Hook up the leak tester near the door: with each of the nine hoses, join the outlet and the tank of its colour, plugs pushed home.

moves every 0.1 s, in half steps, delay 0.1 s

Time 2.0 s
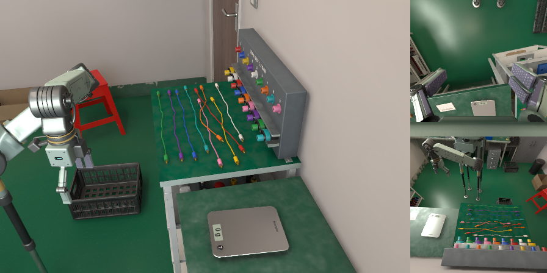C536 R412656417500600500505500600120e398625501

hold
R492498486494496505500
R479496466484492512500
R461486436471482522500
R446474410460472533500
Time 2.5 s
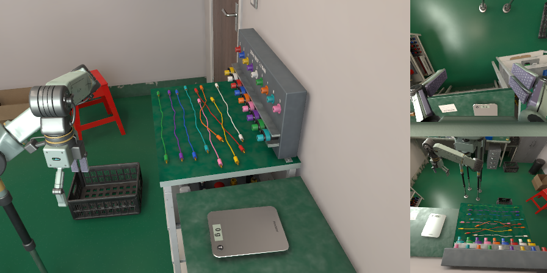C536 R408654409492599488498512599120e399627500

R439456398456466544500
R437440395455464550500e517522487
R442426398459462555500
R450412405461460560500
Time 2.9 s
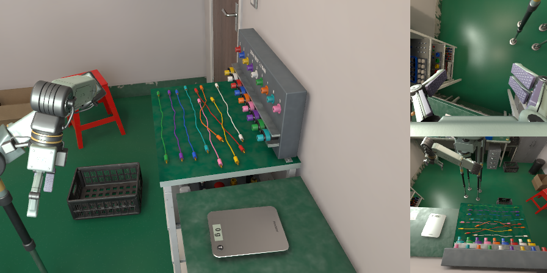C536 R395643387468583454464535587120e403632496

R461402414463460564500
R473396422468462563500
R486392433470462566500e506512495
R499388440471462568500e501506502
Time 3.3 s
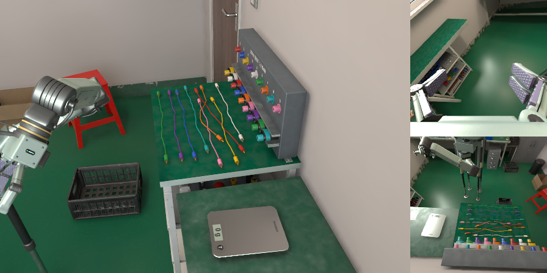C536 R389621370455550426427527562120e406635494

R513388447475464570500
R523388455476468571500
R538390461478468573500
R550396469479470571500
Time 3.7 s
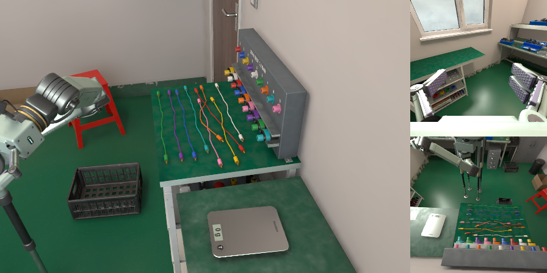C536 R394597360460513409409492540120e406634493

R560402476482470575500
R571410484481472577500
R578424490482474575500
R588430496482474575500
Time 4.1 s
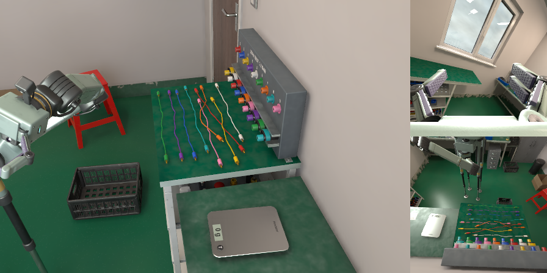C536 R408578356480484403419447526120e404631494

R592442502483474576500
R593456506485476575500
R597470511485476575500
R602480515483476576500
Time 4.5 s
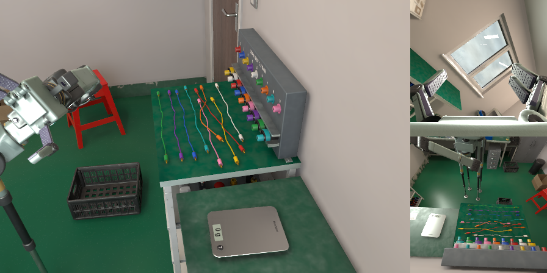C536 R428568358510469405455414523120e399623496

R600494519483478576500
R600508522483478576500
R594520526485476575500
R590532529486476577500e463452498
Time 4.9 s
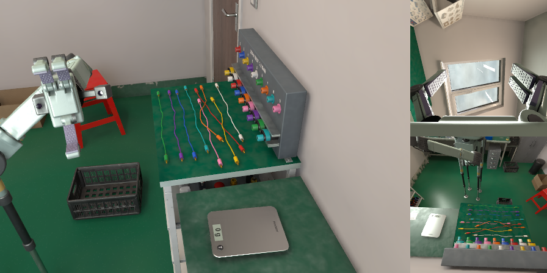C536 R449569362542472414502405532120e392612497

R583544532486476577500e479472496
R577558534485474575500e499494496
R565566536486474574500e522522496
R555576536486474574500e544550491
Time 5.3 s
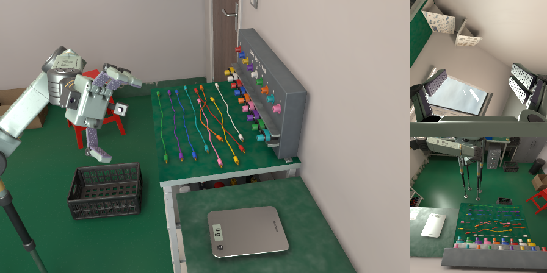C536 R465580370567493426544424547120e392612496

R544586537487472575500e558570483
R530590540489472574500e560578474
R517596542490470573500e545558476
R504596545494468570500
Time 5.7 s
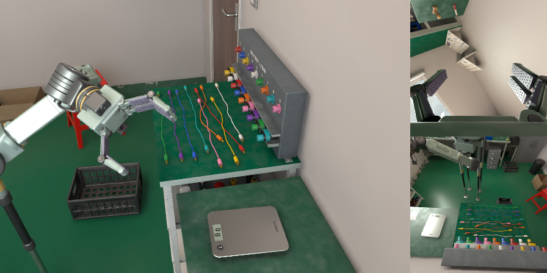C536 R472600379575526440565461565120e404626492

R488592547496466571500
R475590547500466568500
R464586545500466566500e506500488
R455578547503466563500e512510486
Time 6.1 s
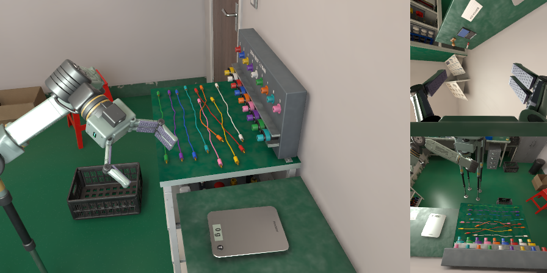C536 R467619389566561456558495581120e404627491

R447572549506466561500e506502488
R441562548510468555500e498490494
R432554550513470553500e495484496
R428544550515472552500e492478499
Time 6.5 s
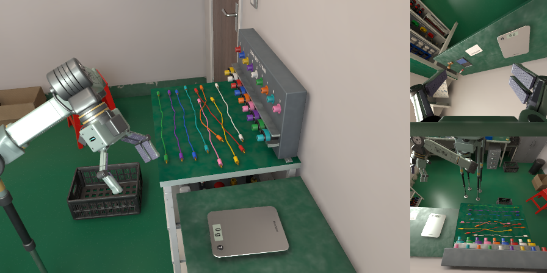C536 R454633399543586473536511593120e405626490

R428534550518472549500e486470501
R428526550520472545500e484472502
R431516548519476541500e489478499
R442510542518482534500e493486498
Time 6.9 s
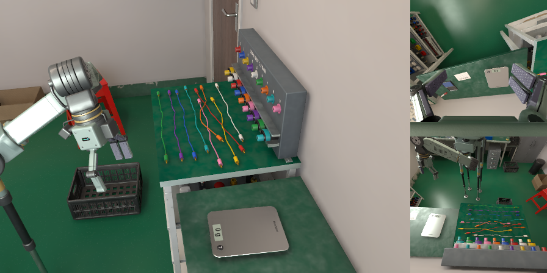C536 R438639409516598490514508599120e402622491

R453504534516486528500e493486498
R467500526513490520500
R479498516509494511500
R492500506504496505500
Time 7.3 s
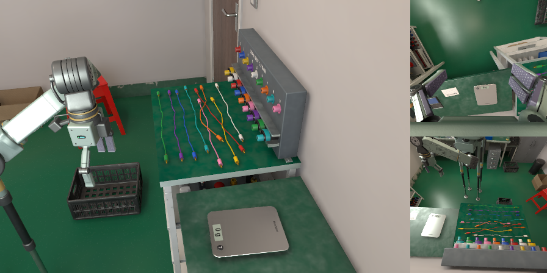C536 R430640415501600500506500600120e401619491

hold
hold
hold
B503501502
B509505509
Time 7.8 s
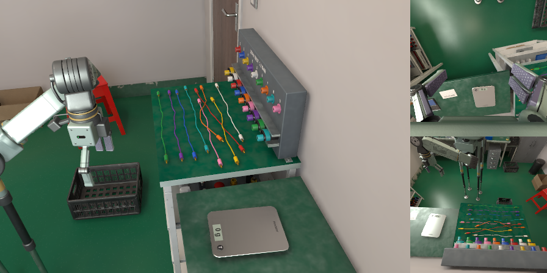C536 R430640415500600500505500600120e401619491

B518510518
B528515526
B537520534
B544524541
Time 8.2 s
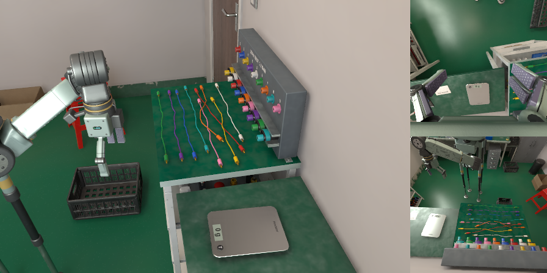C536 R441639428500600500499500600120e409619505

B549527547
B553530551
B557533555
B560535557
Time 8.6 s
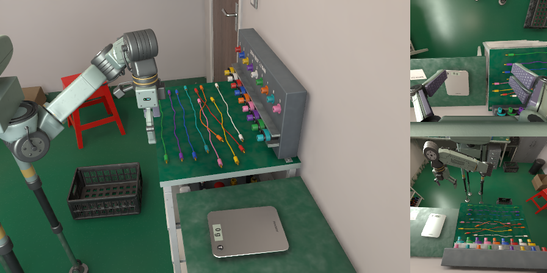C536 R465640464500600500485500599120e423619537

B560535557
B558533556
B555531554
B551529549
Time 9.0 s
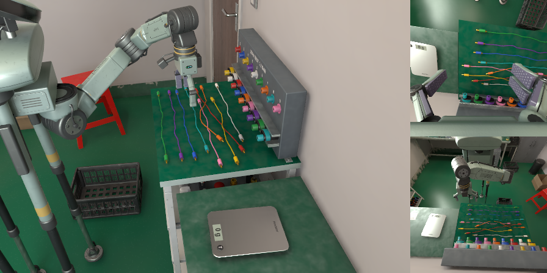C536 R486640511500600500468500595120e433619575

B547527545
B540522538
B532517530
B523512522
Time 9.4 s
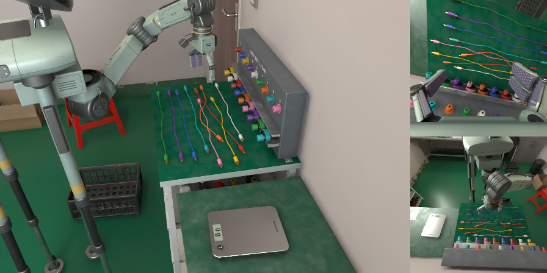C536 R497640547500600500456500590120e436619602

R499498498 B514508514
B505503505
hold
hold
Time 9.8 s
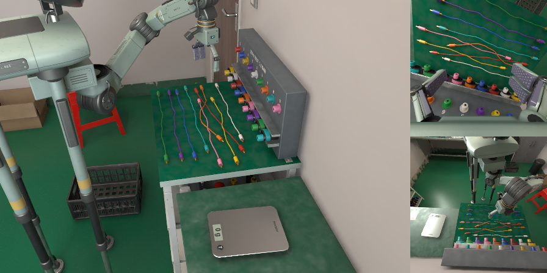C536 R499640557500600500453500588120e436619608

hold
hold
hold
R500498500500498500460
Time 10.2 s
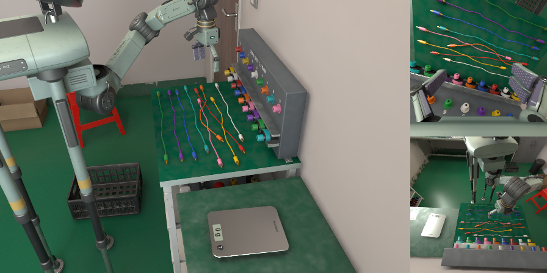C536 R499640557500600500453500588120e436619607

R500494507500490500460
R503490518500478500460
R505502536500462500460
R509522554500450500460
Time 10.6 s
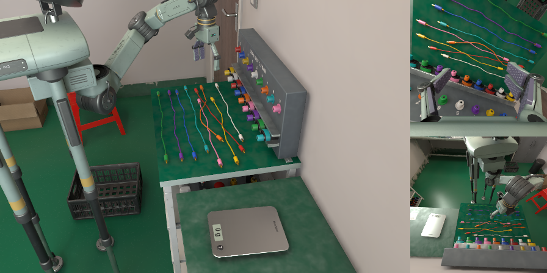C536 R499639561500600500440500580098e434618608

R511548567500448500460
R512566571500450500460e463522531
R512576571500450500460e463524531
R510580565500452500460e468528527
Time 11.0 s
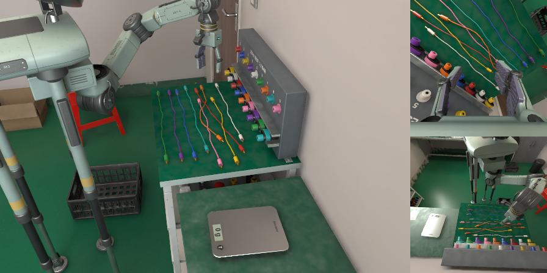C536 R502652576500600500414500551061e426622614

R511584557500450500460e474530525
R509584551500448500500e479530521
R508582547502448499500e479528519
R507584545502446499500e482528516
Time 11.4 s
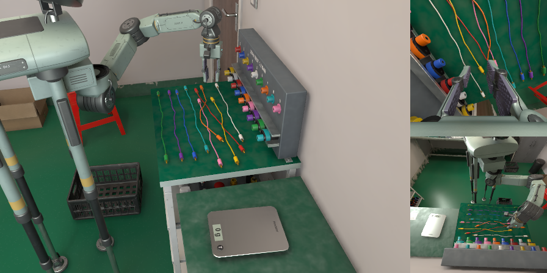C536 R504670587500600500401500515025e421629619

R508578540500448500500e488526514
R507574535500450500500e490524513
R506558528502460499500e492518509
R503542520502470499500e492514506
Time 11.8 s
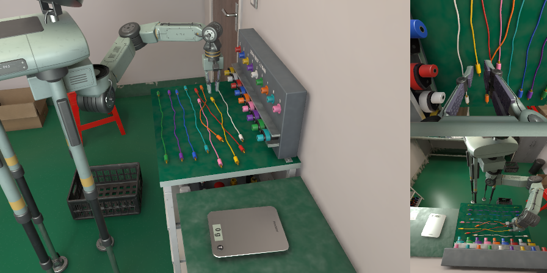C536 R505686595500600500402500479022e419634621

R500522510500482500500e495508504
R501512504499490498500
hold
R500502500500500500500
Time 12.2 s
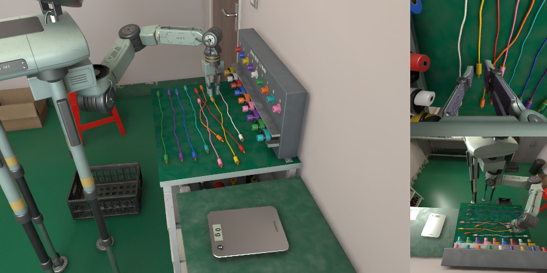C536 R505689597500600500405500470022e418636622

hold
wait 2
R499520498
R499540498500502500500
R499544498
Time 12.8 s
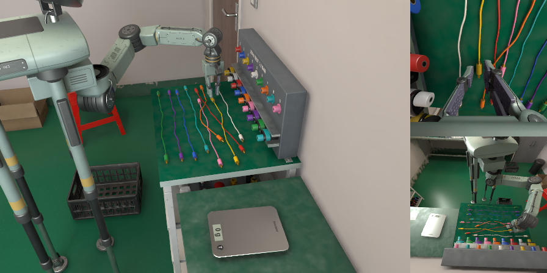C536 R505692596500600500405500470022e418638622

R499536498
R500522500
R500510500500500500478
hold
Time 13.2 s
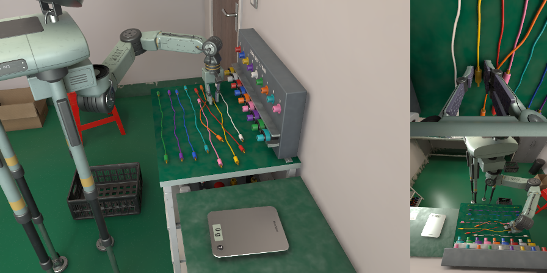C536 R505699596500600500404500471022e419641623

hold
hold
hold
hold
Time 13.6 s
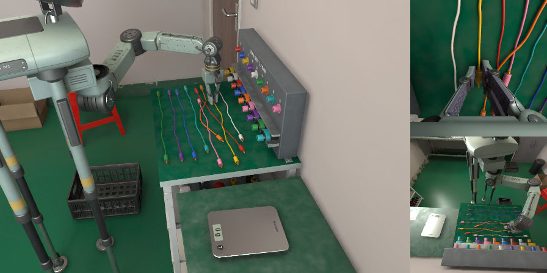C536 R505699596500600500404500471013e419641623

hold
hold
R500498500
R500486503500506500500e500488497
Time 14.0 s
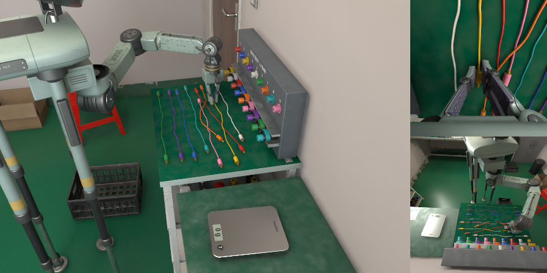C536 R505699596500600500404500471012e418641623

R499474506500516500500e498484497
R497468512500536500500e494490499
R496466521500554500500e493496500
R495466526500562500500
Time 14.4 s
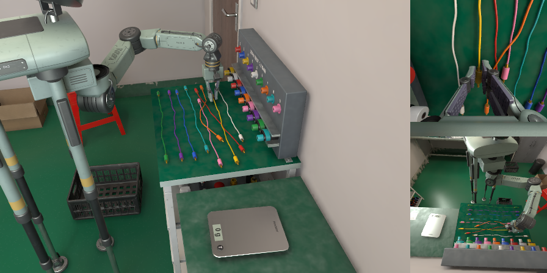C536 R504693598500600500401500490012e417638623

R493466530500564500500
R495468536501566502500
R497468542501568502500e496498501
R499468554500568500500e493494500
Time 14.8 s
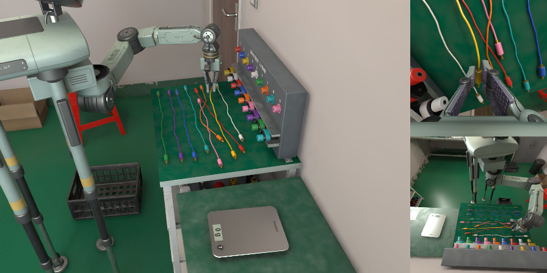C536 R503686605500600500407500537012e416639623

R500470563502566499500
R505474569502566499500
R510482565500566500500
R512490551500566500500e513504497
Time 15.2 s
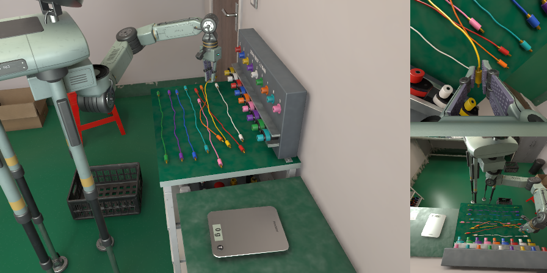C536 R504680619500600500436500577012e416640624

R512496531502562499500e510498497
R511498517503554500500e506490495
R508500507503542500500e505480494
R507502502502526499500e499484496
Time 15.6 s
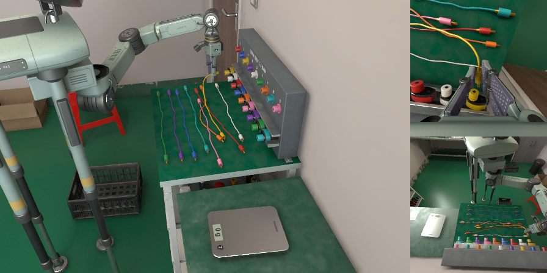C536 R506679625499600500473500596012e418638623

R503500500499514498500
R501500502500508500500
hold
hold
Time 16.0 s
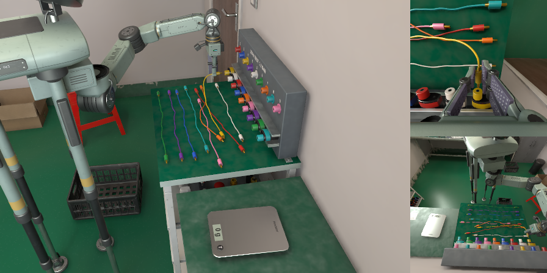C536 R506679625500600500484500599012e418637622

hold
R509500498
R517500499498498501500
R518502501
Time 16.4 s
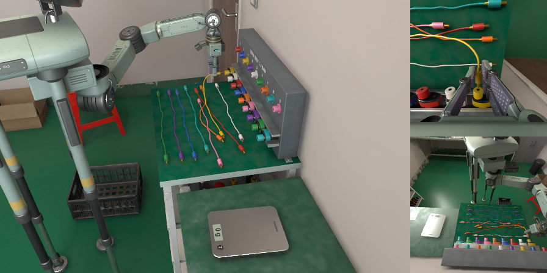C536 R508679625499600500483500599012e420638622

R514500502
R514500502502500499500
R517500502
R521500501501500494500
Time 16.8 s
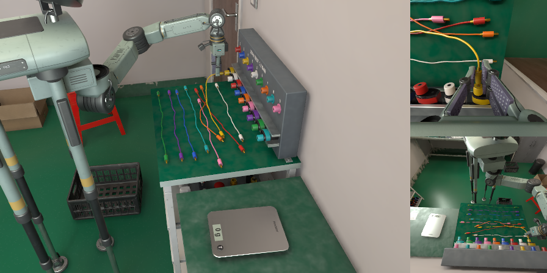C536 R511679626499600500483500599012e424638621

R527500502501500492500
R531500501501500492500
R536498500501500489500
R530498500
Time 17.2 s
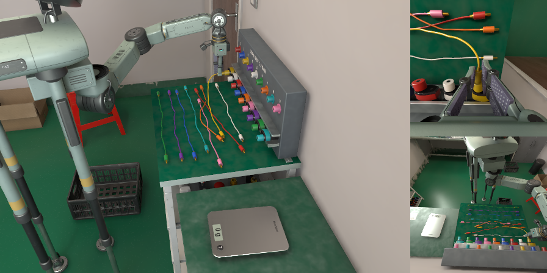C536 R513679626500600500483500598012e425639620

R528498501
R516498501501500492500
R506498501502500496500e493490500
R500498500500500497500
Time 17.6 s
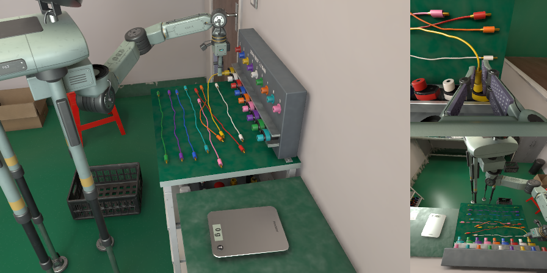C536 R513679626500600500482500598012e425638620

R497500500499502498500
R496498498500502500500
hold
hold
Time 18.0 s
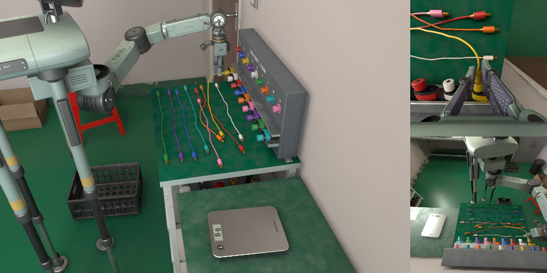C536 R513679626500600500483500598012e425638621

R500498500500500500500
hold
hold
hold
R500500500
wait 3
R500500500500500500510
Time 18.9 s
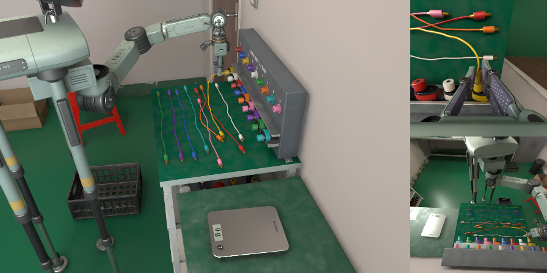C536 R513679626500600500483500598012e425638620

hold
hold
hold
R499494498
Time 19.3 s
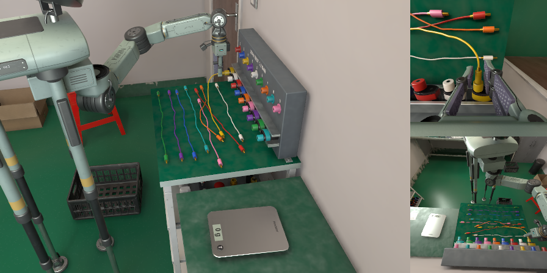C536 R513679626500600500483500598022e425638620

R496476498
R494458489500504500500
R492450466500518500500
R492452440500532500500
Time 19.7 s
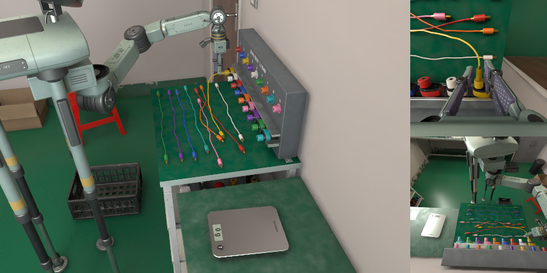C536 R512673624500600500485500599022e424635620

R490466415500544500500e496482495
R489484400498550501500e499488496
R489498395498550501500e505498496
R491506390498550501500e515506496
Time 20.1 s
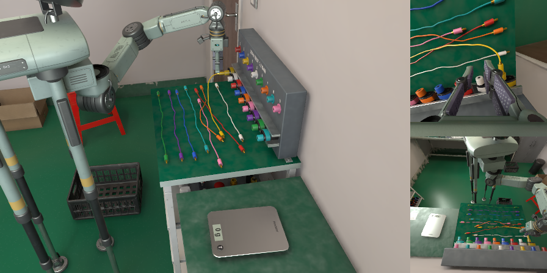C536 R510667606500600500517500598022e424632619

R492514388500550500500e519508495
R492520388500548500500e527510492
R494526391498546501500e534512489
R497530391498544501500e542516485
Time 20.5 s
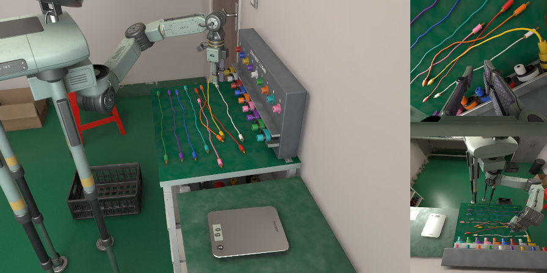C536 R509670582500600501551499586022e430634617

R499534390498542501500e547516482
R501534390498542501500e553518477
R501534390498544501500e558516470
R502534398497544500500e555520470
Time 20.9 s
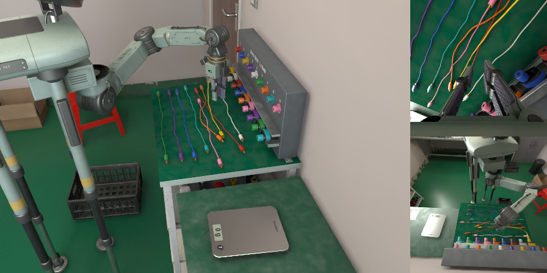C536 R509678558500600501576500565022e442637612

R504532404499546498500e554518466
R504530411500548500500e553518464
R503530435500538500500e539516472
R504528462497522500500
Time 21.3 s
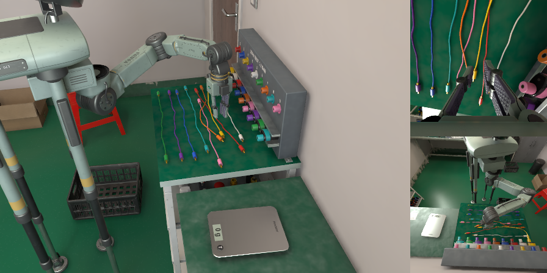C536 R510684538500600501594500535022e453641605

R502522483497512500500
R502516493
hold
hold
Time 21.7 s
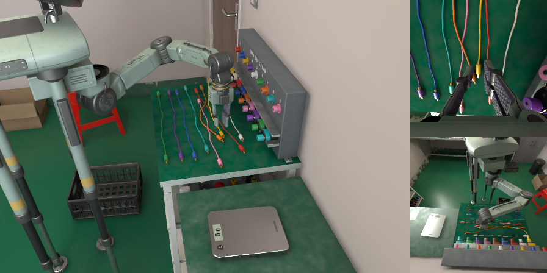C536 R510689535500600500596500528022e454643604

R498502501
R500520503
R500538503
R498542501
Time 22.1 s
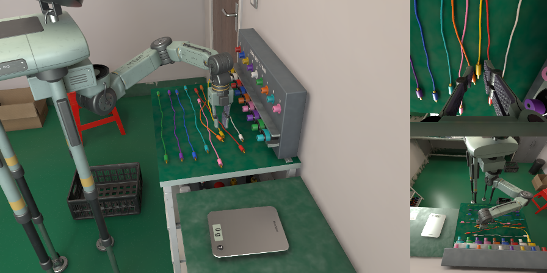C536 R510692535500600500596500528022e454645605

R500536500
R501524502e500502500
R501510502502500499478e498498501
hold
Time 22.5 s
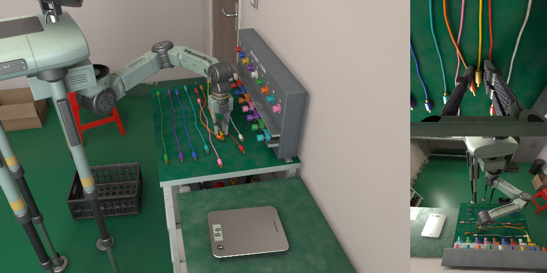C536 R510698535500600500596500528022e454647605

hold
R500502500
hold
hold
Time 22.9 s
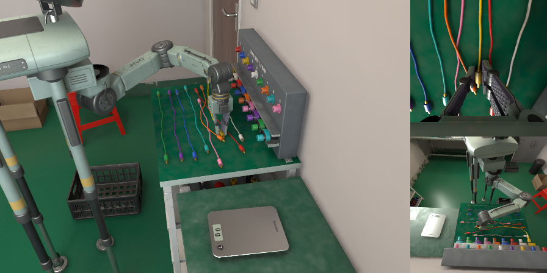C536 R510698535500600500596500528013e454648605

hold
hold
R500498500
R500488503500498500500
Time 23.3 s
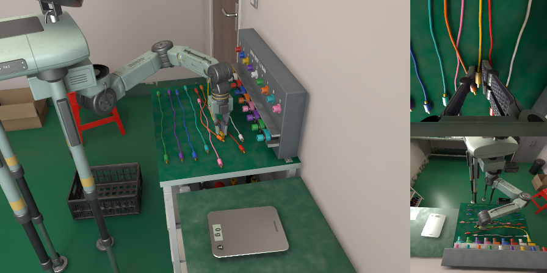C536 R510698535500600500596499528012e454648605

R500474510500492500500
R503456530500478500500
R505446549500466500500e474470515
R509438564498456501500e466464518
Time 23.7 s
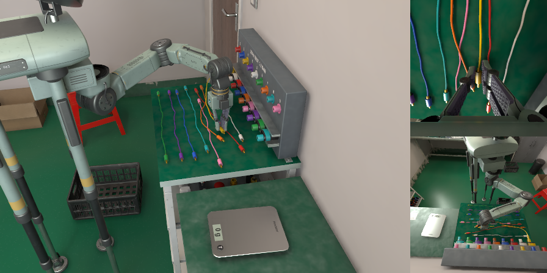C536 R511691540501600500592499539012e450643607

R510436573500452500500e463462518
R513436579500450500500e464462515
R514438580501450502500e466462511
R516438583501450502500
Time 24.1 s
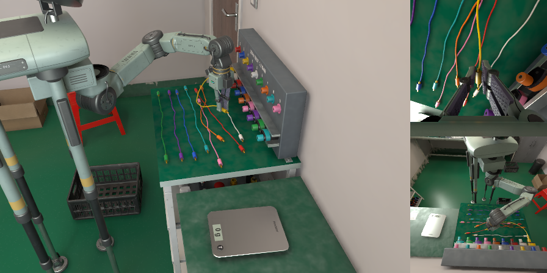C536 R513678555500600500572500569012e442635611

R516442583502452499500
R519444587502452499500
R520446588500452500500
R523448589500452500500e490468493
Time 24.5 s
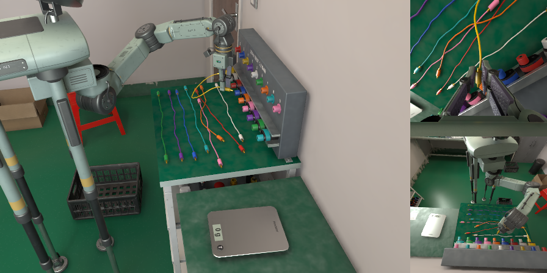C536 R516665574500600500543500590012e438630612

R524450587503450500500e493466488
R525456579503450500500e503472485
R526466566502450499500e508478484
R522478549502458499500
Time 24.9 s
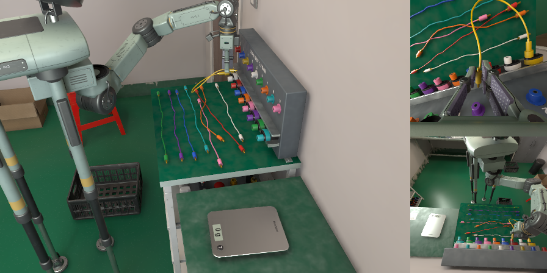C536 R521655592500600500507500600012e438624609

R515490526502468499500
R510496510502480499500
R505500504500490500500
R504500502500494500500
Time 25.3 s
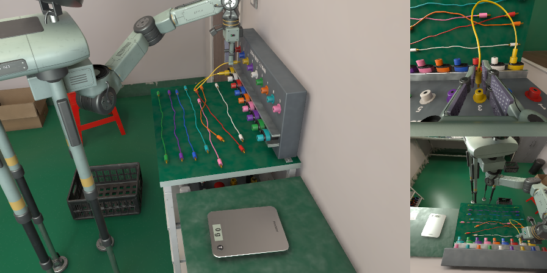C536 R524652597500600500486500599012e440623607

R503502500
hold
hold
hold
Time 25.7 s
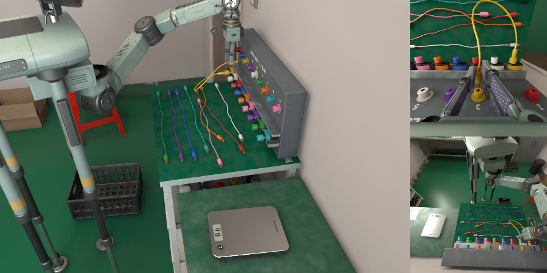C536 R524653597500600500484500599012e440623607

hold
R507500500500498500500
R513500500500496500500
R516500501502496499500
R514500502
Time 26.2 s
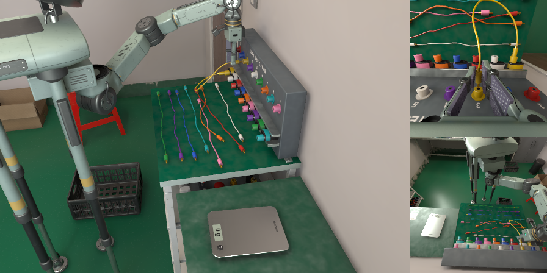C536 R526653597500600500482500598012e442623606

R514498502
R517500502499500498500
R521500501499500496500
R525500503501500492500
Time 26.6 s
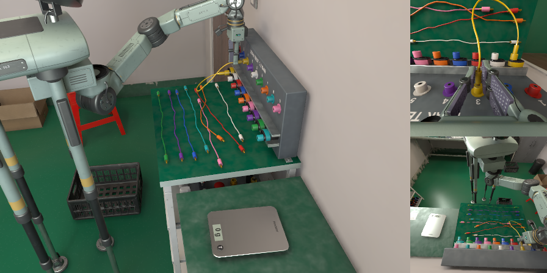C536 R529653598500600500482500598012e444624604

R530500502503500490500
R535500503503500488500
R532500503
R527500502
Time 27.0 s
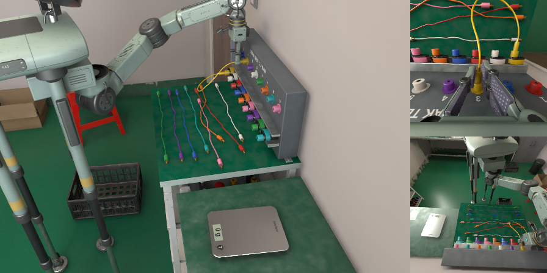C536 R530653598501600501482499598012e446624603

R517500502501500492500e494492502
R504500502499500496500e486492505
R497500500499500498500
R496500498
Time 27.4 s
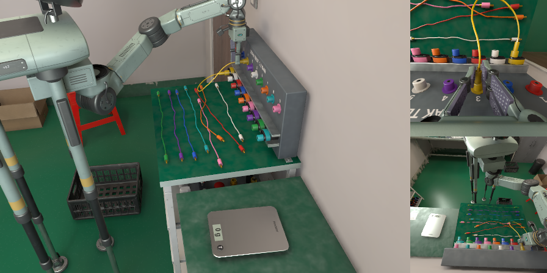C536 R530653598501600501482500598012e445623603

R496500498
hold
hold
R500500500500500500500
hold
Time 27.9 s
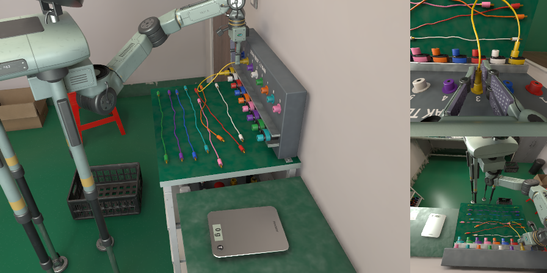C536 R530653598502600500482500598012e444623604

hold
hold
R497500500500500500510
hold
hold
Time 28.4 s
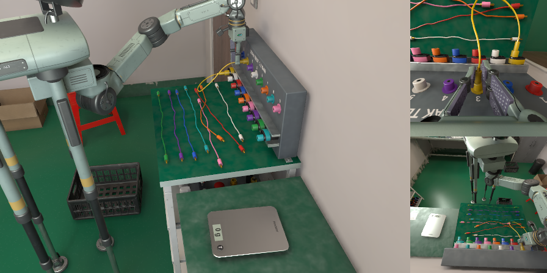C536 R530653598502600500482500598014e444623604

hold
R500492500
R497472500
R491454505498496501500
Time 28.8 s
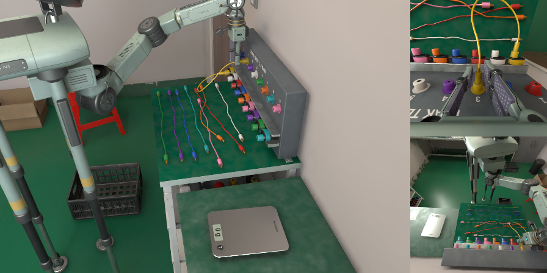C536 R530651598502600500482500598022e444622603

R484446515496484501500
R476458531494470499500
R467484548493456498500e460490523
R460510559489448496500e443502541
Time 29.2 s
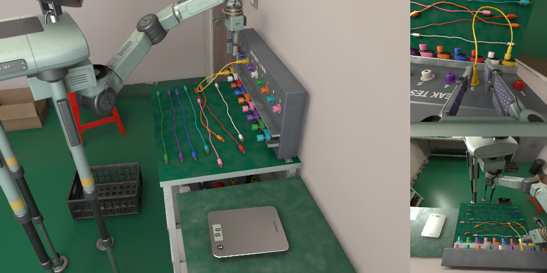C536 R526642602502600498467503594022e441619604

R455532563489444496500e431514551
R454546565491444495500
R454552565494446495500
R454558565494448495500
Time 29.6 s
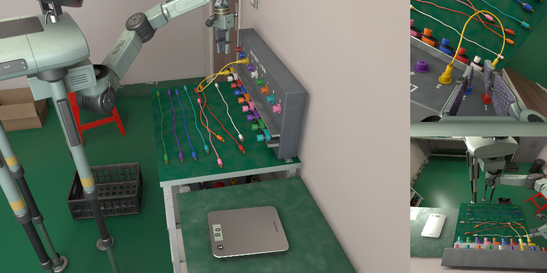C536 R516649616509599493432511573022e425623615

R454564565495448496500e425526537
R455570563496450498500e430524531
R458576557499452498500e437528526
R465582550499452496500e440530524
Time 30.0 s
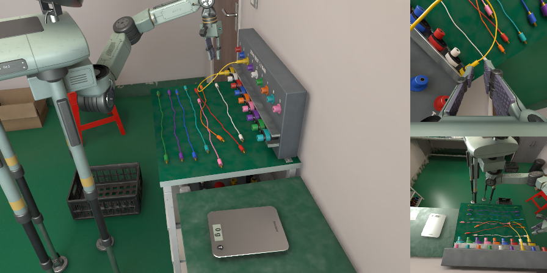C536 R506663629514599494410515541022e410629622

R475586540498450494500e445532520
R482588529498446491500e448534517
R491584515499448488500e455532514
R501572502499454488500e469524509
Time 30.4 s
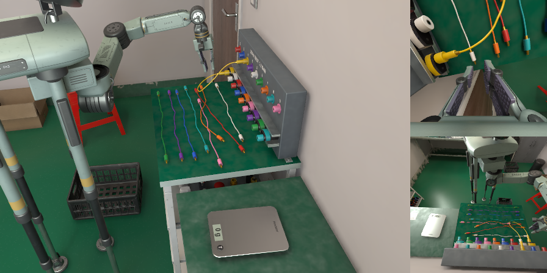C536 R501682637520598500402520504022e398636625

R513552487498466491500
R522532476501478494500
R527514466
R526502465
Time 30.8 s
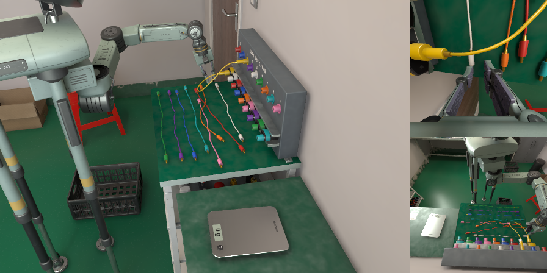C536 R504692634525597505405526483022e399638626

R519500475500500500500
R509500488
R504500495
hold
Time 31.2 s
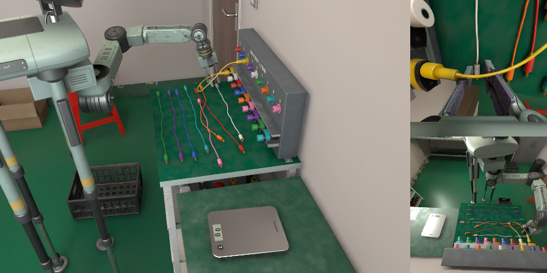C536 R507693629525597505405526482022e401638626

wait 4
R501500502
hold
hold
R503510500
R506522501e506504501
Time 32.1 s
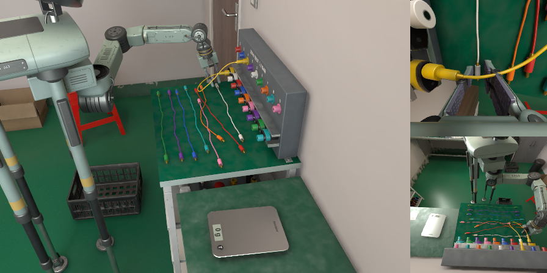C536 R508693629525597505405526482022e402639626

R506526501
R506520501
R503514500
R501506502500500500478
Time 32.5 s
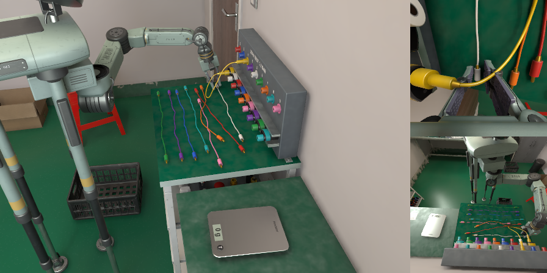C536 R509697629525597505405526482022e403640626

hold
hold
R500502500
hold
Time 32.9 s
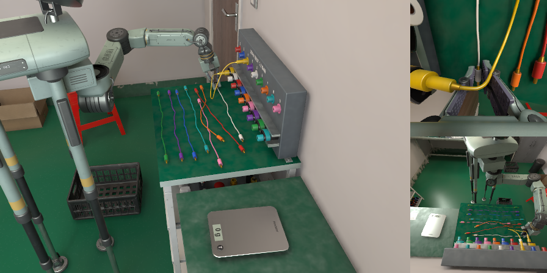C536 R509697630526596505405526483013e403640626

hold
hold
hold
R497502500
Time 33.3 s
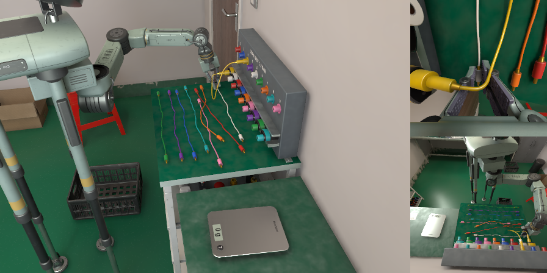C536 R509697630526596505405526482012e403640626

R491486502
R485472507
R476470521
R469482532500502500500e473494501
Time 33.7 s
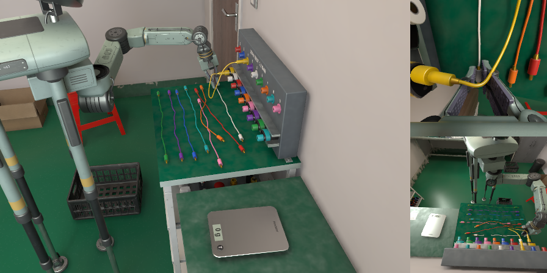C536 R507694631526597505405526482012e400639626

R466488528498508501500e470496500
R468482514500516503500
R459466496501532504500
R451452482501548504500
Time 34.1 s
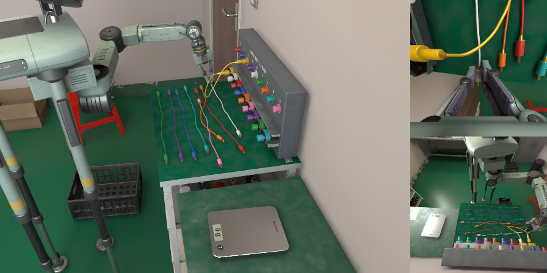C536 R500690635525597502404525491012e394638626

R450446471500558507500e472488496
R458448459499560508500e486484495
R475454444502564509500e505486496
R494466434503564508500e524492499
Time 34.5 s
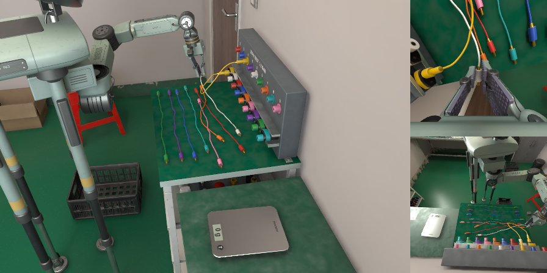C536 R490679628520598494407521531012e390635625

R519482427503564508500e550496499
R540494431502562506500e567502499
R553504447502562503500e576508497
R556510462501566502500e579514495
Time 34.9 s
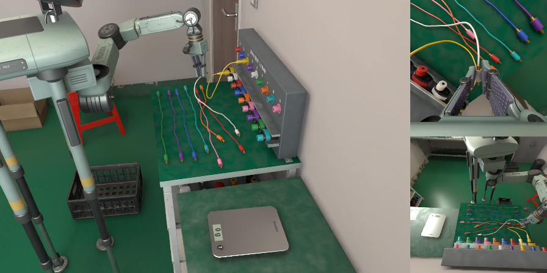C536 R495675613511599489431516571012e403636625

R555512476501564502500e577516491
R549512488503560500500e568516490
R539508495502550499500e551512491
R527506499502536499500
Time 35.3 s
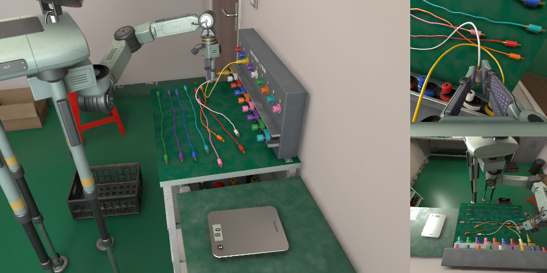C536 R506678609504599486470514594012e418639623

R514504502502520499500
R507502502502512499500
hold
hold
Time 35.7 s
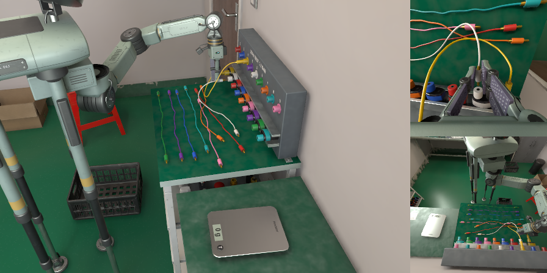C536 R509678609502599487484514598012e420639622

hold
R507498500500496500500
R516496501498494501500
R517498502
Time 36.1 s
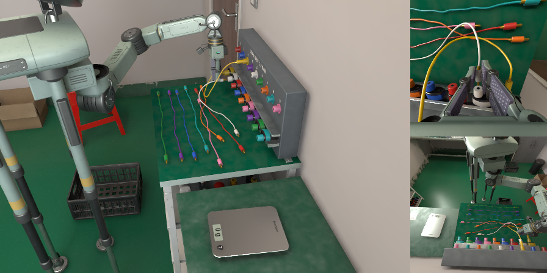C536 R511678609502599486482514597012e422639622

R515500503
R515500503502500499500
R518500501
R521500501502500496500
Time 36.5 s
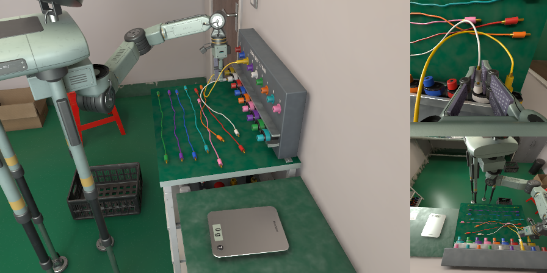C536 R514678610502599486482514597012e425639621

R524500502500498493500
R528500501500498490500
R531500501501498489500
R528500501
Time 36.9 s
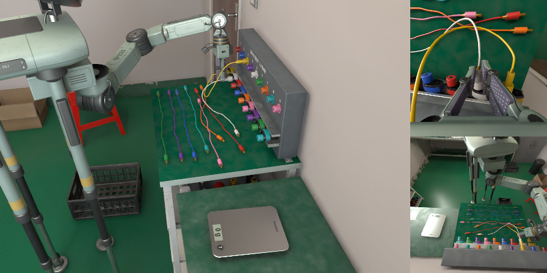C536 R516677610503599486481514597011e427640620

R524502502
R509510498500500497500
R503510498500502500500
Re497498500
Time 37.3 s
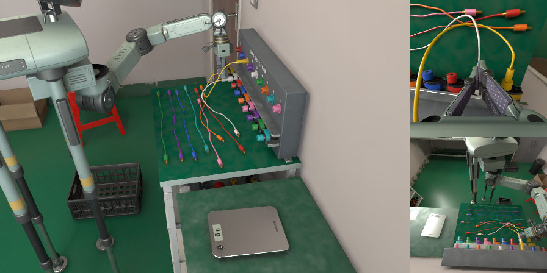C536 R517677611504599487481513597000e427639620

R503508498499500498500
hold
hold
R500502500500500500500
hold
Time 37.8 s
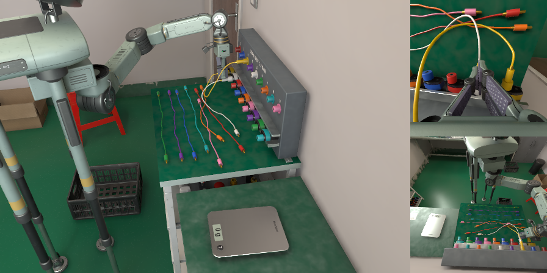C536 R517677611505599487481514597000e426639620

hold
hold
hold
R494498499500504503516
R487492500499508506500
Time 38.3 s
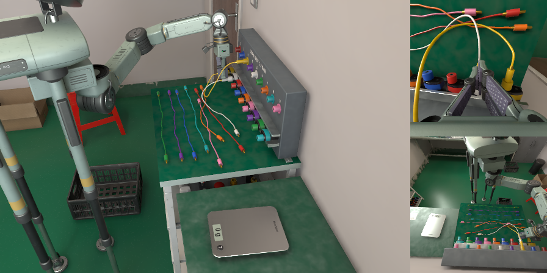C536 R516677611505599487482514597000e426639620

R487490500
R490492500
R493496500
hold
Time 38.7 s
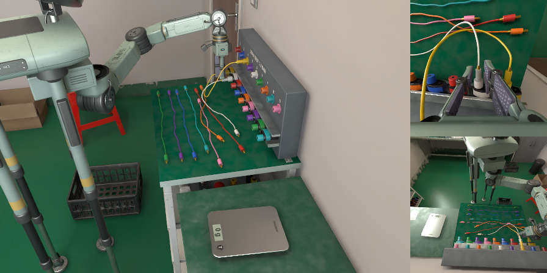C536 R514675611502599487484513598022e425638620

hold
R502508499
R503516498
R503520498
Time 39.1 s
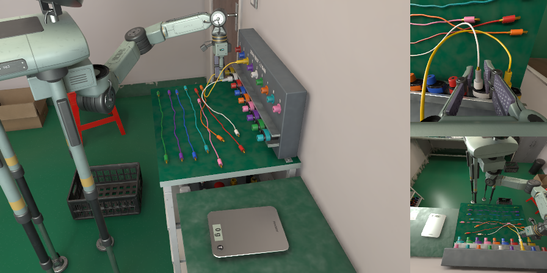C536 R514676610502599487484513598022e425639620

R504520499
R504514499
R502506499499500498478
hold
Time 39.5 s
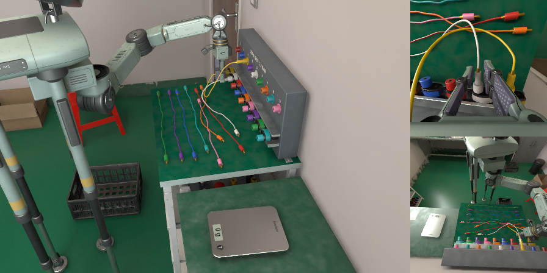C536 R515679610502599486485514598022e426641621

hold
hold
hold
hold
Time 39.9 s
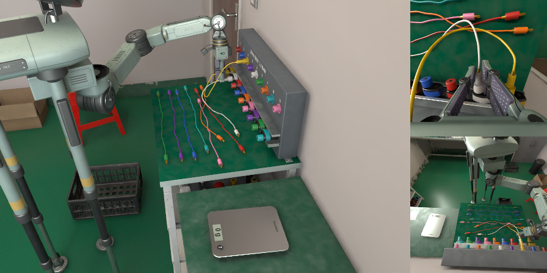C536 R515679610502599486484514598013e425641621

hold
hold
hold
hold
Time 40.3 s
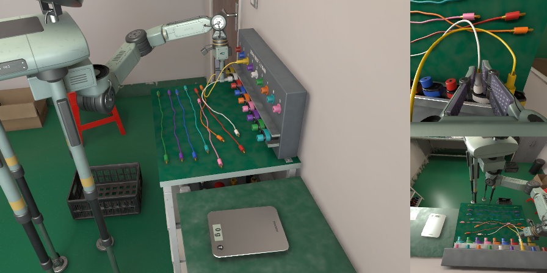C536 R515679610502599486484514598012e425641621

R503498500
R506498501500500497500
R516498501501498494500
R526498500503498490500
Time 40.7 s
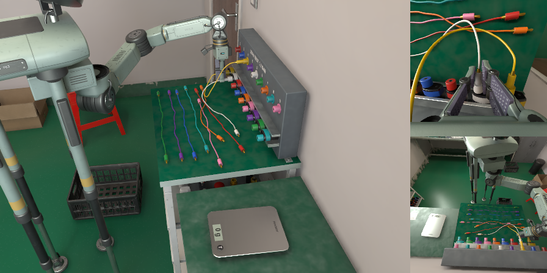C536 R515679610502599486484514598012e426641621

R528498501
R524498502
R514498502500500493500
R504498502499500496500e491492502
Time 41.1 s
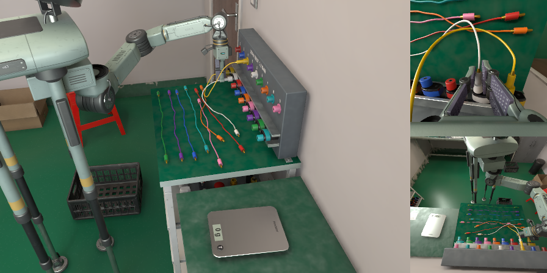C536 R515679610502599486484514598012e426641621

R500498500500500497500
R496498498
R496498498
R496498498500502500500
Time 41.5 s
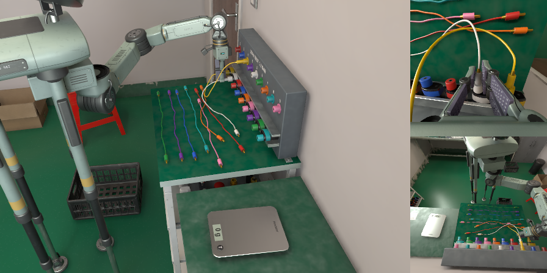C536 R515679610503599487484514598012e425640621

hold
hold
R486498498
R475498497
R465496494
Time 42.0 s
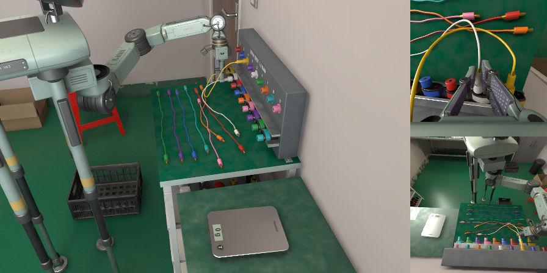C536 R514679610504599487484513598012e423640622

R465496494498502504500
R479498496
hold
hold
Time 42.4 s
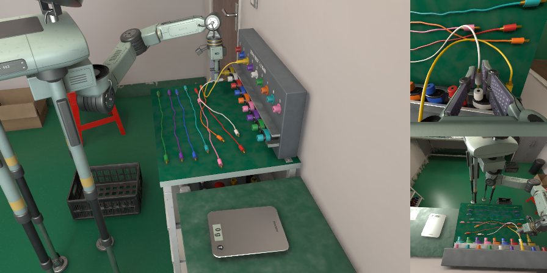C536 R509679609502599486485514598012e420640623

hold
hold
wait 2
R507500502500498503500
R514500502500496503500
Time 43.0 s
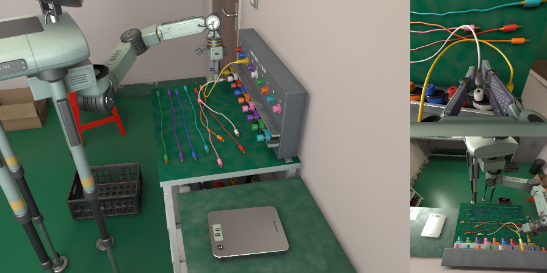C536 R509679609502599486484514598012e421640623

R516500501
R514500502
R515500503
R520500503
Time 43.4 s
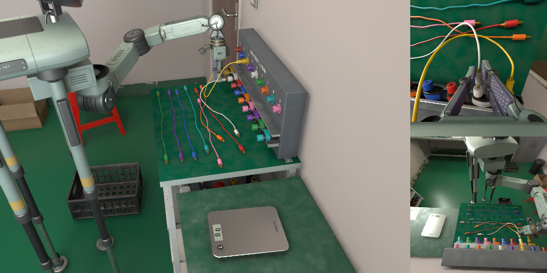C536 R512679610501599486483514598012e424640621

R521500501502498496500
R524500502502498493500
R528500504501498492500
R532500503501498489500e508496497
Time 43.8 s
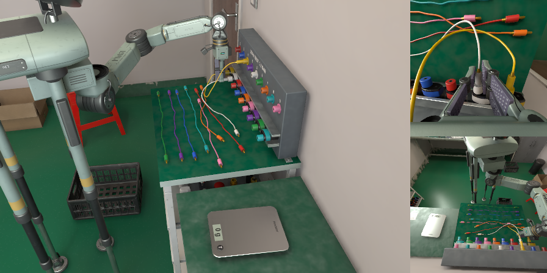C536 R515679610501599486482514597012e426641621

hold
hold
R515500503500500493500
R504500502499500496500
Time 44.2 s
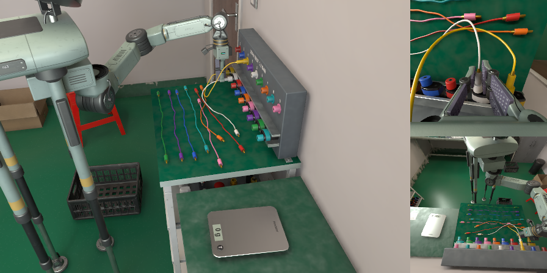C536 R515679610501599486482514597012e426640620

R500500500500500497500
R497500500500500500500
R497500500
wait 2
R497500500500502500510
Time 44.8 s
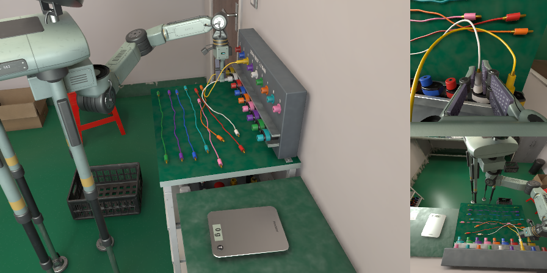C536 R515679610502599486482514597012e426640621

hold
R497500500500500500500
hold
R500488500
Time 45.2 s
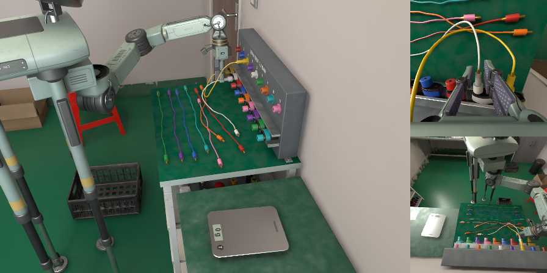C536 R514679610502599486483514597022e425640621

R498466504
R488446497500508500500e497470492
R469432479503522500500e485462494
R453434458504536499500e479468499
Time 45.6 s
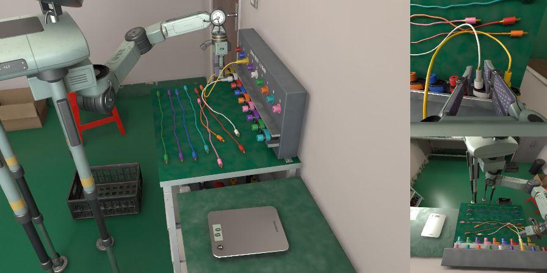C536 R512671609501599486487514598022e424635620

R441450440504546499500e470476503
R443470423506552501500e477484503
R455484409506552501500e492490499
R476498397507550500500
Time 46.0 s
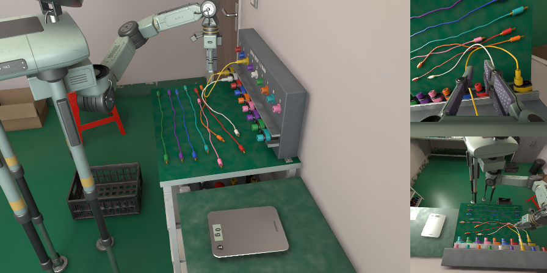C536 R501661595498600491521509597022e419631620

R502512395508548497500
R525524395508546497500e563502477
R539532397506546498500e572504470
R547538403505548496500e577512466
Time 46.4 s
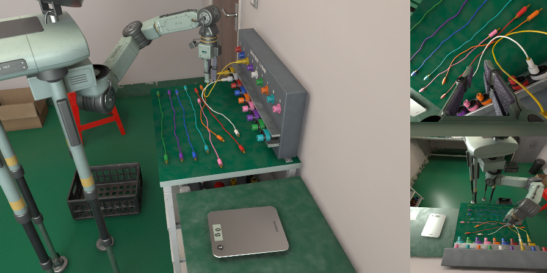C536 R503664573498600498554503584022e431631616

R550542408504552495500e576518464
R551544413504552495500e572520462
R549546417502552493500e568524460
R547550421502552493500e561526461
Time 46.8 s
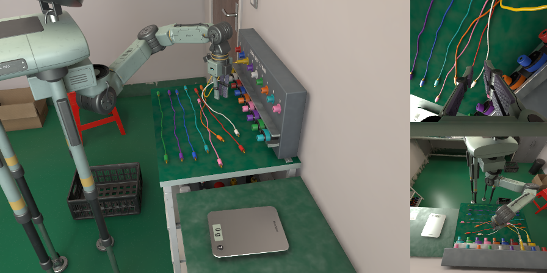C536 R513673554501600502581498558022e447635607

R547552426502552493500
R541552438501542494500
R530548457499530496500
R517538477499518496500
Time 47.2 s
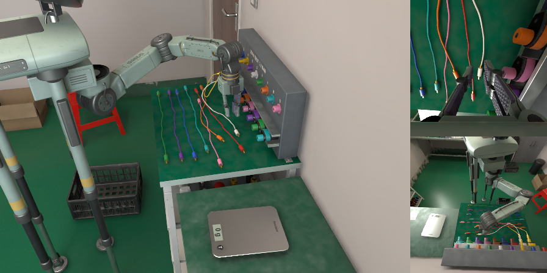C536 R523684539505600502596495527022e458641600

R510524490
R504514495499502498500
hold
hold
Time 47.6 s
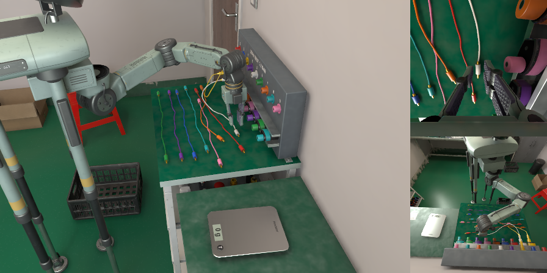C536 R525689537507600502597493522022e459644600

hold
hold
R500520500e498504504
R501540502e498514507
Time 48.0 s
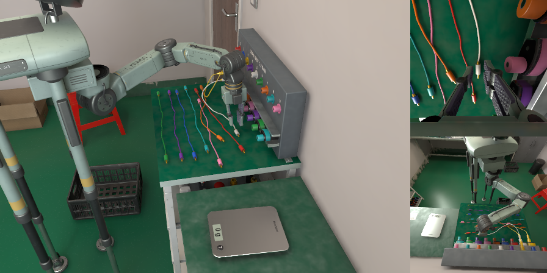C536 R525690537507600501597493522022e459644600

R501544502e499520506
R501538502e499520506
R500522500
R500508500500500500478
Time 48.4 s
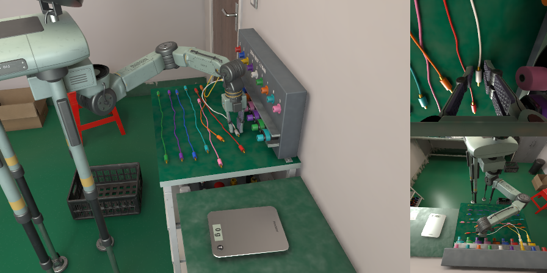C536 R525698537507600501597493522022e459648601

hold
hold
hold
hold
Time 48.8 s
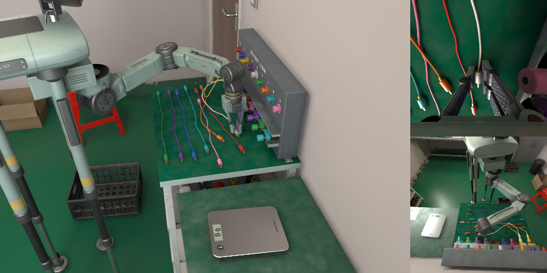C536 R525698537507600501597493522013e459648601

hold
hold
hold
R500498500500498500500
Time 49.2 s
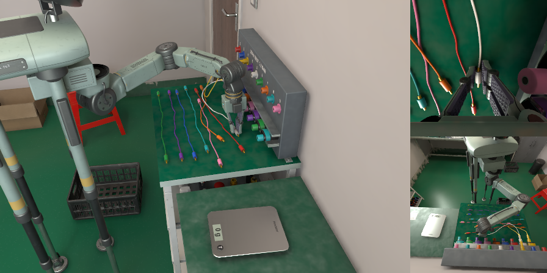C536 R525698537507600501597493522012e459648601

R498484501500494500500
R495468506500486500500
R491450515501470502500
R487438523500452503500e485460504
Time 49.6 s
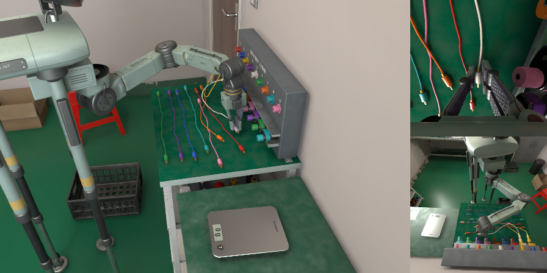C536 R524692538506600502594493534012e458645601

R486432528500442503500e479454506
R488428534498438501500e478452504
R494426538498440501500e480456503
R499426544498442504500e480456500
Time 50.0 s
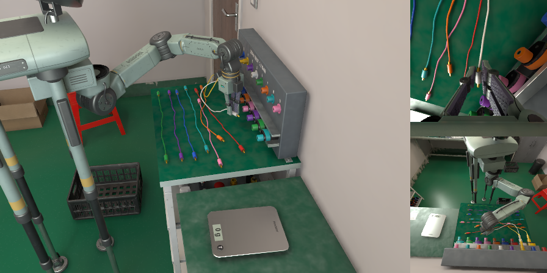C536 R521677545504600503570495571012e453635602

R506424551498442504500e482456496
R513424556498442501500e484458495
R521428557498444501500e490464490
R525436556498444501500e495466484
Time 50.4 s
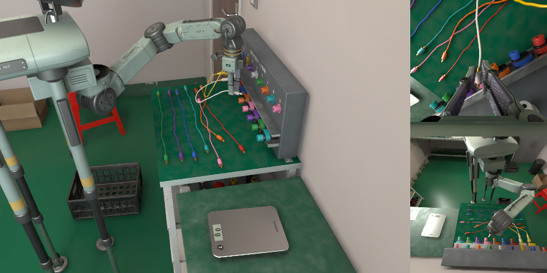C536 R524660557501600502534498594012e450626601

R527452545498442501500e501472482
R524468532497442500500e503478485
R519484518497452500500e504486489
R513494510500466500500
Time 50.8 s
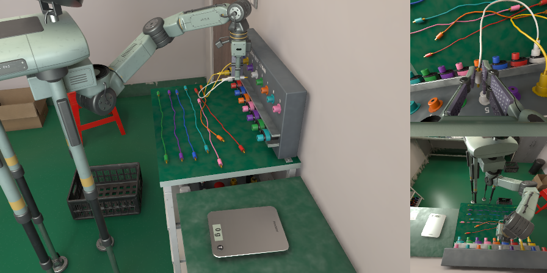C536 R529653564500600500494500600012e450621598

R507500502500480500500
R503502500500490500500
R503502500500496500500
hold
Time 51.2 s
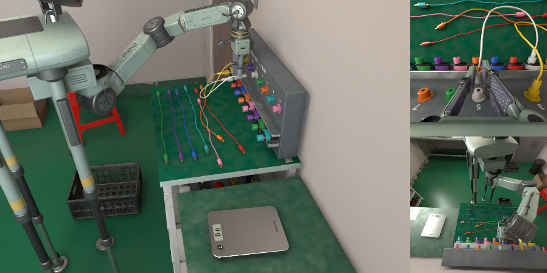C536 R530653565500600500484500599012e451621597

R500500500
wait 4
R506500501499498498500
R511500501499496498500
R514500502
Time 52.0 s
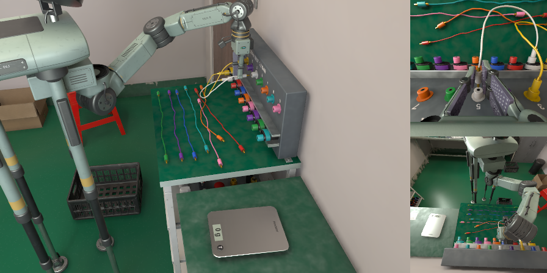C536 R531653565500600500483500599012e451621597

R514500502502498499500
R516500501
R517500502
R521500504500500497500
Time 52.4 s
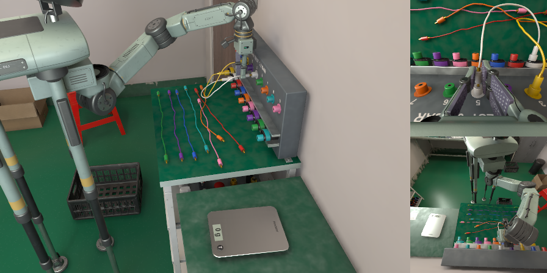C536 R533653565500600500482500598012e454622595

R526500505500500493500
R532500506501500489500
R536500508503498488500
R529500505501498489500
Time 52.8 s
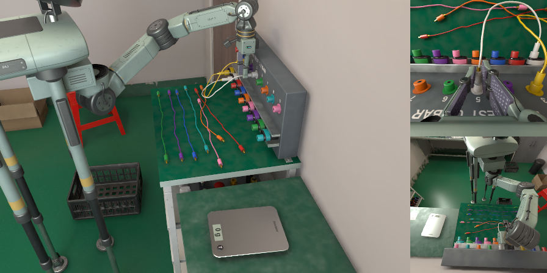C536 R535653566500600500483500599012e456622593

hold
R518500504501500492500
R507500502501500494500e491492505
R500500500500500497500e491492505
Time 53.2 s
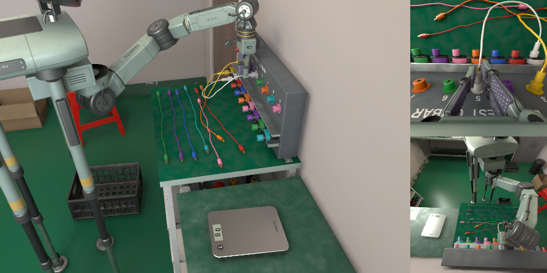C536 R536653565501600500483500598012e455622594

R496500501500500500500e492496503
hold
hold
hold
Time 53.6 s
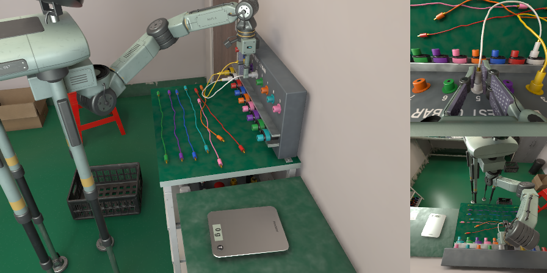C536 R536653565501600500483500598012e454621594

R500500500500500500500
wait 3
R498500501500500500510
hold
hold
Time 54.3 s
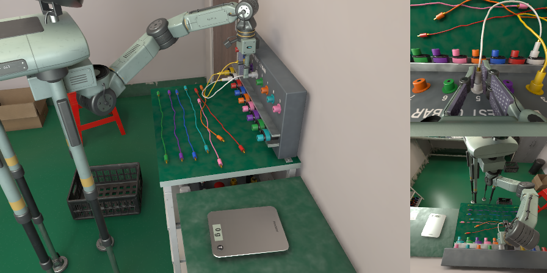C536 R535653566501600500483500598016e454621594

hold
R499492498
R497472500
R489454506500494500500
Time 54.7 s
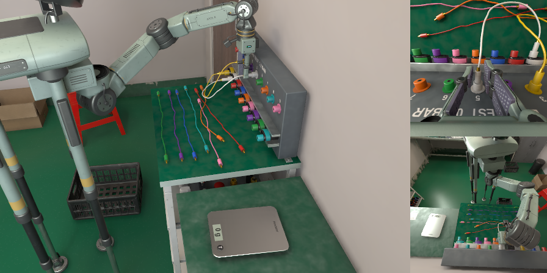C536 R535650566501600500483500598022e454621593

R477448520500484500500
R462460536500474500500
R447488556500462500500e445484543
R435514570498452501500e425490560
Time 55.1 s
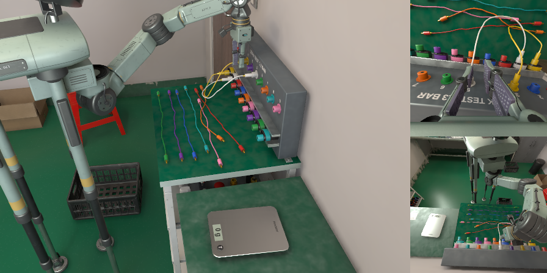C536 R527643573501600500465500594022e447616597

R429530575498448501500e416500565
R428538573498450501500e415506560
R428542570500454503500e415510553
R426542575500454503500e411510548
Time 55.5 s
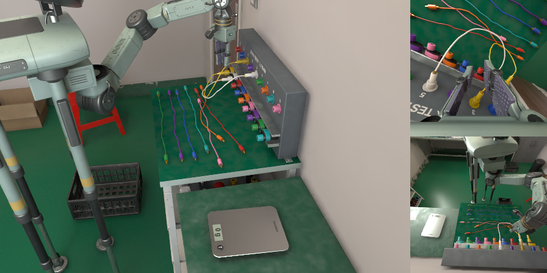C536 R512650588501600500433500574022e428617610

R425540576500454500500e411510541
R427542576500456500500e411514535
R433550574498456501500e419516529
R441560574500454503500e425520525
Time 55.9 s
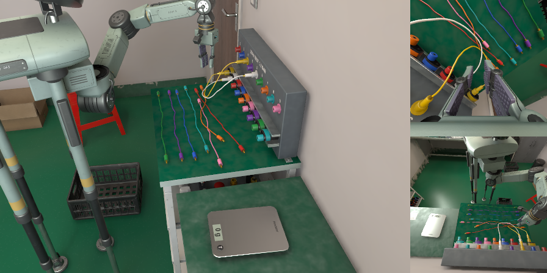C536 R496660604501600500412501548022e409620618

R448568570500454503500e435524520
R457574566498454501500e445526517
R462580565500452500500e449528516
R468584560500452500500e463528514
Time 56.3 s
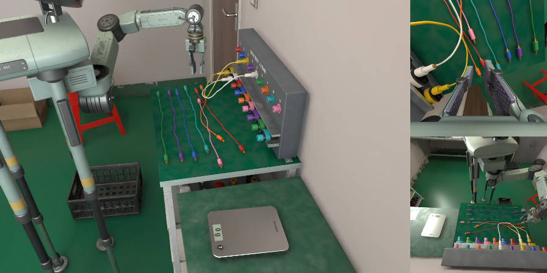C536 R486676619500600500401500515022e396626622

R477586555501452502500
R493574543500458500500
R512552526500470500500
R529532508500482500500
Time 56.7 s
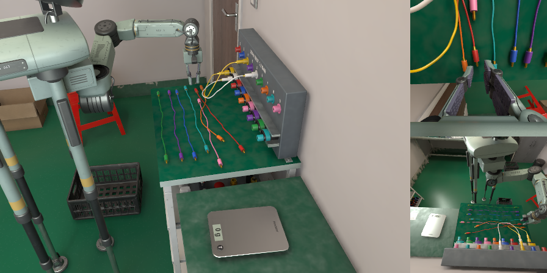C536 R484691628500600499401500484022e394632624

R541514491
R541502484
R530498487e529492495
R515500493e515492496
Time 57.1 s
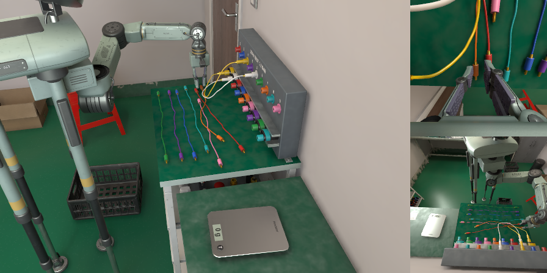C536 R492693626500600499402499481022e401632624

R506500498
hold
hold
hold
R499510498
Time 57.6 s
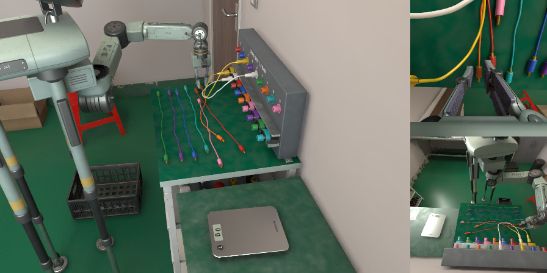C536 R492693626500600500402500481022e402632624

R499520498500498500500
R499526498
R500524500
R500514500
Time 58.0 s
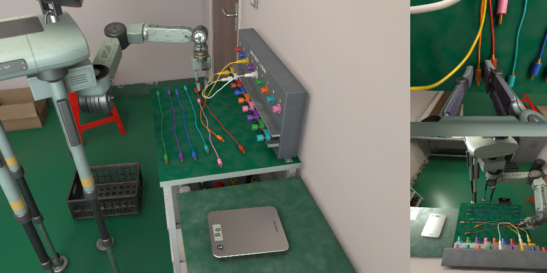C536 R492698626500600500402500480022e402634624

R500508500500500500478
hold
R500500500
hold
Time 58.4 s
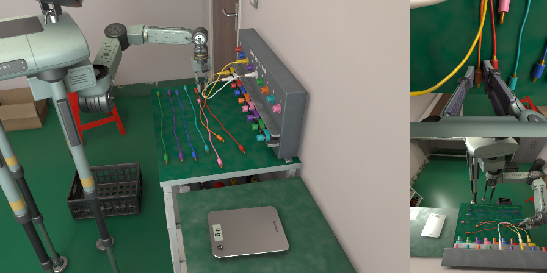C536 R492699626500600500402500480013e402635625

hold
hold
hold
hold
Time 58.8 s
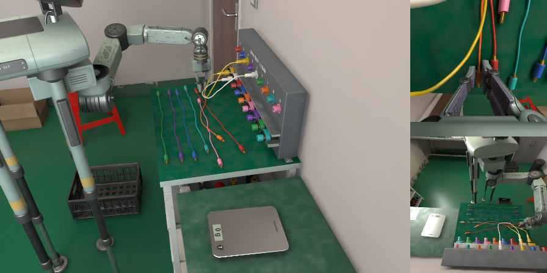C536 R492699626500600500402500480012e402635625

R500496500
R498482501
R492470503
R475472510
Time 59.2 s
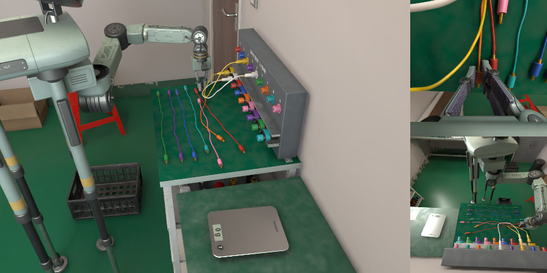C536 R492695626500600500402500480012e401634624

R461484515
R463490508500504500500e463488498
R472488496501510502500
R478474471501522502500
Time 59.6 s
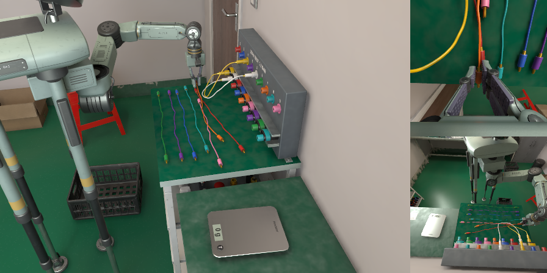C536 R485692627500600500401500483012e394631624

R481458446500534503500
R483450425499544506500e500494497
R484448414500548507500e511506501
R488456409500548507500e522498499
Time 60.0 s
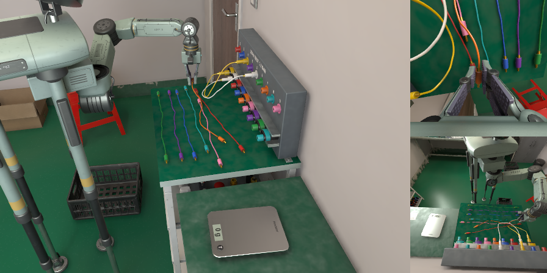C536 R481682612498600501401497513012e393630623

R492462405500548510500e531484494
R496470397501550512500e545478490
R501480393503548510500e556478487
R505490392506544511500e566480484
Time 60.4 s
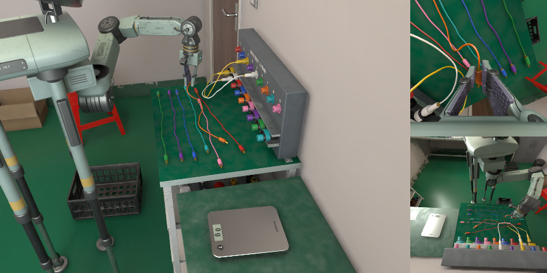C536 R480676591492600505412490547012e402625621

R511498393506544511500e581482478
R519504397507544512500e591482470
R526510399510544513500e604482461
R539514407513546510500e612486449
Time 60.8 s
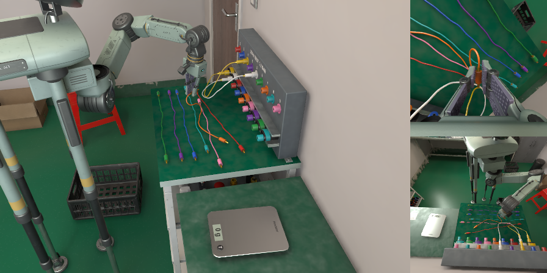C536 R484676568486598516434479572012e422621615

R553514419515548509500e610492440
R570512436515548509500e608500434
R582508459516548508500e594504435
R593506484516544505500e574506443
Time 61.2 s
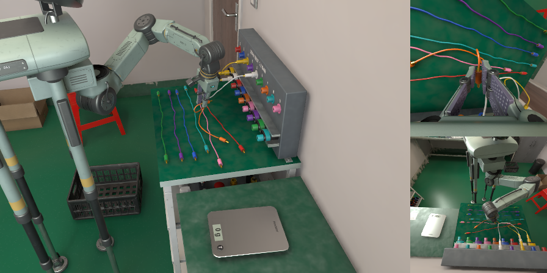C536 R499679555486594532465465587012e445621601

R595504505514538502500e556508455
R577502519510528500500
R555502523506516498500
R530502520503506498500
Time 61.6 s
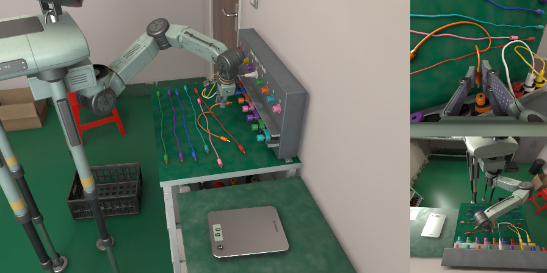C536 R515679557492591541485458589012e455623594

R517500515
R509500508
R502500503
hold
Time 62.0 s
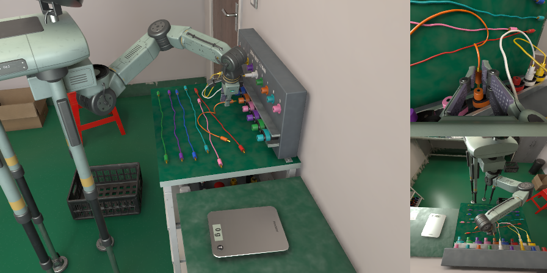C536 R518679559493591542485458589012e455623594

hold
R507500502
R512500503
R515502503
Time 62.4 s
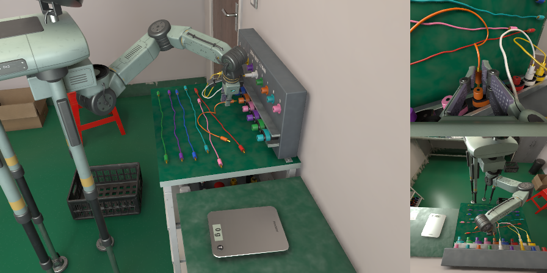C536 R519679559493591542485458589012e456624594

R514500502
R517500502
R518500501
R521500504500500497500
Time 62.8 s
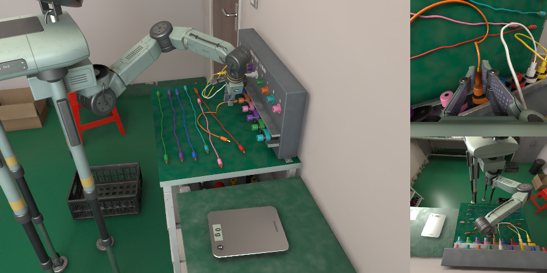C536 R522679560492591542485458589012e457625592

R524500505501502494500
R529500505501504492500e501496494
R535500506501504489500e501494494
R529500505
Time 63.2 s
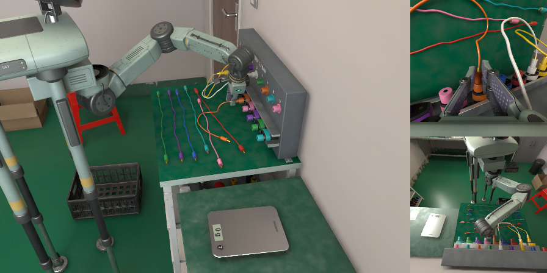C536 R523679560493591542486458589012e458625591

hold
R517500502501502492500
R506500501501500494500
R500500500500500497500
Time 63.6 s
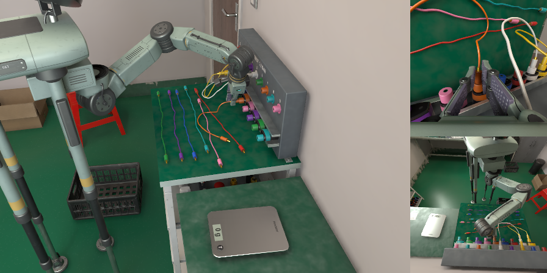C536 R524679560493590542485457589012e458624592

R496500498500500500500
R496500498
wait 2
R500500500500500500500
hold
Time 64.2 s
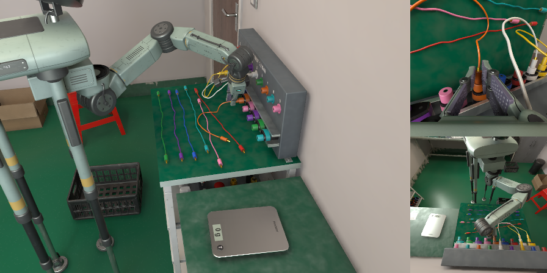C536 R524680560494590542485457589012e458624592

hold
hold
R497500500500500500510
hold
hold
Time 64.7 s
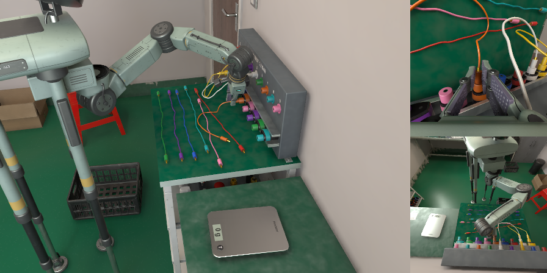C536 R523680560494590542484457589014e458624592

hold
R500494497
R500480487498502501500
R498470471496508501500
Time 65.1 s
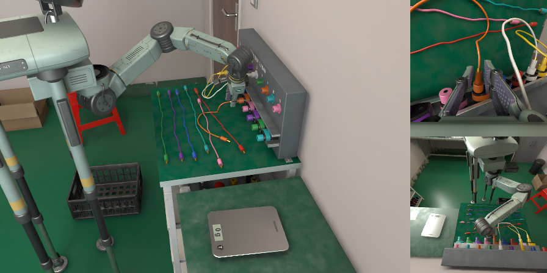C536 R523679559494591542485457589022e458624591

R494470449490522500500
R488480429483536501500
R480494415478544501500e499506506
R470512409474548502500e500516510
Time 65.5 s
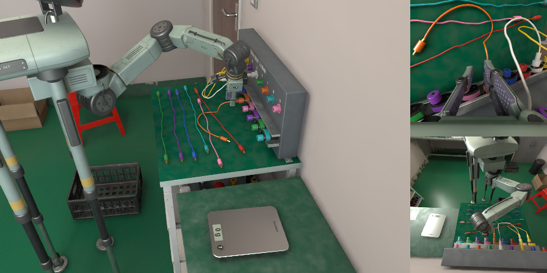C536 R521673547501594534503466594022e458623591

R460536412474548505500e502532519
R457554425473548508500e505550526
R464558447473550511500e503560530
R473552465474548512500
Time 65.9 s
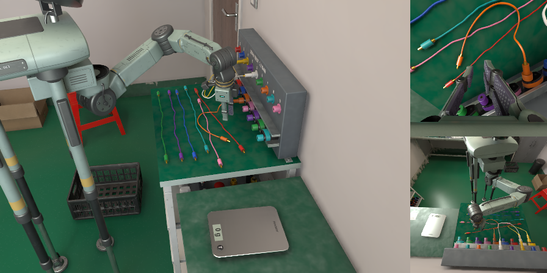C536 R514681529506599514538484591022e459632596

R484538482481538512500
R493522490487528510500
R499512496494516505500
R500508500497508502500
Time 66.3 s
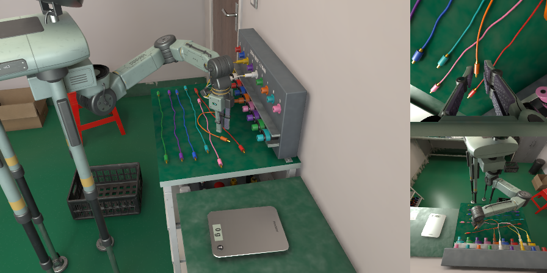C536 R511688526501600501561499579022e459641599

R500504500
R500500500
R500500500500500500500
hold
R500506500
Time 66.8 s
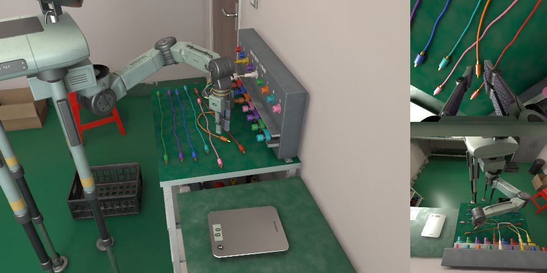C536 R511689526500600500563500578022e459642599

R500526500
R500540500500498500500
R498544501e499516506
R498534501
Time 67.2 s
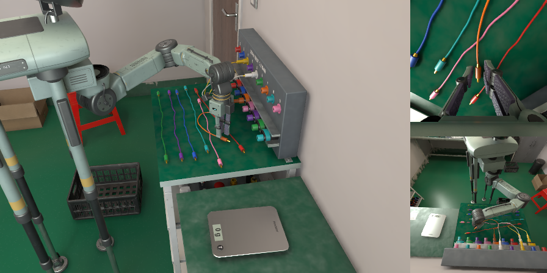C536 R511696526500600500562500578022e459645599

R499518498
R500506500500500500478
hold
hold
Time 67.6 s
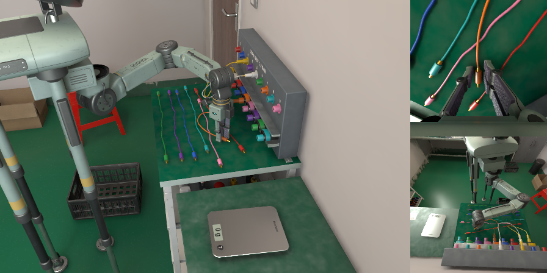C536 R510699526500600500562500578017e459646600

hold
hold
hold
hold
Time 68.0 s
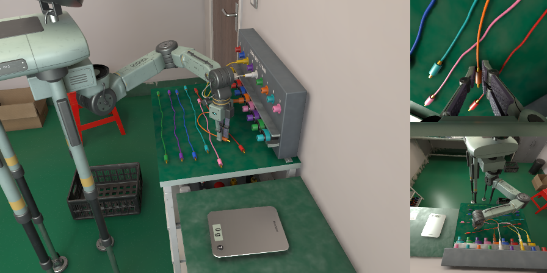C536 R510699526500600500562500578012e459646600

hold
R502492499
R503474500500496500500
R508450504500486500500
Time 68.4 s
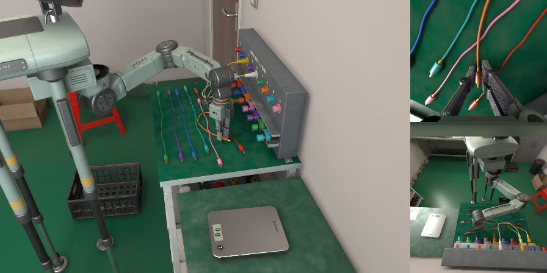C536 R511696526500600500561500579012e459645599

R520422510500472500500e497458490
R534406512500462500500e500446480
R543400513500456500500e504444472
R550402512500456500500e507448467
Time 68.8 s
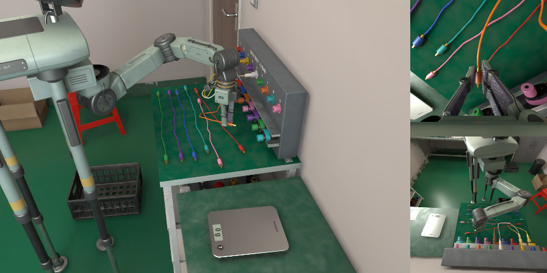C536 R517677528500600500539500592012e460634595

R555406513500458500500e510448460
R557412512500458500500e512452453
R557422512500454500500e513460452
R550438509502454499500e513466455
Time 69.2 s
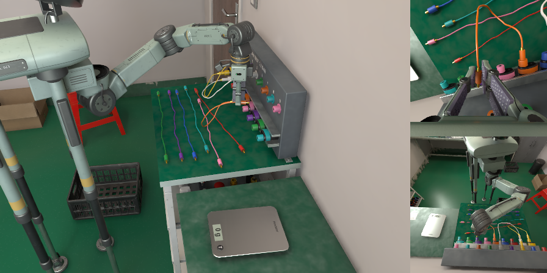C536 R529658531499600499507501600012e463624586

R536464508502464499500e507474467
R521486504502474499500e504488482
R512496503502484499500
R506500501502492499500
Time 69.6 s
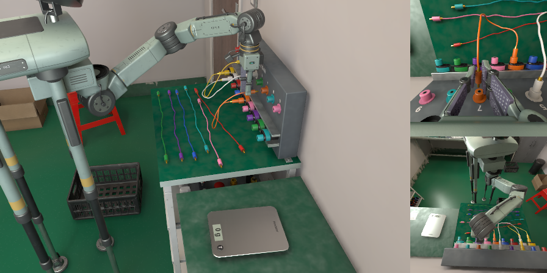C536 R535653532500600500486500599012e464621580

hold
hold
hold
hold
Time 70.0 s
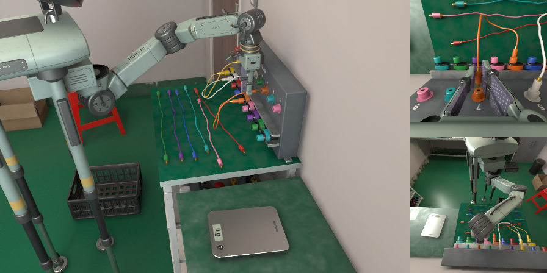C536 R535653532500600500484500599012e464621580

hold
R506500501500498500500
R512500503500496500500
R515500503
R514500502
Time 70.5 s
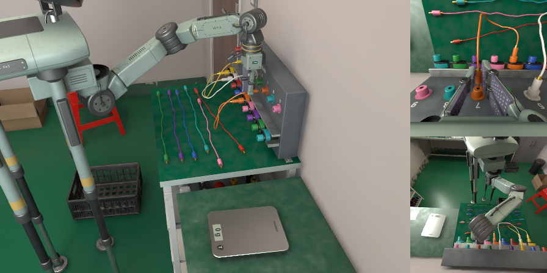C536 R537653532500600500483500598012e465621579

R516500501
R518500501
R521500504499500496500
R525500506501500492500
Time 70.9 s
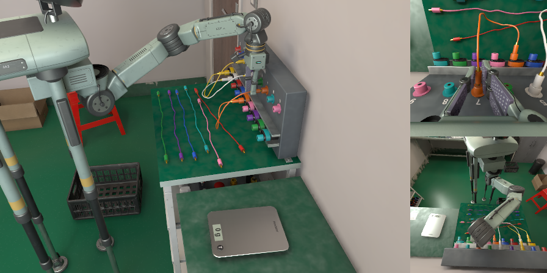C536 R539653533499600500483500599012e467622576

R530500507501500489500
R537500509
R532498508501498489500
R528498506501498489500
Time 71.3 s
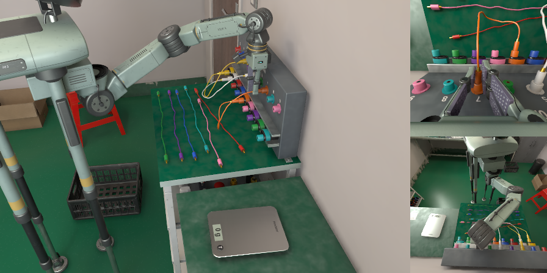C536 R541653533500600500483500599012e468623575

R516500505501498492500
R504500502499500496500
R498500501499500498500
R496498501
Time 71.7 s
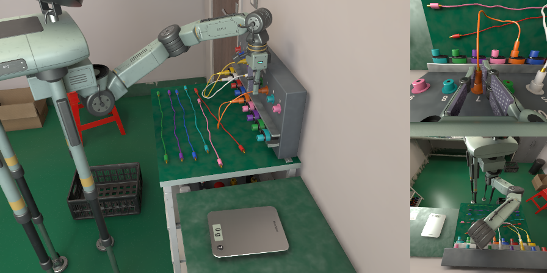C536 R541653533500600500483500599012e467622576

hold
hold
R500498500
hold
hold
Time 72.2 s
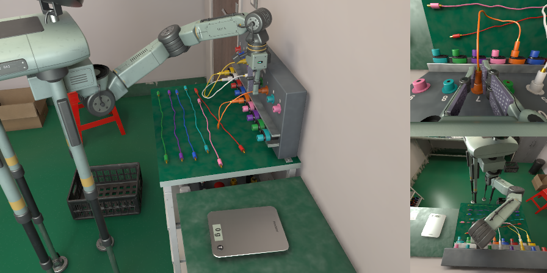C536 R541653533501600500483500599012e467622576

hold
R500500500
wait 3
R500500500500500500510
hold
hold
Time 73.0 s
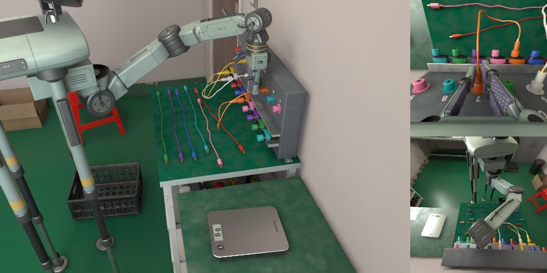C536 R541653533501600500483500599016e467622576

hold
hold
R497486500
R496466498
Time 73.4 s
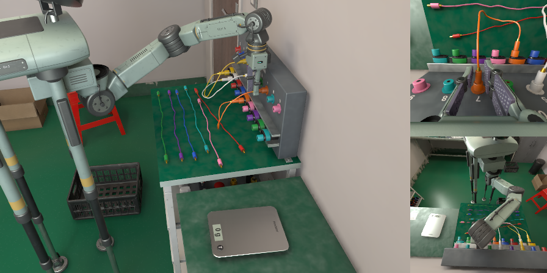C536 R541653533501600500483500599022e467622576

R490452487498510501500
R484454472496526501500
R477476454496540501500
R468504442496552501500e503504498
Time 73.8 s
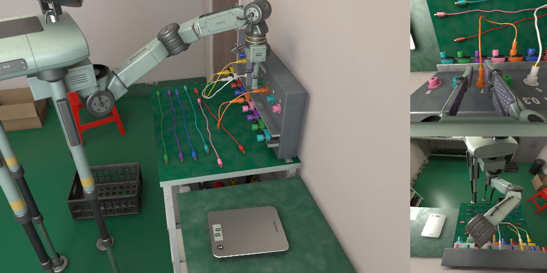C536 R538643529500600498495502600022e468620573

R464534434497558500500e505514506
R462556438502556499500
R466576446506550498500
R469590456512542496500
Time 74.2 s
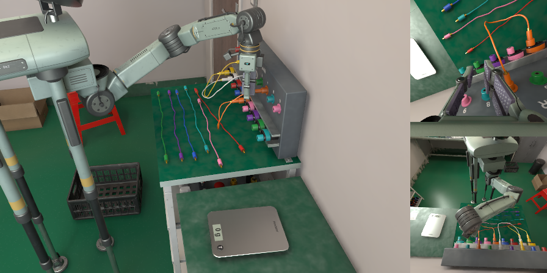C536 R531652515500600498536502593022e469625574

R475600471512538493500e509536515
R481606482512538493500e506536518
R490598493508544494500e506542521
R499586498502552499500e505548524
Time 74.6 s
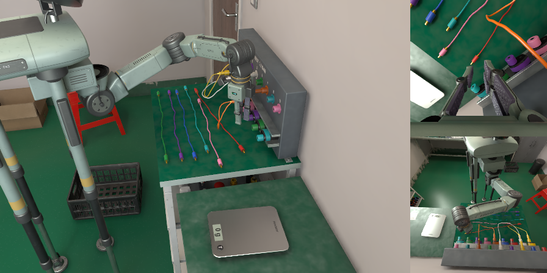C536 R526674509505600507562491578022e471633578

R504568505497558502500e504546522
R508548507493558508500e503542518
R509532508493550510500
R508518507495536509500
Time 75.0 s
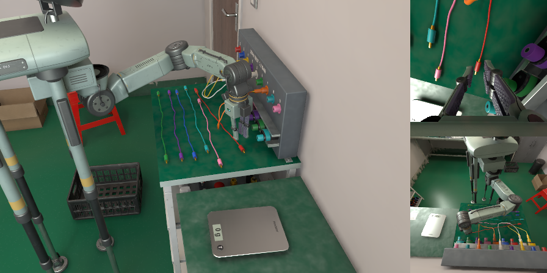C536 R527687510504600502588495547022e472642581

R504508505498524507500
R502504503500514503500
hold
R500500500500502500500
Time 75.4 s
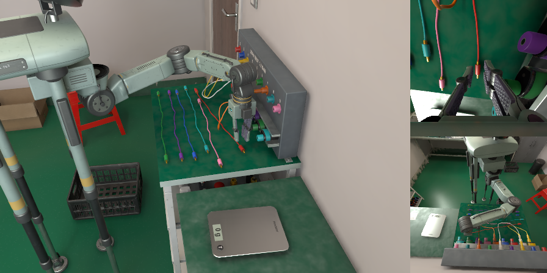C536 R528689511500600500595500532022e473644581

hold
hold
hold
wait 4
R497520500
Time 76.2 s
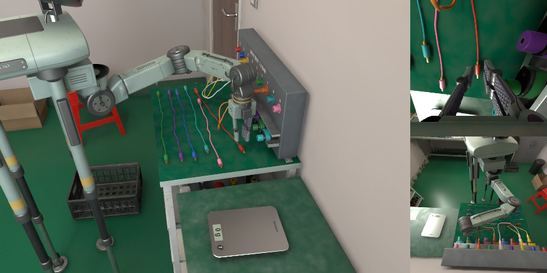C536 R528689511500600500595500531022e473644581

R496540498500498500500
R499546498e501518504
R500538500
R500522500
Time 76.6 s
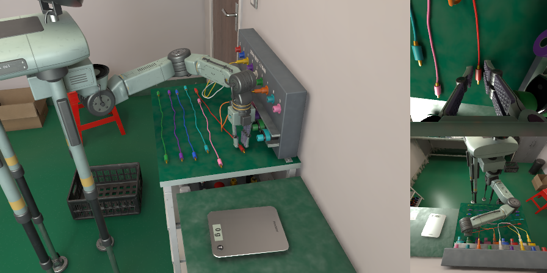C536 R527697511500600500595500532022e473648582

R500510500500500500478
hold
hold
hold
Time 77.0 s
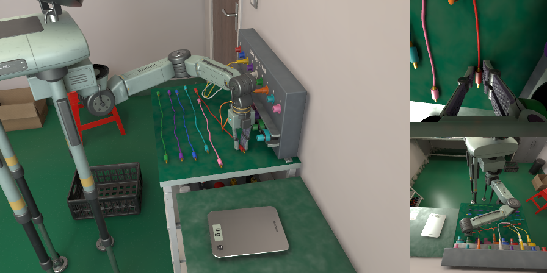C536 R527699511500600500595500532013e473649582

hold
hold
hold
hold
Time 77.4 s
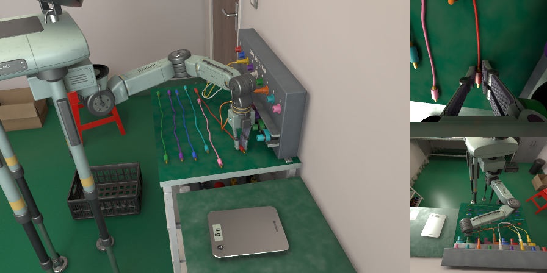C536 R527699511500600500595500532012e473649582

R499498498
R496488498500498500500
R488476494500494500500
R467462487502480496500
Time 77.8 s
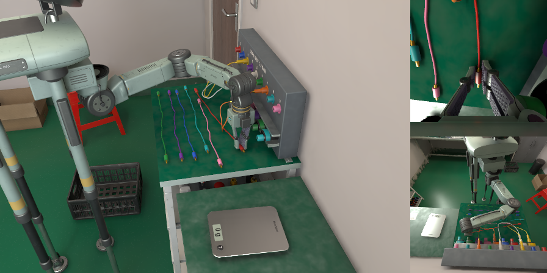C536 R526696510500600500594499534012e473647582

R445450484502466493500e486460511
R425444497504456495500e475454524
R418444518502450499500e465456537
R417450543498450504500e451466558
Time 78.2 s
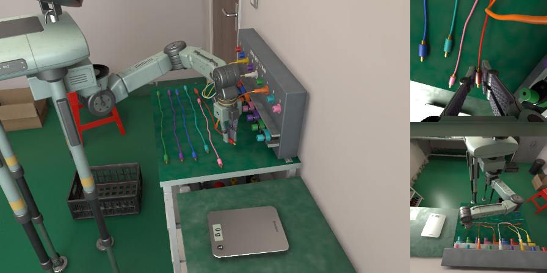C536 R512685510505600503580494560012e468639587

R421456568495452506500e439478572
R429464588492458509500e426494585
R438470600489464511500e416506587
R449476607487468513500e407514586
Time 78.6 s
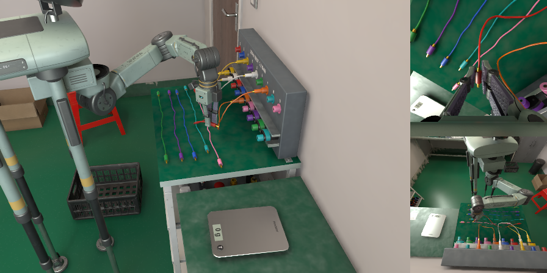C536 R496677527500600498557502582012e452636604

R456480610487470513500e392492576
R461482613484470512500e381494571
R466482617482472509500e388522564
R475486618482474509500e389514550
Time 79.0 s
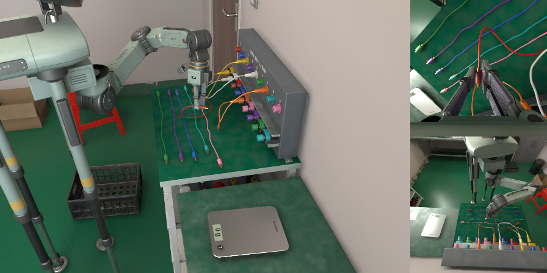C536 R487673551495599485537516591012e428638620

R482488617480474510500e392504537
R489488617478474507500e411520528
R500492618476474505500e434538523
R516496616476472505500e457540516
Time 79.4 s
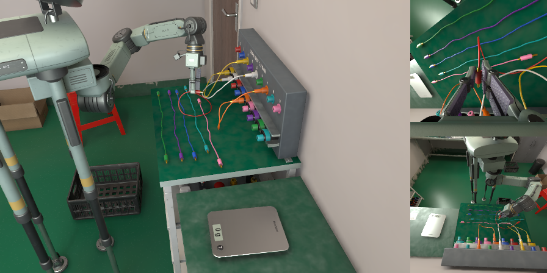C536 R485671576494594467518533593012e408643626

R533500611474470505500e482534509
R554506600472470504500e508534504
R575512581473470501500e534534499
R591524546476472498500e546534495
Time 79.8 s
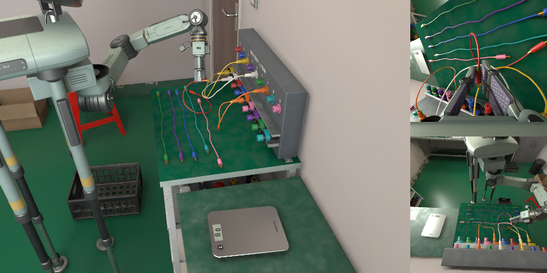C536 R495671597501585447497553585012e409650627

R593534512480476497500e550532492
R573536487488484497500
R551532471493492498500
R528522471
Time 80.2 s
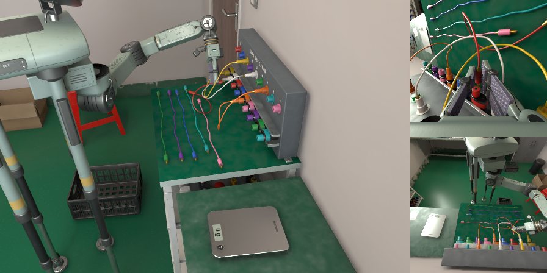C536 R510678597509579439488562578012e418656626

R513512480
hold
R500502497
hold
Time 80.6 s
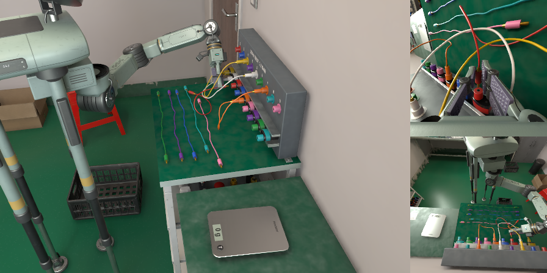C536 R512680594510579439488562578012e419657625

hold
R508500501498498501500
R514500502500496503500
R516500501
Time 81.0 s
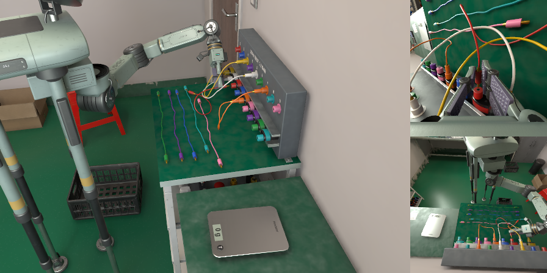C536 R513680595510579439486562577012e420657625

R516500501
R517500502
R518500504500498497500
R521500504
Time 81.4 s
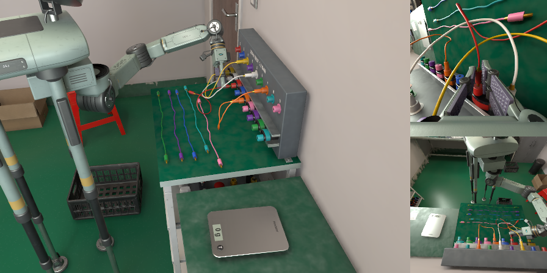C536 R516680595509579439486562577012e424657624

R525500503501494494500e510492497
R531500504502494493500
R536500505503492490500
R534500504
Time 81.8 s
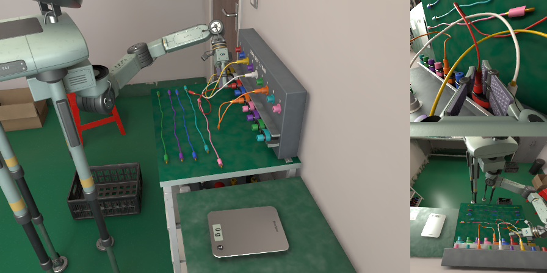C536 R518680595510579440485561578012e425656623

hold
R515500503500496493500
R504500502499498496500
R498500501499498498500
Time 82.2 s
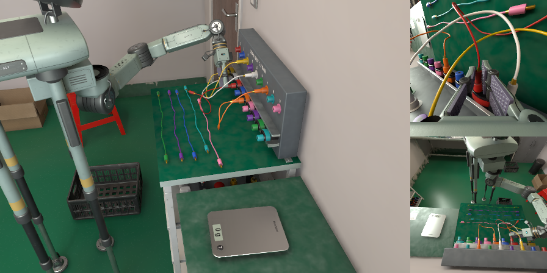C536 R518680595510579440485561578012e425656623

R496498501
R496498501500500500500
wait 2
R500500500500500500500
hold
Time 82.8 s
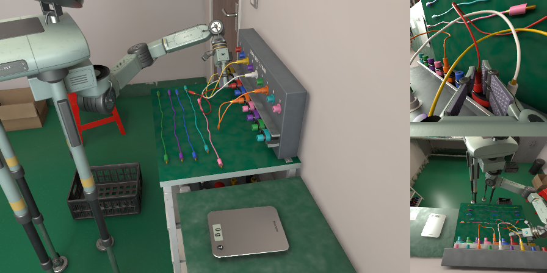C536 R518680595511579439485561578012e425656624

hold
hold
R500500500
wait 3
R500500500500500500510
hold
hold
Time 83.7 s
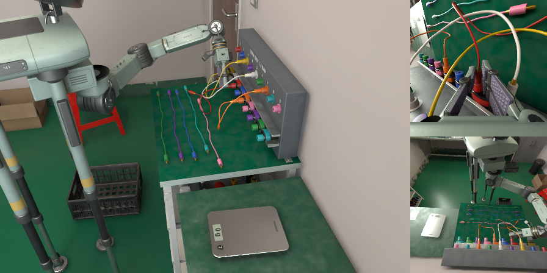C536 R518680595511579439485561578016e425656623

hold
hold
R496488508
R491472522
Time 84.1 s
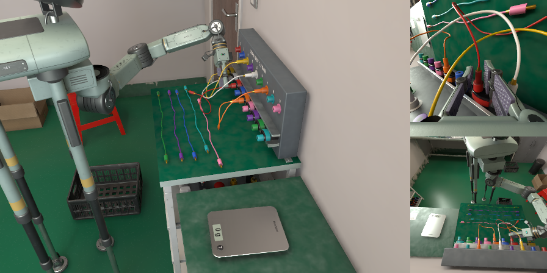C536 R518680595511579439485561578022e425656623

R489454541503490500500
R490440559506476501500
R489440564510460503500e458450507
R488458557511446504500e440452511
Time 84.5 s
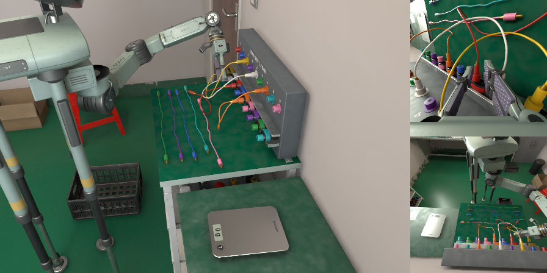C536 R515669605517581443476559577022e419649624

R487478545512440506500
R487492535512438509500
R484500532513436510500
R481506527511438511500e442454497
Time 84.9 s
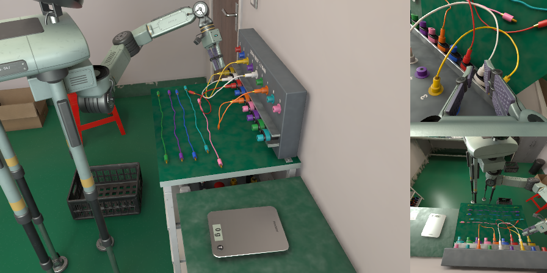C536 R512665614534587463440550563022e405641626

R473512521510440513500
R466516518509438515500
R455522514507440520500
R445526510505442524500e467476493
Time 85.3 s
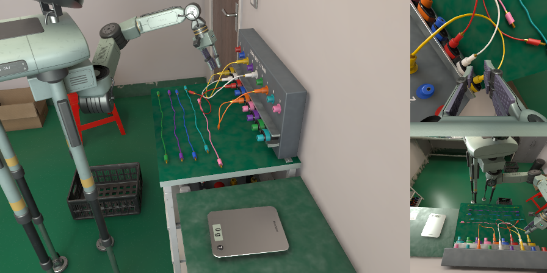C536 R506668619536592486414539532022e395631623

R437532503503442523500e473500501
R433536498503444523500e474500500
R436540496500444523500e484508502
R448540492497442522500e495510504
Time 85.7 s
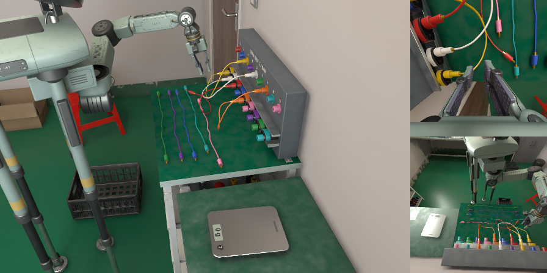C536 R492675619522597502403522493022e389631623

R463540491495440519500
R473538491493438518500
R480534490492440516500
R488530491493442513500
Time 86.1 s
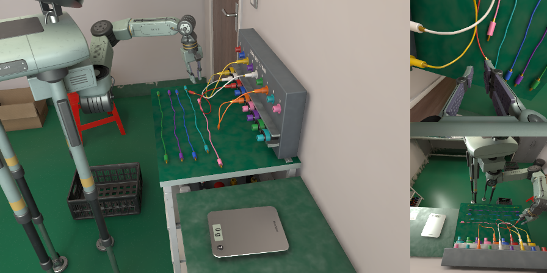C536 R485683617508600504414509451022e391630623

R492526493493448510500e512490496
R496520495495462506500e508492497
R498512497497476502500e502496499
R499506498498486501500
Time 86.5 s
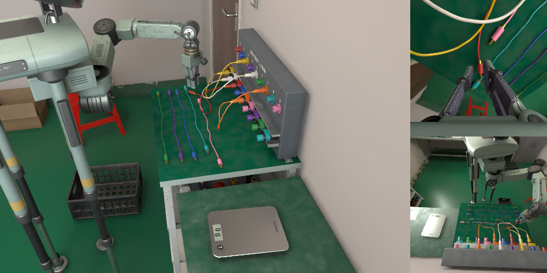C536 R483688616500600501435501424022e393629623

R499504498498494501500
R500502500
hold
hold
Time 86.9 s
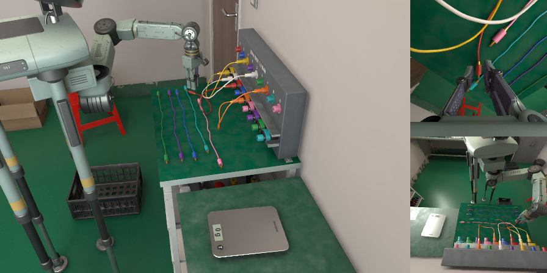C536 R483689616500600500438500421022e393629623

R500502500
R499520498
R499538498500502500500
R499544498
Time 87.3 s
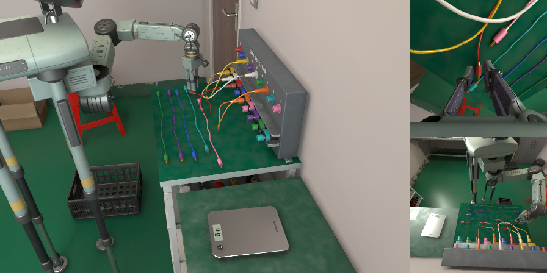C536 R483693615500600500438500422022e393631623

R500538500
R500522500
R500508500500500500478
hold
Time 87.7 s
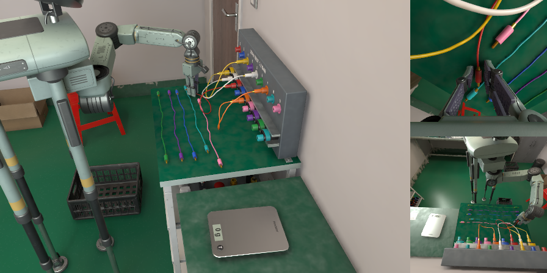C536 R483698615499600500438500422022e393633624

hold
hold
hold
hold
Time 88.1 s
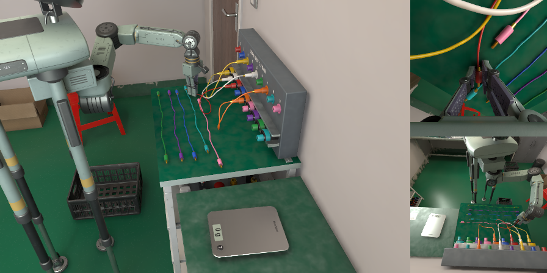C536 R483698615499600500438499422013e393633624

hold
hold
R501500502500502497500
R503488500500508497500
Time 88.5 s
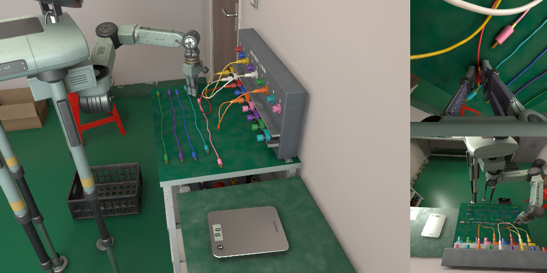C536 R483698615500600500437500422012e393634624

R504472502500518500500e502488496
R509458505500534500500e511484494
R516454508500550500500
R519452508500560500500
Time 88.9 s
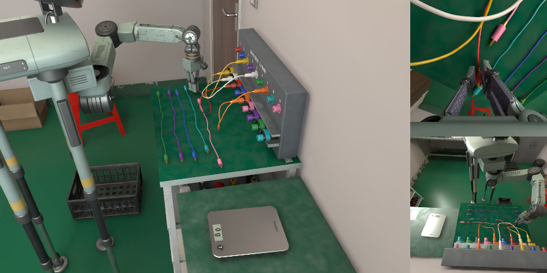C536 R485690616500600500420500439012e394632624

R521450511501564502500
R524448512501564502500
R528446514500566500500e534490494
R533446517500564500500
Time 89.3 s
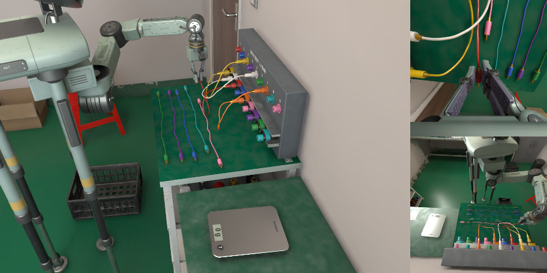C536 R490679619500600500401500483012e400631623

R539440518502562499500
R547440519502562499500
R551440521502560499500
R557440522500562500500e569484478
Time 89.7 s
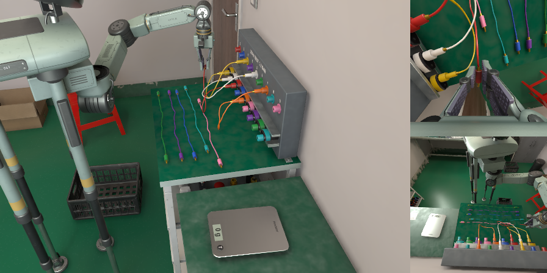C536 R499666623500600499404500529012e412630621

R557446522502562499500e568482473
R555454519502562499500e565484470
R548464516502562499500
R543474513502566499500
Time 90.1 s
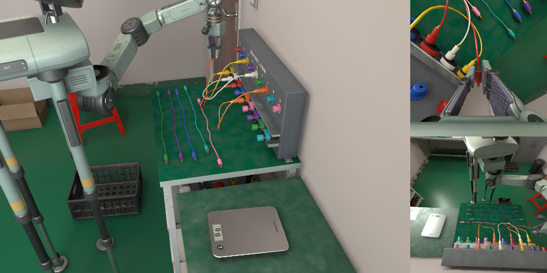C536 R511656628500600499427501569012e427627615

R533484510502564499500
R529490508502564499500
R525492506503560500500
R518496504503548500500e523494485
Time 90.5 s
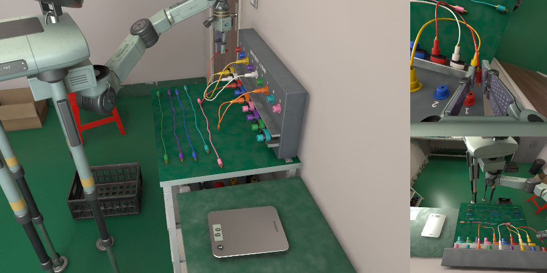C536 R517653630500600499466501594012e436627611

R511498501502534499500
R506500501500522500500
R504502502500512500500
R503502500
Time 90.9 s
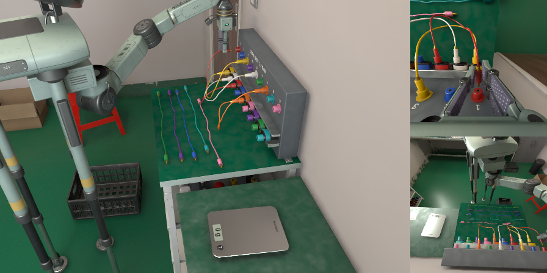C536 R519653630500600500484500599012e438627610

hold
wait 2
R506498501
R514496502499498498500
R517498502
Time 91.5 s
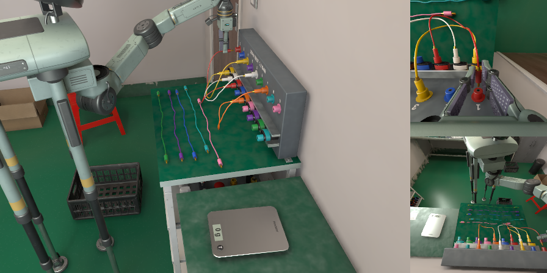C536 R520653630500600500484500599012e440627608

R514500502
R516500501502500499500
R517500502
R522500503502500496500
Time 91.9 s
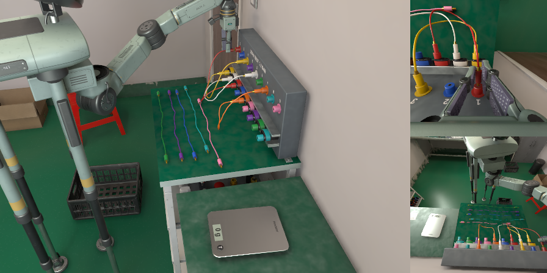C536 R523652630500600500483500599012e444627606

R527500502502500493500
R530500502503500490500
R536500500501500489500
R531500501
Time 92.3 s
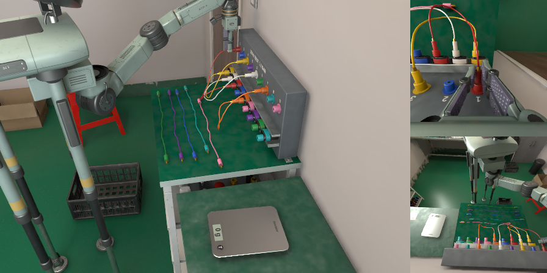C536 R525652631501600500483500599012e447627604

R528500501
R516500501504500492500
R506500501504500495500
R498500501500500497500
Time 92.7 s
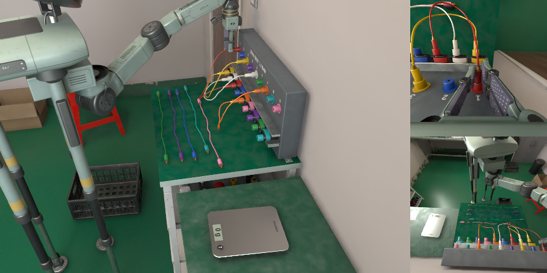C536 R525652631501600500482500598012e446627604

R497500500499502498500
R497500500
hold
R496500498500500500500
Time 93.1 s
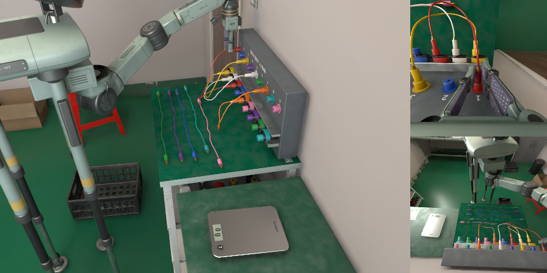C536 R525652631502600500483500599012e445627605

hold
hold
R500498500500500500500
hold
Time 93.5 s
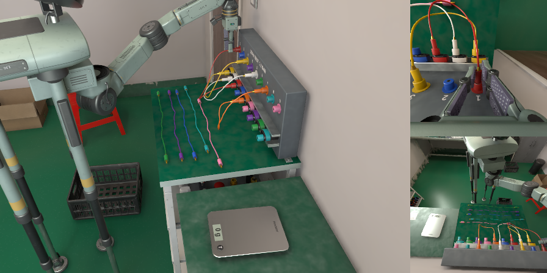C536 R525652631502600500482500598012e445627605

hold
hold
R497500500500500500510
hold
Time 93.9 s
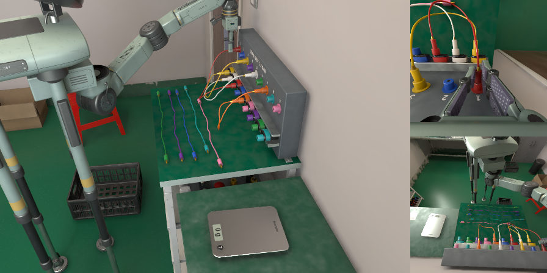C536 R525652631502600500483500598014e445627605

R500500500
hold
R500498500
R497482500
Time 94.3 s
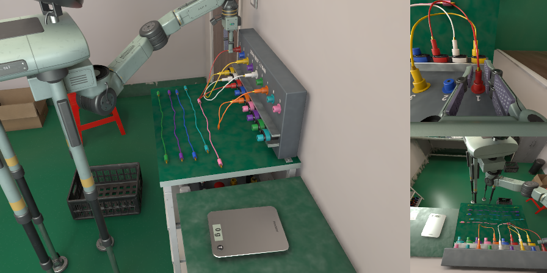C536 R525652631502600500482500598022e445627605

R495462496498502501500
R492448476500508503500
R487446450501518502500e489466489
R482458421500528500500e466468508
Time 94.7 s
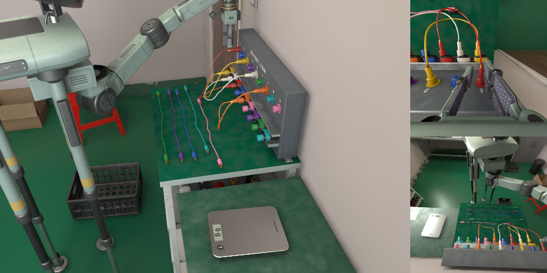C536 R523643625501600500489500599022e445622602

R477478401500534500500e459482522
R475496388498536501500e463496524
R473506382498538501500e470504520
R471512384498538501500e481508517
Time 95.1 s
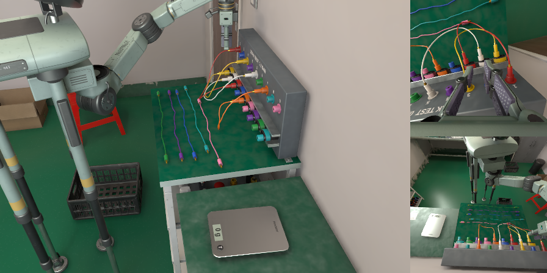C536 R518640602501600501516499599022e437620606

R472518388498538501500e490508513
R472522385498538501500e498510507
R472526385497536502500e505512504
R472528385497536502500e513514500
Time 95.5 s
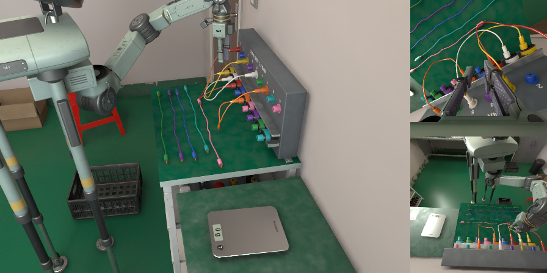C536 R513645578501600501541499591022e436621608

R473532387498536501500e519514495
R473534387497534500500e525514490
R475536386498534501500e532514486
R479538390498534501500e540512480
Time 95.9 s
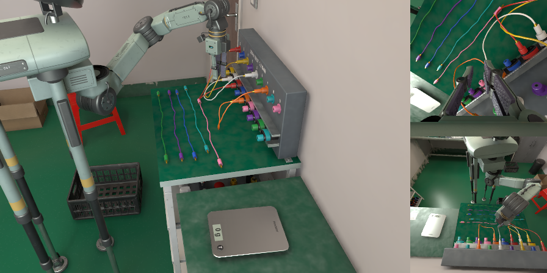C536 R508652554501600500563499578022e441624606

R479540387498536501500e545514473
R485542388498538501500e552516465
R489542390498538501500e557518459
R495544392498538501500e557516453
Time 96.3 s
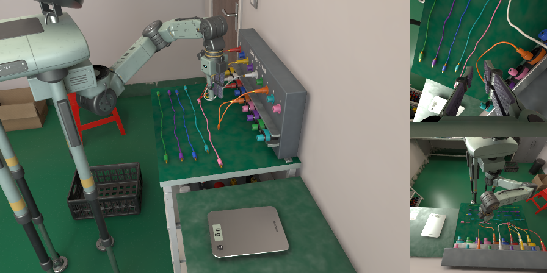C536 R505660531500600500582500557022e452627599

R498546393499540498500e560520446
R504552396499538498500e559524442
R506558400498538501500e556526439
R508566405498534501500e552530440
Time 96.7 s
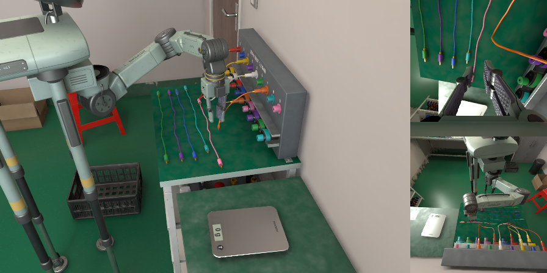C536 R505672508500600500595500531022e465631586

R509572417499526498500e544534446
R507570437499518498500e534534459
R504558456e522528473
R503538478499502498500
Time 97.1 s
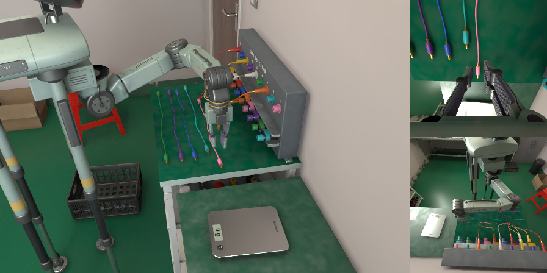C536 R507686494500600500598500518022e473637576

R503522490
R502510496
hold
hold
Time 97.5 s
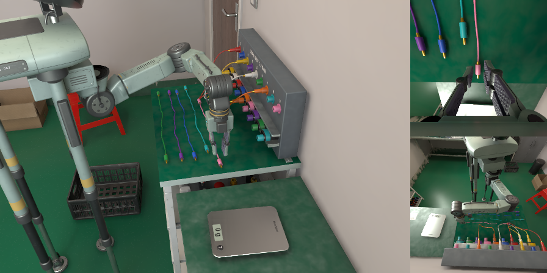C536 R507689492500600500598500517022e474639576

hold
R498520501
R498540501
R500546500
R500540500
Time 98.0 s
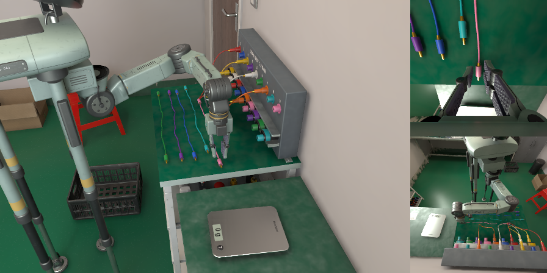C536 R507694492500600500598500517022e475643576

R500522500
R500508500500500500478e500498500
R500502500e498494501
hold
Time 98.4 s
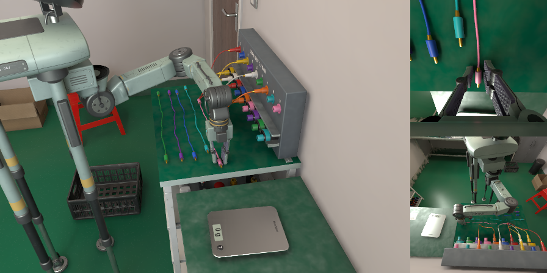C536 R507699492500600500598500517021e475644576

hold
hold
hold
hold
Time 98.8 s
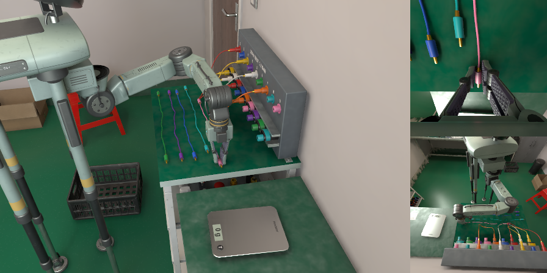C536 R507699492500600500598500517013e475644577

hold
R500496500
R500478500
R499460496
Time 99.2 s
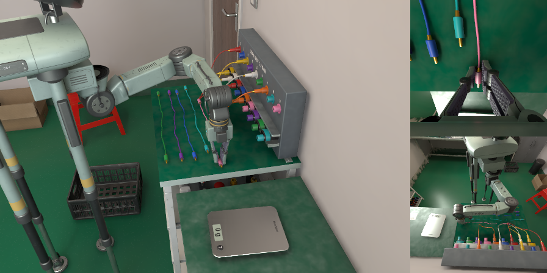C536 R507698492500600500598500517012e475643576

R498458474
R498464448
R497470417e523478422
R495472395e522476405
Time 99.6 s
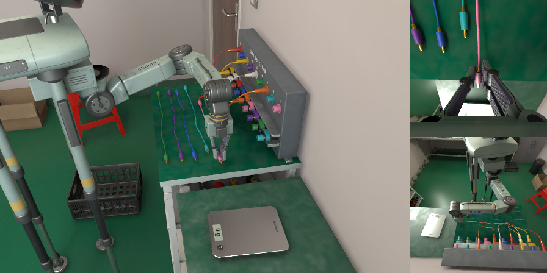C536 R507689484500600500598500517012e478639566

R492466405e516476412
R490456432e507480437
R491440469e497472470
R490430500498494501500e488462494
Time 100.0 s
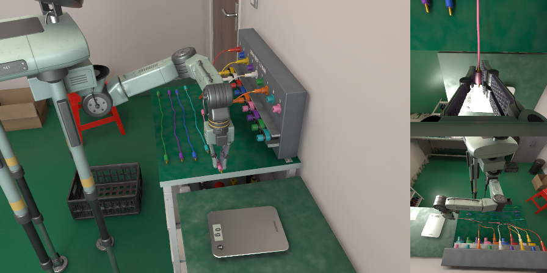C536 R505681467500600500598500517012e480633552

R492422526498478501500
R494420545500460500500
R496426564500448500500
R494436578501444502500e465458560
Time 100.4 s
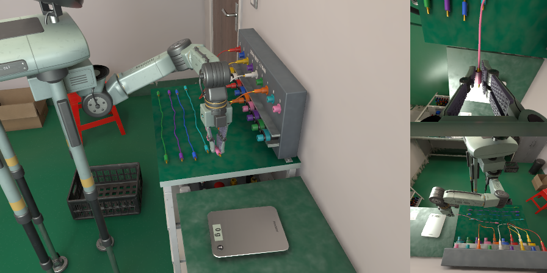C536 R504664473500600499593500537012e475624558

R494450593501446502500e459462572
R495464602501448502500e457474581
R495478612501450502500e451484588
R496490616501452502500e446490590
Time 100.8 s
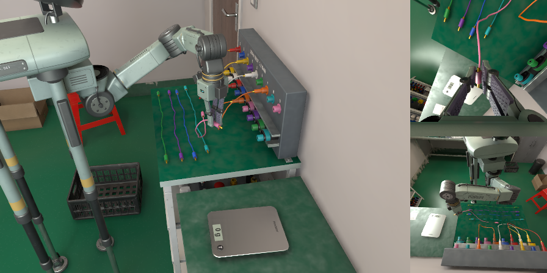C536 R502654493500600499571500571012e465618576

R497502618501452502500e444498588
R502512614501454502500e444504581
R509524610501452502500e445508573
R516534609501450502500e447512566
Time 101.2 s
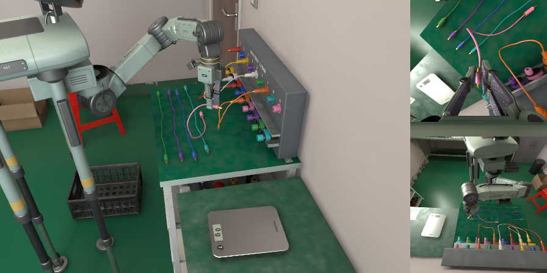C536 R502655518500600500542500591012e452619594

R526546596500448500500
R536560583502448499500
R550572565501450502500
R560572545500458500500e508522507
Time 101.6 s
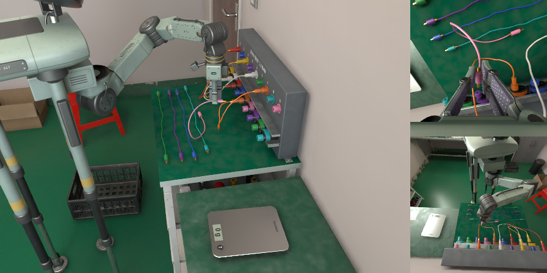C536 R508666538500600500504500600012e446624602

R555560526502470499500
R545542513502484499500
R531524504500494497500
R518512501500498497500
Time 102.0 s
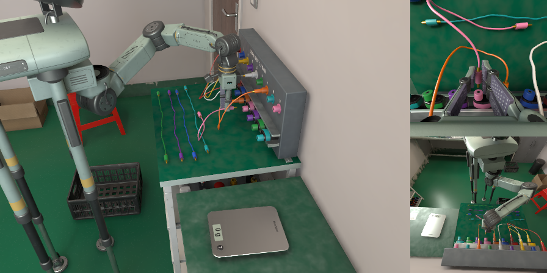C536 R518678544499600500484500599012e450628601

R507504500
hold
hold
hold
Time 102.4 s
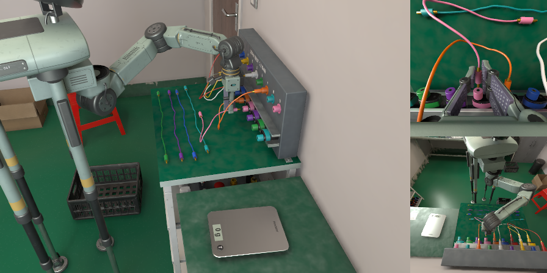C536 R520679544500600500484500599012e450628601

hold
hold
R507500500500498500500
R514500499500496500500
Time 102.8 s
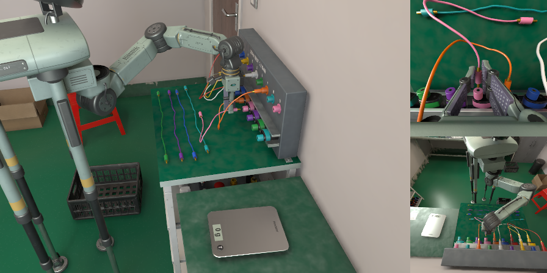C536 R520679544500600500484500599012e451628601

R516502501
R514502502
R515500503
R518500504
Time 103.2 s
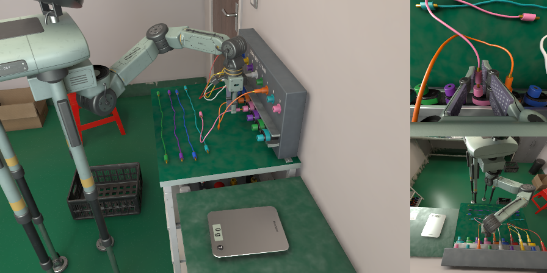C536 R523679544500600500482500598012e453629599

R522500503502500496500
R526500505502500493500
R530500507500500490500
R536500508500500487500e499494498
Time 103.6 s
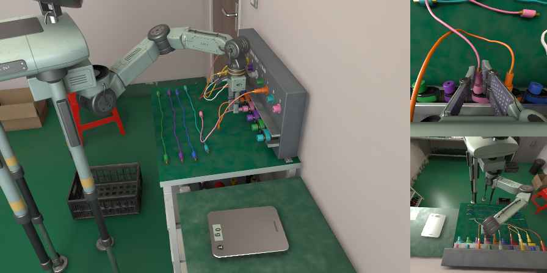C536 R526679545500600501483499598012e454630598

hold
hold
R518500504500498493500
R507500502499498496500
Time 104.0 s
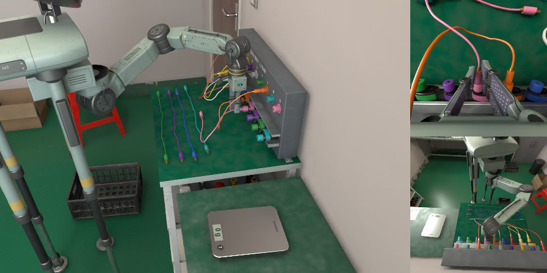C536 R526679545500600501483500598012e454629598

R501500502499500498500
R497500500
R497500500500500500500
hold
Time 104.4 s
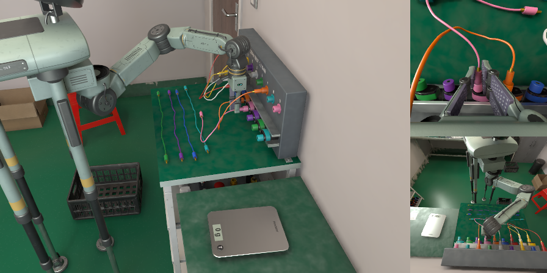C536 R526679545501600500482500598012e454629599

hold
R497498500500500500510
hold
hold
hold
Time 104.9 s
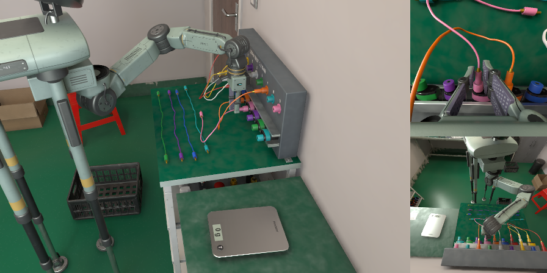C536 R525679545501600500482500598022e453629599

hold
hold
R500490500
R500468500
R490452503500490500500
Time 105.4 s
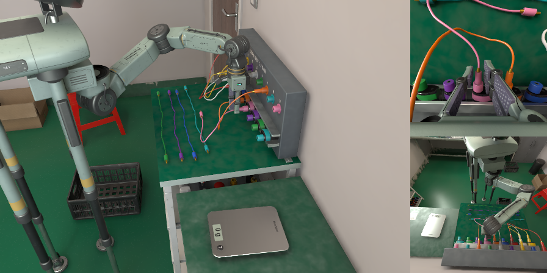C536 R525677545501600500482500598022e453628598

R472448509500474500500
R452460517500458500500e467486523
R440482524500448500500e457496536
R434504526500442503500e445492540
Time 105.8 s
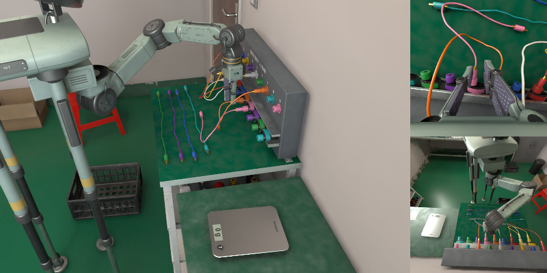C536 R518668547501600500461500592022e446624603

R430518526500440503500e445504543
R430528526498440501500e447522546
R426536529498438501500e437518546
R424540533500440503500
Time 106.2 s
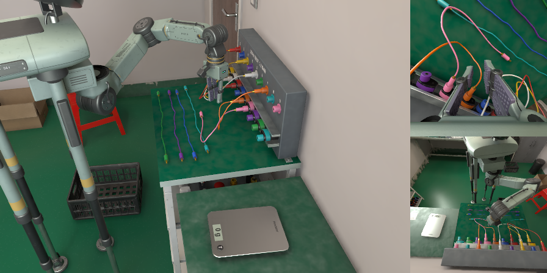C536 R503672552501600500425501566022e433626612

R427546536500444503500
R438554538498444501500e440538541
R452560537498440501500e451542535
R470558533501442502500
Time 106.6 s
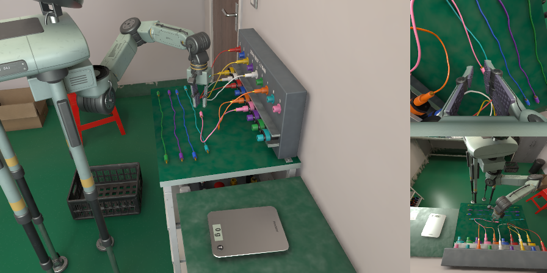C536 R488683560501600500404501528022e419632620

R488548527501446502500
R506536521500456500500
R525522516500476500500
R532508508500492500500
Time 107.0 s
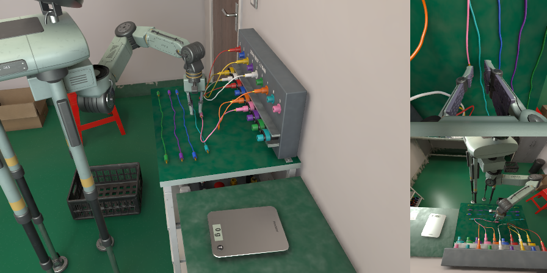C536 R487692565500600500400500493022e417633621

R526502505
R515500503500500500500
hold
hold
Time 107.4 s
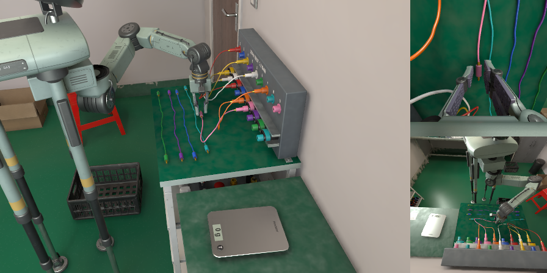C536 R492693566500600500400500491022e419633621

hold
R500510497
R501520494
R501526494
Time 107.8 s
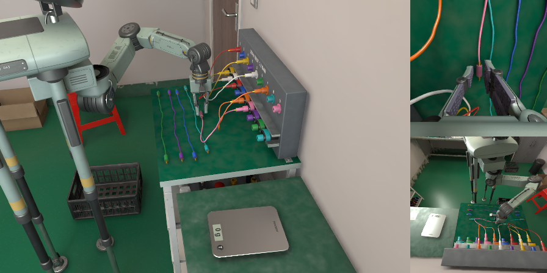C536 R492694566500600500400500491022e420634621

R500524497
R500514500
R500506500500500500478
hold
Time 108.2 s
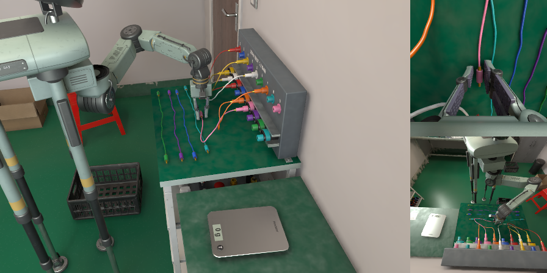C536 R492698566500600500400500491022e420636621

hold
hold
hold
hold
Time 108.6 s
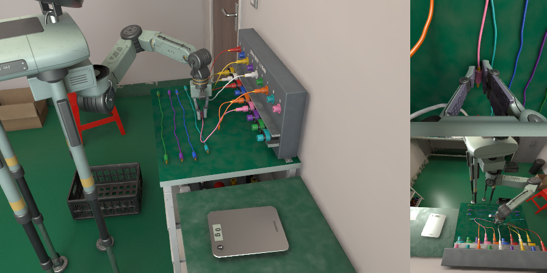C536 R492699566500600500400500491013e420636621

hold
hold
R498498501
R496482501e493486498
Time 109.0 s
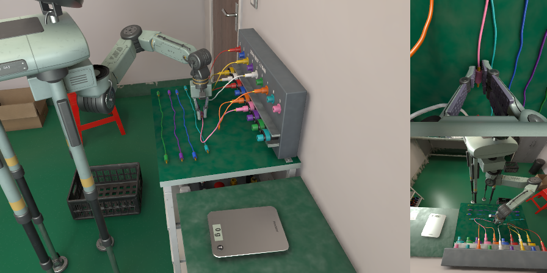C536 R492699566500600500400500491012e420636621

R492468499e489478496
R484470495500502500500
R478480491500504500500
R492476476500514500500
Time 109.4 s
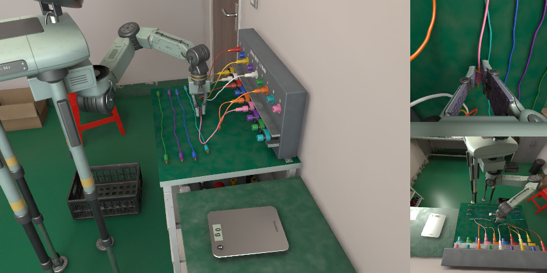C536 R489693565500600500400500492012e417632621

R507462457500526500500
R522444437500538500500
R531434426500544500500
R536430419500548500500e577474453
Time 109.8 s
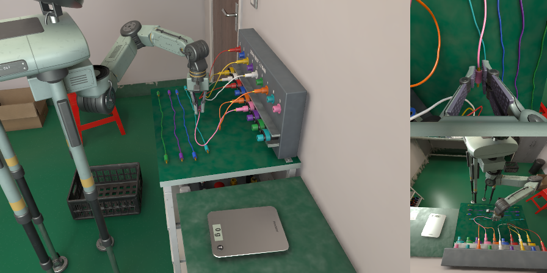C536 R492684555500600500401500514012e428629616

R537432421500550500500e575472447
R539432420500550500500e574476443
R541434418500548500500e572480437
R544438416500548500500e572482430
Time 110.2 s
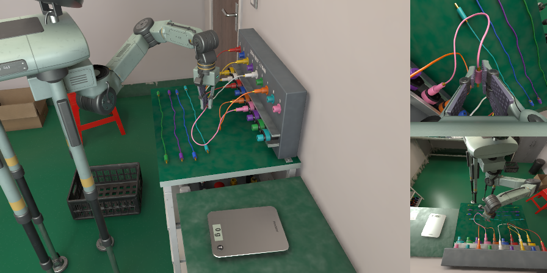C536 R500668537500600500413500549012e445624603

R548444415499548498500e570484424
R557458413499550498500e571492418
R565472414499550498500e572498410
R573480418499552498500e566506409
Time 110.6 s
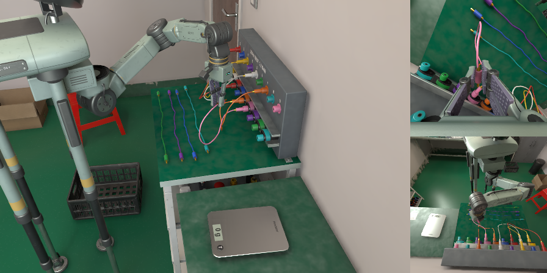C536 R511658519499600500436500577012e461622585

R578482427500552497500e560508404
R583482434500552497500e552508400
R584484443500548497500e543506399
R572492462500534497500e528506418
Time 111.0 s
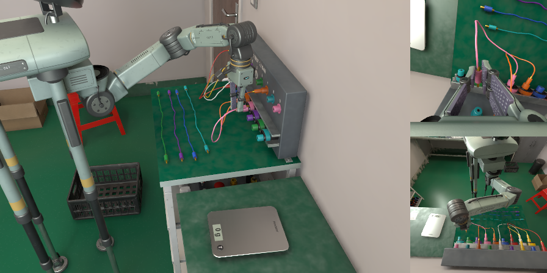C536 R528653504499600500470500596012e473623564

R559498478500520497500e518506438
R540502492500510497500e510506464
R523504500e505502484
R512504503
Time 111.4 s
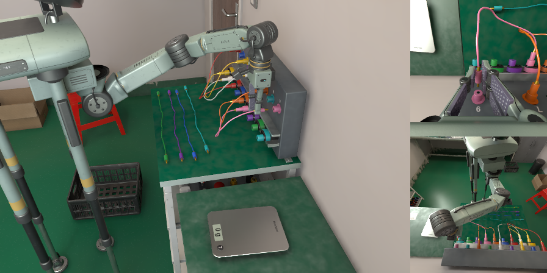C536 R539652499499600500485500599012e476624554

hold
hold
hold
R507500502500496500500
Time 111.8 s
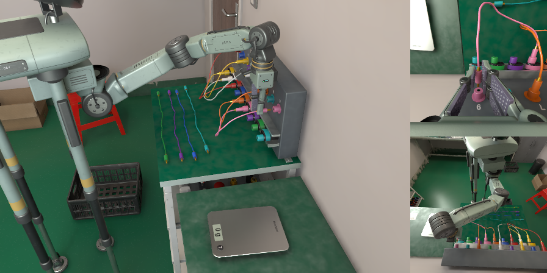C536 R540653499500600500484500599012e476624554

R514500502499492498500
R517500502
R515500503
R515500503
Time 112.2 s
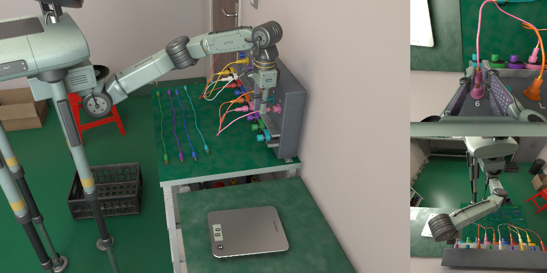C536 R543653500500600500481501598012e476625551

R518500504502498499500
R522500506502498496500
R526500508501498492500
R530500510501498489500
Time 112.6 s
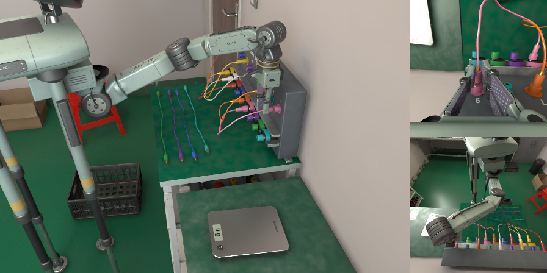C536 R545653500500600500481500598012e477625548

R537500512501498489500
R533498513501498489500
R529500511
R518500507500498493500
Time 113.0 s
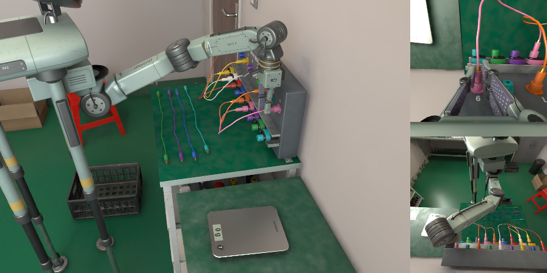C536 R546653500501600501481500598012e477625548

R505500504499498496500
R501500502499498498500
R496500501
R496500501500498500500
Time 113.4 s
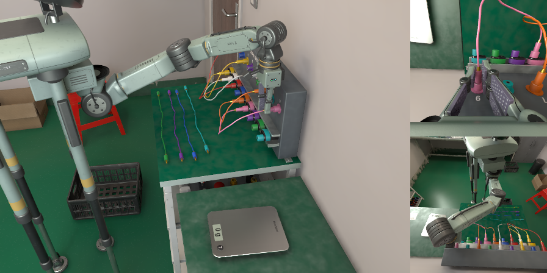C536 R546653500502600500481501598012e477625549

hold
hold
R500500500500500500500
hold
hold
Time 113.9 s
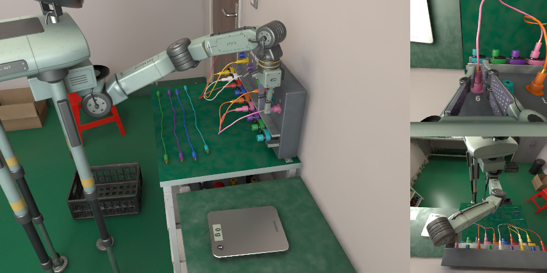C536 R546653500502600500481501598012e477625549

hold
R500500500
hold
hold
hold
R500500500500500500510
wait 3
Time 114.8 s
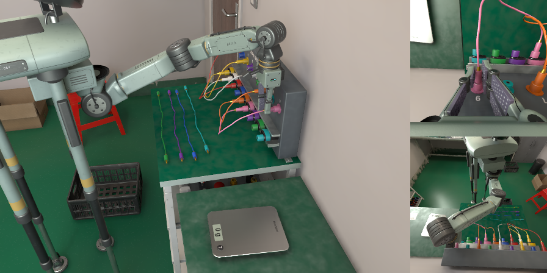C536 R546653500502600500481501598020e477625549

R500496500
R497476500501500502500
R490456500501502502500
R476450501500512500500
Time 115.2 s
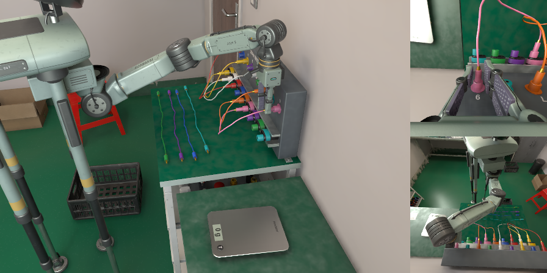C536 R546649500501600500481500598022e476623547

R460454503500524500500
R439478506500538500500
R422506507500550500500e485500582
R415528510500554503500e486512587
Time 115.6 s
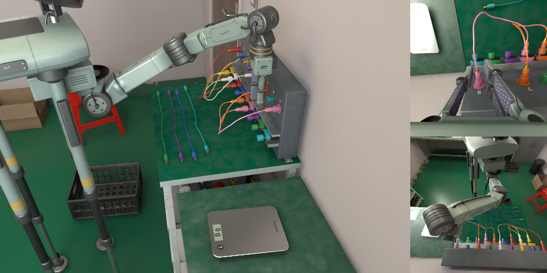C536 R535642501502600500502500600022e473621558

R413540509500556503500e488524580
R415550507500554503500e490534573
R414554506500554503500e492538565
R416558506500552503500e484524561
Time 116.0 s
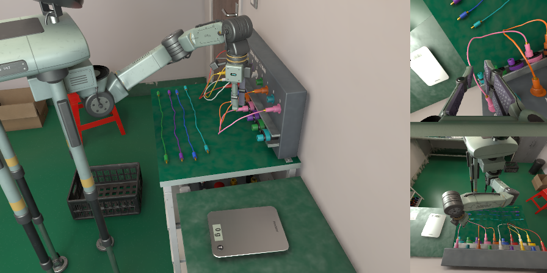C536 R517651502502600500541500591022e470627574

R418564505500552503500e478514557
R418570505500550503500e485526549
R421574503500550503500e490536543
R431576502500550503500e487522535
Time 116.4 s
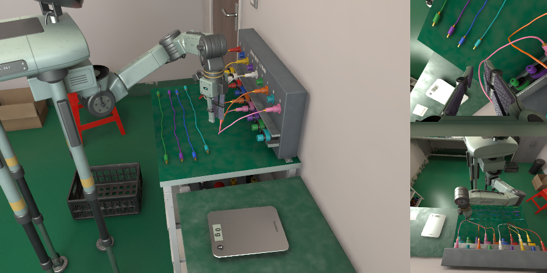C536 R500665503501600500572499569022e466632585

R438578502500552503500e489524531
R449576499501552502500
R460570498501550502500
R476552498500540503500
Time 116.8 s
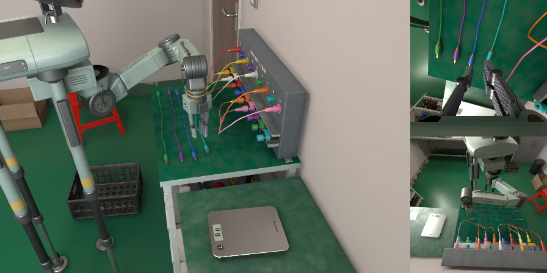C536 R487682503501600500593499537022e466639589

R484536499498528501500
R493522500500516500500
R497512500500508500500
hold
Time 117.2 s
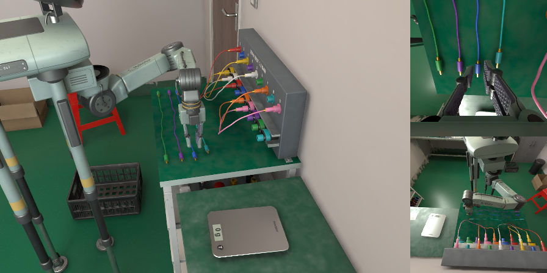C536 R485689503500600500598500519022e467644590

R500502500
hold
hold
R500520500
R499540498e501512502
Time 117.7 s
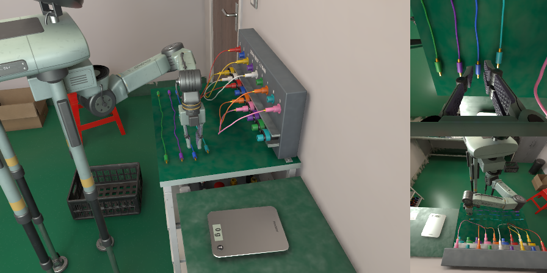C536 R485689503500600500598500518022e467645590

R499546498
R500536500500498500500
R501522502
R500508500500500500478
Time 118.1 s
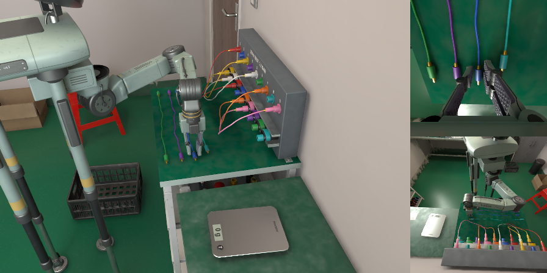C536 R484698503500600500598500519022e467648591

hold
hold
hold
hold
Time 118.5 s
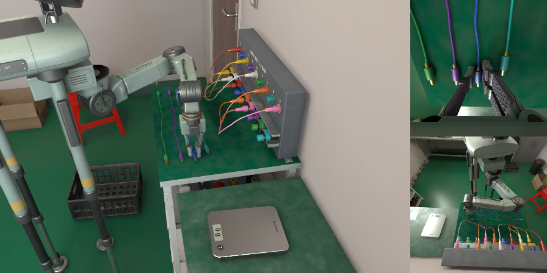C536 R484699503500600500598500519013e467648591

hold
hold
hold
R500498500500498500500
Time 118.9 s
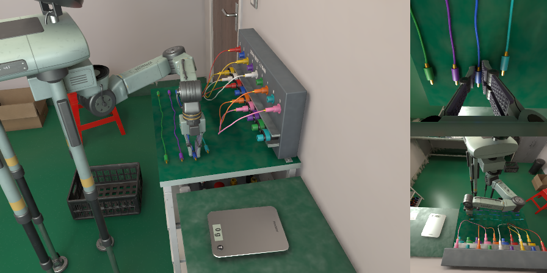C536 R484699503500600500598500519012e467648591

R501484504500494500500
R503468513500486500500
R504458535500468503500
R508454557498452504500e459474545
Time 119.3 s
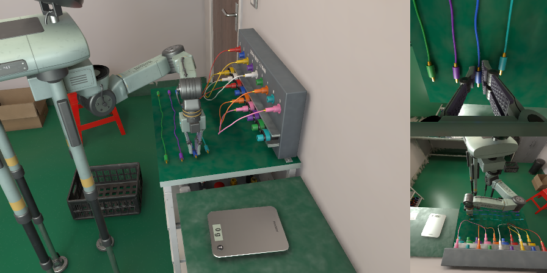C536 R485694505500600500596500527012e465646593

R508452580498446504500e441474561
R505452592499446506500e432478565
R504456598498450507500e423480564
R506458604496454505500e406460562
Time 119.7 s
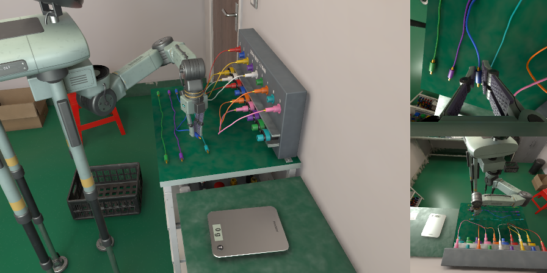C536 R486684522497600497579504561012e450641607

R507458608498454504500e404460556
R510458608498452504500e413476547
R514464603497452502500e425492537
R518468599497452502500e434494528
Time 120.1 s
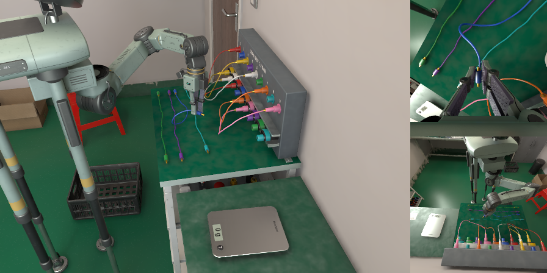C536 R487675545496600493552509585012e431635617

R526472599497450502500e443492521
R533476598497448502500e454492515
R544488587498446501500e473492508
R559500576497448500500e493494500
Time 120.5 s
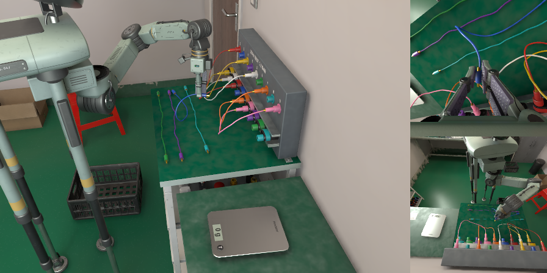C536 R493669566498599488517512598012e421634620

R575520558499454498500e518502494
R584538537499464498500e540512490
R575544513500478500500e546516487
R554538499502492499500e539514488
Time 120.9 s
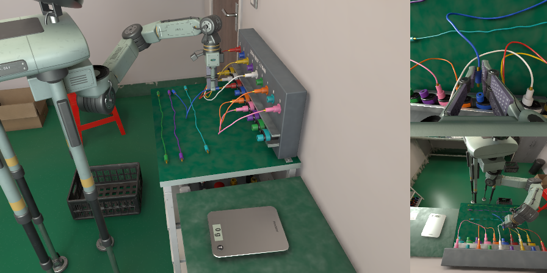C536 R508674577501599486486514598012e427636619

R532526493e524510492
R518514494500500497500
hold
R502502496
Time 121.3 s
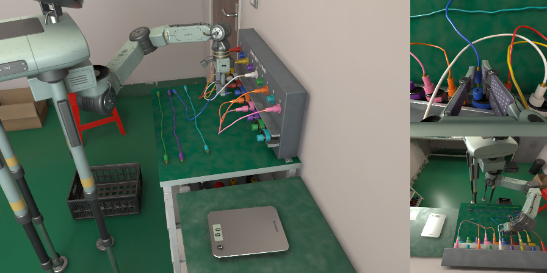C536 R515679577502599486484514598012e431637618

hold
hold
R508500501500498500500
R516500501500496500500
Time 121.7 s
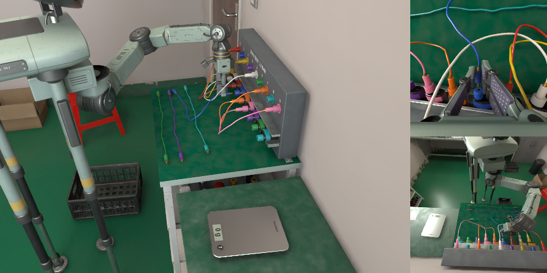C536 R515679577503599486484514598012e431637617

R517500502
R514500502
R515500503
R520500503500500497500
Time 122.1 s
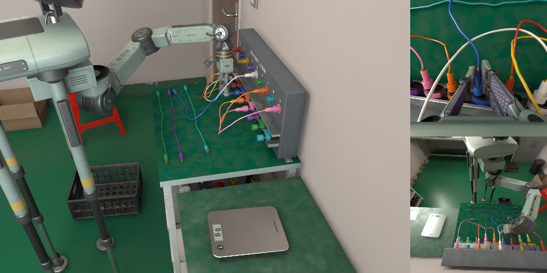C536 R518679577502599486482514597012e434638616

R522500503501500494500
R524498502501500492500
R530498502503498490500
R535498503501498489500
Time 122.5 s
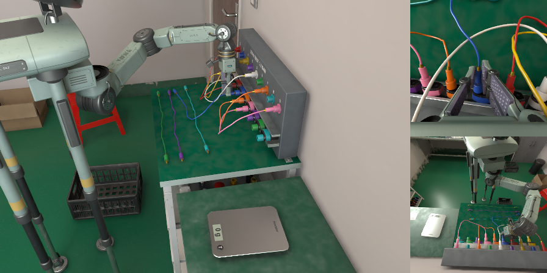C536 R521679578503599487482514597012e436638615

R531498504
R528498504
R517498502501498492500e496492501
R506498501501498494500e488492504
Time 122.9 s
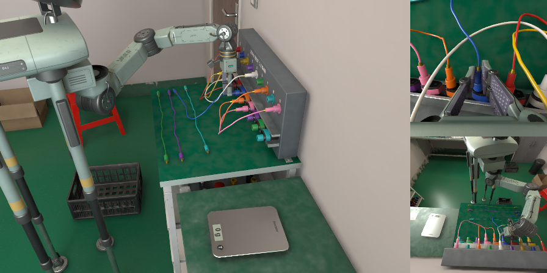C536 R521679578503599487482513598012e436638615

R500498500499500496500e491496505
R496498498499500498500
hold
hold
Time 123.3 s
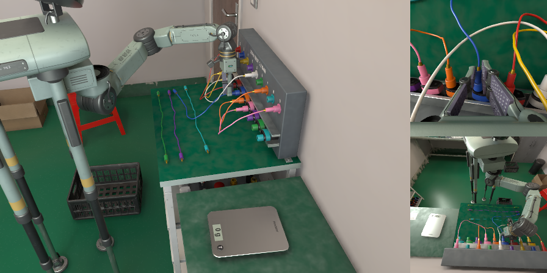C536 R521679578504599487482514597012e435637616

R500500500
hold
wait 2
R497500500500500500510
hold
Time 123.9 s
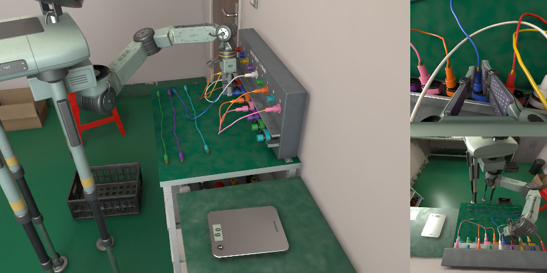C536 R521679578504599487482514597012e435638616

hold
hold
R501490502
R496468505
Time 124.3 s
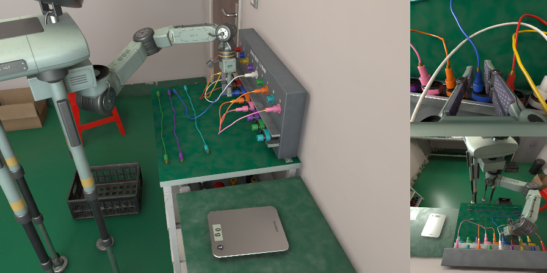C536 R520679578504599487482514597022e435637616

R488442507500494500500
R471416512503482500500e474450495
R455412517504468502500e458440497
R435432520508454504500e438444505
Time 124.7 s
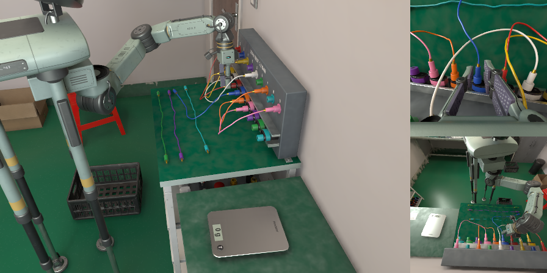C536 R516665580505599488473513596022e430628615

R421462523508442504500e423454511
R420490527508440507500e419468512
R420510537506438508500e427500520
R422522550506438508500e430514524
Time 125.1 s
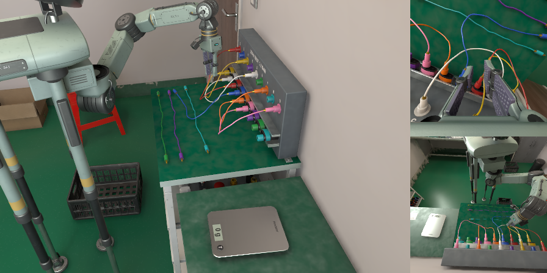C536 R500658585505600496436506577022e413622618

R426532562505442509500e428508518
R431540571504444512500e429500509
R436548574505444514500
R442552575505446514500
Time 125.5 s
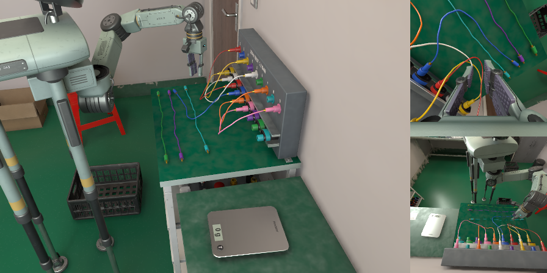C536 R484666598499600501410499543022e398623620

R446554574504444515500
R452554565502442516500e470502500
R455554557501440517500e479498499
R460552543499442518500
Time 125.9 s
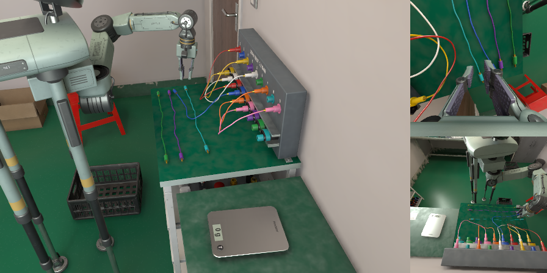C536 R472677613487599500401487501022e390625621

R466548534498446517500
R473540524498456514500
R483528513497470510500
R489516506499484506500
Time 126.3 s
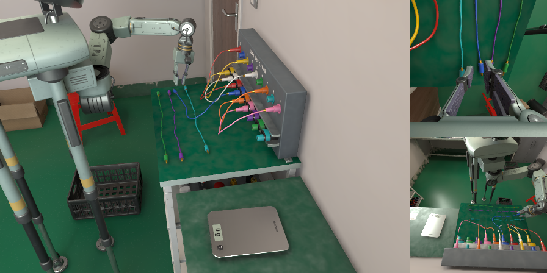C536 R466687619478597491409476466022e389627622

R494510502500492503500
hold
hold
hold
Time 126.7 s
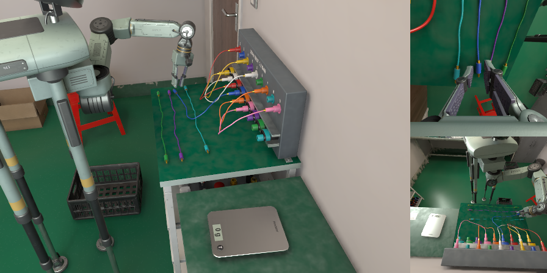C536 R465689620476597490411474461022e389627622

hold
hold
R502500499
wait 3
R496520498
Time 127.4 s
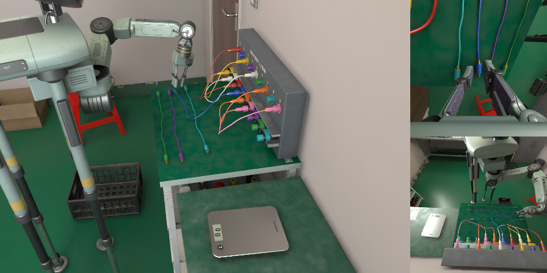C536 R465689619476597490411474462022e389627622

R492540493e492510503
R490546493
R491536495
R494522499
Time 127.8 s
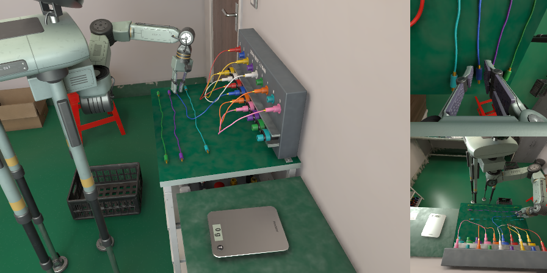C536 R463697618476597490411474461022e387630623

R497508500500500500478
hold
hold
hold
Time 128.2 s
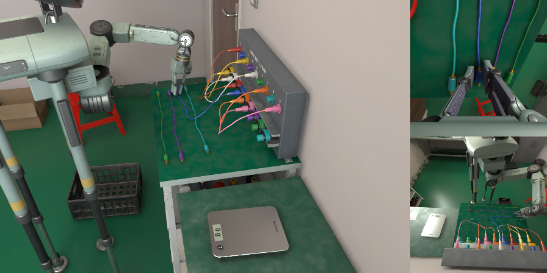C536 R463698618476597490411474461014e387631623

R500500500
hold
hold
hold
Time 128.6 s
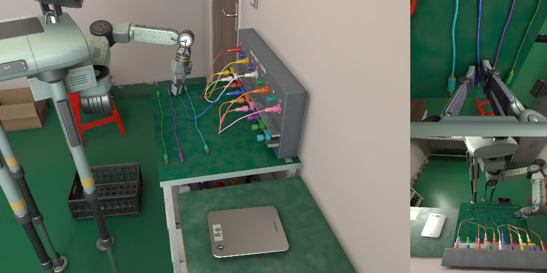C536 R463698618476597490411474461013e387631623

R500498500
R506486501500506500500
R513468500500514500500
R524452495502528499500
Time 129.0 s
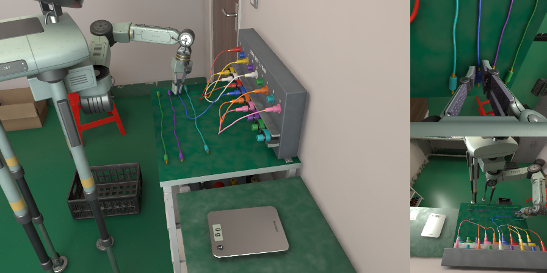C536 R464695618476597491410474466012e388630623

R535442490502544496500
R545438490502554496500e540478492
R550436489499558496500e545478490
R557436489500556493500e545482490
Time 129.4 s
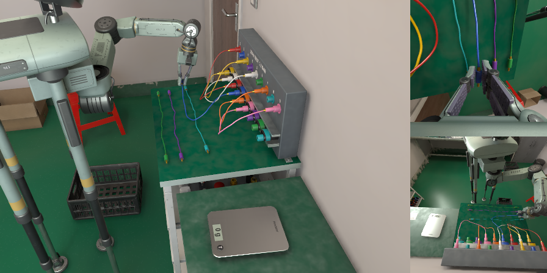C536 R473681616477597500403477501012e397625621

R560440489498556491500e547488492
R568440490498556491500
R571444491497554490500
R577446491496552488500
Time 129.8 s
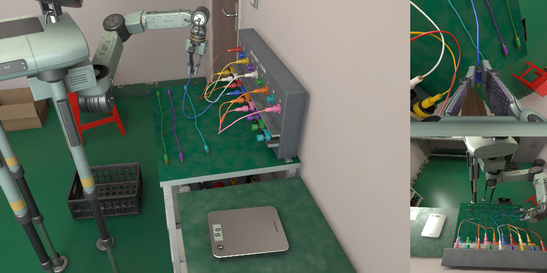C536 R487668614485599506410484541012e408624620

R580448492494552489500
R582452492494552489500e561496481
R582456492491554489500e564498478
R578462496491554492500e563502477
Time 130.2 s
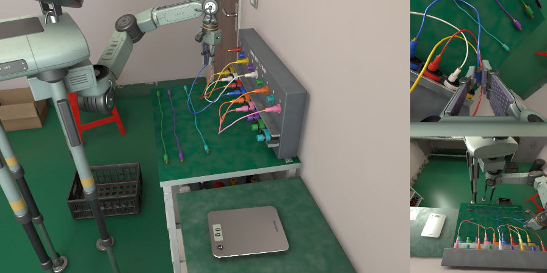C536 R505658613495600504432493573012e422624616

R574468498492558493500e566504474
R564478501495558494500e559506475
R552484503496554495500e549506475
R535492503498542497500e534504482
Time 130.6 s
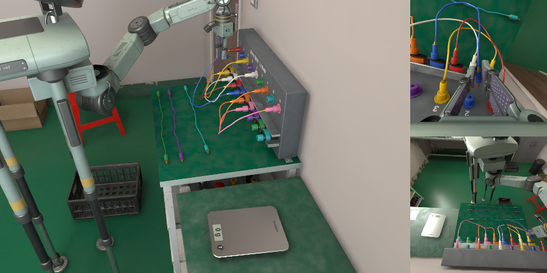C536 R519652613500600500468500595012e435625610

R520498503502530499500
R510500503502520499500
R507500502500512500500
hold
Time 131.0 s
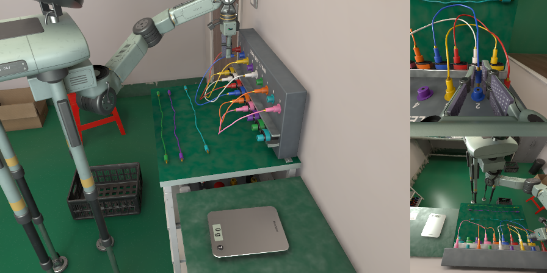C536 R522652614500600500484500599012e438625609

hold
hold
hold
R506500501500498500500
R511500501500496500500
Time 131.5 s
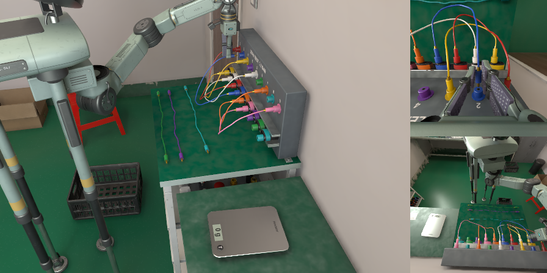C536 R522652614500600500484500599012e439625608

R514500502
R514500502
R516500501502500499500
R518500501
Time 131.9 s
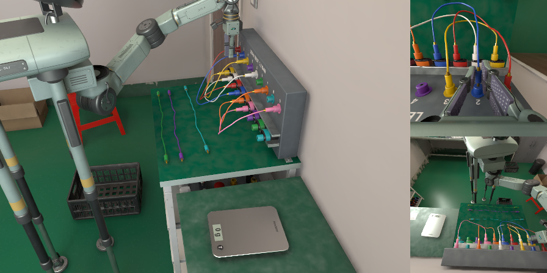C536 R525652614499600500483500598012e442626606

R522500503501500494500
R528500504501500492500
R531500501501500489500
R537500502503500488500
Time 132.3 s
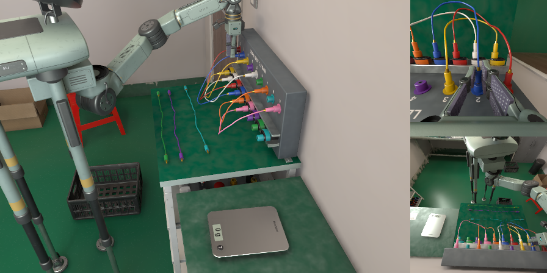C536 R527652614499600500483500599012e445626605

R537500502502500486500
R528500501
R516500501501500492500
R506500501501500494500
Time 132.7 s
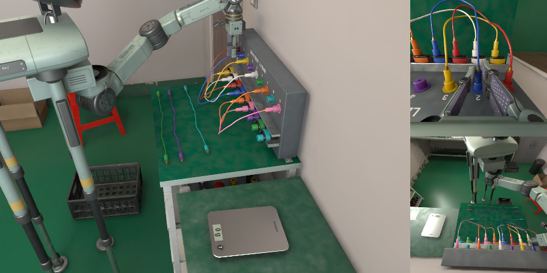C536 R528652614500600500483500598012e445626604

R500500500500500497500
R496500498
R496500498500500500500
hold
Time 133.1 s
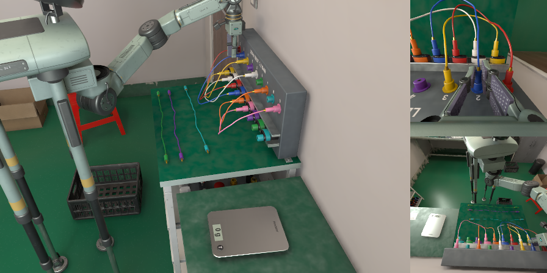C536 R528652614501600501482500598012e444626605

hold
R500500500500500500500
hold
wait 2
R497500500500500500510
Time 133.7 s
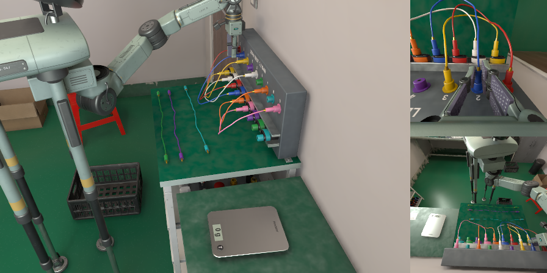C536 R528652614501600501482500598012e444626605

hold
hold
hold
R500498500
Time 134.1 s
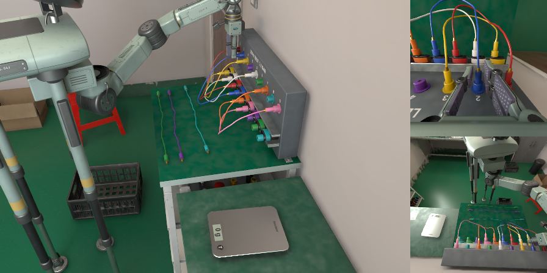C536 R527652614501600501482500598023e444626606

R497480500
R494458499498498501500
R476450498498488501500
R453456498500476500500
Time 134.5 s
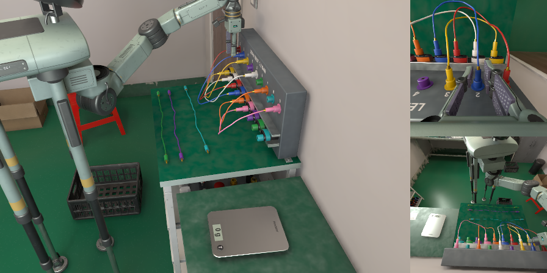C536 R526646614501600500481500598023e444623604

R426480502500462500500e426484542
R404508503500450500500e398496558
R396530502498446501500e387508559
R394542501498446501500e386514552
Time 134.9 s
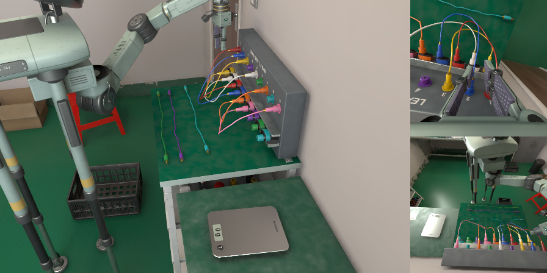C536 R509644614501600501452500588023e424622614

R394550501498448501500e386516542
R394554501498450501500e386520532
R394560501497450502500e387522524
R396560499497450502500e388522515
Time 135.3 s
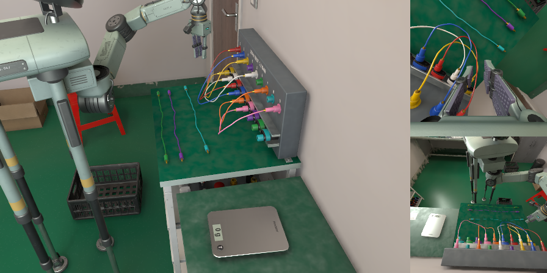C536 R487655614501600502423500564023e399626621

R399562500498450501500e388522508
R400564498497448500500e389522500
R404562500497448500500e394520491
R406562502498448501500e397520484
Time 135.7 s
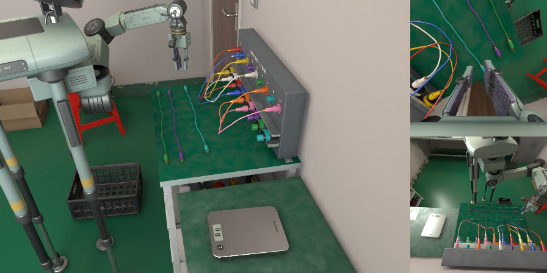C536 R466668613501600501405501531023e375630621

R407564501498448501500e400522478
R414564500498450501500e408526475
R432560500498460501500e426524476
R453550501498474501500e451520482
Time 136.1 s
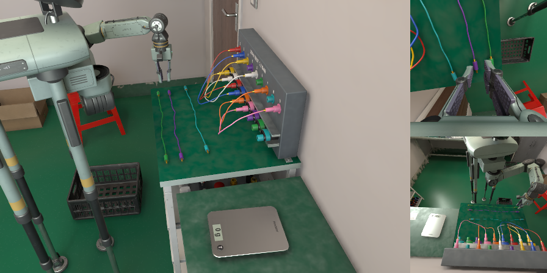C536 R446682613500600501400501493023e355636615

R476536501498488501500e473514491
R488524501498494501500
hold
R500502500
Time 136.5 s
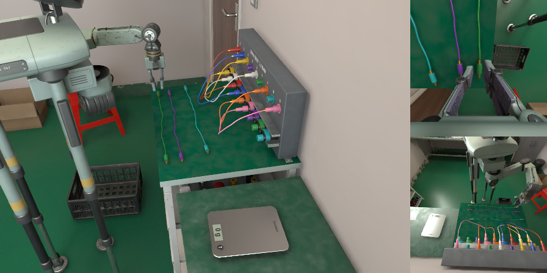C536 R441689614500600500401500484023e351638614

hold
hold
R500520500
R500540500
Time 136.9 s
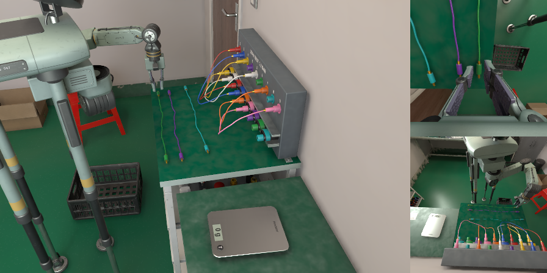C536 R441691614500600500401500484023e351638614

R502546499
R500538500
R500524500
R500508500502500499477
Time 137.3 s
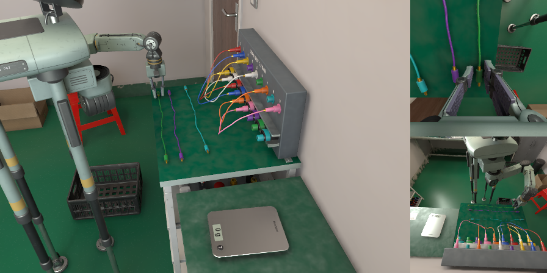C536 R441699614500600500401500484023e351643615

hold
R500500500500500500500
hold
hold
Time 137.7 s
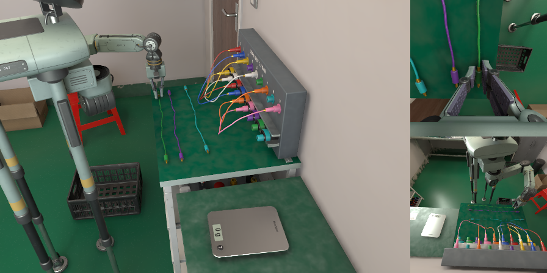C536 R441699613500600500401500484013e351643615

hold
hold
hold
R500498500
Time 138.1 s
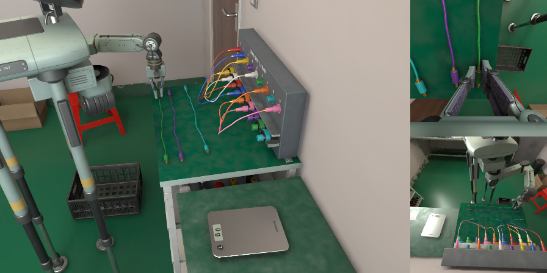C536 R441699613500600500401500484012e351643615

R502486496500504500500
R506472488500510500500
R516458465500522500500e521476504
R528452441500534500500e539472511
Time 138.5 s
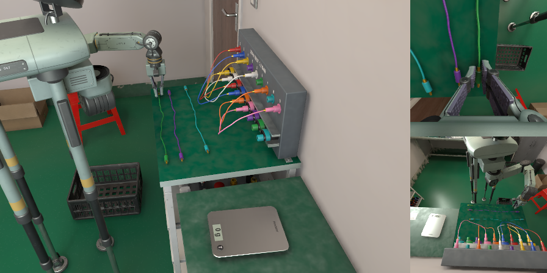C536 R443693610500600500400500493012e353640616

R539454422500542500500e556472517
R546460412498544501500e570474522
R551464403498544501500e583470522
R551470403497540500500
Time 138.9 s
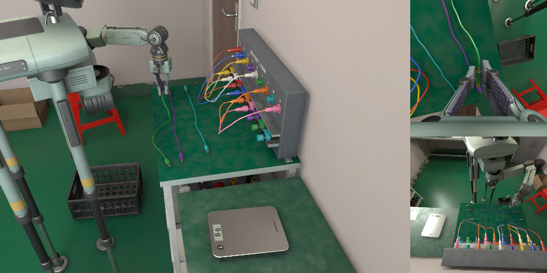C536 R453684592500600501403499524012e368633620

R553476401499538498500
R554480403499538498500
R556480402500538500500e613470499
R556482402498536501500e626488496
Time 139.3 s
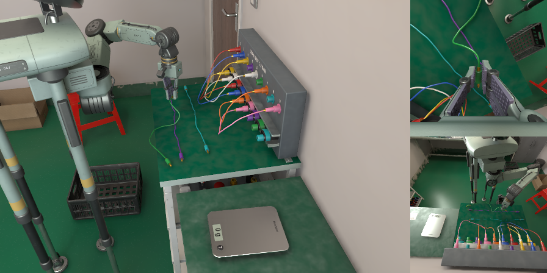C536 R465679571500600501414499551012e391627622

R558484402497534500500e635506492
R560486401497534500500e631500480
R561488402499534498500e623488463
R561488405500536497500e615484452
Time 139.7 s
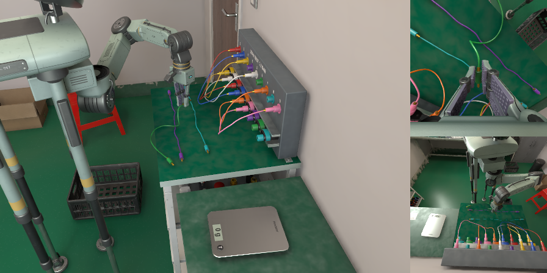C536 R478676549499600500430499571012e420626618

R565488404499536498500e624510448
R566490406499534498500e623524443
R570494408499534498500e612516432
R576494411499536498500e595504424
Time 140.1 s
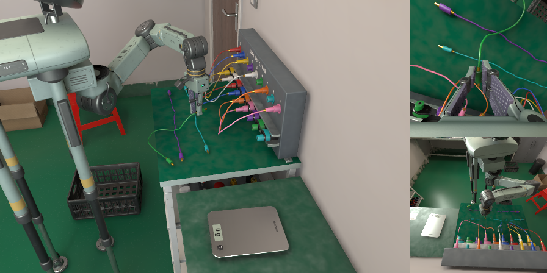C536 R492674529499600500451499587012e446628605

R583498418499536498500e586506421
R589504429499536498500e577512423
R595512447500532497500e565518430
R596520464500526497500e552522440
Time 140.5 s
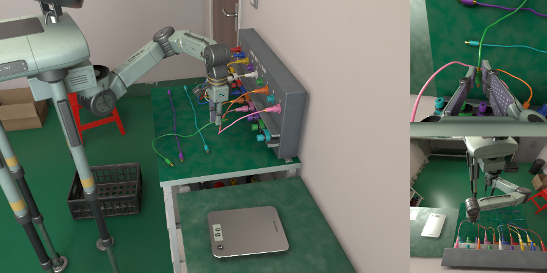C536 R511674514499600501475499597012e463630588

R579522482499518498500e535520458
R558522493499510498500
R536516500
R520510503500500497500
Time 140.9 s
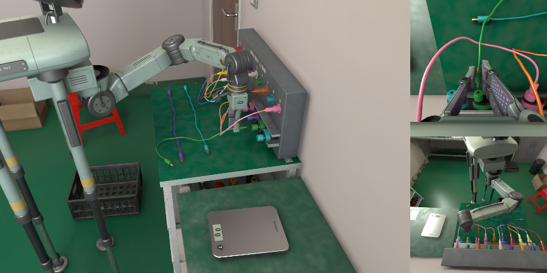C536 R524679511499600500484500599012e470634581

R508504501
hold
hold
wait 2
R507498502499498498500
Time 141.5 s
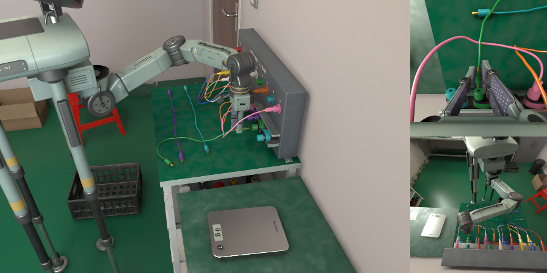C536 R525679511500600500484500599012e470634580

R514498502
R517500502
R514502502
R515500503
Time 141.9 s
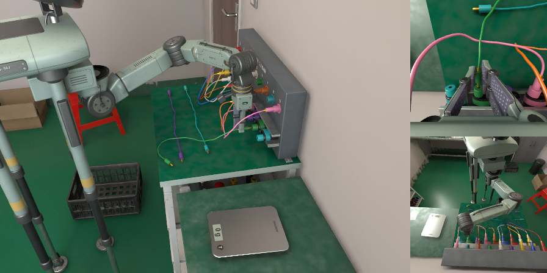C536 R528679511500600500484500599012e471635580

R518500504
R521500504501500494500
R525500506501500492500
R530500507503500490500
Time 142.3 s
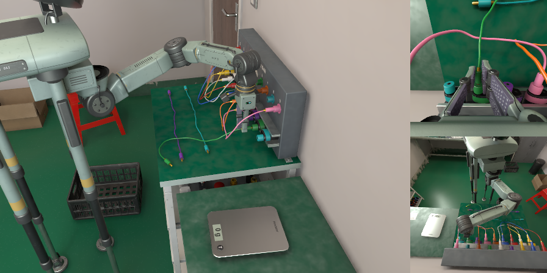C536 R530679512500600500484500599012e471635578

R535498509501498489500
R530498510
R527498509
R516498505500498493500e495490504
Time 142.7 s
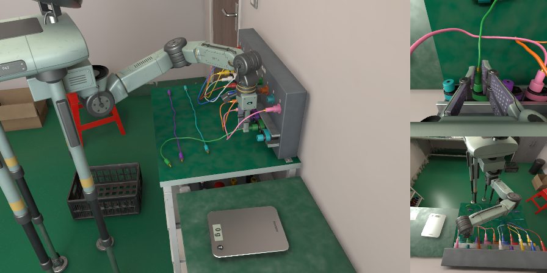C536 R531679512501600501484500599012e472635578

R506498501499498496500e495490504
R500498500499500498500
R497498500500500500500
R497498500
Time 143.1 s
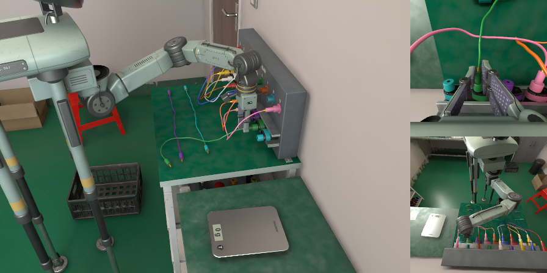C536 R531679512501600500483500599012e471635578

hold
hold
R497498500500500500510
hold
hold
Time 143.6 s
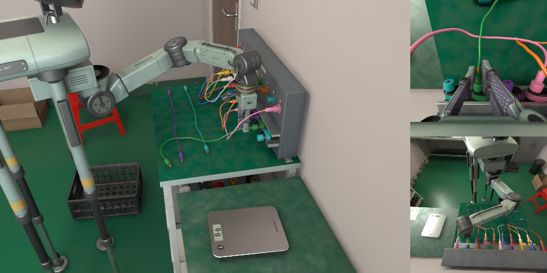C536 R531679512501600500483500599018e471634579

hold
R499490498
R497470500
R488448497500506500500
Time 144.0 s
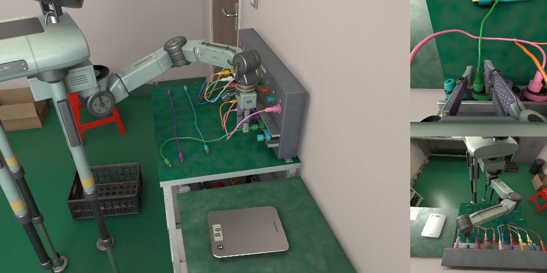C536 R530676512501600500483500599022e471633578

R470434493500514500500
R443440485500526500500e485466504
R417462478501540502500e481476517
R402488474501548502500e484494525
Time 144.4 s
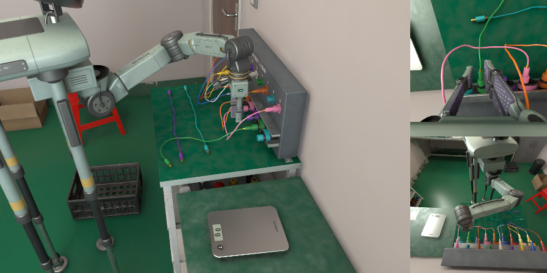C536 R519665509501600500502500600022e468628580

R399506474501548502500e488506524
R399518474501548502500e493512520
R398524472500548503500e498518517
R398528472500546503500e501520512
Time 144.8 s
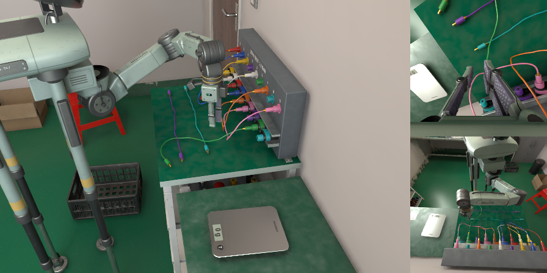C536 R497667503501600501537499593022e466629584

R398534472500546503500e505522506
R396540474500548503500e510526503
R400546478500548503500e511528501
R406550486500548503500
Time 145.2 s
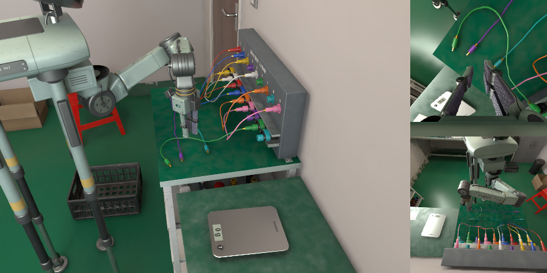C536 R476675497501600500566499575022e467634585

R413554491500548503500
R428550495500540503500
R449544496500530503500
R468536497498518501500
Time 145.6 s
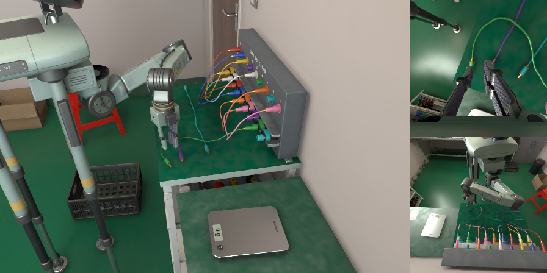C536 R461686496501600500585499552022e470641584

R483524498498508501500
R494512499
hold
hold
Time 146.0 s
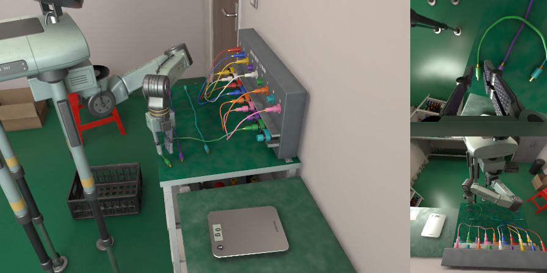C536 R459689496500600500587500549022e470643584

R500500500
hold
R502512496
R505530491500498500500
R505542491e505510491
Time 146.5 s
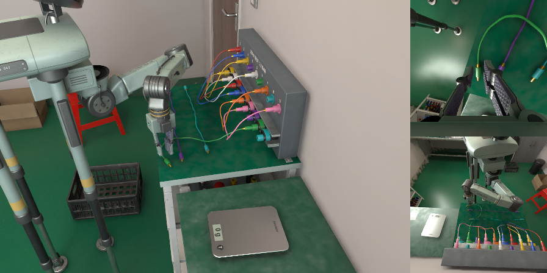C536 R459692495500600500587500550022e471644584

R504542495
R502530496
R500516497
R500504500500500500478
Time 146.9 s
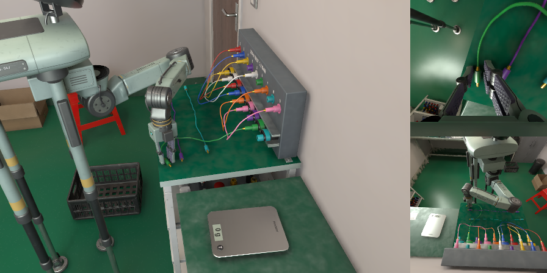C536 R460699494500600500587500550022e472647583

hold
hold
hold
hold
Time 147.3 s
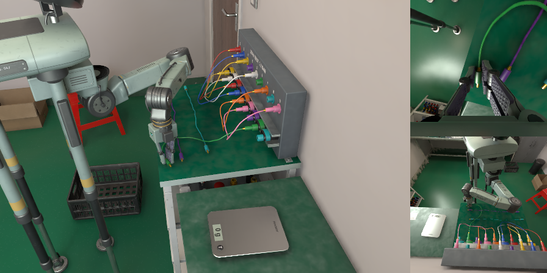C536 R460699494500600500587500550013e472647583

hold
hold
hold
hold
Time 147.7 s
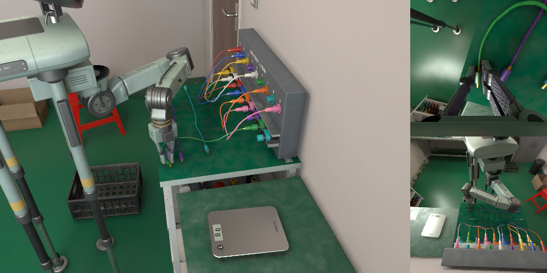C536 R460699494500600500587500550012e472647583

hold
R501494502500498500500
R504484505500496500500
R515470513500490500500
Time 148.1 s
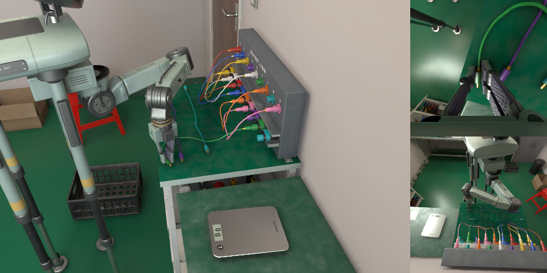C536 R460697494500600500586500551012e471646584

R535458529500478500500
R554446544500468500500
R566442553501462502500
R571442559503458500500e460468540
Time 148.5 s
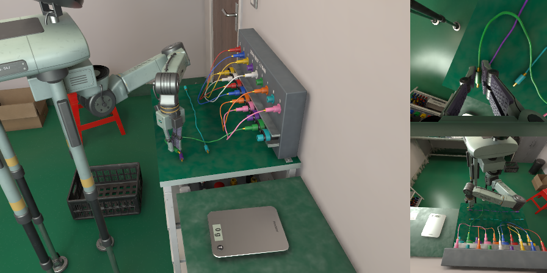C536 R470687503500600499573501568012e465643592

R576442563502458499500e450448541
R576444563502460499500e447438536
R576448563502462499500e457454526
R580448565502462499500e468470517
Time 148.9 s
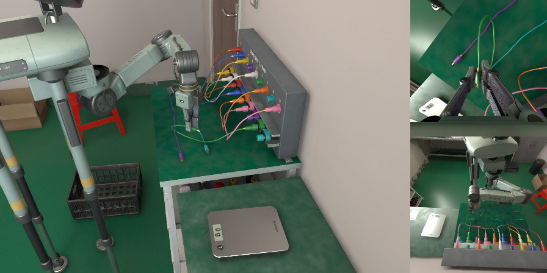C536 R487674517500600500549500587012e455632599

R579452563500464500500e479480511
R580452565502462499500
R579454563502460499500
R582452561502458499500
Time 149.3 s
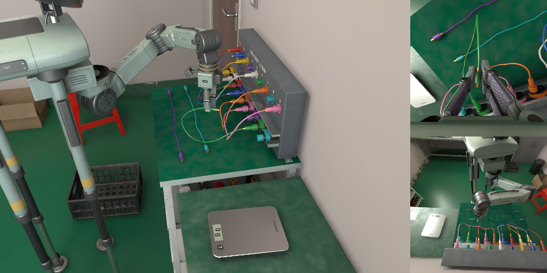C536 R503664531499600500522500597012e452628600

R582454558502458499500e502476483
R585460555502460499500e507474477
R589464553500462497500e517478469
R581476543500472497500e524488466
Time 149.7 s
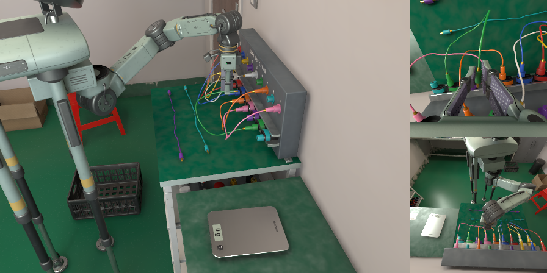C536 R521654543499600499492501600012e454623595

R565490528503484498500
R545498516503492498500
R529500508
R515502503
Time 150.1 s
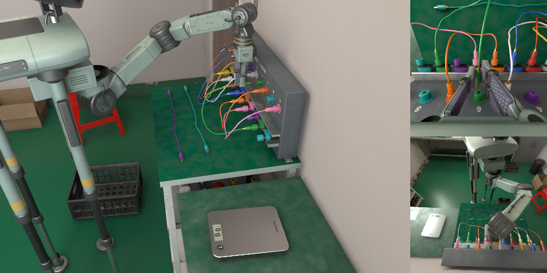C536 R532652548500600500484500599012e458623590

R504502499500500500500
hold
hold
hold
R508500501500494500500
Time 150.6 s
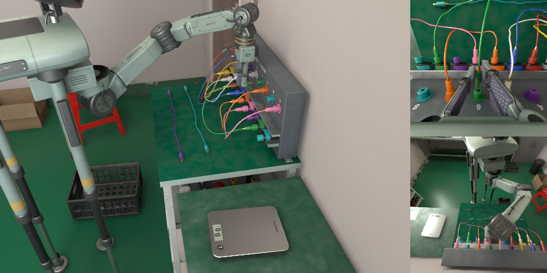C536 R532653548500600500484500599012e458623590

R516502501500490500500
R516502501502492499500
R514500502
R515498503
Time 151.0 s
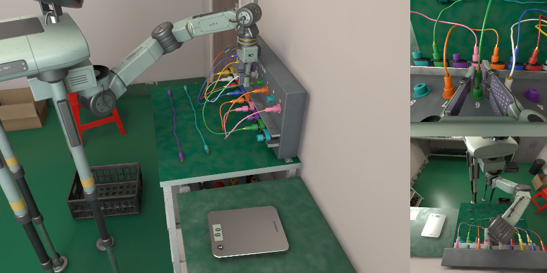C536 R535653548500600501479499598012e460623588

R517500502499500498500
R522500503499500496500
R524500505502500493500
R529500505503500490500
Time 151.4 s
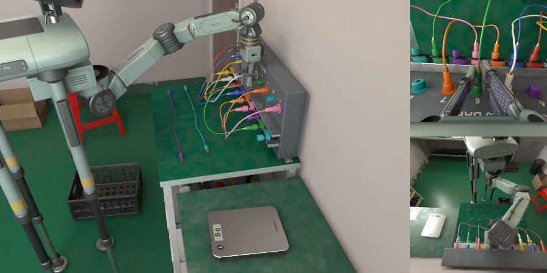C536 R538653549500600500479500598012e462624586

R532500506501500489500
R530498507
R528498506
R515500503500498493500e494490502
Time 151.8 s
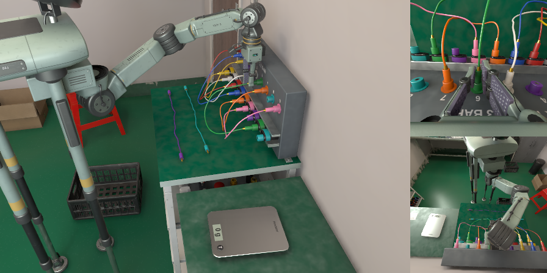C536 R539653549501600501480499598012e462624585

R503500500499498496500
R497500500499498498500
R493500498500498500500
hold
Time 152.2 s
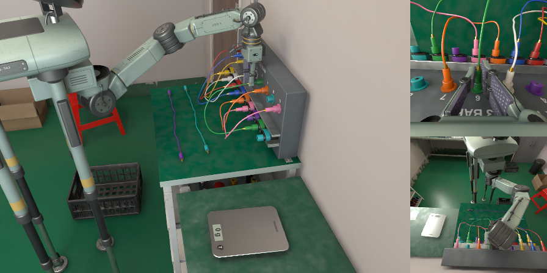C536 R539653549501600500480500598012e461623586

hold
R500498500500500500500 B500500500
hold
hold
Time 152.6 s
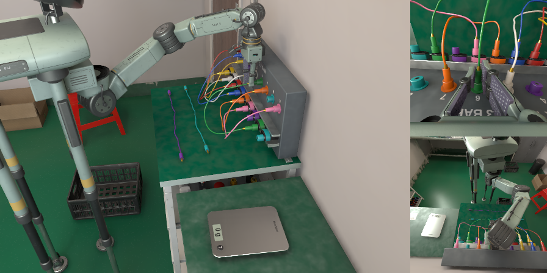C536 R539653549502600501479500598012e462623586

hold
R500500500500500500510
hold
hold
hold
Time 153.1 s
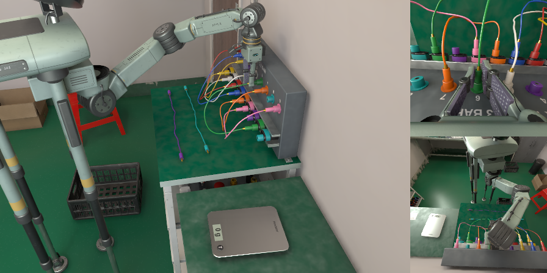C536 R539653549502600501479500598020e462623586

R500498500
R496480498
R491458495498502501500
R476446485500514503500
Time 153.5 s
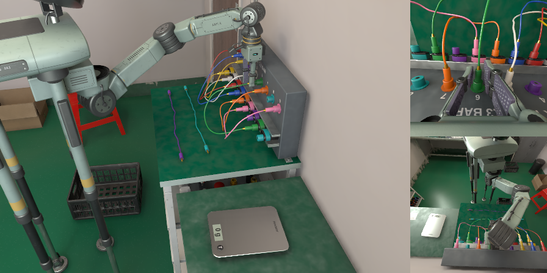C536 R538650549502600500479500598022e461622585

R460448475501526502500
R440472461500540500500e478482517
R424498450500552500500e474496532
R416520446500556500500e481512537
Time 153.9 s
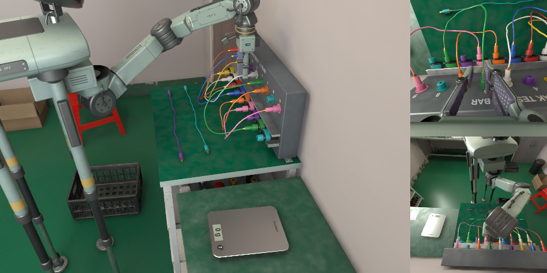C536 R528642542501600500502500600022e457618587

R416534443500556503500e486522534
R416546443500556503500e492526529
R416554443500554503500e500532526
R418560442500552503500e506538521
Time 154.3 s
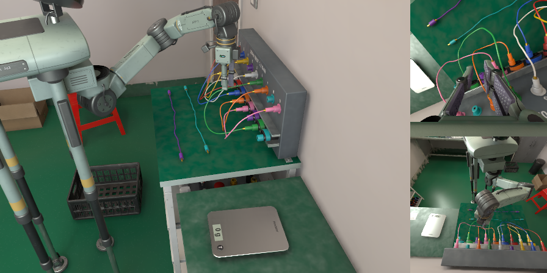C536 R511649530501600501542499591022e455623594

R420564443500550503500e509540515
R422570444500552503500e515542509
R424572447500552503500e518542504
R429572446498552501500e516530498
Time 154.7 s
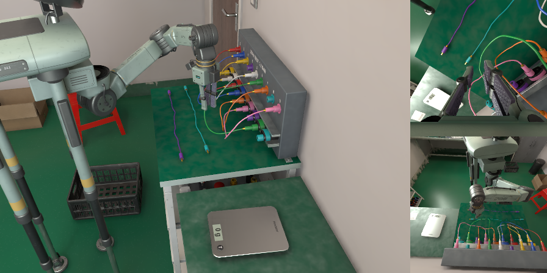C536 R494663518501600501573499569022e458631596

R429572446498554501500e509510495
R432570451500554503500e516512488
R436570453500554503500e527530482
R452562464498544501500e527536482
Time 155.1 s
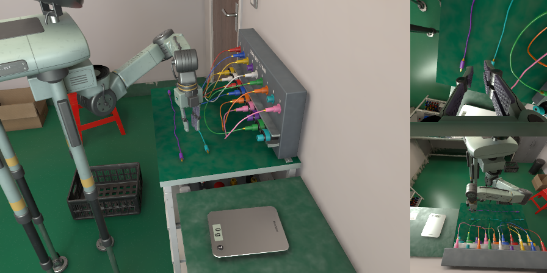C536 R479679507501600501594499535022e462635593

R465552474498532501500e520530487
R479536486498516501500
R491522495498506501500
R499510498
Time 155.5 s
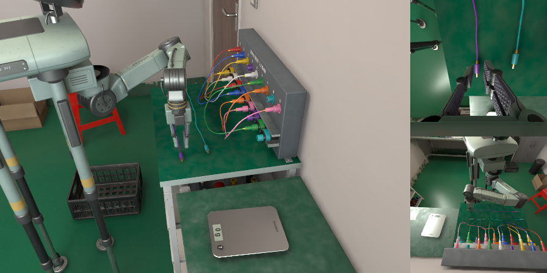C536 R473688502500600500599500516022e465640592

hold
R500500500
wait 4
R498500501
hold
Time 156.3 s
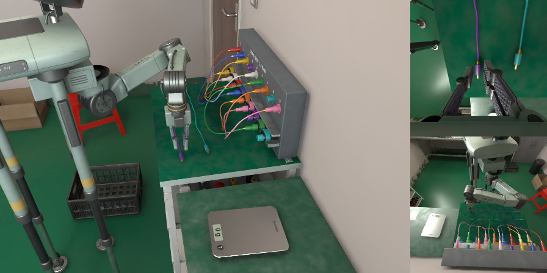C536 R473689502500600500599500516022e465640592

hold
hold
R500520500
R499540498
R500544500
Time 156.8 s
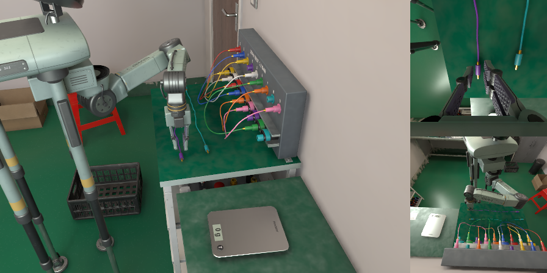C536 R472692502500600500599500516022e465642592

R500538500
R500524500
R500508500500500500478
R500500500
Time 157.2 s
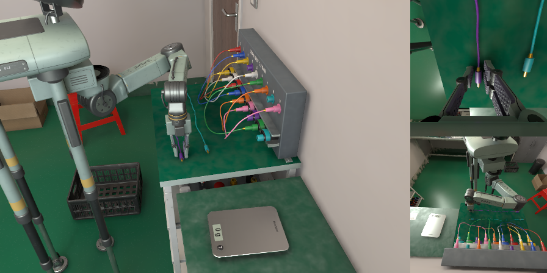C536 R472699502500600500599500516022e466645592

hold
hold
hold
hold
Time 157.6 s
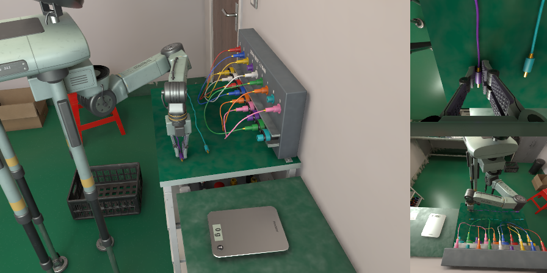C536 R472699502500600500599500516013e466645592

hold
hold
R500498500500498500500
R503486500502494499500
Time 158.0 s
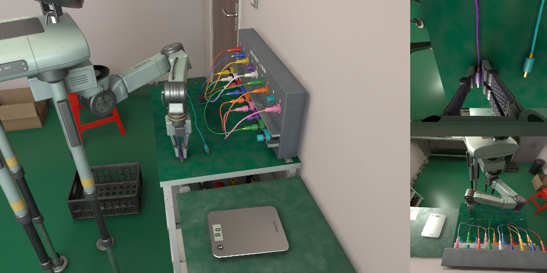C536 R472699502500600500599500516012e466645592

R508472501500488497500e495474496
R524460505502474493500e490460497
R536454508504458492500e489454496
R547452512504446489500e488450491
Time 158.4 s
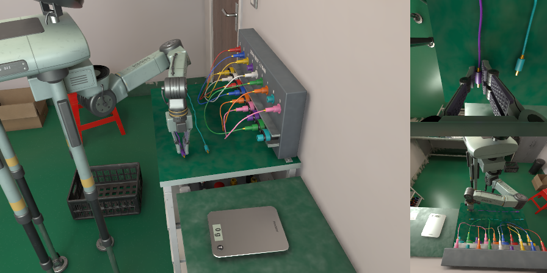C536 R476692503503600501595496530012e464638591

R557450515504442489500e487448490
R565452518505442491500e489450486
R571456524508444491500e491454482
R578460526508444491500e494460479
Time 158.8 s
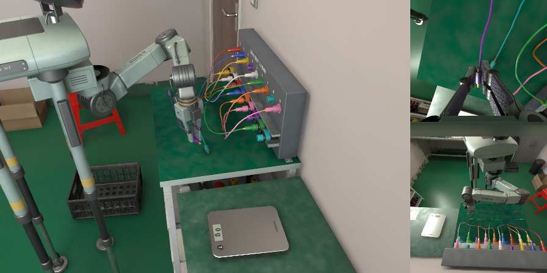C536 R488682507508599508574489567012e462627589

R584464531508444494500e497466477
R586472533510446493500e504472472
R582480535512446493500e509476465
R572492531517446492500e514478456
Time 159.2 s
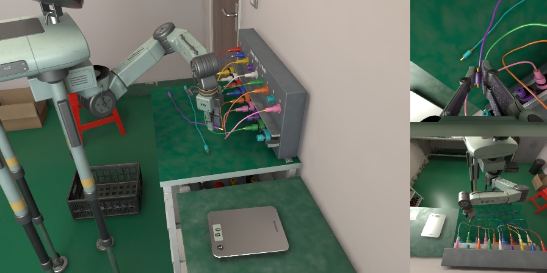C536 R506674514507598518540481590012e463621582

R561502526522444493500e520482447
R549512528526444495500e525490443
R540520530525448496500e525500450
R529524531519462498500e518508468
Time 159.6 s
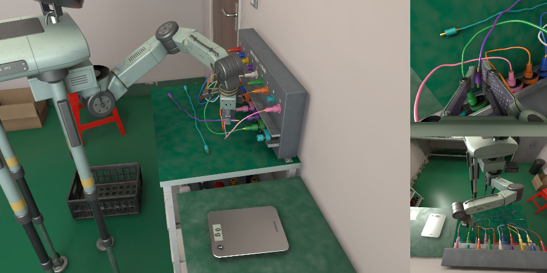C536 R518675520499594535500465594012e468619572

R523522530513476500500
R515516523507488500500
R509508515
R503504508
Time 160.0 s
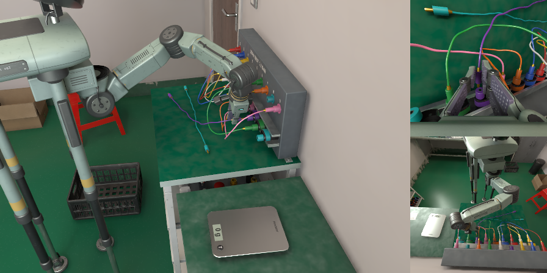C536 R523679526493591542485457589012e469621570

hold
hold
hold
R506500501
R511500501500498497500
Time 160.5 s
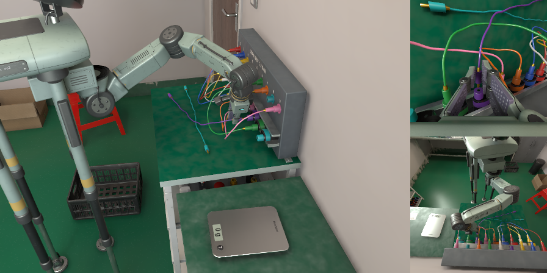C536 R523679526493591542485458589012e469621570

R514500502
R514500502
R517500502
R517500502
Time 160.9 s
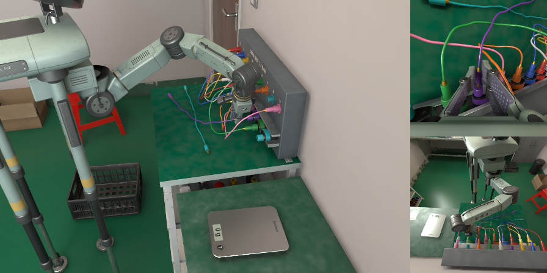C536 R526679527494591542484458589012e470622569

R522500503501502494500
R526502505501504492500
R530500507501504492500
R539500508501504489500
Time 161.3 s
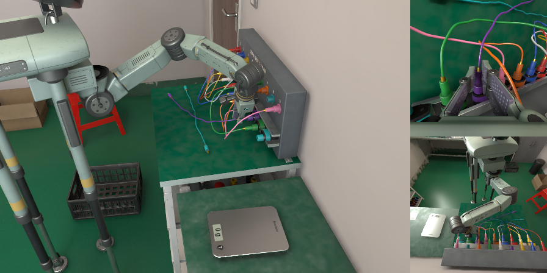C536 R528679527494590542485457589012e471623568

R536500508
R528500506
R515500503500502493500e494490502
R506500501499500496500e494490502
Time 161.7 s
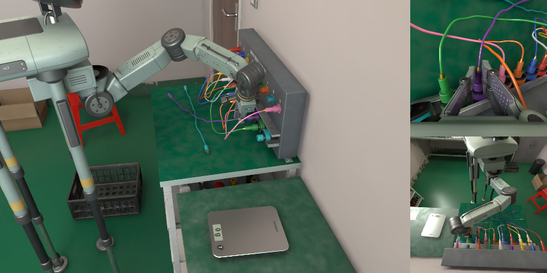C536 R529679527495590543485457589012e471623568

R499500498499500498500e497494502
R496500498
R496500498500500500500
hold
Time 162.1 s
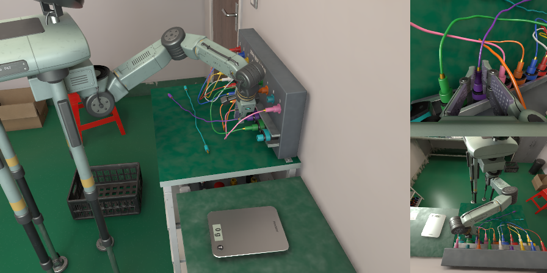C536 R529679527496590542484457589012e471622568

hold
R500500500500500500500
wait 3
R499500498500500500510
hold
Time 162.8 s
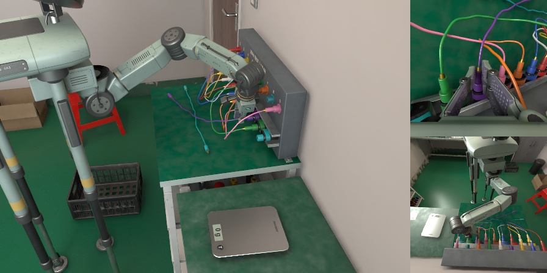C536 R529679527496590542484457589012e471622568

hold
hold
R499492498
R497474487498498501500
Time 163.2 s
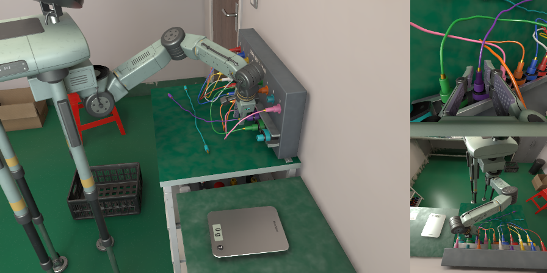C536 R529679527496590542484457589022e471622568

R491454469492494499500
R479442450478482497500
R464444447467470493500e479476519
R450458461463460488500e469484554
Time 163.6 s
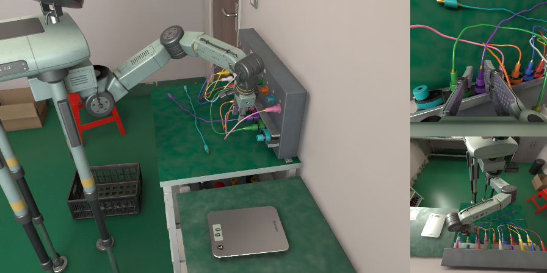C536 R526669519494595532475468591022e469618568

R435472484463452485500e461506588
R427490520469450486500e451522611
R422502553477450490500e442532618
R423510574486454495500
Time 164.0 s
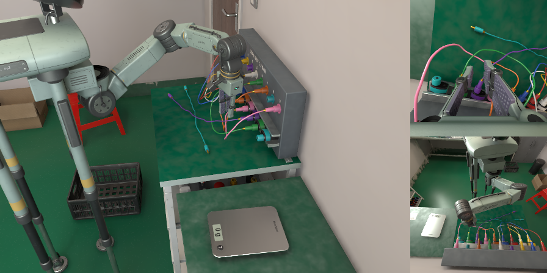C536 R512665519499600507443493582022e458621589

R424516589493456498500
R428520596497458500500
R432522598500460503500e405510576
R434524601501462504500e400510567
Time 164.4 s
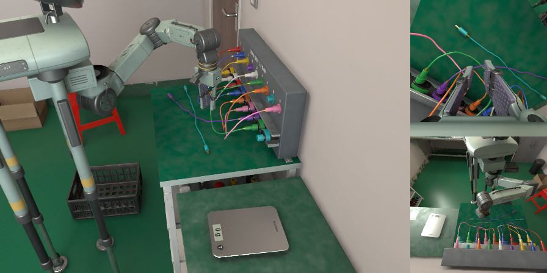C536 R496668537500600502420499560022e439624608

R436522604501462504500e396514562
R438520606502460506500e395514553
R441520606502458506500e393516545
R443520607501458504500e390518537
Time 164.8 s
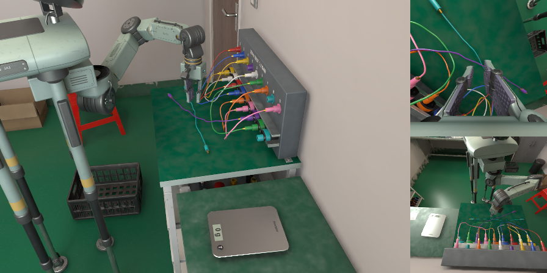C536 R482672559497600502406496534022e416627619

R445518603500456503500e390516527
R448516603500452500500e384502513
R451516601502450499500e388498503
R451516601502450499500e396508499
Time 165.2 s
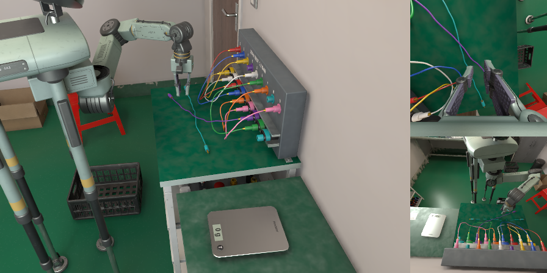C536 R470676581496600500400496501022e391629623

R453522597500450497500e404518496
R456530594502450496500e411520493
R462538582502456496500e427524493
R474540558500470497500e451522495
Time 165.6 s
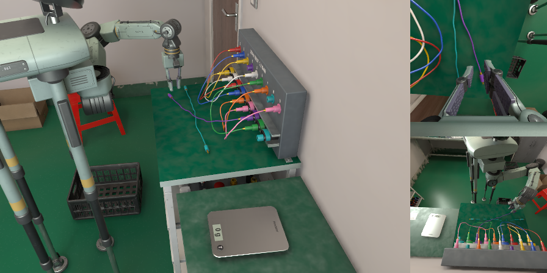C536 R460681601499600500406499465022e372634621

R484538535502482499500
R492528519
R496516508
hold
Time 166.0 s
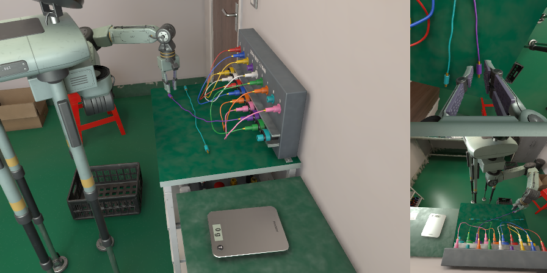C536 R457688608500600500411500454022e368637621

hold
hold
R500522497
R499542498
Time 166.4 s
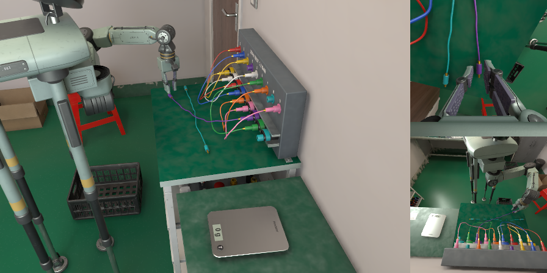C536 R457690608500600500411500455022e368638621

R499546498
R499536498
R500522500
R500510500500500500478
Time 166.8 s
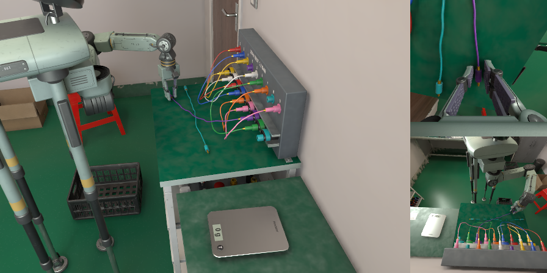C536 R457698608500600500411500455022e368642622

hold
hold
hold
hold
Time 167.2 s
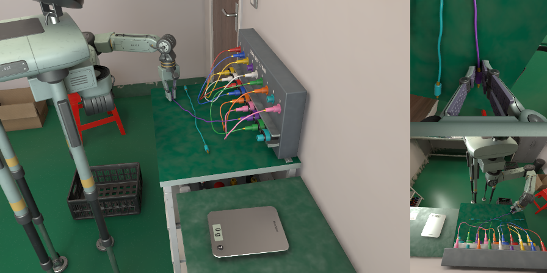C536 R457699607500600500411500455013e368642622

hold
hold
hold
R500496500
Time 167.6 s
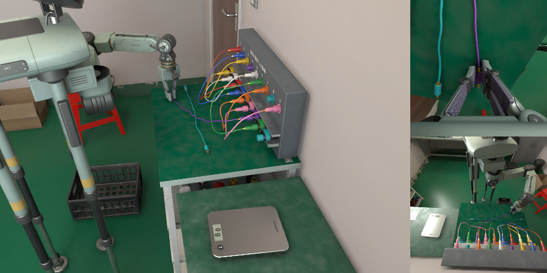C536 R457699607500600500411500455012e368642622

R504482499500508500500
R509466495500518500500
R523454487500534500500e528480504
R536448478500550500500e546480507
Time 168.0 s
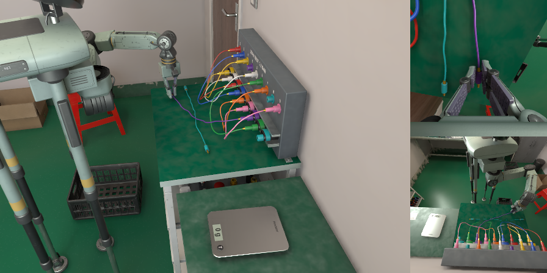C536 R459692606500600500405500468012e371640623

R550444469500558500500e563482510
R559442465500558500500e575482508
R566438462500556500500e586478504
R574438458500554500500e591478500
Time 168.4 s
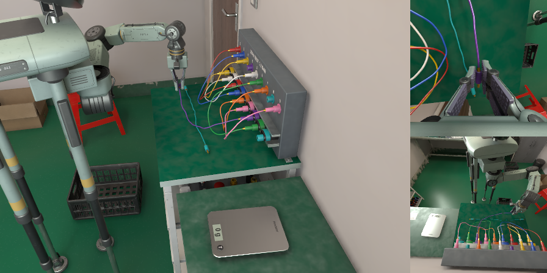C536 R471679599500600500400500510012e386635625

R577440456500554500500e601476493
R581440455500552500500e601478488
R581446458499550498500e597480481
R585448460500552497500
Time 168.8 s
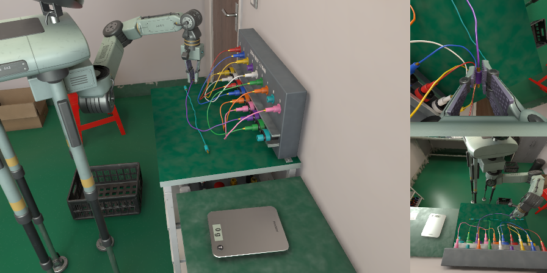C536 R489666590499600500412500547012e408630622

R586452464502554499500
R586456467502554499500
R585464473500556497500
R586470477499560498500e585494457
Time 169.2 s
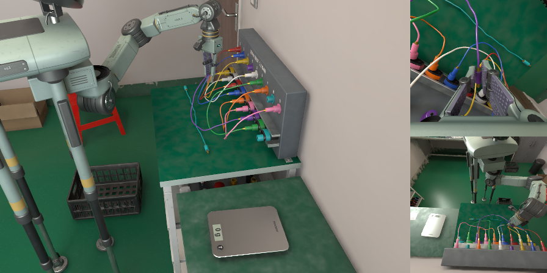C536 R507657583500600500438500579012e429628615

R583480484500560500500e574494455
R578484490502556499500
R562490495503546498500
R542496498500532497500
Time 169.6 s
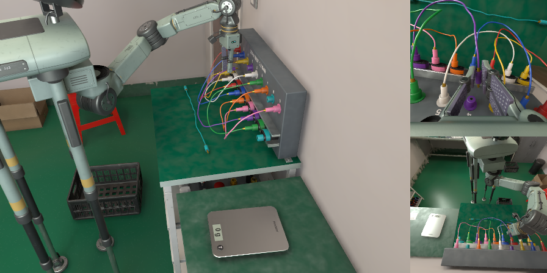C536 R523653580499600500474500597012e445628606

R526500500500520497500
R514500502502510499500
hold
R501500502500502500500
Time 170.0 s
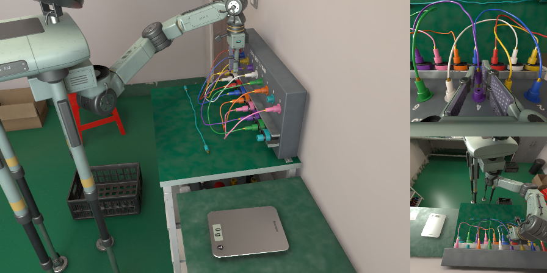C536 R527653581500600500484500599012e448628603

hold
R500500500
hold
hold
R506500501500498500500
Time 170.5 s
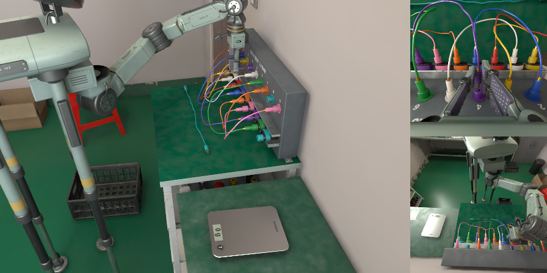C536 R527653581500600500485500599012e448628604

R512500503
R514502502499498498500
R514502502
R515500503
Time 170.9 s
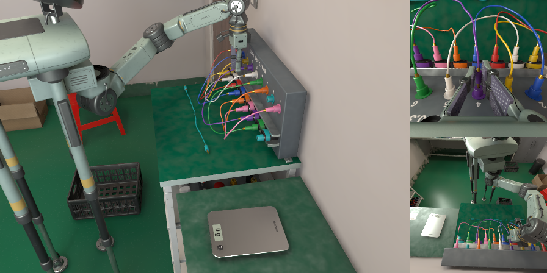C536 R530653581500600500483500599012e450628602

R518500504502500499500
R522500503502500496500
R525500503502500493500
R531500504501500489500
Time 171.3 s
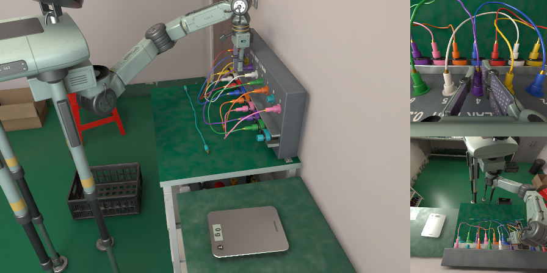C536 R532653582499600500483500599012e452628600

R536500505
R532500503501500489500
R527500502
R516500501501500492500
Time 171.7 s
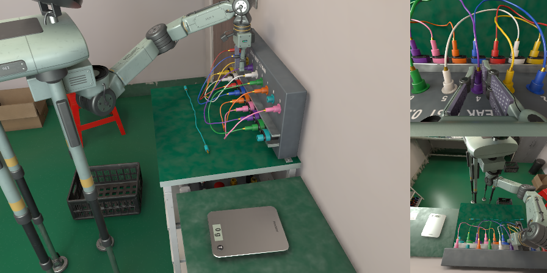C536 R533653582501600501483499599012e453629599

R504500499499500496500e489492506
R499500498499500498500
R496500498
R496500498
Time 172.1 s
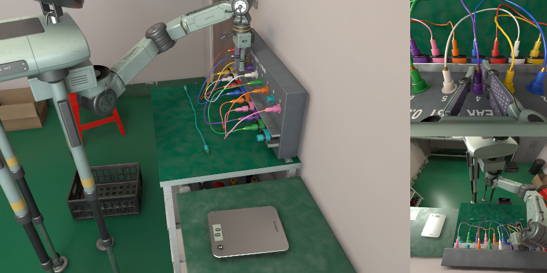C536 R533653582501600501483500599012e451628600

hold
hold
R500500500500500500500
hold
hold
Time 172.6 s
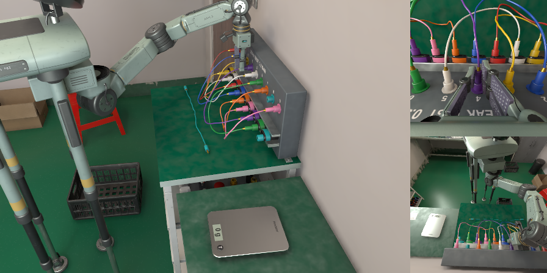C536 R533653582502600501483500599012e451628600

hold
R500500500
hold
hold
hold
R500500500500500500510
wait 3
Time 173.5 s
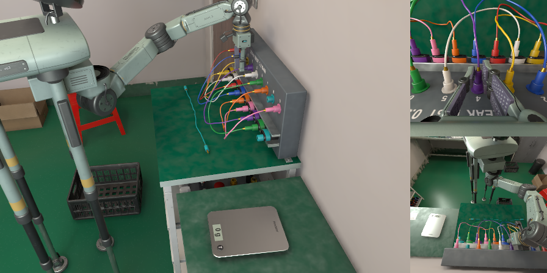C536 R533653582502600501483500599022e451628600

R500494500
R496474501498500501500
R490456503498496501500
R475448514500486500500
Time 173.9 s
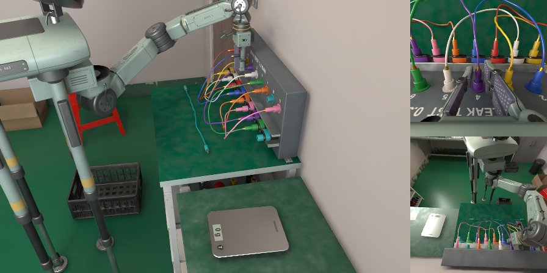C536 R533649582501600500483500598022e451626599

R459452529501472502500e466468511
R440474546501456502500e443476534
R426502555500448500500e426496555
R421524561498444501500e415510563
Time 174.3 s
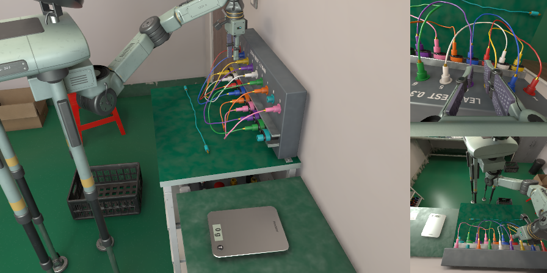C536 R522642589501600501459499591022e440621606

R422534560498446501500e416514557
R424546559498446501500e412518553
R426552557498448501500
R427560556498450501500
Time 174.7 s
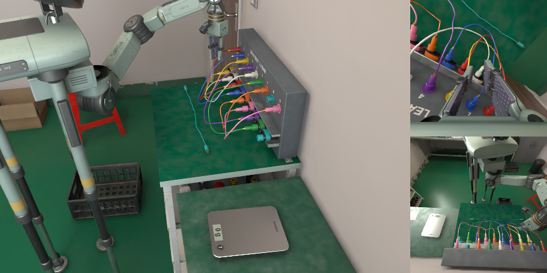C536 R505650601501600501426500567022e421625617

R430564554498452501500
R432572552498452501500e416528529
R435576550498452501500
R438576548500450503500
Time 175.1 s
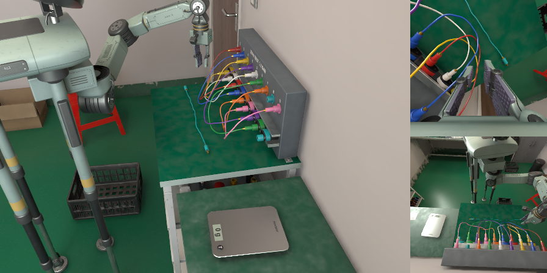C536 R490665613501600500407501536022e402632624

R443574547501450502500
R446574544500448500500e433526508
R452566537500450500500
R465554527498458501500
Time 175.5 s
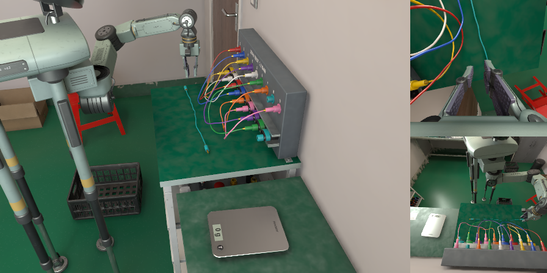C536 R478681622500600500400500499022e388638625

R478538517500472500500
R487526510500484500500
R495516504500494500500
hold
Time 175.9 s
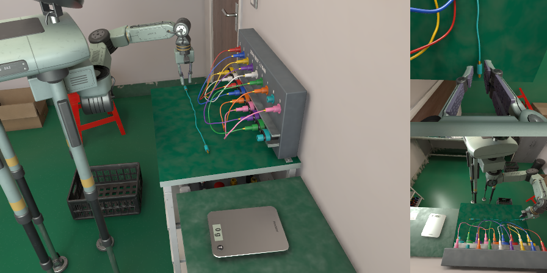C536 R473689625500600500402500480022e384642626

hold
R500502500
R499520498500500500500
R499538496
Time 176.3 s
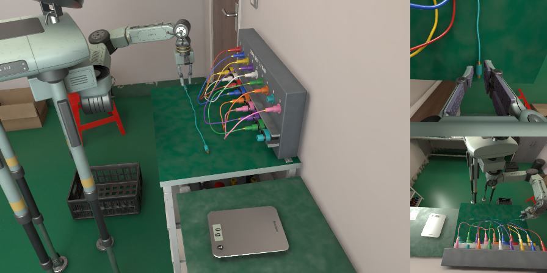C536 R473690625500600500402500480022e384642626

R499542498e497516502
R500538500e497514502
R500522500e498508501
R499510498500498500478
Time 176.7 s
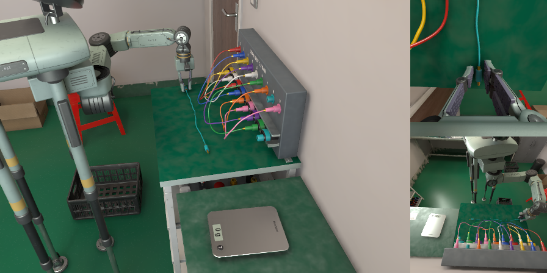C536 R473698625500600500402500480022e383646627

hold
R500500500500500500500
hold
hold
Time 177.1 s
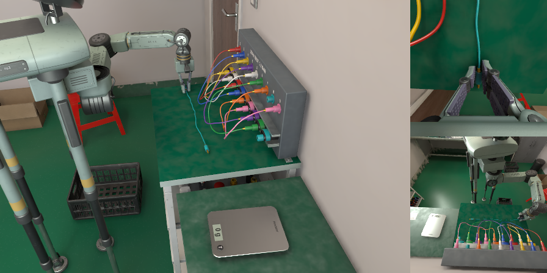C536 R473699625500600500402500480013e383646627

hold
hold
hold
R502496499
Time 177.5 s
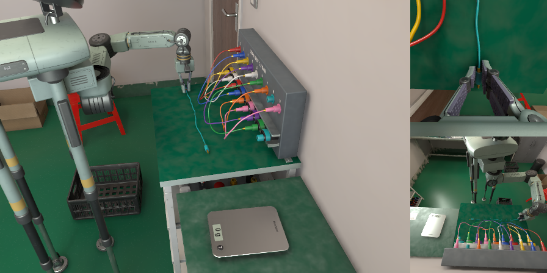C536 R473699625500600500402500480012e383646627

R501484494500502500500
R503470485500508500500
R507458460500518500500
R512450430500528503500e525470496
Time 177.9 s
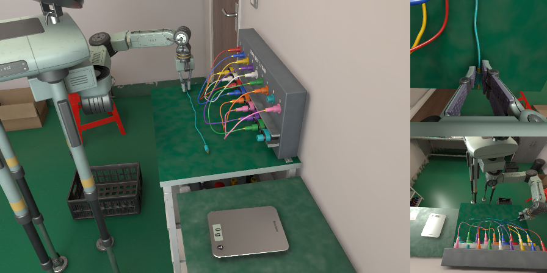C536 R474694623500600500401500484012e384643626

R515454405499534506500e539466495
R514462391499536506500e549472495
R512472385499536506500e556476495
R511478380500534507500e567476492
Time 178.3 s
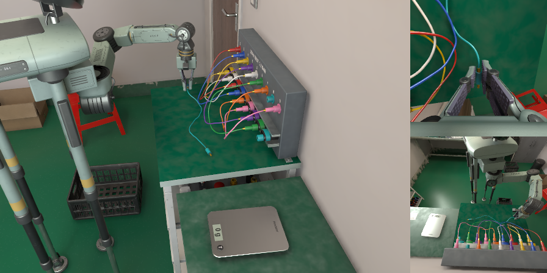C536 R477685602497600501400497509012e394637625

R511488380499532508500e574478488
R512494377500532510500
R510496379502530509500
R510498379502530509500
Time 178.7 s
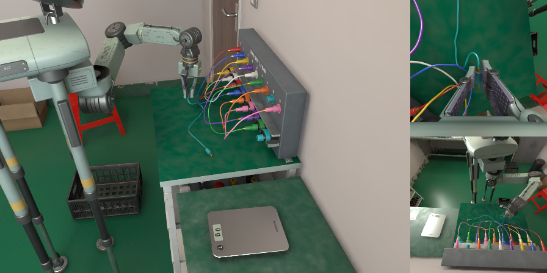C536 R480682576491600504406490532012e412631622

R512502377502530509500e602476459
R513504379503530508500
R513506382503528508500
R516506379505528509500
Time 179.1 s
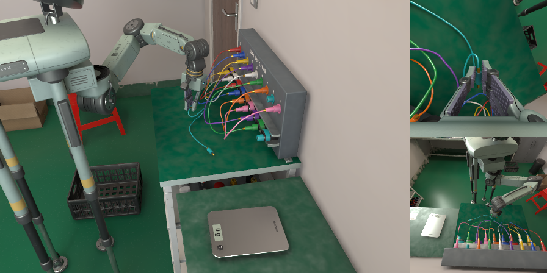C536 R482683550486599509416483552012e436627611

R517506381506528508500
R519506380506530508500e604488402
R523508382506530508500e595490391
R528508385509530508500
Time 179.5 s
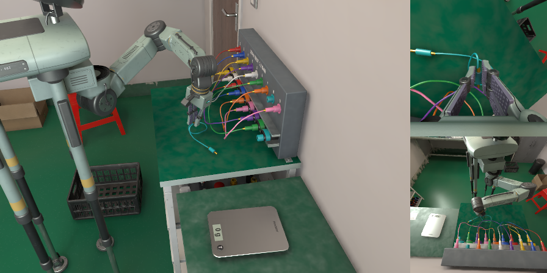C536 R487684524482597518431474568012e459624590

R533506386510532507500
R540506388510532507500
R551504395510534507500
R564502403513538507500e546518356
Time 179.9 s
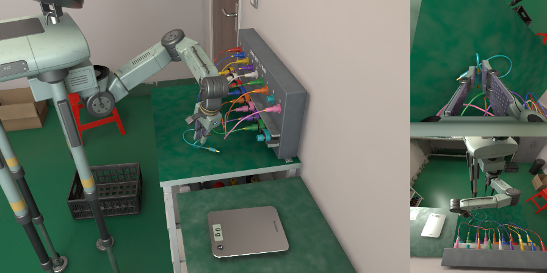C536 R495685500481593530450464579012e475628562

R581498422518538507500e528514362
R597492443519538505500e512504367
R605486479518534504500e495486392
R604478514516530501500e485476425
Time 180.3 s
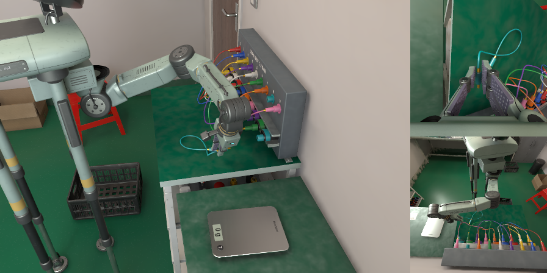C536 R513684485485587546476451584012e479629533

R581476536510520497500e488480469
R554480544506512498500e494486499
R531488537e497490512
R514494522
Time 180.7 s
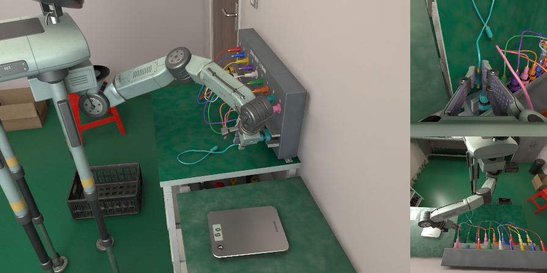C536 R527680491491584553487446583012e477626530

R506496511
hold
hold
hold
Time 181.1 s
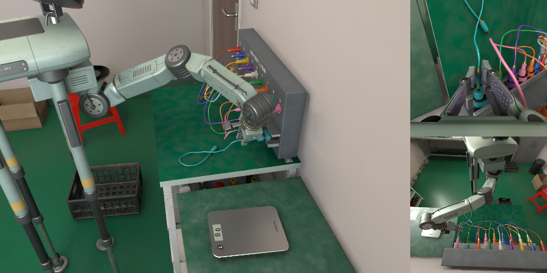C536 R528679493491584554487446583012e477625531

R504502502
R510502503
R512502503502498499500
R514500502
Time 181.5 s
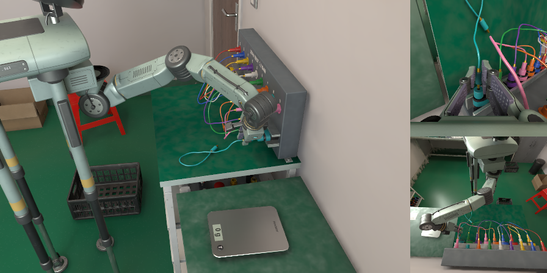C536 R530680494491584554486445583012e478626530

R516500501
R518500504499502498500
R524502505499504496500
R528502506501504494500
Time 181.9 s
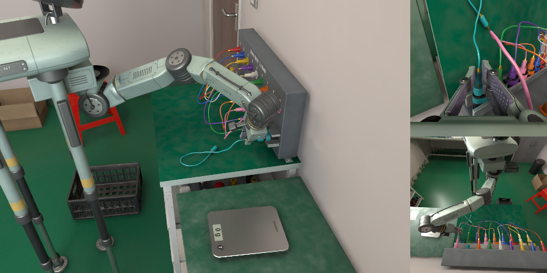C536 R532679494491584554487445583012e478628529

R532502508501504492500
R539502511501506489500
R537502512
hold
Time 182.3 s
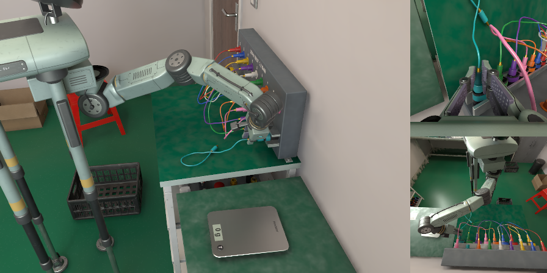C536 R534679494492583555487445582012e478629528

R518502507500502493500
R507502502499500496500
R500500500499498498500
R497500500
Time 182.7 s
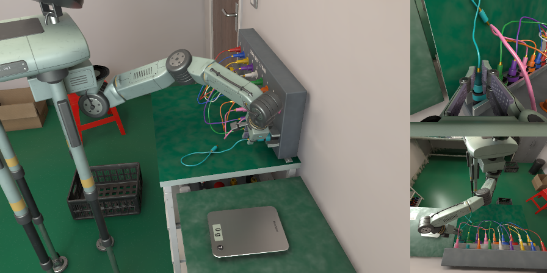C536 R534679494492584554486445582012e478628529

R497500500
hold
hold
R500500500500500500500
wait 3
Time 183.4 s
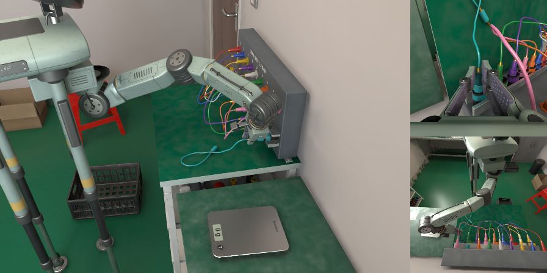C536 R534680494493584554486445583012e478628529

R497500500500500500510
hold
hold
hold
R501494494
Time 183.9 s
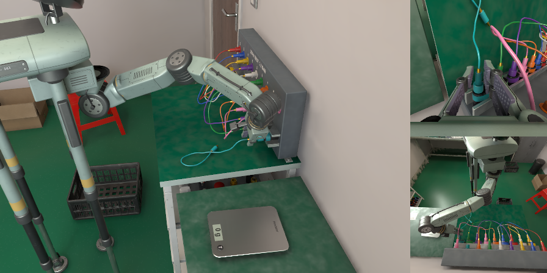C536 R533680494493584554486445583022e478628529

R499480483498500501500e489484473
R493472465496508501500e483472468
R483478445489522499500e483468488
R468494436482536499500e489468516
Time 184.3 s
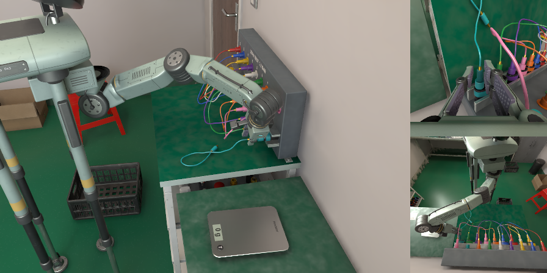C536 R532675489495585552489447584022e475623525

R452512438476548501500e491468545
R440520455474554505500e500486576
R431522480473558508500e511512600
R426516506476558508500e514528613
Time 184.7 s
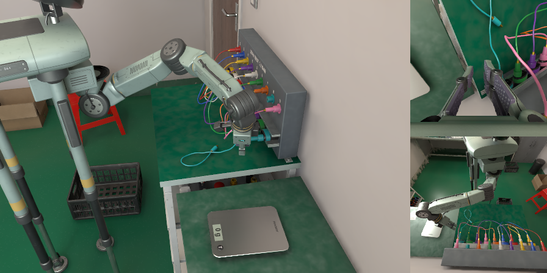C536 R522678477509593536522463590022e475620539

R423508534480556510500e507534624
R423504557485556509500e492528627
R429504572487554510500e478522625
R434504581491554512500e470524624
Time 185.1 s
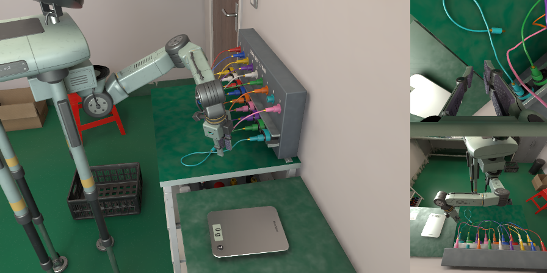C536 R505680485516597518560476576022e473626565

R446508584493554513500e465532615
R459514585493556513500e462544608
R475524582495558514500e457542599
R489528571497554512500e463540576
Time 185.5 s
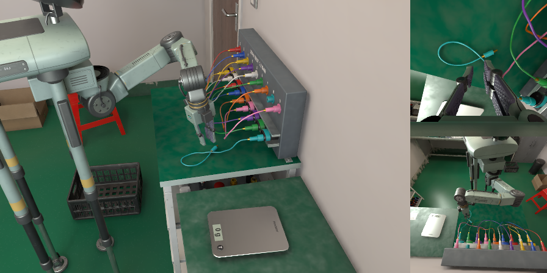C536 R494682502513599506587486547022e465633588

R500528553499542511500
R506524531499528508500
R505520516501516504500
R503512508501506502500
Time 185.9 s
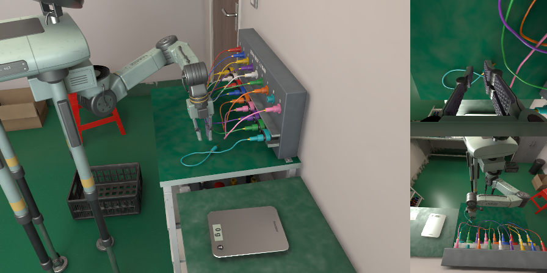C536 R494688512507600501598493520022e461641596

hold
hold
hold
R499482498
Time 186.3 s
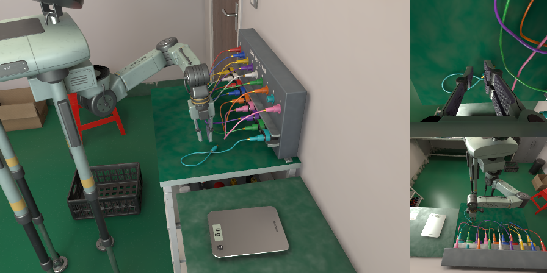C536 R495689513507600501598493519022e461641596

R498460497
R499438488e502466483
R500430477500500503500e506458472
R505440476
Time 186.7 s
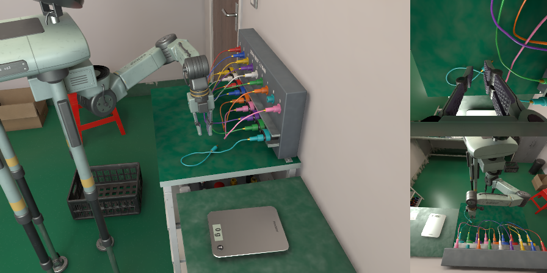C536 R494677510506600501598493519022e462635593

R507458480
R506480485
R504492489500500497500
hold
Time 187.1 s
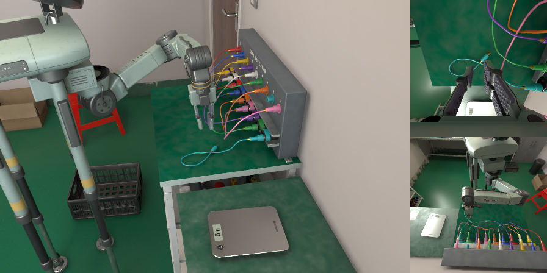C536 R496671507506600502598493519022e463632589

R502500499
hold
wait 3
R498496501500488500500
R500492503498474501500
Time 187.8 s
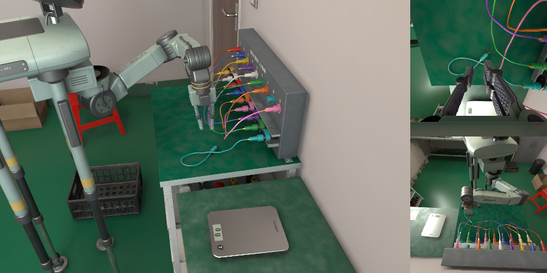C536 R496671507507600502598493520022e463631589

R498490504500458503500
R499494506498446504500e489474499
R499498506498440504500
R498500507498436504500
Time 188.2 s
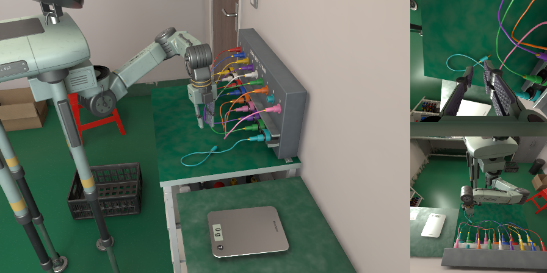C536 R496670507504600502586495551022e461627589

R498502507496436505500e484480505
R499504506494434505500
R499506506492436503500e499514511
R498510504491438505500
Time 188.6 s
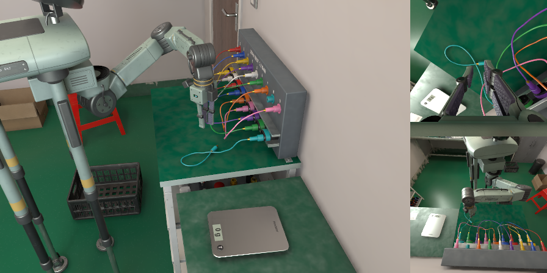C536 R495670509500600500552500585022e459625591

R501516504489438506500
R501518502488436504500
R503524498486438501500e494534528
R505530496487436500500e495538529
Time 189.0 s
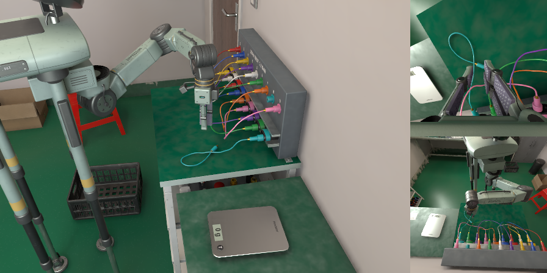C536 R495674509499600492508508599022e457629596

R506532495489436499500e489516521
R505530496492436499500e482496516
R506532495493436498500e491506512
R508532494493438498500e502520509
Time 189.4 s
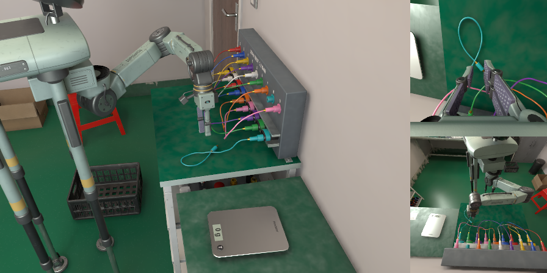C536 R496681508506599485462516591022e455632599

R507532492495438496500
R505528494496440498500
R505520496498452497500
R503514498499466498500e505504496
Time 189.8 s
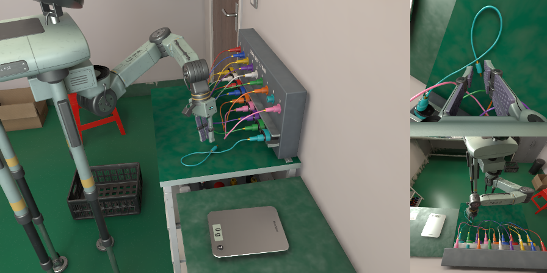C536 R498687507515598487427520565022e455631599

R502508499499480498500e510522500
R502504499500490500500e512522499
R502502499500496500500
hold
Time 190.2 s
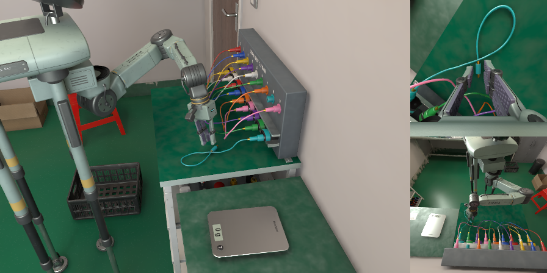C536 R498689507517598489419521555022e457634598

hold
hold
R503520498
R506538495
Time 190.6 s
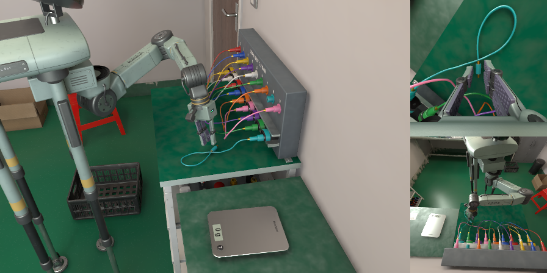C536 R499690506517598489419521554022e457635598

R508544494
R506536495
R503524498
R502510499500500500490
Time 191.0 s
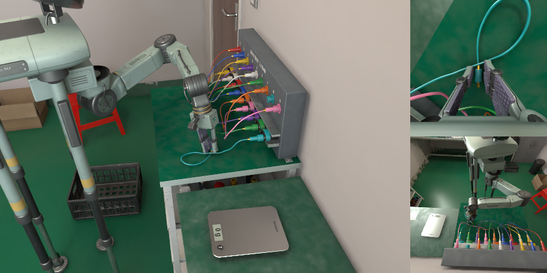C536 R500697506517598488419521555022e459639598

R502508499500498500490
R500508500500498500490
R502506499499500498490
R503506498500500497492
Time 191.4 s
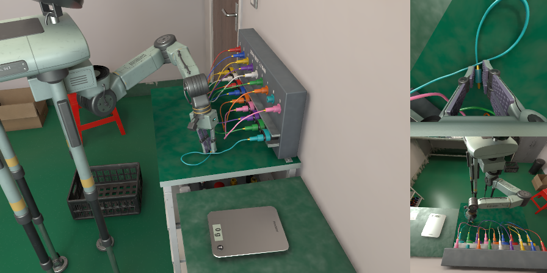C536 R500697506517598488419520554014e459639598

R502506499502500499493
R503506498500500500493
R503506500500498500493
hold
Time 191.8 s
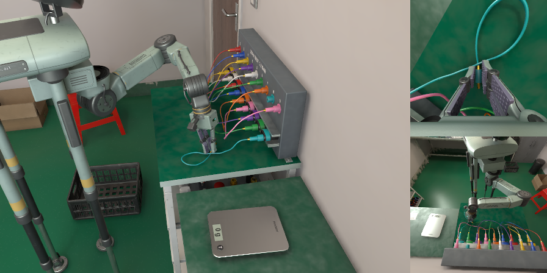C536 R500697506517598489419520554013e459639598

hold
hold
hold
R502502499500500500500
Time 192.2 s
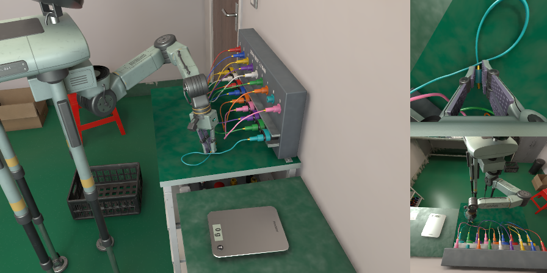C536 R500697506517598489419520554013e459639598

R499488498500504500500
R498466497500510500500
R501438494502524503500e500478493
R510420493504538505500e505474484
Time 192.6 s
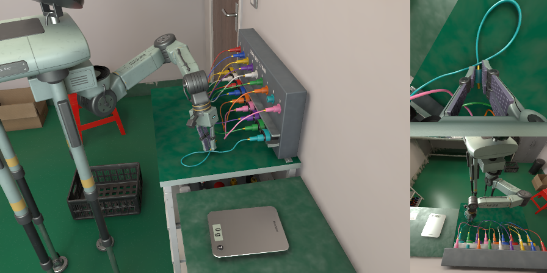C536 R499690505515598488424520562012e459637597

R530412500508544507500
R550410509509542508500
R566416520509536508500
R575424525511534504500
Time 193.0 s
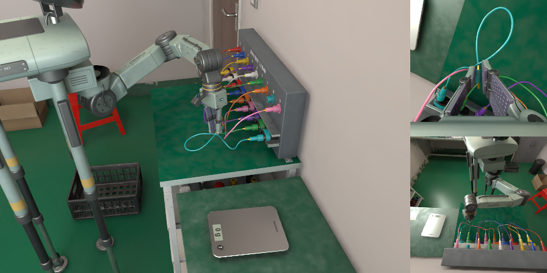C536 R509671507506599490445512583012e463632590

R582430528512534503500e523472447
R585432528512534503500e524470439
R580440525511536501500e522476437
R575448523510538500500e524480436
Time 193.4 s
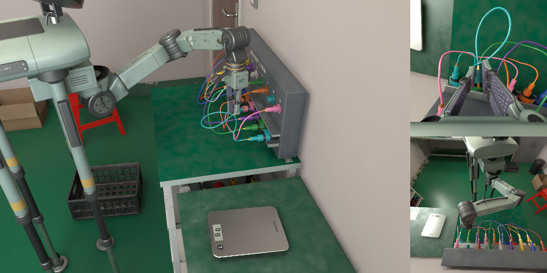C536 R526657513500600496468504595012e469627577

R561468516507530500500e518486448
R547484512504518499500
R532496508503508498500
R519500505
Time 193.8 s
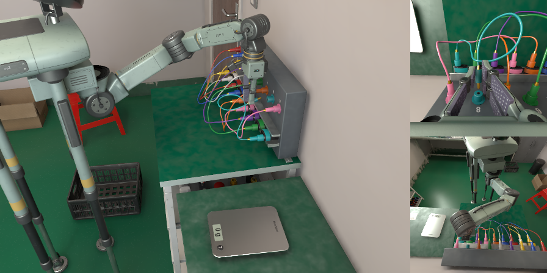C536 R536652516499600499484500599012e472625569

R510502503
hold
hold
hold
hold
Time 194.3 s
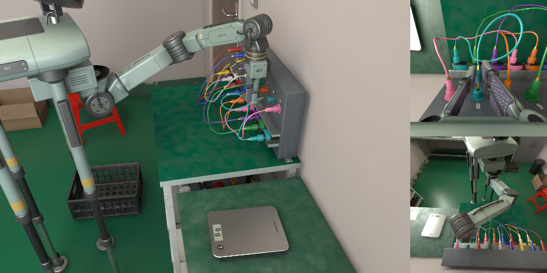C536 R538652516500600500484500599012e472625568

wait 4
R511500501499502511500
R520498503497502520500
R518500501497502515500
R514500502501500504500e503494475
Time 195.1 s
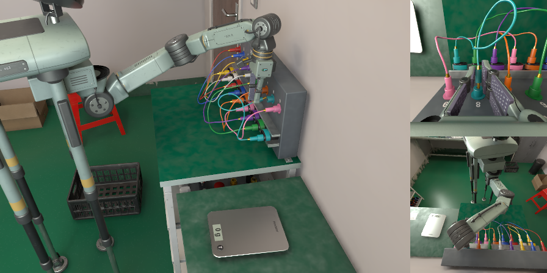C536 R541652516490599498485500599012e475626560

R515500503e501492482
R521500504e501494482
R529500505500500493500
R536500508500500487500
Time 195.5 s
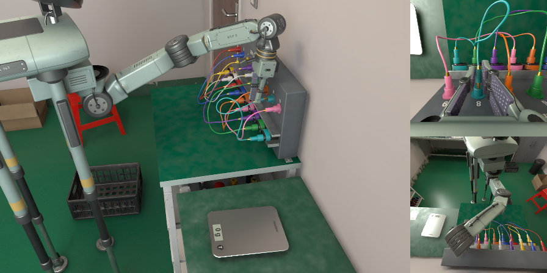C536 R541652516487599499485499599013e476626557

R546502510501498484500
R550500512502498483500
R541498514
R523494510
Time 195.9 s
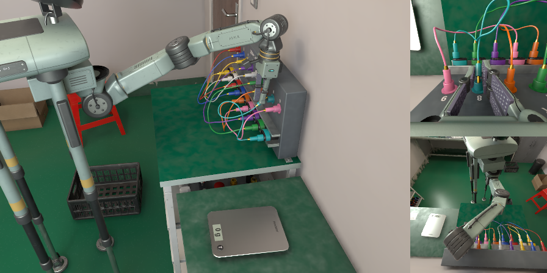C536 R545653517491600499485499599013e476626555

R512494506500498493494
R501494502499498498494
R496494501500500500494
R493494500
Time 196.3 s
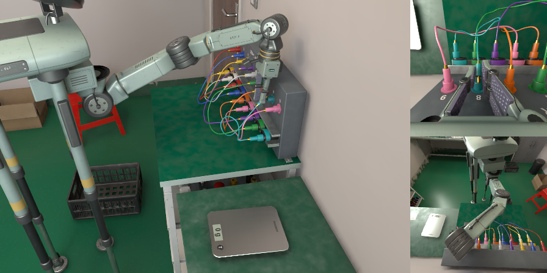C536 R545652517491600499484500599012e476626556

R492498499500500500500
hold
hold
hold
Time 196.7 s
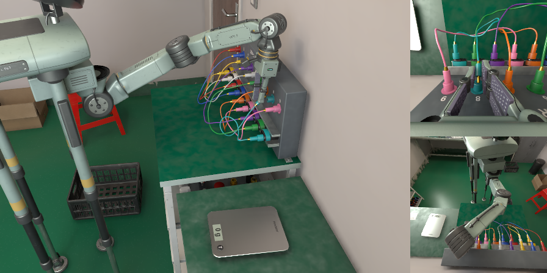C536 R544652517491600499484500599012e476626557

hold
hold
R490500497
R480498497
R476498498
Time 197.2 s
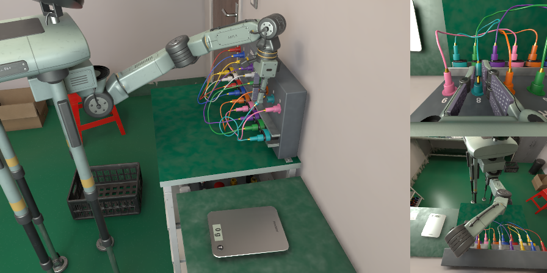C536 R542652516491600499485500599012e475626559

R478500497
R485502497
hold
hold
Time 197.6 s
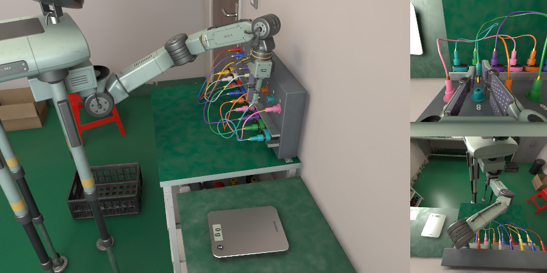C536 R538652516491600499485500599012e474626563

hold
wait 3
R492498499501498492500e487488523
R482496496502496483500
R464502492501490484500
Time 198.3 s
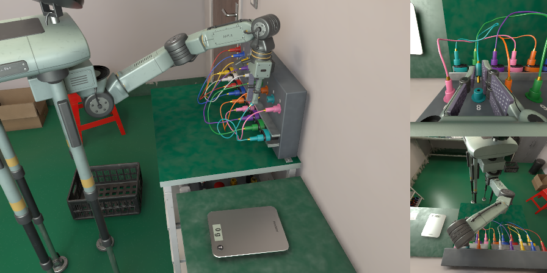C536 R537652516495600500484500599012e472624567

R450516488497482492500
R434538483493470498500
R419558477489458499500e472516572
R410570471486458498500e468518573
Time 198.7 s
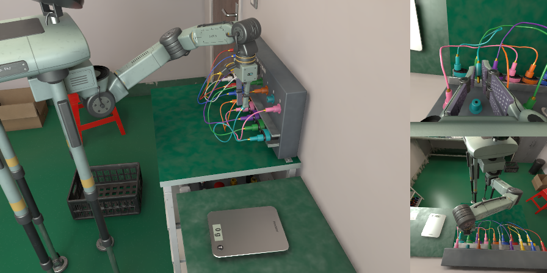C536 R525658512502600497467503594012e466626580

R408576470486462495500e469522564
R411584470486462495500e471526558
R420588475486460495500e474522548
R439596486489456496500e478520540
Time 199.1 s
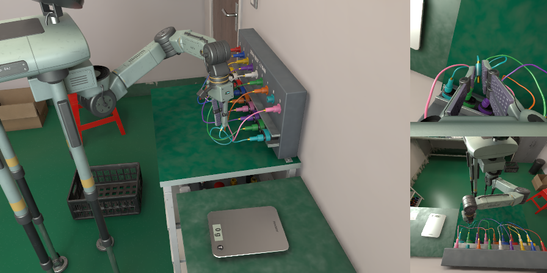C536 R506675506509599490441514580012e459630593

R462598496492454496500e483518531
R485582504495462496500
R498560507496472498500
R505540504
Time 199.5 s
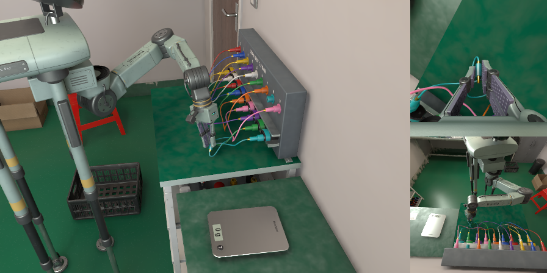C536 R499693506516598489421519558012e457633597

R508528497499494498500
R502520493
R498514491498502501510
R497512490498502501509
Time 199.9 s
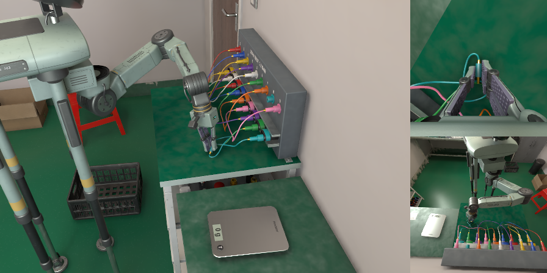C536 R500696507518598490418521553013e457634598

hold
hold
R501496502
R498482501
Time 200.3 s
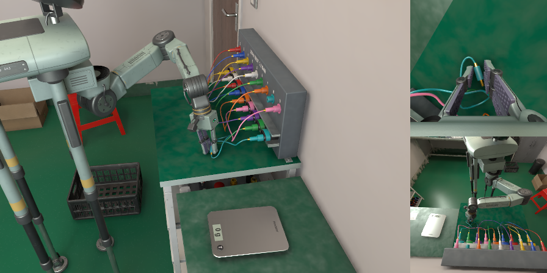C536 R500698505517598489418521554022e458635597

R492466499
R485462494
R484468489
R487478490
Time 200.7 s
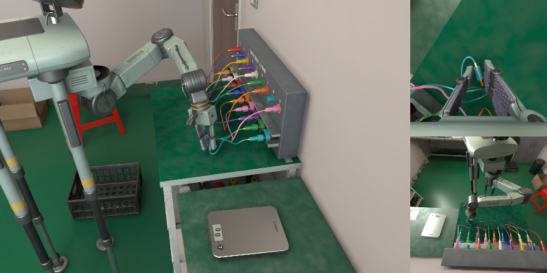C536 R498691505517598489418521554022e457632597

R492486493e504504499
hold
hold
hold
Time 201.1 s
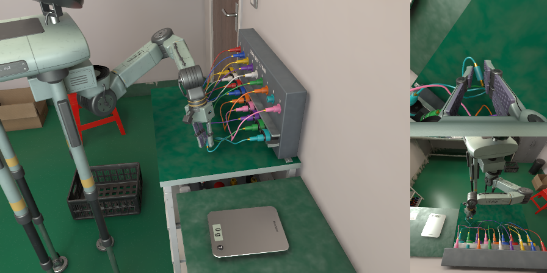C536 R496689504517598489418521554022e457632596

hold
R503492500502492503500
R506486501503482508500
R512492499507470512500e525508476
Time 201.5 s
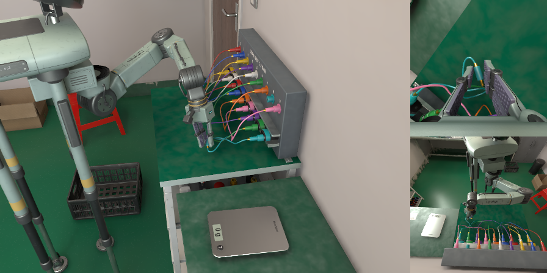C536 R497688504516598490416519551022e458630595

R517504499508462517500e534518466
R516510498505466514500
R512508499503476508500
R507506500502482503500
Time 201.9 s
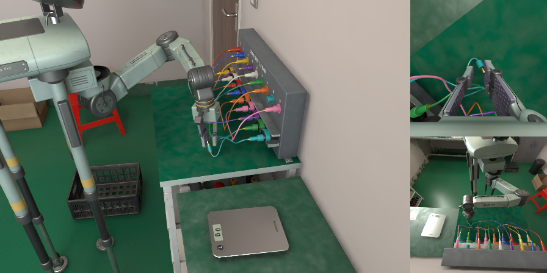C536 R500688503508600497405508530022e463632589

R504506499501490502500
hold
R500504500
hold
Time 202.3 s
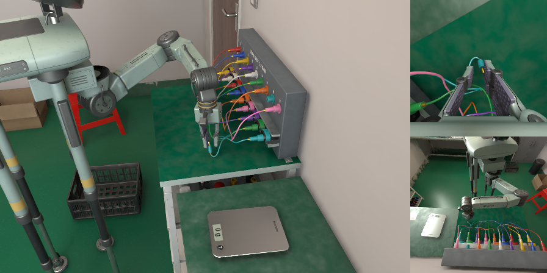C536 R500688503506600498403506524022e464632589

hold
hold
hold
hold
R501484502
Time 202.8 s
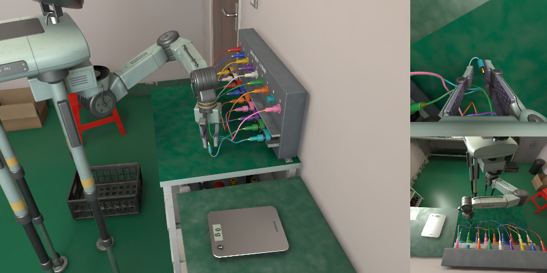C536 R500689503506600498403507524022e464632589

R500464503
R501442512
R503428520
R507438522
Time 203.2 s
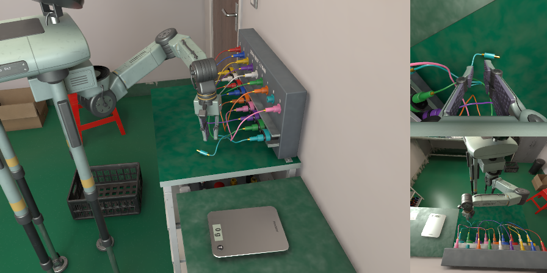C536 R500677506507600498403507524022e461628590

R507462520
R508480517
R504492512
hold
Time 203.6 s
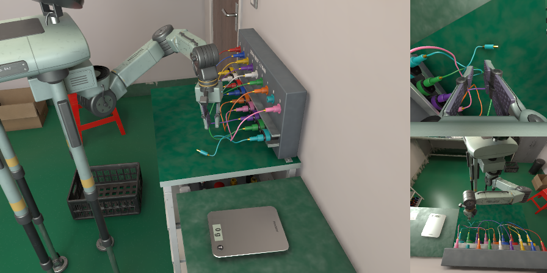C536 R502671509507600498403507524022e460627591

hold
hold
R500496500500512500500e497494500
R500494500500526500500
R499494498500542500500
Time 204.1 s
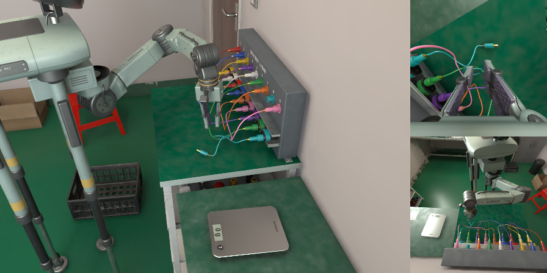C536 R502671509507600498405507530022e459627591

R499494498500556500500
R499494498501564502500
R498498497501566502500
R498498497501568502500
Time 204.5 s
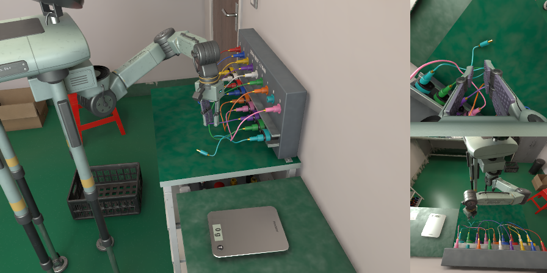C536 R501670509504600496425506566022e462633591

R497498500502568499500e510520497
R497498500502566499500e506510498
R498498497502566499500e499492498
R498500497501566502500e501492494
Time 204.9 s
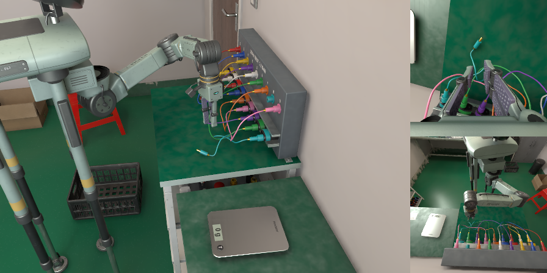C536 R501669509502600495466506594022e464635590

R499500498501566502500e504502495
R499500498500568500500e499492496
R496500498502566499500
R496500498502568499500e508506494
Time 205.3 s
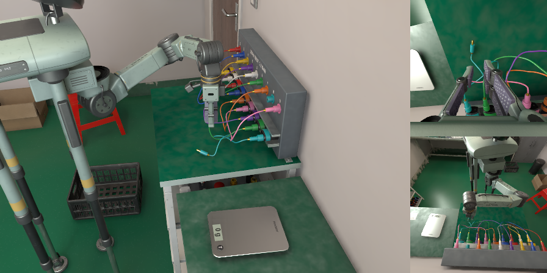C536 R501669508499600495515505599022e464634589

R498502497500566500500e504498495
R499500498502566499500e498488497
R496500498502566499500
R496500495500566500500e502496493
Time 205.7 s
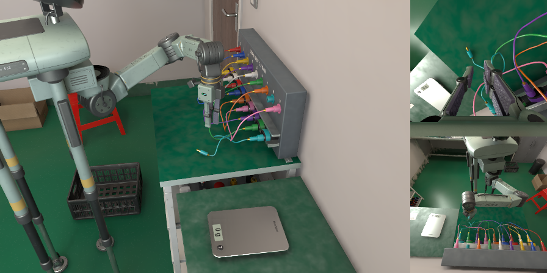C536 R500669508498600497560504580022e465634588

R496502495500566500500e496486498
R495502496502566499500
R495504494500566497500e508512497
R494510492500566500500e499494498
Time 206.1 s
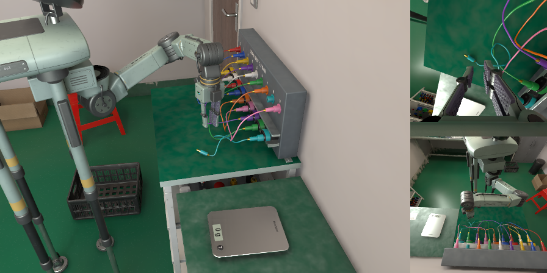C536 R499670507497600499591503541022e466634587

R492512493500568500500e499494498
R492514493500568500500e508512494
R494516492499568498500e506510495
R494518492499566498500e500498497
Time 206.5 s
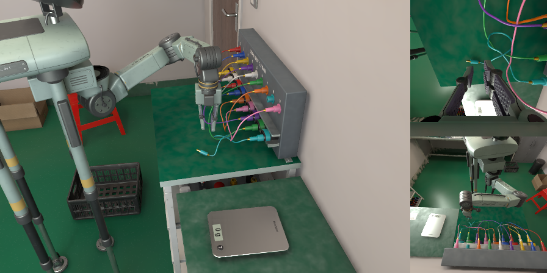C536 R497673505497600500600503492022e467635586

R495518494502566499500e505504496
R496520495500566500500e507516500
R496520495499566498500e500502503
R498518497499566498500e498500501
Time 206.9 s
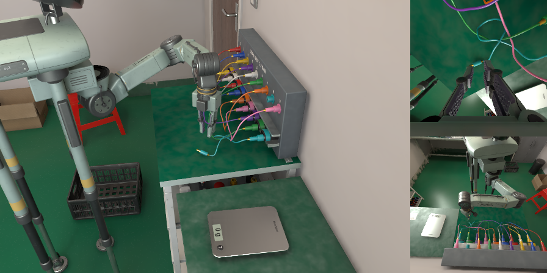C536 R496677504498600501584503446022e467635586

R498516497500566500500e506514498
R498518497500566500500e507520500
R498518497499566498500e498500504
R499518498499566498500e496500505
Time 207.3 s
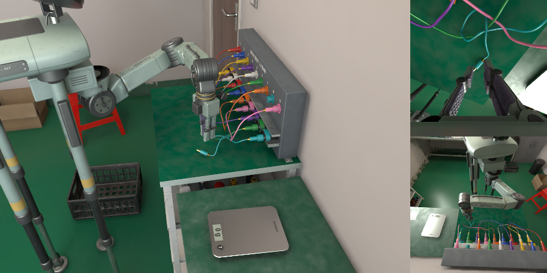C536 R496681503499600502548502412022e468637586

R499516498499566498500e502516503
R498518497498566501500e508528501
R498516497498566501500e501508502
R499516498500566500500e495494506
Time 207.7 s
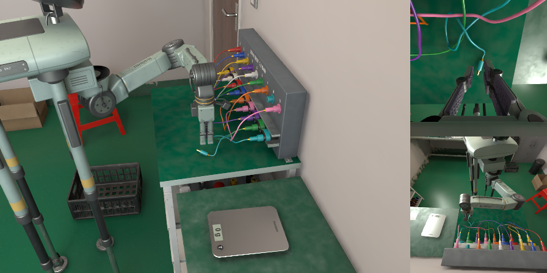C536 R496684502500600501500501400022e468640587

R499516498499566498500e500506503
R499514498499564498500e504520502
R499514498500560500500e507526500
R499512498500550500500e506522501
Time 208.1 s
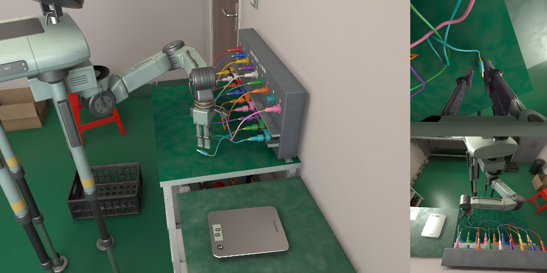C536 R495688502501600500453500412022e469643587

R500508500498536501500e503514500
R500504500498522501500
R500502500500512500500
hold
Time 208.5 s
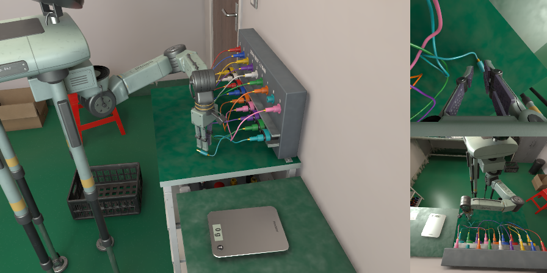C536 R495689502500600500434500425022e469645587

hold
hold
R503500500502490506500
R506500501503478513500
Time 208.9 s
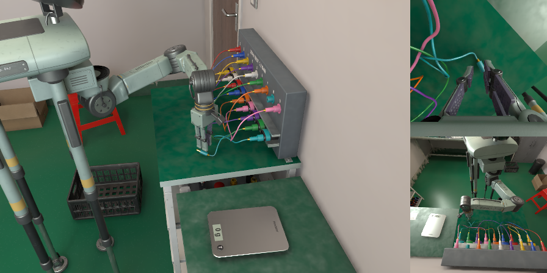C536 R495689502500600500433500426022e469645587

R510502500503464520500e507494487
R513504500502454526500e502472486
R514504499499448528500e500476490
R513502500496450528500e502498496
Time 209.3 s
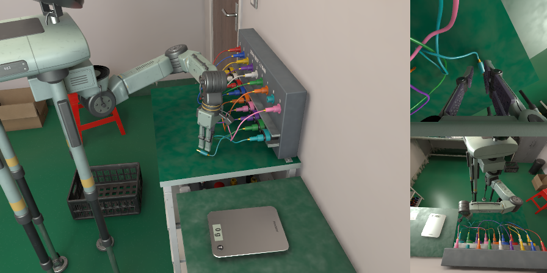C536 R497690502483599499457492410022e470642584

R510502500497462522500e503512500
R507502500497474515500e501510502
R504502499497484510500
R503502500498490504500
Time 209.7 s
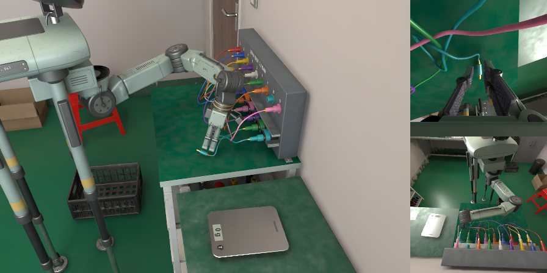C536 R499690502470595490484485402022e471644584

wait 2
R500500500500500500500
hold
R499502498
R494516499500496497500
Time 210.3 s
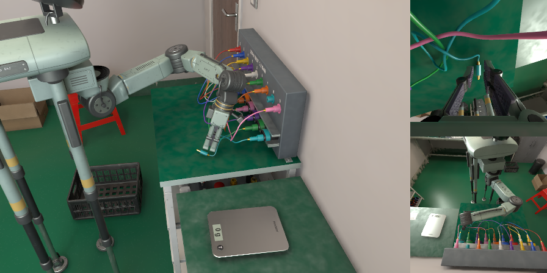C536 R500690502469594489487484402022e471644585

R489530499501494494500
R489534499
R490530497500498497500
R494520499
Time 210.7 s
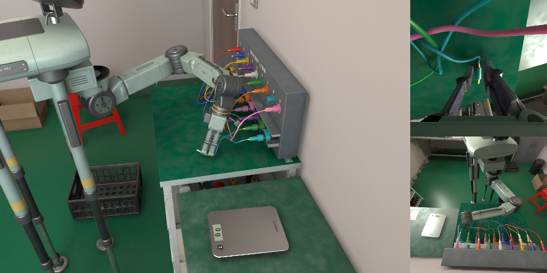C536 R498696502472595488490485402022e470647587

R497508500500500500478e500500500
Re498494501
hold
hold
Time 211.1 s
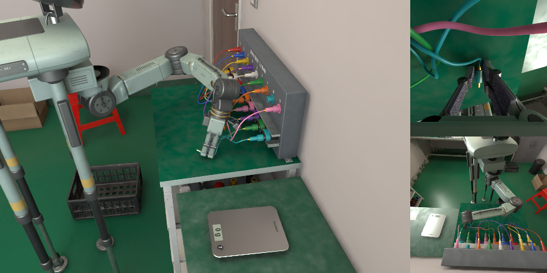C536 R497698501473595488490485402014e470647587

hold
hold
hold
hold
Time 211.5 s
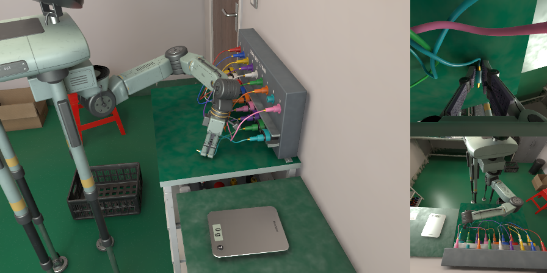C536 R497698501472595488490485402013e470647587

R500498500
R504478502
R506454505499496496500
R499432506499484483500e475452520
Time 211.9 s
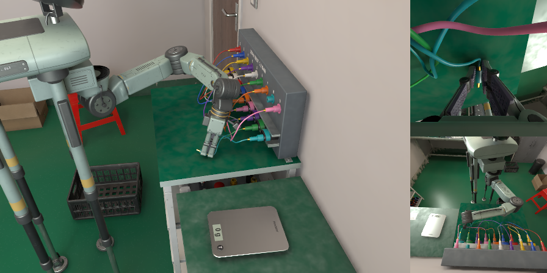C536 R498695502473595488490485402012e469645587

R489424506501468472500e457432533
R485432504505452471500e452424529
R485442504509440475500e464440515
R488450504512434486500e483462501
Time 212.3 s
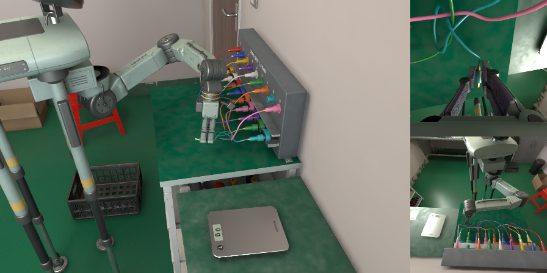C536 R496680503495599487515488402012e460631592

R492456506512434496500e501482489
R496458505511434501500e503474480
R499458506511434504500e503474478
R501458504506432505500e504480479
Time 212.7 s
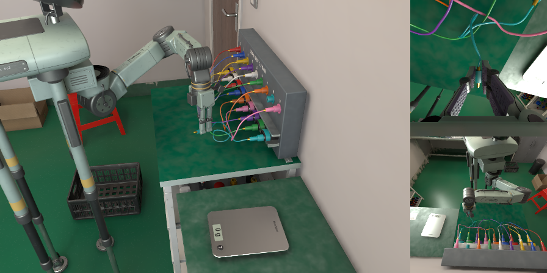C536 R494670504503600495559494420012e460625589

R505462506505432506500e498474484
R508464507504432505500e497478487
R508464507502432503500e500488487
R510466507501434502500e494482492
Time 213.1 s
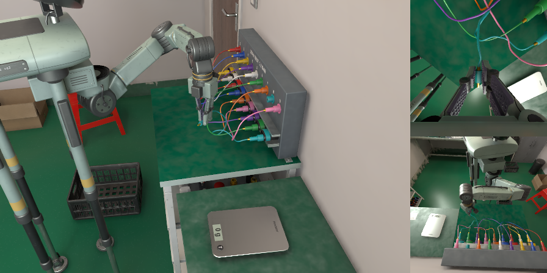C536 R495662505501600499591499458012e460622586

R513470507501436502500e497484492
R512474506501444502500e504498495
R512478506500452500500
R515476506500446500500
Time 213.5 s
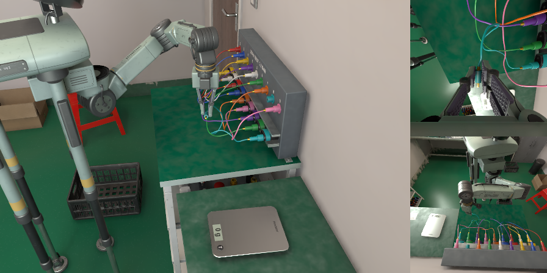C536 R498656507500600500600500502012e460619585

R518474507500438500500e500492493
R522474509500434500500e501494492
R526476510500432500500e497486490
R529478508500432500500e503494488
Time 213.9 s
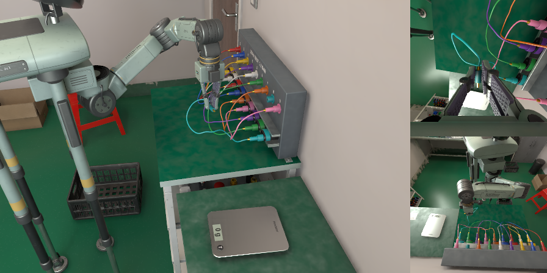C536 R502650509500600500588500547012e459616583

R532482508500434500500e506496488
R537488509501434502500e503492485
R540490510503432500500e512502483
R542496508502432503500
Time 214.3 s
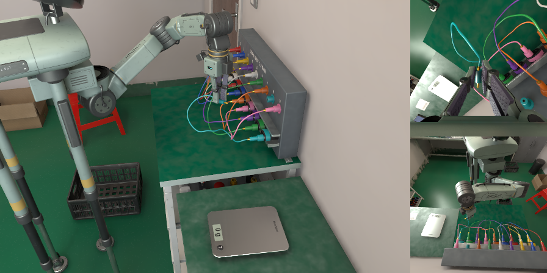C536 R509647511499600500555501583012e461616579

R545502509502434506500
R547506509503434508500
R552510508503436510500
R566514510501446514500
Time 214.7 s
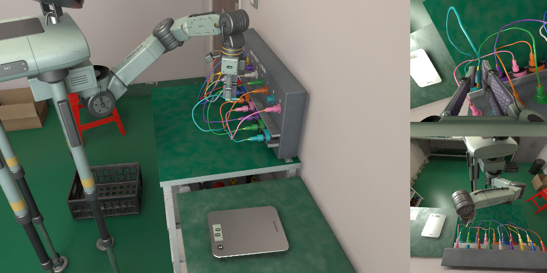C536 R519647513493600500508500600012e465616573

R577518511499462516500e536520439
R573520512500478513500e535522438
R560518509e530522447
R542514505e518514464
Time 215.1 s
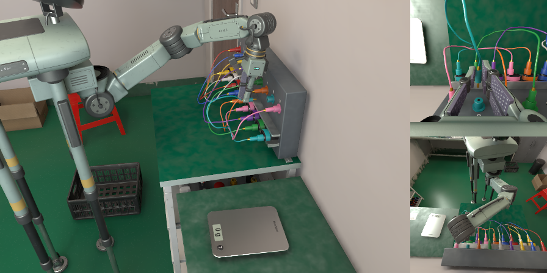C536 R534651515483598497483500599012e473621560

R522508503e508504481
R510502503
R503500500500502500500
hold
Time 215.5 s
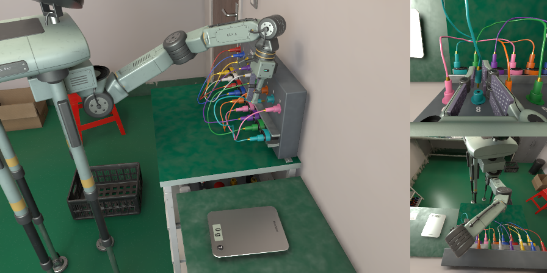C536 R538652516483599497484500599012e474622558

hold
hold
R506500501501496492500
R511500501502492486500
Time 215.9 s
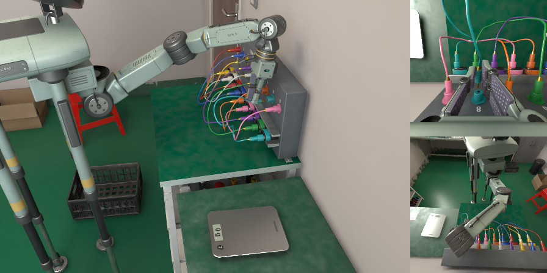C536 R539652516484599497484500599012e473622558

R512498503503492490500
R514498502500496497500
R517500502
R518502504500500497500
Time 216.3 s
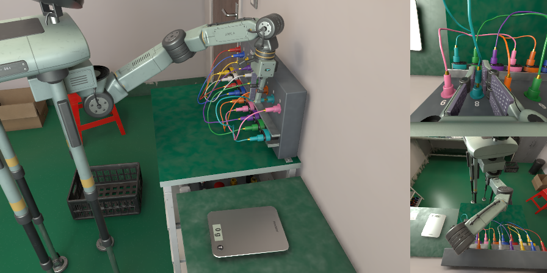C536 R541652516489599498480500598012e474622558

R522502506
R528502506502500493500
R532502508503500490500
R537502512502498486500
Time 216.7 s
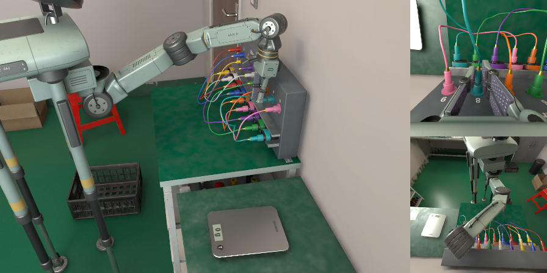C536 R543652516488599499481499598012e475623555

R534502512
hold
R516504505500498493500
R505504504500496497500
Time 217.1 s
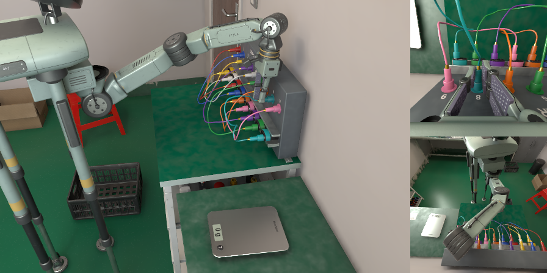C536 R544652517490599499481499598012e475623555

R498504501
R496504501500498500500
hold
hold
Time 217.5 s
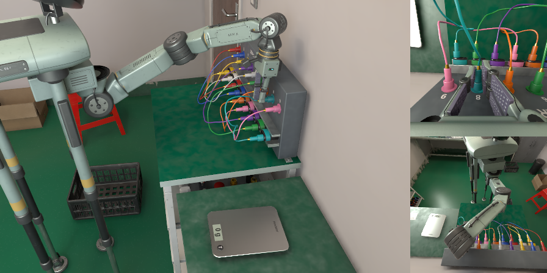C536 R544652517491600498480500598012e474622557

R500500500500500500500
hold
hold
hold
R500500500
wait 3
R500500500500500500510
hold
hold
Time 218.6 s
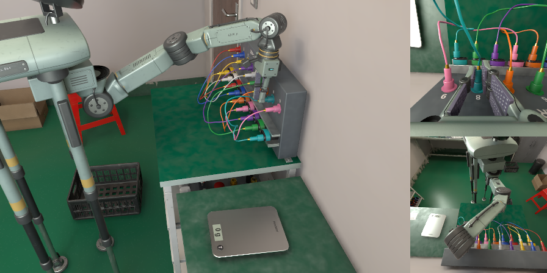C536 R544652517491600498481500598014e474622556

hold
R500496500
R498482501500498503500
R491466502500498503540
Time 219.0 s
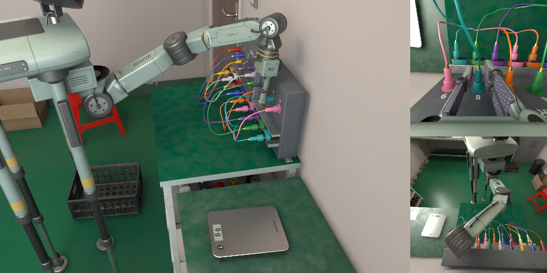C536 R544651517491600498480500598023e474622555

R464456502502500499540
R435456504501502494540
R408462508501504492540e448460590
R390468509501504492533e436460597
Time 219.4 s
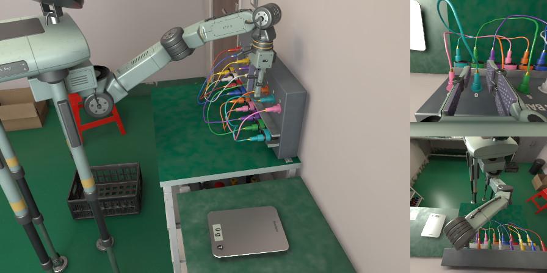C536 R535642517493600499481500598041e467615566

R380474509501504492500e444484594
R382478510500504493500e451496583
R386482512
R397482511500502500500
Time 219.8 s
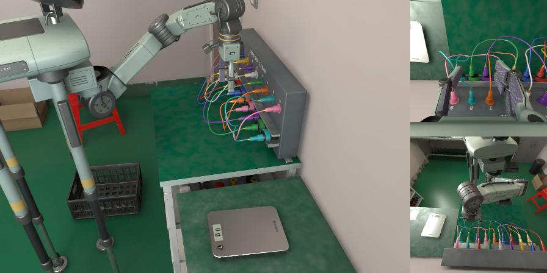C536 R510637519501600500484500599070e455612584

R425486507
R454492505
R478498501
R493500500
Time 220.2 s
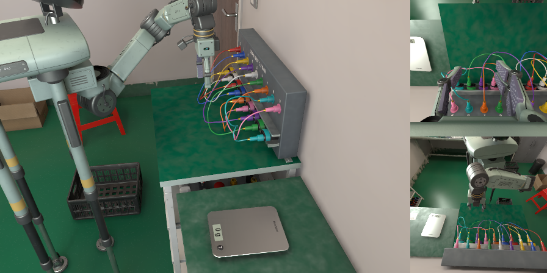C536 R496634520501600500484500599070e450611589

hold
hold
hold
hold
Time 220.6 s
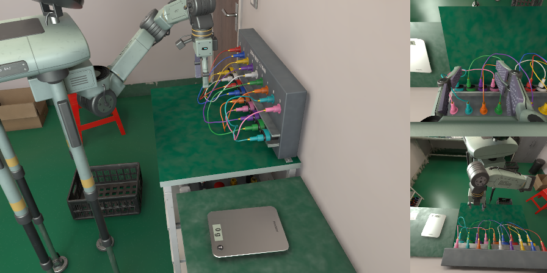C536 R495634520500600500484500599070e450611589

hold
hold
hold
hold
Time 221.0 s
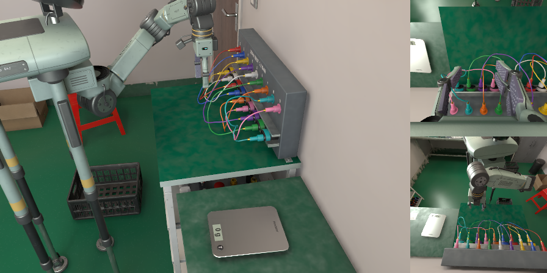C536 R495634520500600500484500599070e450611589

done
